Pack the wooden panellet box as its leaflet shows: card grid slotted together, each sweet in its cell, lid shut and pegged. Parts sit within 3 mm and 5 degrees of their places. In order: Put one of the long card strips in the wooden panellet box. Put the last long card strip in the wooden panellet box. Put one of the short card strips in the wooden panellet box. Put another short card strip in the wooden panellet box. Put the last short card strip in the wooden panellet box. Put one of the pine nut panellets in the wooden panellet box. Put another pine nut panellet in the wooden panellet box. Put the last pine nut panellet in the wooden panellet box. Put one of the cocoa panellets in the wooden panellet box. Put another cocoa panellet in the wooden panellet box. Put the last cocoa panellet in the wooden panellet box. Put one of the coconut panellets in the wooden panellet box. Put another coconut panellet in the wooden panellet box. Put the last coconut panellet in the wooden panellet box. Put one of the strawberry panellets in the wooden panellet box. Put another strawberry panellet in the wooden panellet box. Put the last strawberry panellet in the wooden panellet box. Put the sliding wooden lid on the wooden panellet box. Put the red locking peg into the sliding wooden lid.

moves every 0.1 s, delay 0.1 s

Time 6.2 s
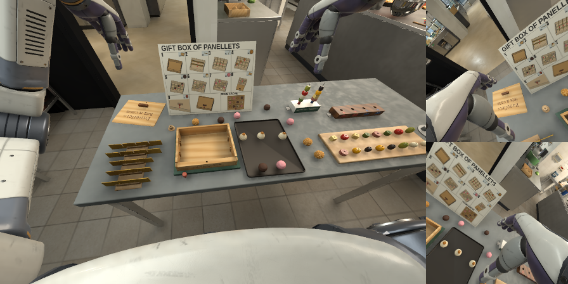C552 R559539347500600500486500599096t515488623i521606624m504606625r487607622l472604602e620495262 L437544359500600500514500401096t515512623i521394624m504394625r487393622l472396602e399556298

hold
R500498500 L500497500
R500492500e500491500 L500491500e500491500
R500483500e500482500 L500483500e500483500
R500475500e500476500 L500476500e500476500
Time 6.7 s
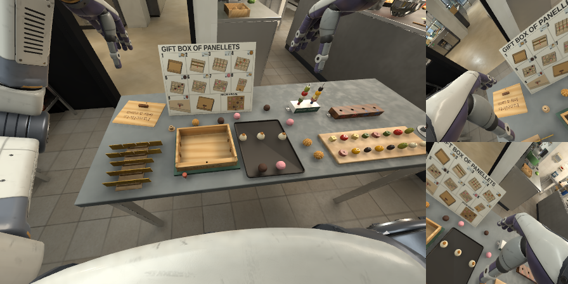C552 R559539347500600500486500599096t515488623i521606624m504606625r487607622l472604602e619495262 L437544359500600500514500401096t515512623i521394624m504394625r487393622l472396602e399556298

R500471499e499476500 L500472499e501473501
R500472500e499476500 L500472500e501474501
R500475500e499476500 L500475500e501476501
R500478500e500477500 L500478500e500478500
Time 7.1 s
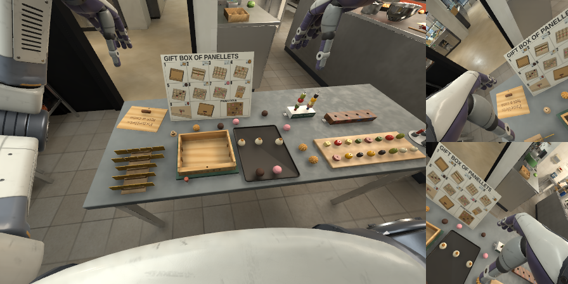C552 R559538347500600500486500599096t515488623i521606624m504606625r487607622l472604602e619495262 L437542359500600500514500401096t515512623i521394624m504394625r487393622l472396602e399555298

R500478500e500478500 L500478500e500478500
R500479500e500478500 L500479500e500478500
R500484500e501479501 L500483500e498481499
R500492500e501486501
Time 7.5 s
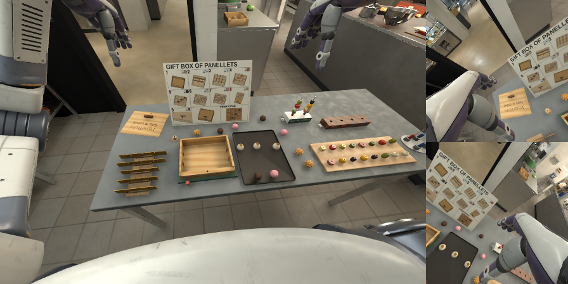C552 R559538347500600500486500599096t515488623i521606624m504606625r487607622l472604602e619495262 L437543359500600500514500401096t515512623i521394624m504394625r487393622l472396602e399555298

hold
hold
hold
hold
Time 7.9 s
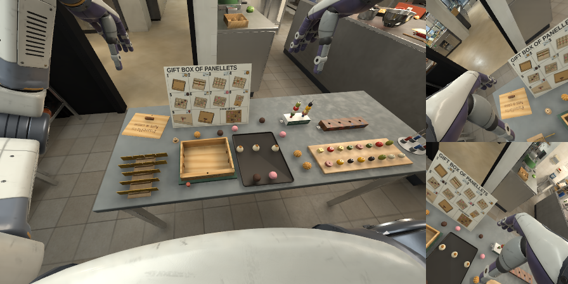C552 R559540347500600500486500599096t515488623i521606624m504606625r487607622l472604602e620495262 L437544359500600500514500401096t515512623i521394624m504394625r487393622l472396602e399556298

hold
B500498502
B500493510
B500484522
B499475534
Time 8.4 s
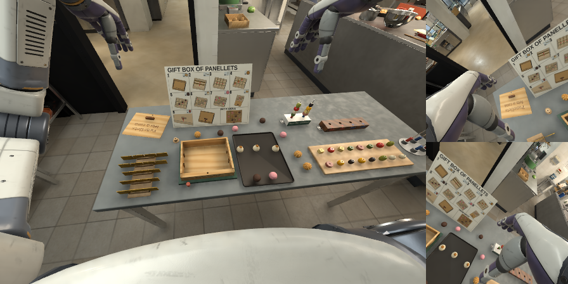C552 R559539347500600500486500599096t515488623i521606624m504606625r487607622l472604602e621495264 L438544359501600500514500401096t515512623i521394624m504394625r487393622l472396602e400556297

B498467544
B497459554
L502499500 B495453562
B492448569
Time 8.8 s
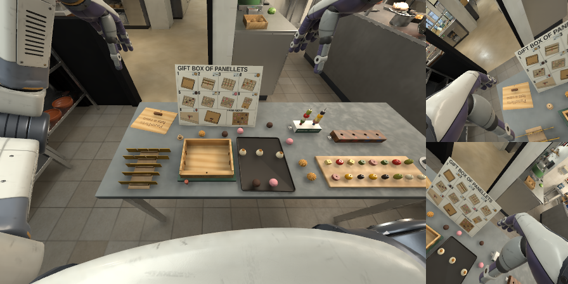C552 R559539347500600500486500599096t515488623i521606624m504606625r487607622l472604602e621495265 L437544359501600500514500401096t515512623i521394624m504394625r487393622l472396602e400556295

B489445573
B485444575
B481444577
B479447575
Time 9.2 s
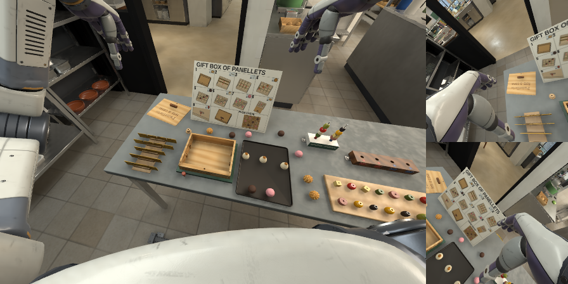C552 R559540347500600500486500599096t515488623i521606624m504606625r487607622l472604602e621495264 L437544359501600500514500401096t515512623i521394624m504394625r487393622l472396602e400556293

B477451571
B476455566
B477461560
B479469552
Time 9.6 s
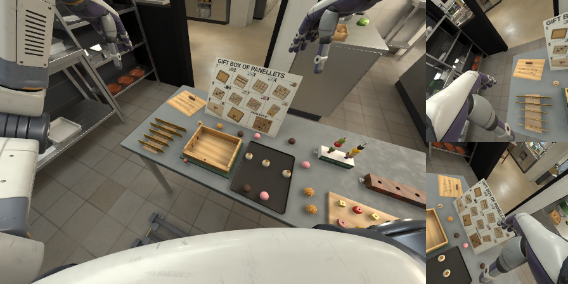C552 R559539347500600500486500599096t515488623i521606624m504606625r487607622l472604602e620495264 L437544359500600500514500401096t515512623i521394624m504394625r487393622l472396602e399556295

B481476542
B486483531
B491489519
B496496508
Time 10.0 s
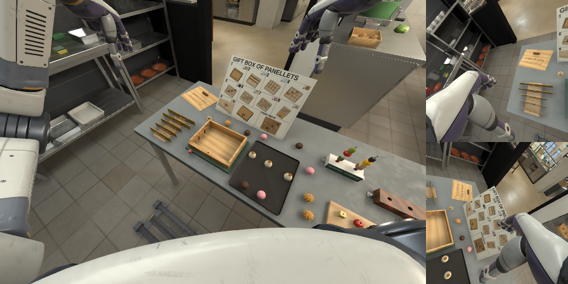C552 R559539347500600500486500599096t515488623i521606624m504606625r487607622l472604602e620495263 L437544359500600500514500401096t515512623i521394624m504394625r487393622l472396602e399556298

hold
hold
hold
hold
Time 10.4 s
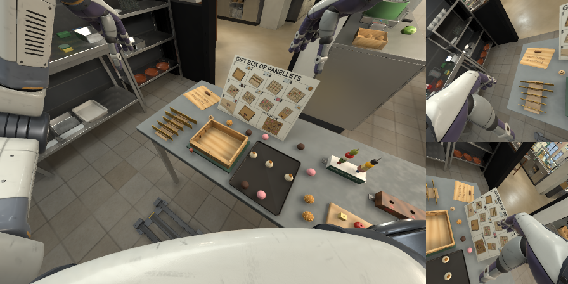C552 R559540347500600500486500599096t515488623i521606624m504606625r487607622l472604602e620495262 L437544359500600500514500401096t515512623i521394624m504394625r487393622l472396602e399556298

hold
hold
hold
hold
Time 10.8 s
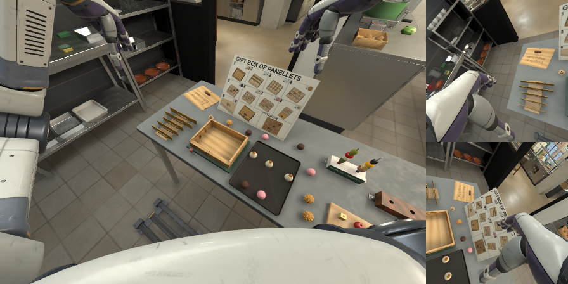C552 R559540347500600500486500599096t515488623i521606624m504606625r487607622l472604602e619495262 L437544359500600500514500401096t515512623i521394624m504394625r487393622l472396602e399556298

hold
Li501500500r500508501l500501501
Li502500500m501500500r500538496l502520507
Lm502500500r502563471l505552498
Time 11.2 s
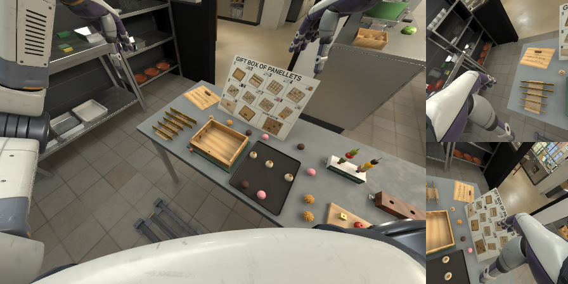C552 R559539347500600500486500599096t515488623i521606624m504606625r487607622l472604602e620495262 L437544359500600500514500401096t515512623i522395624m504394625r487399622l472397603e399556298

Li502500500r502553451l507562471
Lr502525452l505540452
Lr501504474l502513464
Ll500500483
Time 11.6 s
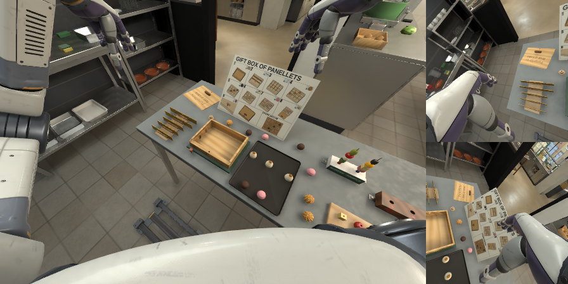C552 R559539347500600500486500599096t515488623i521606624m504606625r487607622l472604602e620495262 L437544359500600500514500401096t515512623i524395624m506394625r489460571l479462569e399556298

Lr500500498l500499496
L501504502500501500500t500497501i500503501m500502500r500500498l500499497
L503510506500503500500t500492502i500505501m500504500r500500497l501500497e494500496
L504517510501504500500t500496501i500505501m500502500r500500499l501500499e490501493
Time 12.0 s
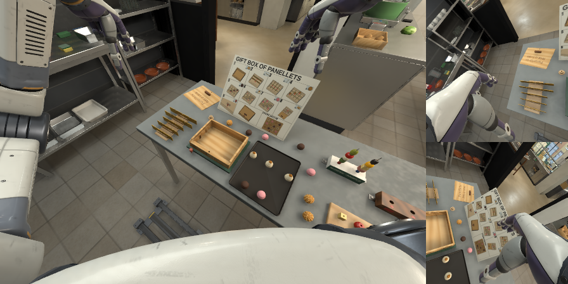C552 R559539347500600500486500599096t515488623i521606624m504606625r487607622l472604602e620495262 L438545360500600500513500401096t515511623i524396625m506395625r490460566l478461560e398556297

L504521512501505500500t500484503i499509502m500509501r500500498l501499498e487500491
L506523513501506500500t500497500i500501500m500502500r500500501l500499500e492504494
L506523513501507499500t500489502i500505501m500506501r500499499l500500499
L507523514501507499500t500505499i500497499m500500499r500500501l500500501
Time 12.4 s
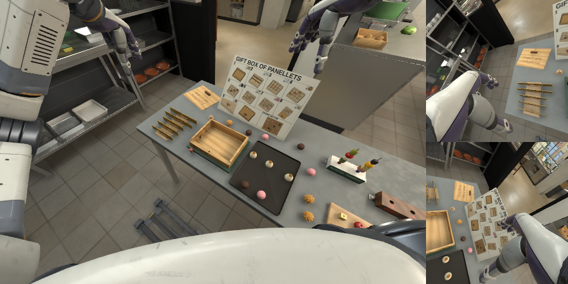C552 R559539347500600500486500599096t515488623i521606624m504606625r487607622l472604602e620495262 L440553365500600501506501400083t515500626i524403626m506401626r490460565l479461559e395558295

L506524514500506500500t500492501i500504501m500507500r500500499l500500499
L506524514501506500500t500504498i500501499m500503499r500500501l500500501
L506524513501506500500t500502498m500503500
L506524513501507499500t500504498i500500499m500503500
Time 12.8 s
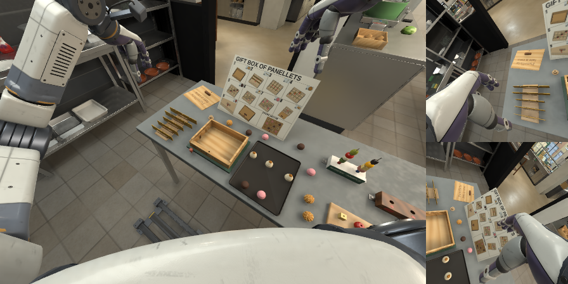C552 R559539347500600500486500599096t515488623i521606624m504606625r487607622l472604602e619495262 L442562370501600502497502400077t515498626i524406626m506406625r490460565l478461559e396563295

L506524514501507500500t500498499i500503499
L506523514501506500500t500495500i500504500m500505500
L506523513501506500500t500495500i500505500
L506524513501506499500t500494500i500506500m501505500
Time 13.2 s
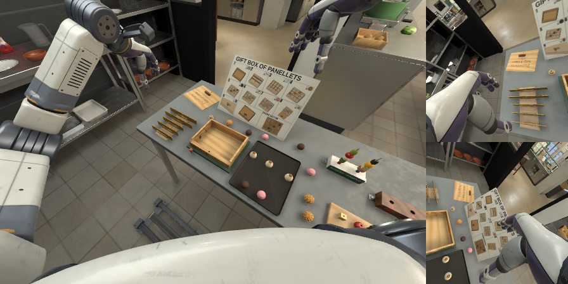C552 R559539347500600500486500599096t515488623i521606624m504606625r487607622l472604602e620495262 L445572376501600503488503401072t515497624i524409625m506410625r490460566l478461559e398568295

L506524513501507499500
L506524514501506500500t500495500i500505500m500505500
L506523514501506500500t500493500
L506523514501506500500t500483499i500508500m500508499r500500497l501500498
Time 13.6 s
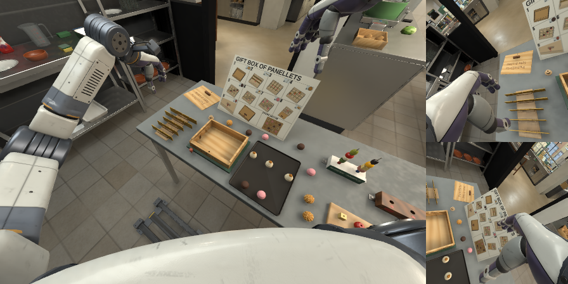C552 R559539347500600500486500599096t515488623i521606624m504606625r487607622l472604602e620495262 L447581381502600503480504402060t515491624i523415625m506416625r490460566l478461559e400572295

L506523513501507500500t500495500i500503500m500503500r500501500l501500500
L506524513501507500500t501487499i500508500m500508499r500500498l500500498
L505524514501506500500t500499500i500502500m500502500r500500501l500500501
L506523514501506500500t500489498i500507499m500506499r500499499l500500499
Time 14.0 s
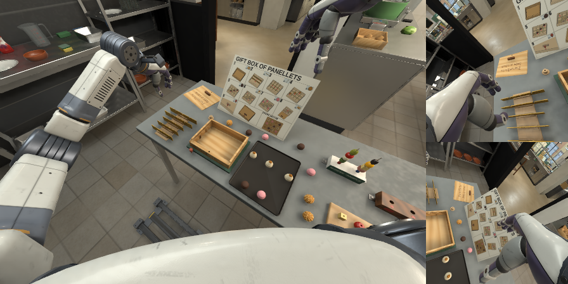C552 R559539347500600500486500599096t515488623i521606624m504606625r487607622l472604602e620495262 L449591387502600504471504405040t516478624i524423625m506423625r490460564l479461558e403576296

L506524513501506499500t499500500i500502500m500501500r500500502l500500501
L506523513501506499500t500491498i500506499m500505499r500500499l500500499
L506523513501506500500t500501501i500501500m500501500r500500501l500500501
L506523514501507500500t501492498i500505499m500505499r500500499l501500499
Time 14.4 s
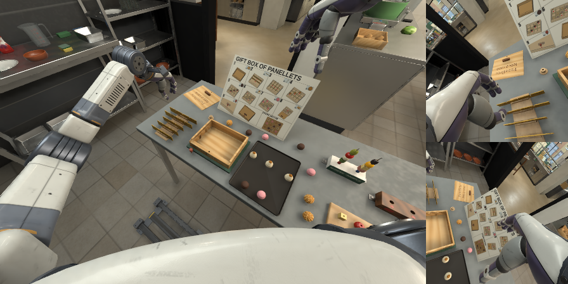C552 R559539347500600500486500599096t515488623i521606624m504606625r487607622l472604602e620495262 L452600392503600505463506407029t515472623i523428625m506427624r490460565l478461558e407579298

L506524514501507500500t500505502i500503501m500503501r500500501l501500501
L506524514501506500500t500502501r500500501
L506524513501506500500t499503502i500502501m500503501
L506523513501506500500t500498501i500505500m500504501l500500501
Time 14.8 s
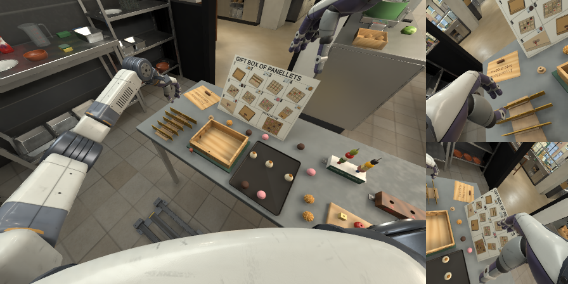C552 R559539347500600500486500599096t515488623i521606624m504606625r487607622l472604602e620495262 L454610398503600505454506411028t515473624i523431626m506430625r490460566l479461559e413580300

L506523513502506499500t500497500m500504500
L506523513502506500500t500495500i500506500m500505500
L505524511501506500500t500496499i500502499m500502499
L504526510501505500500t501487496i499506498m500506498r500500498l500500498
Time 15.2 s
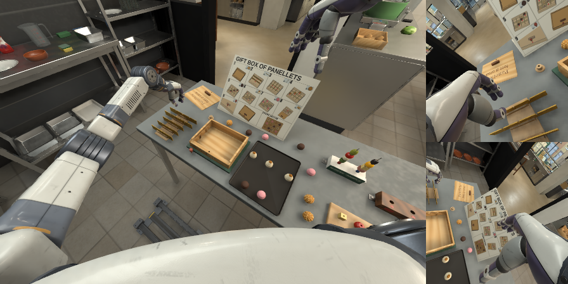C552 R559539347500600500486500599096t515488623i521606624m504606625r487607622l472604602e620495262 L456619403504600506447508416018t515469624i524437626m506436625r490460566l479461560e421581302

L503531508501503500500t500498500i500502500m500503500r499500500l500501500
L502531505t500493498i500504499m500504499r500500499l500500499
L501527503500501500500t501484494i499509497m499508497r500499498l500499498
L500518501t500499500i500501500m500501500r500500501l500499500
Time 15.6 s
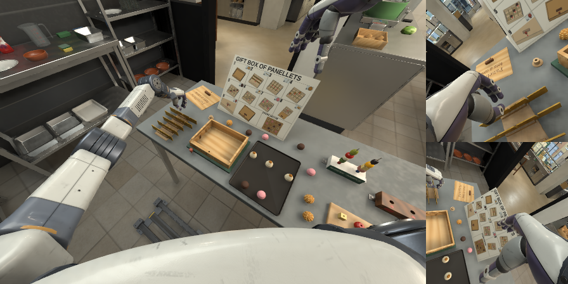C552 R559539347500600500486500599096t515488623i521606624m504606625r487607622l472604602e619495262 L457631406505600507444508418006t516461622i523441624m506440624r490460565l479461559e427582304

L500509500t501495499i500502500m500503499r500500499l501500499
Lt499512504i501495502m501495503r500500502l500500501
Lt499510503l500500501
hold
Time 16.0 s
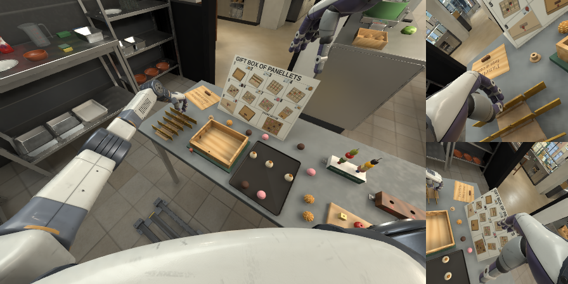C552 R559539347500600500486500599096t515488623i521606624m504606625r487607622l472604602e620495262 L457634406505600507443508418004t516461623i523442625m506441624r490460565l478460558e428583304

L500501500
L500505500500499500500
L499510500
L499513499
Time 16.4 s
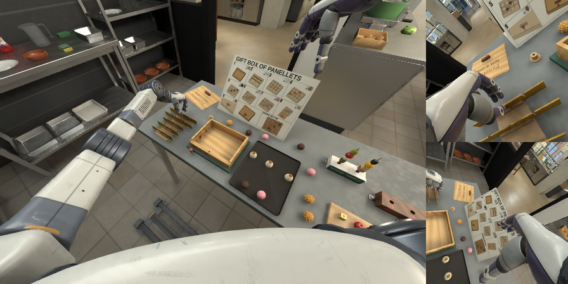C552 R559539347500600500486500599096t515488623i521606624m504606625r487607622l472604602e620495262 L457635406505600507444508418013t515467624i524439625m507439626r490460566l478460559e429583304

L500512499
L500508500
hold
hold
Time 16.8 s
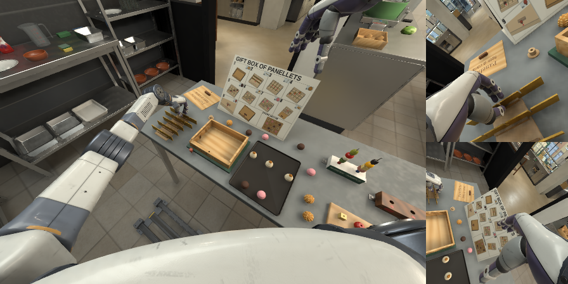C552 R559539347500600500486500599096t515488623i521606624m504606625r487607622l472604602e620495262 L457640406505600507444508418013t515467624i524439625m507439626r490460566l478460559e430584304

hold
L500500500t500495500i500504500m500506500
hold
Lt500495500i500505500m500506500
Lt500495500i500505500m500506500
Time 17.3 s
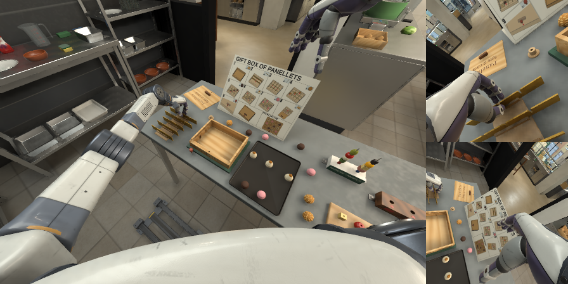C552 R559539347500600500486500599096t515488623i521606624m504606625r487607622l472604602e620495262 L457640406505600507444508418004t515463624i524443625m507444626r490460566l478460559e430584304

Lt500495500i500505500
Lt500499500m500502499
Lt501495498i499501499m499503498
Lt501490496i499502498m499505497r500500497l501500498
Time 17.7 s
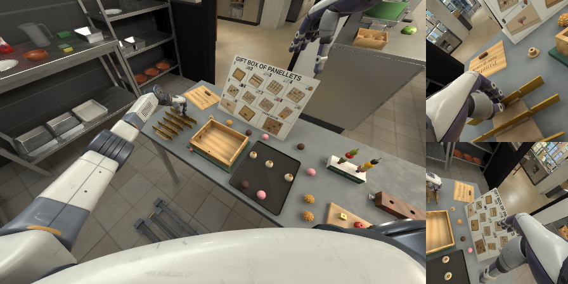C552 R559539347500600500486500599096t515488623i521606624m504606625r487607622l472604602e620495262 L457639406505600507444508418000t515462625i524447626m507447626r490460566l478460559e430584304

Lt501487495i499503498m499506497
Lt501489496r500500497l501500497
Li499504499m499507497r500500497
Ll501500498
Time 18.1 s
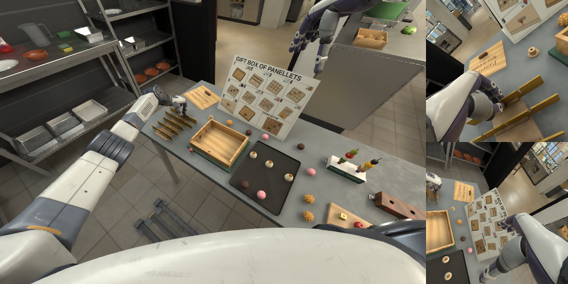C552 R559539347500600500486500599096t515488623i521606624m504606625r487607622l472604602e620495262 L457640406505600507444508418000t515460624i524447625m506447626r490460562l479460556e430584304

Lr500500497l500500498
hold
Lt501489496r500499497l500500498
L500499500
L500492500r500499498l500499498
L500483500
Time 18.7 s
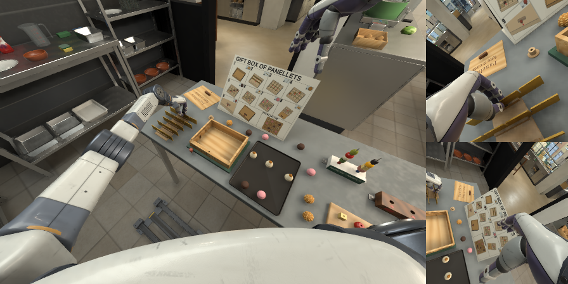C552 R559539347500600500486500599096t515488623i521606624m504606625r487607622l472604602e620495262 L457639406505600507444508418000t515460624i523447625m506448626r490459558l479460553e429584304

L501473500r500499498e487493500
L502468498e485492500
L509469493r499499499l500499499e484496496
L516474487500499500500
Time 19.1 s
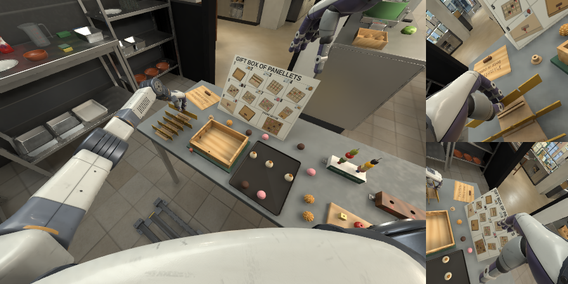C552 R559539347500600500486500599096t515488623i521606624m504606625r487607622l472604602e620495262 L458629405505600507444508418000t515460624i523447625m505448626r490458556l478459552e424582303

L528483478500498499500
L537492470500497499500
L543498466500497500500
L545499466500497500500
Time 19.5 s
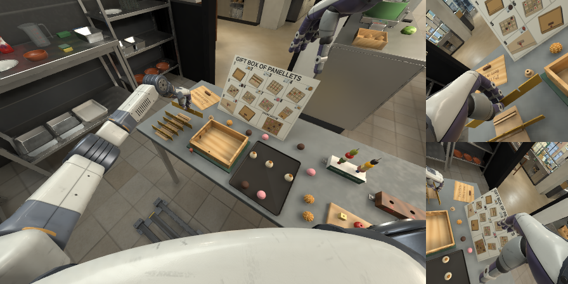C552 R559540347500600500486500599096t515488623i521606624m504606625r487607622l472604602e620495262 L470623396505600508446509416000t515460624i523447625m505448626r490458556l478458551e419587299

L545500466499497500500
L545500465499498500500
L544500465499498500500
L545500465500497500500
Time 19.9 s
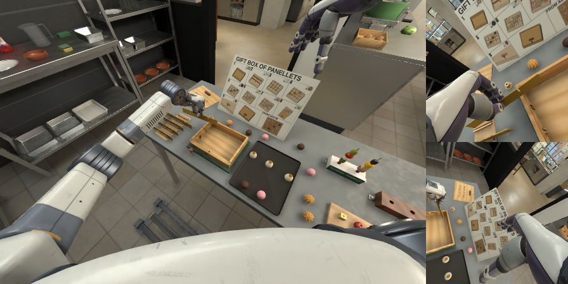C552 R559540347500600500486500599096t515488623i521606624m504606625r487607622l472604602e620495262 L488622382504600508449509414000t515460624i523447625m505448626r490458556l478458551e421593296

L545500466500497500500
L544500467500497500500
L540500469e518508500
L533502474500498500500e516506500
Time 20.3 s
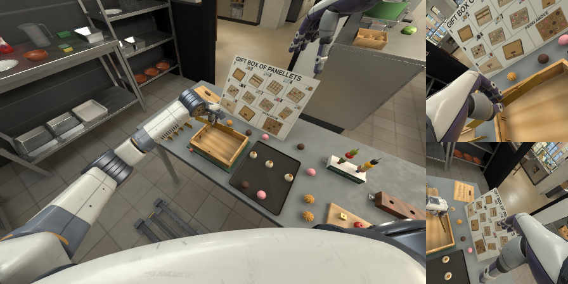C552 R559540347500600500486500599096t515488623i521606624m504606625r487607622l472604602e619495262 L506622369504600508453509412000t515460624i523447625m505448626r490458556l478458551e429598296

L521508484
L510512492
L502509498
L500504500
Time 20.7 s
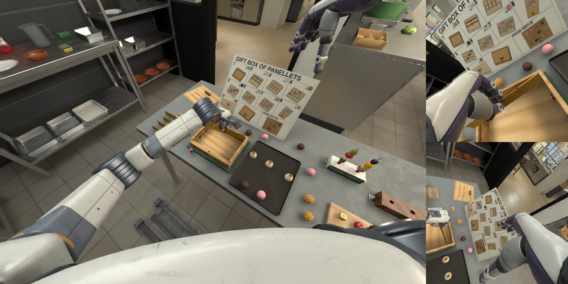C552 R559539347500600500486500599096t515488623i521606624m504606625r487607622l472604602e619495262 L513625363504600508454509411000t515460624i523447625m505448626r490458556l478458551e432600295

hold
hold
hold
L499502499503500498500t500490496m500506496r500499499
L498505497505500496500
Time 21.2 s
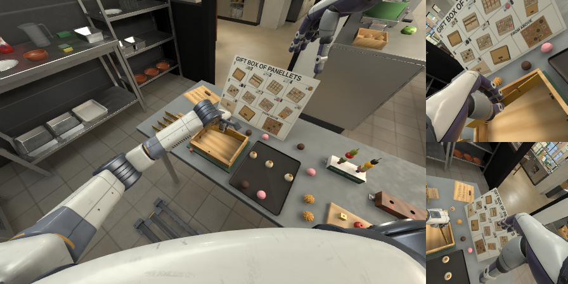C552 R559539347500600500486500599096t515488623i521606624m504606625r487607622l472604602e619495262 L513626363504600508454509412000t515460624i523447625m506448626r490458556l478458551e431600295

L498509497504502497500
L499510499502504499500
L499510500501509500500
L500510501500514500500
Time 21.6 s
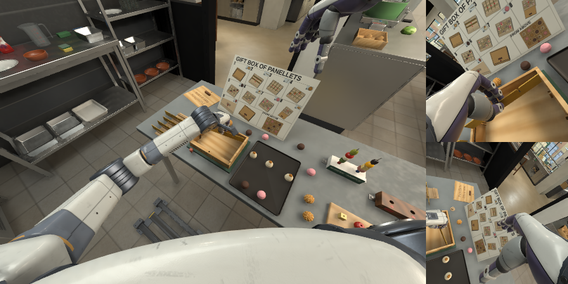C552 R559539347500600500486500599096t515488623i521606624m504606625r487607622l472604602e620495262 L513629363508599513451515414000t515460624i523447625m506448625r490457556l478458551e428603292

L499508501500513500500
L499505500500508500500
L499503500
L500501500500501499500
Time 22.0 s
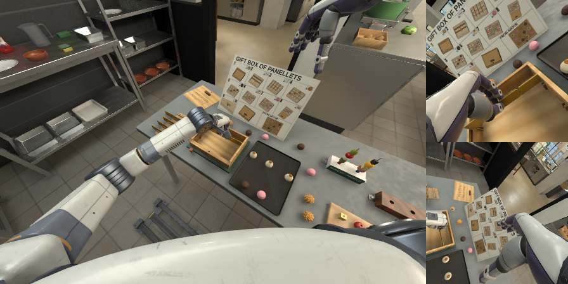C552 R559539347500600500486500599096t515488623i521606624m504606625r487607622l472604602e620495262 L513632363509599512439515422000t515460624i524447625m506449625r490457556l478458551e426602292

Li499505498m500505498
hold
hold
L500500500499501499500
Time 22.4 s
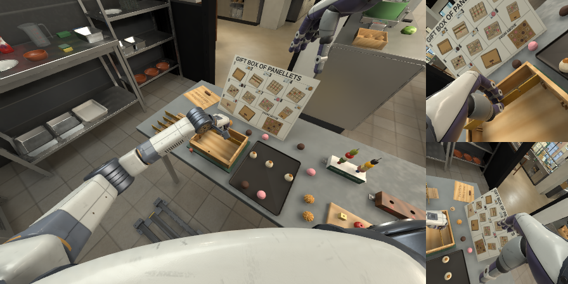C552 R559539347500600500486500599096t515488623i521606624m504606625r487607622l472604602e620495262 L513632363510599512439515422000t515460624i524447625m506449625r490457556l478458551e426602292

L500499500498502498500
L499500501497503497500
L499501501496503497500
hold
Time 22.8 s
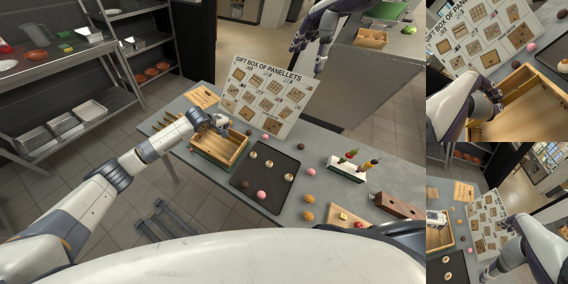C552 R559539347500600500486500599096t515488623i521606624m504606625r487607622l472604602e620495262 L512632363513599508437515424000t515460624i524447625m506448625r490457556l478458551e425601292

L501500500499501499500
hold
hold
hold
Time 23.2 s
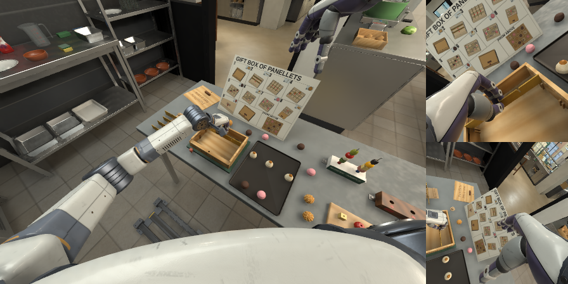C552 R559539347500600500486500599096t515488623i521606624m504606625r487607622l472604602e620495262 L513632363514599507436514424000t515460624i524447625m506448625r490457556l478458551e425601292

L500501500499499501500
L501501501499499503500
L501500501498498504500
L501500501498498504500
hold
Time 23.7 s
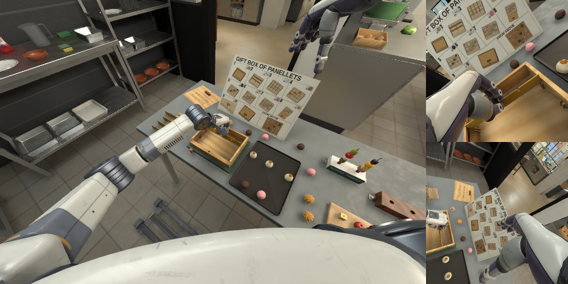C552 R559539347500600500486500599096t515488623i521606624m504606625r487607622l472604602e620495262 L513633363511599505438510423000t515460624i524447625m506448625r490457556l478458551e427600294

hold
hold
L500499500502500500500
L500498499503499500500
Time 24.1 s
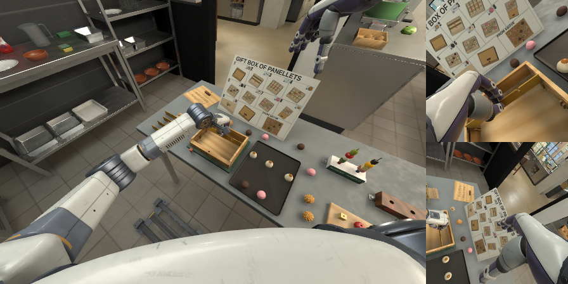C552 R559539347500600500486500599096t515488623i521606624m504606625r487607622l472604602e620495262 L513632363509599505438510422000t515460624i524447625m506448625r490457556l478458551e427600294

L500499498504499500500
L499500498503499500500
L499501499502499500500
hold
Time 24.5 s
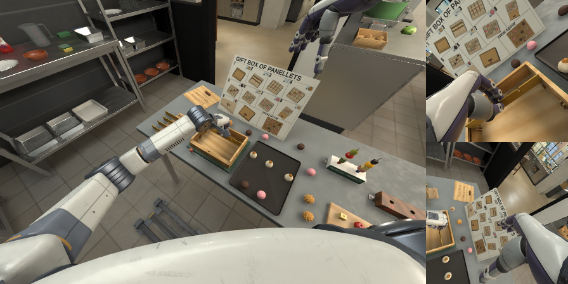C552 R559539347500600500486500599096t515488623i521606624m504606625r487607622l472604602e620495262 L512632363509599509439513422000t515460624i524447625m506448625r490457556l478458551e426601293

hold
hold
L501500501499500501500
L501501501498500501500
L501502501
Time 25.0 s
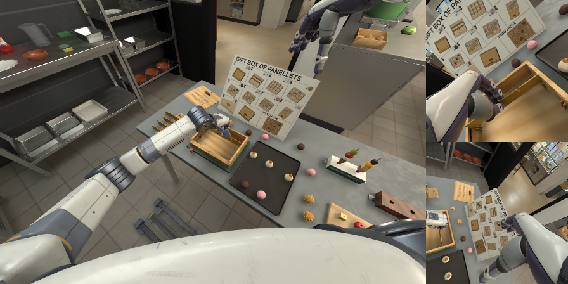C552 R559539347500600500486500599096t515488623i521606624m504606625r487607622l472604602e620495262 L513633363508599508439512422000t515460624i524447625m506448625r490457556l478458551e427601293

L500503501499500501500
L500503500
L500503500
L500503500
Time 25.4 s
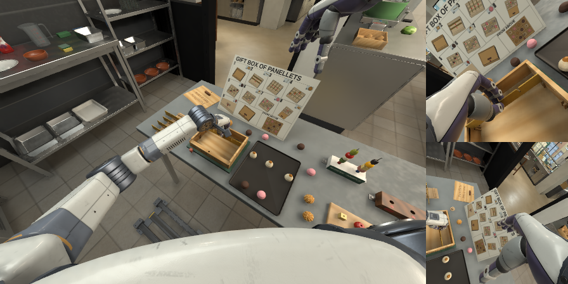C552 R559539347500600500486500599096t515488623i521606624m504606625r487607622l472604602e620495262 L513634363507599507439510421000t515460624i524447625m506448625r490457556l478458551e428601293

L500503500
hold
hold
hold
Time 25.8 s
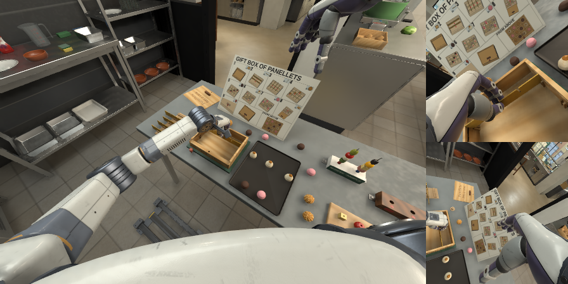C552 R559539347500600500486500599096t515488623i521606624m504606625r487607622l472604602e620495262 L513635363507599507439510421000t515460624i524447625m506448625r490457556l478458551e428601293

L500505500
L500511500
L500514500
L500513500
L500508500
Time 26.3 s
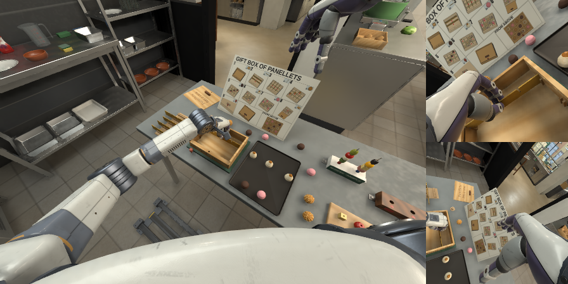C552 R559539347500600500486500599096t515488623i521606624m504606625r487607622l472604602e620495262 L513638363507599507439510421000t515460624i524447625m506448625r490457556l478458551e428603292

Lt500492498i499503499m500504499
L500501500t500497499i500501499m500501499
Lt500501500i500499500m500499500
Lt500503500i500497500m500497500
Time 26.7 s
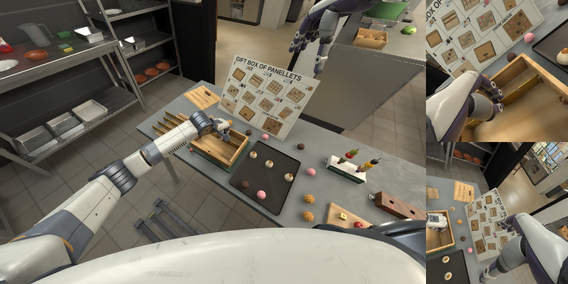C552 R559539347500600500486500599096t515488623i521606624m504606625r487607622l472604602e620495262 L513640363507599507439510421000t515461624i524446625m507448625r490457556l478458551e428603292

Lt500505500i500495500m500495500
Lt500507500i500494500m500492500r500502504l501502502
Lt500504500r500501503l501503503
Lr500502507l500501504
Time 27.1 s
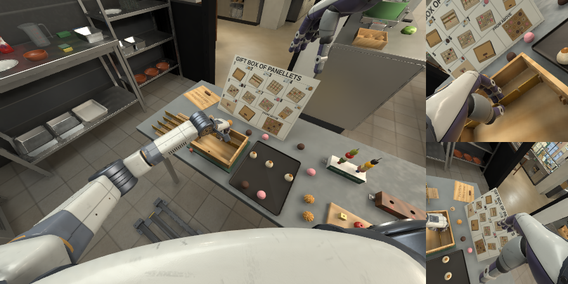C552 R559539347500600500486500599096t515488623i521606624m504606625r487607622l472604602e620495262 L513640363507599507439510421012t514468624i524440625m507440625r490459558l479460553e428603291

Lr500501504l500501503
hold
Lr500500502l501500502
Lr500500502l501500502
Lr500500502
Lr500500502l500500502
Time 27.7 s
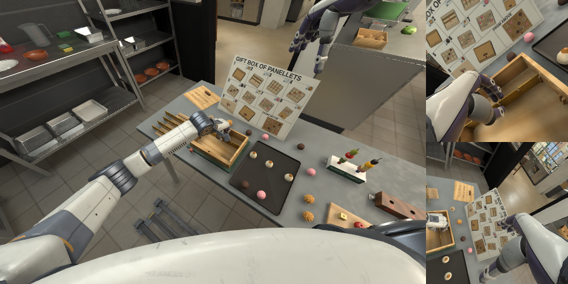C552 R559539347500600500486500599096t515488623i521606624m504606625r487607622l472604602e620495262 L513640363507599507439510421013t514468624i524440625m507439625r490460565l479461558e428603292

L500499500r500500502
L500497500
L500493500
L500487500l501500501
L498478501e495489507
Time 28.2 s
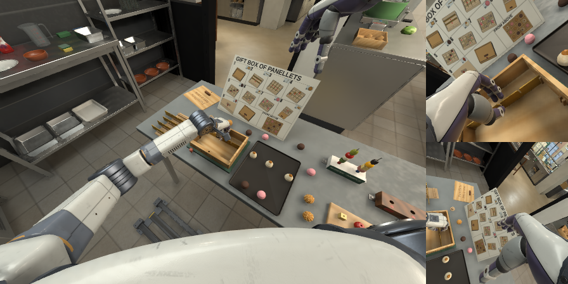C552 R559539347500600500486500599096t515488623i521606624m504606625r487607622l472604602e620495262 L513637363507599508439511421013t514468624i524440625m507439625r490460566l479461559e428602292

L495468503
L486466508
L473473515500499500500
L462484522
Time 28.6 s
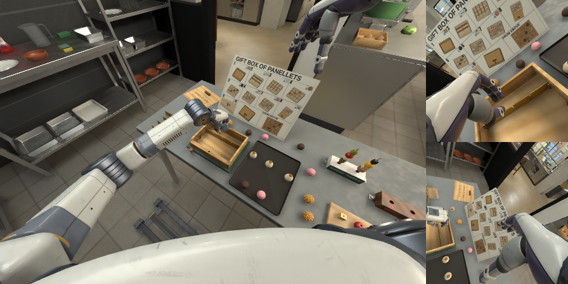C552 R559539347500600500486500599096t515488623i521606624m504606625r487607622l472604602e619495262 L507625366507599508439511421013t514468624i524440625m507439625r490460566l479461560e423596295

L456493526500499500500
L453498527499499501500
L452501527499498501500
L454500528
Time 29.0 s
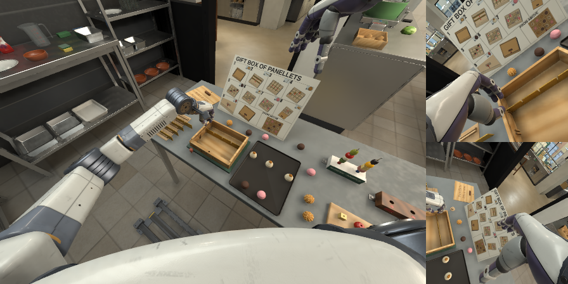C552 R559539347500600500486500599096t515488623i521606624m504606625r487607622l472604602e620495262 L489623376507600507441510420013t514468624i524440625m507439625r490460566l479461560e416592295

L454500528
L453500527500499501500
L453500527500498501500
L453500527
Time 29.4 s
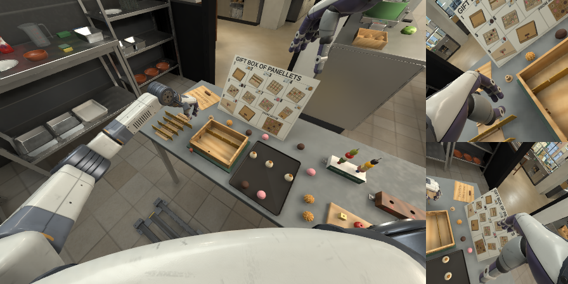C552 R559539347500600500486500599096t515488623i521606624m504606625r487607622l472604602e620495262 L470623387506600507442509419013t514468624i524440625m507439625r490460566l479461560e412589295

L454502527
L459509524500499500500
L470520518
L481527511500499501500
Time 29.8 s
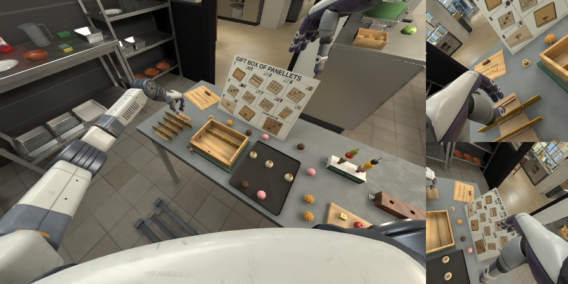C552 R559539347500600500486500599096t515488623i521606624m504606625r487607622l472604602e620495262 L454627396506600507443509418013t514468624i524440625m507439625r490460566l479461560e412586297

L491524505
L498516501
L500508500
hold
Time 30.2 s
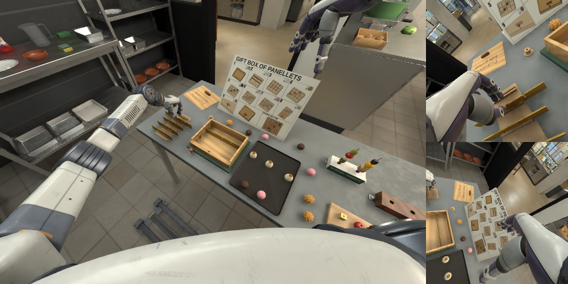C552 R559539347500600500486500599096t515488623i521606624m504606625r487607622l472604602e620495262 L451634398505600507443508418013t514468624i524440625m507439625r490460566l479461560e414588297

L500500500
hold
L500501500
L500505500
L500511499
L500513499
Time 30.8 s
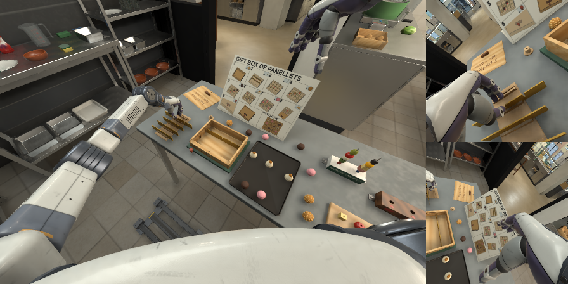C552 R559539347500600500486500599096t515488623i521606624m504606625r487607622l472604602e620495262 L451636398505600507443508418013t514468624i524440625m507439625r490460566l479461560e415588297

L500513500
L500508500
hold
L500500500
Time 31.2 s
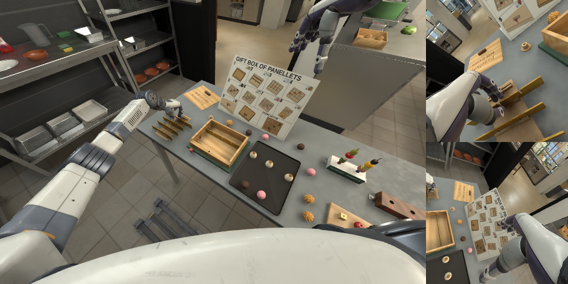C552 R559539347500600500486500599096t515488623i521606624m504606625r487607622l472604602e620495262 L451640397505600507443508418013t514468624i524440625m507439625r490460566l479461560e415590296

hold
Lt501496501i500503501m500505500
hold
Lt500495500i500505500m500506500
Lt500494500i500507500m500506500
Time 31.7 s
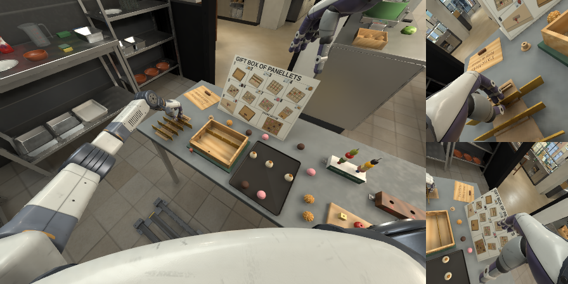C552 R559539347500600500486500599096t515488623i521606624m504606625r487607622l472604602e620495262 L451640397505600507443508418005t515464625i524443626m507444626r490460566l479461560e416590296

Lt500494500i500506500m500506500
Lt500494500i500505500
Lt500495497i499502498m499502498l500500499
Lt501491496i499504498m499504497r500500497l500500498
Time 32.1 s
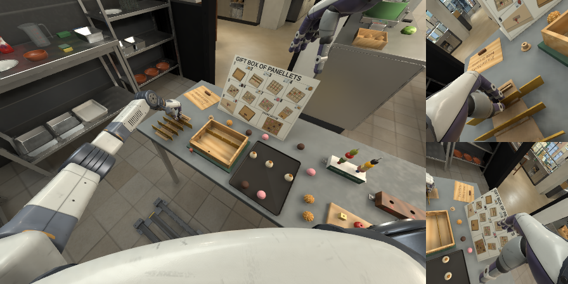C552 R559539347500600500486500599096t515488623i521606624m504606625r487607622l472604602e620495262 L451639398505600507443508418000t515461626i524447626m507447626r490460566l479461560e416590296

Lt501488494i498505497m499505496l501500497
Lt502488496r500500497
Lr500500497l501499497
L500498500m500505498r500500497
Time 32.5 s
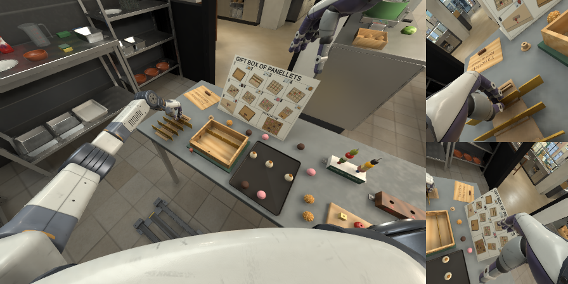C552 R559539347500600500486500599096t515488623i521606624m504606625r487607622l472604602e620495262 L451640397505600507443508418000t515460624i523447625m506447625r490460562l479461556e416590296

L500492500r500500497l500500498e495494501
L500483500r500500497l500500498
L501474500
L502469498t501489496m499506497r500499497l500499498
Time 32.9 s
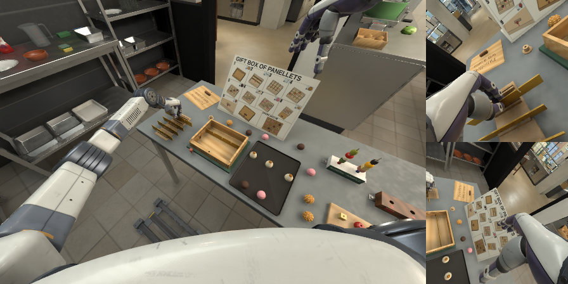C552 R559540347500600500486500599096t515488623i521606624m504606625r487607622l472604602e620495262 L451634397505600507443508418000t515460624i523447625m507447625r490460559l479460553e413587297

L508469493
L516473486500499500500
L527482476500498500500r500499499l500499499
L537492469500497500500
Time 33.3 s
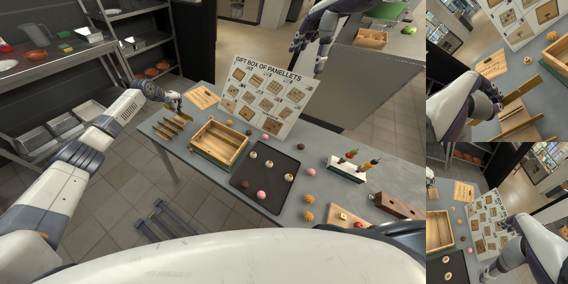C552 R559540347500600500486500599096t515488623i521606624m504606625r487607622l472604602e620495262 L458623392505600508445509417000t515460624i523447625m506447625r490459557l479459552e409586295

L541499464499497500500
L544499464500497500500r499499499
L543500464500497500500
L543500464500497499500
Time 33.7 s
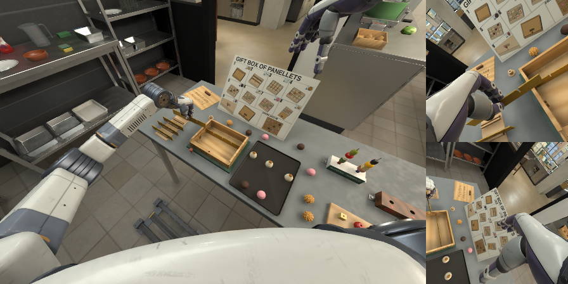C552 R559540347500600500486500599096t515488623i521606624m504606625r487607622l472604602e620495262 L475623378504600508448509415000t515460624i523447625m506447625r490458556l478459551e408591292

L542501463499497499500
L543500463499497500500
L543500464500497500500e516509502
L542500465500498500500
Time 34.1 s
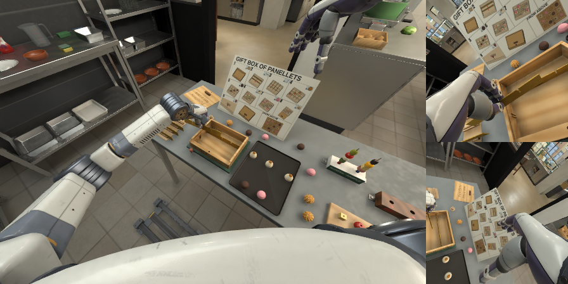C552 R559540347500600500486500599096t515488623i521606624m504606625r487607622l472604602e620495262 L492623364504600508452509413000t515460624i523447625m506447625r490458556l478459551e413596291

L537501468500498500500
L532502473499498500500
L520508483
L509512492
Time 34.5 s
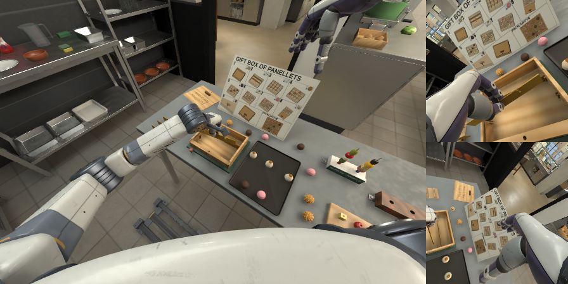C552 R559540347500600500486500599096t515488623i521606624m504606625r487607622l472604602e619495262 L505624353504600508454509411000t515460624i523447625m506447625r490458556l478459551e420600291

L503510498
hold
hold
hold
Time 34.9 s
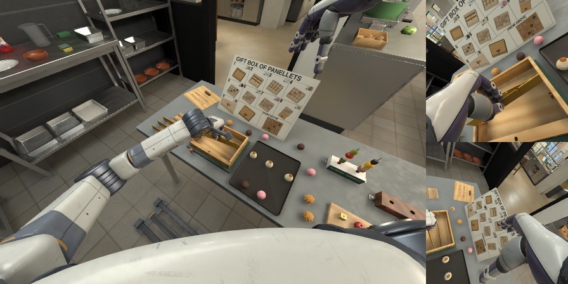C552 R559540347500600500486500599096t515488623i521606624m504606625r487607622l472604602e620495262 L506626353504600507454508411000t515460624i523447625m506447625r490458556l478459551e421601290

L500503498502500501500
L499506498504500501500
L499509498504502501500
L499509499502504500500
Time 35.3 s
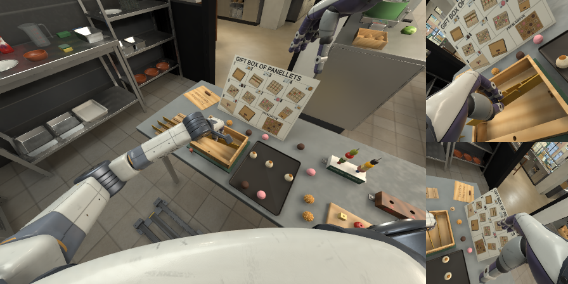C552 R559540347500600500486500599096t515488623i521606624m504606625r487607622l472604602e620495262 L505628352503599511453511412000t515460624i523447625m506447625r490458556l478459551e420602289

L500509500501507499500
L500510500501510499500
L499508500501509499500
L499506500
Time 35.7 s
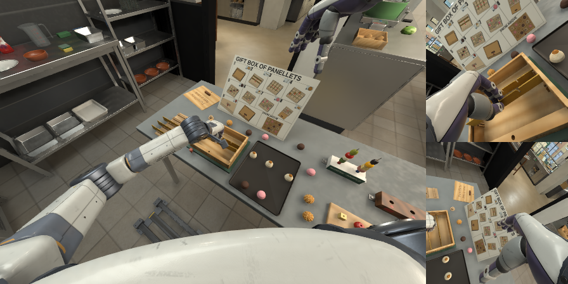C552 R559540347500600500486500599096t515488623i521606624m504606625r487607622l472604602e620495262 L505632352505599512444513418000t515460624i523447625m506447625r490458556l478459551e417603288

L500503500500502500500
hold
hold
L500500500499501500500
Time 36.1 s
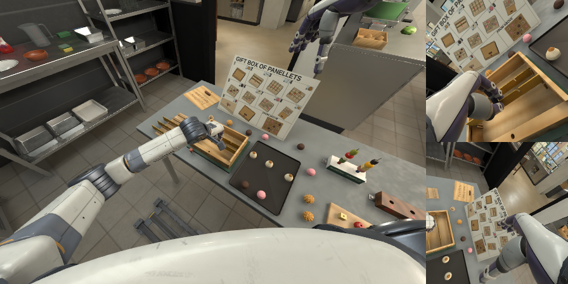C552 R559540347500600500486500599096t515488623i521606624m504606625r487607622l472604602e619495262 L505633352505599512443513419000t515460624i523447625m506447625r490458556l478459551e417603288

hold
L500501500
L500502500500500501500
L500503500
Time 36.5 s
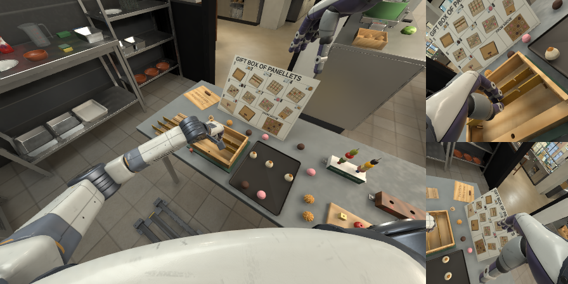C552 R559540347500600500486500599096t515488623i521606624m504606625r487607622l472604602e620495262 L505633352505599511442512420000t515460624i523447625m506447625r490458556l478459551e417603288

L500503500
L500503500
L500503500t500489496i500505499
hold
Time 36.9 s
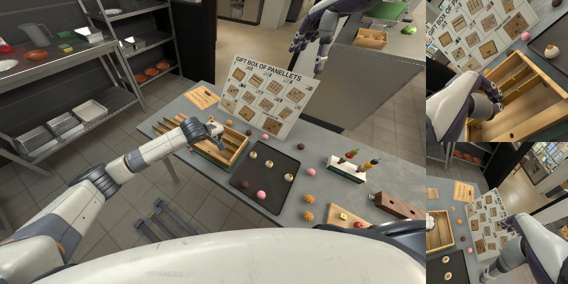C552 R559540347500600500486500599096t515488623i521606624m504606625r487607622l472604602e620495262 L505634352505599511442512420000t515460624i524447626m506447625r490458556l478459551e417603288

hold
hold
L500506500
L500512500
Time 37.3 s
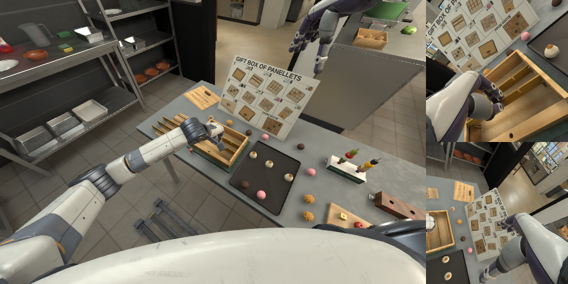C552 R559540347500600500486500599096t515488623i521606624m504606625r487607622l472604602e620495262 L505635352505599511442512420000t515460624i524447626m506447625r490458556l478459551e417603287

L500515500
L500513500
L500508500
Lt500492497i499504498m500505498
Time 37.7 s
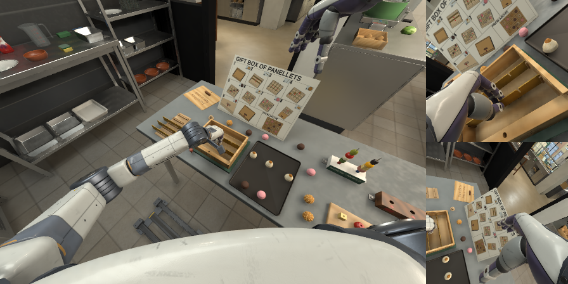C552 R559540347500600500486500599096t515488623i521606624m504606625r487607622l472604602e620495262 L505640352505599511442512420000t514460624i524447626m506448625r490458556l478459551e417605286

Lt500497499i500501499m500502499
Lt500501500i500499500m500499500
Lt500503500i500496500m500496500
L500502499t500505500i500495500m500494500
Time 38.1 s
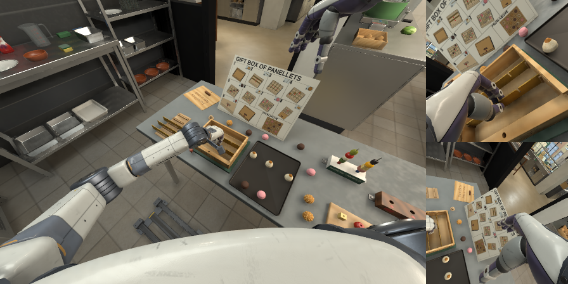C552 R559540347500600500486500599096t515488623i521606624m504606625r487607622l472604602e620495262 L505640352505599511442512420001t514462624i525446626m507446625r490458556l478459551e417605286

Lt500507500i499492500m500493500r500500503l500501502
Lt500504500i499494500r500501504l500502505
Li499497500r500502507l500501504
Lt501500500r500500504
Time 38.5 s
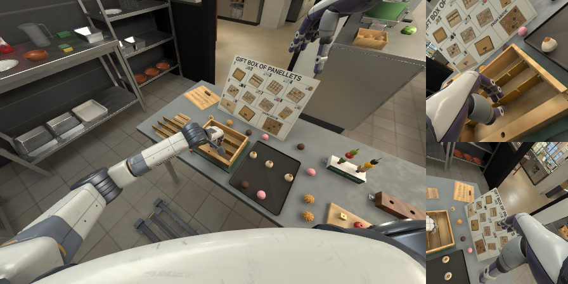C552 R559540347500600500486500599096t515488623i521606624m504606625r487607622l472604602e620495262 L505640352505599511442512420013t514467624i524439625m507439625r490459561l478460555e417605286

Lr500499503l501500502
Lr500500502
Lr500500502
Ll500500502
Lr500501501
L500499500r500501501
L500497501r500501501
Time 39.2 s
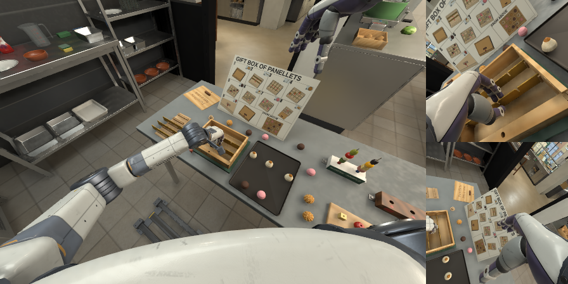C552 R559540347500600500486500599096t515488623i521606624m504606625r487607622l472604602e620495262 L505640352505599511442512420013t515467624i523439625m507439625r490459565l478460559e417605286

L500492501l501501501
L500486500
L499477501
L495468503e494484511
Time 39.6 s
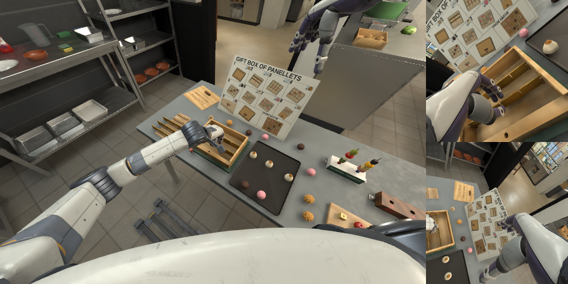C552 R559540347500600500486500599096t515488623i521606624m504606625r487607622l472604602e620495262 L505637352505599511442512420013t515467624i523439625m507439625r490460566l479461560e417603287

L486466509
L474472516499500500500
L463483523
L457492527499499500500
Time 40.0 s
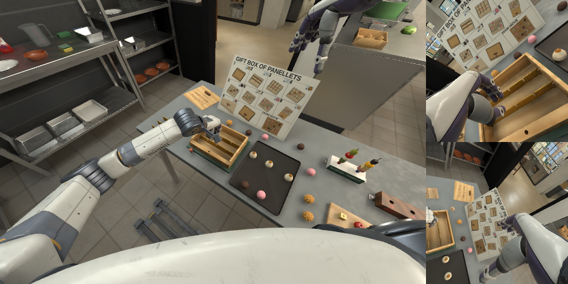C552 R559540347500600500486500599096t515488623i521606624m504606625r487607622l472604602e619495262 L498625356505599511442511420013t515467624i523439625m507439625r490460566l479461560e411596290

L454498529499499500500
L453500530
L454500530499500499500
L454500530499499500500
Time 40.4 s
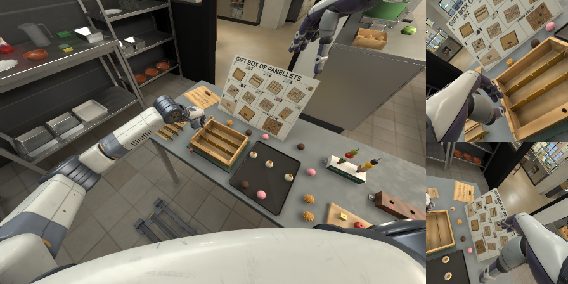C552 R559539347500600500486500599096t515488623i521606624m504606625r487607622l472604602e620495262 L480624368505599510442510419013t515467624i523439625m507439625r490460566l479461560e403592288

L454501529499499500500
L454500529
L454500529499500500500
L455501529
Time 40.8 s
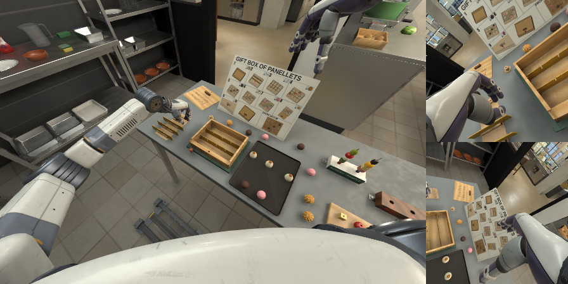C552 R559539347500600500486500599096t515488623i521606624m504606625r487607622l472604602e620495262 L461624379505600508443510418013t515467624i523439625m507439625r490460566l479461560e400588288

L460509525499499500500
L469521519
L481527512
L492524505
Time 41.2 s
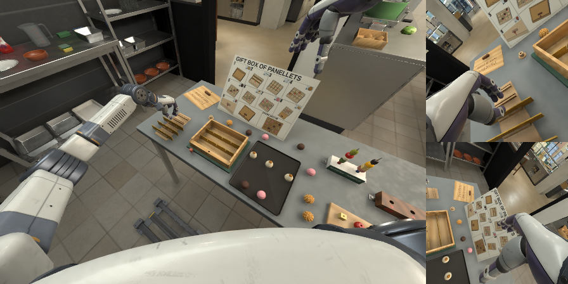C552 R559539347500600500486500599096t515488623i521606624m504606625r487607622l472604602e620495262 L447629388505600507444509418013t515467624i523439625m507439625r490460566l479461560e401587290

L498515502
L500507500
hold
hold
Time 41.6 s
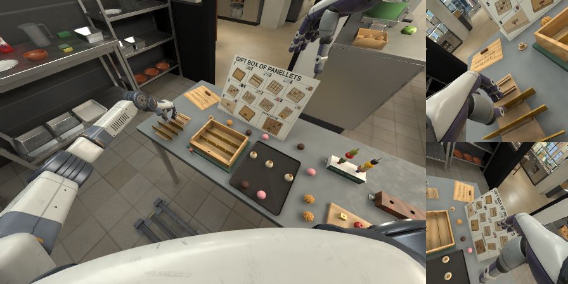C552 R559539347500600500486500599096t515488623i521606624m504606625r487607622l472604602e620495262 L445634389505600507444509418013t515467624i523439625m507439625r490460566l479461560e402589289

hold
L500506500
L501512500
L501515499
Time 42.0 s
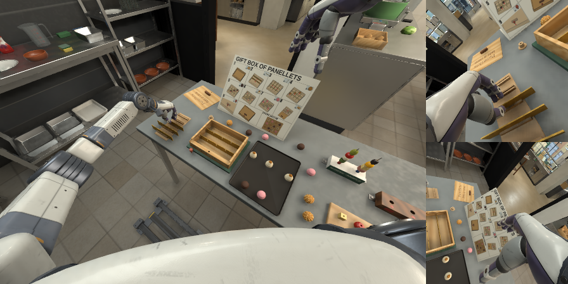C552 R559539347500600500486500599096t515488623i521606624m504606625r487607622l472604602e620495262 L445636389505600507444509418013t515467624i523439625m507439625r490460566l479461560e403590289

L500513500
L500508500
hold
hold
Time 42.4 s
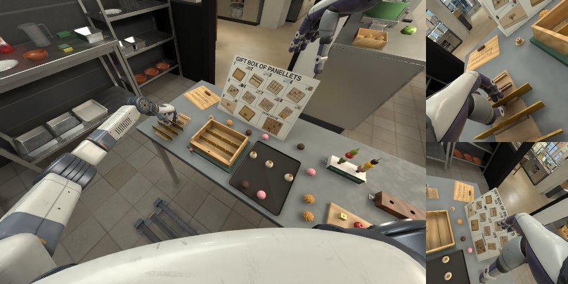C552 R559539347500600500486500599096t515488623i521606624m504606625r487607622l472604602e620495262 L445640389505600507444509418013t515467624i523439625m507439625r490460566l479461560e404591289

Lt500496500i500505500m500505500
hold
Lt500496500i500506500m500505500
Lt500496500i500506500m500505500
Lt500496500i500506500m500505500
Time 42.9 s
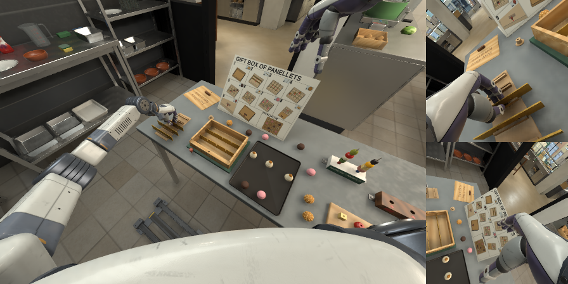C552 R559539347500600500486500599096t515488623i521606624m504606625r487607622l472604602e620495262 L446640389505600507444509418004t515463624i524444626m507444625r490460566l479461560e404591289

Lt500496500m500505500
Lt500498499i500502499m500501499
Lt500494497i499504498m499502498r500500499l500500499
Lt501489496i499505497m499504497r500500497l500500497
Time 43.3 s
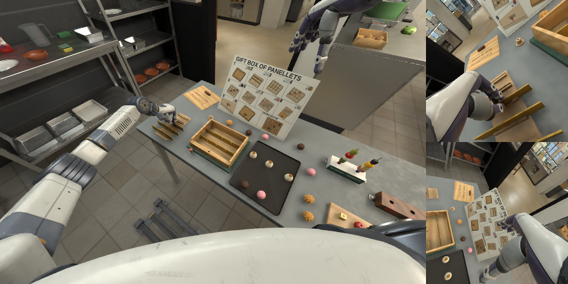C552 R559539347500600500486500599096t515488623i521606624m504606625r487607622l472604602e620495262 L446640389505600507444509418000t515462625i524448626m507447625r490460566l479461560e404591289

Lt501488496i498506498l501500497
Lt501489497r500500497l501499497
Lt501490497r500500497l501499497
hold
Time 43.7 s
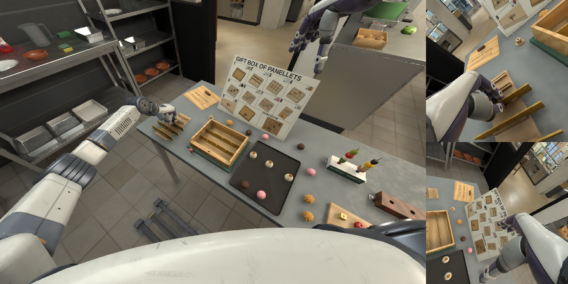C552 R559539347500600500486500599096t515488623i521606624m504606625r487607622l472604602e620495262 L446640389505600507444509418000t515460624i523448626m506448625r490460562l479461556e404591289

Lr500500497l500500498
hold
Lr500499497l500500498
L500495500e497495501
L500487500
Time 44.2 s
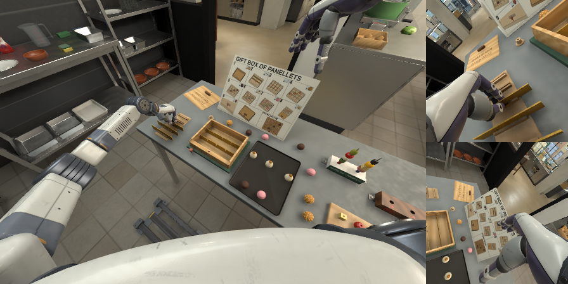C552 R559539347500600500486500599096t515488623i521606624m504606625r487607622l472604602e620495262 L446640389505600507444509418000t515460624i523448626m506447625r490460558l479460553e403591289

L500477500i499506497r500499499l500499499
L500470499
L504469497500502500500
L511472494500506500500r499499499l500499499
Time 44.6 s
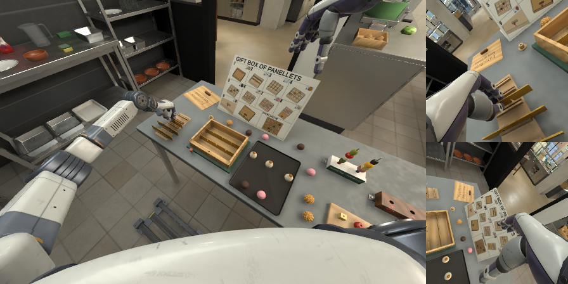C552 R559540347500600500486500599096t515488623i521606624m504606625r487607622l472604602e620495262 L446631388505600507444509418000t515460624i524448625m506447625r490459557l478459552e401587290

L518479491500511500500
L523488488499515500500
L528494486499518500500
L531498484500520500500
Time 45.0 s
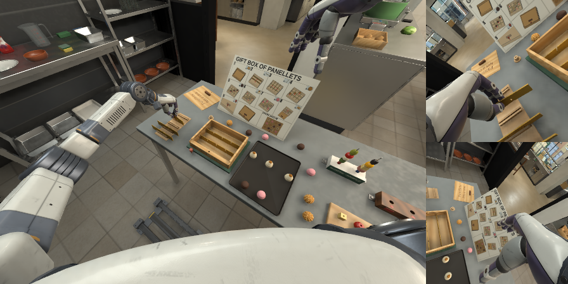C552 R559540347500600500486500599096t515488623i521606624m504606625r487607622l472604602e620495262 L453623385506600506431508428000t515460624i524448625m506447625r490458556l478458551e402585291

L532499483500520500500
L531501483500520500500
L532500483500520500500
L532500483499520500500
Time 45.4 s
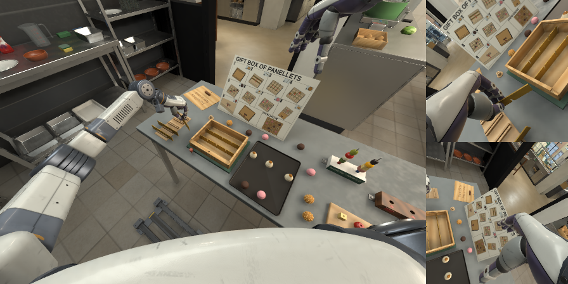C552 R559540347500600500486500599096t515488623i521606624m504606625r487607622l472604602e620495262 L466623378507600505414509450000t515460624i524448625m506447625r489458556l478458551e407586294

L532500483499520500500
L531500483499520500500e516498509
L531500483500519499500e516498509
L532500484500519499500
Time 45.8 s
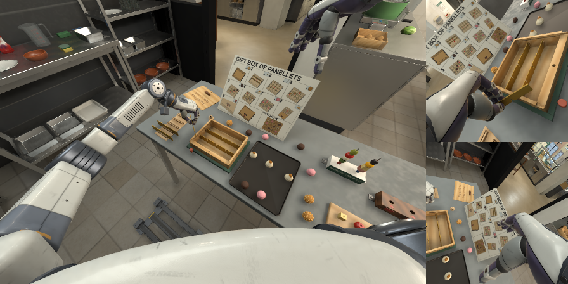C552 R559540347500600500486500599096t515488623i521606624m504606625r487607622l472604602e619495262 L479623371508600502403508475000t515460624i524448625m506447625r489458556l478458551e413586297

L532500484500519500500
L532500483500520500500
L531500483500520500500
L532500483499520500500
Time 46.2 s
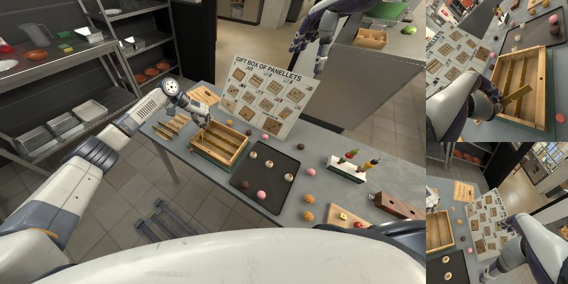C552 R559540347500600500486500599096t515488623i521606624m504606625r487607622l472604602e620495262 L492623365509600500400509502000t515460624i524448625m506447625r489458556l478458551e422586301

L532500483499519500500
L532500483500519500500
L532500483500520500500
L532499484500520500500
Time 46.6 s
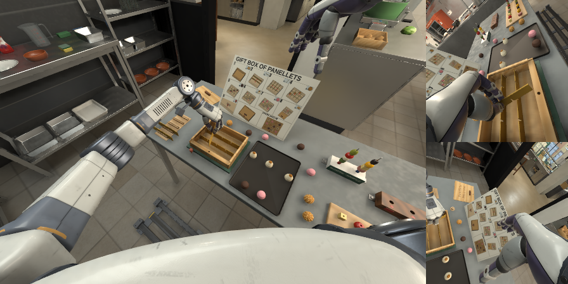C552 R559540347500600500486500599096t515488623i521606624m504606625r487607622l472604602e620495262 L505623358508600498405509529000t515460624i524448625m506447625r489458556l478458551e434584304

L532500484500519500500e531488508
L530501484500519500500e529483508
L524504487500515500500e523483507
L514510493500508500500e513489504
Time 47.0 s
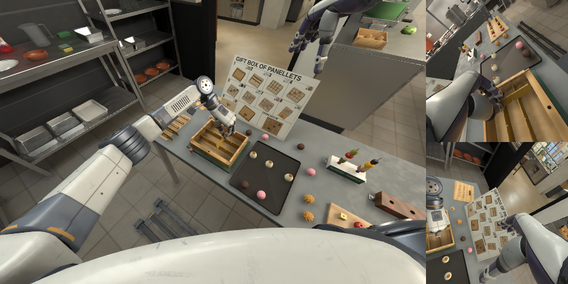C552 R559540347500600500486500599096t515488623i521606624m504606625r487607622l472604602e619495262 L517623352507600496416509553000t515460624i524448625m506447625r489458556l478458551e445578308

L505511497e505495503
hold
L499502500
L499501500500500500500
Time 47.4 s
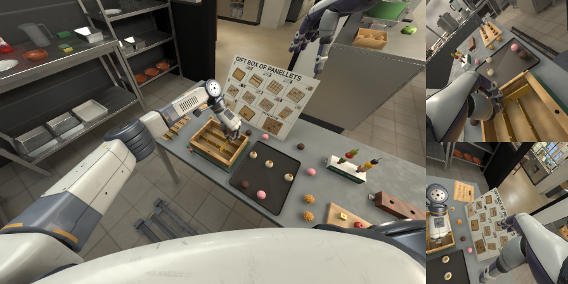C552 R559539347500600500486500599096t515488623i521606624m504606625r487607622l472604602e620495262 L519626350507600495418509557000t515460624i524448625m506447625r489458556l478458551e447577308

hold
L501500500
L501501500501498501500
L501503499502497502500e493498500
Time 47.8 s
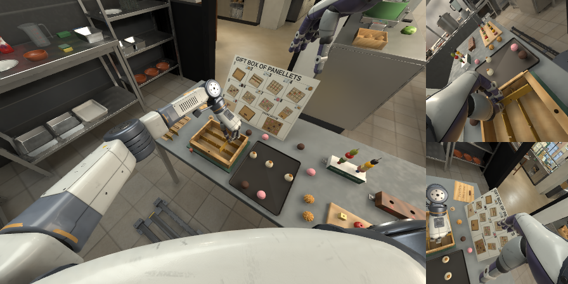C552 R559539347500600500486500599096t515488623i521606624m504606625r487607622l472604602e619495262 L519626350507600495418508556000t515460624i524448625m506447625r489458556l478458551e446577308

L500506498
L500507499e497497501
L500508501e501497501
L501507503e502496500
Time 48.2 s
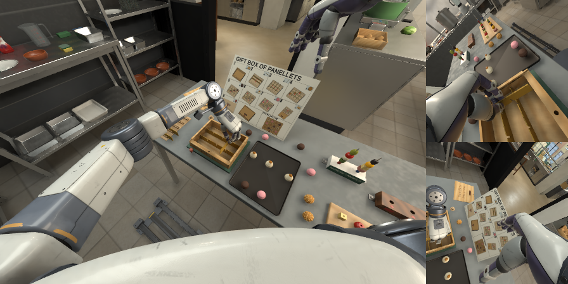C552 R559539347500600500486500599096t515488623i521606624m504606625r487607622l472604602e620495262 L520629350505600497416506555000t515460624i524448625m506447625r489458556l478458551e445576308

L501507502e503498500
L500508501501500500500e500499500
L500511500
L501515500
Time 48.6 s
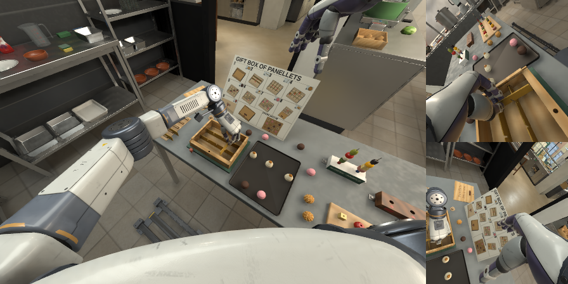C552 R559539347500600500486500599096t515488623i521606624m504606625r487607622l472604602e620495262 L520632351505600498416506555000t516460624i524448625m506447625r489458556l478458551e446576309

L501517501
L501517501
L500517501
L500513501
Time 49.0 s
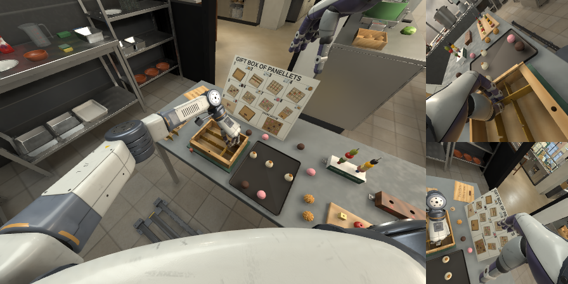C552 R559539347500600500486500599096t515488623i521606624m504606625r487607622l472604602e620495262 L520638350505600498416506554000t516460624i524448625m506447625r489458556l478458551e447579308

L500507501
hold
hold
hold
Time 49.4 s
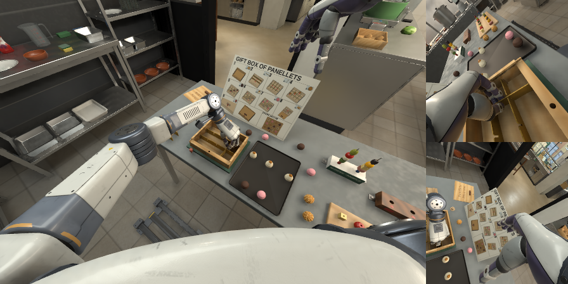C552 R559539347500600500486500599096t515488623i521606624m504606625r487607622l472604602e620495262 L520640351505600498416506554000t516460624i524448625m506447625r489458556l478458551e448580307

hold
Lt500495498i499503499m500502499
Lt499500500i500501500m500501500
Lt500502500i500498500m500498500
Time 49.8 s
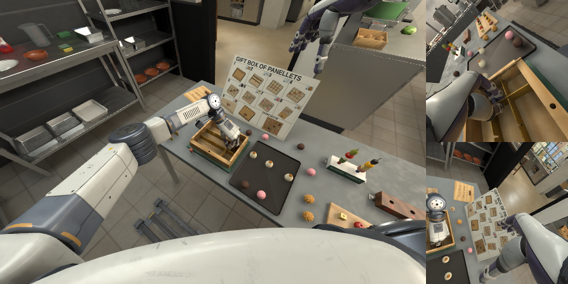C552 R559539347500600500486500599096t515488623i521606624m504606625r487607622l472604602e620495262 L520640350505600498416506555000t515461624i524448625m506447625r489458556l478458551e448580307

Lt500504500i500496500m500496500
L500501500t500506500i501492500m500492500r500501502l500501501
Li500492500m500494500r501503503l501503503
Lt500502500i500495500r500501506l501502505
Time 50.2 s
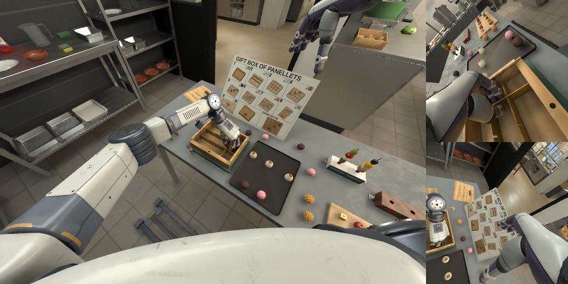C552 R559539347500600500486500599096t515488623i521606624m504606625r487607622l472604602e620495262 L520640350505600498416506554011t515467624i524441625m506440625r490459558l478460552e448580307

Lr500500504
Lr500501503l500500502
Lr500500502l500500502
Lr500500502
Lr500500502
Lr500500502l501500502
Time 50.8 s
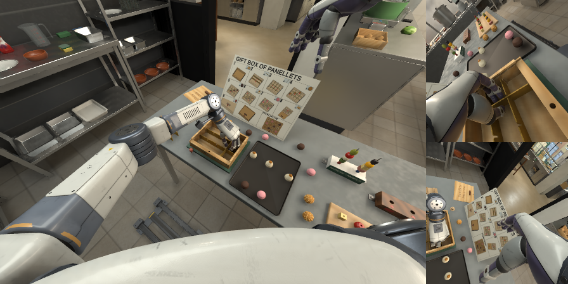C552 R559539347500600500486500599096t515488623i521606624m504606625r487607622l472604602e620495262 L520640350505600498416506554013t515467624i524439625m506439625r490460565l478461558e448580307

Lr500500502
L500498500
L500495500l500500501
L500488500
L499481500
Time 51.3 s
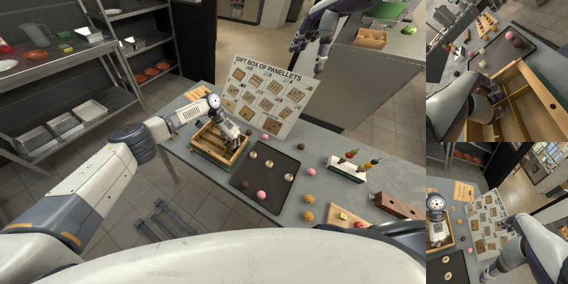C552 R559539347500600500486500599096t515488623i521606624m504606625r487607622l472604602e620495262 L520638350505600498416506554013t515467624i524439625m506439625r490460566l479461559e447579307

L496471501
L491465503500499500500e485478508
L485470506500493500500
L479480508499486500500
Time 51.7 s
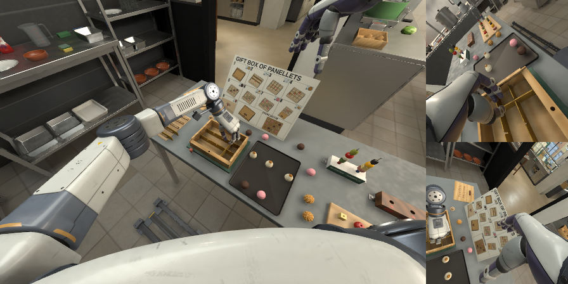C552 R559539347500600500486500599096t515488623i521606624m504606625r487607622l472604602e619495262 L517626352505600499415505552013t515467624i524439625m506439625r490460566l479461559e441572309

L472491510499482499500
L468496513500481499500
L465499513500480499500
L465500513500480500500e462498491
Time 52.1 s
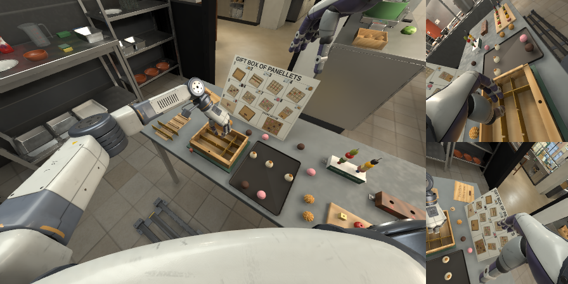C552 R559539347500600500486500599096t515488623i521606624m504606625r487607622l472604602e620495262 L505623356507600500404506528013t515467624i524439625m506439625r490460566l479461559e425572307

L464501513500480500500e464497490
L465500514500480499500e466496489
L465500514500480499500
L465500514500481499500
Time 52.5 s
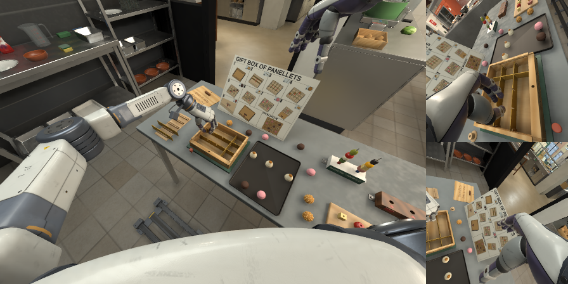C552 R559540347500600500486500599096t515488623i521606624m504606625r487607622l472604602e620495262 L491624361507600501400507501013t515467624i524439625m506439625r490460566l479461559e411571302

L464500514500481500500
L465500513500481500500
L465500513500480500500
L465501513500480499500
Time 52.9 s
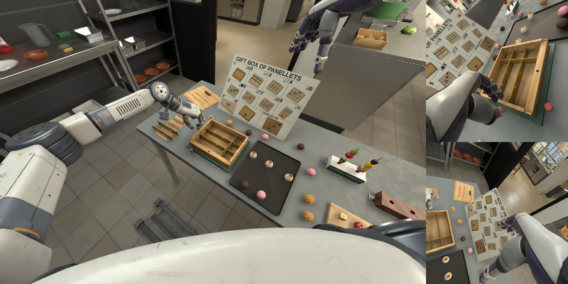C552 R559539347500600500486500599096t515488623i521606624m504606625r487607622l472604602e620495262 L476623367507600503404507474013t515467624i524439625m506439625r490460566l479461559e401571297

L465501513500480499500e479494488
L464500514500480500500
L464499514500481500500
L464500514500481500500
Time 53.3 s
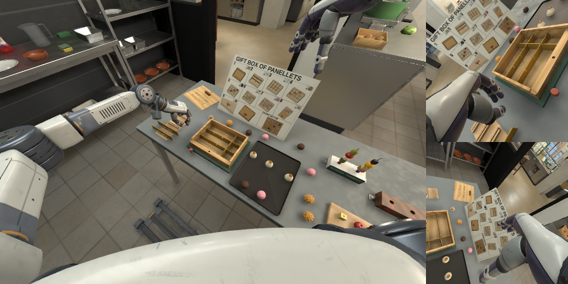C552 R559539347500600500486500599096t515488623i521606624m504606625r487607622l472604602e620495262 L462623372507600505414508449013t515467624i524439625m506439625r490460566l479461559e393568292

L465500514500480500500
L466500514500480500500
L467502513500480500500
L469506512500481500500e491494493
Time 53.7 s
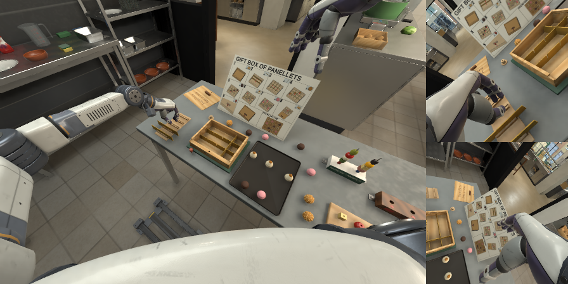C552 R559539347500600500486500599096t515488623i521606624m504606625r487607622l472604602e620495262 L448624377506600506432508427013t515467624i524439625m506439625r490460566l479461559e388567288

L475514510501486500500e495500495
L481522507501491500500e499506498
L490525504500495500500
L496521502
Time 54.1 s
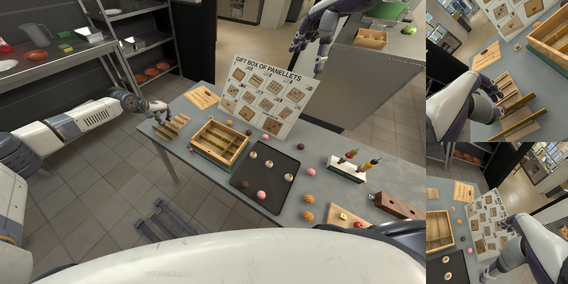C552 R559539347500600500486500599096t515488623i521606624m504606625r487607622l472604602e620495262 L440631380505600507443508418013t515467624i524439625m506439625r490460566l479461559e387568286

L500512500
hold
hold
hold
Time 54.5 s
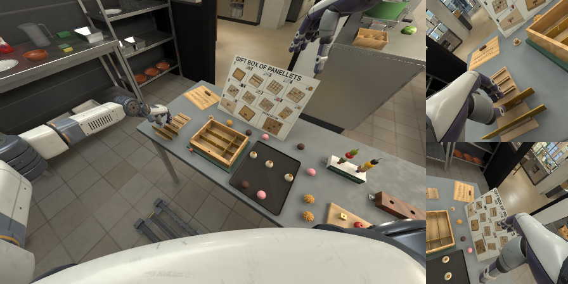C552 R559539347500600500486500599096t515488623i521606624m504606625r487607622l472604602e620495262 L440634380505600507444508418013t515467624i524439625m506439625r490460566l479461559e388570287

hold
L499506501
L499511501
L500514501
L501512500
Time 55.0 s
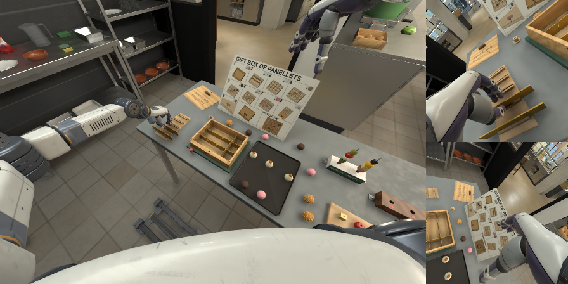C552 R559539347500600500486500599096t515488623i521606624m504606625r487607622l472604602e620495262 L440638381505600507444508418013t515467624i524439625m506439625r490460566l479461559e389571287

L501508500
L500503500
hold
Lt500496500i500504500m500505500
hold
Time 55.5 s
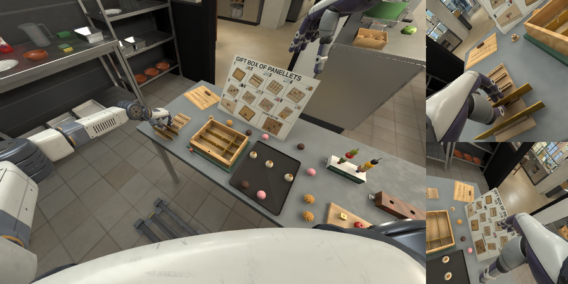C552 R559539347500600500486500599096t515488623i521606624m504606625r487607622l472604602e620495262 L440640381505600507444508418012t515467624i524439625m506440625r490460566l479461559e389573287

Lt500496500i500505500m500505500
Lt500496500i500505500m500505500
Lt500496500i500505500m500505500
Lt500496500i500505500m500504500
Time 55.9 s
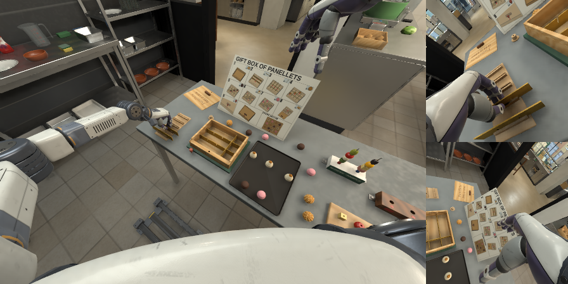C552 R559539347500600500486500599096t515488623i521606624m504606625r487607622l472604602e620495262 L440640381505600507444508418001t515462624i524445625m506446625r490460566l479461559e389573287

Lt500498499i499501499m500501499
Lt500494498i499502499m500502498r500500499l500500499
Lt501489496i498503498m499504497r500500497l501500497
Lt501489496i499504498m499505497
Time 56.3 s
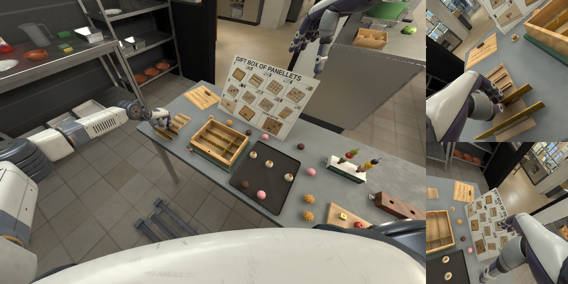C552 R559539347500600500486500599096t515488623i521606624m504606625r487607622l472604602e620495262 L440640381505600507444508418000t515461624i524447625m507447625r490460565l478461559e389573287

Li499505498m499506497r500500497l501499497
Lr500500497l501500497
Ll500500498
Lm500506498r500500497l500500498
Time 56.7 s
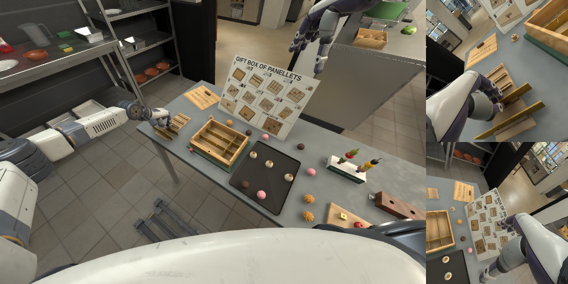C552 R559539347500600500486500599096t515488623i521606624m504606625r487607622l472604602e620495262 L440640381505600507444508418000t515460624i524447625m506447625r490460561l479461555e389573287

hold
Lr500499497l500499498
L500496500
L500488500
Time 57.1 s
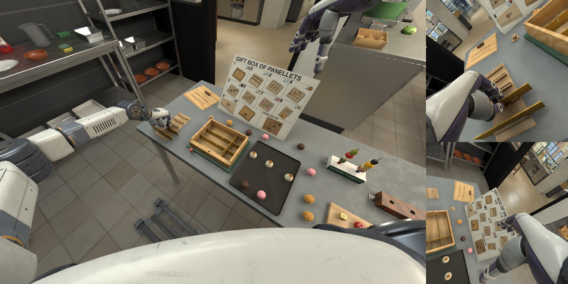C552 R559539347500600500486500599096t515488623i521606624m504606625r487607622l472604602e620495262 L440640381505600507444508418000t515460624i524447625m506448625r490460558l479460553e389572287

L500478500r500499499l500499499
L501470499
L505469498500502500500e495483500
L511472496500506500500r499499499l500499499
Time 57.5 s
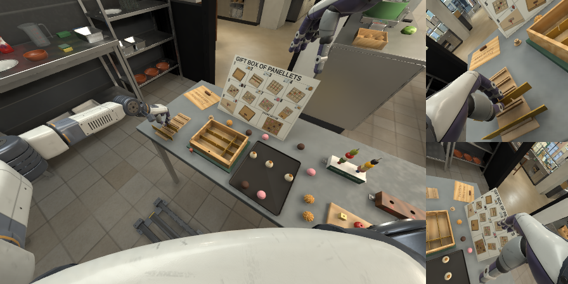C552 R559539347500600500486500599096t515488623i521606624m504606625r487607622l472604602e620495262 L440630380505600507444509418000t515460624i524447625m506448625r490459557l478459552e387567286

L517480494500511500500
L522488493500515500500
L525494492500518500500
L527497491499520500500
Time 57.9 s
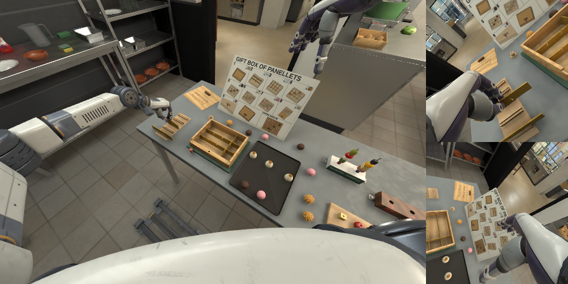C552 R559540347500600500486500599096t515488623i521606624m504606625r487607622l472604602e620495262 L447623378506600507431509428000t515460624i524447625m506448625r490458556l478458551e389566288

L529499490499520500500
L530500490500520500500
L531501490500520499500
L530500490500520499500
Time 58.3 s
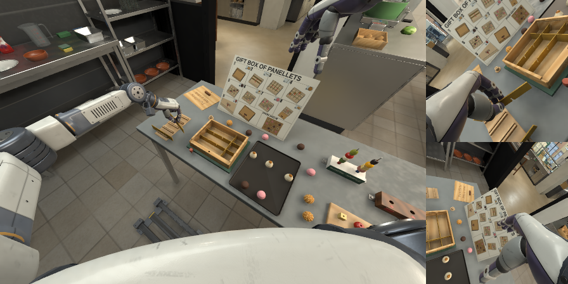C552 R559540347500600500486500599096t515488623i521606624m504606625r487607622l472604602e620495262 L459623374507600505414508450000t515460624i524447625m506448625r490458556l478458551e395570292

L529500490500519500500e518502513
L530500490500519500500e519500513
L530500490500519500500
L530500490499520500500
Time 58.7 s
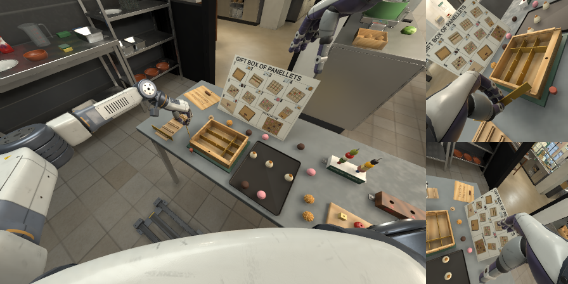C552 R559539347500600500486500599096t515488623i521606624m504606625r487607622l472604602e620495262 L471623370508600503404509475000t515460624i524447625m506448625r490458556l478458551e402570297

L530500490499520500500
L530500490500520500500
L530500490500519500500
L530500490500519500500
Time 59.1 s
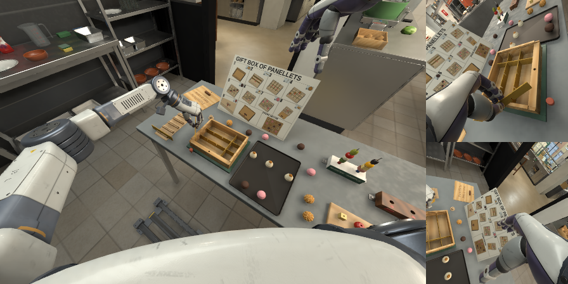C552 R559539347500600500486500599096t515488623i521606624m504606625r487607622l472604602e619495262 L483623366509600500400509502000t515460624i524447625m506448625r490458556l478458551e413572303

L530500490500519500500
L530500490500520500500
L530500490500520500500
L530500490500519500500e537493510
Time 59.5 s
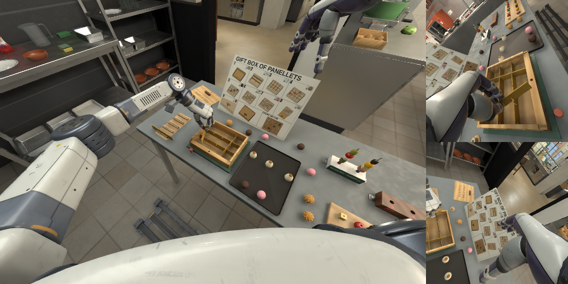C552 R559539347500600500486500599096t515488623i521606624m504606625r487607622l472604602e619495262 L495623362508600498405509529000t515460624i524447625m506448625r490458556l478458551e427572307

L529500490500519500500e539494508
L527500491500519501500e542494506
L522505492500515501500
L514510495500508500500
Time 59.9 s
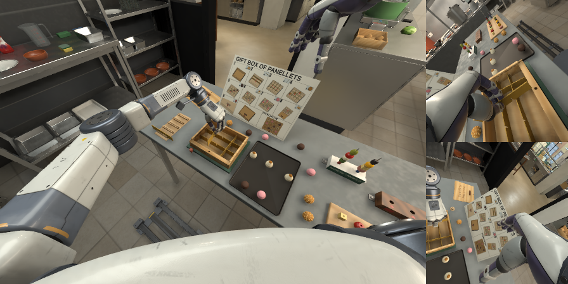C552 R559539347500600500486500599096t515488623i521606624m504606625r487607622l472604602e620495262 L506623359507600496415509553000t515460624i524447625m506448625r490458556l478458551e442570310

L505511498500503500500
hold
L500501500
hold
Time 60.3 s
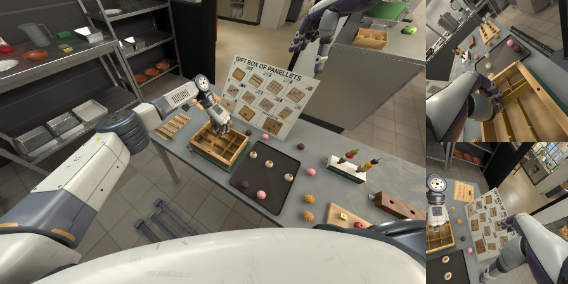C552 R559539347500600500486500599096t515488623i521606624m504606625r487607622l472604602e620495262 L509626358507600495418509557000t515460624i524447625m506448625r490458556l478458551e445571310

hold
L500501499501502499500
L499502499502504498500
L499505499
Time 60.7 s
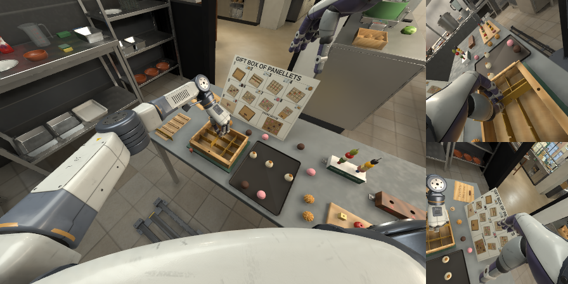C552 R559539347500600500486500599096t515488623i521606624m504606625r487607622l472604602e619495262 L509626358508600496419509558000t515460624i524447625m506448625r490458556l478458551e444571310

L500507500t500490497i499504499m499506497r500499499
L501508501
L501507502
L500507501
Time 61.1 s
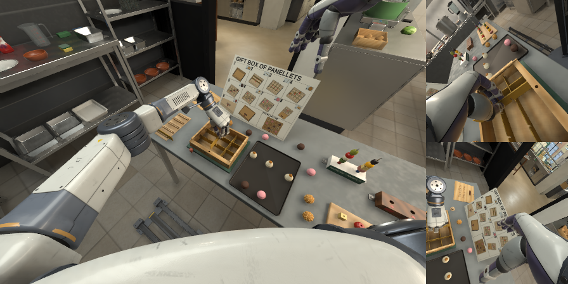C552 R559539347500600500486500599096t515488623i521606624m504606625r487607622l472604602e620495262 L509629358509600497420509559000t515460624i524447625m506448625r490457556l478458551e446573309

L500509501
L500513501
L501515500
L501516500
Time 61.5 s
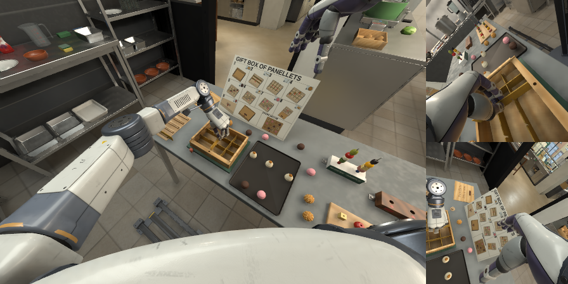C552 R559539347500600500486500599096t515488623i521606624m504606625r487607622l472604602e620495262 L509633358509600497420509559000t515460624i524447626m506448625r490457556l478458551e448575309

L500516500
L500514500
L500511501
L500506500
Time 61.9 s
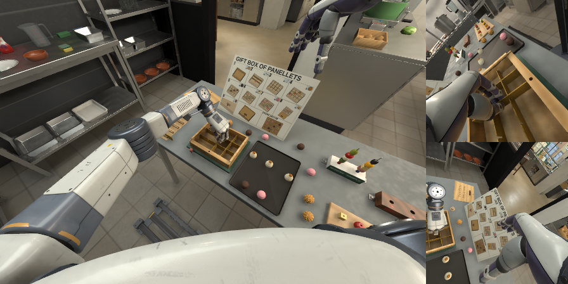C552 R559539347500600500486500599096t515488623i521606624m504606625r487607622l472604602e620495262 L509639358509600497420509559000t515460624i524447626m506448625r490457556l478458551e450577308

hold
hold
L500501500
hold
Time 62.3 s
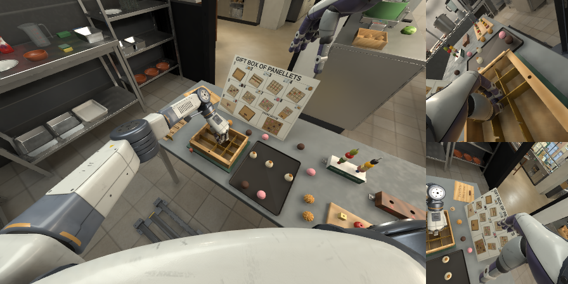C552 R559539347500600500486500599096t515488623i521606624m504606625r487607622l472604602e620495262 L509640358509600497420509559000t515460624i524447625m506448625r490457556l478458551e450577308

hold
Lt500495498i499502499m500503498
Lt499500500i500501500m500501500
Lt500502500i500498500m500498500
Lt500504500i500496500m500496500
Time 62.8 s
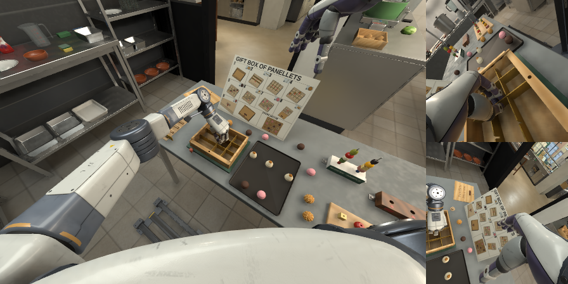C552 R559539347500600500486500599096t515488623i521606624m504606625r487607622l472604602e620495262 L509640358508600497420509559000t515462624i524446626m506447625r490457556l478458551e450577308

Lt500506500i501491500m500491500r500501502l500501501
Li500493500m500493500r501503503l501503503
Lt500503500i500497500r500502506l500501504
Lr500501504l500500505
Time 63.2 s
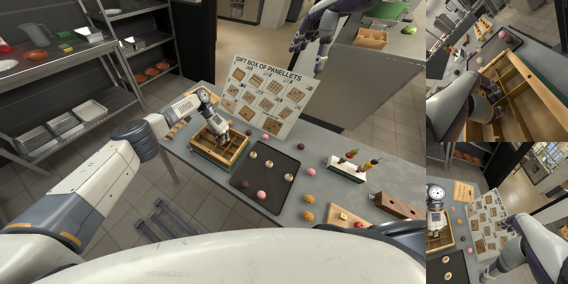C552 R559539347500600500486500599096t515488623i521606624m504606625r487607622l472604602e620495262 L509640358508600497420509559013t515467624i524439625m506439625r490460559l478460553e450577308

Lr500500503l501501505
Lm501500500r500500502
Lr500500502l501501503
Lr500500502
Lr500500502
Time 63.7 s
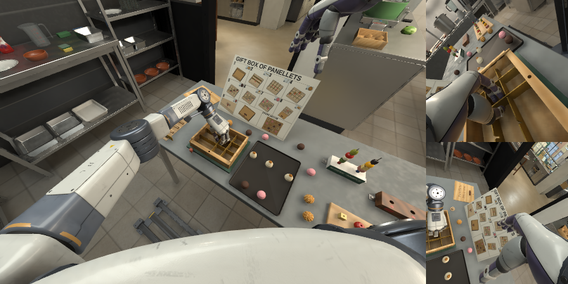C552 R559539347500600500486500599096t515488623i521606624m504606625r487607622l472604602e620495262 L509640358508600497420509559013t515467624i524439625m507439625r490460564l479461559e450577308

Lr500500502
L500498500
L500495500
L500488500
L499481500
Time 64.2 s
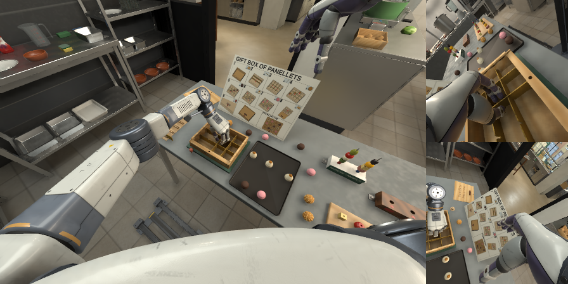C552 R559539347500600500486500599096t515488623i521606624m504606625r487607622l472604602e620495262 L509638358508600497420509559013t515467624i524439625m507439625r490460566l479461560e449576308

L495470501e484485505
L489465503500499500500e478483504
L484471503500492500500e468489503
L480482504499485500500e459496497
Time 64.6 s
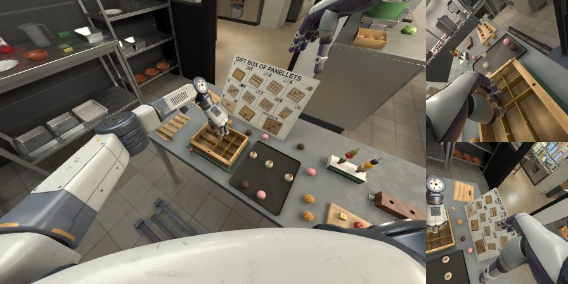C552 R559540347500600500486500599096t515488623i521606624m504606625r487607622l472604602e619495262 L505626358508600498418508556013t515467624i524439625m507439625r490460566l479461560e440571310

L474491505499480500500e454500494
L471497506499480499500e455502491
L468500506500480499500
L468500506500480500500
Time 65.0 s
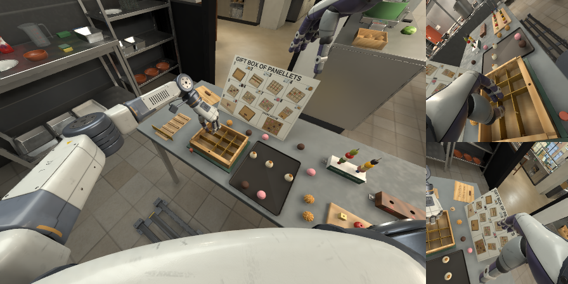C552 R559539347500600500486500599096t515488623i521606624m504606625r487607622l472604602e620495262 L494623361509600499406509532013t515467624i524439625m507439625r490460566l479461560e423571306

L467499507500480500500
L467500506499480500500
L467501506499479500500
L468501507500479500500
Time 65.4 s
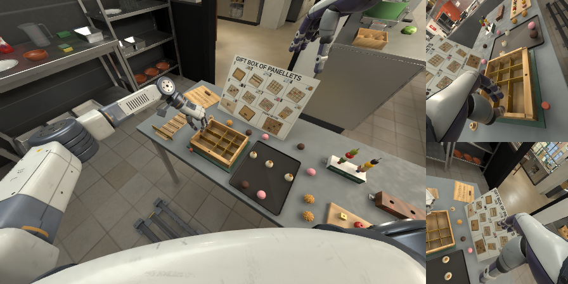C552 R559539347500600500486500599096t515488623i521606624m504606625r487607622l472604602e620495262 L481623363509600501400509504013t515467624i524439625m507439625r490460566l479461560e408572300

L468500507500480500500
L468500507500481500500e472495483
L468500507500480499500e473493483
L467500507500480500500
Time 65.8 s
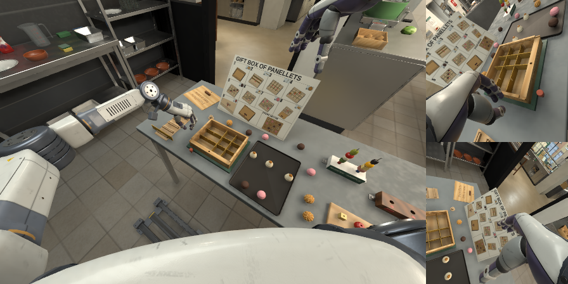C552 R559539347500600500486500599096t515488623i521606624m504606625r487607622l472604602e620495262 L468624366509600503403509476013t515467624i524439625m507439625r490460566l479461560e397571293

L467500506500480500500
L467500506500480500500
L468500507500480500500
L468500507500480500500
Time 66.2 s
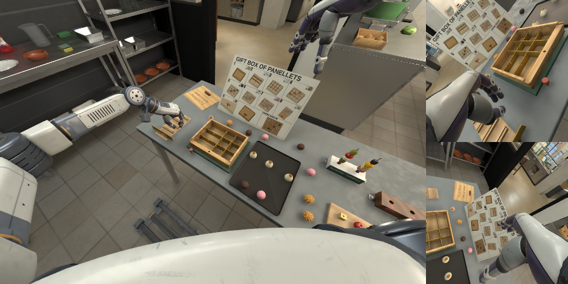C552 R559540347500600500486500599096t515488623i521606624m504606625r487607622l472604602e620495262 L455624368508600505413509451013t515467624i524439625m507439625r490460566l479461560e388569287

L468500507500479500500
L467500506499479500500e485489488
L469502506500480500500
L471505506500481500500
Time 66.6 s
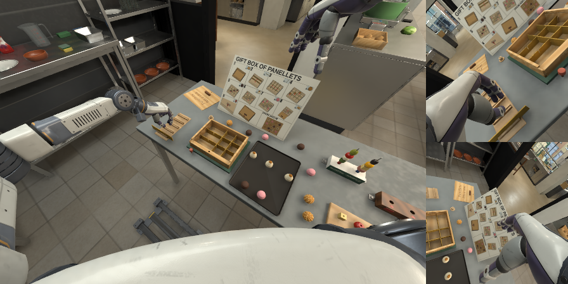C552 R559539347500600500486500599096t515488623i521606624m504606625r487607622l472604602e620495262 L442624371506600506431509428013t515467624i524439625m507439625r490460566l479461560e382565281

L477514505500485500500
L482522504500489500500
L489526502
L495521501
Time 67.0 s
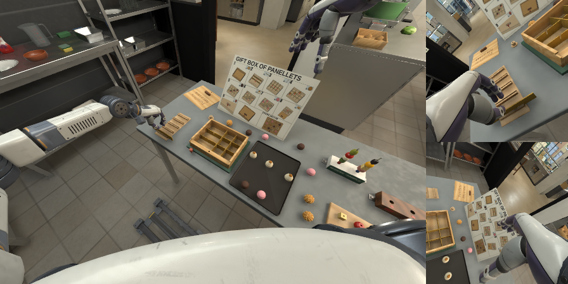C552 R559539347500600500486500599096t515488623i521606624m504606625r487607622l472604602e620495262 L434631372505600507443509418013t515467624i524439625m507439625r490460566l479461560e381568279

L499513500
hold
hold
hold
L500506500
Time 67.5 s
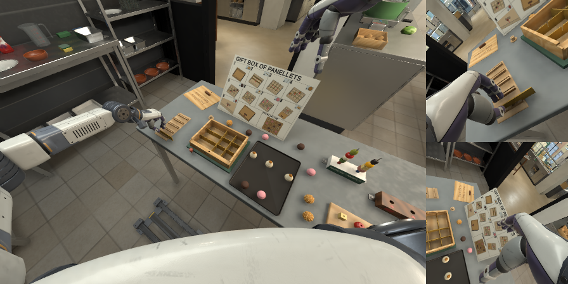C552 R559539347500600500486500599096t515488623i521606624m504606625r487607622l472604602e620495262 L434634372505600507443509418013t515467624i524439625m507439625r490460566l479461560e381569279

L500511500
L500514500
L500512501
L501508500
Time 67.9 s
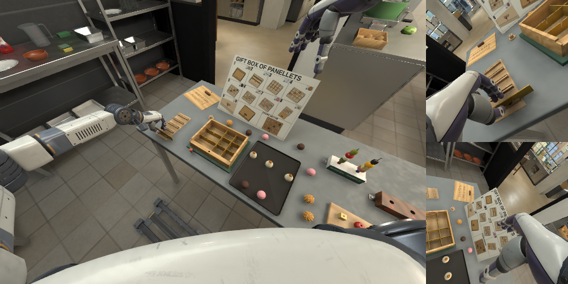C552 R559539347500600500486500599096t515488623i521606624m504606625r487607622l472604602e620495262 L434638372505600507443509418013t515467624i524439625m507439625r490460566l479461560e382571279

hold
hold
L499500500
Lt500495500i500505500m500505500
hold
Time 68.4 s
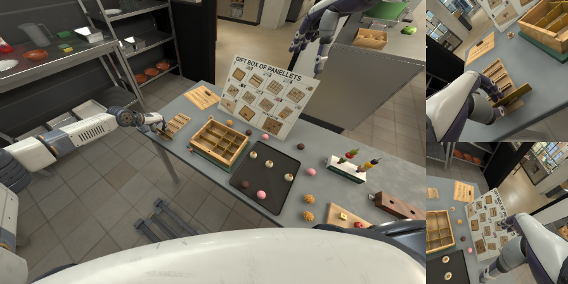C552 R559539347500600500486500599096t515488623i521606624m504606625r487607622l472604602e620495262 L434640372505600507443509418013t515467624i524439625m507439625r490460566l479461560e382572279

Lt500495500i500506500m500505500
Lt500496500i500506500m500505500
Lt500496500i500506500m500505500
Lt500496500
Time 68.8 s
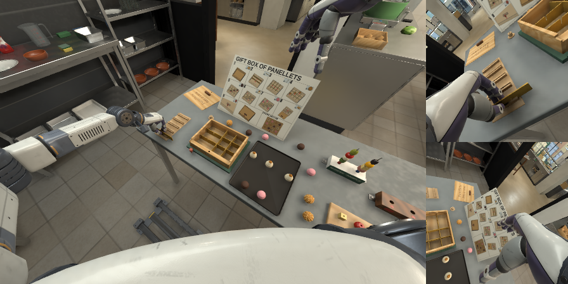C552 R559539347500600500486500599096t515488623i521606624m504606625r487607622l472604602e620495262 L434640372505600507443509418000t515462625i524446626m507446625r490460566l479461560e382572279

Lt500496499i499503499m499501499
Lt501492497i498504498m499503498r500499498l500500498
Lt501488495i498506497m499504497r500500497
Lr500500497l501500497
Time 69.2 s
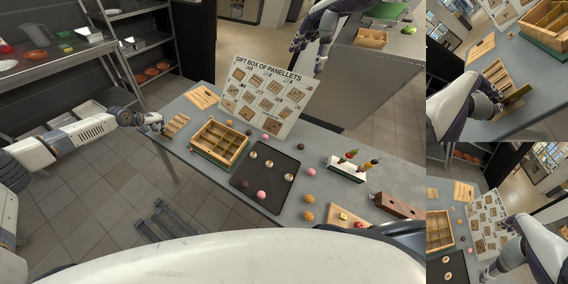C552 R559539347500600500486500599096t515488623i521606624m504606625r487607622l472604602e620495262 L434640372505600507443509418000t515461624i524447626m506447625r490460564l479461559e382572279

Lt501488496i498507497m500506497r500500497
Lm500506498r500500497l501499497
Lr500500497
hold
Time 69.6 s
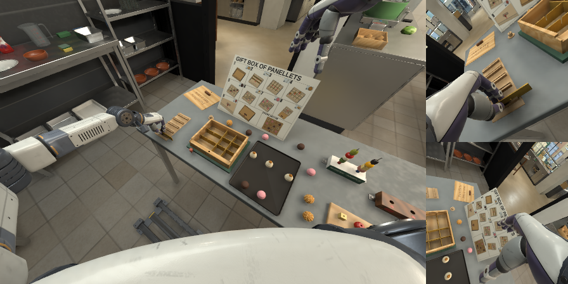C552 R559539347500600500486500599096t515488623i521606624m504606625r487607622l472604602e620495262 L434640372505600507443509418000t515460624i524448626m507448625r490460561l479460555e382572279

Lr500499497l500500498
L500498500
L500491500
L500483500r499499498l500499498
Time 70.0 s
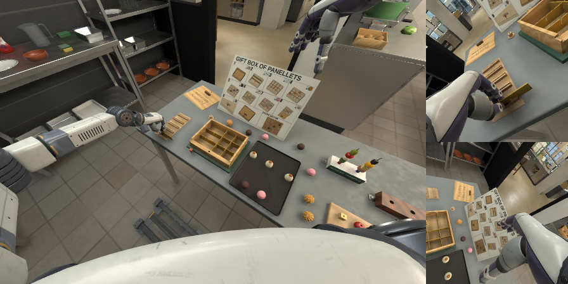C552 R559539347500600500486500599096t515488623i521606624m504606625r487607622l472604602e620495262 L434639372505600507443509418000t515460624i523448626m507448625r491459558l479460553e382571279

L501474500e496485501
L503468500499499500500
L508469499499496500500r500498499l500499499
L514476498500492500500
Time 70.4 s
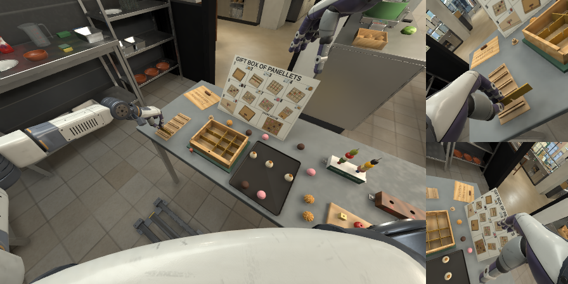C552 R559539347500600500486500599096t515488623i521606624m504606625r487607622l472604602e620495262 L435627372505600507445508417000t515460624i523448625m507448625r490458556l478459551e380565279

L519485497500487501500
L522491497500483501500
L525496497500481500500
L527498497500480499500
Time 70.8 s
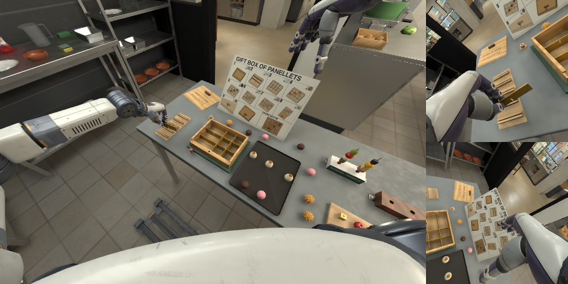C552 R559539347500600500486500599096t515488623i521606624m504606625r487607622l472604602e620495262 L444623371503600508464508407000t515460624i523448625m507448625r490457556l478458551e382563282

L528499497500480500500
L529500497500480500500
L529500497500480500500e521506519
L528500497500480500500e524506520
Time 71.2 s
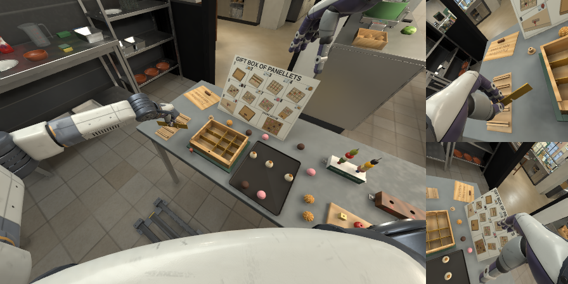C552 R559539347500600500486500599096t515488623i521606624m504606625r487607622l472604602e620495262 L455623370501600508490508401000t515460624i523448625m507448625r490457556l478458551e389567288

L528499497500480500500e527506521
L529500496500480500500e530507521
L529500496500480500500
L529500497500480500500
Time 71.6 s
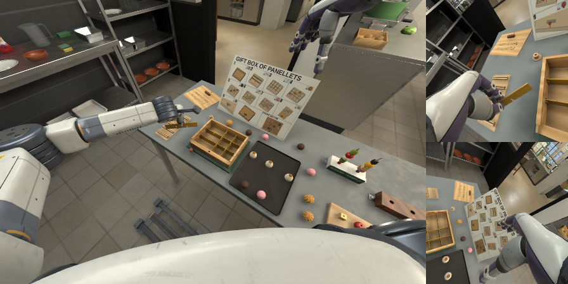C552 R559539347500600500486500599096t515488623i521606624m504606625r487607622l472604602e620495262 L466623369499600508518508402000t515460624i523448625m507448625r490457556l478458551e400569296

L528500497500480501500
L528500497500480501500
L528500496500481500500
L529500496500481500500
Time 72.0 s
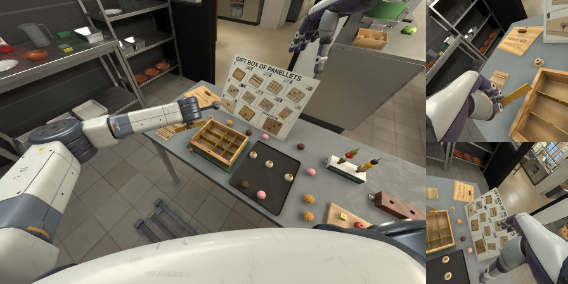C552 R559540347500600500486500599096t515488623i521606624m504606625r487607622l472604602e619495262 L477623368497600507543508410000t515460624i523448625m507448625r490457556l478458551e415573303

L529500496500480500500e544503513
L529500497500480501500
L528500497500480501500
L528501497500481500500
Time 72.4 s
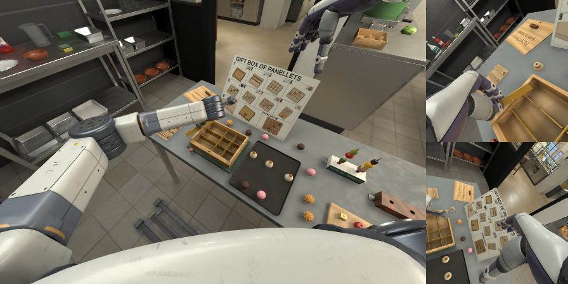C552 R559540347500600500486500599096t515488623i521606624m504606625r487607622l472604602e619495262 L488623366494600506566508426000t515460624i523448625m507448625r490457556l478458551e433574308

L527501497500481500500e544497504
L524502497500482501500i499506498m499506497e542492503
L517506498500488501500e530495501
L509511499500495500500e515502499
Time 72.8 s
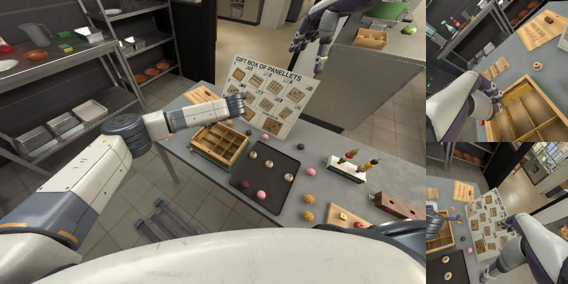C552 R559540347500600500486500599096t515488623i521606624m504606625r487607622l472604602e619495262 L498624365493600505582509443000t515460624i524448626m506448625r490457556l478458551e449573309

L502510499
hold
hold
hold
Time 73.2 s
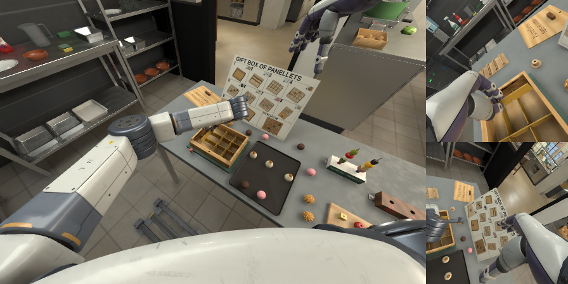C552 R559539347500600500486500599096t515488623i521606624m504606625r487607622l472604602e620495262 L498626365493600505582508444000t515460624i524448626m506448625r490457556l478458551e450574309

hold
L499501501498500499500
L498502501496499499500e500495501
L497505501
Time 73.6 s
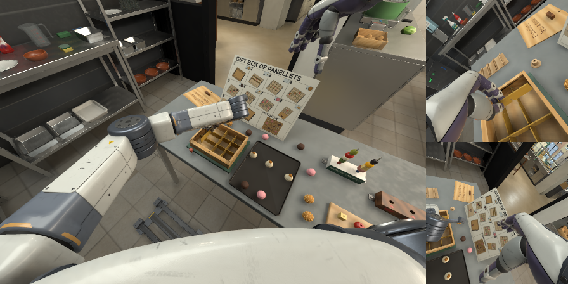C552 R559539347500600500486500599096t515488623i521606624m504606625r487607622l472604602e620495262 L498627365494600502582506444000t515460624i524448626m506448625r490457556l478458551e450574309

L499507501
L501508501
L502507502
L502507502
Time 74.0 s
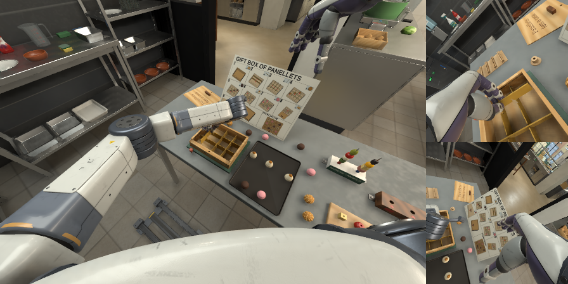C552 R559539347500600500486500599096t515488623i521606624m504606625r487607622l472604602e620495262 L498630366494600501583506444000t515460624i524448626m506448625r490457556l478458551e451574309

L500509501
L499512499
L499515499
L499517500
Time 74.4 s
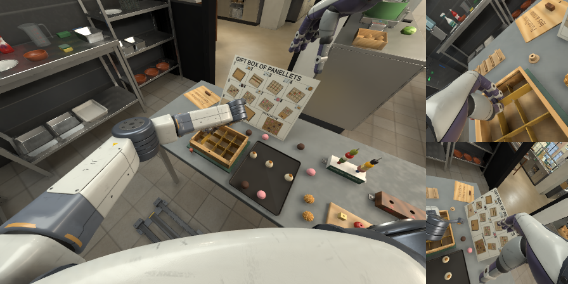C552 R559539347500600500486500599096t515488623i521606624m504606625r487607622l472604602e620495262 L498634366494600501583506444000t514460624i524448626m506448625r490457556l478458551e451576308

L500516500
L500513500
L500510499
L500506500
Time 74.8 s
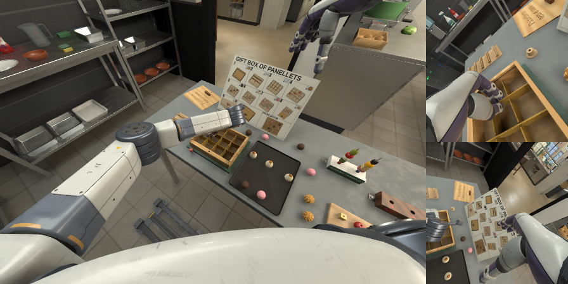C552 R559539347500600500486500599096t515488623i521606624m504606625r487607622l472604602e620495262 L498640365494600501583506444000t515460624i524448626m506448625r490457556l478458551e452579307

hold
hold
Lt501491497i499504498m500505497
Lt500497499i500502499m500502499
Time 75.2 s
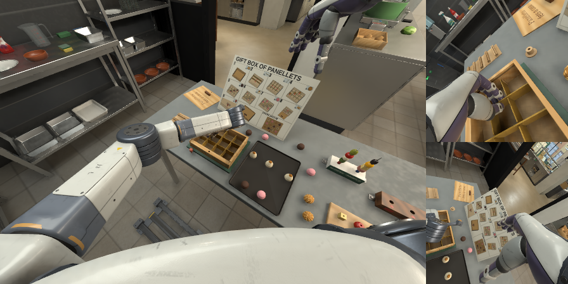C552 R559539347500600500486500599096t515488623i521606624m504606625r487607622l472604602e620495262 L498640366494600501583506444000t514460624i524448626m506448625r490457556l478458551e452579307

Lt500501500i500499500m500499500
Lt500503500i500497500m500497500
Lt500505500i500495500m500495500
Lt500507500i500491500m500492500r500502504l500502504
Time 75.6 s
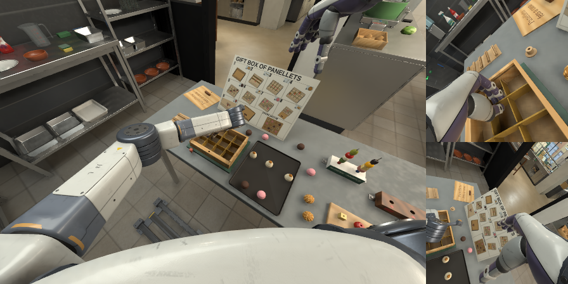C552 R559539347500600500486500599096t515488623i521606624m504606625r487607622l472604602e620495262 L498640366494600501583506444004t514463624i524445625m506445625r490457556l478458551e452579307

Lt501504500i500494500m500494500l500501503
Lm500497500r500502507l501502506
Lr500500504l501500503
Lr500500504l500500503
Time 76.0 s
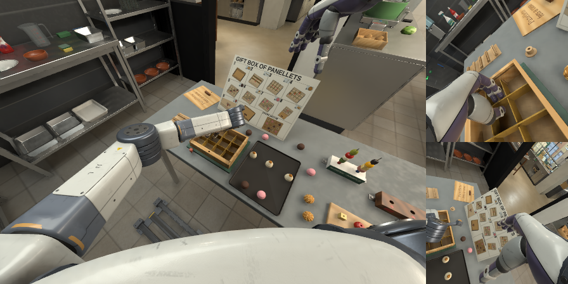C552 R559539347500600500486500599096t515488623i521606624m504606625r487607622l472604602e620495262 L498640366494600501583506444013t515468624i524439625m506439625r490459562l479460556e452579307

Ll500500502
Lr500500502
Lr500500502
Ll500500501
L500499500r500501501
L500497500
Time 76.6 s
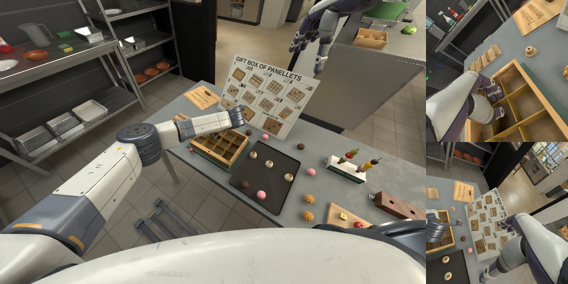C552 R559539347500600500486500599096t515488623i521606624m504606625r487607622l472604602e620495262 L498640366494600501583506444013t515468624i524439625m506439625r490459566l478460559e453579307

L500492500
L500485500l501501501e497490504
L500476500
L500466500
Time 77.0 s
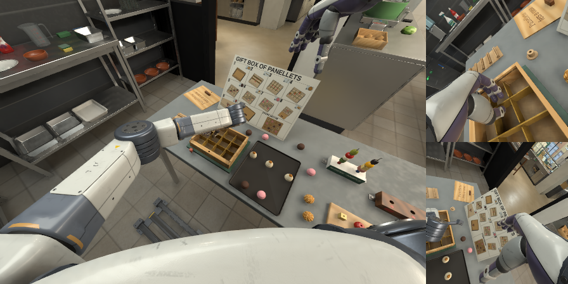C552 R559539347500600500486500599096t515488623i521606624m504606625r487607622l472604602e620495262 L498634365494600501583506444013t515468624i524439625m506439625r490460566l479461560e451576308

L500464500
L500470500e497482505
L500482500e499485504
L500492500e499491502
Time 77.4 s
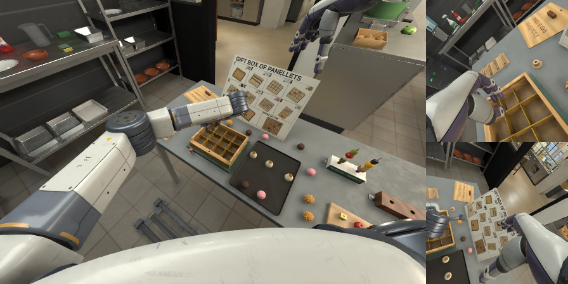C552 R559539347500600500486500599096t515488623i521606624m504606625r487607622l472604602e620495262 L498623366494600501583506444013t515468624i524439625m506439625r490460566l479461560e450570310

hold
L500500500
hold
B500499499
B496495492
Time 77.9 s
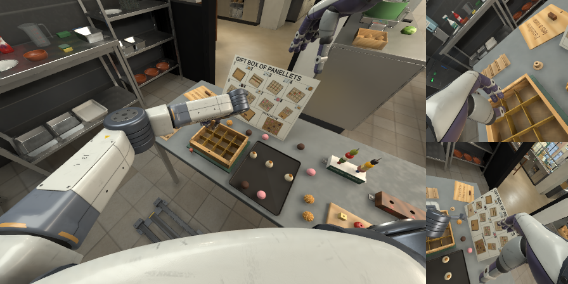C552 R559539347500600500486500599096t515488623i521606624m504606625r487607622l472604602e620495262 L498622365494600501583506444013t515468624i524439625m506439625r490460566l479461560e450569310

B488488478
B481479462
B475470449
B470463439
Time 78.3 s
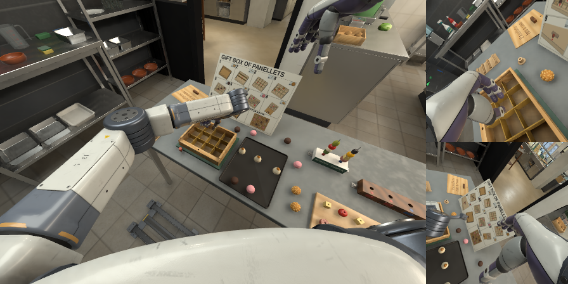C552 R559539347500600500486500599096t515488623i521606624m504606625r487607622l472604602e621495262 L498622365494600501583505444013t515468624i524439625m506439625r490460566l479461560e451569310

B468458434
B470455431
B473455432
B477458437
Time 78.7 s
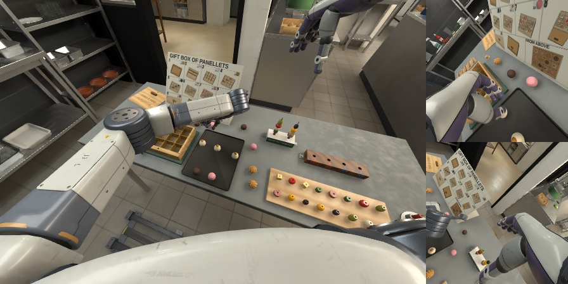C552 R559540347500600500486500599096t515488623i521606624m504606625r487607622l472604602e619495262 L498622365494600501583506444013t515468624i524439625m506439625r490460566l479461560e450569310

B483463447
B489471459
B493481473
B497492489
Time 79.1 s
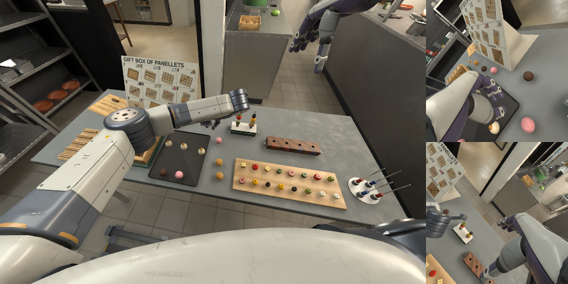C552 R558540347499600500486500599096t515488623i521606624m504606625r487607622l472604602e618495262 L497622365493600501583506444013t515468624i524439625m506439625r490460566l479461560e448569310

hold
hold
hold
hold
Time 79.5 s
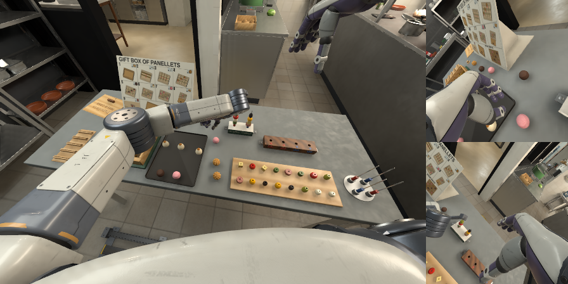C552 R559539347500600500486500599096t515488623i521606624m504606625r487607622l472604602e620495262 L498622365494600501583506444013t515468624i524439625m506439625r490460566l479461560e451569310

hold
Lt500501500i500498500 B500500500
Lt499509502i499488503m499505496
Lt499524503i497473503m499518478
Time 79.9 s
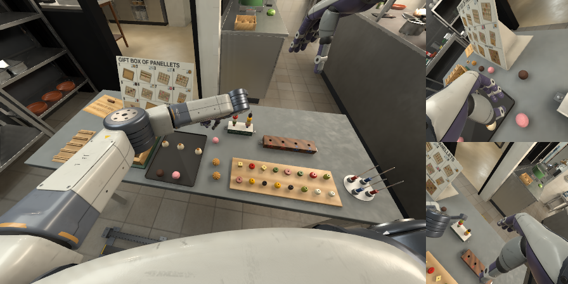C552 R559540347500600500486500599096t515488623i521606624m504606625r487607622l472604602e619495262 L498622365494600501583506444017t515470625i524435626m506440624r490460566l479461560e450569310

Lt500536500i495465500m499516462
Lt501534496i492469495m501509458
Lt501522496m501501475
Lm501501490
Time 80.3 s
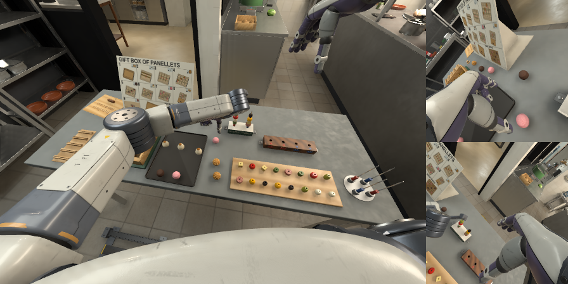C552 R559540347500600500486500599096t515488623i521606624m504606625r487607622l472604602e619495262 L498622365494600501583506444066t515508624i516399625m506457578r490460566l479461560e449569310

Lm500500496
hold
L496500501t500499500i500498499
L489500503
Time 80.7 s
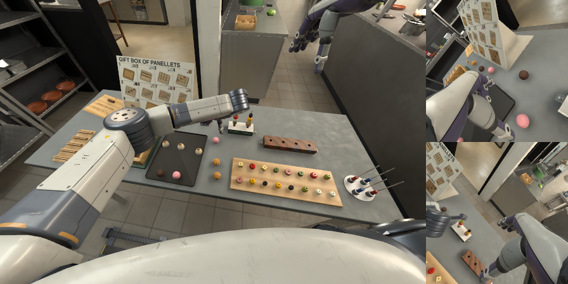C552 R559540347500600500486500599096t515488623i521606624m504606625r487607622l472604602e620495262 L498622366494600501583506444069t515512623i515398625m506457574r490460566l479461560e449569310

L479501506t500497501i499500500
L470501508500501499500
L465502509500502499500t500494501i500501500
L464502510500502499500t500490502i500506502m500500498r500500499l500499498
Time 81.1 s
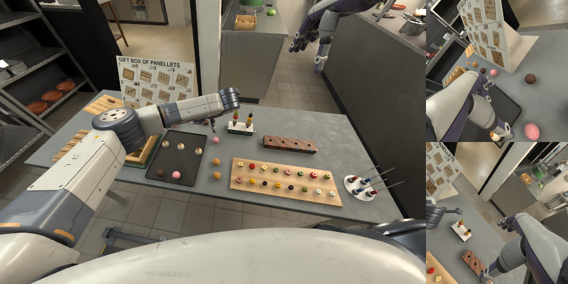C552 R559540347500600500486500599096t515488623i521606624m504606625r487607622l472604602e620495262 L487623368495600501582505443065t515508624i515399625m506457574r490460566l479461560e440569310

L465502510t499498500i500502500m501500500r499500500l500500499e470497497
L465501509500501499500t500496501i500504501m500500499r500500499e471496497
L464501509t500500499i500500499m500500501r500500501l500500501e470496495
L464501509500501499500t500499500i500501500
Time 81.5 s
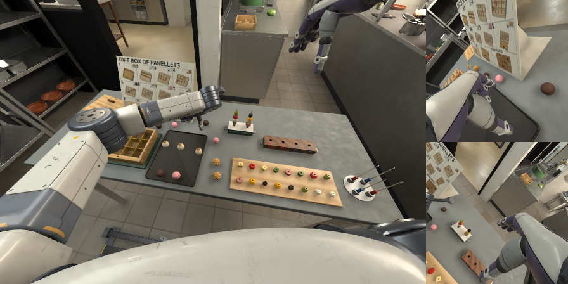C552 R559540347500600500486500599096t515488623i521606624m504606625r487607622l472604602e620495262 L473623372496600501581504442057t515502625i515404626m506457574r490460565l479461559e428568308

L464501510500501499500t500496501i500505501m500500498r500499498l500500499
L464502510501502499500t500497500i500503500m500500501r500499500l501500500
L464502510t500498499m500500501
L464502510500501499500t500501499r500500501l500500501
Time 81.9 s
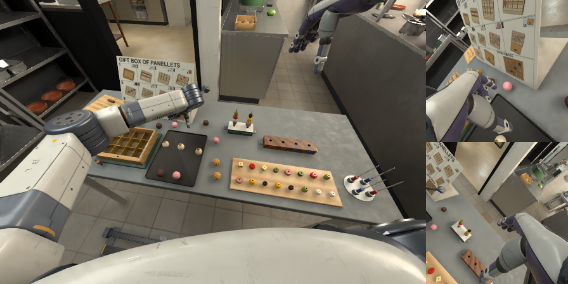C552 R559540347500600500486500599096t515488623i521606624m504606625r487607622l472604602e620495262 L458624376497600502580504440052t515499625i515408626m506457574r490459566l479461559e417568305

L465501510500501499500t500498499i500502499e478497492
L465501509500501499500t500496500e478494492
L465501509500502499500i500504500
L464502509t500495500i500505500
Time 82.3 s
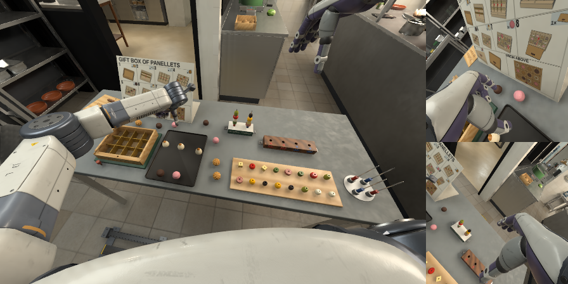C552 R559539347500600500486500599096t515488623i521606624m504606625r487607622l472604602e620495262 L444624379499600502579502439048t515496625i515410625m506457574r490459566l478461560e408567302

L464501510501501499500i500505500
L464501510501501499500t500496500i500504500
L464501510t500496500i500505500
L464502509500501499500t500496500i500505500
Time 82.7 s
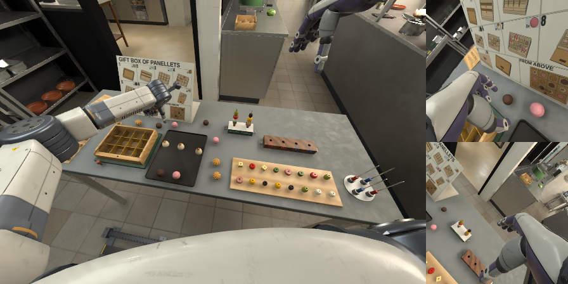C552 R559539347500600500486500599096t515488623i521606624m504606625r487607622l472604602e620495262 L430625383500600502578502437040t515491624i515416625m506457574r490459566l478461560e402567298

L465502509500502499500t500496500i500505500e487496493
L464502509t500496500i500505500
L464501510501501499500t500492500i500505500
L465501510501501499500t500497500i500505500
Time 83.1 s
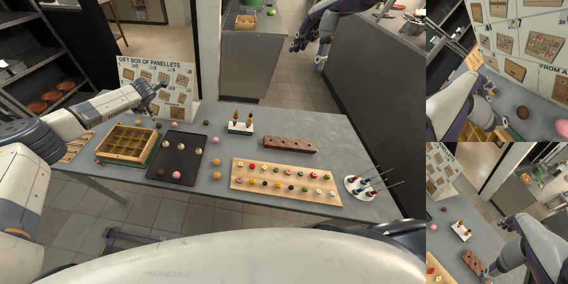C552 R559539347500600500486500599096t515488623i521606624m504606625r487607622l472604602e620495262 L416626387501600502577501436031t515486624i515423625m506457574r490459566l478461560e397566295

L465502510t500497500i500505500
L466502509500502499500t500497500i500504500
L468506508t500496500i500504500
L474512507t500496500
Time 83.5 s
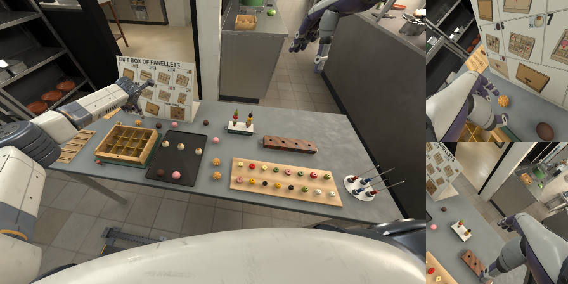C552 R559539347500600500486500599096t515488623i521606624m504606625r487607622l472604602e620495262 L402627390503600502575500434024t515481625i515428625m506457574r490459566l478461560e395566293

L482518505t500495500
L491519503501501500500t500496499i500505499m500500499l501500499
L497516501t500498500i500501500m500499500l501500500e502504501
hold
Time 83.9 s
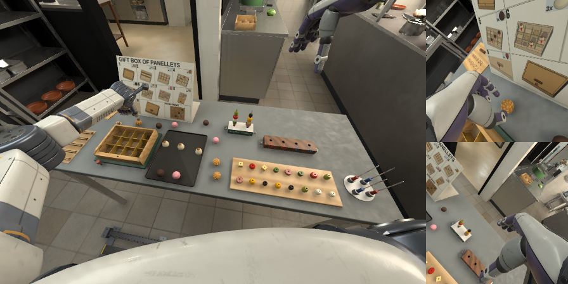C552 R559539347500600500486500599096t515488623i521606624m504606625r487607622l472604602e620495262 L397634391503600503575500434018t515477624i515431625m506457574r490459566l479461559e396569293

Lm500500501
hold
hold
L499507500
L498513499
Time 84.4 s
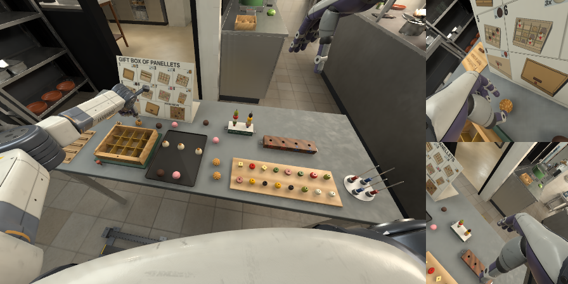C552 R559539347500600500486500599096t515488623i521606624m504606625r487607622l472604602e620495262 L397634392503600503575500434019t515477625i516430625m506457575r490459566l479461560e396569294

L499516499
L500513500
L501509500
hold
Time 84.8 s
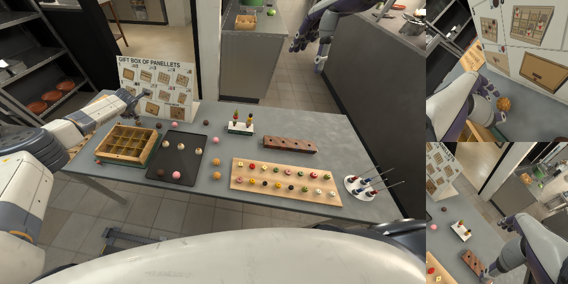C552 R559539347500600500486500599096t515488623i521606624m504606625r487607622l472604602e620495262 L397640391503600503575500434019t515477625i516430625m506457575r490459566l479461560e397572294

L500500500
Lt500493500i500506500
Lt500497500i500504500
Lt500493499i500506499m500500498r500500499l500500499
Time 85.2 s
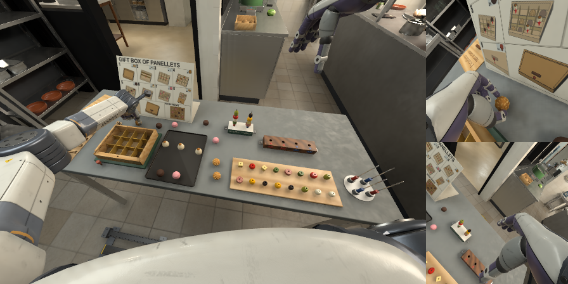C552 R559539347500600500486500599096t515488623i521606624m504606625r487607622l472604602e620495262 L397640391503600503575500434013t515473625i516434626m506457575r490459566l479461560e397572294

Lt500495500i500505500m500500499r500501500l499500500
Lt500498500i500502500
Lt500497499i500504499
Lt500493497i501508497m500500498r500499498l501499498
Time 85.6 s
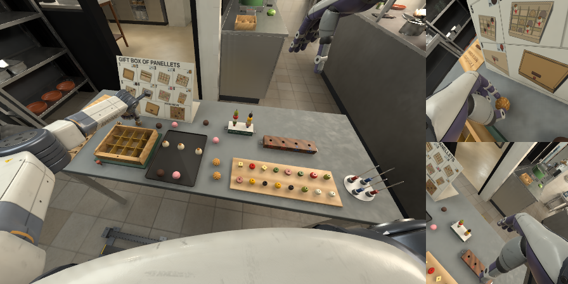C552 R559539347500600500486500599096t515488623i521606624m504606625r487607622l472604602e620495262 L397640391503600503575500434011t515472624i515435625m506457573r490460566l478461560e397572294

Lt500489497i501511497m500500497r500500497
Lm500500497r500500497l501499497
Lt501489497m500500497r500500497
Lt501489497i502510497m500500497r500500497l500500498
Lm500500497r500500497l500500498
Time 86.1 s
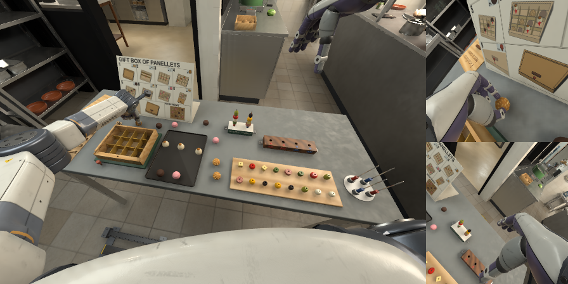C552 R559539347500600500486500599096t515488623i521606624m504606625r487607622l472604602e620495262 L397640391503600503575500434010t515471624i515436625m506456570r490460562l479460556e397572294

Lm500500497r500500497l500500498
hold
L500496500m500500497r500499497l500499498
L499489500500499500500
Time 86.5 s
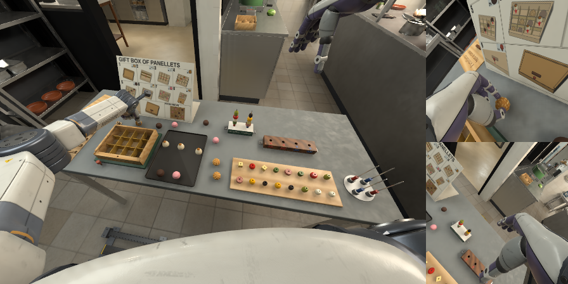C552 R559539347500600500486500599096t515488623i521606624m504606625r487607622l472604602e620495262 L397640391503600503575500434010t515471624i516436625m506456566r490460559l478460554e397572294

L499478500
L499468500m500499498r499499499l500499498
L499465493500501500500
L497468480500504500500e473482483
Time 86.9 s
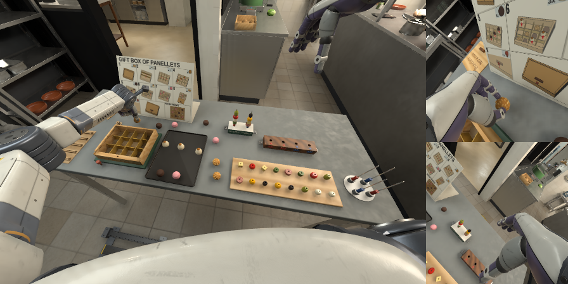C552 R559540347500600500486500599096t515488623i521606624m504606625r487607622l472604602e620495262 L396631391503600503575500434010t515471624i516436625m506456563r490459557l478458552e394567292

L495479465500506500500r500498499
L493490453499508499500
L492498445499509499500
L492501442499510499500
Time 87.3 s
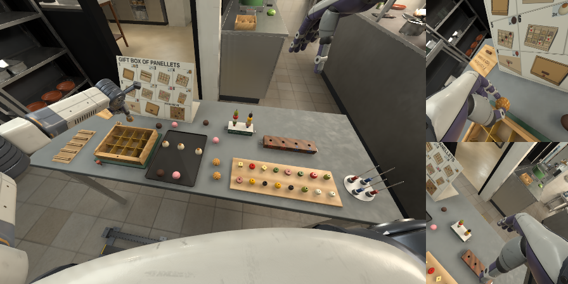C552 R559540347500600500486500599096t515488623i521606624m504606625r487607622l472604602e620495262 L395623377503600503569500428010t515471624i516436625m506455563r490457556l478458551e378563277

L494505446500509500500
L495511455500508500500e477495460
L497516469499506499500
L498518484
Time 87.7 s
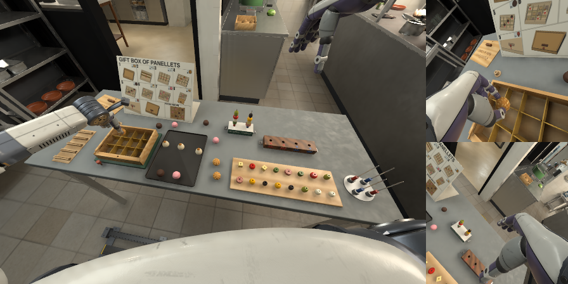C552 R559539347500600500486500599096t515488623i521606624m504606625r487607622l472604602e620495262 L393626357503600503560501420010t515471624i516436625m506455563r490457556l478458551e369562261

L499516495
hold
L500503500
hold
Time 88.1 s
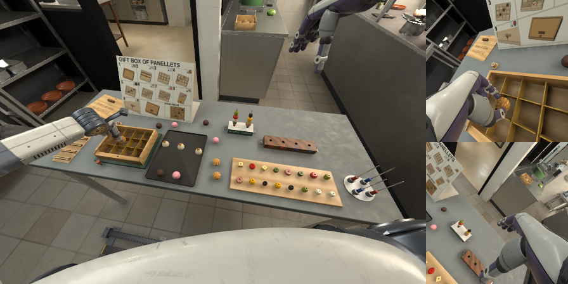C552 R559540347500600500486500599096t515488623i521606624m504606625r487607622l472604602e620495262 L392631354504600502559499419010t515471624i516436625m506455563r490457556l478458551e369563260

hold
L500506501
L500512501
L499516501
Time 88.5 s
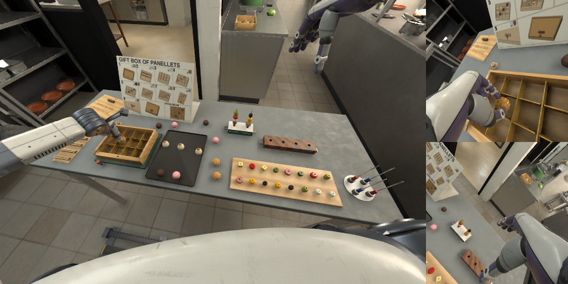C552 R559539347500600500486500599096t515488623i521606624m504606625r487607622l472604602e620495262 L392632355504600502559499419010t515471624i516436625m506455563r490457556l478458551e369564261

L499516500
L499514500
L500511500
L500507500
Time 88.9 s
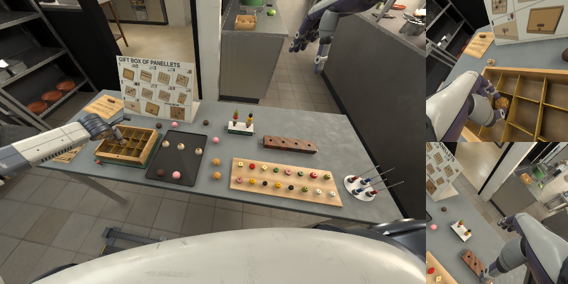C552 R559539347500600500486500599096t515488623i521606624m504606625r487607622l472604602e620495262 L392638355504600502559499419010t515471624i516436625m506455563r490457556l478458551e370566261

Lt502492498i501508498
Lt500497499i500503499
Lt500501500i500499500
Lt500502500i500497500
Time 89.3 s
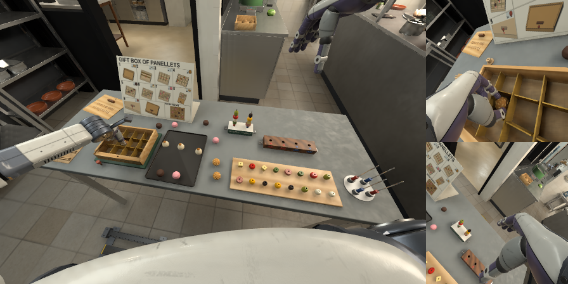C552 R559540347500600500486500599096t515488623i521606624m504606625r487607622l472604602e619495262 L392639355504600502559500419012t515472624i516435625m506455563r490457556l478458551e370567261

hold
Lt500501500i500499500
hold
hold
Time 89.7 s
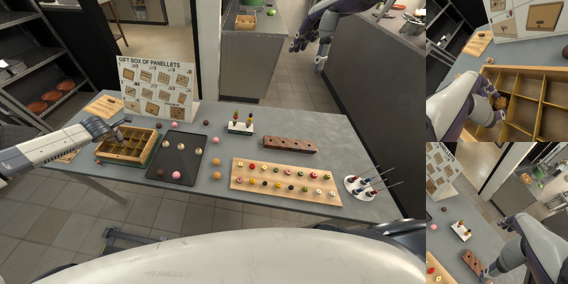C552 R559540347500600500486500599096t515488623i521606624m504606625r487607622l472604602e620495262 L392639355504600502559499419014t515474624i516433625m506455563r490457556l478458551e370567261

L500498500t500502500i500498500
L500496500
L500489500m500501502r500501502l500501501
L501481500i500499500m500501506r500502504l500502504
L508473499500503501500m500502507r500503505l501503504
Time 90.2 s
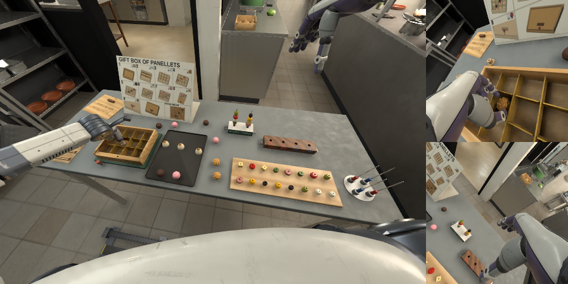C552 R559540347500600500486500599096t515488623i521606624m504606625r487607622l472604602e620495262 L392635355504600502559500419016t515475624i516431625m506456565r490458558l478459552e369565261

L517470496500506501500m500501507r500501506l501501505
L532478493501511501500m500500505e498491499
L545490489501516501500t500501500r500499503l500500503e501496503
L555498488501519502500r500500502e503500507
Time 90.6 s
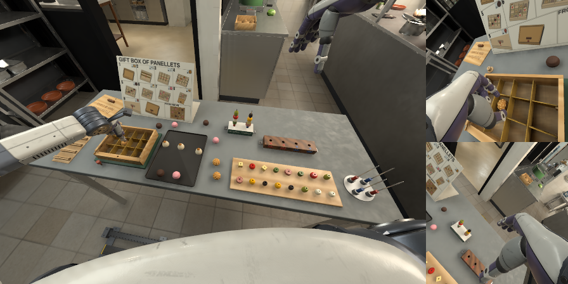C552 R559540347500600500486500599096t515488623i521606624m504606625r487607622l472604602e620495262 L403627352502600503547501412016t515476624i516431625m507457573r490459564l478460557e369563260

L557500487500520502500i499499500m500499502r500500502l500500502
L557501487500520502500
L557501487500520501500r500501501l501500501
L556501487501519501500
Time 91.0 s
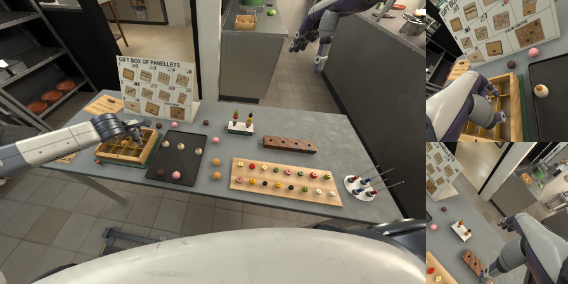C552 R559539347500600500486500599096t515488623i521606624m504606625r487607622l472604602e619495262 L426627347500600503522503402018t515476624i515430625m507456574r490459566l478461559e371564265

L557500487501520501500e513505520
L557500487501520502500e514501523
L556500488501520502500
L556500487500520502500
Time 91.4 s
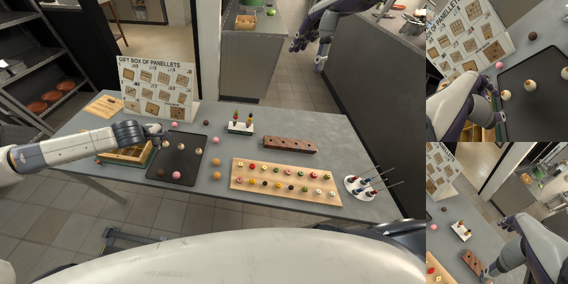C552 R559539347500600500486500599096t515488623i521606624m504606625r487607622l472604602e619495262 L449627343498600505494505400018t515476624i515430625m507456574r490460566l479461559e377566274

L557500486500520502500
L557500487501520501500
L556501487501519501500e527503528
L557501487501520502500
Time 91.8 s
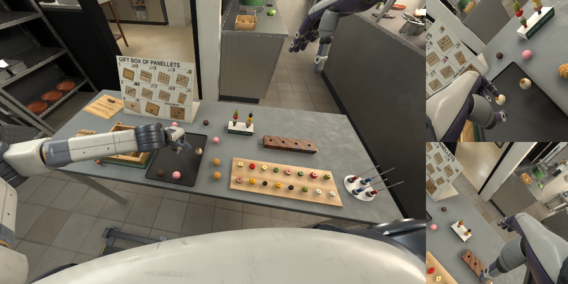C552 R559539347500600500486500599096t515488623i521606624m504606625r487607622l472604602e620495262 L472627337497600506467505406018t515476624i515430625m507456574r490460566l479461559e386569285

L557500487500520502500
L557500487500520501500
L555501487501519501500
L547507488501517501500e533504520
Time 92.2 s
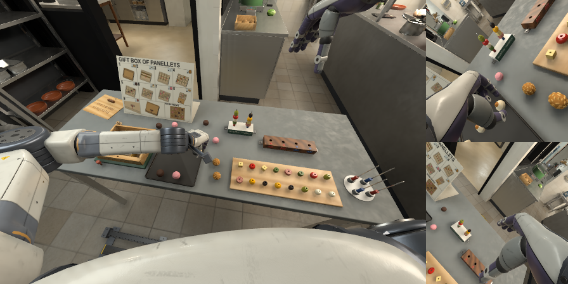C552 R559539347500600500486500599096t515488623i521606624m504606625r487607622l472604602e619495262 L494627333497600508443504418018t515476624i515430625m507456574r490460566l479461559e399570296

L538514491501514501500e529506515
L522519495500508501500e518510507
L510519498500503500500e509512501
L501512499e502507499
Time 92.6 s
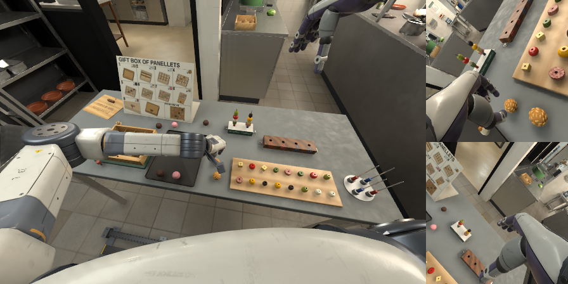C552 R559540347500600500486500599096t515488623i521606624m504606625r487607622l472604602e619495262 L505634330496600508433503426018t515476624i515430625m507456574r490460566l479461559e408573300

L499505500
hold
hold
hold
L501506501
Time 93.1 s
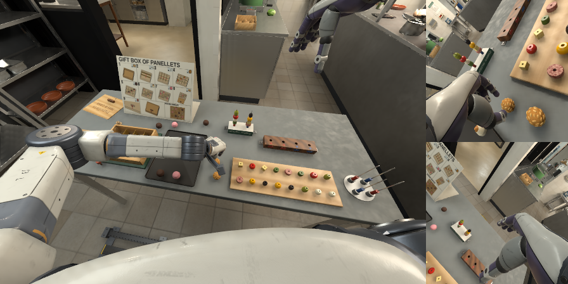C552 R559539347500600500486500599096t515488623i521606624m504606625r487607622l472604602e619495262 L505635330496600509433504426018t515476624i515430625m507456574r490460566l479461559e408574300

L501512501
L501515501
L500513501
L500508500
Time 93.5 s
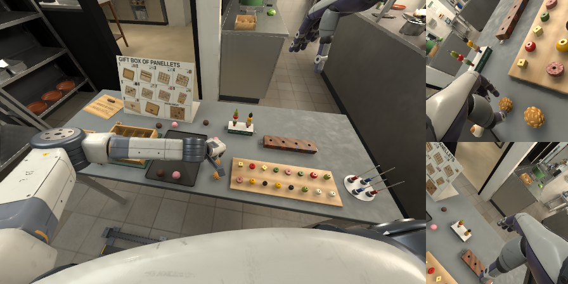C552 R559539347500600500486500599096t515488623i521606624m504606625r487607622l472604602e620495262 L505639331496600509433504426018t515476624i515430625m507456574r490460566l479461559e409577299

hold
hold
Lt500495500i500506500
Lt500496500
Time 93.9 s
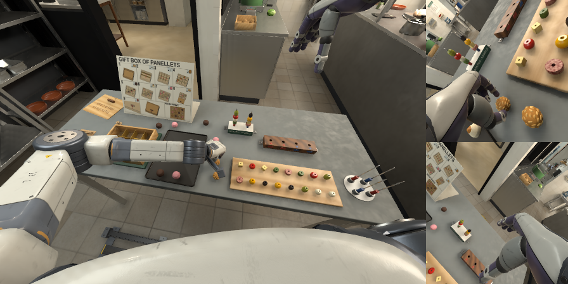C552 R559539347500600500486500599096t515488623i521606624m504606625r487607622l472604602e619495262 L505640331496600509433504426017t515475624i515431625m507456574r490460566l479461559e409577299

Lt500495499i501505499m500500499r500500499l500500499
Lt500491498i501509497m500500497r500500497l500500497
Lt501489497i502510497
Lt501490498i501509498m500500497r500500497l501500497
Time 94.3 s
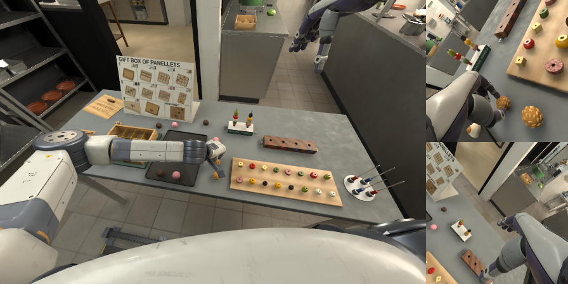C552 R559539347500600500486500599096t515488623i521606624m504606625r487607622l472604602e620495262 L505640331496600509433504426011t515472624i515436625m507456572r490460563l479461557e409577299

Lm500500497r500500497l501499498
Lm500500497l501499498
Lt501490498i501510498m500500497r500500497l500500498
Lm500500497l500500498
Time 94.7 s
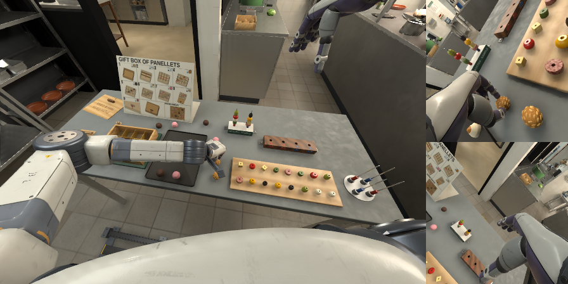C552 R559539347500600500486500599096t515488623i521606624m504606625r487607622l472604602e620495262 L505640331496600509433504426010t515471624i515435625m507456568r490460560l479460554e409577299

L500496500m500500497r500499497l500500498
L500489500
L500478500t502489497i502510497m500500497l500499498
L500468500e497479505
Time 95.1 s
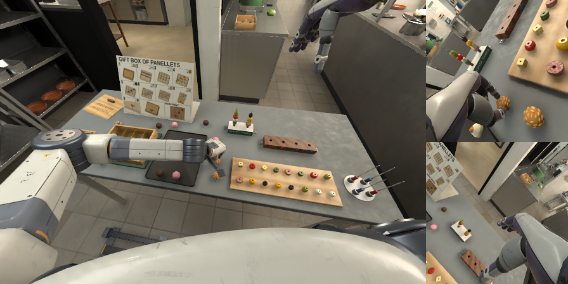C552 R559539347500600500486500599096t515488623i521606624m504606625r487607622l472604602e620495262 L505636331497600509433504426010t515471624i515436625m507456565r490459558l479460552e408575299

L493465503m500499498r500499499e492475503
L483468506500501500500e482475497
L469479511500502500500e471477489
L457489516500503500500r499499499l500499500e464482481
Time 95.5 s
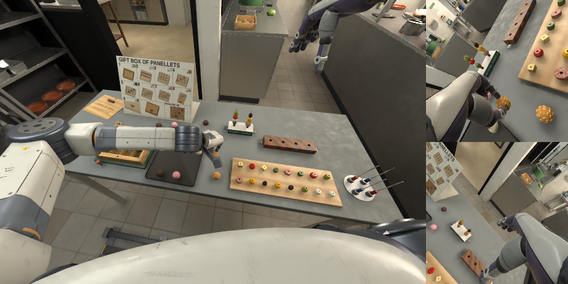C552 R559540347500600500486500599096t515488623i521606624m504606625r487607622l472604602e619495262 L499624333497600509432504427011t516471624i516436625m507455563r490458557l478459551e401566298

L448497519499503500500e460484475
L446500520499504500500
L447500520500504500500
L448500519500503500500
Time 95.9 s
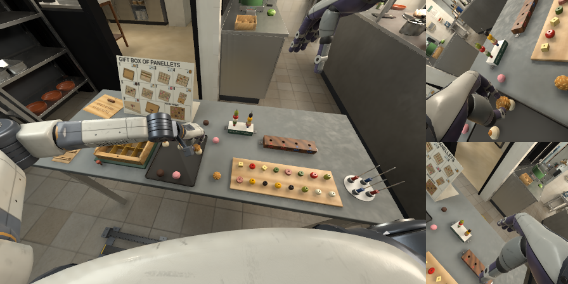C552 R559539347500600500486500599096t515488623i521606624m504606625r487607622l472604602e620495262 L478623340497600509428504431011t516471624i516436625m507455563r490458556l478458551e387560288

L447500520500503500500
L446500520500503500500
L446500520500504500500
L447500519500504500500e485490481
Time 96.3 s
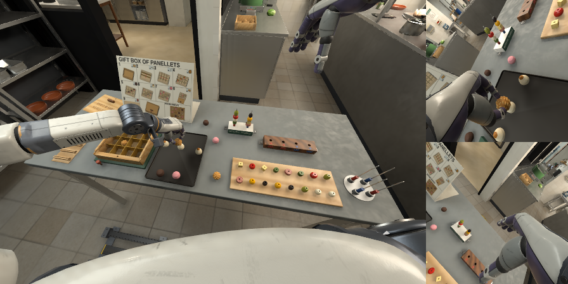C552 R559539347500600500486500599096t515488623i521606624m504606625r487607622l472604602e620495262 L457623348498600509425504434011t516471624i516436625m507455563r490458556l478458551e378556278

L447500520500504500500
L447500520500503500500
L447500519499503500500
L447500519500504500500
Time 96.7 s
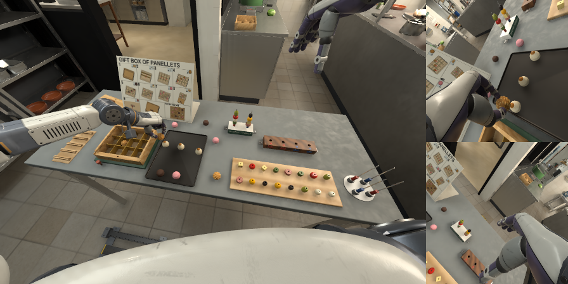C552 R559540347500600500486500599096t515488623i521606624m504606625r487607622l472604602e620495262 L435623356498600509422504437011t516471624i516436625m507455563r490458556l478458551e373556271

L447500519500504501500
L448500519500504501500
L452504518500503500500
L460510515500503500500e505508507
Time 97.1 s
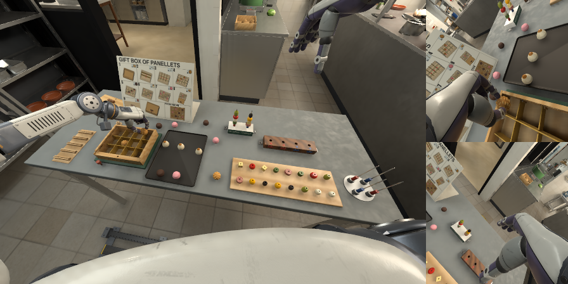C552 R559540347500600500486500599096t515488623i521606624m504606625r487607622l472604602e620495262 L414624363499600509419504441011t516471624i516436625m507455563r490458556l478458551e373560270

L473516510
L486518505
L495515502
hold
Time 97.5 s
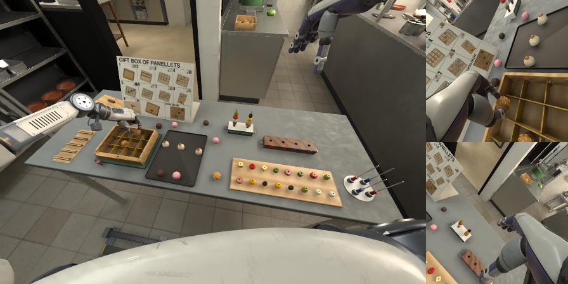C552 R559540347500600500486500599096t515488623i521606624m504606625r487607622l472604602e620495262 L407631365499600509418504442011t516471624i516436625m507455563r490458556l478458551e375563272

hold
L501500500
hold
L500501500
L500506499
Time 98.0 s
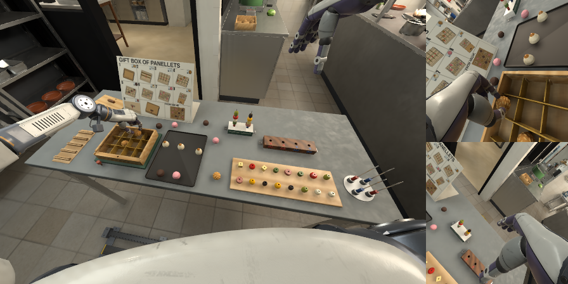C552 R559540347500600500486500599096t515488623i521606624m504606625r487607622l472604602e620495262 L407631366498600509418504442011t516471624i516436625m507455563r490458556l478458551e375564272

L500511499
L500514499
L500514500
L500513500
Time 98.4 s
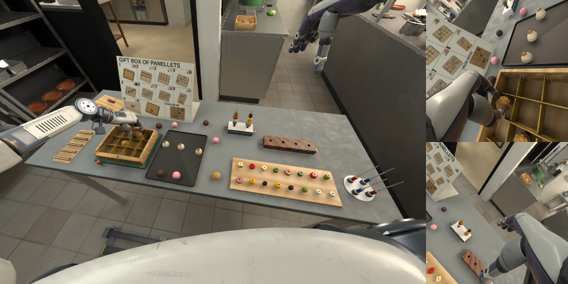C552 R559540347500600500486500599096t515488623i521606624m504606625r487607622l472604602e620495262 L407635365498600509418504442011t516471624i516436625m507455563r490458556l478458551e376566272

L500510500
L500505500
L500502500t502492498i501507498r500499500
Lt500497499i500502499r500499500
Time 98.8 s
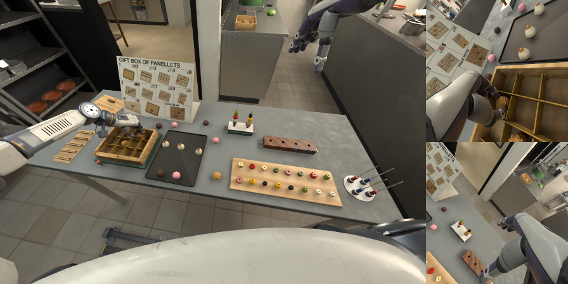C552 R559540347500600500486500599096t515488623i521606624m504606625r487607622l472604602e620495262 L407638365498600509418504442011t516471624i516436625m507455563r490458556l478458551e376567273

Lt500501500i500499500r500501500
Lt499503500i500498500r500501500
Lt500502500i500498500
Lm500500501
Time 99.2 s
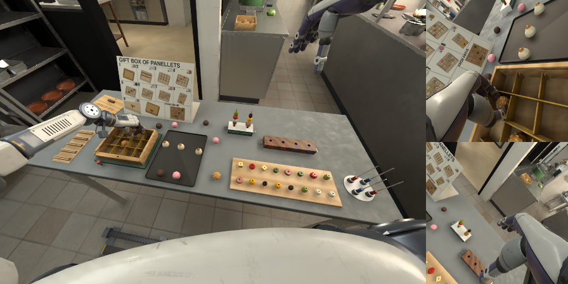C552 R559540347500600500486500599096t515488623i521606624m504606625r487607622l472604602e620495262 L407639365498600509418504442014t516473624i516434625m507455563r490458556l478458551e376567273

hold
hold
L500499500t500502500i500497500
L500496500
L500489500i500497500
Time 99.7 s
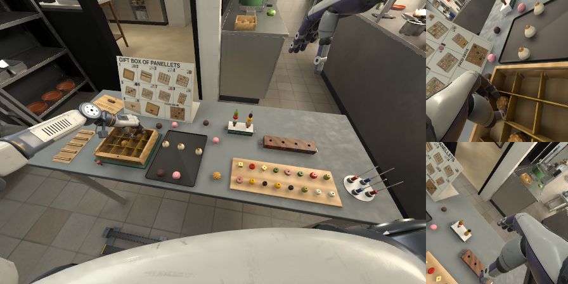C552 R559540347500600500486500599096t515488623i521606624m504606625r487607622l472604602e620495262 L407638365498600509418504442016t516474624i516432625m507455564r490458556l478458551e376567273

L502482500i500497500
L509475496500499500500e493483494
L518472491500497500500t500501500i500500501m500501504r500501504l500500502
L532480483500494500500i500501500m500501506l501502505
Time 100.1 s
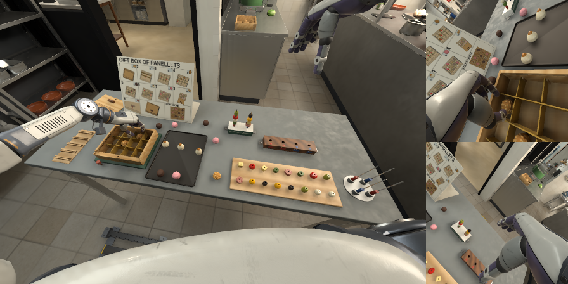C552 R559540347500600500486500599096t515488623i521606624m504606625r487607622l472604602e620495262 L409631364498600509419504442018t515475624i516429625m507455564r490458557l478458551e374561270

L542491477500491501500m499500506l501503504
L549499474500490501500m499500506r500501505l501502504
L550500475500490500500i499500500l500500503
L550500474499490500500m500500502r500500504l500500503
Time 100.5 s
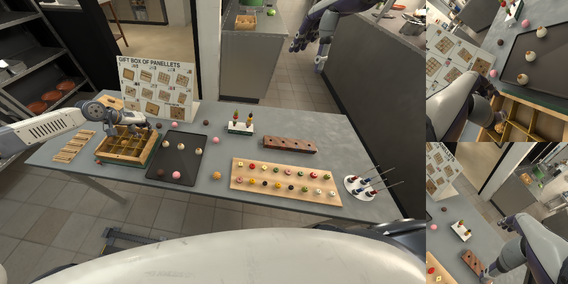C552 R559539347500600500486500599096t515488623i521606624m504606625r487607622l472604602e620495262 L426627356496600509426503433018t515476624i516430625m506456572r490460563l479461557e371556268

L550500474499490500500m500500501r500500502e504493508
L549500474500490501500m500500501r500500502
L550500474500489501500r500500501l500500501
L550500475500489500500
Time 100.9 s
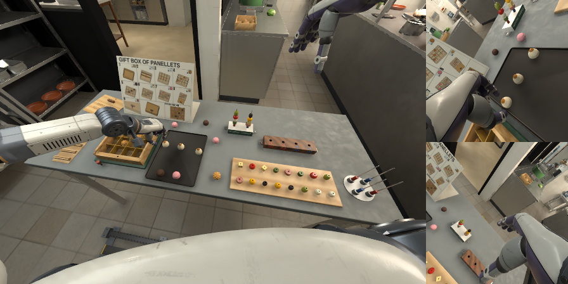C552 R559540347500600500486500599096t515488623i521606624m504606625r487607622l472604602e620495262 L446627345494600507436502423018t515476624i515430625m506456574r490460566l478461559e374556272

L550500475500489500500
L549500475500490501500e522514527
L550500474500490501500e528515531
L550500474500490501500e534514534
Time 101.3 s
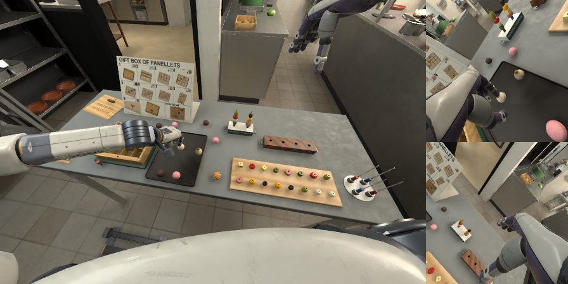C552 R559540347500600500486500599096t515488623i521606624m504606625r487607622l472604602e620495262 L466627335492599506447501415018t515476624i515430625m506456574r490460566l478461560e383562283

L549500475500490500500
L550500474500490501500
L550500474500490501500
L550500474500490501500e558517531
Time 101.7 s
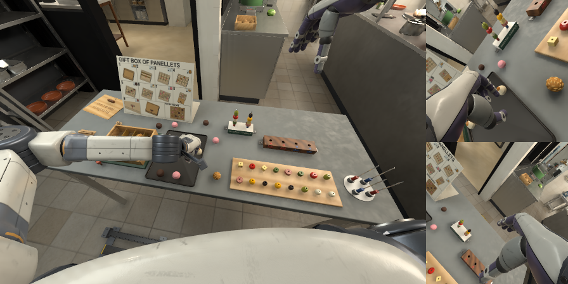C552 R559540347500600500486500599096t515488623i521606624m504606625r487607622l472604602e620495262 L486627325490599505460501408018t515476624i515430625m506456574r490460566l478461560e400570296

L549501475500490501500e560516527
L544508477500491501500e557519519
L536516481499493501500e548520511
L521520488
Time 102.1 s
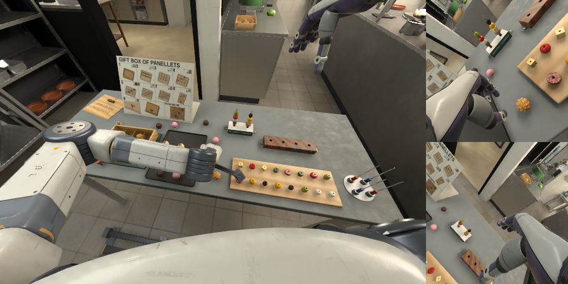C552 R559540347500600500486500599096t515488623i521606624m504606625r487607622l472604602e619495262 L504629316489599504472500404018t515476624i515430625m506456574r490460566l478461560e422577305

L508519495500499500500
L501512499
hold
hold
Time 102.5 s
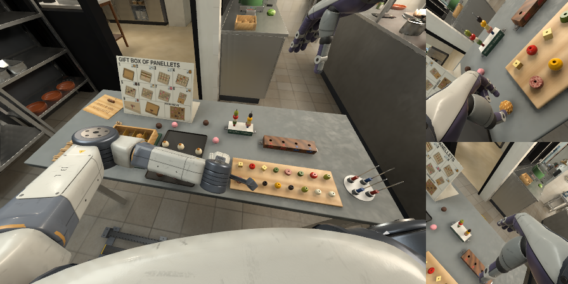C552 R559539347500600500486500599096t515488623i521606624m504606625r487607622l472604602e620495262 L508635313488599503474500403018t515476624i515430625m506456574r490460566l478461560e425580304

hold
L495499501
L491499502
hold
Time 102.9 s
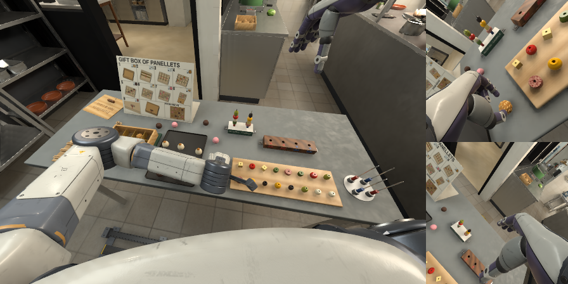C552 R559540347500600500486500599096t515488623i521606624m504606625r487607622l472604602e619495262 L507635314488599503474500403018t515476624i515430625m506456574r490460566l478461560e423580304

hold
L500500500
hold
hold
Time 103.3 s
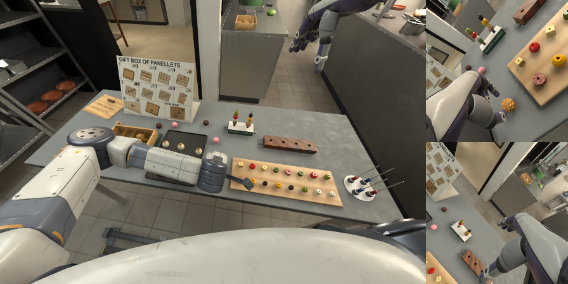C552 R559539347500600500486500599096t515488623i521606624m504606625r487607622l472604602e620495262 L506635314488599503474500403018t515476624i515430625m506456574r490460566l478461560e423580304

L499506501
L499512501
L499515500
L499514500
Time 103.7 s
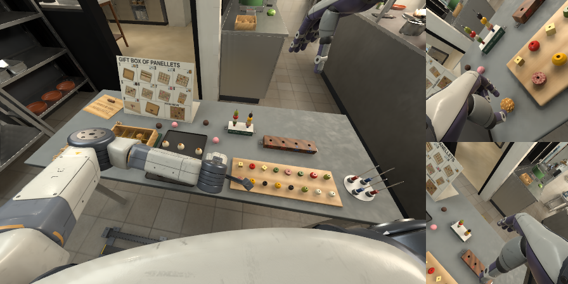C552 R559539347500600500486500599096t515488623i521606624m504606625r487607622l472604602e620495262 L506638314488599503474500403018t515476624i515430625m506456574r490460566l478461560e423582303

L500509500
hold
L500500500
Lt500495500i500506500
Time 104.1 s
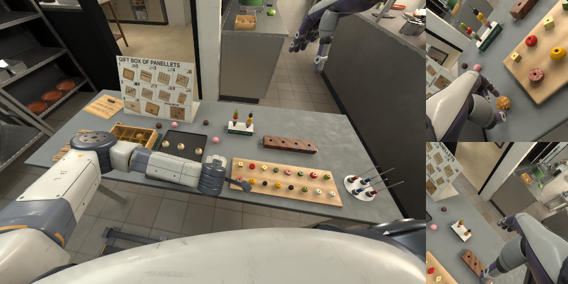C552 R559539347500600500486500599096t515488623i521606624m504606625r487607622l472604602e620495262 L505641314488599503474500403018t515476624i515430625m506456574r490460566l478461560e422583302

Lt500489500i501511500
Lt499497500i500505500
Lt500497499i501504498m500500499r500500499l501500499
Lt501492498i501508497m500500497r500500497l501500497
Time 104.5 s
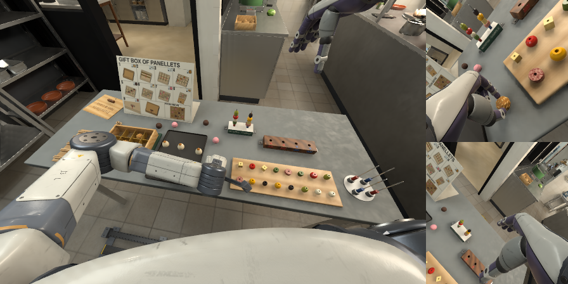C552 R559539347500600500486500599096t515488623i521606624m504606625r487607622l472604602e620495262 L505640314488599503474500403012t515473624i515435625m506456574r490460566l478461559e422583302

Lt501489497i501509497
Lm500500497r500500497l501500497
Lt501489497i501509498m500500497r500500497l501500498
Li501510498m500500497l500500498
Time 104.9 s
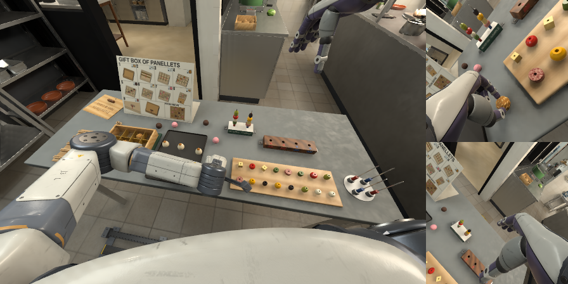C552 R559539347500600500486500599096t515488623i521606624m504606625r487607622l472604602e620495262 L505641314488599503474500403010t515471624i515435625m506456570r490460562l479461556e422583302

Lm500500497r500500497l500500498
Lm500500497l500500498
Lm500500497r500499497l500499498
L500496500
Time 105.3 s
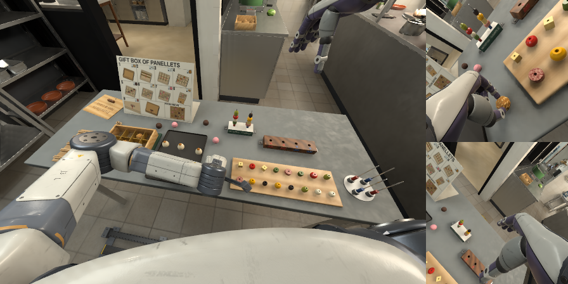C552 R559539347500600500486500599096t515488623i521606624m504606625r487607622l472604602e620495262 L505640314488599503474500403010t515471624i515436625m506456566r490460559l479460553e422583302

L500487500m500500497r500499498l500499498
L500476500e500486506
L500467500e500482507
L493465502500498500500m500499499r500499499l500499499e494481505
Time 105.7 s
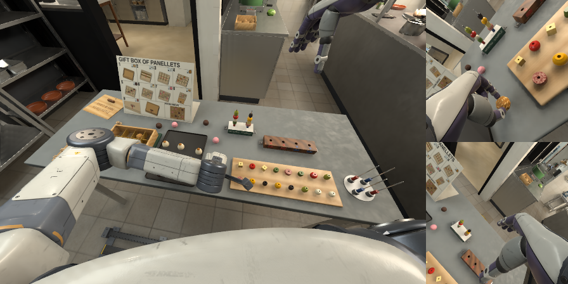C552 R559539347500600500486500599096t515488623i521606624m504606625r487607622l472604602e620495262 L505632314489599503474500403010t515471624i515436625m506456563r490459557l478459551e422578304

L480470505500495500500e482483500
L464480509500493500500e468486493
L452490512500491500500r499498499e457489486
L445498513499489500500e451492479
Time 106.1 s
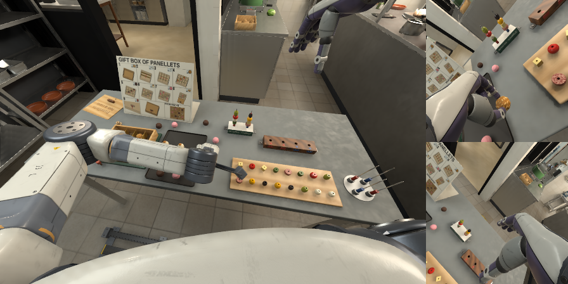C552 R559539347500600500486500599096t515488623i521606624m504606625r487607622l472604602e619495262 L493623317488599502482500402010t515471624i515436625m506455562r490458556l478458551e411572302

L443500514499489500500e452493474
L444500514500489500500e454491472
L444500514500489501500e455490470
L444500514500489501500e459490468
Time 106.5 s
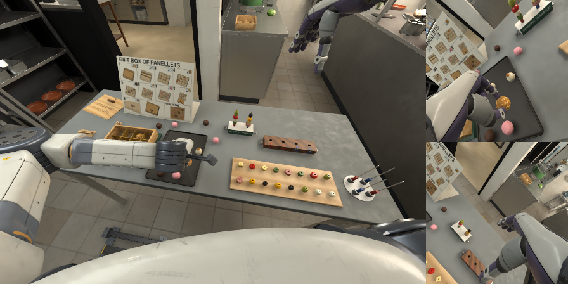C552 R559539347500600500486500599096t515488623i521606624m504606625r487607622l472604602e620495262 L470623322488599500498500400010t515471624i515436625m506455562r490457556l478458551e392569290

L444500514500488501500e462490467
L444500514500488500500e466489466
L444500514500489500500e469489465
L444500514500489500500e472490465
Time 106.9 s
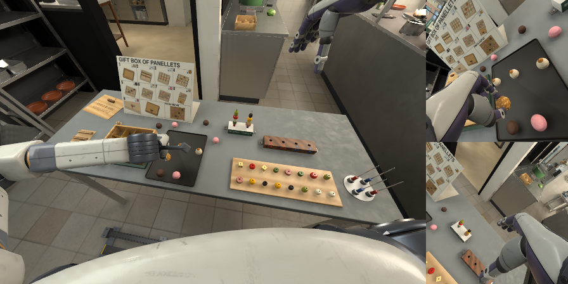C552 R559540347500600500486500599096t515488623i521606624m504606625r487607622l472604602e620495262 L448623328488599498514500401010t515471624i515436625m506455562r490457556l478458551e378565276

L443500514500489501500e475490466
L444500514501489500500
L443499514501489500500
L444500513500489500500
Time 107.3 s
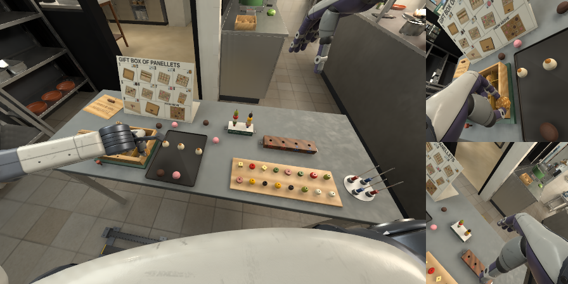C552 R559540347500600500486500599096t515488623i521606624m504606625r487607622l472604602e620495262 L425623333489599497529500404010t515471624i515436625m506455562r490457556l478458551e370562263

L443500513500488501500
L444500514500488501500
L443500514500489500500e493493483
L443500514500489500500e494492486
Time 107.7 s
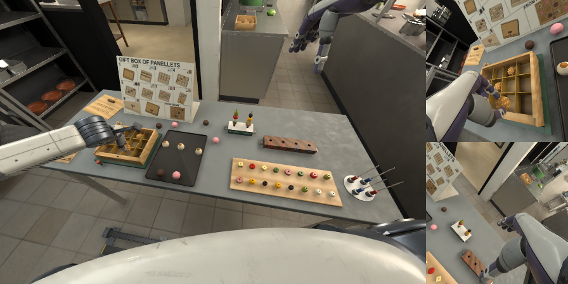C552 R559540347500600500486500599096t515488623i521606624m504606625r487607622l472604602e620495262 L402623338489599494543500410010t515471624i515436625m506455562r490457556l478458551e366560254

L444500514501489500500
L448503513500489500500
L455509511500491500500
L469515507500494501500
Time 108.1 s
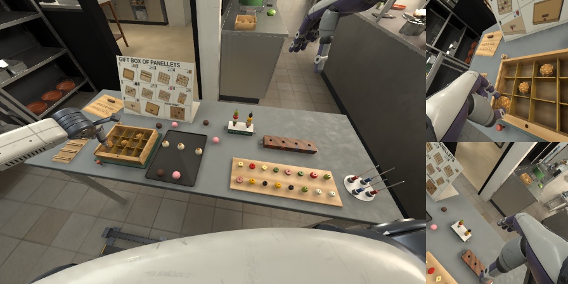C552 R559539347500600500486500599096t515488623i521606624m504606625r487607622l472604602e620495262 L382625343491599493556499417010t515471624i515436625m506455562r490457556l478458551e365559252

L484518504
L496515501
L500509500
hold
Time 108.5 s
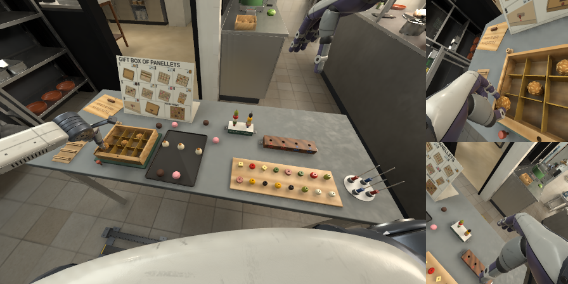C552 R559539347500600500486500599096t515488623i521606624m504606625r487607622l472604602e620495262 L377630344490599493558500418010t515471624i515436625m506455562r490457556l478458551e365560252

hold
hold
L500505500
L500511500
L501515500
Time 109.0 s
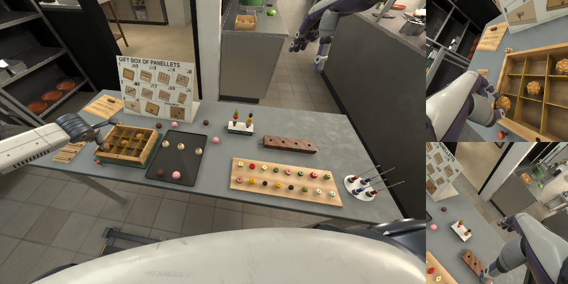C552 R559539347500600500486500599096t515488623i521606624m504606625r487607622l472604602e619495262 L377632344490599493558500418010t515471624i515436625m506455562r490457556l478458551e365561253

L501515501
L500513501
L500511500
L500506500
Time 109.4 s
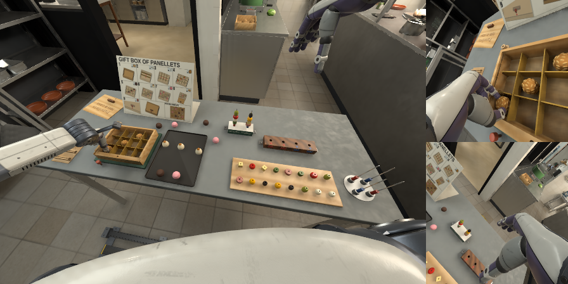C552 R559539347500600500486500599096t515488623i521606624m504606625r487607622l472604602e620495262 L377638344490599493558500418010t515471624i515436625m506455562r490457556l478458551e366563254

L500502500t500493498i501508498
Lt500497499i500503499
Lt500501500i500499500
Lt500503500i500497500
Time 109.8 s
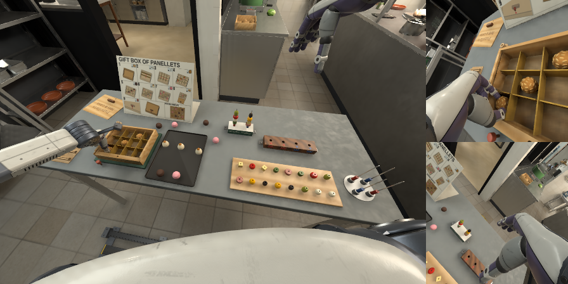C552 R559539347500600500486500599096t515488623i521606624m504606625r487607622l472604602e620495262 L377639344490599493558500418012t515472624i515435625m506455562r490457556l478458551e366563254

hold
hold
Lt501500500
Li500498500
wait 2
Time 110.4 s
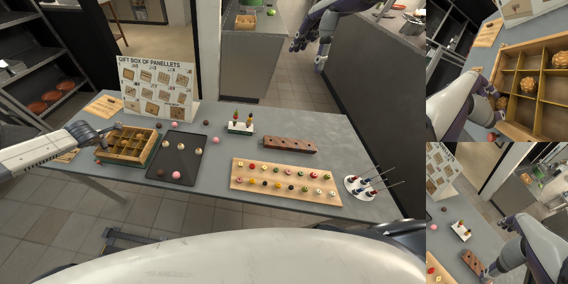C552 R559539347500600500486500599096t515488623i521606624m504606625r487607622l472604602e619495262 L377638344490599493558500418014t516474624i515433625m506455562r490457556l478458551e366563254

hold
L500499500t499501500i499496500
L499496501i499495500
L499490501e499493500
L500482501500499499500t500501500
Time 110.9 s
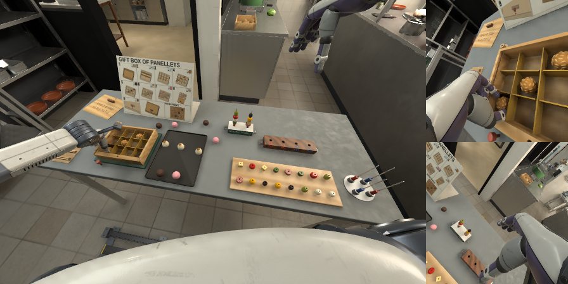C552 R559539347500600500486500599096t515488623i521606624m504606625r487607622l472604602e619495262 L378637344490599493558500418016t515474624i515432625m506455562r490457556l478458551e366563254

L504474504i499496501
L511471510501498499500m500501502r500501502l500501501
L524479520502497498500t500501500i500501500m500501506r500502504l500502504
L535490530502495498500i501502500r501503505l501503504
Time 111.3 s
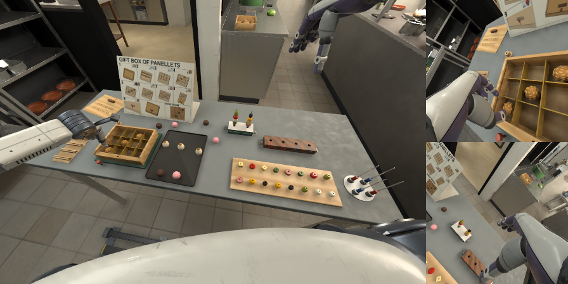C552 R559540347500600500486500599096t515488623i521606624m504606625r487607622l472604602e620495262 L382627348492599494560500420018t515475624i514428626m506456565r490458558l478459552e367560257

L541499534502495497500m500500506r500501506l501501505
L541500535502494497500t500501501m500500502e523504542
L541500534502494497500m500500502r500500504l500500502
L541499535503494497500m500500502l500500502
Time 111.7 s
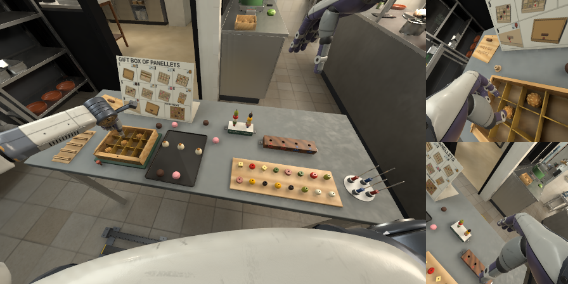C552 R559539347500600500486500599096t515488623i521606624m504606625r487607622l472604602e619495262 L398627362496600496566500425018t515476625i515429626m506456570r490459564l478461557e376562273

L541500534503495498500r500500502
L541500534503495498500m500500502l501500502
L542500534503495497500m500500502r500500501
L540501534503495497500m500500502e538504533
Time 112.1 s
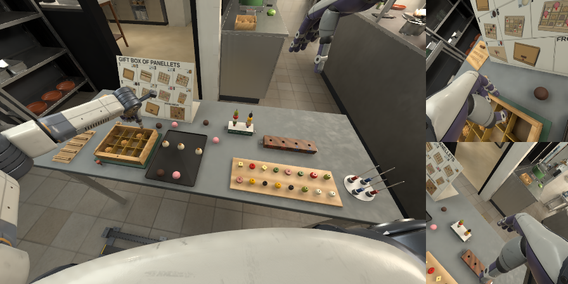C552 R559539347500600500486500599096t515488623i521606624m504606625r487607622l472604602e619495262 L415626376500600500571500430018t515476625i515429626m506457572r490459566l479461559e389566288

L535509529503495498500m500500502e537504529
L528516523502496498500e532508521
L517520514
L506518506
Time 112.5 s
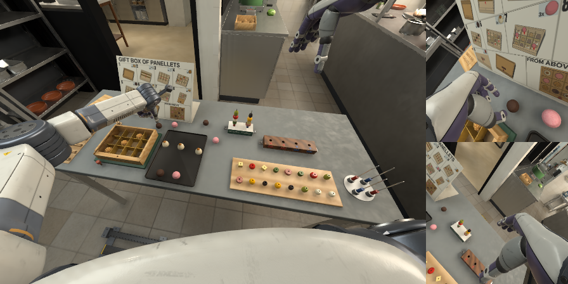C552 R559539347500600500486500599096t515488623i521606624m504606625r487607622l472604602e619495262 L426632386503600502575499434018t515476625i515429626m507457574r490460566l479461559e401569297

L500511501
L499504499501500500500
L500500500
L500500500
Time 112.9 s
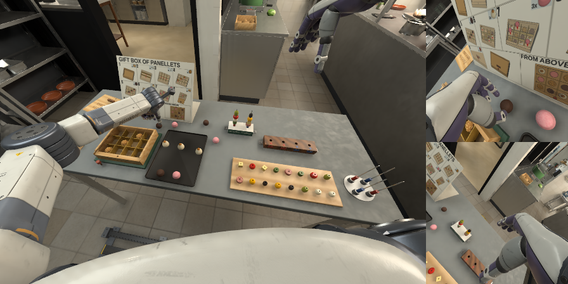C552 R559539347500600500486500599096t515488623i521606624m504606625r487607622l472604602e620495262 L426635386503600503575500434018t515476625i515429626m507457574r490460566l479461559e402570297

hold
L499503500
L499509500
L499514499
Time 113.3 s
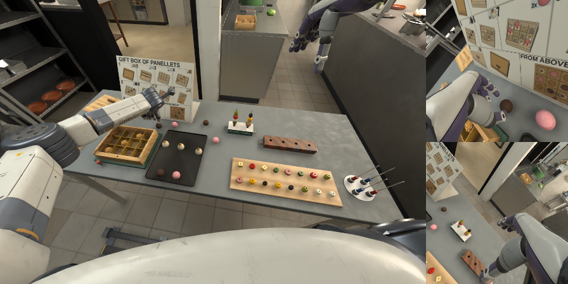C552 R559539347500600500486500599096t515488623i521606624m504606625r487607622l472604602e620495262 L426636386503600503575500434018t515476625i515429626m507457574r490460566l479461559e402571297

L499515499
L499511500
L500505500
hold
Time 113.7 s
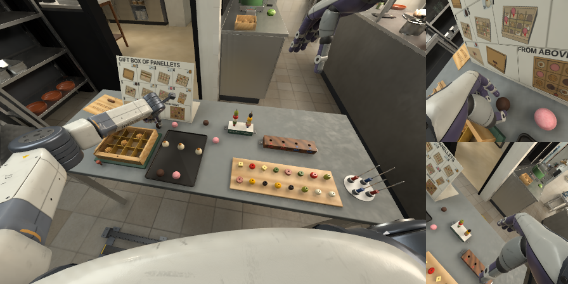C552 R559539347500600500486500599096t515488623i521606624m504606625r487607622l472604602e620495262 L426640386503600503575500434018t515476625i515429626m507457574r490460566l479461559e403573297

hold
Lt500489500i500512500
Lt500495499i500505499
Lt500495499i500505499
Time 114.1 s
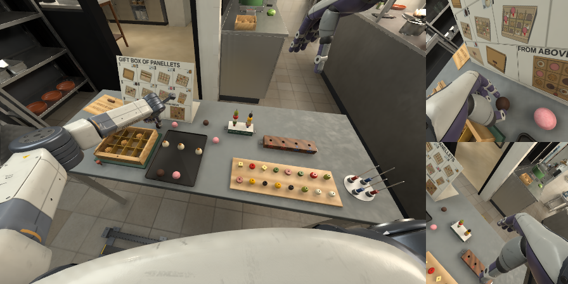C552 R559539347500600500486500599096t515488623i521606624m504606625r487607622l472604602e620495262 L426640386503600503575500434011t515472625i515434626m507457574r490460566l479461559e403573297

Lt501496499i501506499
Lt501491498i501511498m500500498r500500498l500500499
Lt501487497i502514497m500500497r500500497l500500497
Lt501486496i502513496m500500497
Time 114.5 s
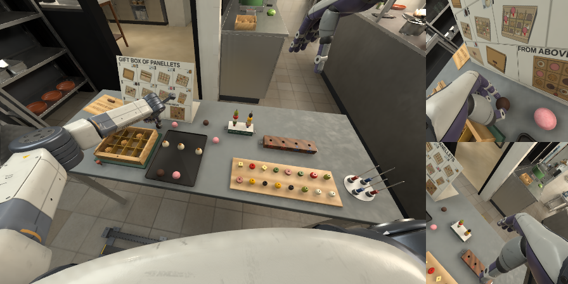C552 R559539347500600500486500599096t515488623i521606624m504606625r487607622l472604602e620495262 L426640386503600503575500434010t515472625i515436626m507456573r490460564l479461558e403573297

Li502513496m500500497r500500497l501500497
Lm500500497r500500497
Lt501487497m500500497r500500497l501499498
Lm500500497r500500497l500500498
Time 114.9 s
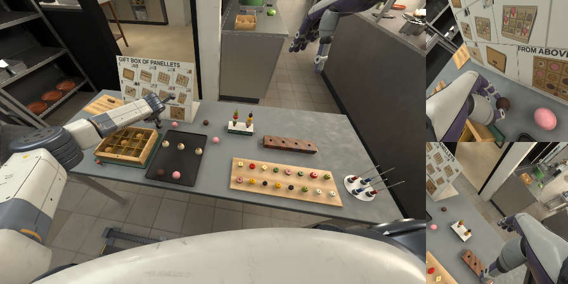C552 R559539347500600500486500599096t515488623i521606624m504606625r487607622l472604602e620495262 L426640386503600503575500434010t515471624i515436626m507456569r490460561l479461555e403573297

L500499501
L500492501m500500497r500499497l500500498
L500482500
L500469500m500500497
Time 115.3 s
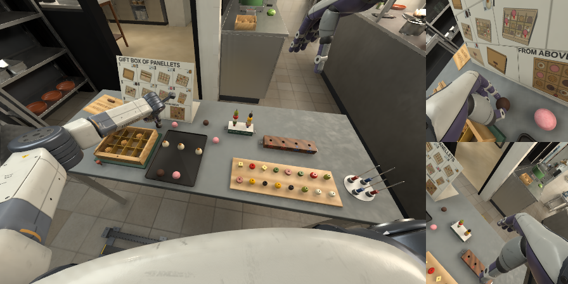C552 R559539347500600500486500599096t515488623i521606624m504606625r487607622l472604602e620495262 L426637386503600503575500434010t515472625i515436626m507456566r490459558l479460552e402572297

L498463497r499499498l500499499e490481499
L492466487500502500500
L484475475500505500500m500499499l500499499
L475487462499507500500r500498499l500499499
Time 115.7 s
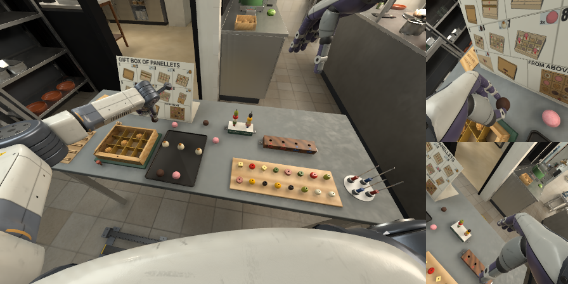C552 R559540347500600500486500599096t515488623i521606624m504606625r487607622l472604602e619495262 L423625381503600504573500432010t515471625i515436626m507456563r490458556l478459551e394566293

L469495454499509500500
L467500450499509500500e453493451
L469502451500509499500e459492451
L473506456500509499500
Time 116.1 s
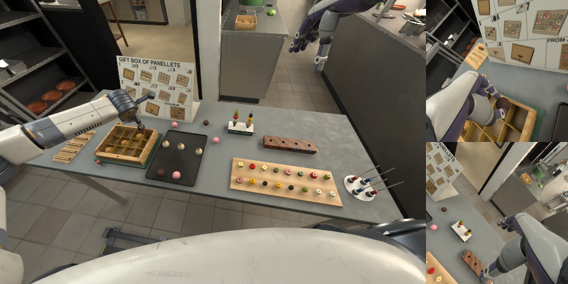C552 R559540347500600500486500599096t515488623i521606624m504606625r487607622l472604602e620495262 L411623363503600503564500423011t515471625i515436626m507455563r490457556l478458551e377563275

L478512464499507500500
L486517478499504500500
L494519491
L499514499
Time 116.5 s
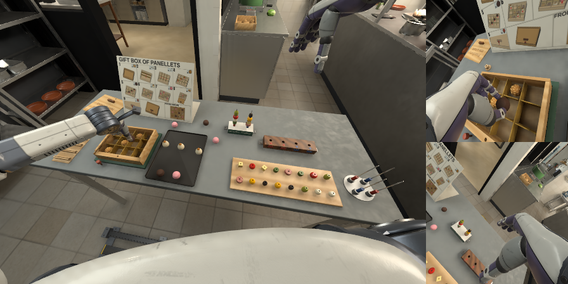C552 R559539347500600500486500599096t515488623i521606624m504606625r487607622l472604602e620495262 L405629352504600502559500419011t515471625i515436626m507455563r490457556l478458551e371564264

hold
hold
hold
L499505500
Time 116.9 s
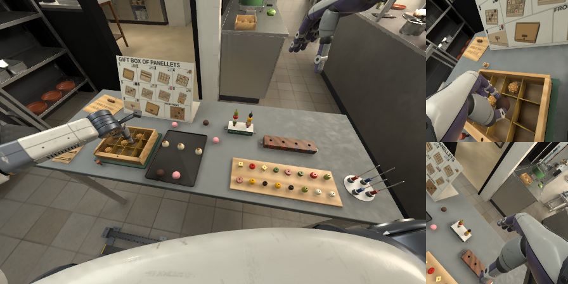C552 R559539347500600500486500599096t515488623i521606624m504606625r487607622l472604602e619495262 L405631352504600502559500419011t515471625i515436626m507455563r490457556l478458551e371565264

L499512501
L500517501
L500517501
L500514500
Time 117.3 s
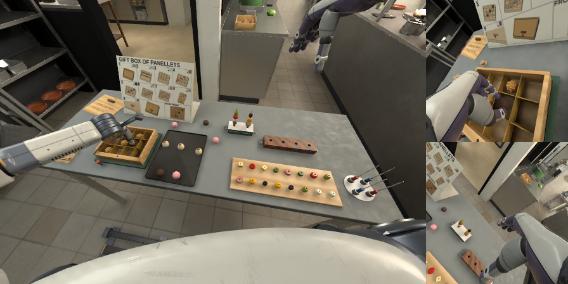C552 R559539347500600500486500599096t515488623i521606624m504606625r487607622l472604602e620495262 L405636353504600502559499419011t515471625i515436626m507455563r490457556l478458551e371567265

L500511500
L500507500
Lt500490497i501509497
Lt500496499i500503499
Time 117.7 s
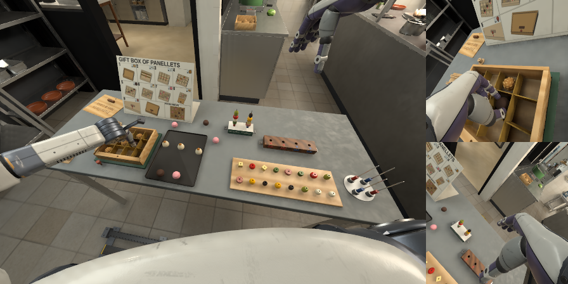C552 R559539347500600500486500599096t515488623i521606624m504606625r487607622l472604602e619495262 L405639353504600502559500419011t515472625i515436626m507455563r490457556l478458551e372568265

Lt500501500i500499500
Lt500503500i500497500
Lt500504500i500496500
hold
Lm500500502r500501501l500501501
Li500498500m500501503r500501502
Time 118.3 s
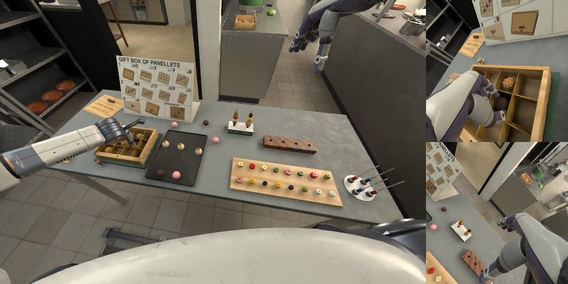C552 R559539347500600500486500599096t515488623i521606624m504606625r487607622l472604602e620495262 L405639353504600502559500419017t515476625i515432626m507455563r490457556l478459551e372568265

Ll500500501
Lr500500502l501500501
Li500498500l501500501
L500500500
Ll500500501
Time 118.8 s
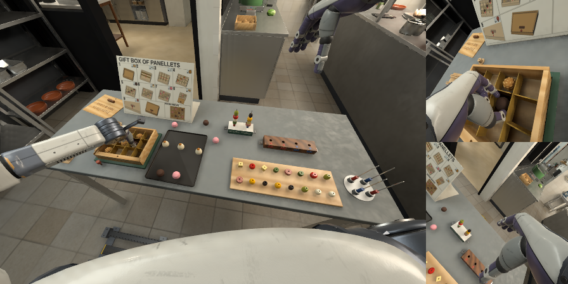C552 R559539347500600500486500599096t515488623i521606624m504606625r487607622l472604602e620495262 L405639353504600502559500419017t515476625i515432625m507456566r490458559l478459553e372568265

Li500498500
L500499500i500496500m500500504r500502503l500501503
L500498500m499500506r500502504l501501504
L500493500t500502500m499500506r500500504l501501504
L500487501m500501503r500499503l500501504
L502478498t500501500m500500502r500500502l500500502e497488499
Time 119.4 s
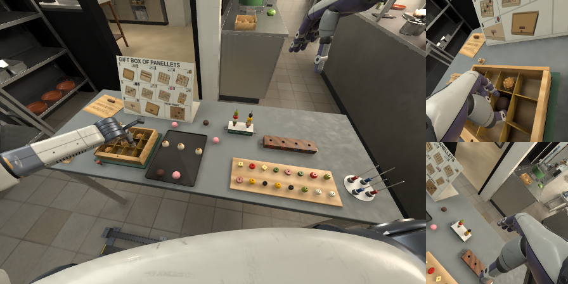C552 R559539347500600500486500599096t515488623i521606624m504606625r487607622l472604602e620495262 L405637353504600502559500419019t515477625i515428625m506457572r490459563l479461557e372567265

L507470493t500499500i500501500m500500502r500500502l500500502
L516472485i500502500r500501501
L528484474499500501500r500501501
L536495466498499501500i500502500r500501501
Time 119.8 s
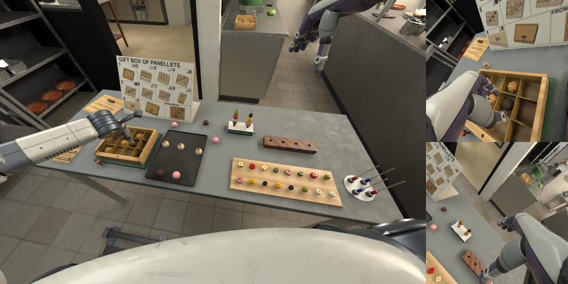C552 R559539347500600500486500599096t515488623i521606624m504606625r487607622l472604602e620495262 L409627349503600503559500419018t515476625i515429625m506457574r490459565l478461560e370563264

L540500463
L540500464498499501500e506504510
L541501463e509505514
L541500463498499501500e511508517
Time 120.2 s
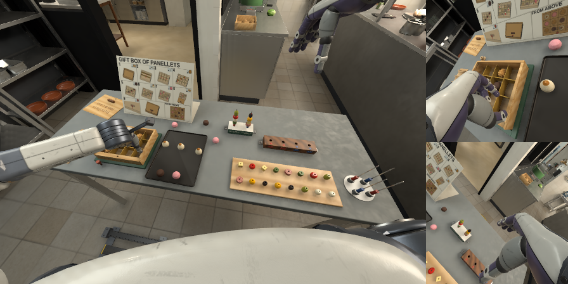C552 R559540347500600500486500599096t515488623i521606624m504606625r487607622l472604602e620495262 L425627334502600500560499420018t515476625i515430625m506457574r490460566l479461560e372566267

L540501463497499500500e514510519
L537504466
L533510470498500500500
L525516478
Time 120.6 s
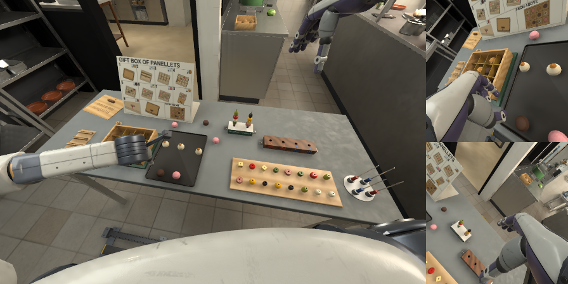C552 R559540347500600500486500599096t515488623i521606624m504606625r487607622l472604602e619495262 L440628320502600498561498421018t515476625i515430625m506457574r490460566l479461560e378571274

L513518489499500501500
L504515496
hold
hold
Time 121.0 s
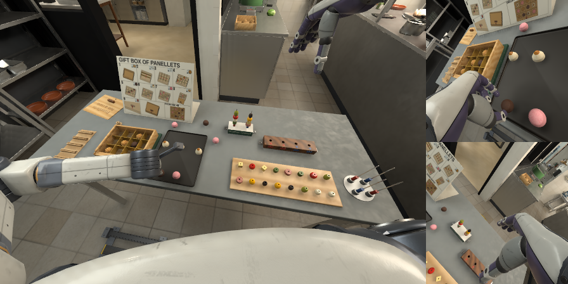C552 R559540347500600500486500599096t515488623i521606624m504606625r487607622l472604602e620495262 L445634316501600497561497421018t515476625i515430625m506457574r490460566l479461560e381575276

hold
L499506500
L498512500
L498516500
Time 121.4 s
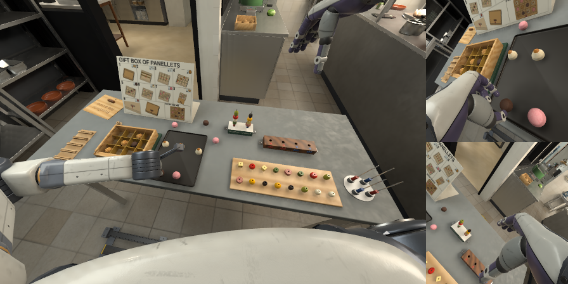C552 R559540347500600500486500599096t515488623i521606624m504606625r487607622l472604602e619495262 L445636316501600497561497421018t515476625i515430625m506457574r490460566l479461560e380576275

L499514500
L500508500
hold
hold
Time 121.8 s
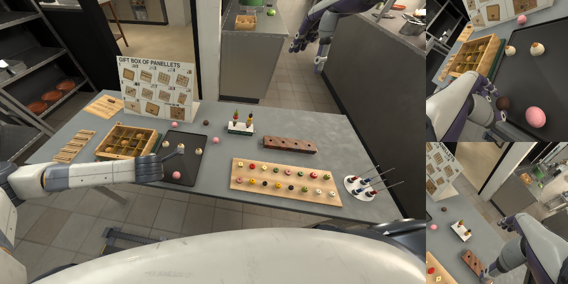C552 R559540347500600500486500599096t515488623i521606624m504606625r487607622l472604602e620495262 L445640316501600497561497421018t515476625i515430625m506457574r490460566l479461560e381578275

L500500500t500494500i500505500
Lt500489500i500511500
Lt500498500i500503500
Lt501495498i501505498m500500499r500500499l500500499
Lt501490497i501509497m500500497r500500497l501500497
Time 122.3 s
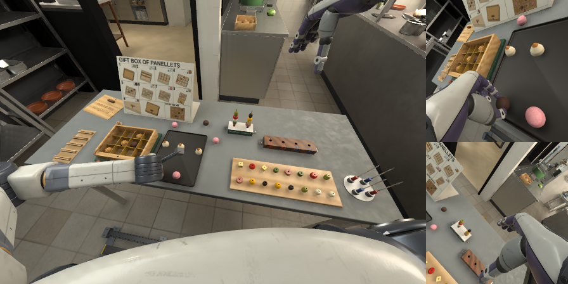C552 R559540347500600500486500599096t515488623i521606624m504606625r487607622l472604602e620495262 L445640316501600497561497421012t515472625i515434625m506457574r490460566l478461560e381578275

Lt501488496i501510497
Lm500500497r500500497l501499497
Lt500489497i501510497m500500497r500500497l501500497
Lm500500497r500500497l500500498
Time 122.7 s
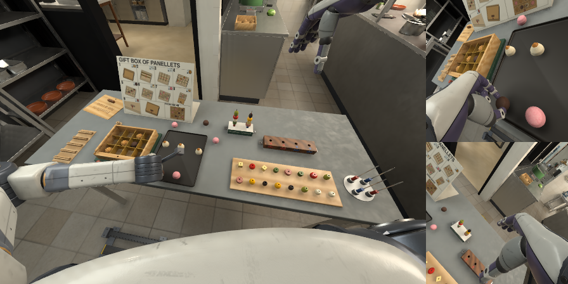C552 R559540347500600500486500599096t515488623i521606624m504606625r487607622l472604602e620495262 L445640316501600497561497421010t515470624i515435625m506457570r490460562l479460556e381578275

Lm500500497r500500497l500500498
hold
Lm500500497r500499497l500499498
L500495500e499495502
L500487500m500500497l500499498e498491503
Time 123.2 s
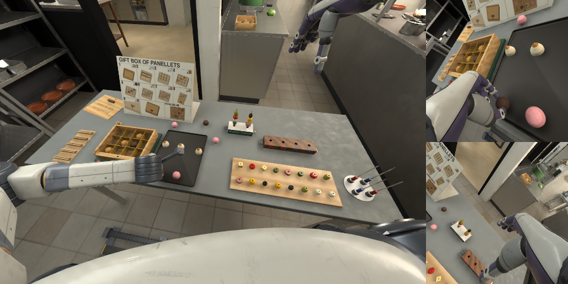C552 R559540347500600500486500599096t515488623i521606624m504606625r487607622l472604602e620495262 L445640316501600497561497421010t515471624i515435625m506457566r491460558l479460553e381577275

L500477500m500499498r499499499e497488503
L500468500e497486503
L493466503e493482498
L481472510m500499499r500498499l500499499
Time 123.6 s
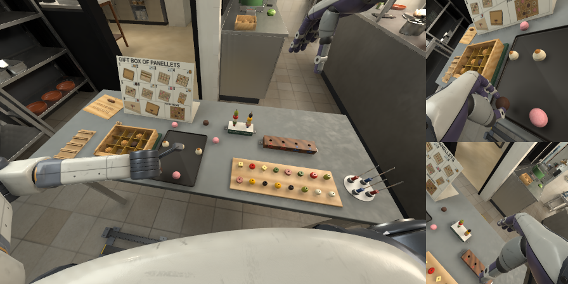C552 R559540347500600500486500599096t515488623i521606624m504606625r487607622l472604602e620495262 L444630316501600497561497421010t515471624i515435625m507456564r490459557l478459552e379571275

L467482516
L456492521
L450498524
L449500525
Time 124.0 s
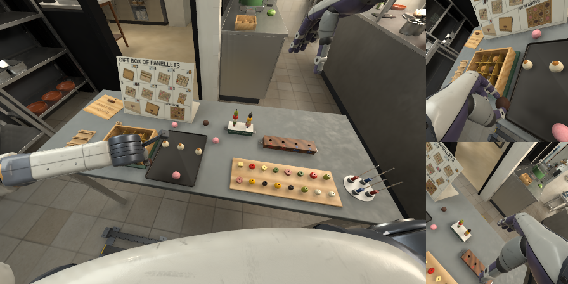C552 R559540347500600500486500599096t515488623i521606624m504606625r487607622l472604602e620495262 L431624323501600497561497421011t515471624i515435625m507455563r490457556l478458551e371565264

L448500525
L449500525e488488476
L448500525
L449499525
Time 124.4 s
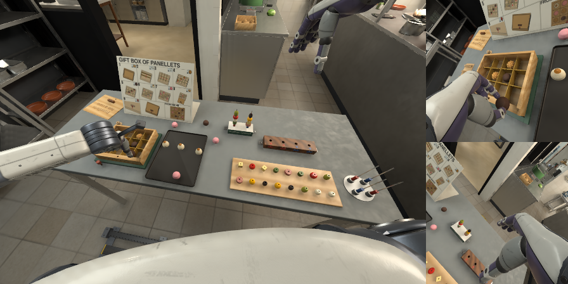C552 R559540347500600500486500599096t515488623i521606624m504606625r487607622l472604602e620495262 L410624332501600497561497421011t515471624i515435625m507455563r490457556l478458551e366561255

L452503523
L460509519
L473516513
L486519506
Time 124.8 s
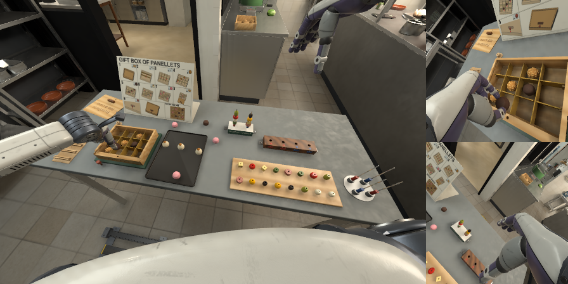C552 R559540347500600500486500599096t515488623i521606624m504606625r487607622l472604602e620495262 L392626341501600497561497421011t515471624i515435625m507455563r490457556l478458551e365561252

L496516502500500500500
hold
hold
hold
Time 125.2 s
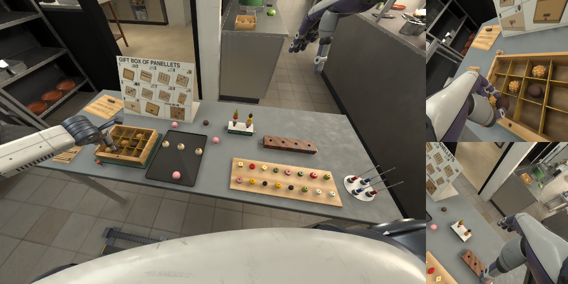C552 R559540347500600500486500599096t515488623i521606624m504606625r487607622l472604602e620495262 L390631342501600497561497421011t515471624i515435625m507455563r490457556l478458551e365562252

L500505500
L501511500
L501515500
L500516500
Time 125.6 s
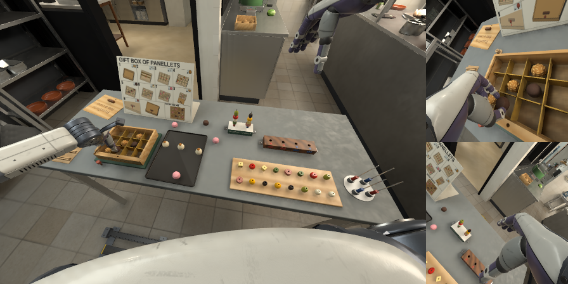C552 R559540347500600500486500599096t515488623i521606624m504606625r487607622l472604602e620495262 L390634342501600497561497421011t515471624i515435625m507455563r490457556l478458551e366563253

L500514500
L500510500e501501503
L500506500e500498502
Lt500492498i502508498
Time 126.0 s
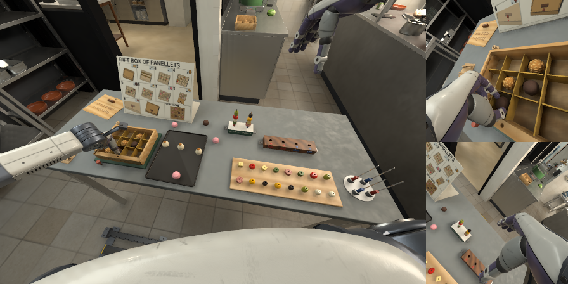C552 R559539347500600500486500599096t515488623i521606624m504606625r487607622l472604602e620495262 L390638342501600497561497421011t515471624i515435625m507455563r490457556l478458551e366564254

Lt500497499i501503499
Lt500501500i500499500
Lt500502500i499498500
hold
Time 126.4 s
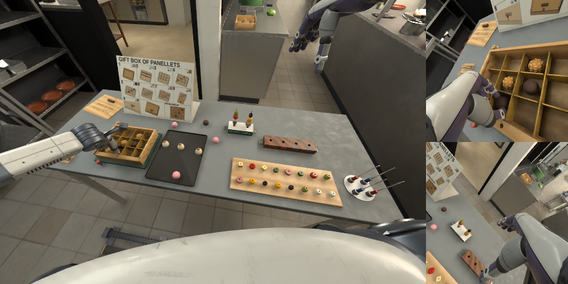C552 R559539347500600500486500599096t515488623i521606624m504606625r487607622l472604602e620495262 L390638342501600497561497421013t515472624i515433625m507455563r490457556l478458551e366564254

Lt500501500m500500501
Lt500502500m500501505r500500503l500501501
Lm500502507r500501504l501502505
Lm500501506r500504505l500502504
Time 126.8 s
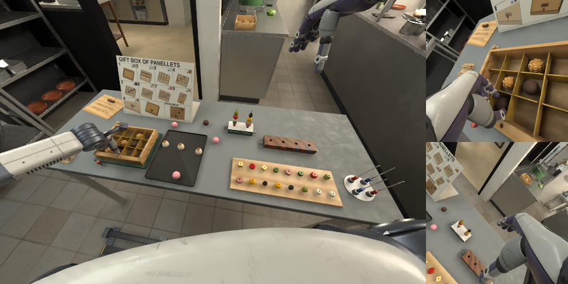C552 R559539347500600500486500599096t515488623i521606624m504606625r487607622l472604602e619495262 L390638342501600497561497421014t515474624i515432625m507456567r490457558l478459552e366564254

Lm500499504r500502505
L500499500t500503500i500498500m500500502r500501504l500500502
L500498500m500500502r500500502
L500493500t500504501r500500502
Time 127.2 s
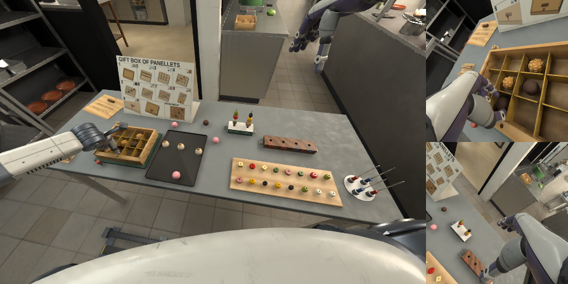C552 R559539347500600500486500599096t515488623i521606624m504606625r487607622l472604602e620495262 L390638342501600497561497421017t515475624i515430625m507457571r490460564l478460556e366563254

L500486499m500500501r500500501l501500502
L505478500
L513471502501499500500t499500500
L527474506502499499500m500500501r500500501l500501501
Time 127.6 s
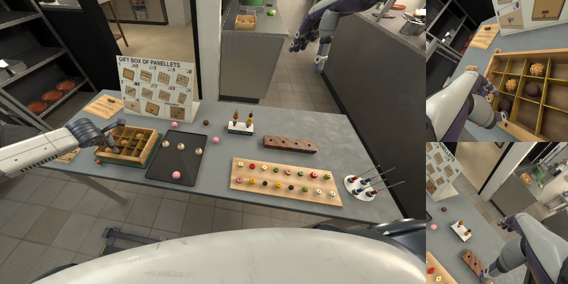C552 R559539347500600500486500599096t515488623i521606624m504606625r487607622l472604602e620495262 L392630342501600498562497421020t515478625i515430625m507457572r490460565l479460558e366562253

L541485510502498498500m499500502
L550496511502498498500t500499500r500500501l500500501
L555500512502498498500l500500501e518508536
L555501512503498498500m500500501e521508537
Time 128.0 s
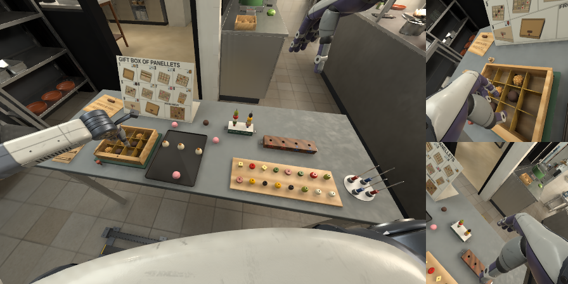C552 R559539347500600500486500599096t515488623i521606624m504606625r487607622l472604602e619495262 L410627346504600501564498423018t515477625i515430625m506457574r490460566l479461559e370564264

L555500512503497498500e524508538
L555500511503497498500
L555500511503498498500
L555500511503498498500
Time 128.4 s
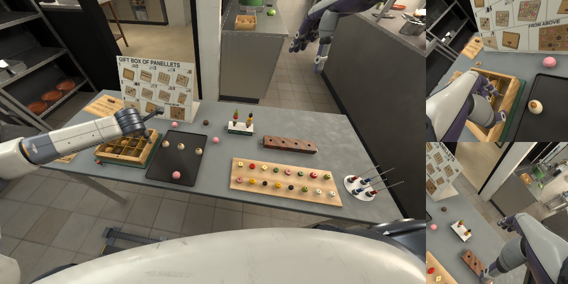C552 R559540347500600500486500599096t515488623i521606624m504606625r487607622l472604602e619495262 L433627351506600505566500425018t515476625i515430625m506457574r490460566l478461559e381568279

L554500512502498498500e535509534
L555500512502498498500e538506534
L554500511503498498500
L554500511503497498500
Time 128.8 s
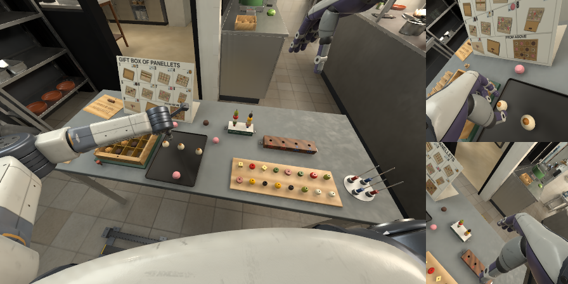C552 R559540347500600500486500599096t515488623i521606624m504606625r487607622l472604602e619495262 L454627356509599509568500427018t515476625i515430625m506457574r490460566l478461559e395572292

L554500512503497498500
L553500515503498498500e547506524
L551500519503498498500e547504521
L546500528503498498500e548501519
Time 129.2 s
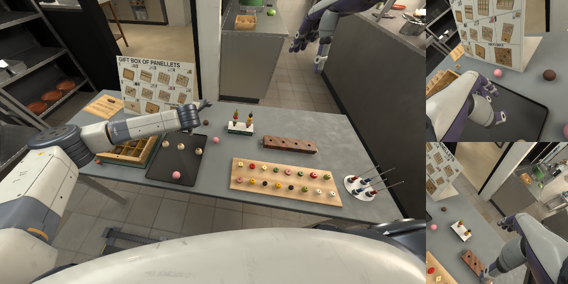C552 R559540347500600500486500599096t515488623i521606624m504606625r487607622l472604602e619495262 L475627363511599513571501430018t515476625i515430625m506457574r490460566l478461559e414575302

L538501537503497498500e547499516
L528500545504497498500
L519500550504498497500
L513504550503498497500
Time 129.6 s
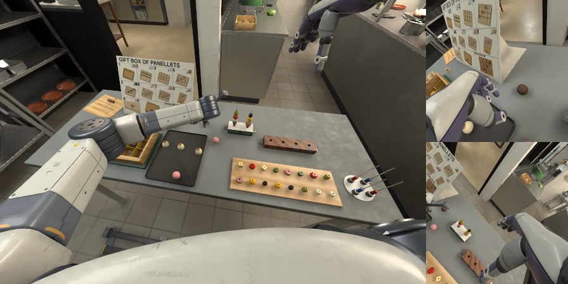C552 R559540347500600500486500599096t515488623i521606624m504606625r487607622l472604602e619495262 L488627380513598517574502432018t515476625i515430625m506457574r490460566l478461559e431574308

L508511545503498498500
L505517532
L502520517
L500516505
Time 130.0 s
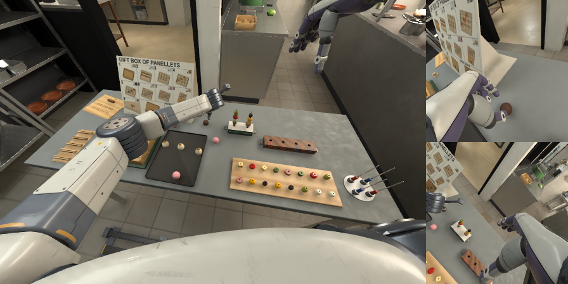C552 R559540347500600500486500599096t515488623i521606624m504606625r487607622l472604602e619495262 L491633393515597519575502434018t515476625i515430625m506457574r490460566l478461559e444576308

hold
hold
hold
hold
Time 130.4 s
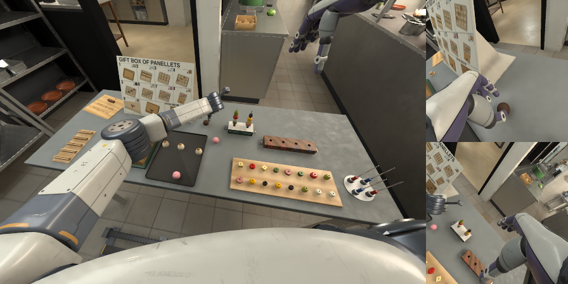C552 R559540347500600500486500599096t515488623i521606624m504606625r487607622l472604602e620495262 L491635394515597520575502434018t515476625i515430625m506457574r490460566l478461559e444577308

L499506499e498501499
L498512497e498503499
L498515496e498505498
L499514498
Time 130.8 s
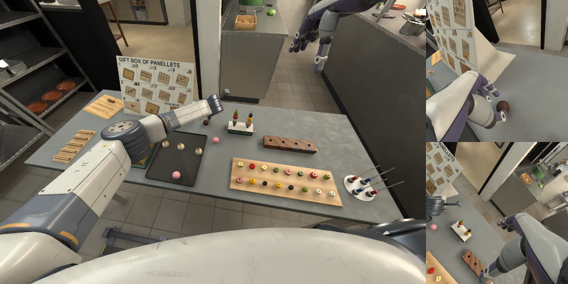C552 R559540347500600500486500599096t515488623i521606624m504606625r487607622l472604602e620495262 L490638393515597520575503434018t515476625i515430625m506457574r490460566l478461559e444578308

L500509499
hold
hold
L500500500t500493500i500505500
Lt500488500i501511500
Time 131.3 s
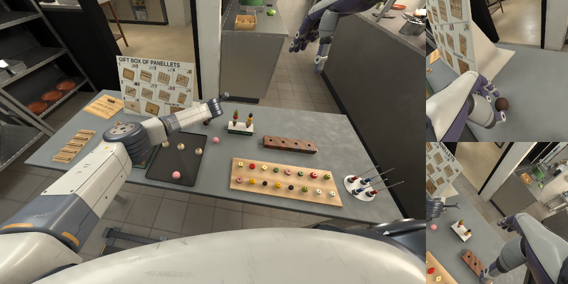C552 R559539347500600500486500599096t515488623i521606624m504606625r487607622l472604602e619495262 L490641392515597520575503434018t515476625i515430625m506457574r490460566l478461559e444579307

Lt500492500i501511500
Lt501497499i501503499m500500499
Lt501492497i501506497m500500497r500500498l501500498
Lt501488496i501509497r500500497
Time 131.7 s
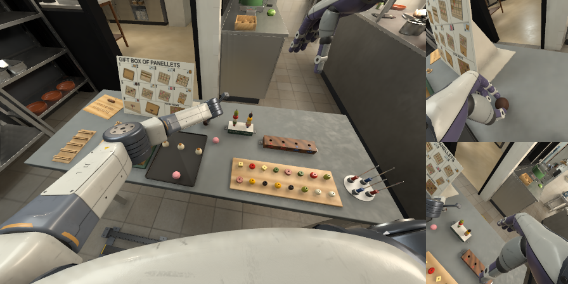C552 R559539347500600500486500599096t515488623i521606624m504606625r487607622l472604602e620495262 L490641392515597520575503434011t515472625i516434626m506457574r490460566l478461559e444579307

Li501509497m500500497l501499497
Lt501489497i501511497m500500497r500500497
Lm500500497r500500497l501500498
Lm500500497r500500497l500500498
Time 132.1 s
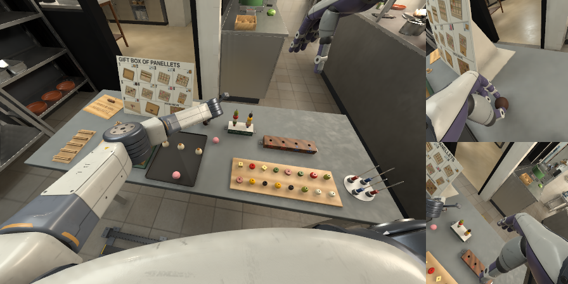C552 R559539347500600500486500599096t515488623i521606624m504606625r487607622l472604602e620495262 L490641392515597520575503434010t515470624i515434625m506457570r490460562l479460556e444579307

Lm500500497r500500497l500500498
hold
L500495500m500500497r500499497l500499498
L500488500
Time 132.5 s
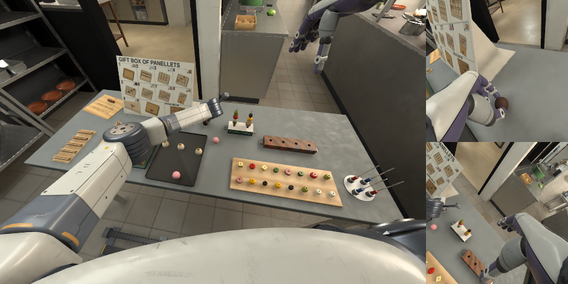C552 R559539347500600500486500599096t515488623i521606624m504606625r487607622l472604602e620495262 L490640392515597520575502434010t515470624i515434625m506457566r490460559l479460553e444579307

L500477500
L499469500m500499498r499499499l500499498
L498466494
L496468484500501500500e476486502
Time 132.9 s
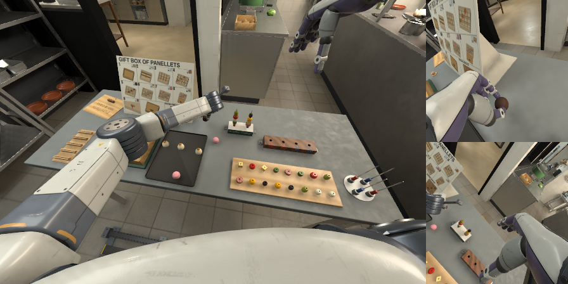C552 R559540347500600500486500599096t515488623i521606624m504606625r487607622l472604602e619495262 L490629392515597520575503434010t515470624i515434625m506456563r490459557l478458551e441575309

L494478470500502500500m500499499r500499499e467491499
L491489457500503500500e460499494
L485498450500504500500e456505490
L477500450499504500500e453506486
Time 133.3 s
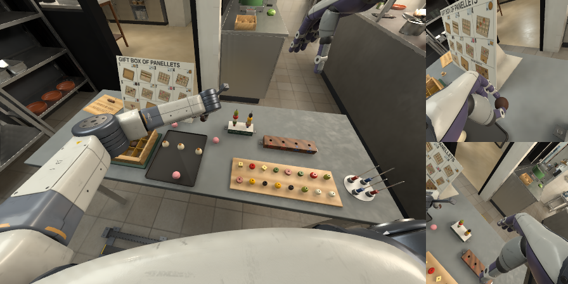C552 R559540347500600500486500599096t515488623i521606624m504606625r487607622l472604602e620495262 L487623377515597521572503431010t515470624i515434625m506455562r490458556l478458551e426573307

L467501459499504500500e451503483
L457501472499505500500e448500479
L449502484499505500500e448497476
L445502493499504500500e450494474
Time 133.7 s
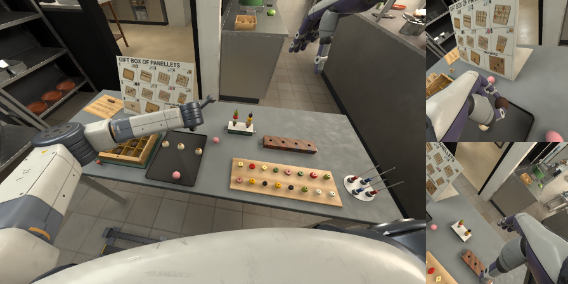C552 R559540347500600500486500599096t515488623i521606624m504606625r487607622l472604602e620495262 L471623364517597519568503427010t515470624i515434625m506455562r490458556l478458551e406574299

L444501498499504500500e455492473
L444500500499504500500e457492470
L444499501500504500500e459490468
L444500500500503500500
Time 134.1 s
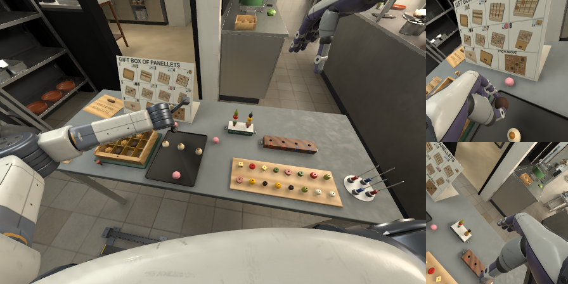C552 R559540347500600500486500599096t515488623i521606624m504606625r487607622l472604602e620495262 L449623363518597518564503423010t515470624i515434625m506455562r490458556l478458551e389570287

L444500500500503500500
L444500500500504500500
L449504501500504500500
L458511500e482495476
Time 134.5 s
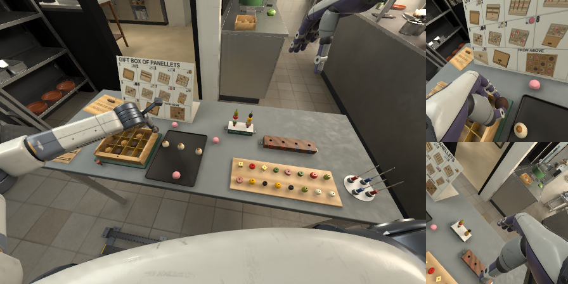C552 R559540347500600500486500599096t515488623i521606624m504606625r487607622l472604602e620495262 L427624363519597517560503420010t515470624i515434625m506455562r490458556l478458551e377568274

L471516500500501500500
L486518500
L496515500
hold
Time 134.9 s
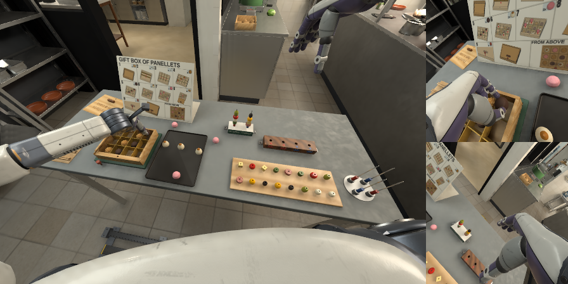C552 R559540347500600500486500599096t515488623i521606624m504606625r487607622l472604602e620495262 L419630363519597517559502419010t515470624i515434625m506455562r490458556l478458551e375568270

hold
L501500500
hold
hold
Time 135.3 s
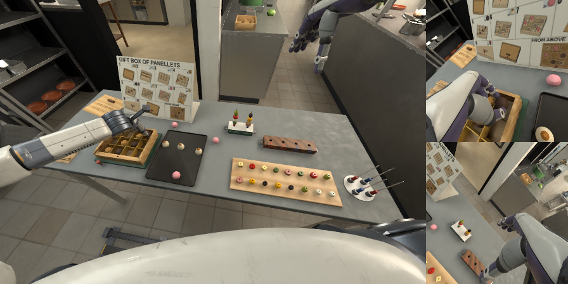C552 R559540347500600500486500599096t515488623i521606624m504606625r487607622l472604602e620495262 L420631363519597517559503419010t515470624i515434625m506455562r490458556l478458551e375569270

hold
L500505500
L500510499
L500514499
L500514500
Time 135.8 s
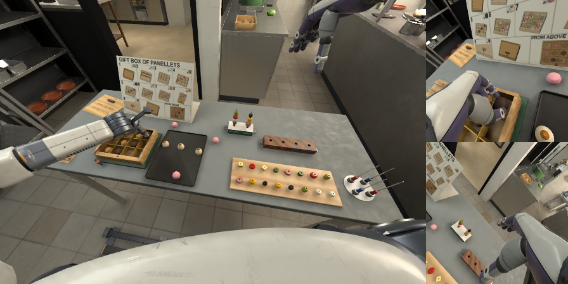C552 R559540347500600500486500599096t515488623i521606624m504606625r487607622l472604602e620495262 L419634363519597517559503419010t515470624i515434625m506455562r490458556l478458551e375570270

L500513500
L500510500
hold
L500502499t500492498i501508498r500499500
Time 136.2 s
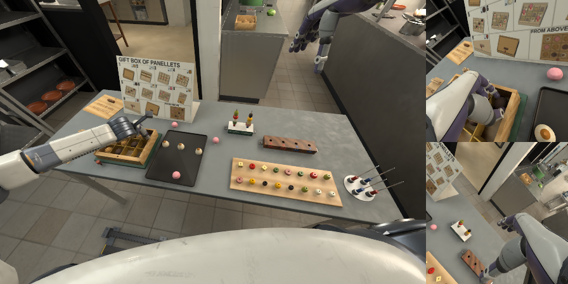C552 R559540347500600500486500599096t515488623i521606624m504606625r487607622l472604602e620495262 L420638363519597517559503419010t515470624i515434625m506455562r490458556l478458551e376572270

Lt500497499i500503499r500499500
Lt500501500i500499500r500501500
L500500500t501502500i500498500r500501500
hold
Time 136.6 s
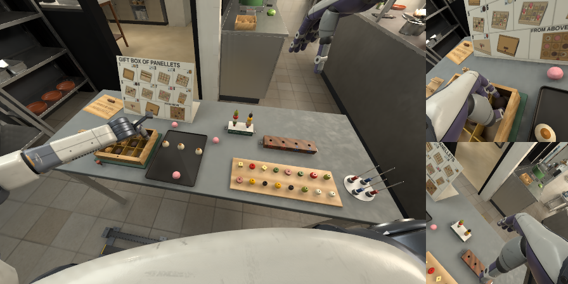C552 R559540347500600500486500599096t515488623i521606624m504606625r487607622l472604602e620495262 L420638363519597517559503419013t514471624i515432625m506455562r490458556l478458551e376572270

hold
hold
Lt500502500i500499500
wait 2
Lt501502500
hold
Lt501503500i500498500
Lt501505501i500496500
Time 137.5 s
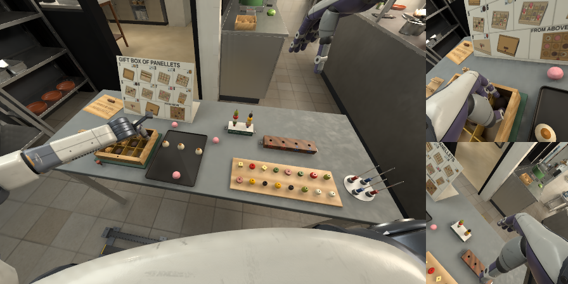C552 R559540347500600500486500599096t515488623i521606624m504606625r487607622l472604602e620495262 L419638363519597517559503419013t515472624i515432625m506455562r490458556l478458551e376572270

L500498500
L501493500i500496501
L501486501t500504501i500496501
L505479500500501500500e498489502
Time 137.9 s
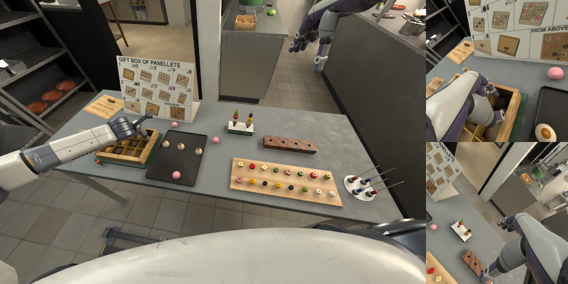C552 R559540347500600500486500599096t515488623i521606624m504606625r487607622l472604602e620495262 L420637363519597517559502419018t516475625i515430625m506455562r490458556l478458551e375571270

L511473498499501501500i501500500m500500501r500500501l500500501
L525475494497502503500t500499500i500503500m500502512r500502510l501502509
L540485490496503505500
L549495488495504507500t500496499
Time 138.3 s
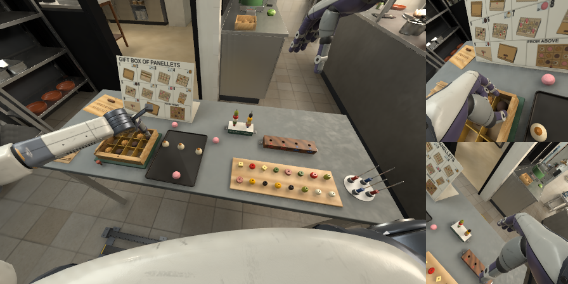C552 R559539347500600500486500599096t515488623i521606624m504606625r487607622l472604602e620495262 L426627361517598514557502418018t515476625i515430626m506457569r490460562l479460556e377568274

L553500487494504507500t500499500i500502500e526502532
L553500488494504507500t500496499i500504499e529501533
L552500487495504507500t501492498i501508498m500499498r500499498l500500498e533501533
L549504488495504506500t500497499i500503499m500499500r500499500l500501500e534504530
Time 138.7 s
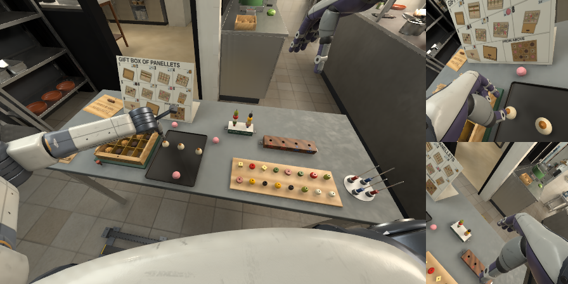C552 R559540347500600500486500599096t515488623i521606624m504606625r487607622l472604602e619495262 L447627356508599506553501415013t515473624i515433625m506457574r490460566l479460559e388569287

L542510489495504506500t500496499i500504499m500500499r500500499l500500499
L530515493t499504501i499497501m500500502r500500501l500500501
L515518496498501502500
L504515499t500504501
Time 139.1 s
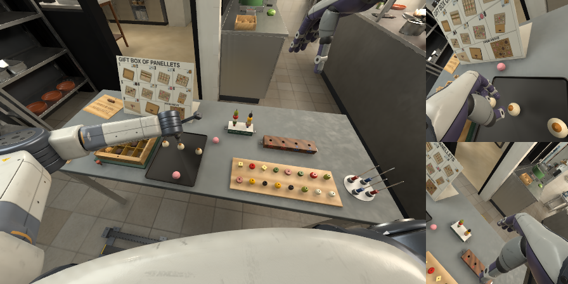C552 R559540347500600500486500599096t515488623i521606624m504606625r487607622l472604602e619495262 L461631352501600501549500413009t515470624i515435625m507457574r490460565l479461559e398572294

hold
hold
hold
hold
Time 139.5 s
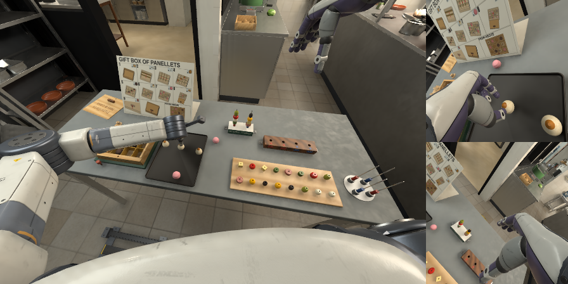C552 R559539347500600500486500599096t515488623i521606624m504606625r487607622l472604602e620495262 L462634352501600500549500413013t515473624i515433625m507456574r490459566l479461559e399573294

L500506500
L499512499
L499516499
L499514500
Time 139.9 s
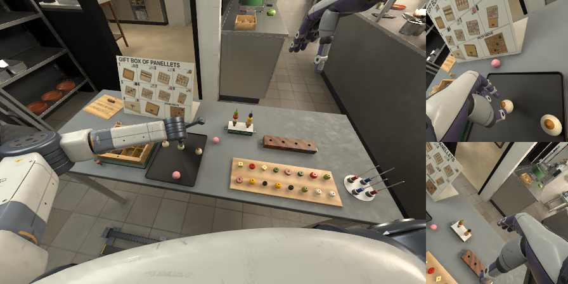C552 R559539347500600500486500599096t515488623i521606624m504606625r487607622l472604602e620495262 L462637352501600500549500413013t515473624i515433625m507456574r490459566l479461559e399575294

L500509500
hold
hold
Lt500495500i500504500
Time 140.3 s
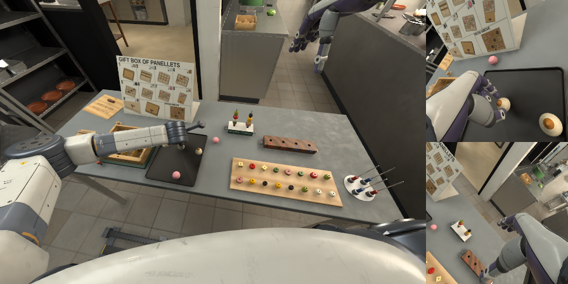C552 R559539347500600500486500599096t515488623i521606624m504606625r487607622l472604602e619495262 L461640352501600500549500413013t515473624i515433625m507456574r490459566l479461559e399577293

hold
Lt500495500i501505500
Lt500496500i501505500
Lt500500499i500501500
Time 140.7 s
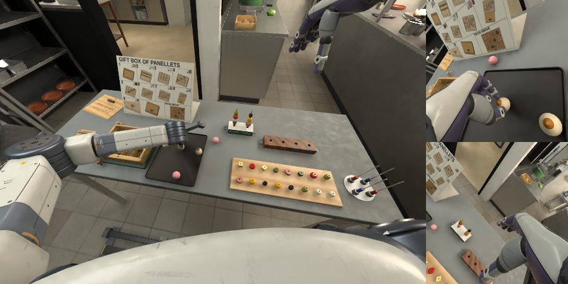C552 R559539347500600500486500599096t515488623i521606624m504606625r487607622l472604602e620495262 L461640352501600500549500413006t515468625i516437626m507456575r490459566l479461559e399577293

Lt500496499i500504499m500500499r500500499
L500500500t501493498i501506498m500500497r500500497l500500498
L500497500
L500495500t501493498i501506498m500500497r500500497l501500497
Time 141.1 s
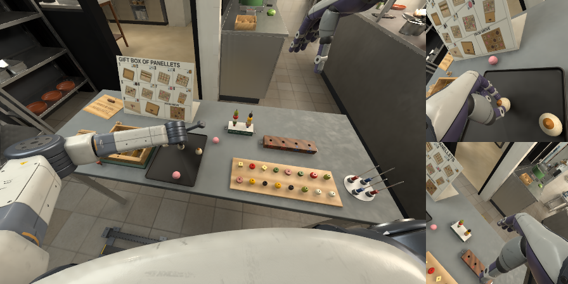C552 R559539347500600500486500599096t515488623i521606624m504606625r487607622l472604602e620495262 L461639352501600500549500413004t515467624i516439625m507456572r490459563l478461558e399576293

L500494500m500500497r500500497e498494501
L499495500t500496499m500500497l500500498
Lm500500497r500499498l500499498
L500498500i500501500
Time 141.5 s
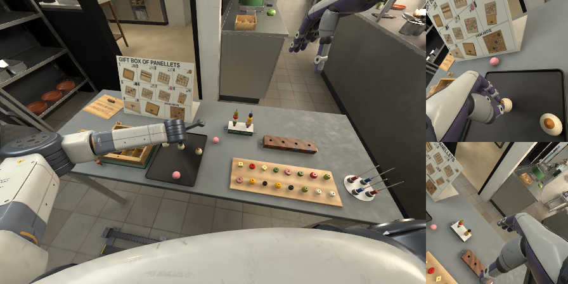C552 R559539347500600500486500599096t515488623i521606624m504606625r487607622l472604602e619495262 L461637352501600500549500413000t516461622i516444623m507456569r490459561l479460555e399575294

Lt500498500i500502500m500500498r500499499
Lt499501502i499498502m499500506r500501506l500501505
Lt499501502i499498502
Lt499499501i500500501
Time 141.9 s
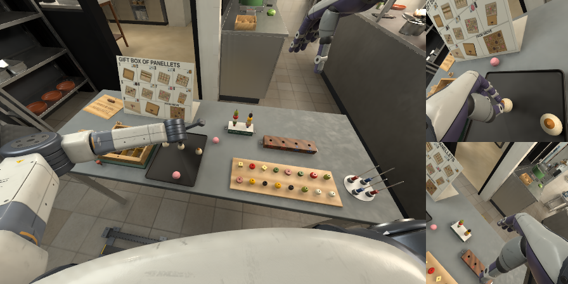C552 R559539347500600500486500599096t515488623i521606624m504606625r487607622l472604602e620495262 L461637352501600500549500413000t515462624i516443625m506456572r490460565l479461559e399575294

L500497500t500496500i501504500m500500502
L500491500t500495500i501505500
L499489500501500499500t500504500i500499500
L499493500501499498500t500505500i499497500
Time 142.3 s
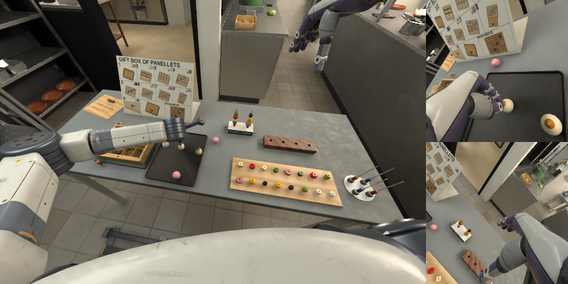C552 R559540347500600500486500599096t515488623i521606624m504606625r487607622l472604602e619495262 L461634352502600501549500413000t515459625i517446626m506456574r490460566l479461560e398574294

L499497500501498497500t500507500i499495500
L499500500501498496500i499496500
L499500500502498496500t500505500i499495500
L500500500502498496500
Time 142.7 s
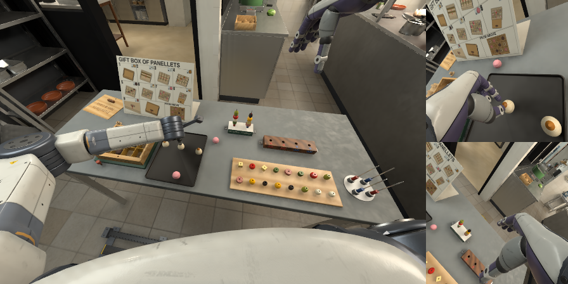C552 R559539347500600500486500599096t515488623i521606624m504606625r487607622l472604602e620495262 L461634352506600503551499414003t515466624i516441625m506456574r490460566l479461560e397574292

L500500499502498496500t500505500i499494500
L499500499502498495500
L499500499502498495500t500505500i500495500
L499500500501498496500i500496500
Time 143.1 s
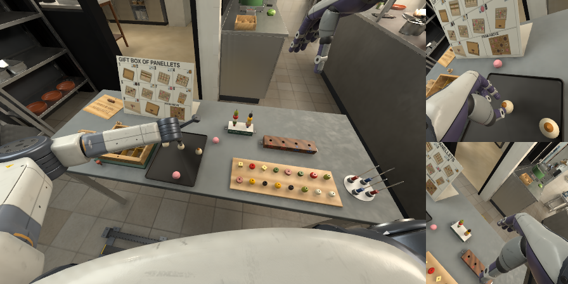C552 R559539347500600500486500599096t515488623i521606624m504606625r487607622l472604602e620495262 L461634352512599506553498416011t515472624i515435625m506456574r490460566l479461560e394575290

L500501500501498496500t500505500i500495500
L499500500502498496500
L499500500502498496500t500505500i499495500
L499500500501498496500i500497500
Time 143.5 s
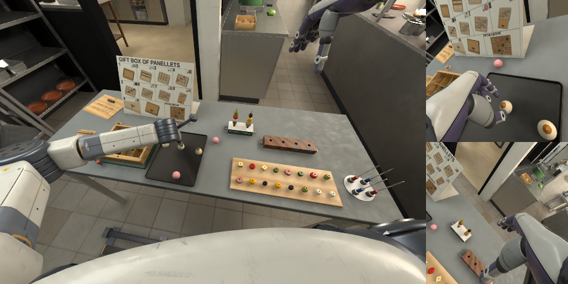C552 R559540347500600500486500599096t515488623i521606624m504606625r487607622l472604602e619495262 L461634352517598508556497417018t515477624i515430625m506456574r490460566l479461560e393576288

L500501499501498497500
Li500499500
L500500500
hold
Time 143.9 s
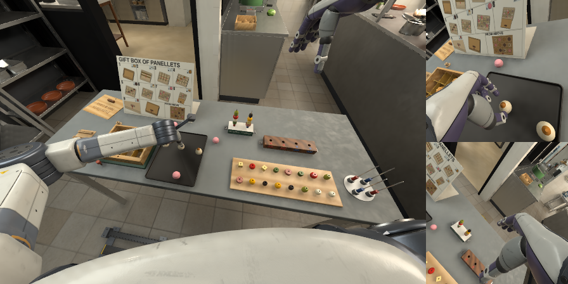C552 R559539347500600500486500599096t515488623i521606624m504606625r487607622l472604602e620495262 L461634352520598510557496418022t515479624i515428625m506456574r490460566l479461560e392577288

hold
L500505500e500498501
L500511500
L500516501
L500517501
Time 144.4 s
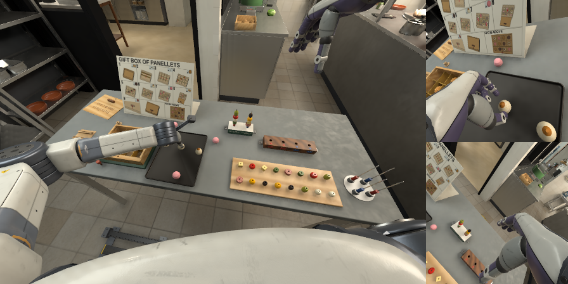C552 R559539347500600500486500599096t515488623i521606624m504606625r487607622l472604602e620495262 L461637352520598510557496418022t515479624i515428625m506456574r490460566l479461560e393578288

L500515501
L500512499
L500507499
hold
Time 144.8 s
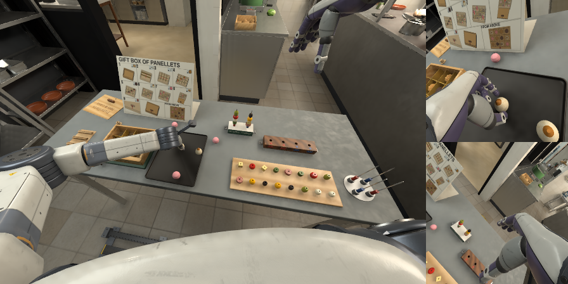C552 R559539347500600500486500599096t515488623i521606624m504606625r487607622l472604602e620495262 L461642352520598510557496418022t515479624i515428625m506456574r490460566l479461560e394580287

hold
Lt501494500i500506500
Lt501498500i500503500
Lt500496499i500503499m500500498r500500499l500500499
Lt500496500i500505500m501500500r499500500l501500500
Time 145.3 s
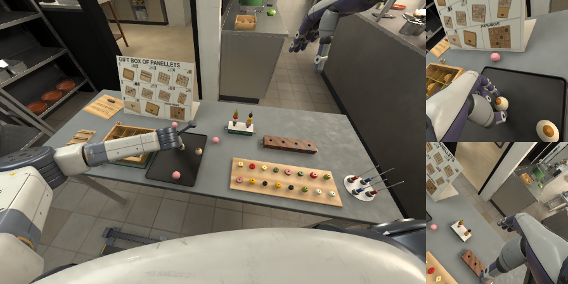C552 R559539347500600500486500599096t515488623i521606624m504606625r487607622l472604602e620495262 L461642352520598510557496418014t515474624i515433625m507456574r490460566l479461559e394580287

Li500504500m500500501
Lt500501500i500499500m500500501
Lt500499499i500501499m500500499r500500499l500500499
Lm500500498r500500498l500500498
Lt500497500i500503500m500500497
Lr500499498l500500498
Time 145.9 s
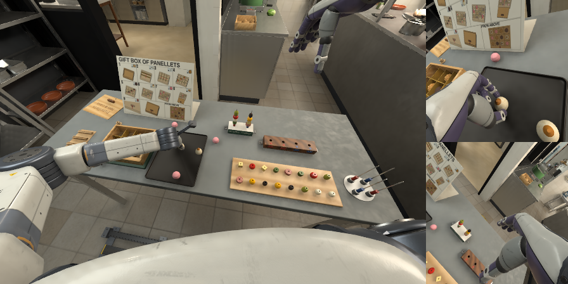C552 R559539347500600500486500599096t515488623i521606624m504606625r487607622l472604602e620495262 L461642352520598510557496418014t515474624i515433625m507456572r490460564l479461558e394580287

Lt500497500m500500498
hold
L500497500i500503499r500500499
L500489500
L500479501t500497499
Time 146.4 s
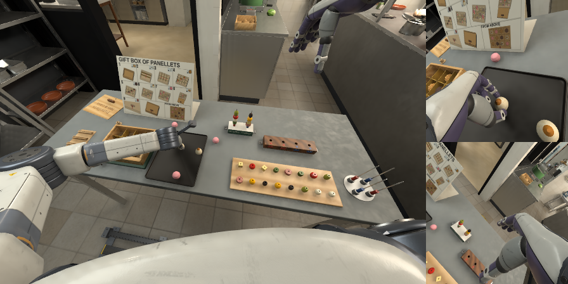C552 R559540347500600500486500599096t515488623i521606624m504606625r487607622l472604602e620495262 L461641352520598510557496418014t515474624i515433625m507456570r490459563l478461557e393580287

L500470501e495484503
L494467500
L483470499
L469479499
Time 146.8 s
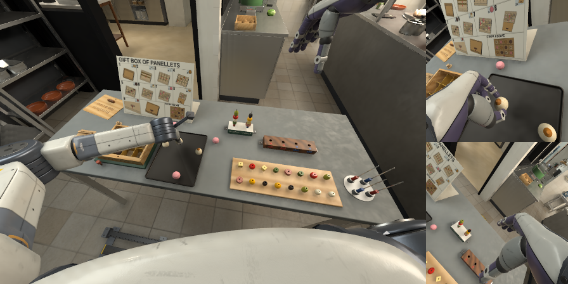C552 R559540347500600500486500599096t515488623i521606624m504606625r487607622l472604602e619495262 L458629352520598510557497418014t515474624i515433625m507456570r490459562l478461557e390574287

L457489499
L449497499e468488469
L447500498e469488466
L447500499e473487467
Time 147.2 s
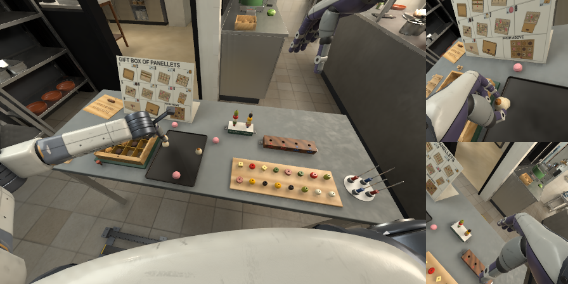C552 R559539347500600500486500599096t515488623i521606624m504606625r487607622l472604602e620495262 L440626351520598510557497418014t515474624i515433625m507456570r490459562l478461557e378569275

L447500499
L452504499
L461512499
L474517499
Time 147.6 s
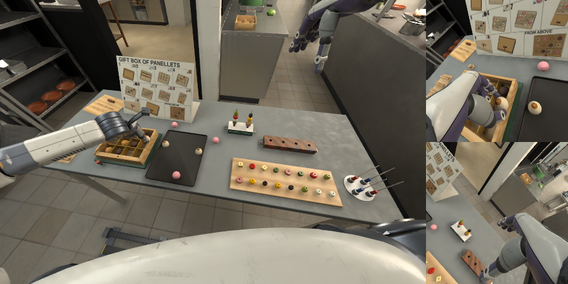C552 R559539347500600500486500599096t515488623i521606624m504606625r487607622l472604602e620495262 L421628351520598510557496418014t515474624i515433625m507456570r490459562l478461557e371566264

L487518500
L496514500
hold
L501502500
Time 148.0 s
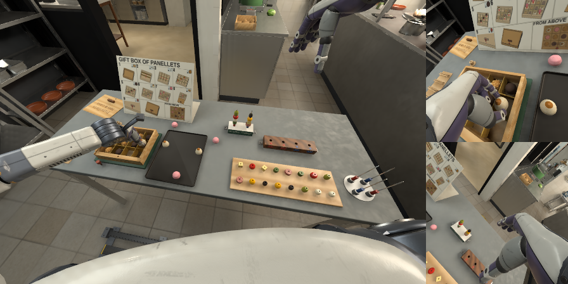C552 R559540347500600500486500599096t515488623i521606624m504606625r487607622l472604602e620495262 L417633350520598510557496418014t515474624i515433625m507456570r490459562l478461557e370568262

hold
hold
L501505500
L501510499
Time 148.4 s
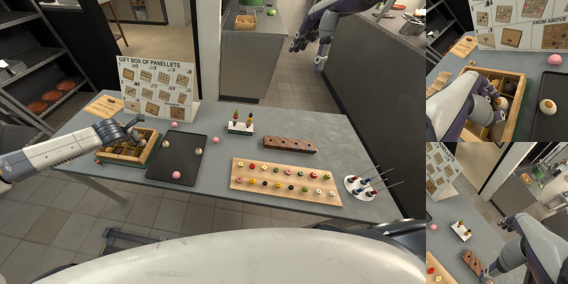C552 R559539347500600500486500599096t515488623i521606624m504606625r487607622l472604602e620495262 L418634351520598510557497418014t515474624i515433625m507456570r490459562l478461557e370568262

L501512499
L500510500
L500506500
L500503500
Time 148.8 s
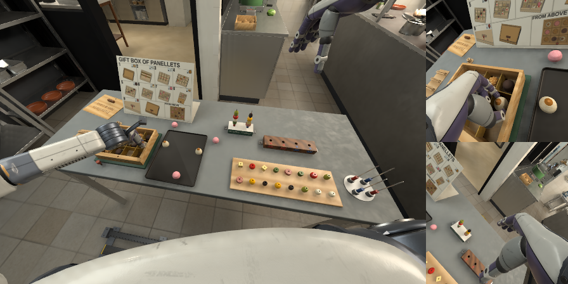C552 R559539347500600500486500599096t515488623i521606624m504606625r487607622l472604602e620495262 L418638350520598510557496418014t515474624i515433625m507456570r490459562l478461557e371570262

Lt500499500i500501500
Lt500501500i500499500
Lt500502500i500498500
Lt500502500
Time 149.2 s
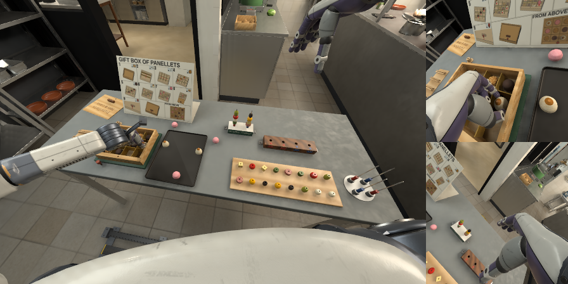C552 R559539347500600500486500599096t515488623i521606624m504606625r487607622l472604602e620495262 L418638350520598510557496418015t515474624i515432625m507456570r490459562l478461557e371570262

hold
Lt500502500
Lt500503500
hold
Lt501503500
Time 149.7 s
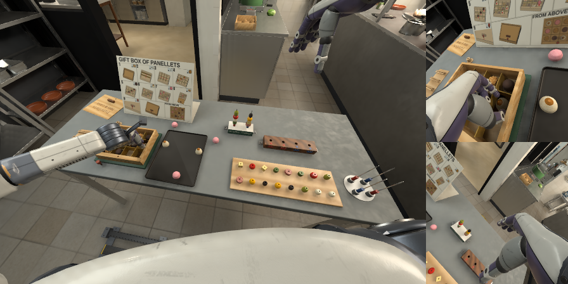C552 R559539347500600500486500599096t515488623i521606624m504606625r487607622l472604602e620495262 L418638350520598510557496418016t514475624i515431625m507456570r490459562l478461557e371570262

hold
Lt501503501
L501499500t501505501i500498500
L501498500t501506501
L501493500
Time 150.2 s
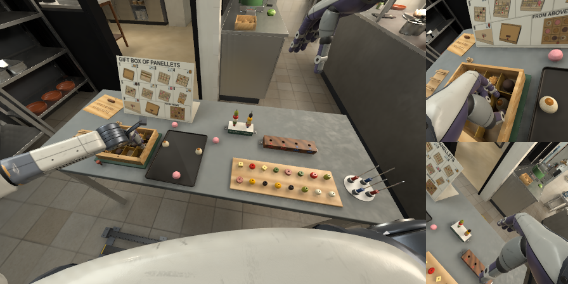C552 R559539347500600500486500599096t515488623i521606624m504606625r487607622l472604602e620495262 L418638350520598510557496418018t514476624i515430625m507456570r490459562l478461557e371570262

L501486500t502505500
L502482501t502505500i500499500
L504483504499498500500i500499500
L505487506498496500500t502507500i500496500m500500502r500500502l500500501e504494511
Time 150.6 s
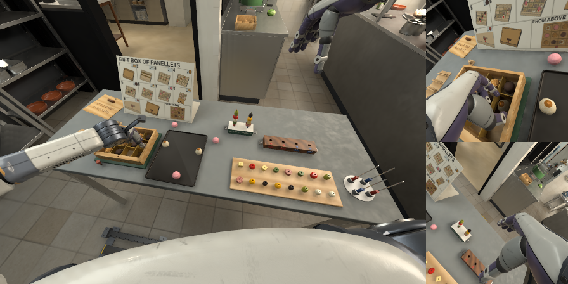C552 R559539347500600500486500599096t515488623i521606624m504606625r487607622l472604602e620495262 L418633351520598510557497418022t514479624i515429625m507456570r490459562l478461557e371568263

L505492507496494501500t502508500m500500503l500500502
L504496507495493502500t500504500i500494500r500500502
L504497507495492502500t499500500i500496500m500500502r500500502l501500502
L504498507495492501500t499501500i500495500
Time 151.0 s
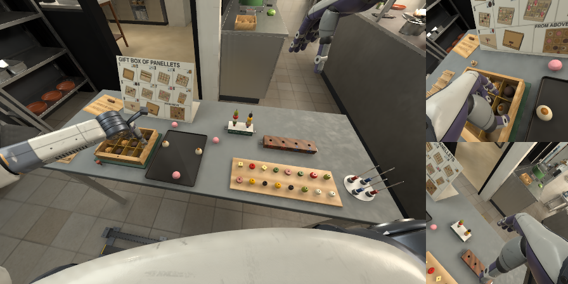C552 R559539347500600500486500599096t515488623i521606624m504606625r487607622l472604602e619495262 L420630353518598506564493423031t516486624i515423625m507456573r490459565l478461558e374567269

L505498508496492501500
L506499508496492501500t499504500i500495500
L506500508496492502500i500497500
L505500508495492502500t500504500i500495500
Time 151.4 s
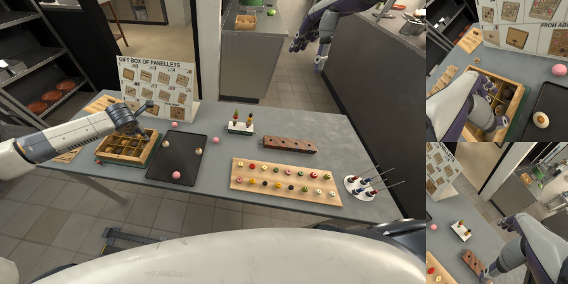C552 R559539347500600500486500599096t515488623i521606624m504606625r487607622l472604602e619495262 L422629356516599502572490431036t515488624i515418625m507456574r490459566l479461559e378568276

L506500508495492502500t500503500i500497500
L505500508495492501500t500505500i500495500
L506500508496493501500i500497500
L505500508496493501500t500505500i500496500
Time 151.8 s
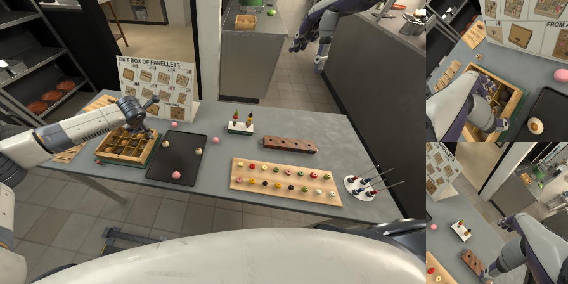C552 R559539347500600500486500599096t515488623i521606624m504606625r487607622l472604602e619495262 L424629359514599497580487441043t515493624i515413625m507456574r490459566l479461559e384568283

L505501508496492502500i500497500
L504504506496493502500
L504508505497496501500
L502508503
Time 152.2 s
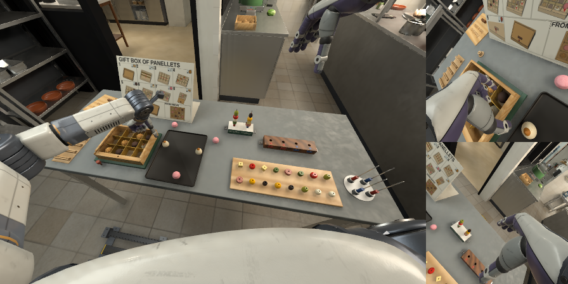C552 R559539347500600500486500599096t515488623i521606624m504606625r487607622l472604602e619495262 L425630362513599493585485449049t515497624i515410625m507456574r490459566l479461559e389569288

hold
hold
hold
hold
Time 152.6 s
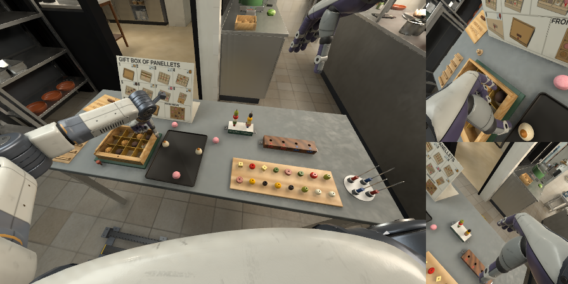C552 R559539347500600500486500599096t515488623i521606624m504606625r487607622l472604602e620495262 L426632362513599492585485450049t515497624i515410625m507456574r490459566l479461559e390570288

L500505500e501500501
L500511500e501502500
L500513500e502503501
L500512500
Li500499500
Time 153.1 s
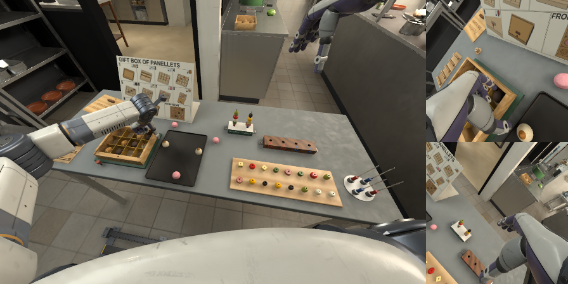C552 R559540347500600500486500599096t515488623i521606624m504606625r487607622l472604602e620495262 L426636362513599492585485450049t515497624i515410625m507456574r490459566l479461559e390571288

L501504500
Li501499500
L501501499
L501500499
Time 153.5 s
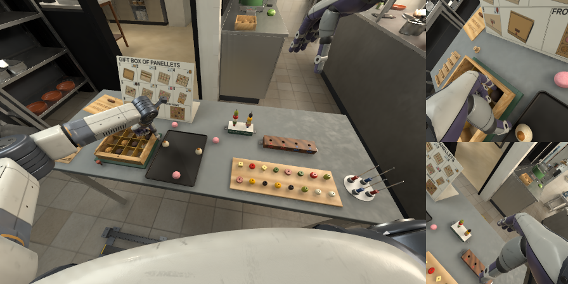C552 R559539347500600500486500599096t515488623i521606624m504606625r487607622l472604602e620495262 L426637362513599493585485450049t515497624i514409625m507456574r490459566l479461559e390571288

L501500499
L501500499
hold
hold
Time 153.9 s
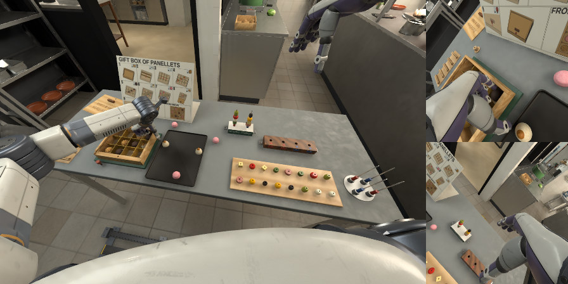C552 R559539347500600500486500599096t515488623i521606624m504606625r487607622l472604602e620495262 L426637362513599493585485450049t515497624i515409625m507456574r490459566l479461559e390571288

hold
hold
L500498500
L500496500
L500491500
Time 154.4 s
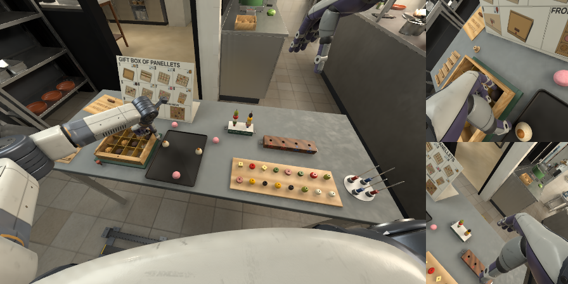C552 R559539347500600500486500599096t515488623i521606624m504606625r487607622l472604602e620495262 L426636362513599492585485450049t515497624i515409625m507456574r490459566l479461559e390571288

L500488500
L499486500
L499487500
L500492500
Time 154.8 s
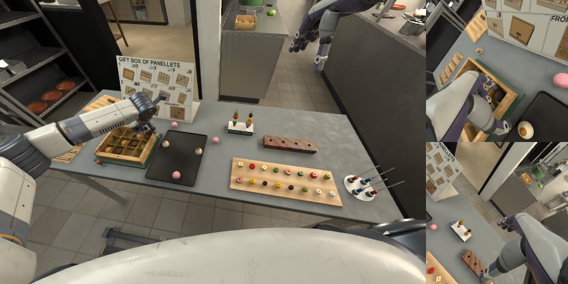C552 R559539347500600500486500599096t515488623i521606624m504606625r487607622l472604602e620495262 L426631362513599493585485450049t515497624i515409625m507456574r490459566l479461559e389569288

hold
L500500500
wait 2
L498498498500503500500i500501500
L497496497499508500500t500498500i500502500
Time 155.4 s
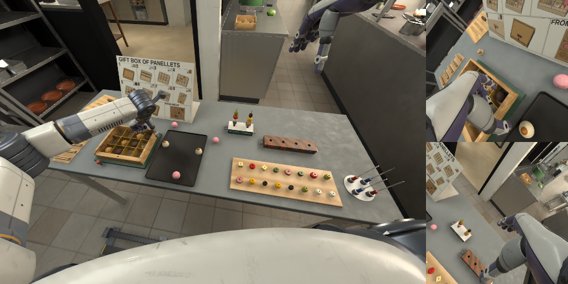C552 R559539347500600500486500599096t515488623i521606624m504606625r487607622l472604602e620495262 L426630362513599492585485450049t515497624i515409625m507456574r490459566l479461559e389569288

L494496494498513499500t500496500i500504500m500500499r500500499l500500499
L493498493498517498500t500497500m499500500r500501500l500500501
L492500491497519498500t500496500i500504500m500500499r500500499l500500499
L492500491497520499500t500499500i500501500m500500501r500500501l500500501e485494485
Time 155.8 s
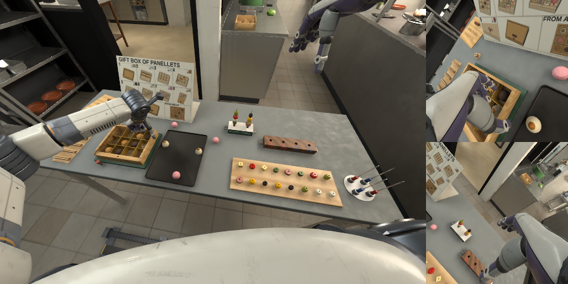C552 R559539347500600500486500599096t515488623i521606624m504606625r487607622l472604602e620495262 L424629359512598488574482435044t515494624i515413625m506456574r490460566l479461560e384567283

L492500491498520499500t500497500i500504500m500500499r500500499l500500499e486493486
L492500492498519498500t500499500i500501500m500500501r500500501l501500500
L492500491497519498500t500497500i500504500m500500499r500500499l501500499
L492500491497519498500t500497500i500502500m500500501r500500501l500500501
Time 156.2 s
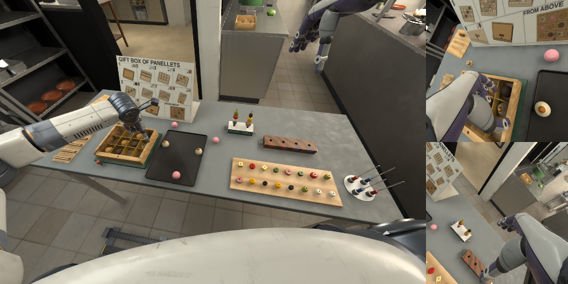C552 R559539347500600500486500599096t515488623i521606624m504606625r487607622l472604602e619495262 L421629355510598481553479418040t515492624i515416625m506456574r490460566l479461559e378565277

L493500491497520499500i500503500m500500499r500500499l500500499
L493500491498520498500t500497500m500500501r500500501l500500501
L493500492498519498500i500503500m500500499r500500499l500500499
L492501491498519498500t500497500m500500501r500500501l500500501
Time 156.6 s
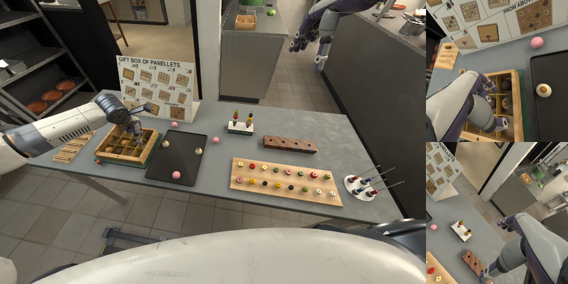C552 R559539347500600500486500599096t515488623i521606624m504606625r487607622l472604602e620495262 L418629351506597475529475408035t515488624i515419625m506457574r490460566l479461559e374564271

L493501492497519499500i500503500m500500499r500500499l501500500
L493502492497518499500t500498500i500501500m500500501r500500501
L495505494498514499500t500498500i500503500m500500499r500500499e496497494
L496508496499509499500t500499500i499500500m500500501r500500501
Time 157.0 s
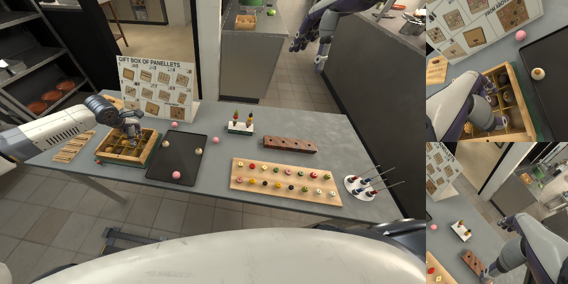C552 R559539347500600500486500599096t515488623i521606624m504606625r487607622l472604602e620495262 L415630348501596471504471404032t515486624i515421625m506457574r490460566l479461559e372563268

L498506498
L499503499i500499500
hold
hold
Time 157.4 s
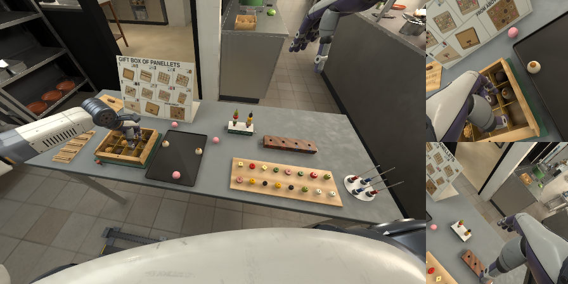C552 R559539347500600500486500599096t515488623i521606624m504606625r487607622l472604602e619495262 L414632347500596471499471404031t515485624i515422625m506457574r490460566l479461559e372563267

hold
L501505500
L501510500
L501513500
L500512500
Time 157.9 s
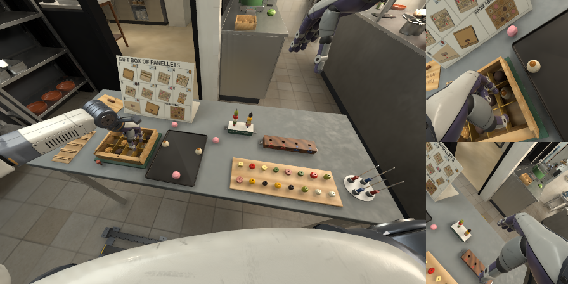C552 R559539347500600500486500599096t515488623i521606624m504606625r487607622l472604602e619495262 L414635347500596471499471404031t515485624i515422625m506457574r490460566l479461559e372565268

hold
L500503500
L501500499
L502500499i500499500
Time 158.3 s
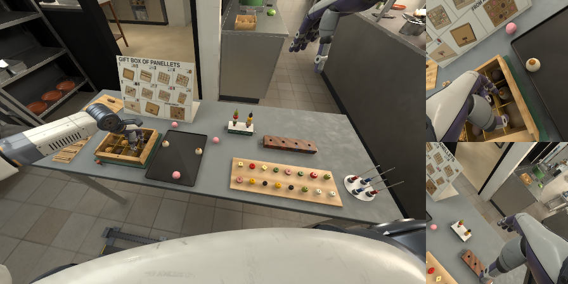C552 R559539347500600500486500599096t515488623i521606624m504606625r487607622l472604602e619495262 L414636347500596471499471404031t515485624i515422625m506457574r490460566l479461559e373565268

L502500498
L503500498
hold
hold
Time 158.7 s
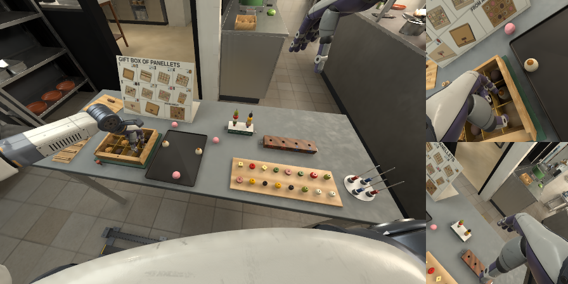C552 R559539347500600500486500599096t515488623i521606624m504606625r487607622l472604602e619495262 L415636346500596471499471404031t515485624i515421625m506457574r490460566l479461559e373565268

hold
hold
hold
L500498500
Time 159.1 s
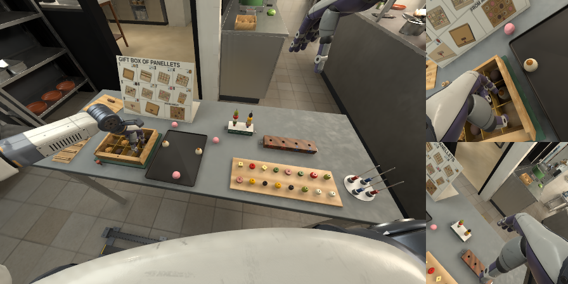C552 R559539347500600500486500599096t515488623i521606624m504606625r487607622l472604602e619495262 L415637346500596471499471404031t515485624i515421625m506457574r490460566l479461559e373565268

L500496500
L500491500
L500488500
L500486500
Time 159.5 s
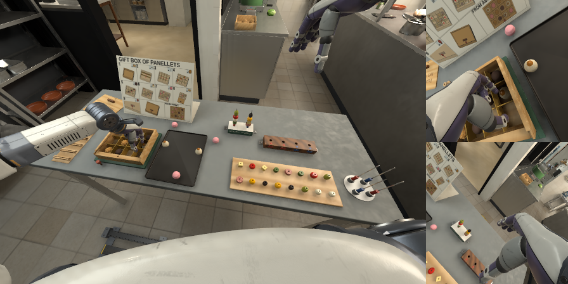C552 R559539347500600500486500599096t515488623i521606624m504606625r487607622l472604602e620495262 L415633346500596471499471404031t515485624i515421625m506457574r490460566l479461559e372564267

L500487500
L500492500
hold
hold
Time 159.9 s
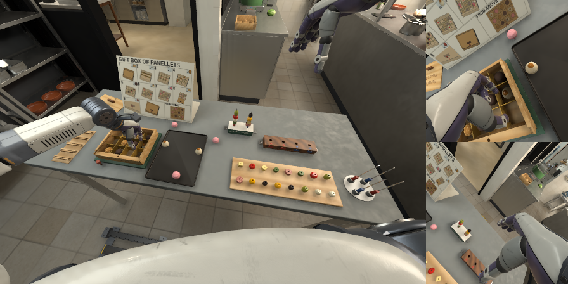C552 R559539347500600500486500599096t515488623i521606624m504606625r487607622l472604602e619495262 L415630346500596471499471404031t515485624i515421625m506457574r490460566l479461559e372563267

L504493500
L511488500501501500500t500499500i500501500
L527489499503503500500t500497500i500503500m500500499r500500499l500500499
L543496498505504500500t500499500i500501500m500499500r500499500l500500501e508501513
L554499498506505500500t500497500i500503500m500500499r500500499l500500499e513502520
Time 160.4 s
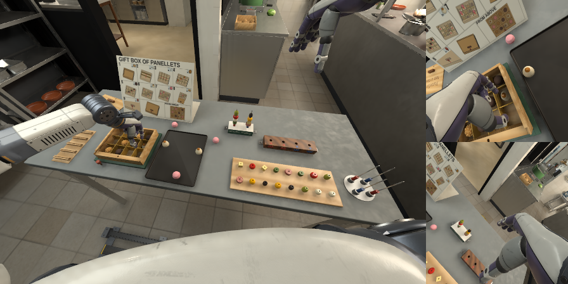C552 R559539347500600500486500599096t515488623i521606624m504606625r487607622l472604602e620495262 L423627346499596473497473404029t515483624i515423625m506456574r490460566l479461559e374563270

L558500498506505500500t500501500i499500500m500500501r500500501l500500501
L558500498506505500500t500498500i500503500m500500499r500500499l500500499
L559500497506505500500t500501500i500501500m500500501r500500501l500500501
L558500498507505500500t500497500i500503500m500500499r500500499l500500499
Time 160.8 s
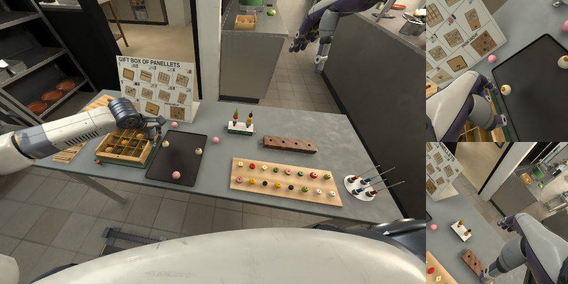C552 R559539347500600500486500599096t515488623i521606624m504606625r487607622l472604602e619495262 L445627346497598482490481402027t515482624i515424625m506456574r490460566l479461559e381566280

L559500498507505500500m500500501r500500501l500500501e528508528
L558500498507505500500t500497500i500503500m500500499r500500499l500500499e531507528
L558501498506506500500t500498500m500500501r500500501l500500501e533508527
L554506497506505499500t500498500i500503500m500500499r500500499l501500499e533512523
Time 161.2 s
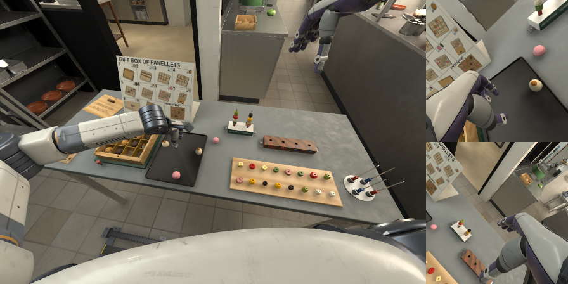C552 R559539347500600500486500599096t515488623i521606624m504606625r487607622l472604602e619495262 L469627346496600491483491402023t515480624i515427625m506456574r490460566l478461559e393569291

L545511498505504499500t500501500i500501500m500500501r500500501l501500501
L528516498503503500500t500499500
L512517499i500499500
L502512500501500500500t500499500
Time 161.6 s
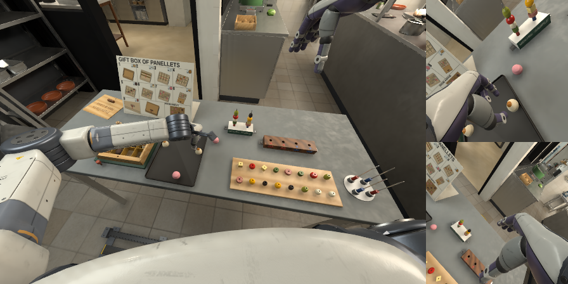C552 R559539347500600500486500599096t515488623i521606624m504606625r487607622l472604602e619495262 L484631345495600497478496403022t515479624i515428625m506457574r490460566l479461560e402574296

hold
hold
L500500500
hold
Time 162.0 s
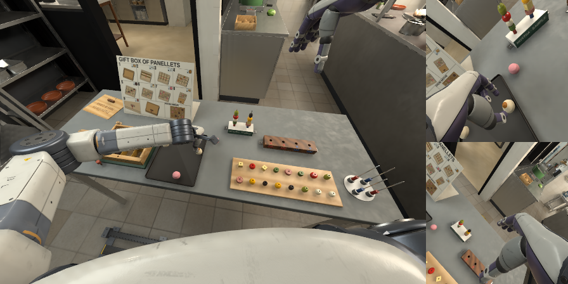C552 R559539347500600500486500599096t515488623i521606624m504606625r487607622l472604602e619495262 L484633345496600497478496403022t515479624i515427625m506456574r490460567l479461560e402575296

L500503500
L499508500
L499514500
L499517500
L500517500
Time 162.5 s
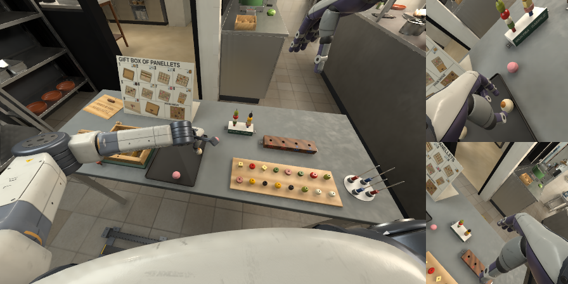C552 R559539347500600500486500599096t515488623i521606624m504606625r487607622l472604602e620495262 L484637346496600497478496402022t515479624i515427625m506456574r490460567l479461560e402578295

L500513500
L500510500
hold
hold
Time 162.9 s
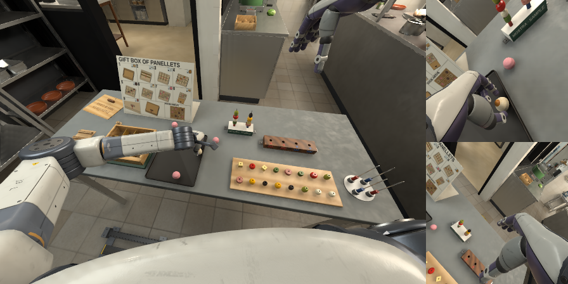C552 R559539347500600500486500599096t515488623i521606624m504606625r487607622l472604602e620495262 L484642345496600497478496403022t515479624i515427625m506456574r490460567l479461560e403580294

hold
Lt500488500i500512500
Lt500497500i500503500m500500499r500500499l500500499
Lt500497500i500504500m499500500
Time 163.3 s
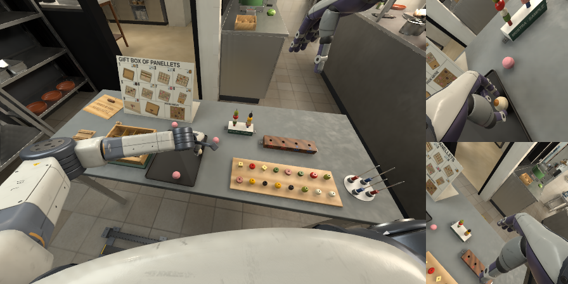C552 R559539347500600500486500599096t515488623i521606624m504606625r487607622l472604602e619495262 L484642345496600497478496403015t515474625i515432626m506457574r490460566l479461560e403580294

Lt500498499i500504499m500500499
Lm500500498r500500498l500500499
Lt500496499m500500497l500500498
Lr500499498
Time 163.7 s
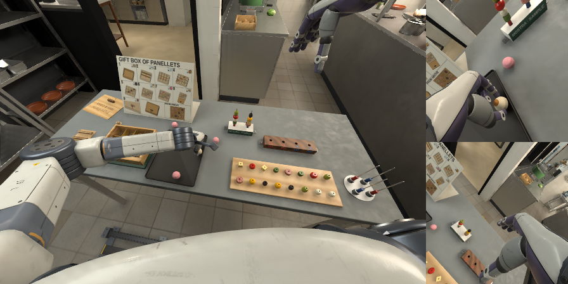C552 R559539347500600500486500599096t515488623i521606624m504606625r487607622l472604602e619495262 L484642345496600497478496403015t515475624i515433626m506456572r490460564l479461558e403580294

Lr500499498
Lm500500499l500499499
L500499500
L500492500
L500482500e497488503
L500472500e497482505
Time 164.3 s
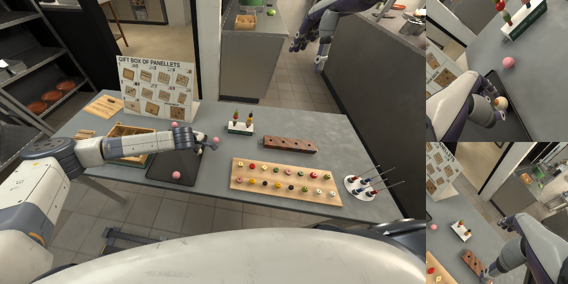C552 R559539347500600500486500599096t515488623i521606624m504606625r487607622l472604602e620495262 L484640345496600497478497403015t515474624i515433626m506456571r490459563l479460557e402578295

L497466500
L487468499500496500500
L474475499500492500500
L459487498499487500500
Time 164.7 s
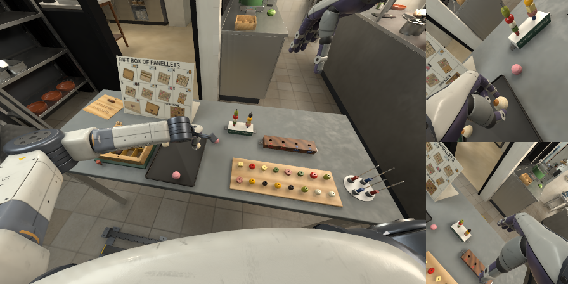C552 R559540347500600500486500599096t515488623i521606624m504606625r487607622l472604602e619495262 L481628345496600498481497402015t515474624i515433626m506456571r490459563l479460557e398572294

L450495497499484500500e469494478
L445500496500483500500e469494475
L444500497500483500500e470494473
L444500497500482500500e472495472
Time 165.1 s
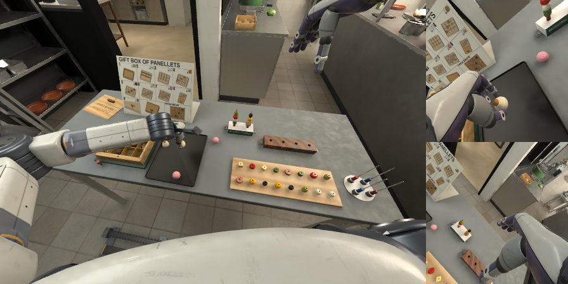C552 R559539347500600500486500599096t515488623i521606624m504606625r487607622l472604602e620495262 L461626344497600497503497400015t515474624i515433626m506456571r490459563l479460557e386570284

L445500497500482500500e474494472
L444500497500482500500
L444500497499483500500
L444501497499483501500
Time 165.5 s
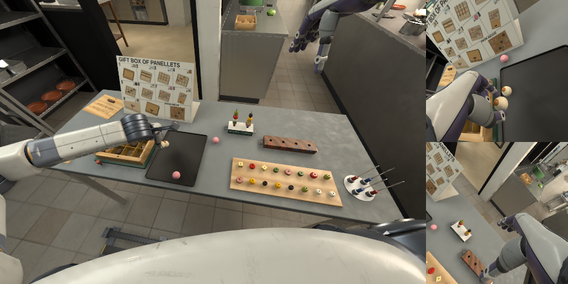C552 R559539347500600500486500599096t515488623i521606624m504606625r487607622l472604602e620495262 L439626342498600496527496404015t515474624i515433626m506456571r490459563l479460557e376568272

L444501497500483501500
L445500497500482500500e484492474
L446501497500483500500e486490476
L453506498500485500500
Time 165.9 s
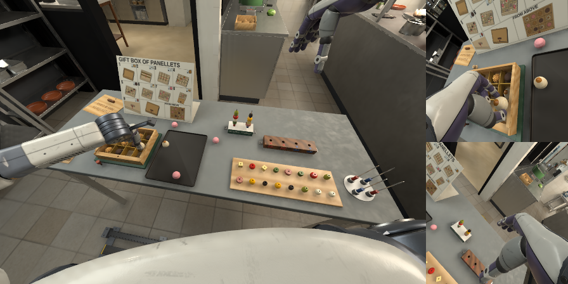C552 R559539347500600500486500599096t515488623i521606624m504606625r487607622l472604602e620495262 L416626341500600495550496413015t515474624i515433626m506456571r490459563l479460557e369565262

L463513498500488501500
L479517499500493501500
L491518500
L499512500
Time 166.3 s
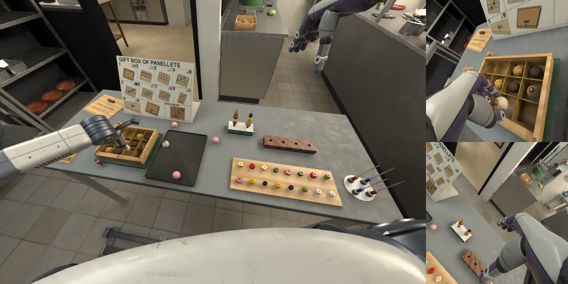C552 R559539347500600500486500599096t515488623i521606624m504606625r487607622l472604602e620495262 L404631340500600495561496421015t515474624i515433626m506456571r490459563l479460557e368566258

hold
hold
hold
L500504500
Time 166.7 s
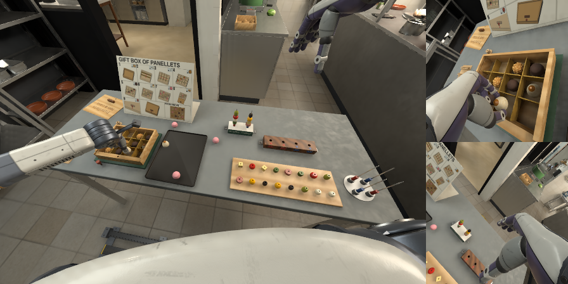C552 R559539347500600500486500599096t515488623i521606624m504606625r487607622l472604602e620495262 L403633340499600495561496421015t515474624i515433626m506456571r490459563l479460557e368566258

L500509500
L500512500
L500510500
L500506500
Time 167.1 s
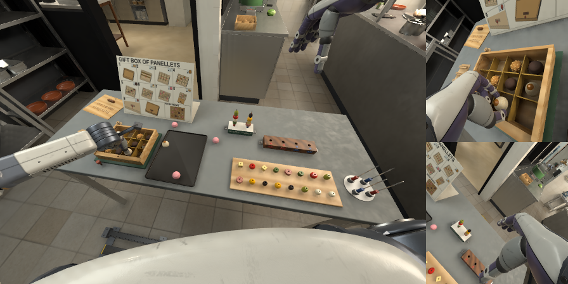C552 R559540347500600500486500599096t515488623i521606624m504606625r487607622l472604602e620495262 L404637340499600495561496421015t515474624i515433626m506456571r490459563l479460557e369568258

Lt500498500
Lt500499500i500501500
Lt500501500i500499500
Lt500503500i500496500
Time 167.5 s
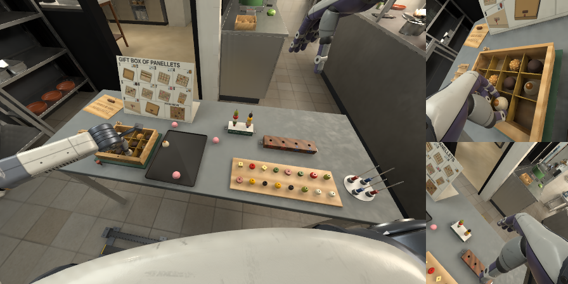C552 R559540347500600500486500599096t515488623i521606624m504606625r487607622l472604602e620495262 L403638340499600495561496421016t515475625i515432626m506456571r490459563l479460557e369568258

hold
hold
hold
Lt500502500
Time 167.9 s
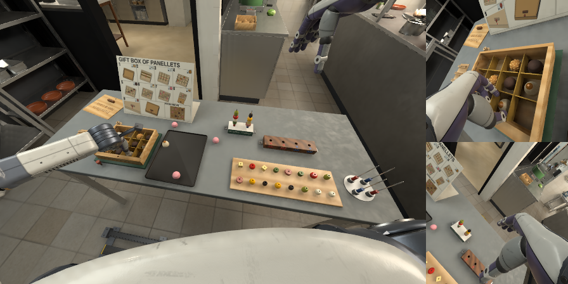C552 R559540347500600500486500599096t515488623i521606624m504606625r487607622l472604602e620495262 L403638340499600495561496421019t515477624i515429626m506456570r490459563l479460557e369568258

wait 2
Lt499502500
Lt499503500
Lt499505500i500498500
L500498500
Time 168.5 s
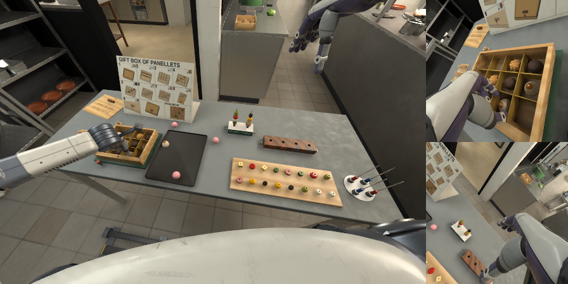C552 R559540347500600500486500599096t515488623i521606624m504606625r487607622l472604602e620495262 L403638340499600495561496421020t515477624i515429626m506456570r490459563l479460557e369568258

L500493500t499505500
L501485500t499505500
L505478502500502500500
L513475505500506501500t499500500i500499500m500500501r500500501l500500501
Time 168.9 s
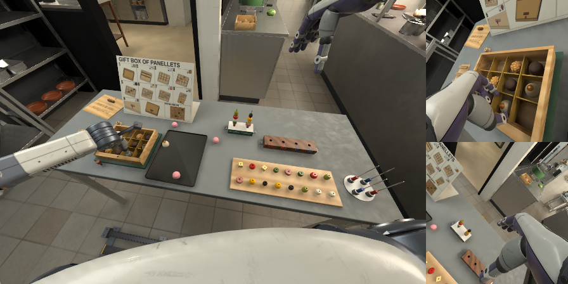C552 R559540347500600500486500599096t515488623i521606624m504606625r487607622l472604602e620495262 L404634340499600495561496421025t515482624i515427626m506456570r490459563l479460557e368567258

L521479508499510503500t500497500m500500502r500500502
L529488511499515505500i500501500l500500502e509497520
L535495514499518506500m500500502r500500502e512498525
L538499515499519506500m500500502
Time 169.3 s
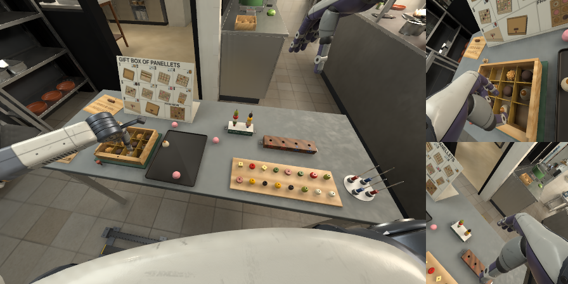C552 R559540347500600500486500599096t515488623i521606624m504606625r487607622l472604602e620495262 L413627344494600495548498412023t515480624i515427626m506456572r490459564l478460558e371565265

L539500515499519506500r500501501l500501501
L538500514500519506500
L538500514500519506500
L538500514499519506500l501500500
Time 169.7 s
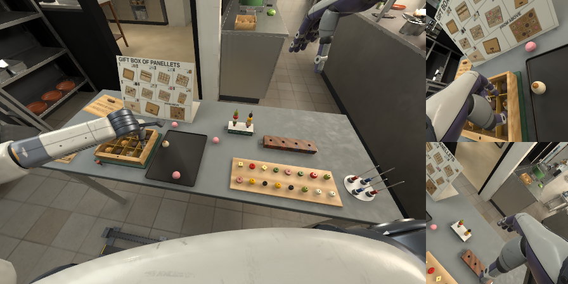C552 R559539347500600500486500599096t515488623i521606624m504606625r487607622l472604602e619495262 L427627350484599496523500403022t515480624i515427626m506457574r490460566l478461559e378567275

L536503513499518506500e519500524
L532509512499517506500e517501520
L523514509500512504500e514505514
L512518504e509508507
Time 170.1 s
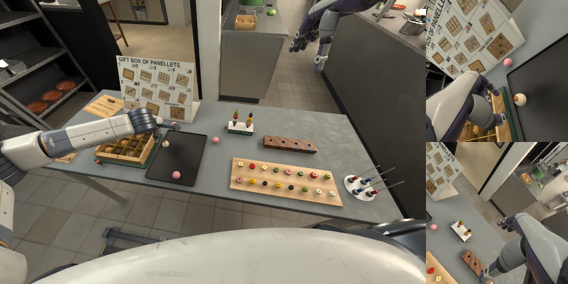C552 R559539347500600500486500599096t515488623i521606624m504606625r487607622l472604602e619495262 L441629355475597500499500400022t515479624i515427626m506457574r490460566l479461559e385568284

L504516501
hold
hold
hold
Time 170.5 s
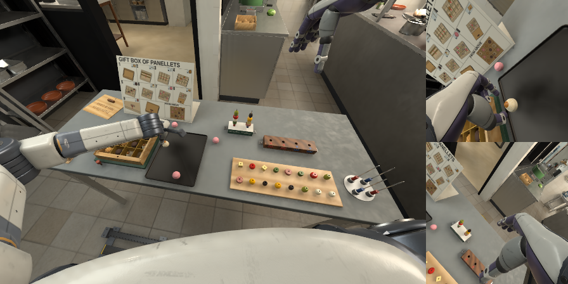C552 R559539347500600500486500599096t515488623i521606624m504606625r487607622l472604602e620495262 L443634356475597501497500400022t515479624i515427626m506457574r490460566l479461559e386570285

L500505500
L499511499
L499516499
L500516500
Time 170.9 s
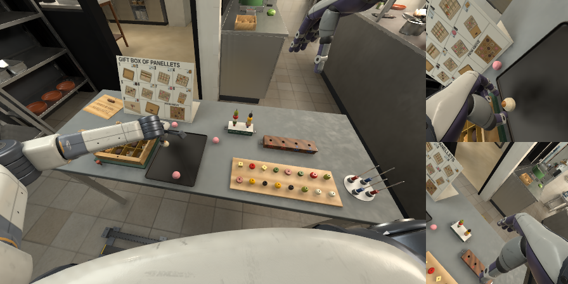C552 R559539347500600500486500599096t515488623i521606624m504606625r487607622l472604602e620495262 L442637356475597501497500400022t515479624i515427626m506457574r490460566l479461559e386571284

L500515500
L500512500
hold
L500503500
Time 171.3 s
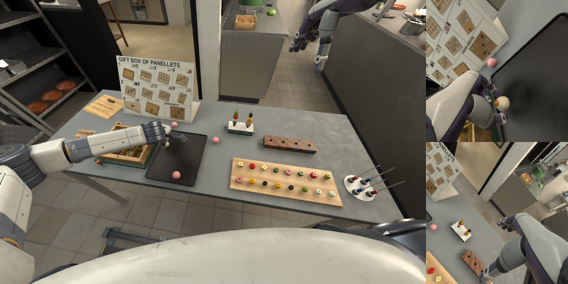C552 R559539347500600500486500599096t515488623i521606624m504606625r487607622l472604602e619495262 L442642355475597501497500400022t515479624i515427626m506457574r490460566l479461559e387574284

hold
L500500500t500495500i500507499
Lt500489501i500512500
Lt500489500i500508500
Lt501500500i500501500
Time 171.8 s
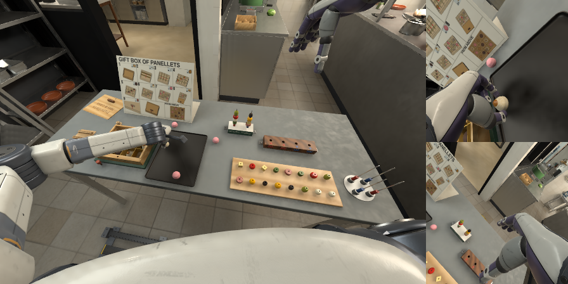C552 R559539347500600500486500599096t515488623i521606624m504606625r487607622l472604602e619495262 L442642356475597501497500400015t515475625i515433626m506457574r490460566l479461559e387574284

Lt501498498i501503498m500500499r500500499l500500499
Lt501499499m500500498r500500498
Lt500494499i500506499m500500497l500500498
Lr500499498
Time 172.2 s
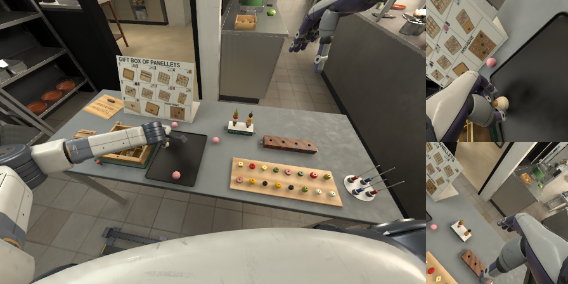C552 R559539347500600500486500599096t515488623i521606624m504606625r487607622l472604602e620495262 L442642356475597501497500400015t515475624i515434625m506456572r490460564l479461558e387574284

hold
hold
L500492500
L500482500
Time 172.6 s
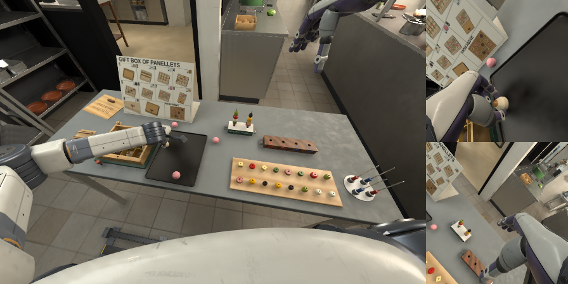C552 R559539347500600500486500599096t515488623i521606624m504606625r487607622l472604602e620495262 L442641355475597501497500400014t515475625i515434626m506456571r490459563l479461557e387574284

L500470500e495484501
L498465500500501500500e493479500
L488468503500505500500e487481492
L476478505500510500500e481484483
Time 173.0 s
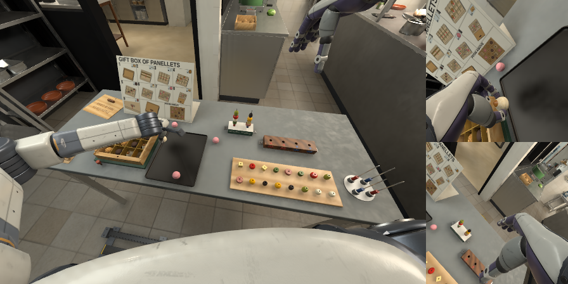C552 R559539347500600500486500599096t515488623i521606624m504606625r487607622l472604602e619495262 L441629356475597502494500400014t515475625i515434626m506456571r490459563l479461557e384567283

L463489508499515500500
L456496510500519500500
L452499511500520500500
L452500510500520500500
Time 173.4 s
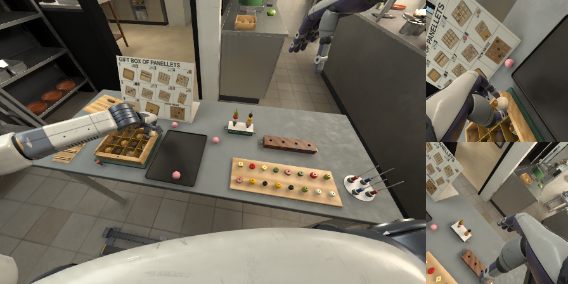C552 R559539347500600500486500599096t515488623i521606624m504606625r487607622l472604602e620495262 L425626360476597507471500404014t515475625i515434626m506456571r490459563l479461557e375562272

L452500510500520500500
L452500510500520499500
L451500511500520499500
L451500511500521500500
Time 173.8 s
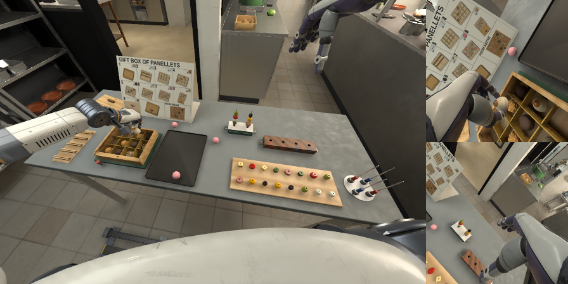C552 R559540347500600500486500599096t515488623i521606624m504606625r487607622l472604602e620495262 L405626364479597513446500416014t515475625i515434626m506456571r490459563l479461557e370559265

L452500512501521500500
L454501511501520500500
L460506509500518500500
L468513507500515500500
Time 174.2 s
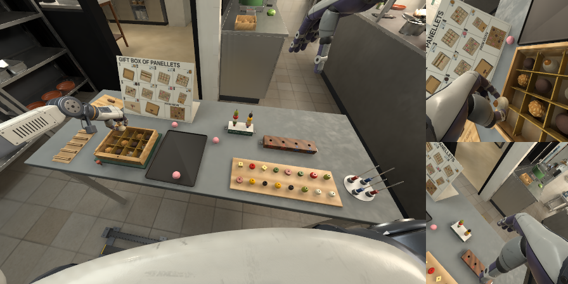C552 R559539347500600500486500599096t515488623i521606624m504606625r487607622l472604602e620495262 L387627368483597519426500433014t515475625i515434626m506456571r490459563l479461557e371563266

L481518505500510500500
L492518502e506508507
L499512500e502501503
Le500499500
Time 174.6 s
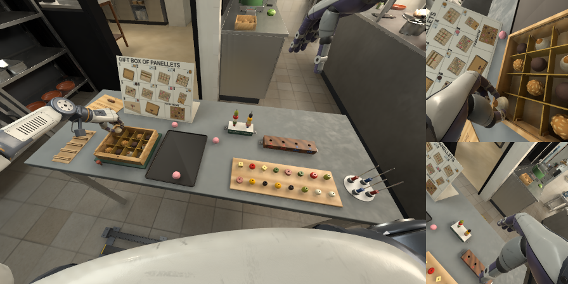C552 R559540347500600500486500599096t515488623i521606624m504606625r487607622l472604602e620495262 L382633369485597520421500439014t515475625i515434626m506456571r490459563l479461557e374566269

hold
hold
hold
L500504500
L501508499
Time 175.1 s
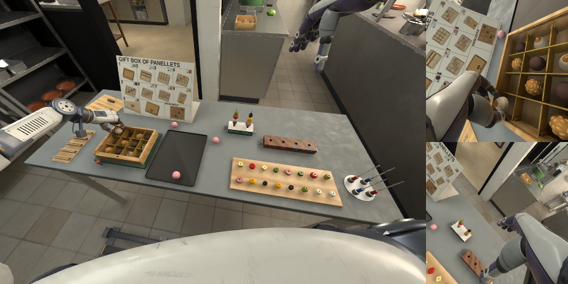C552 R559539347500600500486500599096t515488623i521606624m504606625r487607622l472604602e620495262 L382633369485597520421500439014t515475625i515434626m506456571r490459563l479461557e374566269

L502511499
L501510500
hold
L500502500t500496499i501504499
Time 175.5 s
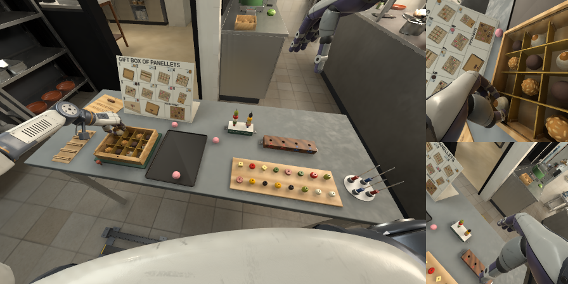C552 R559539347500600500486500599096t515488623i521606624m504606625r487607622l472604602e620495262 L382637369485597520421500439014t515475625i515434626m506456571r490459563l479461557e374568269

Lt500499500i500501500
Lt500501500i500499500
Lt500503500i500496500
Lt500504500i500495500
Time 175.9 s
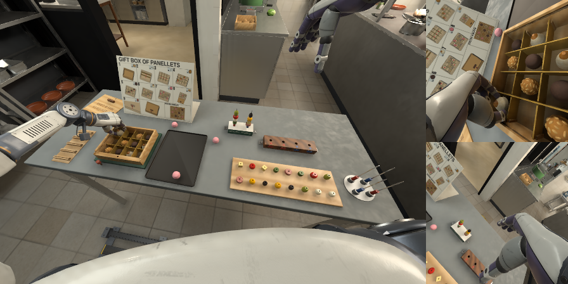C552 R559539347500600500486500599096t515488623i521606624m504606625r487607622l472604602e619495262 L382637369485597520421500439016t514476625i515434626m506456571r490459563l479461557e374568269

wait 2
Lt500503500i499496500
hold
Lt500504500i499495500
hold
Lt501505500i499494500
Lt501506500
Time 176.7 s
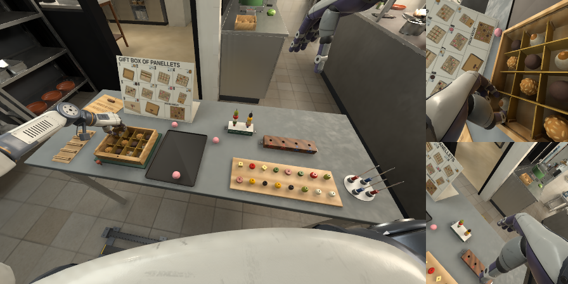C552 R559539347500600500486500599096t515488623i521606624m504606625r487607622l472604602e619495262 L382637369485597520421500439018t514477624i515432625m506456571r490459563l479461557e374568269

Li498493501
Li498492501
Lt501507501i498492501
hold
Lt501508501i498492501
Li498491501
Lt501509501
Lt501511501i498488500m500500502r500500501l500500501
L500498501i499488500r500500502l500500502
L500493501t502511501m500500502
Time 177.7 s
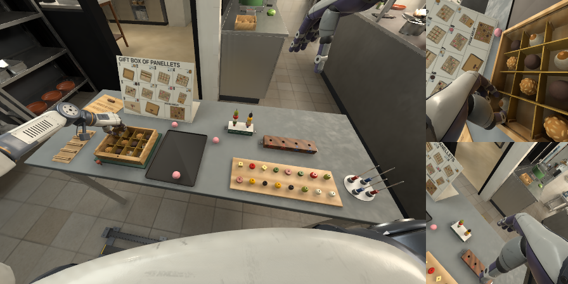C552 R559539347500600500486500599096t515488623i521606624m504606625r487607622l472604602e619495262 L382637369485597520420500439019t514477624i515430626m506457572r491459563l479461558e374568269

L500485500t502512501i499488500m500500502r500500502
L506477496499500499500i498487499r500501501
L517471489498500498500t502513500
L530475480496501497500
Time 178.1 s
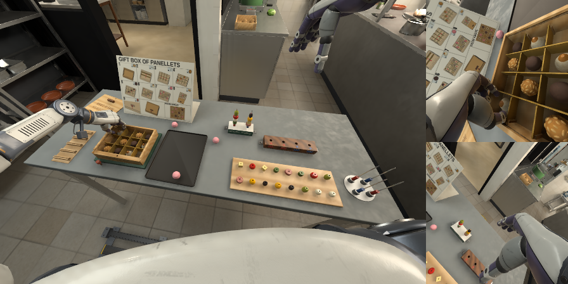C552 R559539347500600500486500599096t515488623i521606624m504606625r487607622l472604602e620495262 L384631368485597519420500440025t514481625i515426625m506457574r491460566l479461559e372564266

L539488472494503497500t500497500i499501500
L545497468493503496500t499493500i501504501e492491486
L546500468493503495500t499492500i501505501e494492490
L546500468493503495500t499494499i501505500
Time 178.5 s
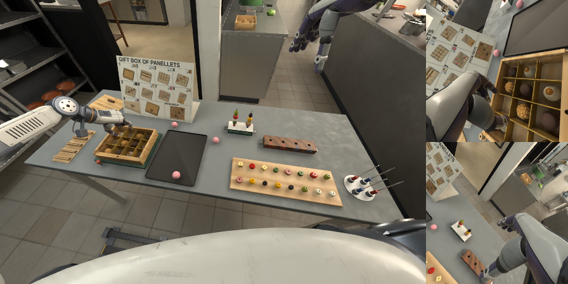C552 R559539347500600500486500599096t515488623i521606624m504606625r487607622l472604602e620495262 L400626357490599513418499442029t515483625i514421625m506457574r491460566l479461559e368561261

L546501468493504496500t500496500i501506500
L547500467493504496500t500497500i500506500
L546500468493503495500i500503500m500500499
L546500468493503495500t500499500i500502500m500500501
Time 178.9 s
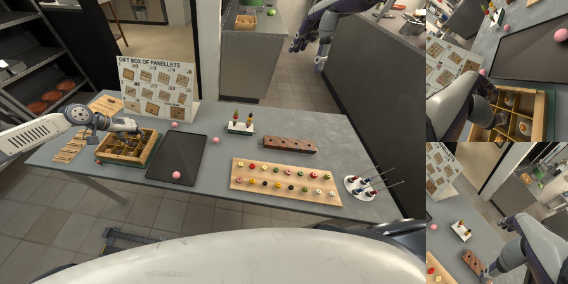C552 R559540347500600500486500599096t515488623i521606624m504606625r487607622l472604602e620495262 L419627344496600504415499447021t515479624i515428626m506457574r491460566l479461559e367560259

L546500468493503495500t500497499i500504499m500500499e501498503
L547500468493504496500t500500499i500501500m500500501
L546500468493504496500t500499500
L547500468493503496500t500499500i500502500m500499500
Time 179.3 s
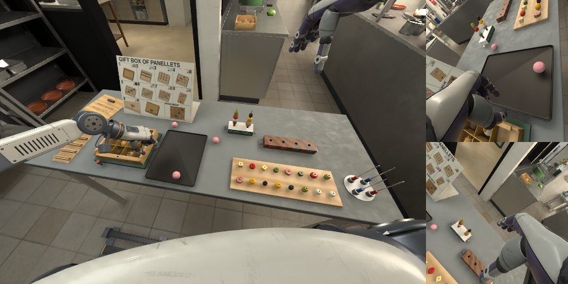C552 R559539347500600500486500599096t515488623i521606624m504606625r487607622l472604602e619495262 L438626331502600495413499451019t515477624i515430625m506457574r491460566l479461559e368560260

L546500468493503495500m500499498r499500499l500500499
L544504469493503495500t500500501i500500499m500499500r499500500l500500501
L540510472494503496500i500499500m500500501
L530515480496502497500t500501500r500500501e508507513
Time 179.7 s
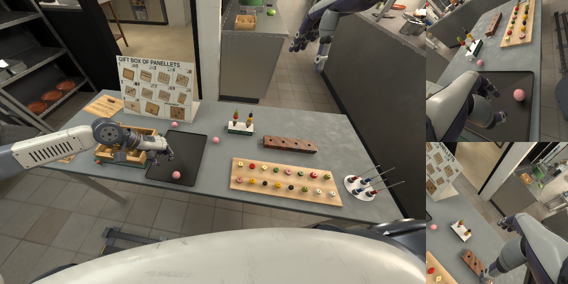C552 R559539347500600500486500599096t515488623i521606624m504606625r487607622l472604602e619495262 L457627318508599485411500454018t515476624i515431625m507456573r490460565l478461559e371563265

L516518489
L505515496
hold
hold
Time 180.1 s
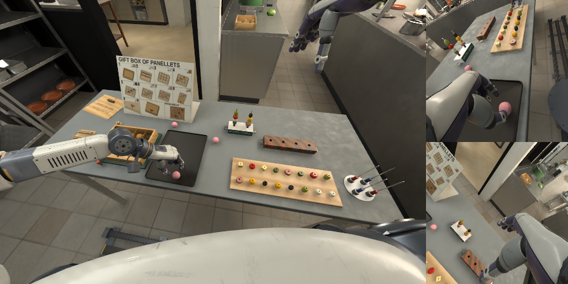C552 R559539347500600500486500599096t515488623i521606624m504606625r487607622l472604602e619495262 L463633314510598482411501455019t515477624i515430625m507456574r490460566l478461560e372565267

hold
L500500501
L500502501
L499507501
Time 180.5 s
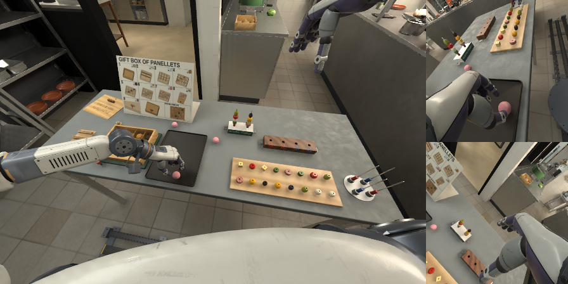C552 R559539347500600500486500599096t515488623i521606624m504606625r487607622l472604602e619495262 L463634314510598483411501455019t515477624i515430625m507456574r490460566l478461560e372565267

L498512501
L498514501
L499513500
L500508500
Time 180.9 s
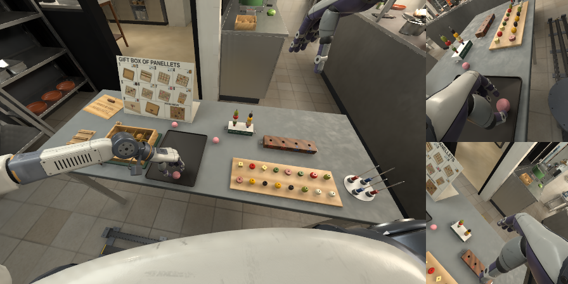C552 R559539347500600500486500599096t515488623i521606624m504606625r487607622l472604602e620495262 L462639314510598483411501455019t515477624i515430625m507456574r490460566l478461560e373567267

hold
hold
Lt500495500i500506500
Lt500488500i501512500
hold
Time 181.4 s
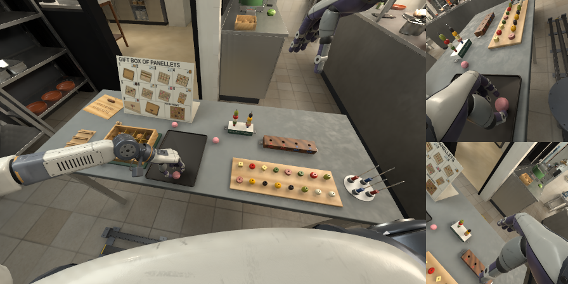C552 R559539347500600500486500599096t515488623i521606624m504606625r487607622l472604602e620495262 L462639314510598483411501455015t515475624i515433626m507456574r490460566l478461560e373567267

Lt500497499i500503499r500500499l501500499
Lt501494498i501506497m500500497r500500497l501500497
Lt501490497i501510496
Lt501490497i501509497m500500497r500500497l501500497
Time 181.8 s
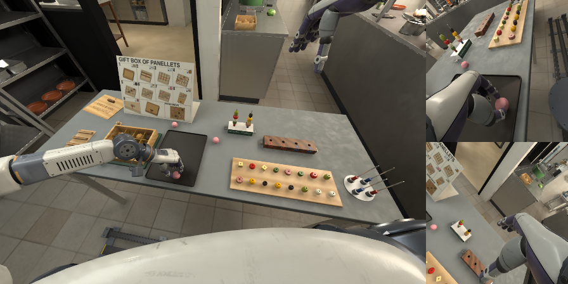C552 R559539347500600500486500599096t515488623i521606624m504606625r487607622l472604602e620495262 L462639314510598483411501455011t515472624i516436625m507456573r490460564l479461558e373567267

Lt501488497i501511497m500500497r500500497l501500497
Lm500500497
Lm500500497r500500497l500500498
Lm500500497r500499497l500500498
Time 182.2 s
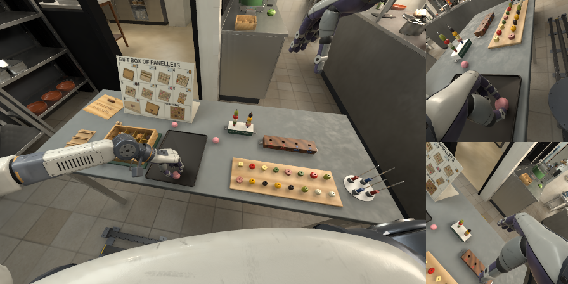C552 R559539347500600500486500599096t515488623i521606624m504606625r487607622l472604602e620495262 L462639314510598483411501455010t515471624i515437625m507456569r490460561l479461555e373567267

hold
L500495500m500500497r500499498l500499498
L500487500
L499476500m500500497r500499498
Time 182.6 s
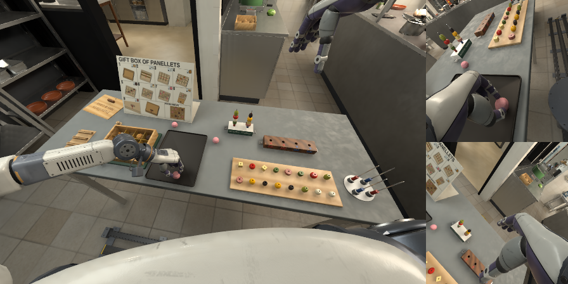C552 R559539347500600500486500599096t515488623i521606624m504606625r487607622l472604602e620495262 L462638314510598483411501455010t515471624i515437625m507456565r490459558l479460552e373567267

L499466500
L492465504500499500500m500499498r500499499l500499499
L479473512499497500500
L464484519499495500500e491488485
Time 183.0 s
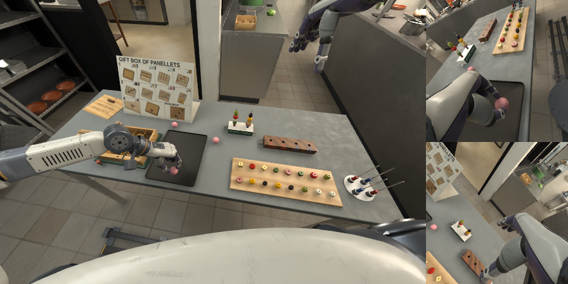C552 R559539347500600500486500599096t515488623i521606624m504606625r487607622l472604602e619495262 L460626315510598483411501454010t515471624i515436625m507455563r490458557l478459551e370562264

L454493524499494500500r499499499
L448498527500494500500
L447500528500493500500
L447501528500493500500
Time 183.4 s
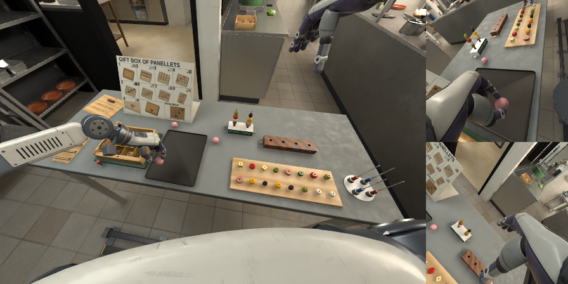C552 R559539347500600500486500599096t515488623i521606624m504606625r487607622l472604602e620495262 L442623325511598483415501447010t515471624i515436625m507455562r490458556l478459551e367560257

L448501528500493500500
L451503526500493500500
L458509522500494501500e501499503
L471515515500496501500e502502504
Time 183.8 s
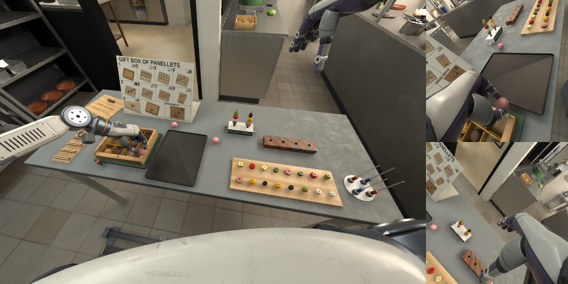C552 R559539347500600500486500599096t515488623i521606624m504606625r487607622l472604602e620495262 L421624335514598484421501439010t515471624i515436625m507455562r490458556l478459551e367560256

L485518508e502505503
L495516502
L500509501
L501502500
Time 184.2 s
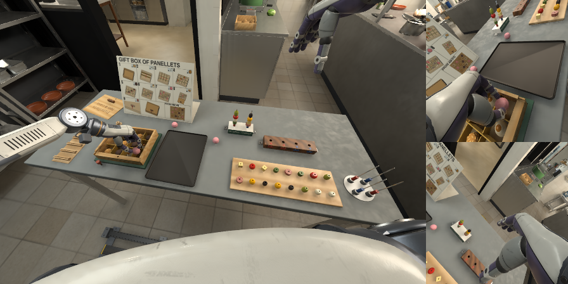C552 R559540347500600500486500599096t515488623i521606624m504606625r487607622l472604602e620495262 L415630338513598484422501437010t515471624i515436625m507455562r490458556l478459551e367562257

hold
hold
L500505500
L501511500
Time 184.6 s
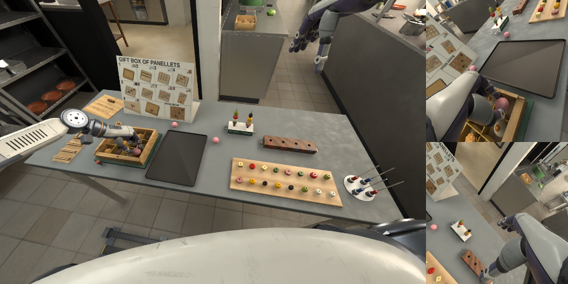C552 R559539347500600500486500599096t515488623i521606624m504606625r487607622l472604602e620495262 L416631338513598485422500437010t515471624i515436625m507455562r490458556l478459551e367562258

L501515500
L500515501
L500513500
L500510500
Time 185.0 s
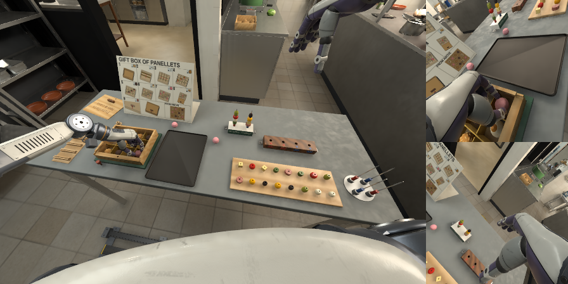C552 R559540347500600500486500599096t515488623i521606624m504606625r487607622l472604602e620495262 L416637338513598484422500437010t515471624i515436625m507455562r490458556l478459551e368565258

L500506500
Lt500492498i501508498
Lt500497499i500503499
Lt500501500i500499500
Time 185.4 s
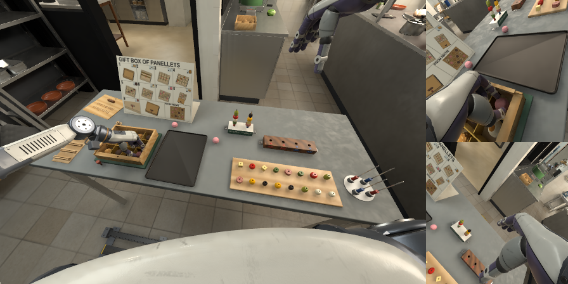C552 R559539347500600500486500599096t515488623i521606624m504606625r487607622l472604602e620495262 L416638338513598484422500437011t515472624i515436625m507455562r490458556l478459551e368566259

Lt500503500i500497500
hold
hold
hold
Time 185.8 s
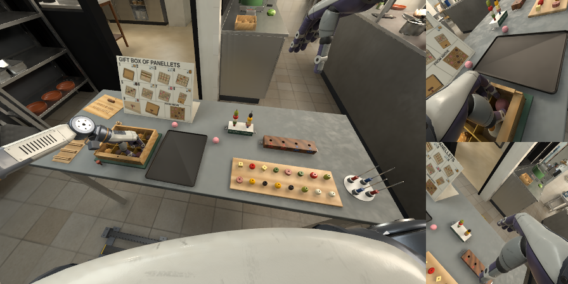C552 R559539347500600500486500599096t515488623i521606624m504606625r487607622l472604602e620495262 L416638338513598484422500437015t515474624i515434625m507455562r490458556l478459551e368566259

hold
L501499500t500502500i500497500
L501496500i500496500
L501489500
L502482500i500496500
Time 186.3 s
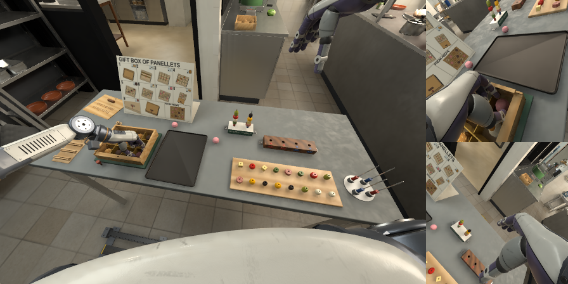C552 R559539347500600500486500599096t515488623i521606624m504606625r487607622l472604602e620495262 L416637338513598484422500437017t515476624i515433625m507455562r490458556l478459551e368565258

L510474502501500500500
L520472504502500501500i500499500m500501503r500501502l500501501e500488505
L536479509503501502500i500500501m500501505r500500503l500500503e504489513
L547492512503501503500m500500506r500501503l500501503
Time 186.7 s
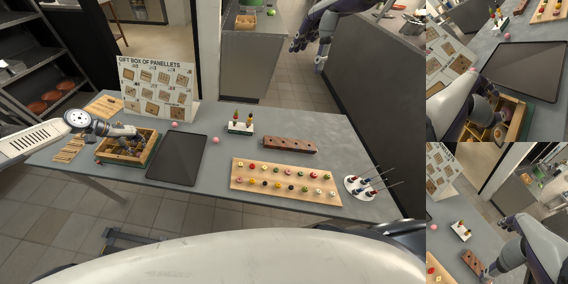C552 R559539347500600500486500599096t515488623i521606624m504606625r487607622l472604602e620495262 L421628340512598486422501437018t515476624i515430625m507456564r490458557l478459552e368561260

L555499514504501502500m499500506r500501506l501503504
L556500514504501502500m499500506l501502505
L556500513505501503500m500500502e519498532
L555500512505500503500m500500502r500500502l500499503e522496534
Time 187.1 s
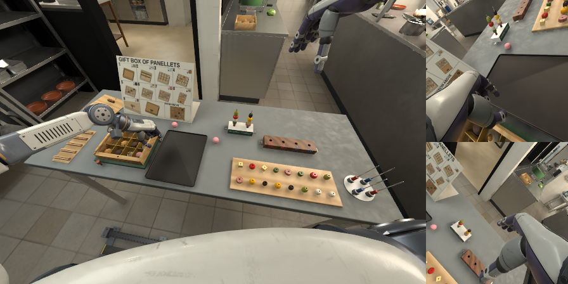C552 R559540347500600500486500599096t515488623i521606624m504606625r487607622l472604602e619495262 L442627345509599491421501439018t515476624i515430626m506456572r490459563l478462557e375561272

L555499513505500503500m500500502r500500502e525497534
L555500513504501502500e528499534
L555500514505501502500m500500502r500500502e531499534
L555501513505501502500l501500500e534500533
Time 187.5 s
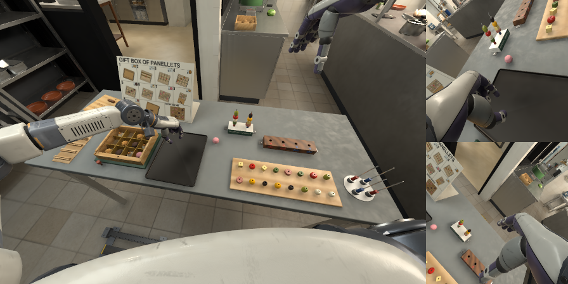C552 R559540347500600500486500599096t515488623i521606624m504606625r487607622l472604602e619495262 L464627351505600497420502439018t515476624i515430626m506456573r490459565l478461559e385561286

L555499513505501503500e538499533
L555499513505501503500e540499531
L555500513505500503500e543500529
L554501513505500502500e543502525
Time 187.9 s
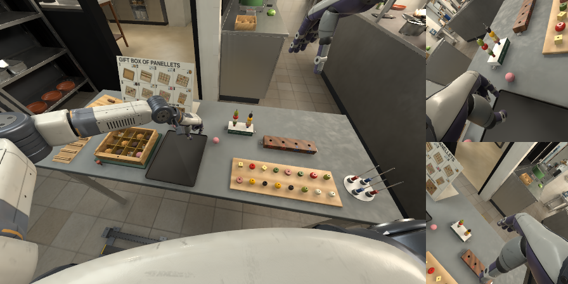C552 R559540347500600500486500599096t515488623i521606624m504606625r487607622l472604602e619495262 L486627357501600503420502441018t515476624i515430626m506456574r490459566l479461559e401560299

L548508512504501502500
L540516510503501502500
L523520506502500501500
L509518502
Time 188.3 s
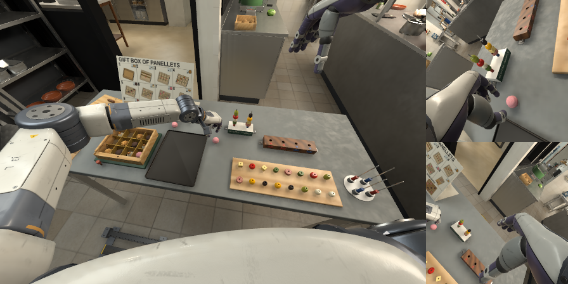C552 R559540347500600500486500599096t515488623i521606624m504606625r487607622l472604602e619495262 L504631362498600507419502441018t515476624i515430626m506456574r490459566l479461559e416564306

L501512500
hold
hold
hold
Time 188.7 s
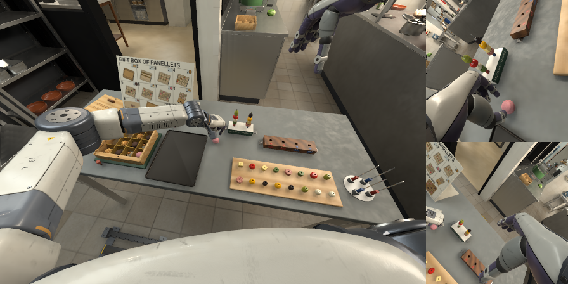C552 R559539347500600500486500599096t515488623i521606624m504606625r487607622l472604602e620495262 L505635362498600508419503441018t515476624i515430626m506456574r490459566l479461559e417566306

L499506500
L498512500
L498515500
L499513500
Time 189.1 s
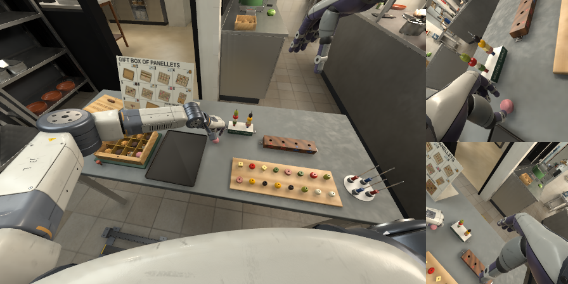C552 R559539347500600500486500599096t515488623i521606624m504606625r487607622l472604602e620495262 L505638362498600508419503441018t515476624i515430626m506456574r490459566l479461559e417568305

L500508500
hold
hold
Lt500495500i500507500
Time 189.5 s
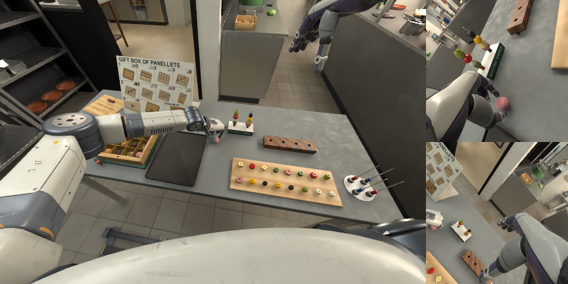C552 R559540347500600500486500599096t515488623i521606624m504606625r487607622l472604602e619495262 L504641362498600508419503441018t515476624i515430626m506456574r490459566l479461559e417569305

Lt500498500i500504499
Lt501494499i501507498m500500499r500500499l500500499
Lt501500500i500502500m499500500l500501500
Lt500496499i500505499m500500499
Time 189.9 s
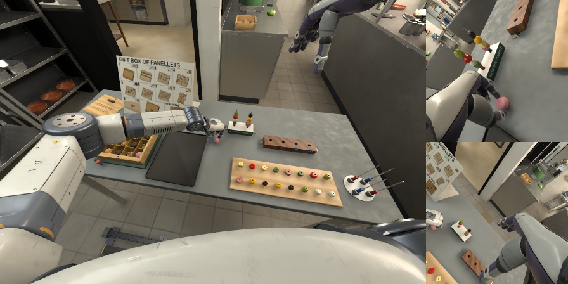C552 R559540347500600500486500599096t515488623i521606624m504606625r487607622l472604602e620495262 L504641362498600508419503441013t515473624i516435625m506456574r490460566l479461559e417569305

Lt500491498i501509498m500500497r500500497l500500498
Lt501489498i502512497l501499497
Lm500500497r500500497
Lt501489497m500500497r500500497l501499498
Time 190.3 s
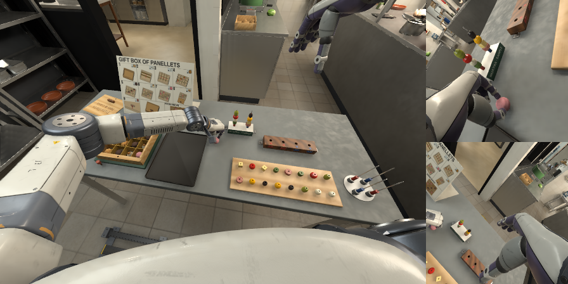C552 R559539347500600500486500599096t515488623i521606624m504606625r487607622l472604602e620495262 L504641362498600508419503441011t515472624i516437625m506456571r490460563l479460557e417569305

Li501510497m500500497l501500498
Lm500500497r500500497l500500498
Lm500500497l500500498
L500495500m500500497r500499497l500500498
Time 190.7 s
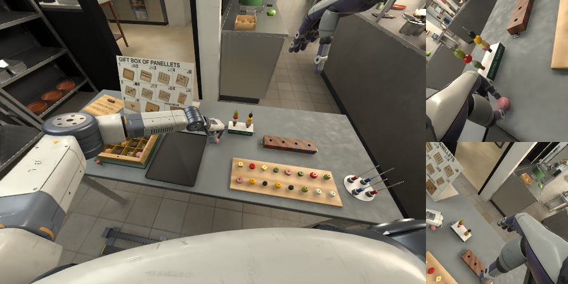C552 R559540347500600500486500599096t515488623i521606624m504606625r487607622l472604602e620495262 L504641362498600508419503441010t515472624i516437625m506456567r490460560l479460554e417569305

L500486500e498488502
L500475500m500500497r500499498l500499498
L499466500
L491465500
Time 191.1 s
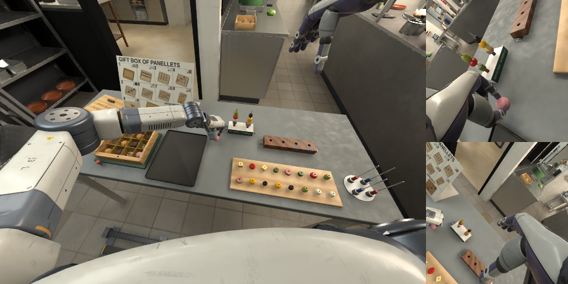C552 R559539347500600500486500599096t515488623i521606624m504606625r487607622l472604602e619495262 L504632362498600508419503441010t515472624i516437625m506456564r490459557l478459552e416564306

L477469501m500499499r500499499l500499499
L462481502
L450491503e464492483
L443498504e463494480
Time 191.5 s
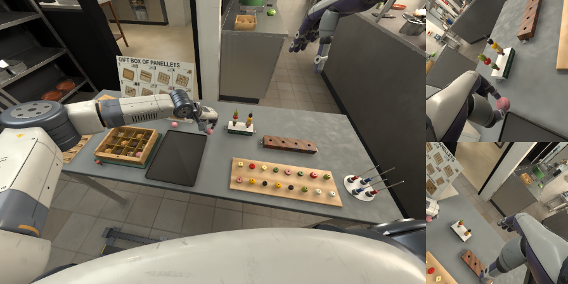C552 R559539347500600500486500599096t515488623i521606624m504606625r487607622l472604602e620495262 L491623363498600508419503441011t515472624i516437625m506455563r490458556l478458551e405559301

L441500504
L442500503
L441500503
L441500504
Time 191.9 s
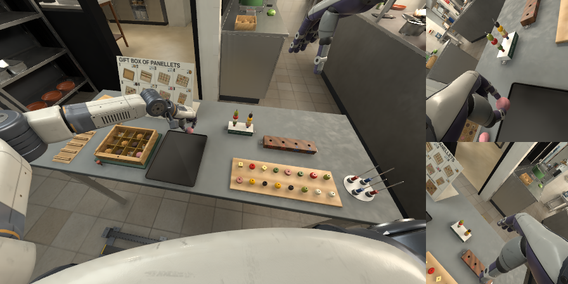C552 R559540347500600500486500599096t515488623i521606624m504606625r487607622l472604602e620495262 L468623364498600508419503441011t515472624i516437625m506455563r490458556l478458551e391559291

L440500504e474500476
L441501504e477499477
L441500504
L441500504
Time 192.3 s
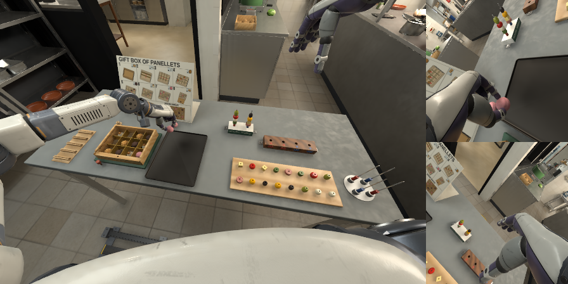C552 R559539347500600500486500599096t515488623i521606624m504606625r487607622l472604602e620495262 L444623365498600509419503441011t515472624i516437625m506455563r490458556l478458551e381559281

L442500503
L441500503
L441500504e490503485
L441500504e493502490
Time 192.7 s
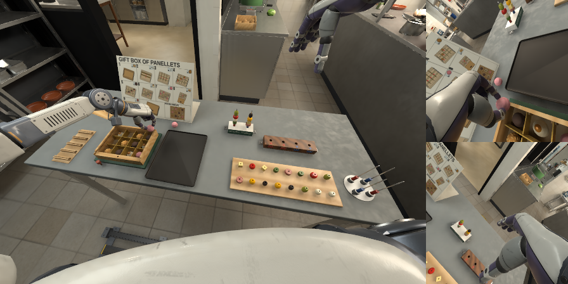C552 R559539347500600500486500599096t515488623i521606624m504606625r487607622l472604602e620495262 L420623366498600508419503441011t515472624i516437625m506455563r490458556l478458551e376561274

L442500504e495502492
L446504503e498505496
L453510503e501507501
L467515502e503509503
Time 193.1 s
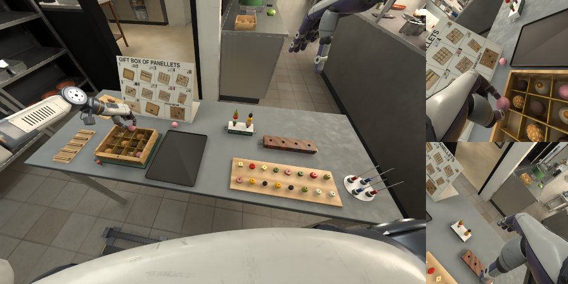C552 R559540347500600500486500599096t515488623i521606624m504606625r487607622l472604602e620495262 L399625367498600508419503441011t515472624i516437625m506455563r490458556l478458551e375563272

L484518502e504510504
L495515501e503506503
L499509500
hold
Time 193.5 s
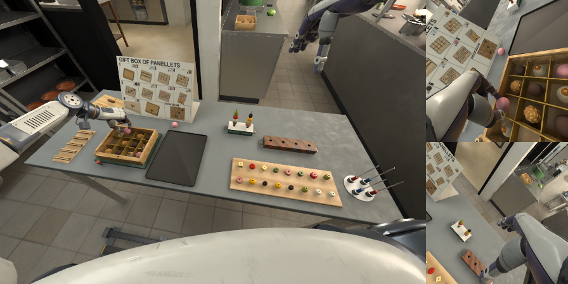C552 R559540347500600500486500599096t515488623i521606624m504606625r487607622l472604602e620495262 L394631367498600508419503441011t515472624i516437625m506455563r490458556l478458551e376566273

hold
hold
L501505500
L501511500t502489497r499499499
L501516500
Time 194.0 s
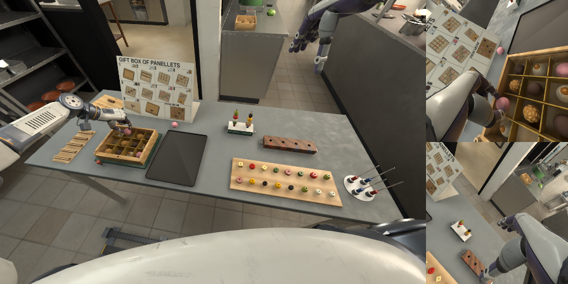C552 R559540347500600500486500599096t515488623i521606624m504606625r487607622l472604602e620495262 L394633367498600508419503441011t515472624i516437625m506455563r490458556l478458551e376567273

L501516500
L501514499
L500511500
hold
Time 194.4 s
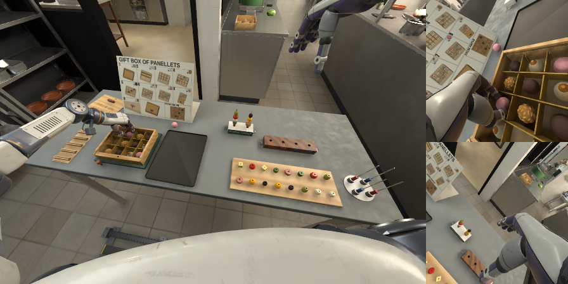C552 R559540347500600500486500599096t515488623i521606624m504606625r487607622l472604602e620495262 L395638367498600508419503441011t516472624i516437625m506455563r490457556l478458551e377570273

L500503500t501492498i501507498
Lt500497499i500503499
Lt500501500i500499500
Lt500503500i500497500
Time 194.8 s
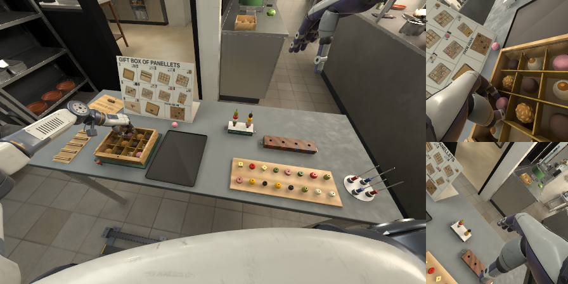C552 R559540347500600500486500599096t515488623i521606624m504606625r487607622l472604602e620495262 L395639367498600508419503441012t515473624i515436625m506455563r490457556l478458551e377570274

Li500498500
L500499500
Lt500499500
hold
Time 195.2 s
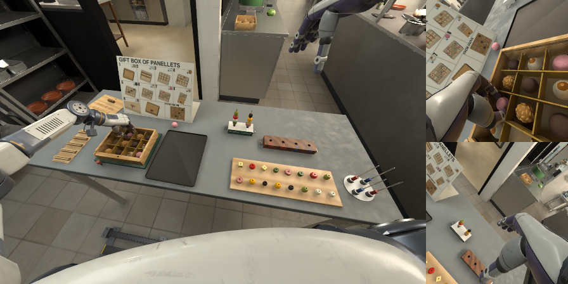C552 R559540347500600500486500599096t515488623i521606624m504606625r487607622l472604602e620495262 L395639367498600508419503441015t515474624i516435625m506455563r490457556l478458551e377570273

Li500499500
hold
hold
L500499500t500502500i500497500
L500496500i500496500
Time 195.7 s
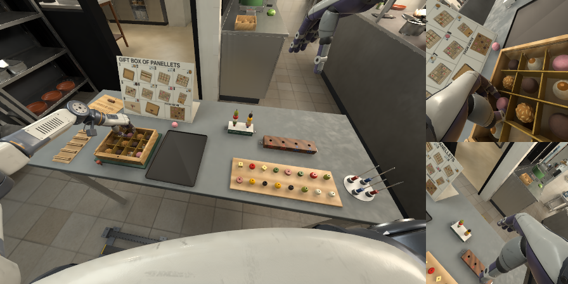C552 R559540347500600500486500599096t515488623i521606624m504606625r487607622l472604602e620495262 L395639367498600508419503441014t515474624i516435625m506455563r490457556l478458551e377570273

L500489500
L501481501
L504474502500498500500
L508473503500494500500i499498500m500501503r500501502l500501501e494485498
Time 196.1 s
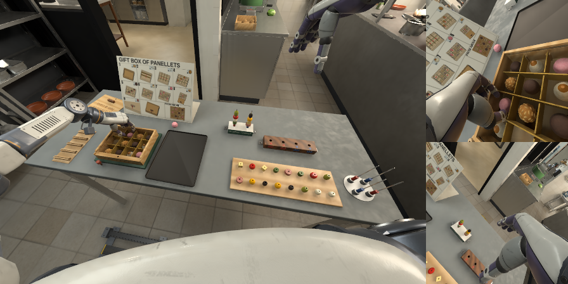C552 R559540347500600500486500599096t515488623i521606624m504606625r487607622l472604602e620495262 L395634367498600509419503441017t515475624i516431625m506455563r490457556l478458551e376567272

L512480505500488500500i500499500m500501507r501503503l501503503e494484497
L515490506500483499500m500502507r500502506l500501504
L517497506500481499500m500500506r500501504l501501503
L518499507500479500500t500501500m500500505l500499504
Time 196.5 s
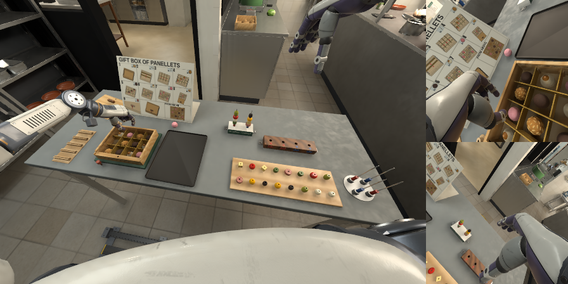C552 R559540347500600500486500599096t515488623i521606624m504606625r487607622l472604602e619495262 L400627369497600508431503428017t515475624i516430625m506457569r490460560l478460554e374562271

L519500508500479500500r500500502l501501504
L520500508500479499500i499500500r500500502l501501504
L520500508500480499500m500500501r500500502
L520500508500480500500r500500502
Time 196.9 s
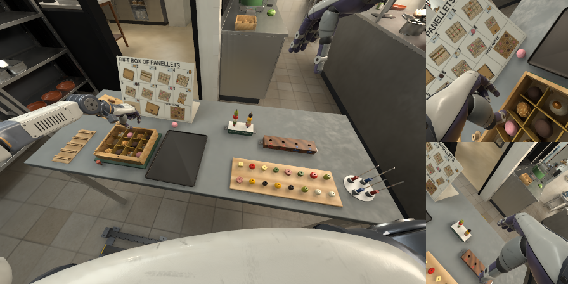C552 R559540347500600500486500599096t515488623i521606624m504606625r487607622l472604602e620495262 L407627372495600506454503411018t515476624i515430625m507457573r490460563l479461559e375558273

L520499508500479500500r500500502e508490512
L519500508500479500500r500500502e510493514
L519499508501479499500
L519500508500479500500
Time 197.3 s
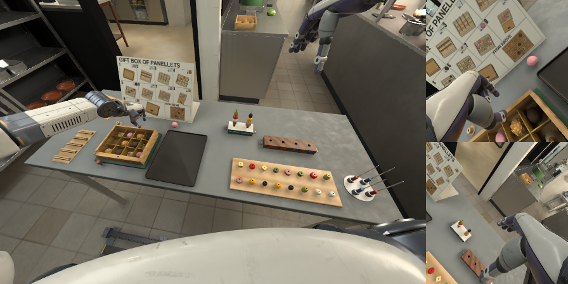C552 R559540347500600500486500599096t515488623i521606624m504606625r487607622l472604602e620495262 L415627375494600505481503402018t515476624i515430625m507457574r490460565l479461559e379556279

L519500508500479500500
L520500508500479500500
L520500508500479499500
L520500508500480500500
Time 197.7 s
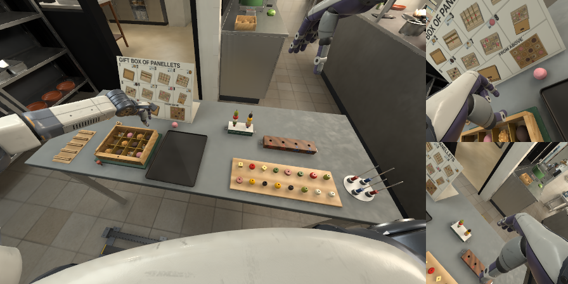C552 R559540347500600500486500599096t515488623i521606624m504606625r487607622l472604602e620495262 L423627379493600503509503400018t515476624i515430625m507457574r490460566l479461559e385558286

L519500508500480500500e522501520
L519500508500479500500e525501521
L519499508500479500500e527501521
L520500508500479500500i500501500e529504520
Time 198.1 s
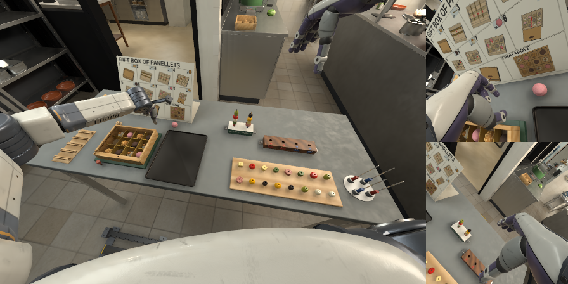C552 R559540347500600500486500599096t515488623i521606624m504606625r487607622l472604602e620495262 L430627382493600501537503407018t515476624i515430625m507457574r490460566l479461559e395558295

L520501507500480500500t500496499i501505499m500500499r500500499l500499499e531504520
L520500507500480500500t500499500i500502500m499500500r500500501l500499500e532503519
L519500508500480500500t500495499i500505499m500500499r500500499l500500499
L519500508500480500500t500502501i500497501m500500501r500500501l500500501
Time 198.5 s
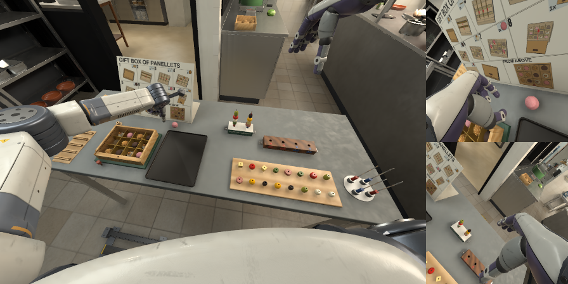C552 R559540347500600500486500599096t515488623i521606624m504606625r487607622l472604602e619495262 L438627385494600499561503421015t515474623i515432625m506457573r490460566l479461559e407560302

L518501507500480500500
L517503506499480500500i500497501
L516509506499482500500
L514513506500486500500t500501500
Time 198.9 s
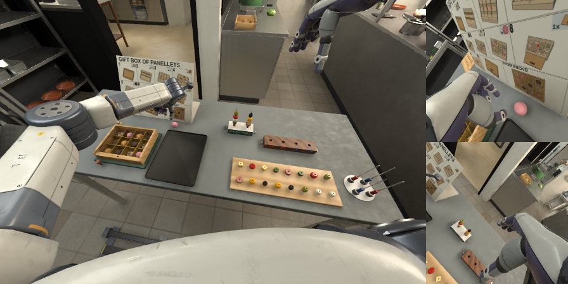C552 R559539347500600500486500599096t515488623i521606624m504606625r487607622l472604602e619495262 L445627388495600497581502441017t515476624i515430626m506457574r490460566l478461560e422563308

L509518504500492500500
L504519502
L500512501
L500505500501500500500
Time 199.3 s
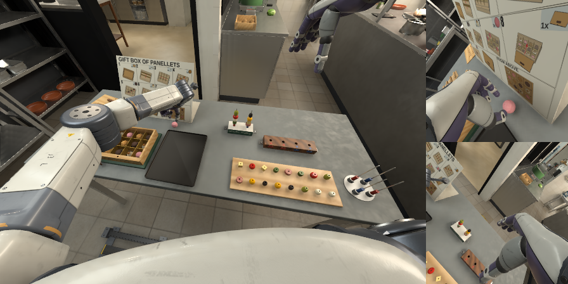C552 R559539347500600500486500599096t515488623i521606624m504606625r487607622l472604602e619495262 L448634389495600496586502449018t515476624i515430626m506457574r490460566l478461560e429567309

hold
hold
L499506499
L498512498
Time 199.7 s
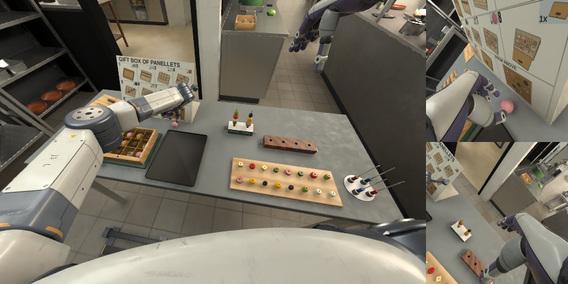C552 R559539347500600500486500599096t515488623i521606624m504606625r487607622l472604602e619495262 L448635389495600497586502450018t515476624i515430626m506457574r490460566l478461560e429567309

L498515498e502505500
L499514499e504505500
L501509500e504504500
Le502502500
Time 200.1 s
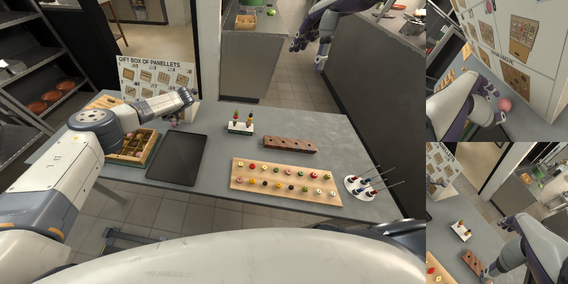C552 R559539347500600500486500599096t515488623i521606624m504606625r487607622l472604602e620495262 L447640388495600497586502450018t515476624i515430626m506457574r490460566l478461560e430570308

hold
Lt500494500i500507500
Lt500498500i500504499
Lt500494499i500507498m500500499r500500498l500500499
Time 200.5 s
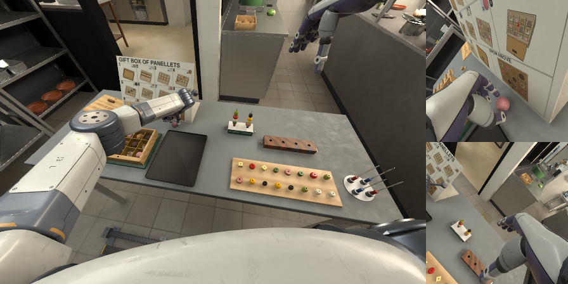C552 R559540347500600500486500599096t515488623i521606624m504606625r487607622l472604602e620495262 L448641389495600497586502450014t515474624i515433626m506457574r490460566l478461560e430570309

Lt501490498i501510497m500500497r500500497l501500497
Lt501488497i501511497r500500497
Li501510498m500500497r500500497l501499497
Lm500500497r500500497
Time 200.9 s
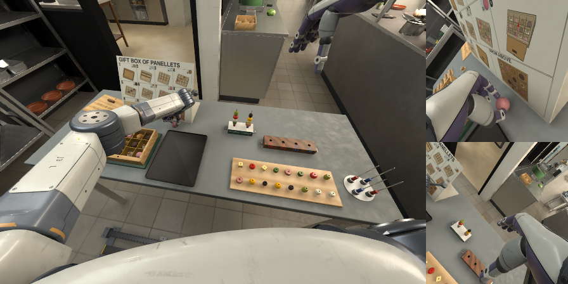C552 R559540347500600500486500599096t515488623i521606624m504606625r487607622l472604602e620495262 L448641389495600497586502450010t515472624i515436625m507457571r490460563l479461557e430570309

Lm500500497r500500497l500500498
Lt501489497i502510497m500500497r500500497l500500498
hold
L500495500i502511497m500500497r500499497l500499498
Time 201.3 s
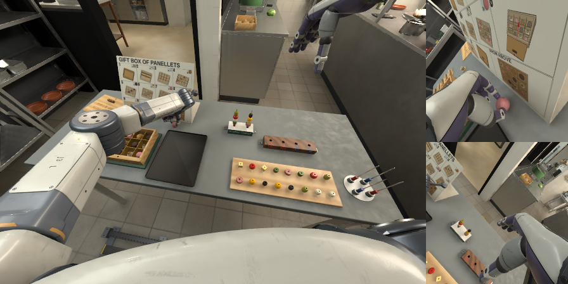C552 R559540347500600500486500599096t515488623i521606624m504606625r487607622l472604602e620495262 L448641389495600497586502450010t515471624i515436625m507457568r490460560l479460554e430570309

L500486500
L499475500m500500497r500499498l500499498
L499466499
L492464496500501500500
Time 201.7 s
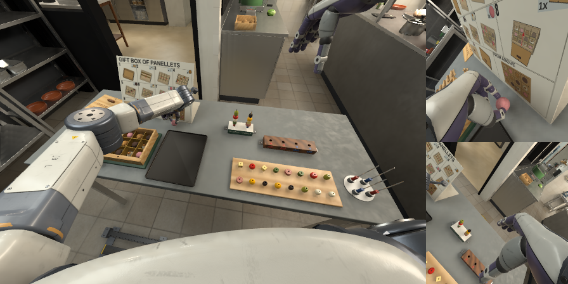C552 R559540347500600500486500599096t515488623i521606624m504606625r487607622l472604602e620495262 L447634388495600497586502450010t515471624i516436625m507457565r490459557l478459552e427566309

L479470490499504500500m500499499r500499499l500499499e467480495
L465481484499506500500e453483487
L454491479500508500500e444489479
L448498476500510500500m500499499r499499499e440493471
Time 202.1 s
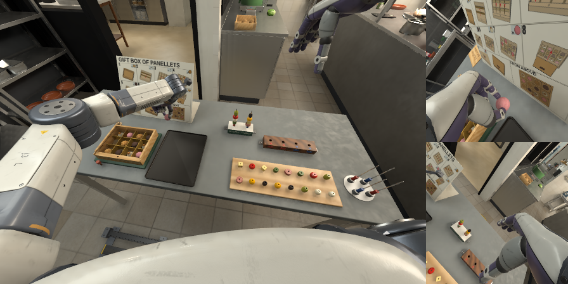C552 R559540347500600500486500599096t515488623i521606624m504606625r487607622l472604602e619495262 L438624384495600497583502445010t515471624i516436625m507456563r490458556l478458551e410559304

L445500475500510500500e442494467
L446500475500510500500e447493465
L447500476499510500500
L446500476499510500500
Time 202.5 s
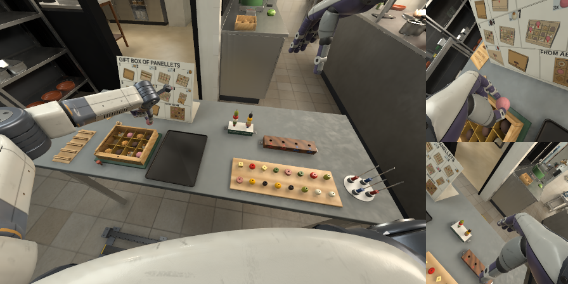C552 R559539347500600500486500599096t515488623i521606624m504606625r487607622l472604602e620495262 L417623374494600498575503434011t515471624i516436625m507455562r490457556l478458551e389556290

L446500475499510500500
L446500475500510499500e463494455
L446500475500510499500
L451503477500509500500
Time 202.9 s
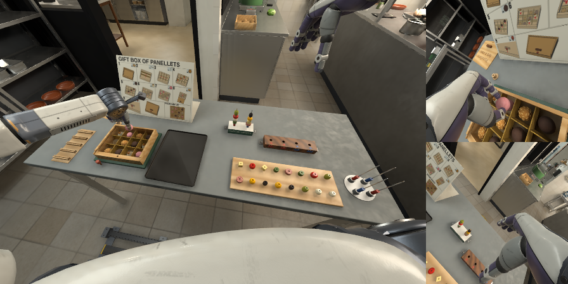C552 R559539347500600500486500599096t515488623i521606624m504606625r487607622l472604602e620495262 L395623364494600498565502424011t515471624i516436625m507455562r490457556l478458551e374554272

L457510480500508500500
L470515486500506500500
L484518493
L495516498
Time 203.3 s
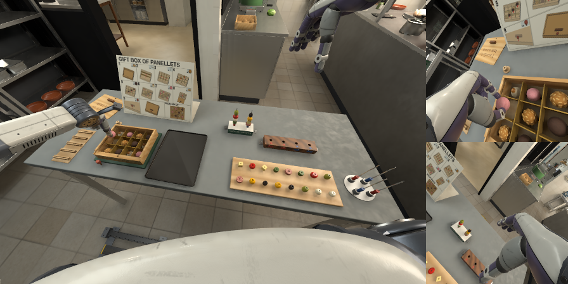C552 R559539347500600500486500599096t515488623i521606624m504606625r487607622l472604602e620495262 L380627357494600499557502418011t515471624i516436625m507455562r490457556l478458551e368556262

hold
hold
L500500500
hold
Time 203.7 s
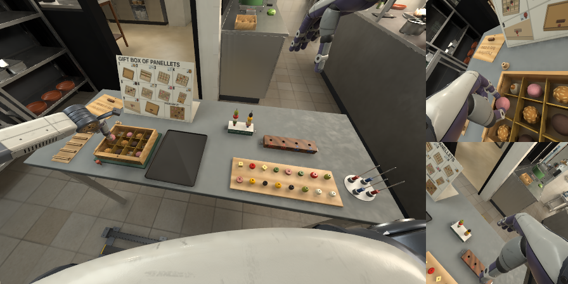C552 R559539347500600500486500599096t515488623i521606624m504606625r487607622l472604602e619495262 L380630356494600499557502418011t515471624i516436625m507455562r490457556l478458551e368557262

L500501500
L500506500
L500511500
L500515500e502502503
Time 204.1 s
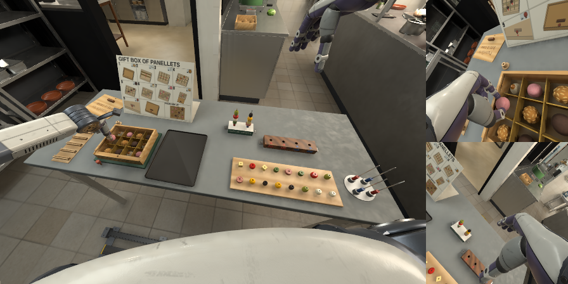C552 R559539347500600500486500599096t515488623i521606624m504606625r487607622l472604602e619495262 L380631356494600499557502418011t515471624i516436625m507455562r490457556l478458551e369557262

L500515500
L500514500
L500512500
hold
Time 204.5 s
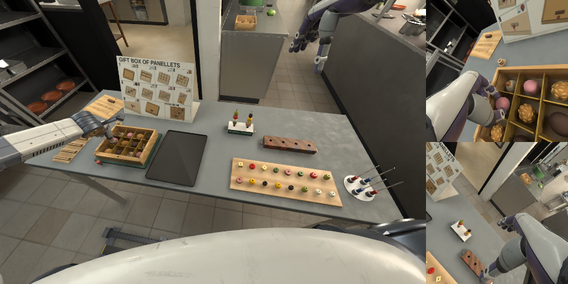C552 R559540347500600500486500599096t515488623i521606624m504606625r487607622l472604602e620495262 L379638356494600498557502418011t515471624i516436625m507455562r490457556l478458551e370560263

Lt502492498i501508498
Lt501497499i500503499
Lt500501500i500499500
Lt499502500i500498500
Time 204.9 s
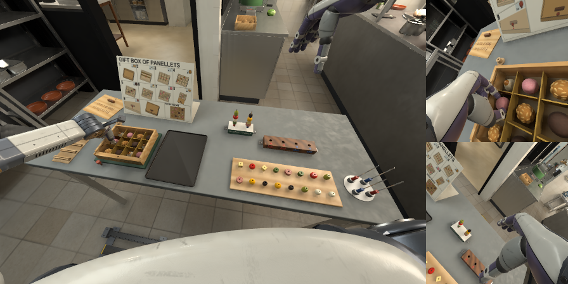C552 R559540347500600500486500599096t515488623i521606624m504606625r487607622l472604602e620495262 L380639356494600499557502418012t515472624i516435625m507455562r490457556l478458551e370560264

L500500500
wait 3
Li500499500
Lt500501500i500497500
L500499500
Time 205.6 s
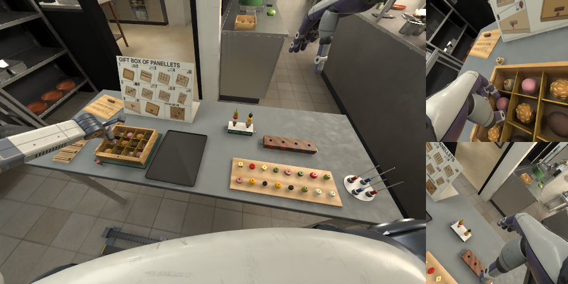C552 R559540347500600500486500599096t515488623i521606624m504606625r487607622l472604602e620495262 L380639356494600499557502418014t515473624i516434625m507455562r490457556l478458551e370560264

L500496500i500496500
L500489500
L499483500i500498500
L499479497500500501500
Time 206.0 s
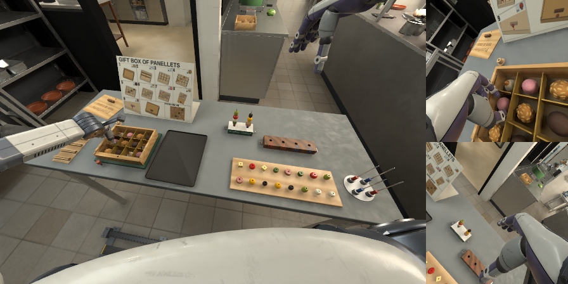C552 R559540347500600500486500599096t515488623i521606624m504606625r487607622l472604602e620495262 L380636356494600499557502418016t515474624i516431625m507455562r490457556l478458551e369559263

L499480494499501502500t501499501i499502501m500502512r500502510l501503509
L498487489497501503500t501497500i500502500m500502511l501503508
L497494486495502505500t500497500i499503500m499500509l501502507
L496499483495502506500i500503499
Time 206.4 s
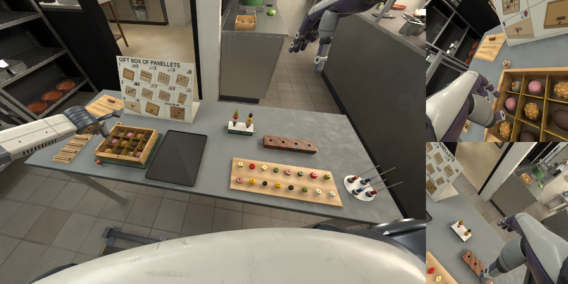C552 R559540347500600500486500599096t515488623i521606624m504606625r487607622l472604602e620495262 L379629353491600496556502417013t515473624i516432625m507457572r490460565l479461558e368556260

L496500481495503506500t500495499i500507499m500500499r500500499l500500499
L496501481495503506500t500497500i500504500m500500501r500500501l501500500e497496493
L497502482495502506500t500497501l500500501e498494496
L498505487496501504500i500502501l500500501e499497498
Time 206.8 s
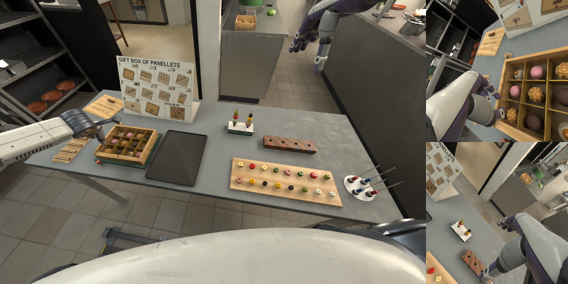C552 R559540347500600500486500599096t515488623i521606624m504606625r487607622l472604602e620495262 L377630346482598490552501415007t515469624i516437625m506457574r490460565l479461559e366555257

L498508492497501503500t500498499i500503499m500500499r500500499l500500499e500501500
L499507497t500499500i500502500m500499500r501500500l500500499e500502500
Lm500500501e500501500
Lm500500501r500500501
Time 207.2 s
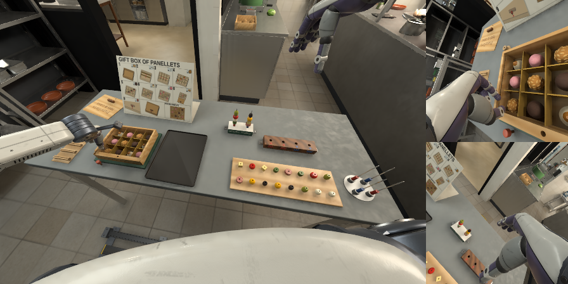C552 R559539347500600500486500599096t515488623i521606624m504606625r487607622l472604602e619495262 L376631342479597487551500414004t515467624i516439625m506456574r490460566l479461559e366555256

hold
hold
L500505500
L500510500
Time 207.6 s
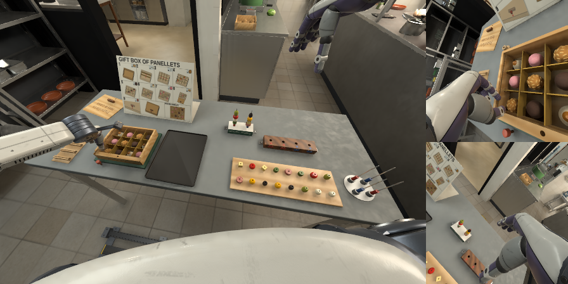C552 R559539347500600500486500599096t515488623i521606624m504606625r487607622l472604602e619495262 L376632342479597487551500414004t515467625i516439625m506456575r490460566l478461559e366555257

L500513500
L501512500
L500507500
hold
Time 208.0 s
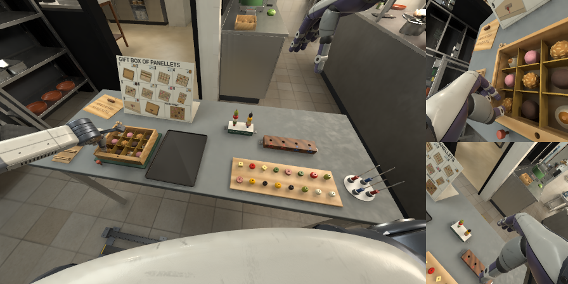C552 R559539347500600500486500599096t515488623i521606624m504606625r487607622l472604602e619495262 L377636342479597487551500414004t515467625i516439625m506456575r490460566l478461559e367557258

L500500501
L500500502
L500500503
L499500504
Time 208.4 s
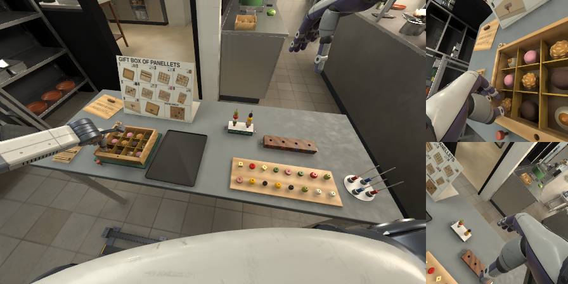C552 R559539347500600500486500599096t515488623i521606624m504606625r487607622l472604602e619495262 L376636343479597487552500414004t515467625i516439625m506456575r490460566l478461559e367557258

L500500504
L500500503
L500500502
hold
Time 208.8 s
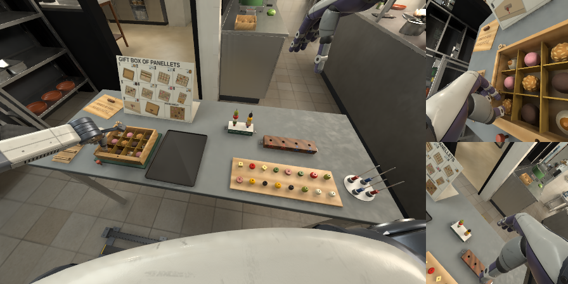C552 R559539347500600500486500599096t515488623i521606624m504606625r487607622l472604602e619495262 L376636344479597487551500414004t515467625i516439625m506456575r490460566l478461559e367557259

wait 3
L500498500
L500496500
L500491500
L500488500
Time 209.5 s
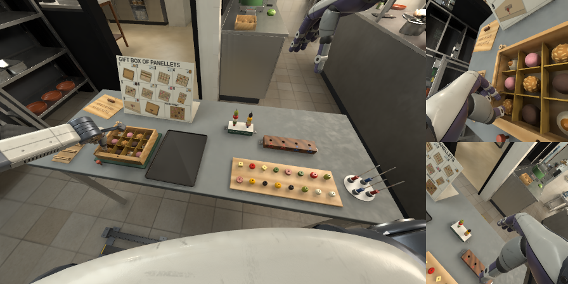C552 R559539347500600500486500599096t515488623i521606624m504606625r487607622l472604602e619495262 L376635344479597487551500414004t515467625i516439625m506456575r490460566l478461559e367556259

L500486500
L500487500
L500492500
hold
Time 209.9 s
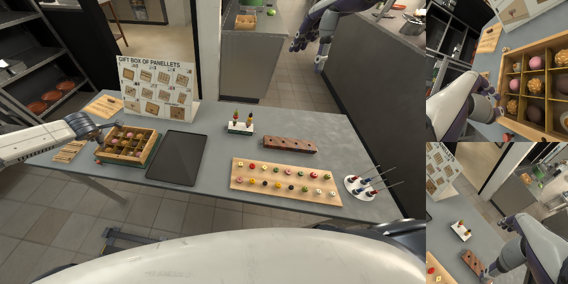C552 R559539347500600500486500599096t515488623i521606624m504606625r487607622l472604602e619495262 L376630345479597487551500414004t515467625i516439625m506456575r490460566l478461559e367555258

hold
L500498500499504500500
L501497499498508500500t500501500i500499500
L503497498497513501500
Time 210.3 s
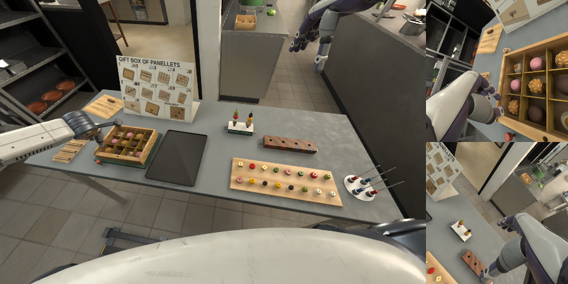C552 R559539347500600500486500599096t515488623i521606624m504606625r487607622l472604602e619495262 L376630344478597487549499413004t515467625i516439625m506456575r490460566l478461559e366555257

L504499498496517501500
L505500498495519501500
L504500498495519501500t500501500
L504500498495519500500
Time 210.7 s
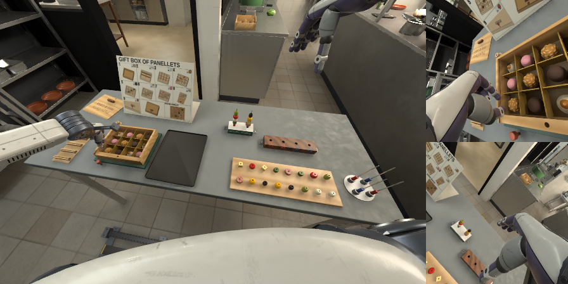C552 R559539347500600500486500599096t515488623i521606624m504606625r487607622l472604602e619495262 L378629344474596487527494404006t515468625i516439625m506456575r490460566l478461559e365554254

L504500498495519500500i499499500e498495495
L504500498495519501500e499493498
L504500498495519501500t500501500i500498500e499496497
L504501498495519501500i500499500e499497498
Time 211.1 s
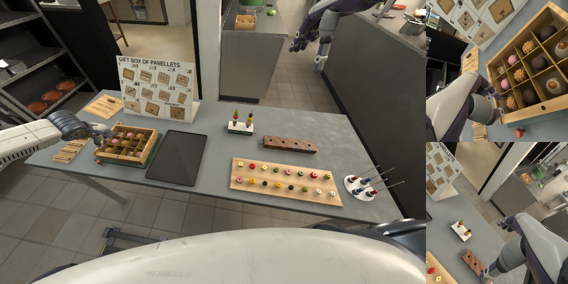C552 R559539347500600500486500599096t515488623i521606624m504606625r487607622l472604602e620495262 L379629343469594488501488401007t515469625i515438625m506456575r490460566l478461559e365552252

L503500498495519501500i500499500
L503500498495518501500
L504500497494519500500t500501500i499499500
L504500498494519500500
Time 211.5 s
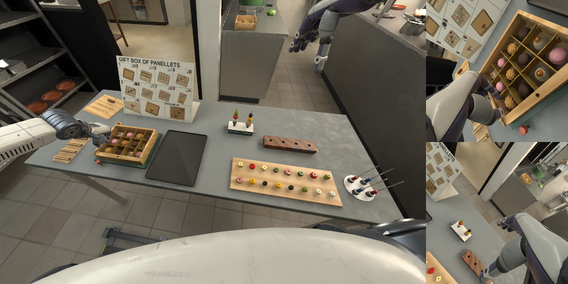C552 R559540347500600500486500599096t515488623i521606624m504606625r487607622l472604602e620495262 L381629342465593490476480405008t515470625i515437625m506456575r490460566l478461559e364551252

L504500498495519501500i500498500
L504500498495519501500
L504500497494519500500
L504500498493518499500
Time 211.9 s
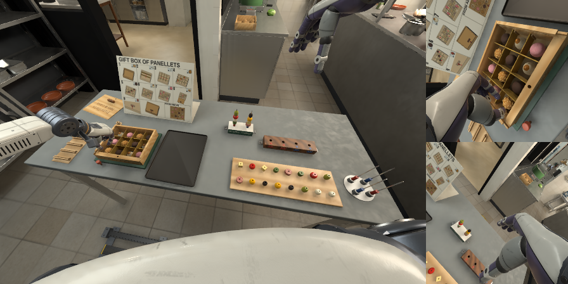C552 R559539347500600500486500599096t515488623i521606624m504606625r487607622l472604602e620495262 L382629341462592492453473416009t515471625i515436625m506456575r490460566l478461559e365551252

L503500498492518498500t500501500
L503500498491518497500
L503500498491518497500i499499500
L503500499491517497500
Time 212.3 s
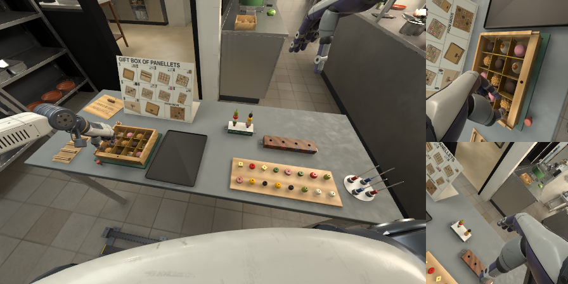C552 R559539347500600500486500599096t515488623i521606624m504606625r487607622l472604602e620495262 L384629340463592492433467434010t515471625i515436625m506456575r490460566l478461559e366551256

L503500499491517496500t501501500i500498500
L504500499491517496500i500499500e506499515
L504500498491517496500t500501500i500499500e507498515
L504500498491518497500
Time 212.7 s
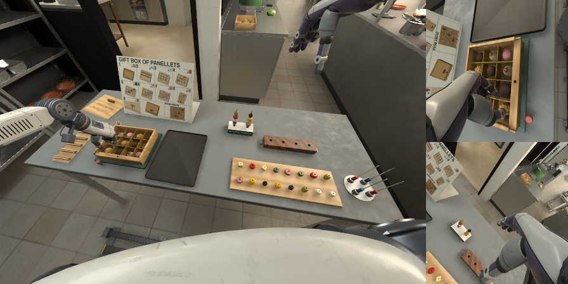C552 R559539347500600500486500599096t515488623i521606624m504606625r487607622l472604602e619495262 L385629340465593489418464456012t515472625i515434625m506456575r490460566l478461559e368551262

L503500498491518497500t500501500i500499500
L503500499491517497500
L503500499491517497500t500501500i500498500
L504500499491517497500
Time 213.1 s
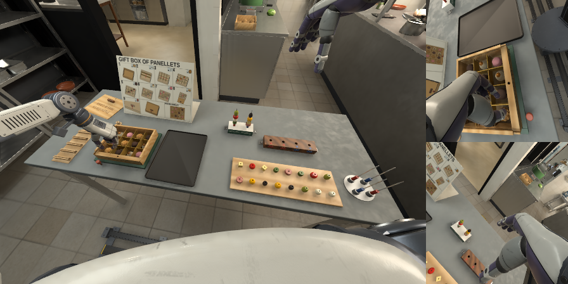C552 R559539347500600500486500599096t515488623i521606624m504606625r487607622l472604602e619495262 L386629339467593486408464482013t515473625i515434625m506456575r490460566l478461559e372553269

L503501498491517497500t500501500
L503501499492517497500
L503501499492517497500
L503504499493513498500
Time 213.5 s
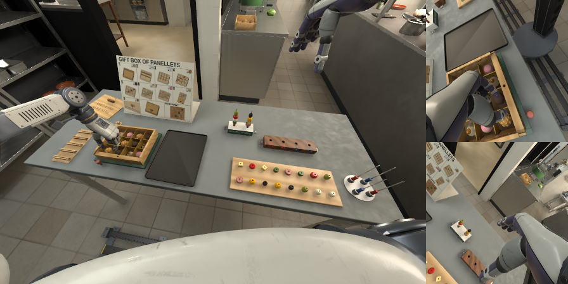C552 R559539347500600500486500599096t515488623i521606624m504606625r487607622l472604602e619495262 L388629338467593484406468508014t515474625i515433625m506456575r490460566l478461559e376554276

L502507499495508499500
L501506499
hold
L500500499500500500500
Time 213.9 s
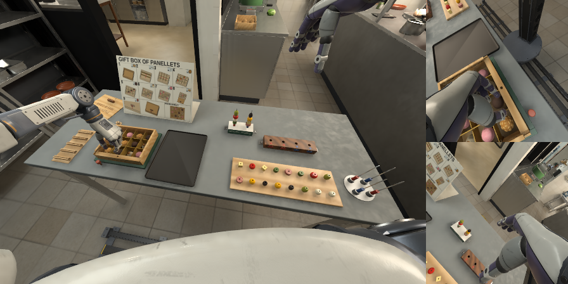C552 R559539347500600500486500599096t515488623i521606624m504606625r487607622l472604602e619495262 L388631338467593482407470520014t515474625i515433625m506456575r490460566l478461559e379556279

hold
hold
L500505501
L500510501
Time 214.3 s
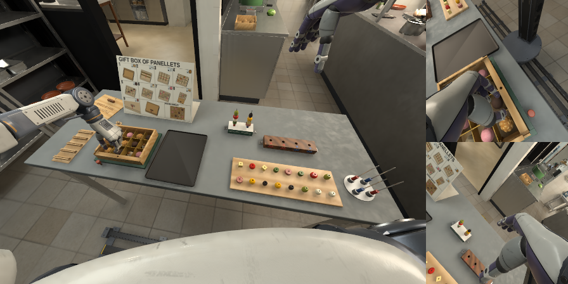C552 R559539347500600500486500599096t515488623i521606624m504606625r487607622l472604602e619495262 L388631338467593482406470520014t515474625i515433625m506456575r490460566l478461559e379556279

L501513500e503502503
L501511500
L500507500
hold
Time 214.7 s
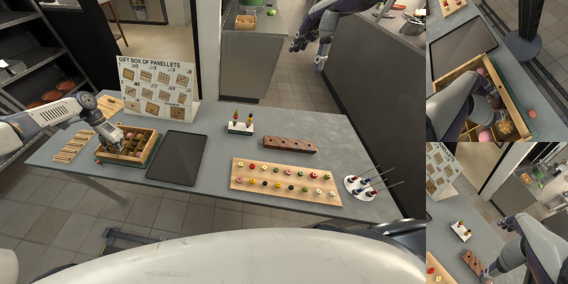C552 R559540347500600500486500599096t515488623i521606624m504606625r487607622l472604602e620495262 L389636338467593482406470520014t515474625i515433625m506456575r490460566l478461559e380558280

hold
L499500502
L499500503
L499500503
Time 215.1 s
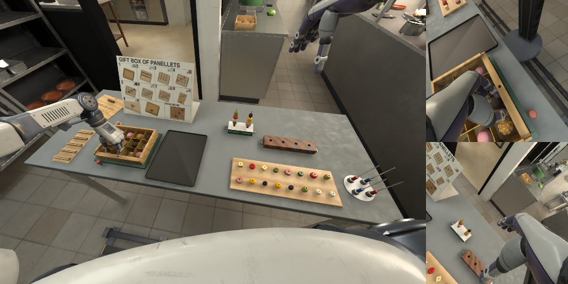C552 R559540347500600500486500599096t515488623i521606624m504606625r487607622l472604602e620495262 L388636338467593482406470520014t515474625i515433625m506456575r490460566l478461559e380558281

L499500502
L499500502
hold
hold
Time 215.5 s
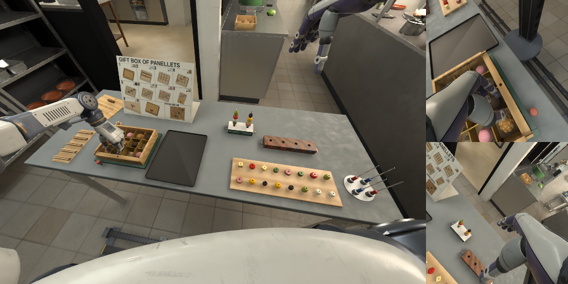C552 R559540347500600500486500599096t515488623i521606624m504606625r487607622l472604602e620495262 L388636339467593482406470520014t515474625i515433625m506456575r490460566l478461559e381558281

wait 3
L500498500
L500495500
L500491501
L500488500
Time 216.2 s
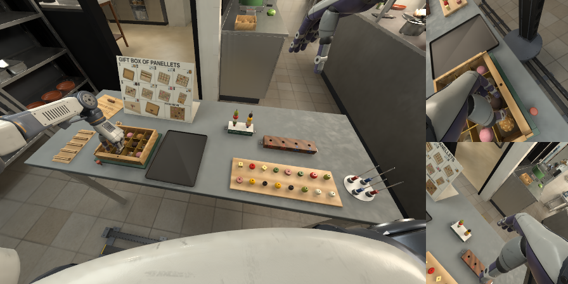C552 R559540347500600500486500599096t515488623i521606624m504606625r487607622l472604602e620495262 L388635339467593482407470520014t515474625i515433625m506456575r490460566l478461559e380557281

L500486500
L500487500
L500492500
L500497500
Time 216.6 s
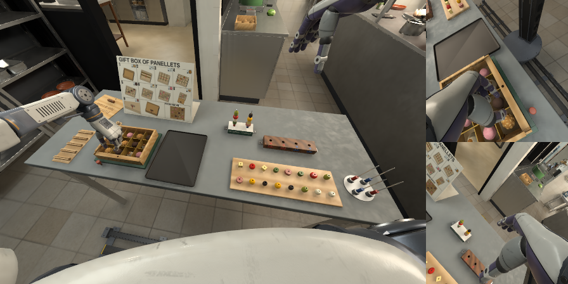C552 R559540347500600500486500599096t515488623i521606624m504606625r487607622l472604602e620495262 L388630339467593482407470520014t515474625i515433625m506456575r490460566l478461559e379555280

hold
hold
L501499500501501499500t500502500i499498500
L503498500502503498500t500505500i499495500
L504498500502503497500i500496500
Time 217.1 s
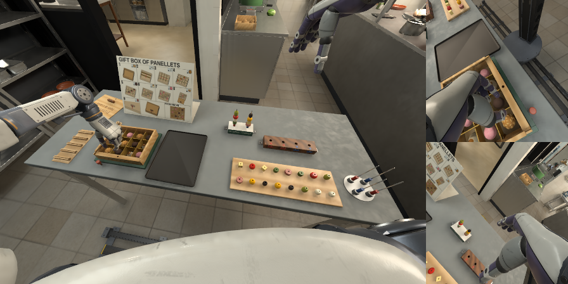C552 R559540347500600500486500599096t515488623i521606624m504606625r487607622l472604602e620495262 L388629339468593483406471521017t515476625i515431625m506456575r490460566l478461559e379555280

L504499500503504497500t500505500i500496500
L504500499503504496500i500496500
L505500499503504496500t500504500i500495500
L505500499503504496500t500504500i500496500
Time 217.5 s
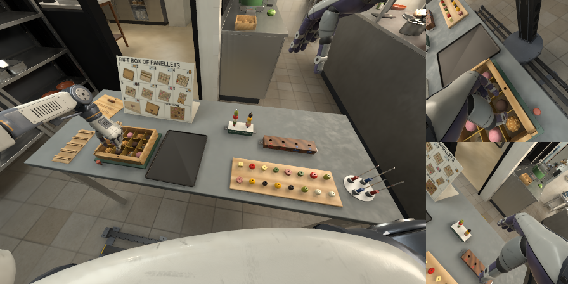C552 R559540347500600500486500599096t515488623i521606624m504606625r487607622l472604602e620495262 L391629339472595489406475525025t515481625i515425625m506456575r490460566l478461559e378555278

L505499500503504497500t500505500i500496500
L505500500503504497500t500504500i500496500
L504500500503503497500t501505500i500496500
L504500499503503496500i500496500
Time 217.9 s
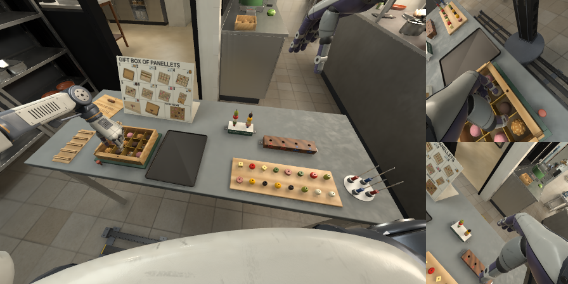C552 R559540347500600500486500599096t515488623i521606624m504606625r487607622l472604602e619495262 L393629340475597494407478529033t515486625i515420625m506456575r490460566l478461559e377556276

L504500499503504496500t500505500i500496500
L505500499503504496500t500504500i500496500
L505500500503504496500t500505500i500495500
L505500500503504497500t500504500
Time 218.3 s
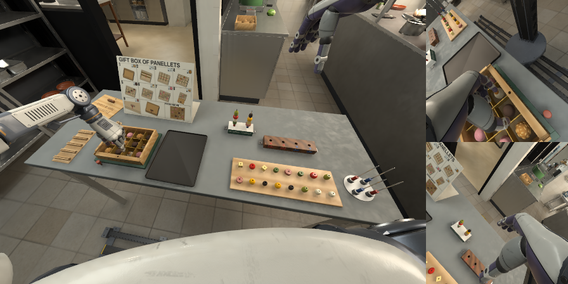C552 R559540347500600500486500599096t515488623i521606624m504606625r487607622l472604602e620495262 L395629340480598500407482533041t515491625i515415625m506456575r490460566l478461559e376556275

L504501500503504497500t500505500i500495500
L503501499503504496500
L503502499502503496500t500503500i500497500
L503505500502502498500e500498501
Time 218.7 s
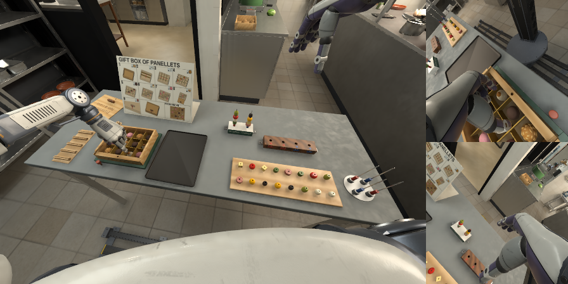C552 R559540347500600500486500599096t515488623i521606624m504606625r487607622l472604602e620495262 L396630340485599505408484537048t515496625i515410625m506456575r490460566l478461559e375557273

L503508500501501499500e501500502
hold
L501503500
hold
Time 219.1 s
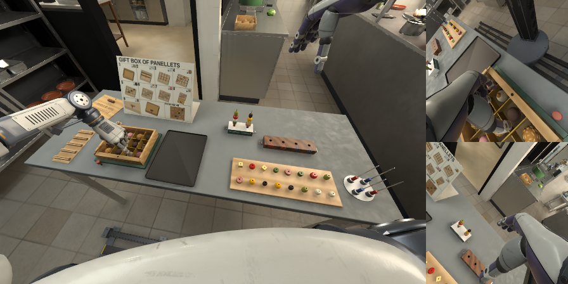C552 R559540347500600500486500599096t515488623i521606624m504606625r487607622l472604602e620495262 L397632340486599506409485538049t515497625i515409625m506456575r490460566l478461559e375557274

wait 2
L499505500
L499510500
L500513500
L500512500
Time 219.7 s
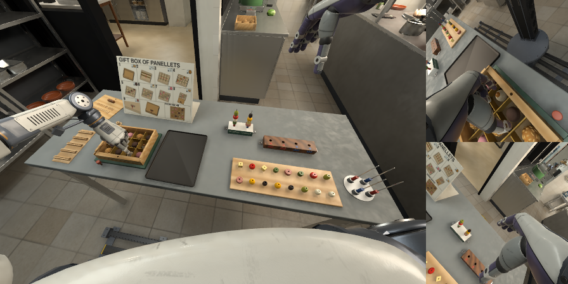C552 R559540347500600500486500599096t515488623i521606624m504606625r487607622l472604602e620495262 L397634340486599506409485537049t515497625i515409625m506456575r490460566l478461559e375559274

L500508500
hold
L499500501
L498500502
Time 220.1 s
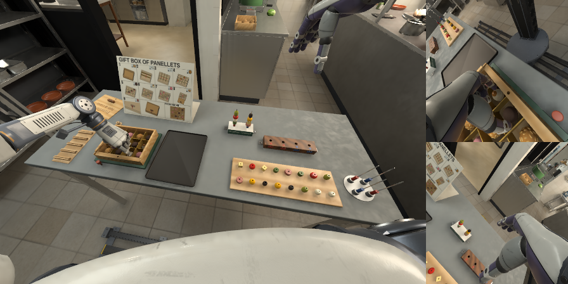C552 R559540347500600500486500599096t515488623i521606624m504606625r487607622l472604602e620495262 L397637340486599506409485537049t515497625i515409625m506456575r490460566l478461559e376560275

L498500503
L498500503
hold
L499500501
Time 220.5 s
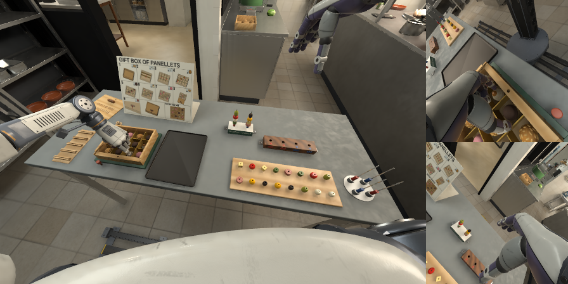C552 R559540347500600500486500599096t515488623i521606624m504606625r487607622l472604602e620495262 L396637341486599506409485537049t515497625i515409625m506456575r490460566l478461559e377560275

hold
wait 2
L500498500
L500496500
L500491500
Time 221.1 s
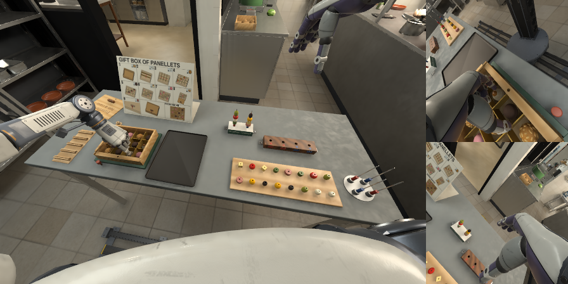C552 R559540347500600500486500599096t515488623i521606624m504606625r487607622l472604602e620495262 L396636341486599506409485537049t515497625i515409625m506456575r490460566l478461559e376560275

L500488500
L500486500
L500487500
L500492500
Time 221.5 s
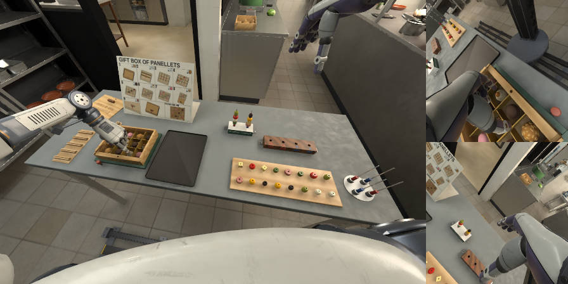C552 R559540347500600500486500599096t515488623i521606624m504606625r487607622l472604602e620495262 L396631341486599506409485537049t515497625i515409625m506456575r490460566l478461559e376558274

L500497500
hold
hold
L497498504501500500500
L492496510503499501500
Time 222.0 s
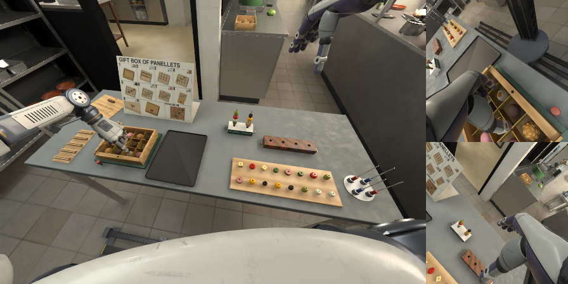C552 R559540347500600500486500599096t515488623i521606624m504606625r487607622l472604602e620495262 L396631341486599506409485537049t515497625i515409625m506456575r490460566l478461559e376558274

L483496519506497502500
L476499528509495502500e506498508
L470500534511493502500
L468500537512493503500
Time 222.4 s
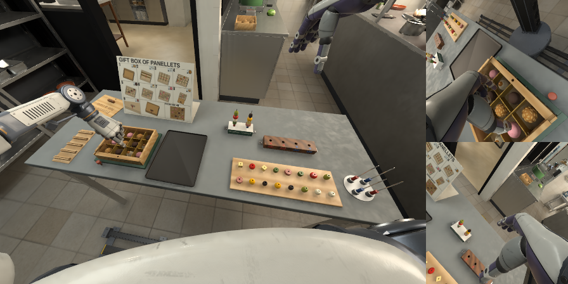C552 R559540347500600500486500599096t515488623i521606624m504606625r487607622l472604602e619495262 L388629350483598514407480531049t515497625i515409625m506456575r490460566l478461559e378557278

L469500536512494504500
L472501532511494504500
L480504523508496502500
L488506514505497501500
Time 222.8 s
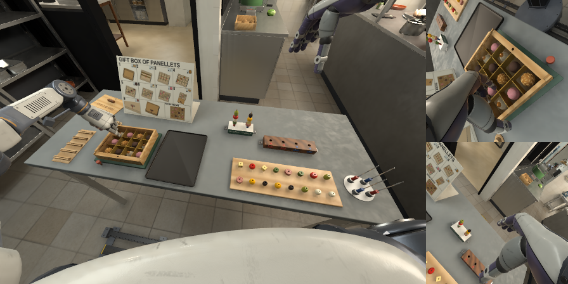C552 R559540347500600500486500599096t515488623i521606624m504606625r487607622l472604602e619495262 L376629364478594526406472519049t515497625i515409625m506456575r490460566l478461559e383560284

L495504506503499501500
hold
L500500500
hold
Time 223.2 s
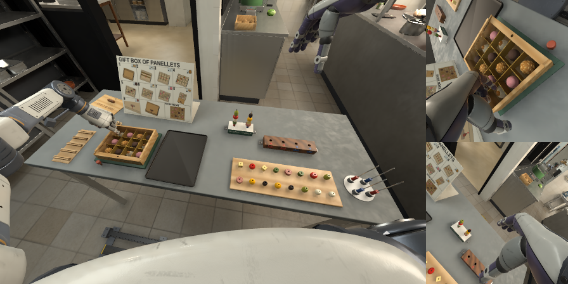C552 R559540347500600500486500599096t515488623i521606624m504606625r487607622l472604602e620495262 L374631366476593529406471517049t515497625i515409625m506456575r490460566l478461559e384561284

hold
L500505500
L500510500
L500512500
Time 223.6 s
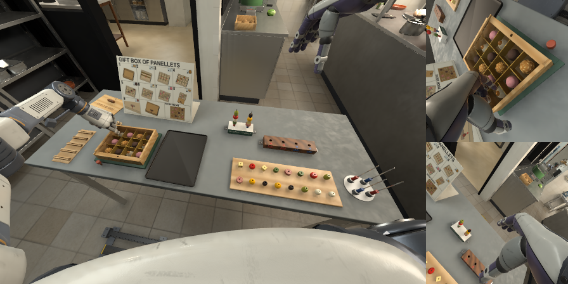C552 R559540347500600500486500599096t515488623i521606624m504606625r487607622l472604602e619495262 L374633366476593529406471517049t515497625i515409625m506456575r490460566l478461559e384562285

L500511500
L500507500
hold
L499500501
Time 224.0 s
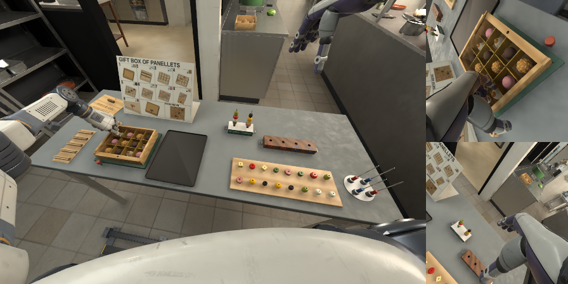C552 R559540347500600500486500599096t515488623i521606624m504606625r487607622l472604602e620495262 L374636366476593529406471517049t515497625i515409625m506456575r490460566l478461559e385564285

L499500502
L499500503
L499500503
hold
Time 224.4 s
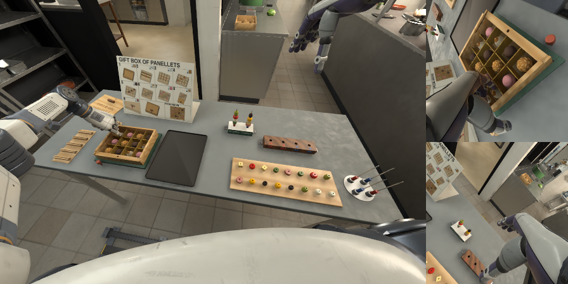C552 R559540347500600500486500599096t515488623i521606624m504606625r487607622l472604602e620495262 L373635367476593530406470517049t515497625i515409625m506456575r490460566l478461559e387564287

hold
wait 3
L499498500
L499495500
L500491500
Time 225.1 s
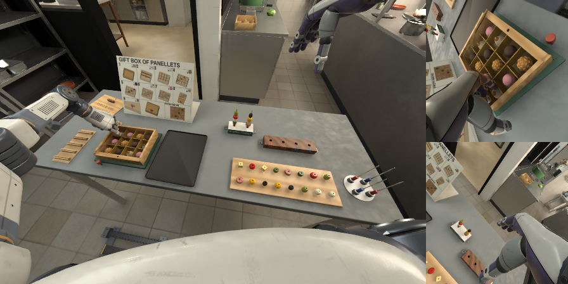C552 R559540347500600500486500599096t515488623i521606624m504606625r487607622l472604602e620495262 L373635367476593529406470517049t515497625i515409625m506456575r490460566l478461559e387564287

L500488500
L500487500
L500488500e497490499
L500492500
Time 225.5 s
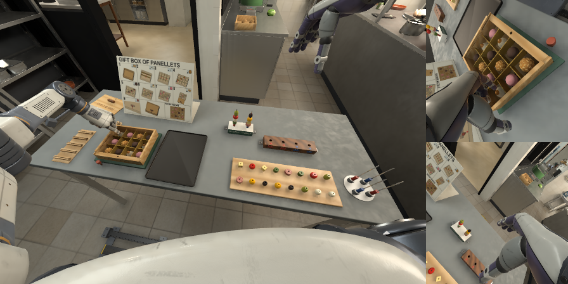C552 R559540347500600500486500599096t515488623i521606624m504606625r487607622l472604602e620495262 L373631367476593530406470517049t515497625i515409625m506456575r490460566l478461559e385561286

hold
hold
hold
L499500492498499499500
L497499482495498498500
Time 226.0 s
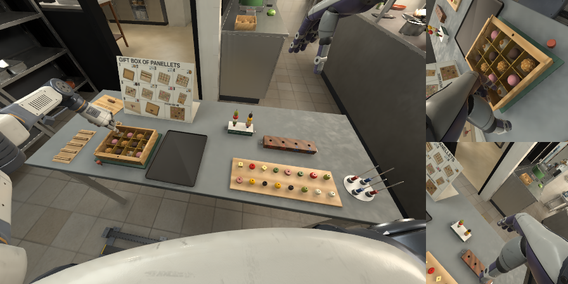C552 R559540347500600500486500599096t515488623i521606624m504606625r487607622l472604602e620495262 L373629367476593529406471517049t515497625i515409625m506456575r490460566l478461559e384560285

L494499468491496496500
L493499457487495495500
L492500451485495494500
L493501453486495494500
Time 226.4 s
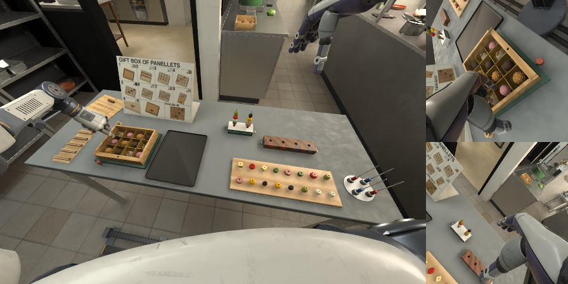C552 R559540347500600500486500599096t515488623i521606624m504606625r487607622l472604602e620495262 L371629353480597515404478515049t515497625i515409625m506456575r490460566l478461559e377559276

L495505467490496496500e489498485
L498508481494498498500
L499507492497499499500
hold
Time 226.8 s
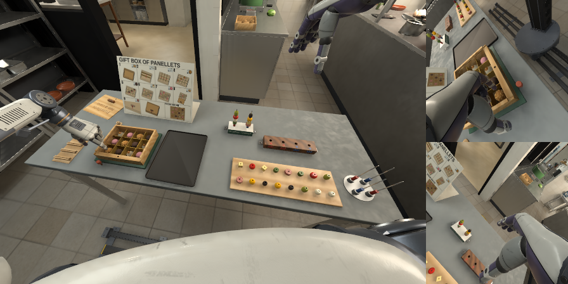C552 R559540347500600500486500599096t515488623i521606624m504606625r487607622l472604602e620495262 L370631340485599503402484513049t515497625i515409625m506456575r490460566l478461559e374559272

hold
hold
L500505500
L500510500
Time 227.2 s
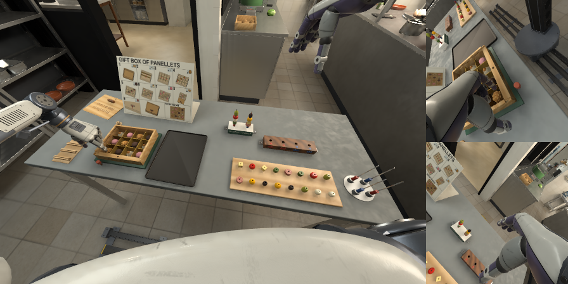C552 R559540347500600500486500599096t515488623i521606624m504606625r487607622l472604602e620495262 L370632340485599502402485513049t515497625i515409625m506456575r490460566l478461559e374559272

L500513500
L500511501
L500507500
L500503500
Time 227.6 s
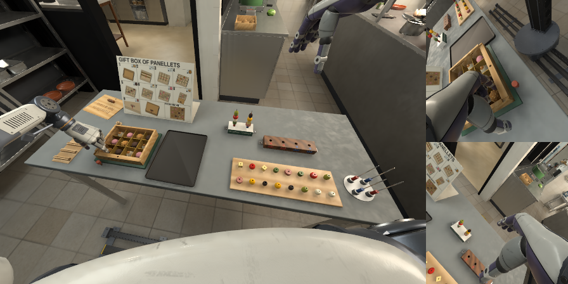C552 R559540347500600500486500599096t515488623i521606624m504606625r487607622l472604602e620495262 L370636340485599502402485513049t515497625i515409625m506456575r490460566l478461559e375561273

hold
L499500502
hold
L499500502
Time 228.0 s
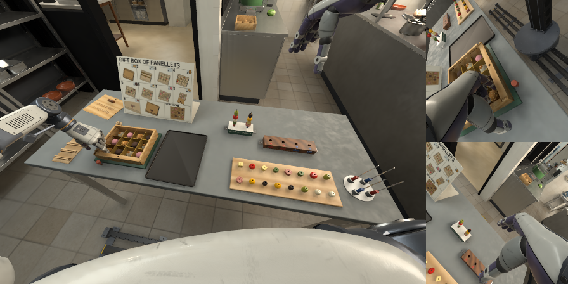C552 R559540347500600500486500599096t515488623i521606624m504606625r487607622l472604602e620495262 L369636340485599502402485513049t515497625i515409625m506456575r490460566l478461559e375562274

hold
hold
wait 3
L500498500
L500495500
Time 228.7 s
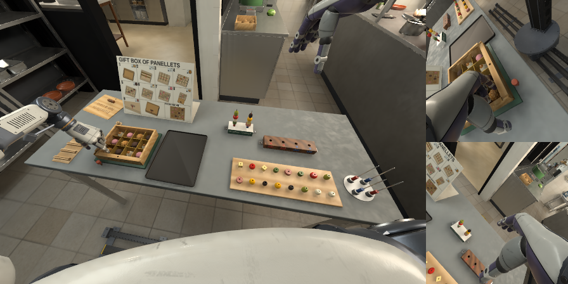C552 R559540347500600500486500599096t515488623i521606624m504606625r487607622l472604602e620495262 L369636341485599502402485513049t515497625i515409625m506456575r490460566l478461559e376562274

L500491500
L500488500
L500486500
L500487500
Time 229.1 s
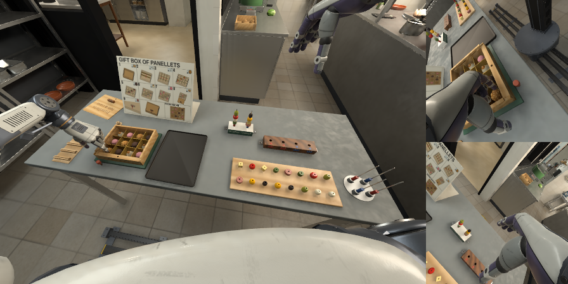C552 R559540347500600500486500599096t515488623i521606624m504606625r487607622l472604602e620495262 L369633341485599502402485513049t515497625i515409625m506456575r490460566l478461559e375560273

L500492500
L500497500
hold
hold
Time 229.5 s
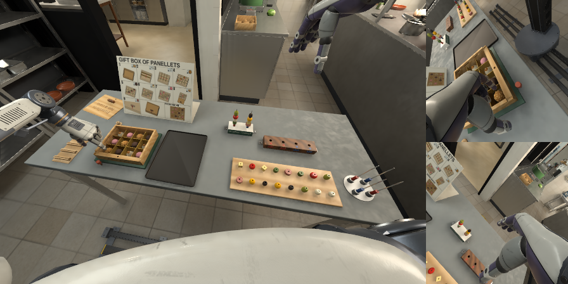C552 R559540347500600500486500599096t515488623i521606624m504606625r487607622l472604602e620495262 L369630341485599502402485513049t515497625i515409625m506456575r490460566l478461559e374559272

L500492500
L500484500
L500480500
L500482500
L500489500
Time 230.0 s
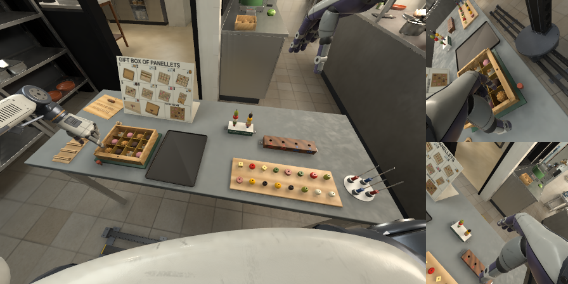C552 R559540347500600500486500599096t515488623i521606624m504606625r487607622l472604602e620495262 L369624341485599502402485513049t515497625i515409625m506456575r490460566l478461559e373556271

hold
hold
hold
B501502499
B502507497
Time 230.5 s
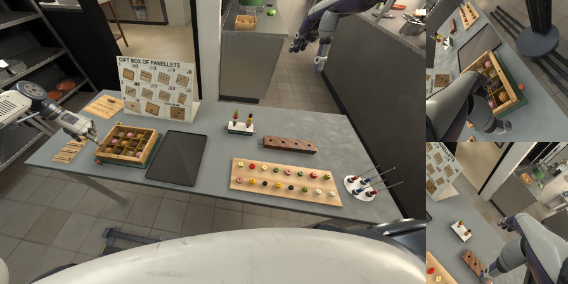C552 R559540347500600500486500599096t515488623i521606624m504606625r487607622l472604602e619495262 L369622341485599502402485513049t515497625i515409625m506456575r490460566l478461559e373556271

B504515495
B508524492
B510532489
B511539486
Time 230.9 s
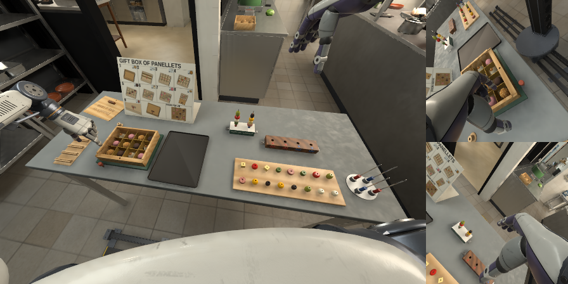C552 R559540347500600500486500599096t515488623i521606624m504606625r487607622l472604602e617495262 L369622341485599502402484513049t515497625i515409625m506456575r490460566l478461559e370556272

B512545484
B514551482
B515556480
B514561479
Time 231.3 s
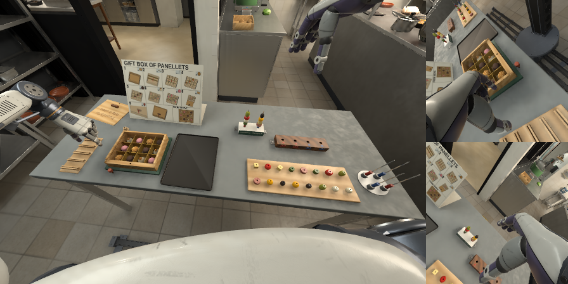C552 R559540347500600500486500599096t515488623i521606624m504606625r487607622l472604602e616495262 L369622341485599502402485513049t515497625i515409625m506456575r490460566l478461559e370556273

B514564478
B514567477
B512567477
B511568477
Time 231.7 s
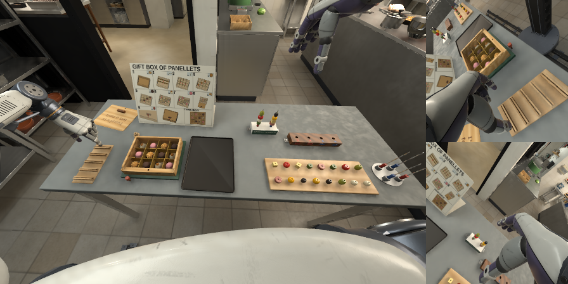C552 R559540347500600500486500599096t515488623i521606624m504606625r487607622l472604602e616495261 L369622341485599502402485513049t515497625i515409625m506456575r490460566l478461559e370556272

B510567477
B509566477
B507562479
B506559480
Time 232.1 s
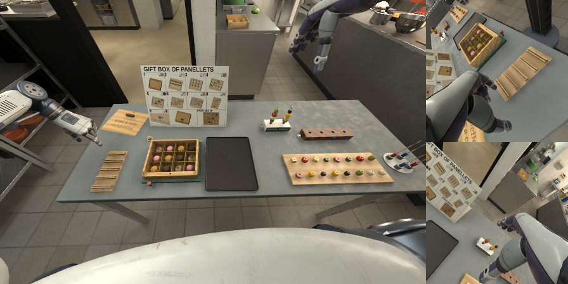C552 R559540347500600500486500599096t515488623i521606624m504606625r487607622l472604602e617495261 L369622341485599502402485513049t515497625i515409625m506456575r490460566l478461559e371556272

B504553482
B502548483
B503542486
B502534488
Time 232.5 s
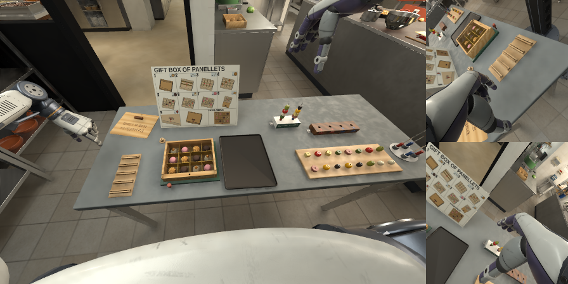C552 R559540347500600500486500599096t515488623i521606624m504606625r487607622l472604602e618495262 L369622341485599502402485513049t515497625i515409625m506456575r490460566l478461559e372556272

B500526491
B500518494
B500510497
hold
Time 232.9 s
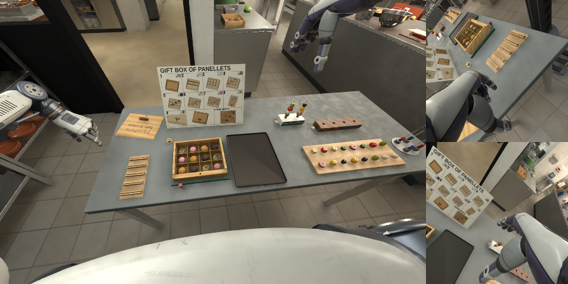C552 R559540347500600500486500599096t515488623i521606624m504606625r487607622l472604602e620495262 L370622341485599502402485513049t515497625i515409625m506456575r490460566l478461559e374556271

hold
hold
hold
hold
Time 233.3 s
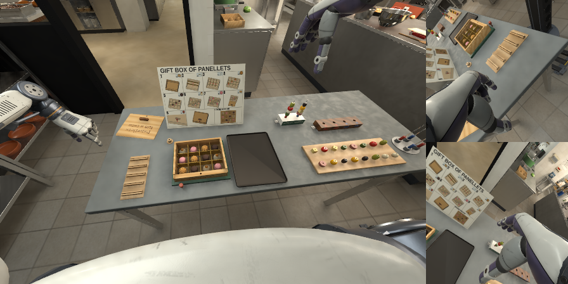C552 R559540347500600500486500599096t515488623i521606624m504606625r487607622l472604602e619495262 L369622341485599502402485513049t515497625i515409625m506456575r490460566l478461559e373556271

hold
Lt500502500i501498500m500500503
Lt500506500i503493500m499497519
Lt500511499i506489500m498476541
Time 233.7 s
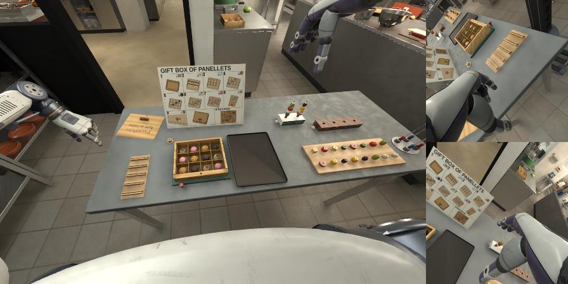C552 R559540347500600500486500599096t515488623i521606624m504606625r487607622l472604602e620495262 L369622341485599502402485513051t515498625i516408625m506457577r490460566l478461559e373556271

Lt500512498i506491499m500453543
Lt500509498i506493498m501443528
Lt500505499m502465509
Lm501481501
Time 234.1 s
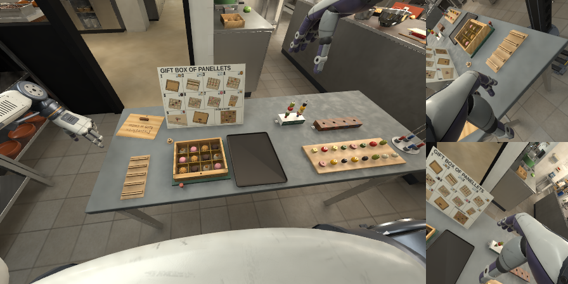C552 R559540347500600500486500599096t515488623i521606624m504606625r487607622l472604602e620495262 L369622341485599502402485513094t515511623i523399626m506405626r490460566l478461559e373556271

hold
hold
hold
L503500506500496500500t500498501i500497499m500501500
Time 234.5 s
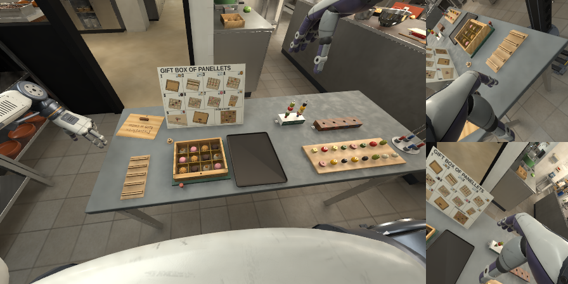C552 R559540347500600500486500599096t515488623i521606624m504606625r487607622l472604602e619495262 L369622341485599502402485513096t515512623i524399626m506394626r490460566l478461559e373556271

L507500512501491499500t500496502i500499500m500504500
L510500517501487499500t500491502m500502500r500500499
L510501519501485499500t500497501i500502500m500504500
L511501520501485499500t500498500m500504500
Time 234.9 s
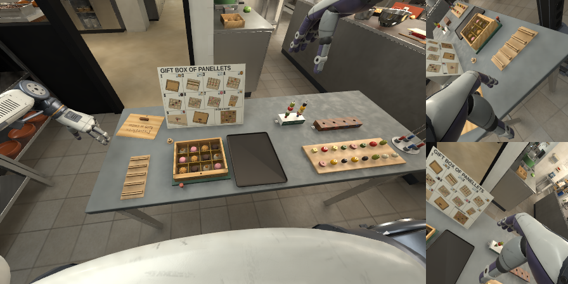C552 R559540347500600500486500599096t515488623i521606624m504606625r487607622l472604602e620495262 L372622346486599501401486500093t515506625i524398626m506397625r490460566l478461559e375557273

L511501520501485498500t500498500i500499500m500501500
L511500520501485498500t500492501i500500501m500502500r500500499l501500499
L511500520501484499500t500496500i500504500m500505500r500500501l500500501
L511500520501485499500t500497500i500504500m500505500r500500501l500500501
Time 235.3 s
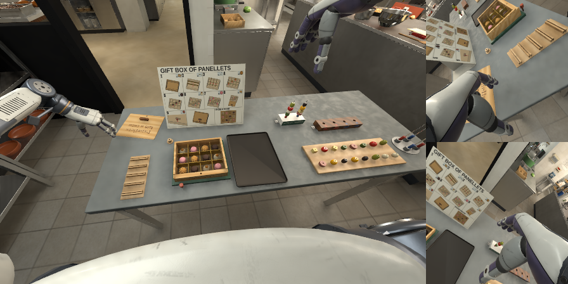C552 R559540347500600500486500599096t515488623i521606624m504606625r487607622l472604602e620495262 L377622354488599499403488479087t515501625i524399626m506400625r490460565l479461559e377558276

L511501520502485499500t500499499i500506499m500505500l500500501
L511501520502485499500t500498500m500505500
L511500520501484499500t500497500m500505500e504496505
L511500520501484499500t500496500m500505500
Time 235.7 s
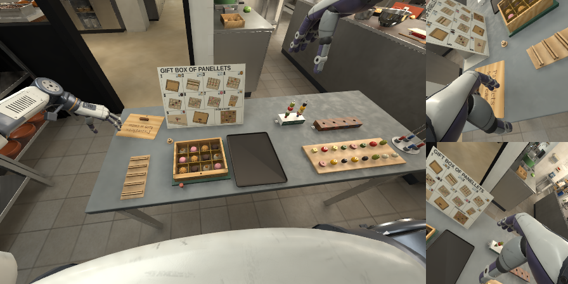C552 R559540347500600500486500599096t515488623i521606624m504606625r487607622l472604602e620495262 L381623362490599498410490459076t515499625i523408626m506407625r490460566l479461560e379558279

L511500520502485499500i500503500m500505500
L512501519502485499500t500497500m500505500
L511500520501485498500t500497500i500503500m500505500
L510500520501485498500t500497500i500503500m500504500
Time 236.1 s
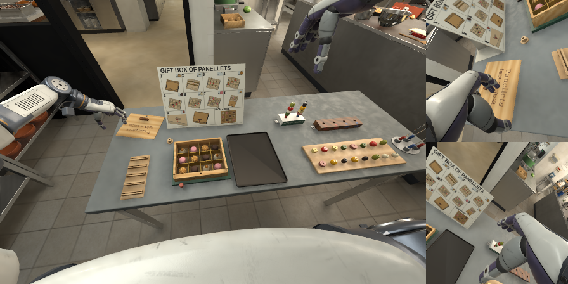C552 R559540347500600500486500599096t515488623i521606624m504606625r487607622l472604602e620495262 L385623370492600498420492440068t515495625i523411626m506413625r490460566l479461560e381558281

L511501520501485499500t500497500i500508500m500505500
L512501519501485499500t500497500i500503500
L511500520502485499500t500496500i500503500m500505500
L511500520502484499500i500504500
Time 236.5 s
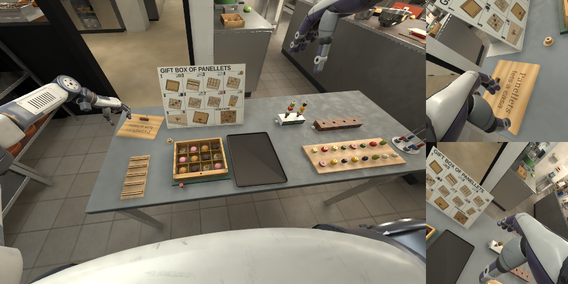C552 R559540347500600500486500599096t515488623i521606624m504606625r487607622l472604602e619495262 L390623378495600497435494425059t515491625i523416626m506419626r490460566l479461560e383558284

L511500520501484499500t500491500i500504500m500505500
L511500520501485499500t500496500i500504500
L511500520501485499500t500496500i500505500m500505500e511495511
L511501520502485499500t500496500i500505500e511494511
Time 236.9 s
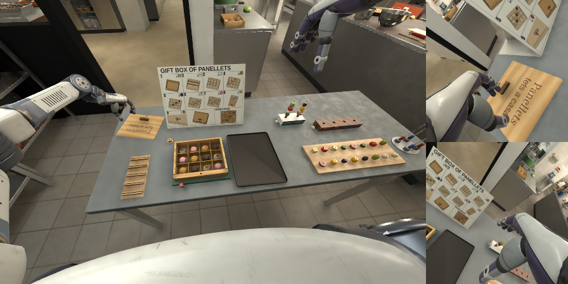C552 R559540347500600500486500599096t515488623i521606624m504606625r487607622l472604602e620495262 L394623386497600498452496412047t515485625i523421626m506424625r490460566l479461560e387557288

L510501519502485499500i500506500m500505500
L510502518501484499500t500495500i500506500
L509503517501484499500t500495500i500507500m500505500
L509506515501485499500t500495500
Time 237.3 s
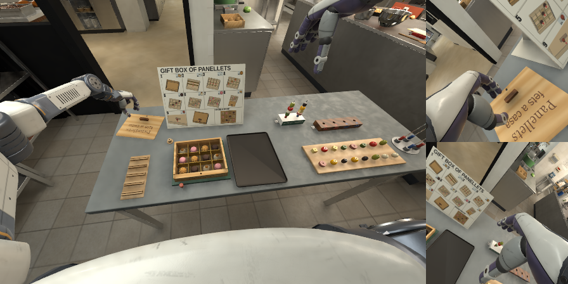C552 R559540347500600500486500599096t515488623i521606624m504606625r487607622l472604602e620495262 L398624393499600499472498404036t515480625i523428626m506430625r490460566l479461560e392556293

L507510513501486499500t500495500
L506520512501490499500t500496499i500503499m500502499r500500499
L506529511i500501500m501500500
L504530507t499499500
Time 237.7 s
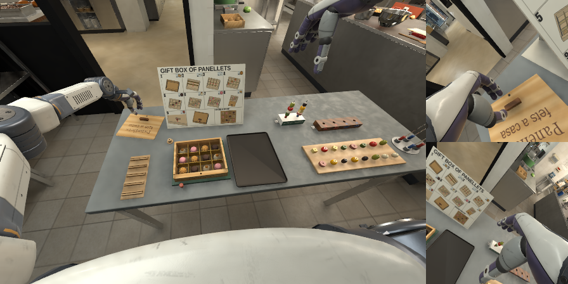C552 R559540347500600500486500599096t515488623i521606624m504606625r487607622l472604602e619495262 L401629399501600500488500401026t516474624i523433625m506433625r490460566l479461560e398560297

L502523504m500499500
L500513501
Lr500500501
hold
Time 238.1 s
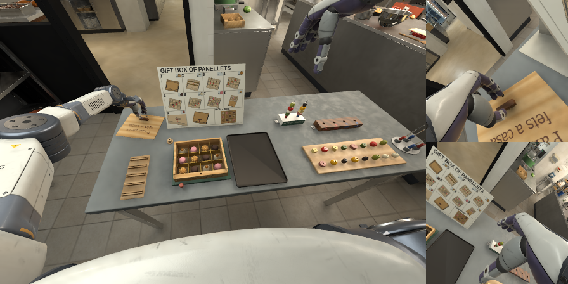C552 R559540347500600500486500599096t515488623i521606624m504606625r487607622l472604602e620495262 L402638400501600500488500401026t515474625i523433626m506432625r490460566l479461560e402565299

hold
hold
L499506499
L499512498500500501500
L499516498
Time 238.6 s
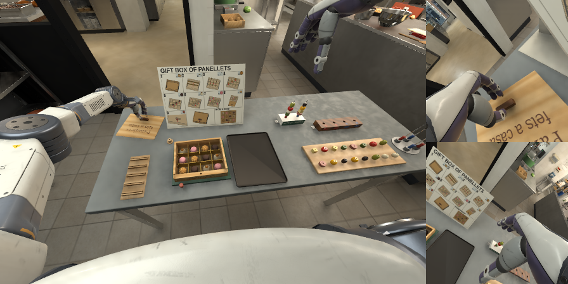C552 R559540347500600500486500599096t515488623i521606624m504606625r487607622l472604602e620495262 L401639400500600500488500401026t515474625i523433626m506432625r490460566l479461560e402566299

L500514499
L500509500
hold
hold
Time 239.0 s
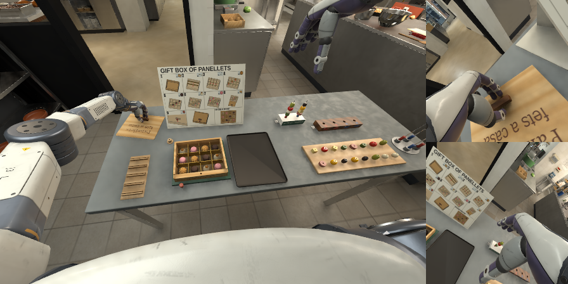C552 R559540347500600500486500599096t515488623i521606624m504606625r487607622l472604602e620495262 L401643400500600500488500401026t515474625i523433626m506432625r490460566l479461560e404569299

hold
Lt500494500i500506500m500504501
hold
Lt500494500i500507500m500505500
Lt500495499i500507499m500506499
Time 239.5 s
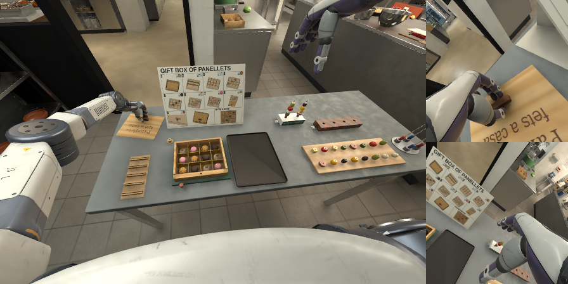C552 R559540347500600500486500599096t515488623i521606624m504606625r487607622l472604602e620495262 L401643400500600500488500401017t515469625i523438626m506436626r490460566l479461560e404569299

Lt500495500i500507500m500506500
Lt501500500i500503500m500505500
Li500501499m500505500
Lt501490497i499507498m500504498r500500499l500500499
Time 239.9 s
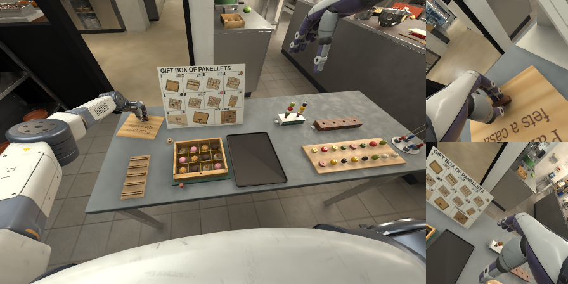C552 R559540347500600500486500599096t515488623i521606624m504606625r487607622l472604602e619495262 L401643400500600500488500401012t515468625i524442626m506441626r490460566l479461560e404569299

Lt502479493i498511496m499507496r500500497l501500497
Lt503471489i497514495m499510494
Lr500500497l501499497
Li498514495m500510495r500500497l501500497
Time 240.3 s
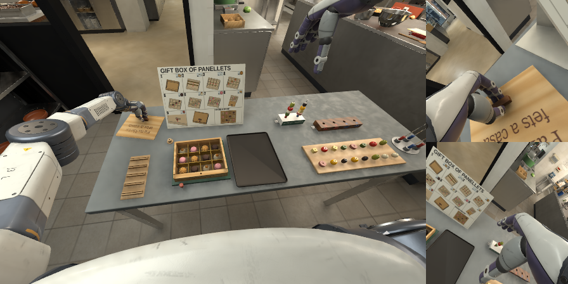C552 R559540347500600500486500599096t515488623i521606624m504606625r487607622l472604602e619495262 L401643400500600500488500401008t515466625i523443626m506443625r490460564l479461557e404569299

Lt503473489i498514494r500500497l500500498
Lr500500497l500500498
hold
L501499500r500499497l500499498
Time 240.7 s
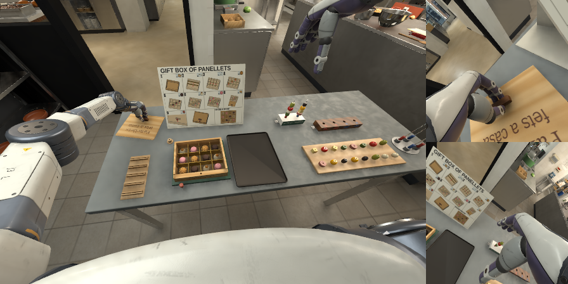C552 R559540347500600500486500599096t515488623i521606624m504606625r487607622l472604602e620495262 L401643400500600500488500401008t515466625i524443626m507443625r490460560l479460554e404569299

L501494501
L500486501
L499476500r500499498l500499498e490480499
L500469499
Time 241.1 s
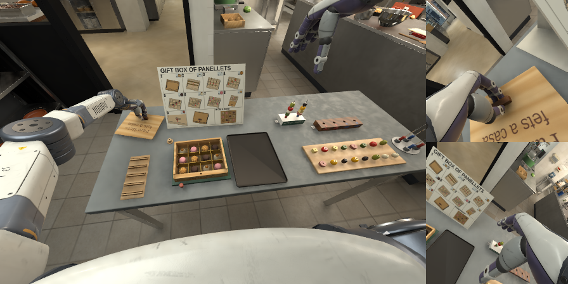C552 R559540347500600500486500599096t515488623i521606624m504606625r487607622l472604602e620495262 L402639400500600500488500401008t515466625i524443626m507442625r490459557l479459552e402565298

L500465497
L501467493500501500500r499499499l500499500
L501475486499508500500
L502486479499515500500
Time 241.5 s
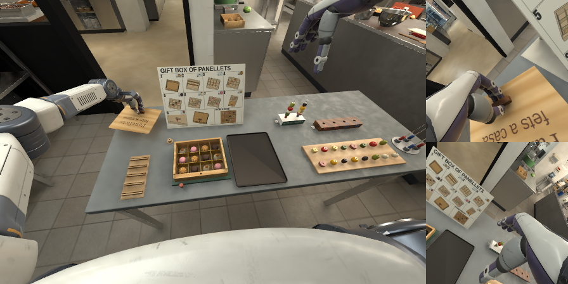C552 R559540347500600500486500599096t515488623i521606624m504606625r487607622l472604602e619495262 L402626397499600500485500401008t515466625i524443626m507442625r490458556l478458551e394555295

L503494473500519499500
L503497470500520499500e475498477
L504499468500520499500
L505499467499521500500
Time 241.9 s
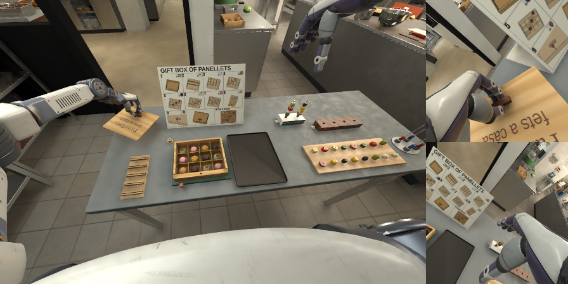C552 R559540347500600500486500599096t515488623i521606624m504606625r487607622l472604602e620495262 L403624386500600500459500409008t515466625i524443626m507442625r490458556l478458551e385554286

L505500467499521500500
L504500468499520500500
L504501467500520499500
L504500468500520499500
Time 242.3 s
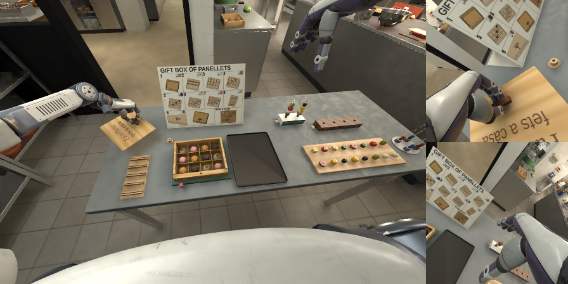C552 R559539347500600500486500599096t515488623i521606624m504606625r487607622l472604602e620495262 L405624372499600500435500424008t515466625i524443626m507442625r490458556l478458551e378556277

L504500468499520499500e489501484
L504500468499520500500e490499485
L504500468499521500500e491500485
L504500468499520500500e492501486
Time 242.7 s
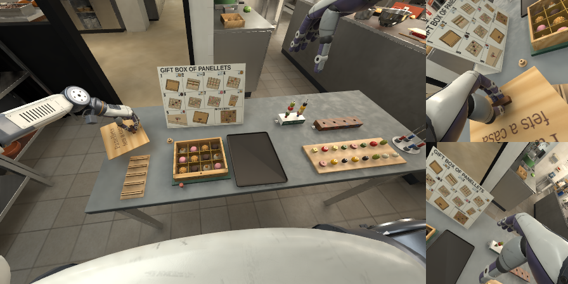C552 R559539347500600500486500599096t515488623i521606624m504606625r487607622l472604602e619495262 L407624360499600500417500445008t515466625i524443626m507442625r490458556l478458551e373556271

L504500468499520500500e493500488
L504500467499520500500
L504501467499521500500
L504499468500520499500
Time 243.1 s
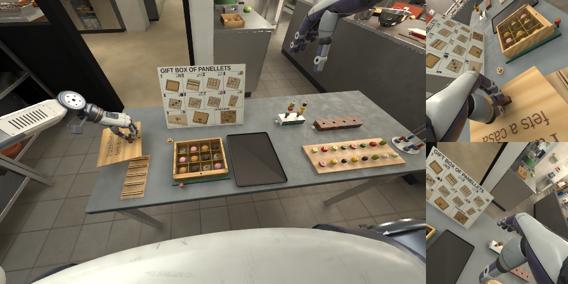C552 R559540347500600500486500599096t515488623i521606624m504606625r487607622l472604602e620495262 L409625347499600500405499470008t515466625i524443626m507442625r490458556l478458551e370557266

L504499468500520499500
L504500468499520500500t504473489r500499500
L504500467499520500500
L504500468499520500500e496496492
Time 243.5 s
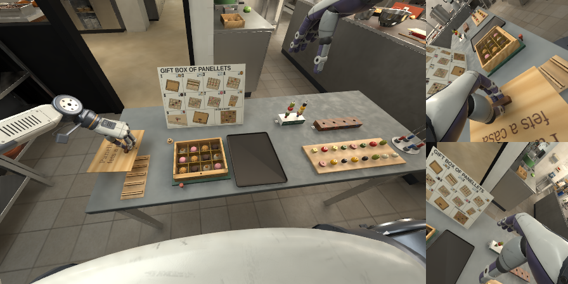C552 R559540347500600500486500599096t515488623i521606624m504606625r487607622l472604602e620495262 L411625334500600500400500498008t515466625i524443626m507442625r490457556l478458551e368558260

L504500468499520500500
L504499468500520500500
L504500467500520500500
L504500467499520500500
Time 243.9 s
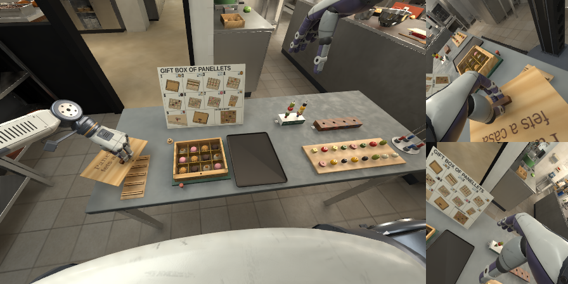C552 R559540347500600500486500599096t515488623i521606624m504606625r487607622l472604602e620495262 L412625321500600501403500525008t515466625i524443626m507442625r490457556l478458551e366557256

L504500467499520500500
L503500468499520500500
L503500468500520500500
L504500468500520500500e497495492
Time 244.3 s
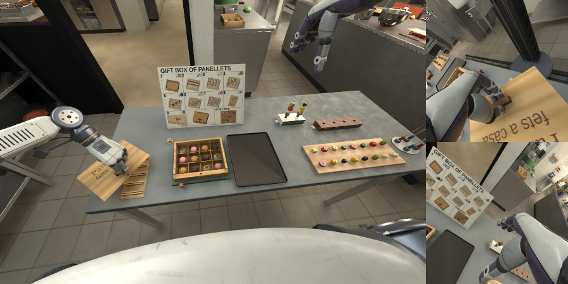C552 R559540347500600500486500599096t515488623i521606624m504606625r487607622l472604602e620495262 L414625308500600500414500551008t515466625i524443626m507442625r490457556l478458551e365557252

L504499468499520500500
L504499468499521500500
L504500467499520500500
L504500467500520500500
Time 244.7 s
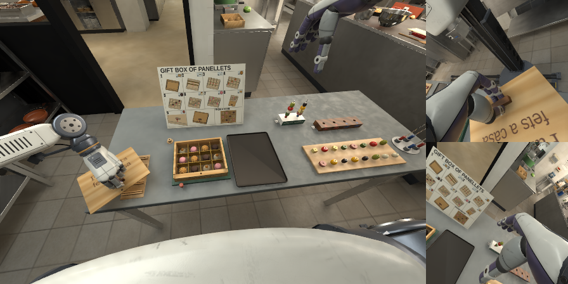C552 R559540347500600500486500599096t515488623i521606624m504606625r487607622l472604602e619495262 L416624295500600500432500573008t515466625i524443626m507442625r490457556l478458551e364555248

L504500467500520500500
L504500468500520500500t505473488i497513495m498511494
L504500468499520500500
L504499468499520500500
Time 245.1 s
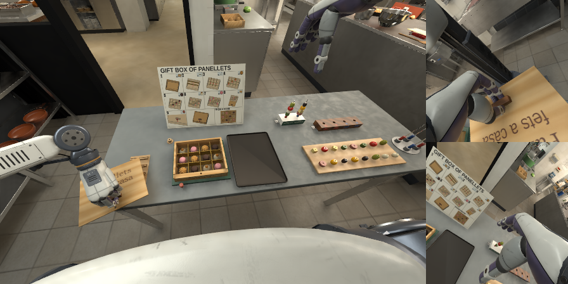C552 R559539347500600500486500599096t515488623i521606624m504606625r487607622l472604602e620495262 L418624282500600500455500589008t515466624i524443626m506442625r490457556l478458551e363555244

L503499468499520500500
L503500468500519500500
L503500473500516500500
L503500479500513500500
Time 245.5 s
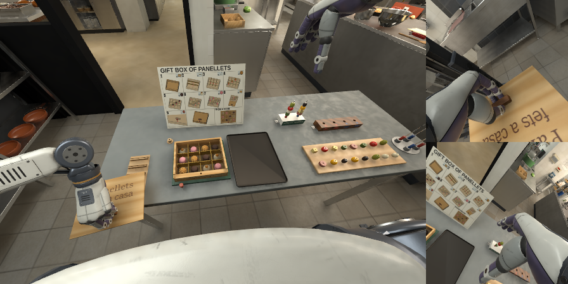C552 R559540347500600500486500599096t515488623i521606624m504606625r487607622l472604602e620495262 L419624269500600500480500598008t516466624i524443626m505442625r490457556l478458551e362556241

L502500489
L501500496
hold
hold
hold
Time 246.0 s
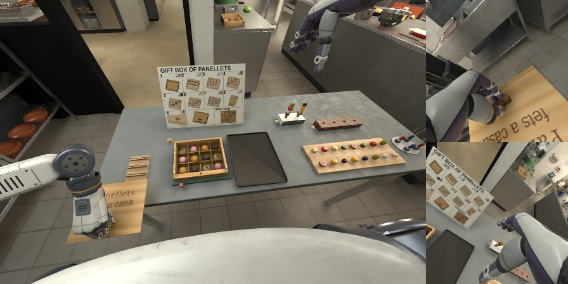C552 R559540347500600500486500599096t515488623i521606624m504606625r487607622l472604602e620495262 L420624266500600500486500599008t516466624i524443626m505442625r490457556l478458551e362556240

Lt503473489i497515494m500510495 B500497500
B500489500
L501499500500501501500 B500477500
B500465500
B500455500
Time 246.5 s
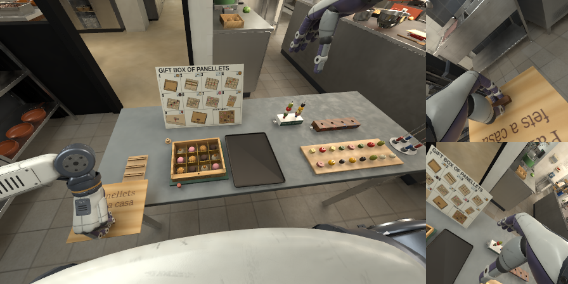C552 R559539347501600500486500599096t515488623i521606624m504606625r487607622l472604602e623495263 L420625266500600500486500599008t515466624i524443626m506442625r490457556l478458551e366556241

B500447500
B499441500
B499438500
B500436500
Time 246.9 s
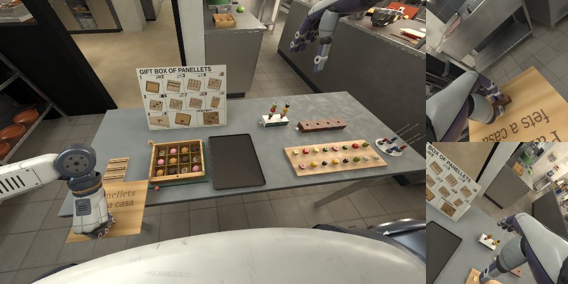C552 R559540347500600500486500599096t515488623i521606624m504606625r487607622l472604602e623495262 L420624266500600500486500599008t515466624i524443626m506442625r490457556l478458551e366556241

B500436500
B500439500
B499444500
B499452500
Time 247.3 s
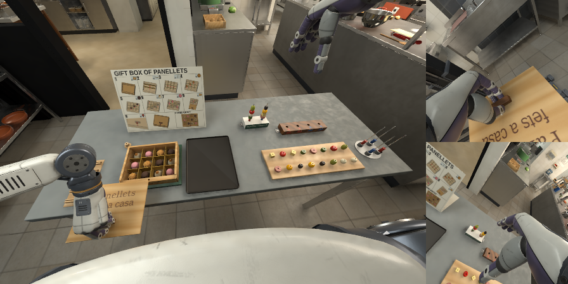C552 R559540347500600500486500599096t515488623i521606624m504606625r487607622l472604602e622495262 L419624266499600500486500599008t515466624i524443626m506442625r490457556l478458551e364556241

B500460500
B500471500
B500482500
hold
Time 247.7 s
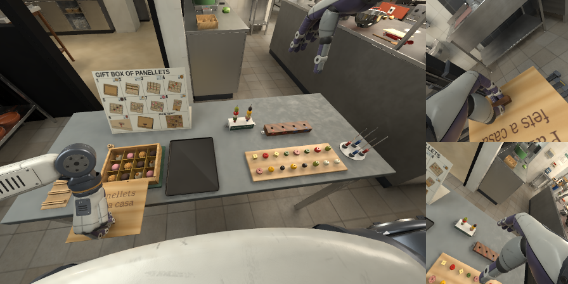C552 R559540347500600500486500599096t515488623i521606624m504606625r487607622l472604602e619495262 L419624266499600500486500599008t515466624i524443626m506442625r490457556l478458551e362556241

hold
L497502499 B500500500
L499505499
L501509500500501500500
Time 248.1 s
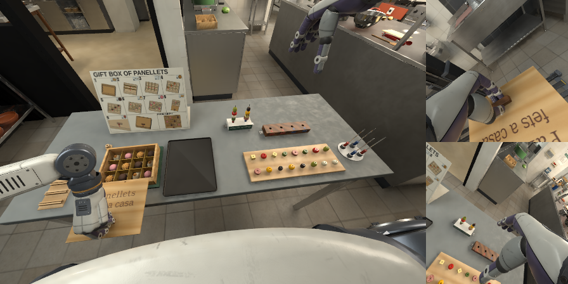C552 R559539347500600500486500599096t515488623i521606624m504606625r487607622l472604602e620495262 L420625266500600500486500599008t515466624i524443626m506442625r490457556l478458551e363556241

L501511500500502500500
L499511499501502499500
hold
hold
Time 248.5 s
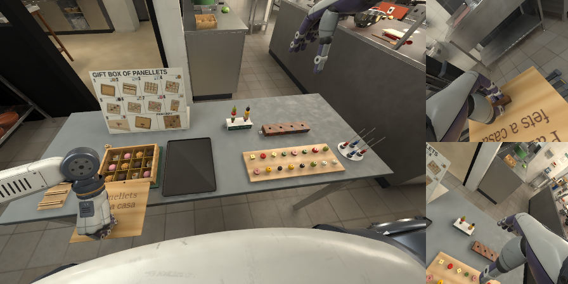C552 R559540347500600500486500599096t515488623i521606624m504606625r487607622l472604602e619495262 L419629266500600500489500599008t515466624i524443626m506442625r490457556l478458551e362557241

L500500500
hold
hold
L499501504500500501500
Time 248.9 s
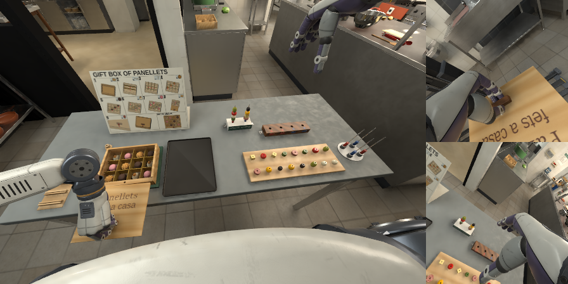C552 R559540347500600500486500599096t515488623i521606624m504606625r487607622l472604602e619495262 L419629266501600501489499599008t515466624i524443626m506442625r490457556l478458551e362557241

L499502508501499502500
L499503511501499502500
L499503512
L499505509
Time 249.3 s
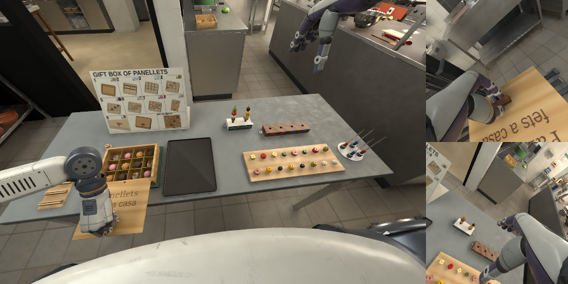C552 R559540347500600500486500599096t515488623i521606624m504606625r487607622l472604602e620495262 L419630269499600501488499599008t515466624i524443626m506442625r490457556l478458551e363558244

L499506504
L498506500t502473489
L495504499
L494502499
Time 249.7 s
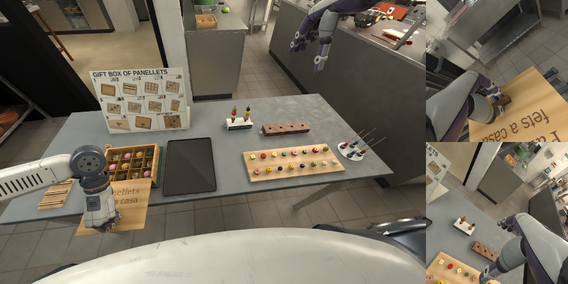C552 R559540347500600500486500599096t515488623i521606624m504606625r487607622l472604602e620495262 L418632271499600501488499599008t515466624i524443626m506442625r490457556l478458551e363559245

L494500500
L498500502500499500500
L502499505500497500500
L504500505
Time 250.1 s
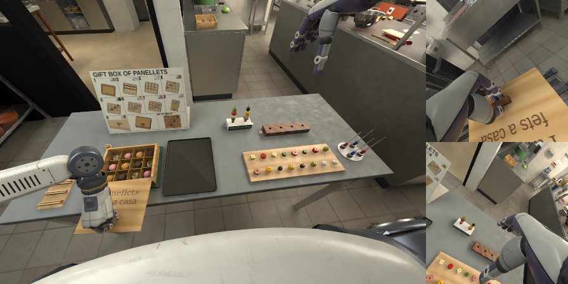C552 R559540347500600500486500599096t515488623i521606624m504606625r487607622l472604602e620495262 L416633271499600501487499599008t514466624i524443626m506442625r490457556l478458551e363559244

L503500504
L502500502
hold
hold
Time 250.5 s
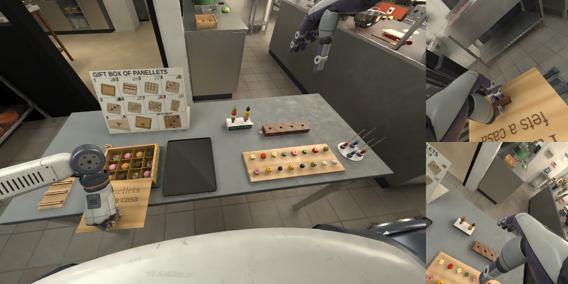C552 R559540347500600500486500599096t515488623i521606624m504606625r487607622l472604602e620495262 L417633272499600501485499599008t514466624i524443626m506442625r490457556l478458551e363559245

L499500499500500501500
L497500498499500501500
L497501497499500501500t505473489
L499500499
L502500501500499500500
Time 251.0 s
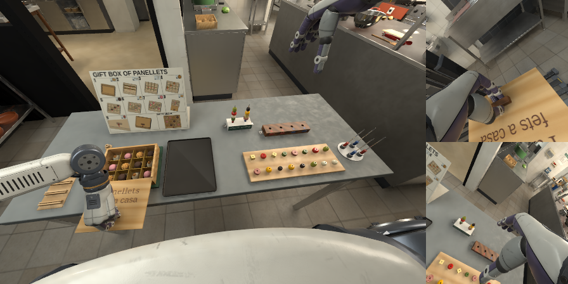C552 R559540347500600500486500599096t515488623i521606624m504606625r487607622l472604602e619495262 L417633272497600500485500599008t514466624i524443626m506442625r490457556l478458551e363559245

L504500504500497500500
L504500505500496500500
L504500505500495500500
L503500504
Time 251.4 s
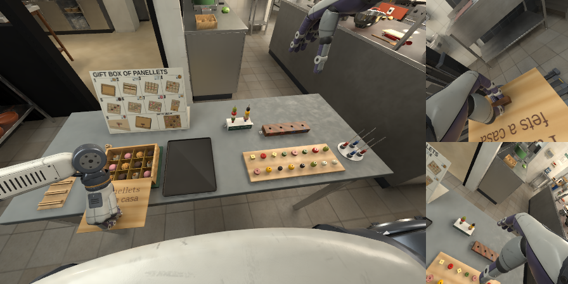C552 R559540347500600500486500599096t515488623i521606624m504606625r487607622l472604602e620495262 L418633273497600500481500598008t514466624i524443626m506442625r490457556l478458551e364559246

L501500503
hold
hold
hold
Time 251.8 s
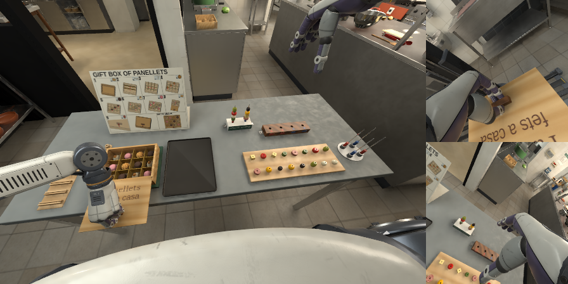C552 R559540347500600500486500599096t515488623i521606624m504606625r487607622l472604602e620495262 L418633274498600500479500598008t514466624i524443626m506442625r490457556l478458551e364559247

L499499505
L498498509499500500500
L497498513
L497499515499499500500
L496500521
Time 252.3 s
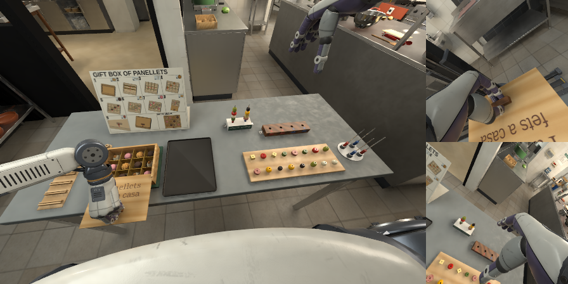C552 R559540347500600500486500599096t515488623i521606624m504606625r487607622l472604602e620495262 L418632278498600499479501598008t514466624i524443626m506441625r490457556l478458551e364560250

L496500527e506498519
L496500530
L496500531
L496500531
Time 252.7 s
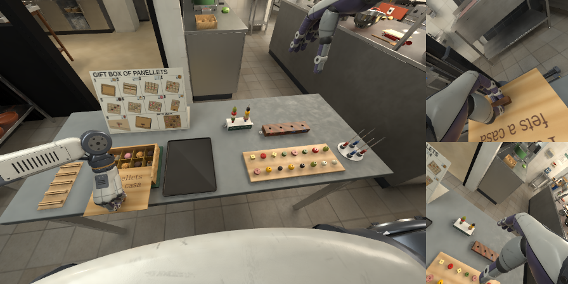C552 R559540347500600500486500599096t515488623i521606624m504606625r487607622l472604602e619495262 L416633288498600498478501598008t514465624i524443626m506441625r490457556l478458551e367560258

L495499531
L495499532
L495500531
L496500527
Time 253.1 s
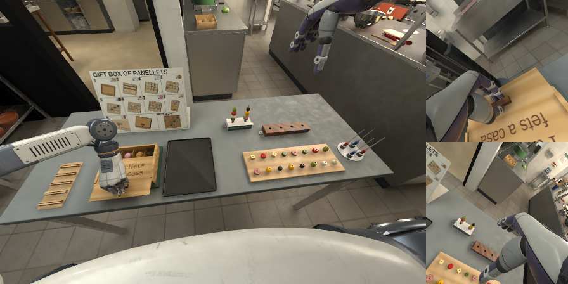C552 R559540347500600500486500599096t515488623i521606624m504606625r487607622l472604602e619495262 L414632301498600498478501598008t514465624i524443626m506441625r490457556l478458551e371561266

L496500522
L497500516
L498500512
L498500509t506473489
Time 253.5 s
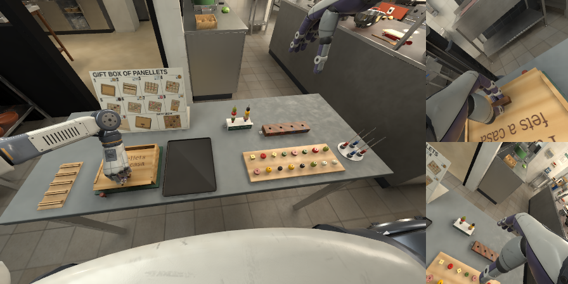C552 R559540347500600500486500599096t515488623i521606624m504606625r487607622l472604602e619495262 L413632309498600498478501598008t514465624i524443626m506441625r490457556l478458551e373562270

L498500508
L498500506
hold
hold
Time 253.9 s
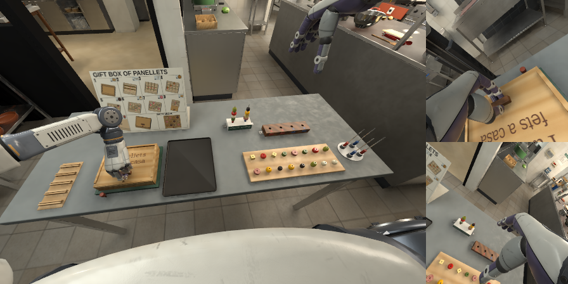C552 R559540347500600500486500599096t515488623i521606624m504606625r487607622l472604602e619495262 L413632311498600498478501598008t514464624i524442626m506440625r490457556l478458551e374562272

hold
Lt505481493i498513495m500510496
Lt502494498i499505499m500504499
Lt500501500i500499500m500499500
Lt500503500i499497500m499497500
Lt500505500i499496499m500496499
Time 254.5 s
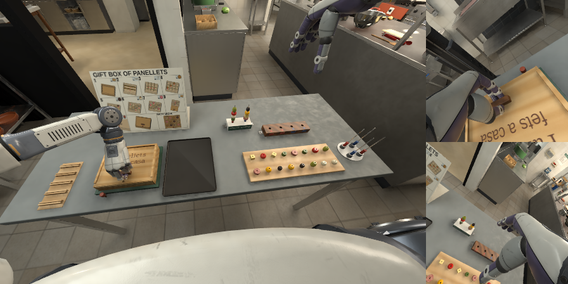C552 R559540347500600500486500599096t515488623i521606624m504606625r487607622l472604602e619495262 L412632312498600498478501598012t514465624i524439627m506438626r490457556l478458551e374562272

Lt500507500i499494499m500495499r500502503l501502503
Li500495498m500495499r500503504l500501503
Lt501503500i500497499m500498500r500500505l500501504
Li501500500m500502500r500500503l500501502
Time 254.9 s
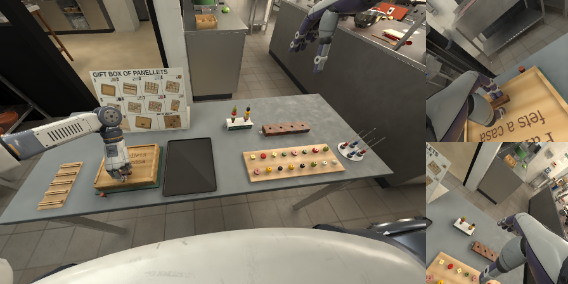C552 R559540347500600500486500599096t515488623i521606624m504606625r487607622l472604602e620495262 L412632312498600499478501598024t514472624i523433625m506432625r490459559l478459554e374562272

Li500502500r500500502l501502504
Li500502500r500500502
Lr500500502l501501503
Lr500500502
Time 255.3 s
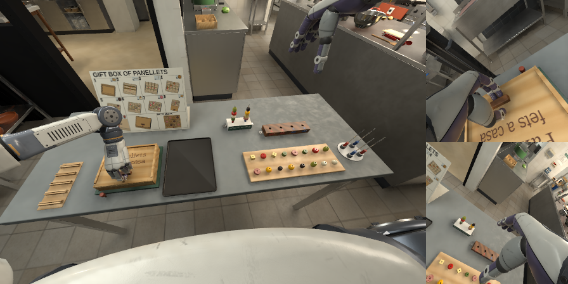C552 R559540347500600500486500599096t515488623i521606624m504606625r487607622l472604602e620495262 L412632312498600499478501598023t515472624i523435625m506434625r490459563l479461558e374562272

Lr500500502
L500499500
L500497500r500500501e500496501
L500493500r500501501e499494500
L500489500e499494500
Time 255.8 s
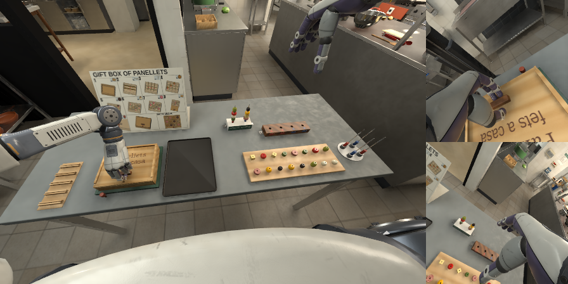C552 R559540347500600500486500599096t515488623i521606624m504606625r487607622l472604602e620495262 L412631312498600499478501598023t515472624i523435625m506434625r490459565l479461559e374560272

L500487499
L500487500
L500490500
hold
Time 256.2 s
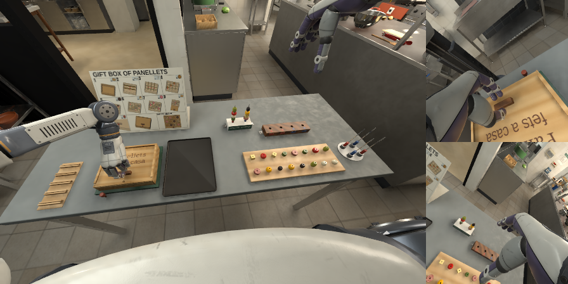C552 R559539347500600500486500599096t515488623i521606624m504606625r487607622l472604602e619495262 L412626312498600499478501598023t515472624i523435625m506434625r490460566l479461559e373558271

hold
L500500500
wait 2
Lt500504501i500494502m500504498
Lt500516503i498481503m499516486
Lt500529502i497468501m499523467
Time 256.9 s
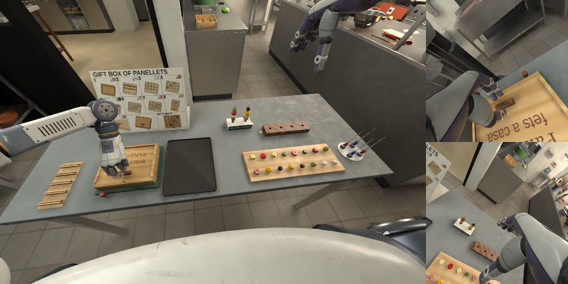C552 R559539347500600500486500599096t515488623i521606624m504606625r487607622l472604602e619495262 L412626312498600499478501598029t515478626i523427627m506441621r490460566l479461559e373558271

Lt500533498i494469497m500514460
Lt500524496i494479496m501505467
Li495491497
Lm500500493
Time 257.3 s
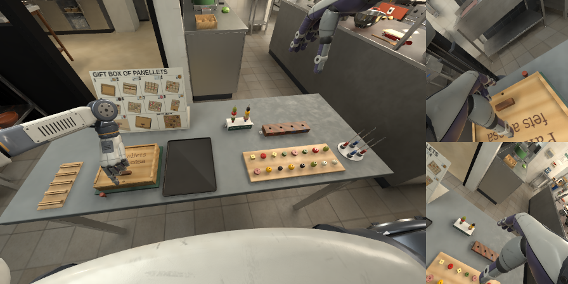C552 R559539347500600500486500599096t515488623i521606624m504606625r487607622l472604602e619495262 L412626312498600499478501598070t515511624i516395624m506456577r490460566l479461559e373558271

hold
L500499500m500500499
L499495499500499500500t500499500
L498492497500497500500t500499500
L496493496500493500500t500491503i500509503m500500499
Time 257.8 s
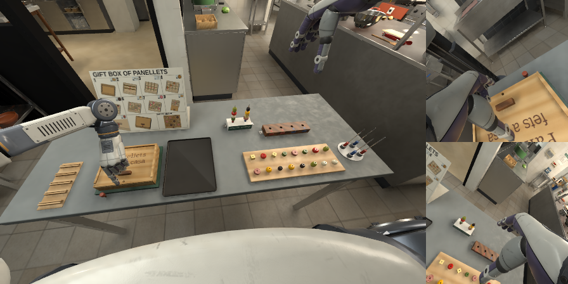C552 R559539347500600500486500599096t515488623i521606624m504606625r487607622l472604602e619495262 L412625311498600499477501597071t515511623i515395624m506456575r490460566l479461559e373558270

L495496495500490500500t500496501i500504501
L494498494500488500500t500496501i500501500
L494500493500488499500t500493501i500503501
L494500493500488499500t500498500i500503500m500500501
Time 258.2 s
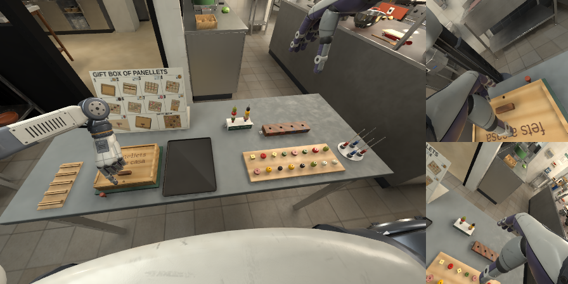C552 R559539347500600500486500599096t515488623i521606624m504606625r487607622l472604602e620495262 L410623309498600498464501593063t515506625i515399625m506456574r490460566l479461559e370558265

L494500493501488500500t500495501i500508502m500500499
L494500493500488500500t500500499i500501499m500500501
L494500493500488500500t500498499i500497498
L494500493500488500500t500499499m500500501
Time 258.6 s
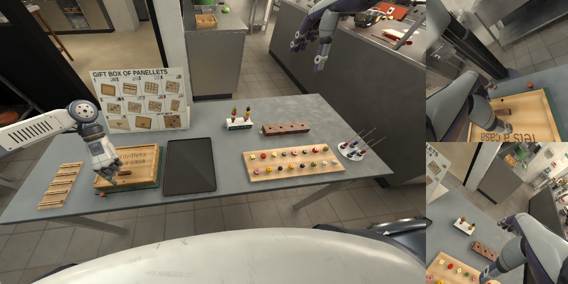C552 R559539347500600500486500599096t515488623i521606624m504606625r487607622l472604602e619495262 L408623307499600498449501586054t515501625i515408627m506456574r490460566l479461559e367557259

L494500493501488500500t500496500i500501498
L494500494501488500500t500496500i500503498
L494500494500488500500t500495500e494494484
L494500493500488500500i500497499
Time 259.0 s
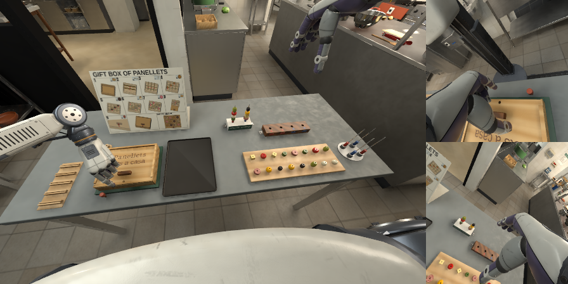C552 R559539347500600500486500599096t515488623i521606624m504606625r487607622l472604602e620495262 L406623304499600499435500576049t515497624i516410626m506456575r490460566l479461559e365557253

L494500493500487499500t500488500i500506501m500500498r500500499l500499499
L494501493500488499500t500498500i500503500m500500499r500500501l500500501
L494500493500488500500t500493500i500511500m500500498r500500499l500499499
L494500493501488500500t500499500i500501499m500500501r500500501l500500501
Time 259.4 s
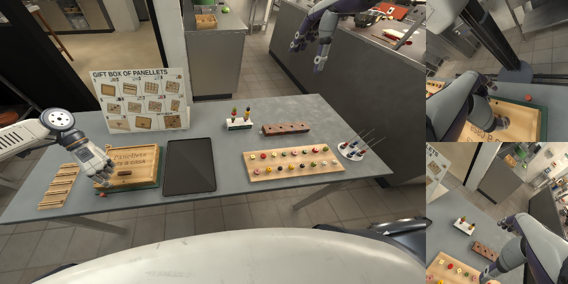C552 R559540347500600500486500599096t515488623i521606624m504606625r487607622l472604602e620495262 L403623301499600499424500564040t515490624i516414626m506456573r490460566l479461559e363556246

L494500493501488500500t500497500i500504500
L494500493500488500500i500503500
L494500493500488500500t500492499i500511499m500500498r500500498l501500498
L494500494500488500500t500497500i500505500m501500500r500500499l501500500
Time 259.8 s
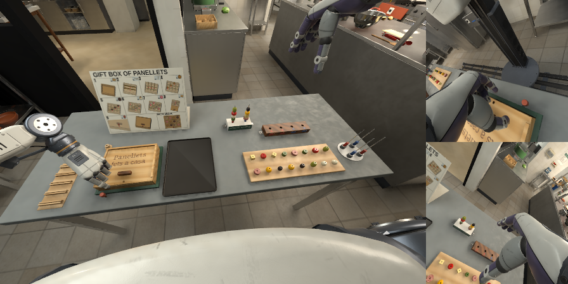C552 R559540347500600500486500599096t515488623i521606624m504606625r487607622l472604602e620495262 L401623298499600499414500551034t515487624i516419626m506456574r490460566l478461560e362555239

L494500494501488499500t500498500i500503500m500500501
L494501494501488499500t501490499i501509499m500500499r500500499l500500499
L495502494500488500500t500496500i500504500m500500501r500500501l500500501
L495502494500488500500t500497500i499502500l500500501
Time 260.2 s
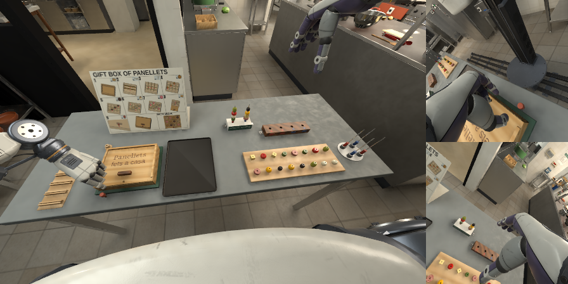C552 R559540347500600500486500599096t515488623i521606624m504606625r487607622l472604602e620495262 L399624296500600500406500535021t516479624i516429625m506456573r490460565l479461558e361554232

L496502495500488500500t500498500i500503500m500500501r500500501l500500501
L496503495501487500500i499502500
L496504496500488500500t500495499i500506499m500500499r500500499l500500499
L495510494500491500500t499498500i499501500m499500500r500499500l501500500
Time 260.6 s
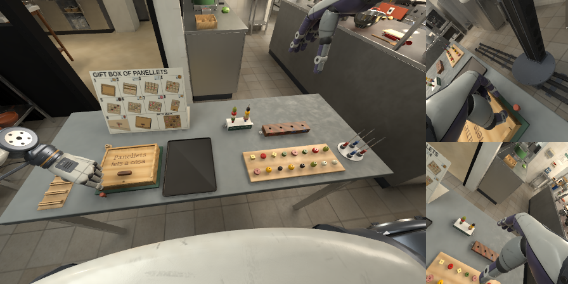C552 R559540347500600500486500599096t515488623i521606624m504606625r487607622l472604602e620495262 L397625294500600500402500519017t516476624i515431625m506456574r490460566l479461560e361553226

L494516494500494500500t500494499i501506499m500500499r500500499l500500499
L496520495t500500501i500499501m500500501r500500501l500500501
L498519498t501494499i501507499m500500499r500500499l500500499
L500512499t499503501i499497501m500500501r500500501l500500501
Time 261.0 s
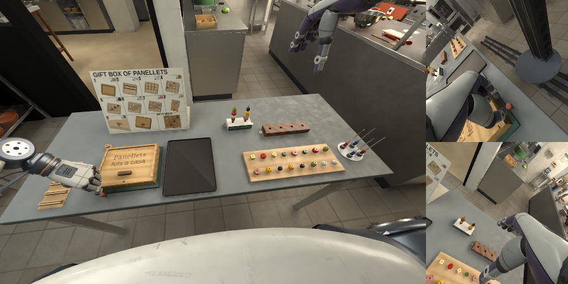C552 R559540347500600500486500599096t515488623i521606624m504606625r487607622l472604602e620495262 L395631292500600500401500512012t515473624i516434625m506457574r490460566l479461559e361554225

hold
L500500500t499504501
hold
hold
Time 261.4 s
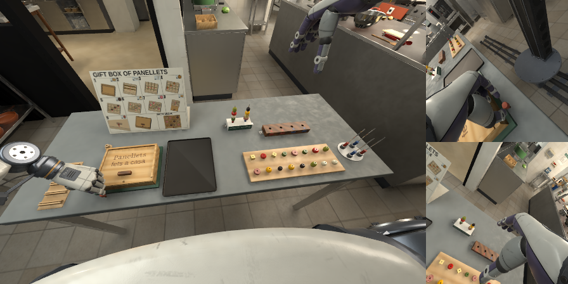C552 R559540347500600500486500599096t515488623i521606624m504606625r487607622l472604602e619495262 L395633292500600500401500512015t515475624i515432626m506457574r490460566l478461560e361554225

L500504500
L500509500
L500512500
L500512500
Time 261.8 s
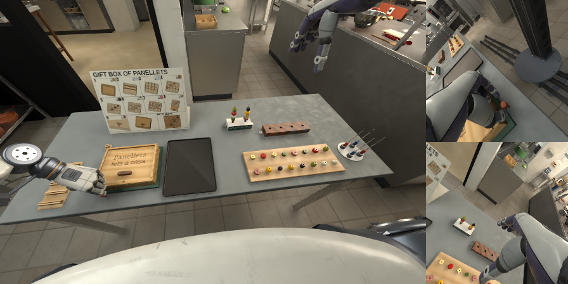C552 R559540347500600500486500599096t515488623i521606624m504606625r487607622l472604602e619495262 L395636292500600500401500512016t515475624i515432626m506457574r490460566l478461560e361554226

L500511500
L500509500
L500505500
hold
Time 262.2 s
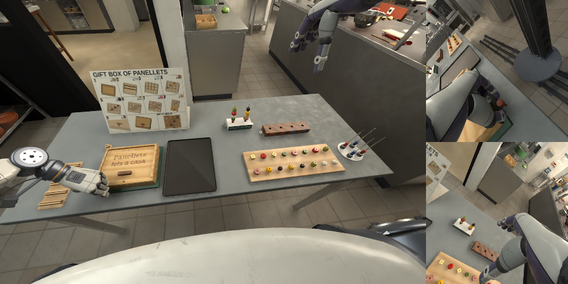C552 R559540347500600500486500599096t515488623i521606624m504606625r487607622l472604602e620495262 L395639292500600500401500512016t515475624i515432626m506457574r490460566l478461560e361555227

hold
Lt500494500i500506500
hold
Lt500494500i500507500
Lt500495500i501507500
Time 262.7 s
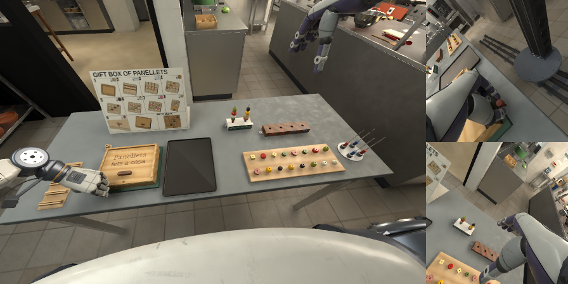C552 R559540347500600500486500599096t515488623i521606624m504606625r487607622l472604602e620495262 L395639292500600500401500512007t515469625i515438626m506457574r490460566l478461560e361555227

Lt500495500i501507500
Lt500499500i500504500
L500501500t501494498i501507497m500500499r500500499l500500499
L500501500t501489496i502512495m500500497r500500497l501500497
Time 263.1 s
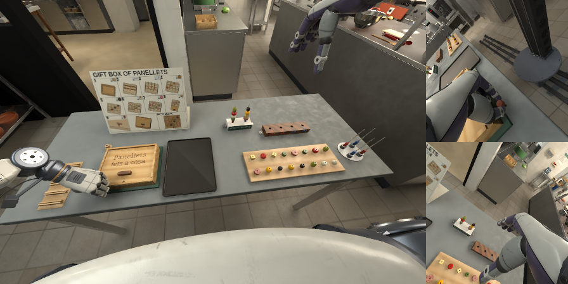C552 R559540347500600500486500599096t515488623i521606624m504606625r487607622l472604602e619495262 L395639292500600500401500512004t515468625i516441626m506457574r490460566l478461560e361555227

Lt502484495i503514494
Lm500500497r500500497l501499497
Li502514495m500500497r500500497l501500497
Lm500500497r500500497l500500498
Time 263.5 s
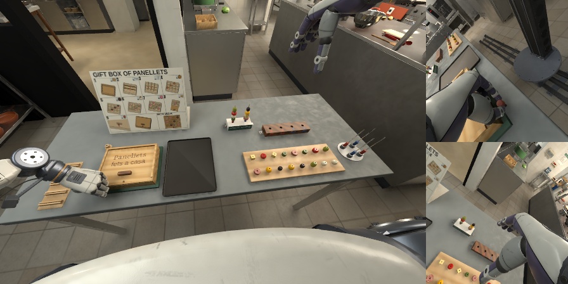C552 R559540347500600500486500599096t515488623i521606624m504606625r487607622l472604602e620495262 L395639292500600500401500512003t515467624i517442625m506456570r490460562l479460556e361555227

Lm500500497r500500497l500500498
hold
Lm500500497r500499497l500499498
L500499500
L500491500m500500497l500499498
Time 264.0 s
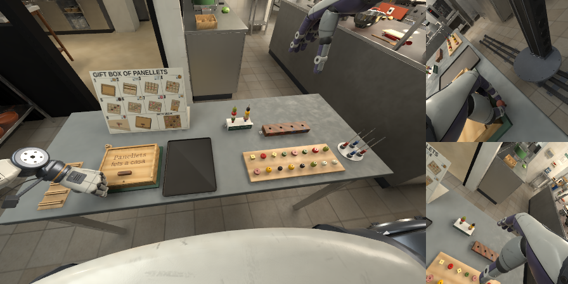C552 R559540347500600500486500599096t515488623i521606624m504606625r487607622l472604602e620495262 L395639292500600500401500512003t515467624i516442625m506456566r490459558l479460553e361555227

L500482500m500500497r499499498
L500473500
L500467500
L503466502m500499499r500498499l500499499
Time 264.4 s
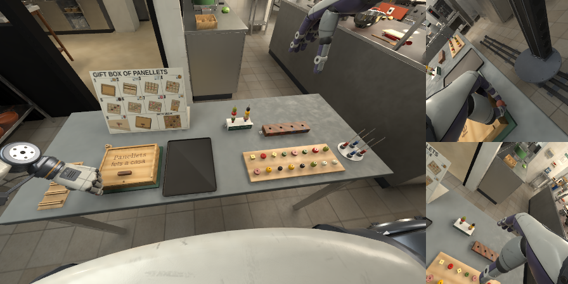C552 R559540347500600500486500599096t515488623i521606624m504606625r487607622l472604602e620495262 L395630292500600500401500512003t515467624i516442625m507456564r490459557l478459552e361553224

L509468506
L524480514
L537492521
L542501524e500504533
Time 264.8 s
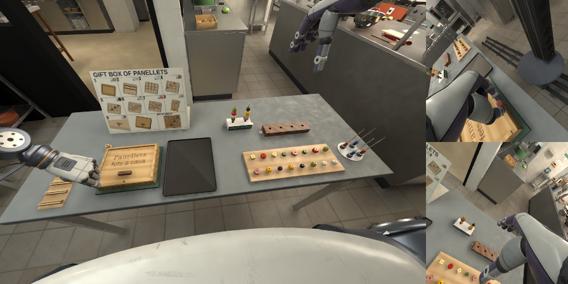C552 R559540347500600500486500599096t515488623i521606624m504606625r487607622l472604602e620495262 L403621297500600500401500512003t515467624i516442625m507455563r490457556l478458551e361554228

L537506521
L523512514
L511516505
L503512500
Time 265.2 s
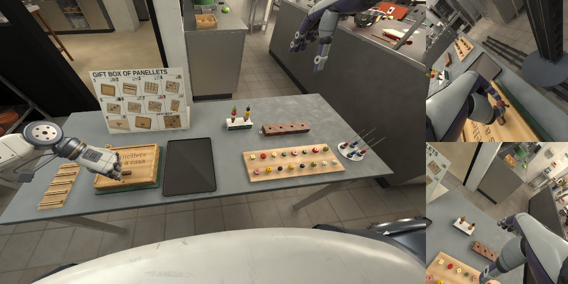C552 R559540347500600500486500599096t515488623i521606624m504606625r487607622l472604602e619495262 L414625302500600499401500512003t515467624i516442625m507455563r490457556l478458551e361555237

hold
hold
hold
L500501502
L499503503
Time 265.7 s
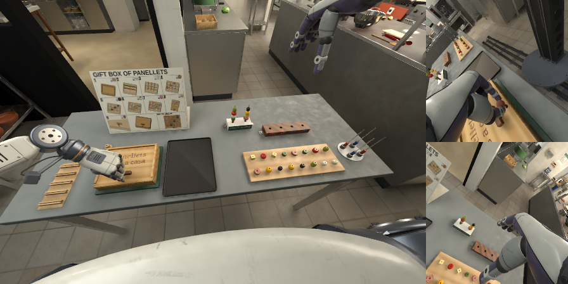C552 R559540347500600500486500599096t515488623i521606624m504606625r487607622l472604602e619495262 L414626303500600500401500512003t515467624i516442625m507455563r490457556l478458551e362555238

L499505502
L500507501
L500508500
L500509500
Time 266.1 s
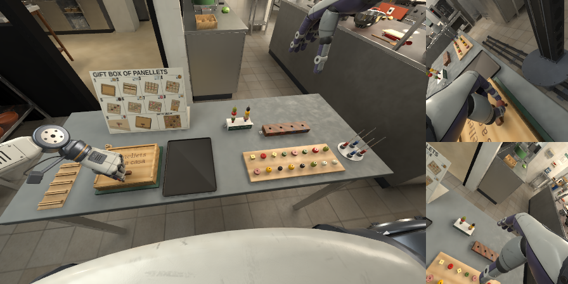C552 R559540347500600500486500599096t515488623i521606624m504606625r487607622l472604602e620495262 L414629303500600500401500512003t515467624i516442625m507455563r490457556l478458551e362556239

L500509500
L500510500
L499507500
hold
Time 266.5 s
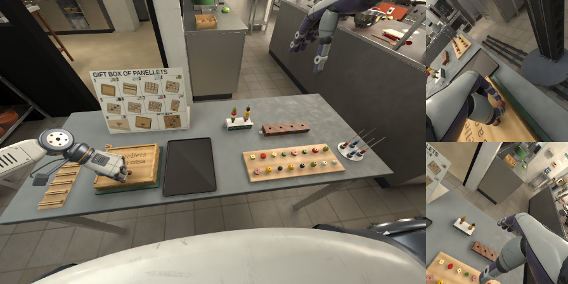C552 R559540347500600500486500599096t515488623i521606624m504606625r487607622l472604602e619495262 L414632303500600500401500512003t515467624i516442626m507455563r490457556l478458551e362557239

hold
Lt502489497i502511497
Lt501496499i501504499
Lt500501500i500499500
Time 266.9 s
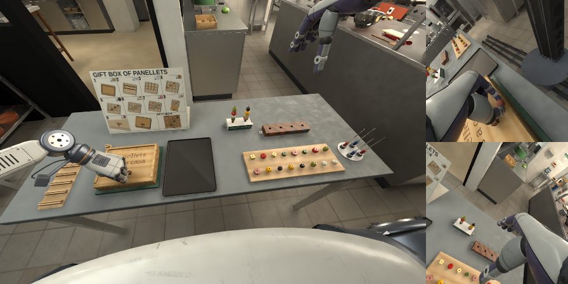C552 R559540347500600500486500599096t515488623i521606624m504606625r487607622l472604602e619495262 L414632303500600500401500512003t515466624i516441626m507455563r490457556l478458551e362557239

Lt500504500i500497499
Lt500506500i499496499
Lt500508500i499492499m500501505r500502504l500502504
Lt500504500i499494500m500501504l500501503
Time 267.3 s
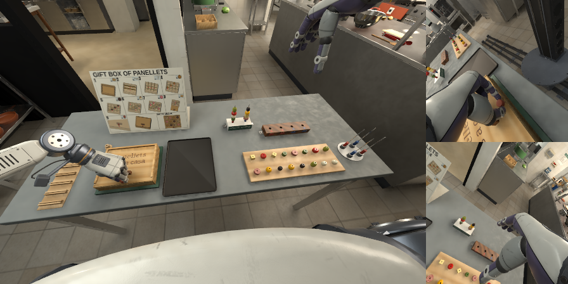C552 R559540347500600500486500599096t515488623i521606624m504606625r487607622l472604602e620495262 L414633303500600500401500512010t515471624i516437625m507455563r490457556l478458551e362557239

Lm500501507r500502507l501502506
Lm500500504r500500504l501500503
Li500501500m500499504r500500504l500500503
Li500501500m500500502l500500502
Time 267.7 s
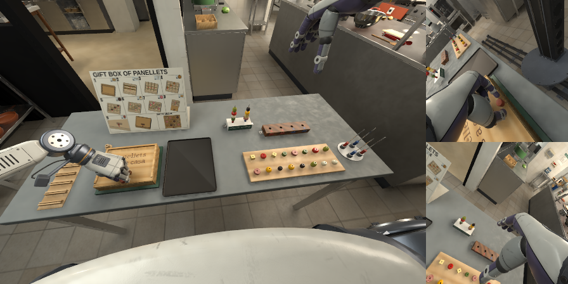C552 R559540347500600500486500599096t515488623i521606624m504606625r487607622l472604602e619495262 L414632303500600500401500512015t515474624i515432625m507456570r490459563l479460557e362557239

Lm499500502r500500502
Lm499500502r500500502
Lm500500502l501500501
L500499500m500500502r500501501
L500497500
L500492500
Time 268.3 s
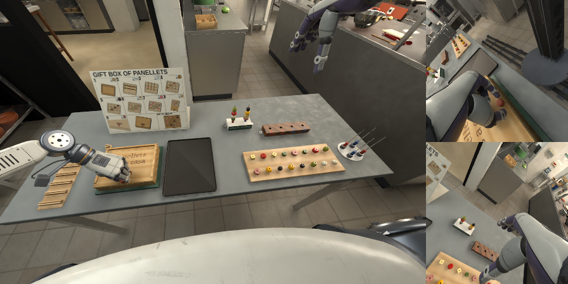C552 R559540347500600500486500599096t515488623i521606624m504606625r487607622l472604602e620495262 L414632303500600500401500512015t515474624i515432625m506457574r490460566l479460559e362557239

L500485500
L501475499
L502465498
L507458493
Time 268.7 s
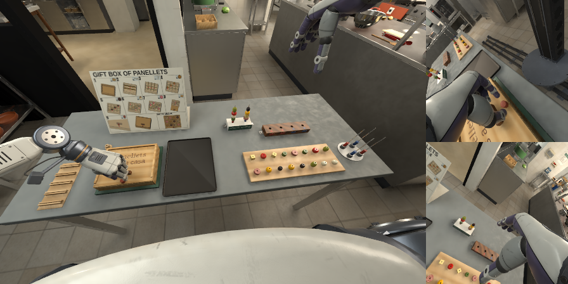C552 R559540347500600500486500599096t515488623i521606624m504606625r487607622l472604602e620495262 L414625303500600500401500512015t515474624i515432625m506457574r490460566l479460559e362555237

L514455487
L520458480
L524463476
L523471477
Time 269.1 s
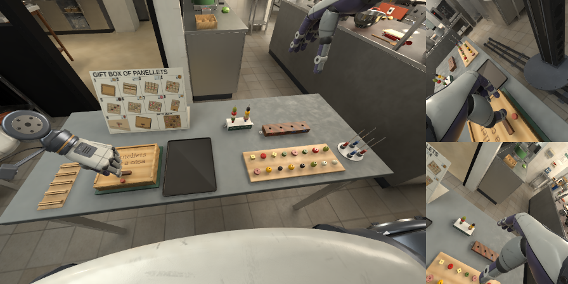C552 R559540347500600500486500599096t515488623i521606624m504606625r487607622l472604602e620495262 L420608297500600500401500512015t515474624i515432625m506457574r490460566l479460559e361552231

L518480483
L511488490
hold
hold
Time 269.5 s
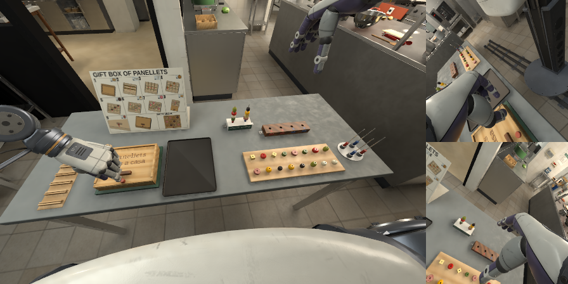C552 R559540347500600500486500599096t515488623i521606624m504606625r487607622l472604602e619495262 L426600291500600500401500512015t515474624i515432625m506457574r490460566l479460559e361551229

hold
hold
hold
hold
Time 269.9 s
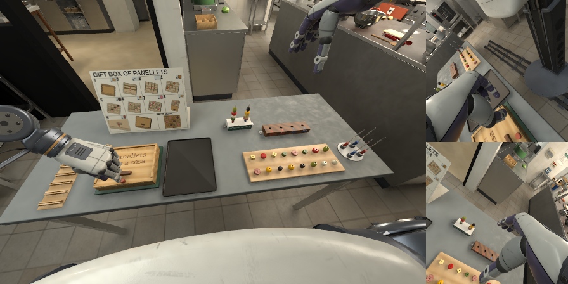C552 R559540347500600500486500599096t515488623i521606624m504606625r487607622l472604602e620495262 L427600291500600500401500512015t515474624i515432625m506457574r490460566l479460559e361551229

hold
hold
hold
hold
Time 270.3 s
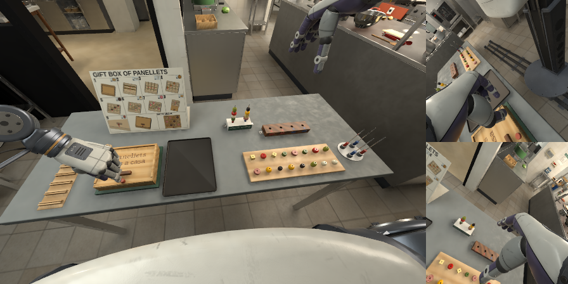C552 R559540347500600500486500599096t515488623i521606624m504606625r487607622l472604602e620495262 L427600291500600500401500512015t515474624i515432625m506457574r490460566l479460559e361551229

done
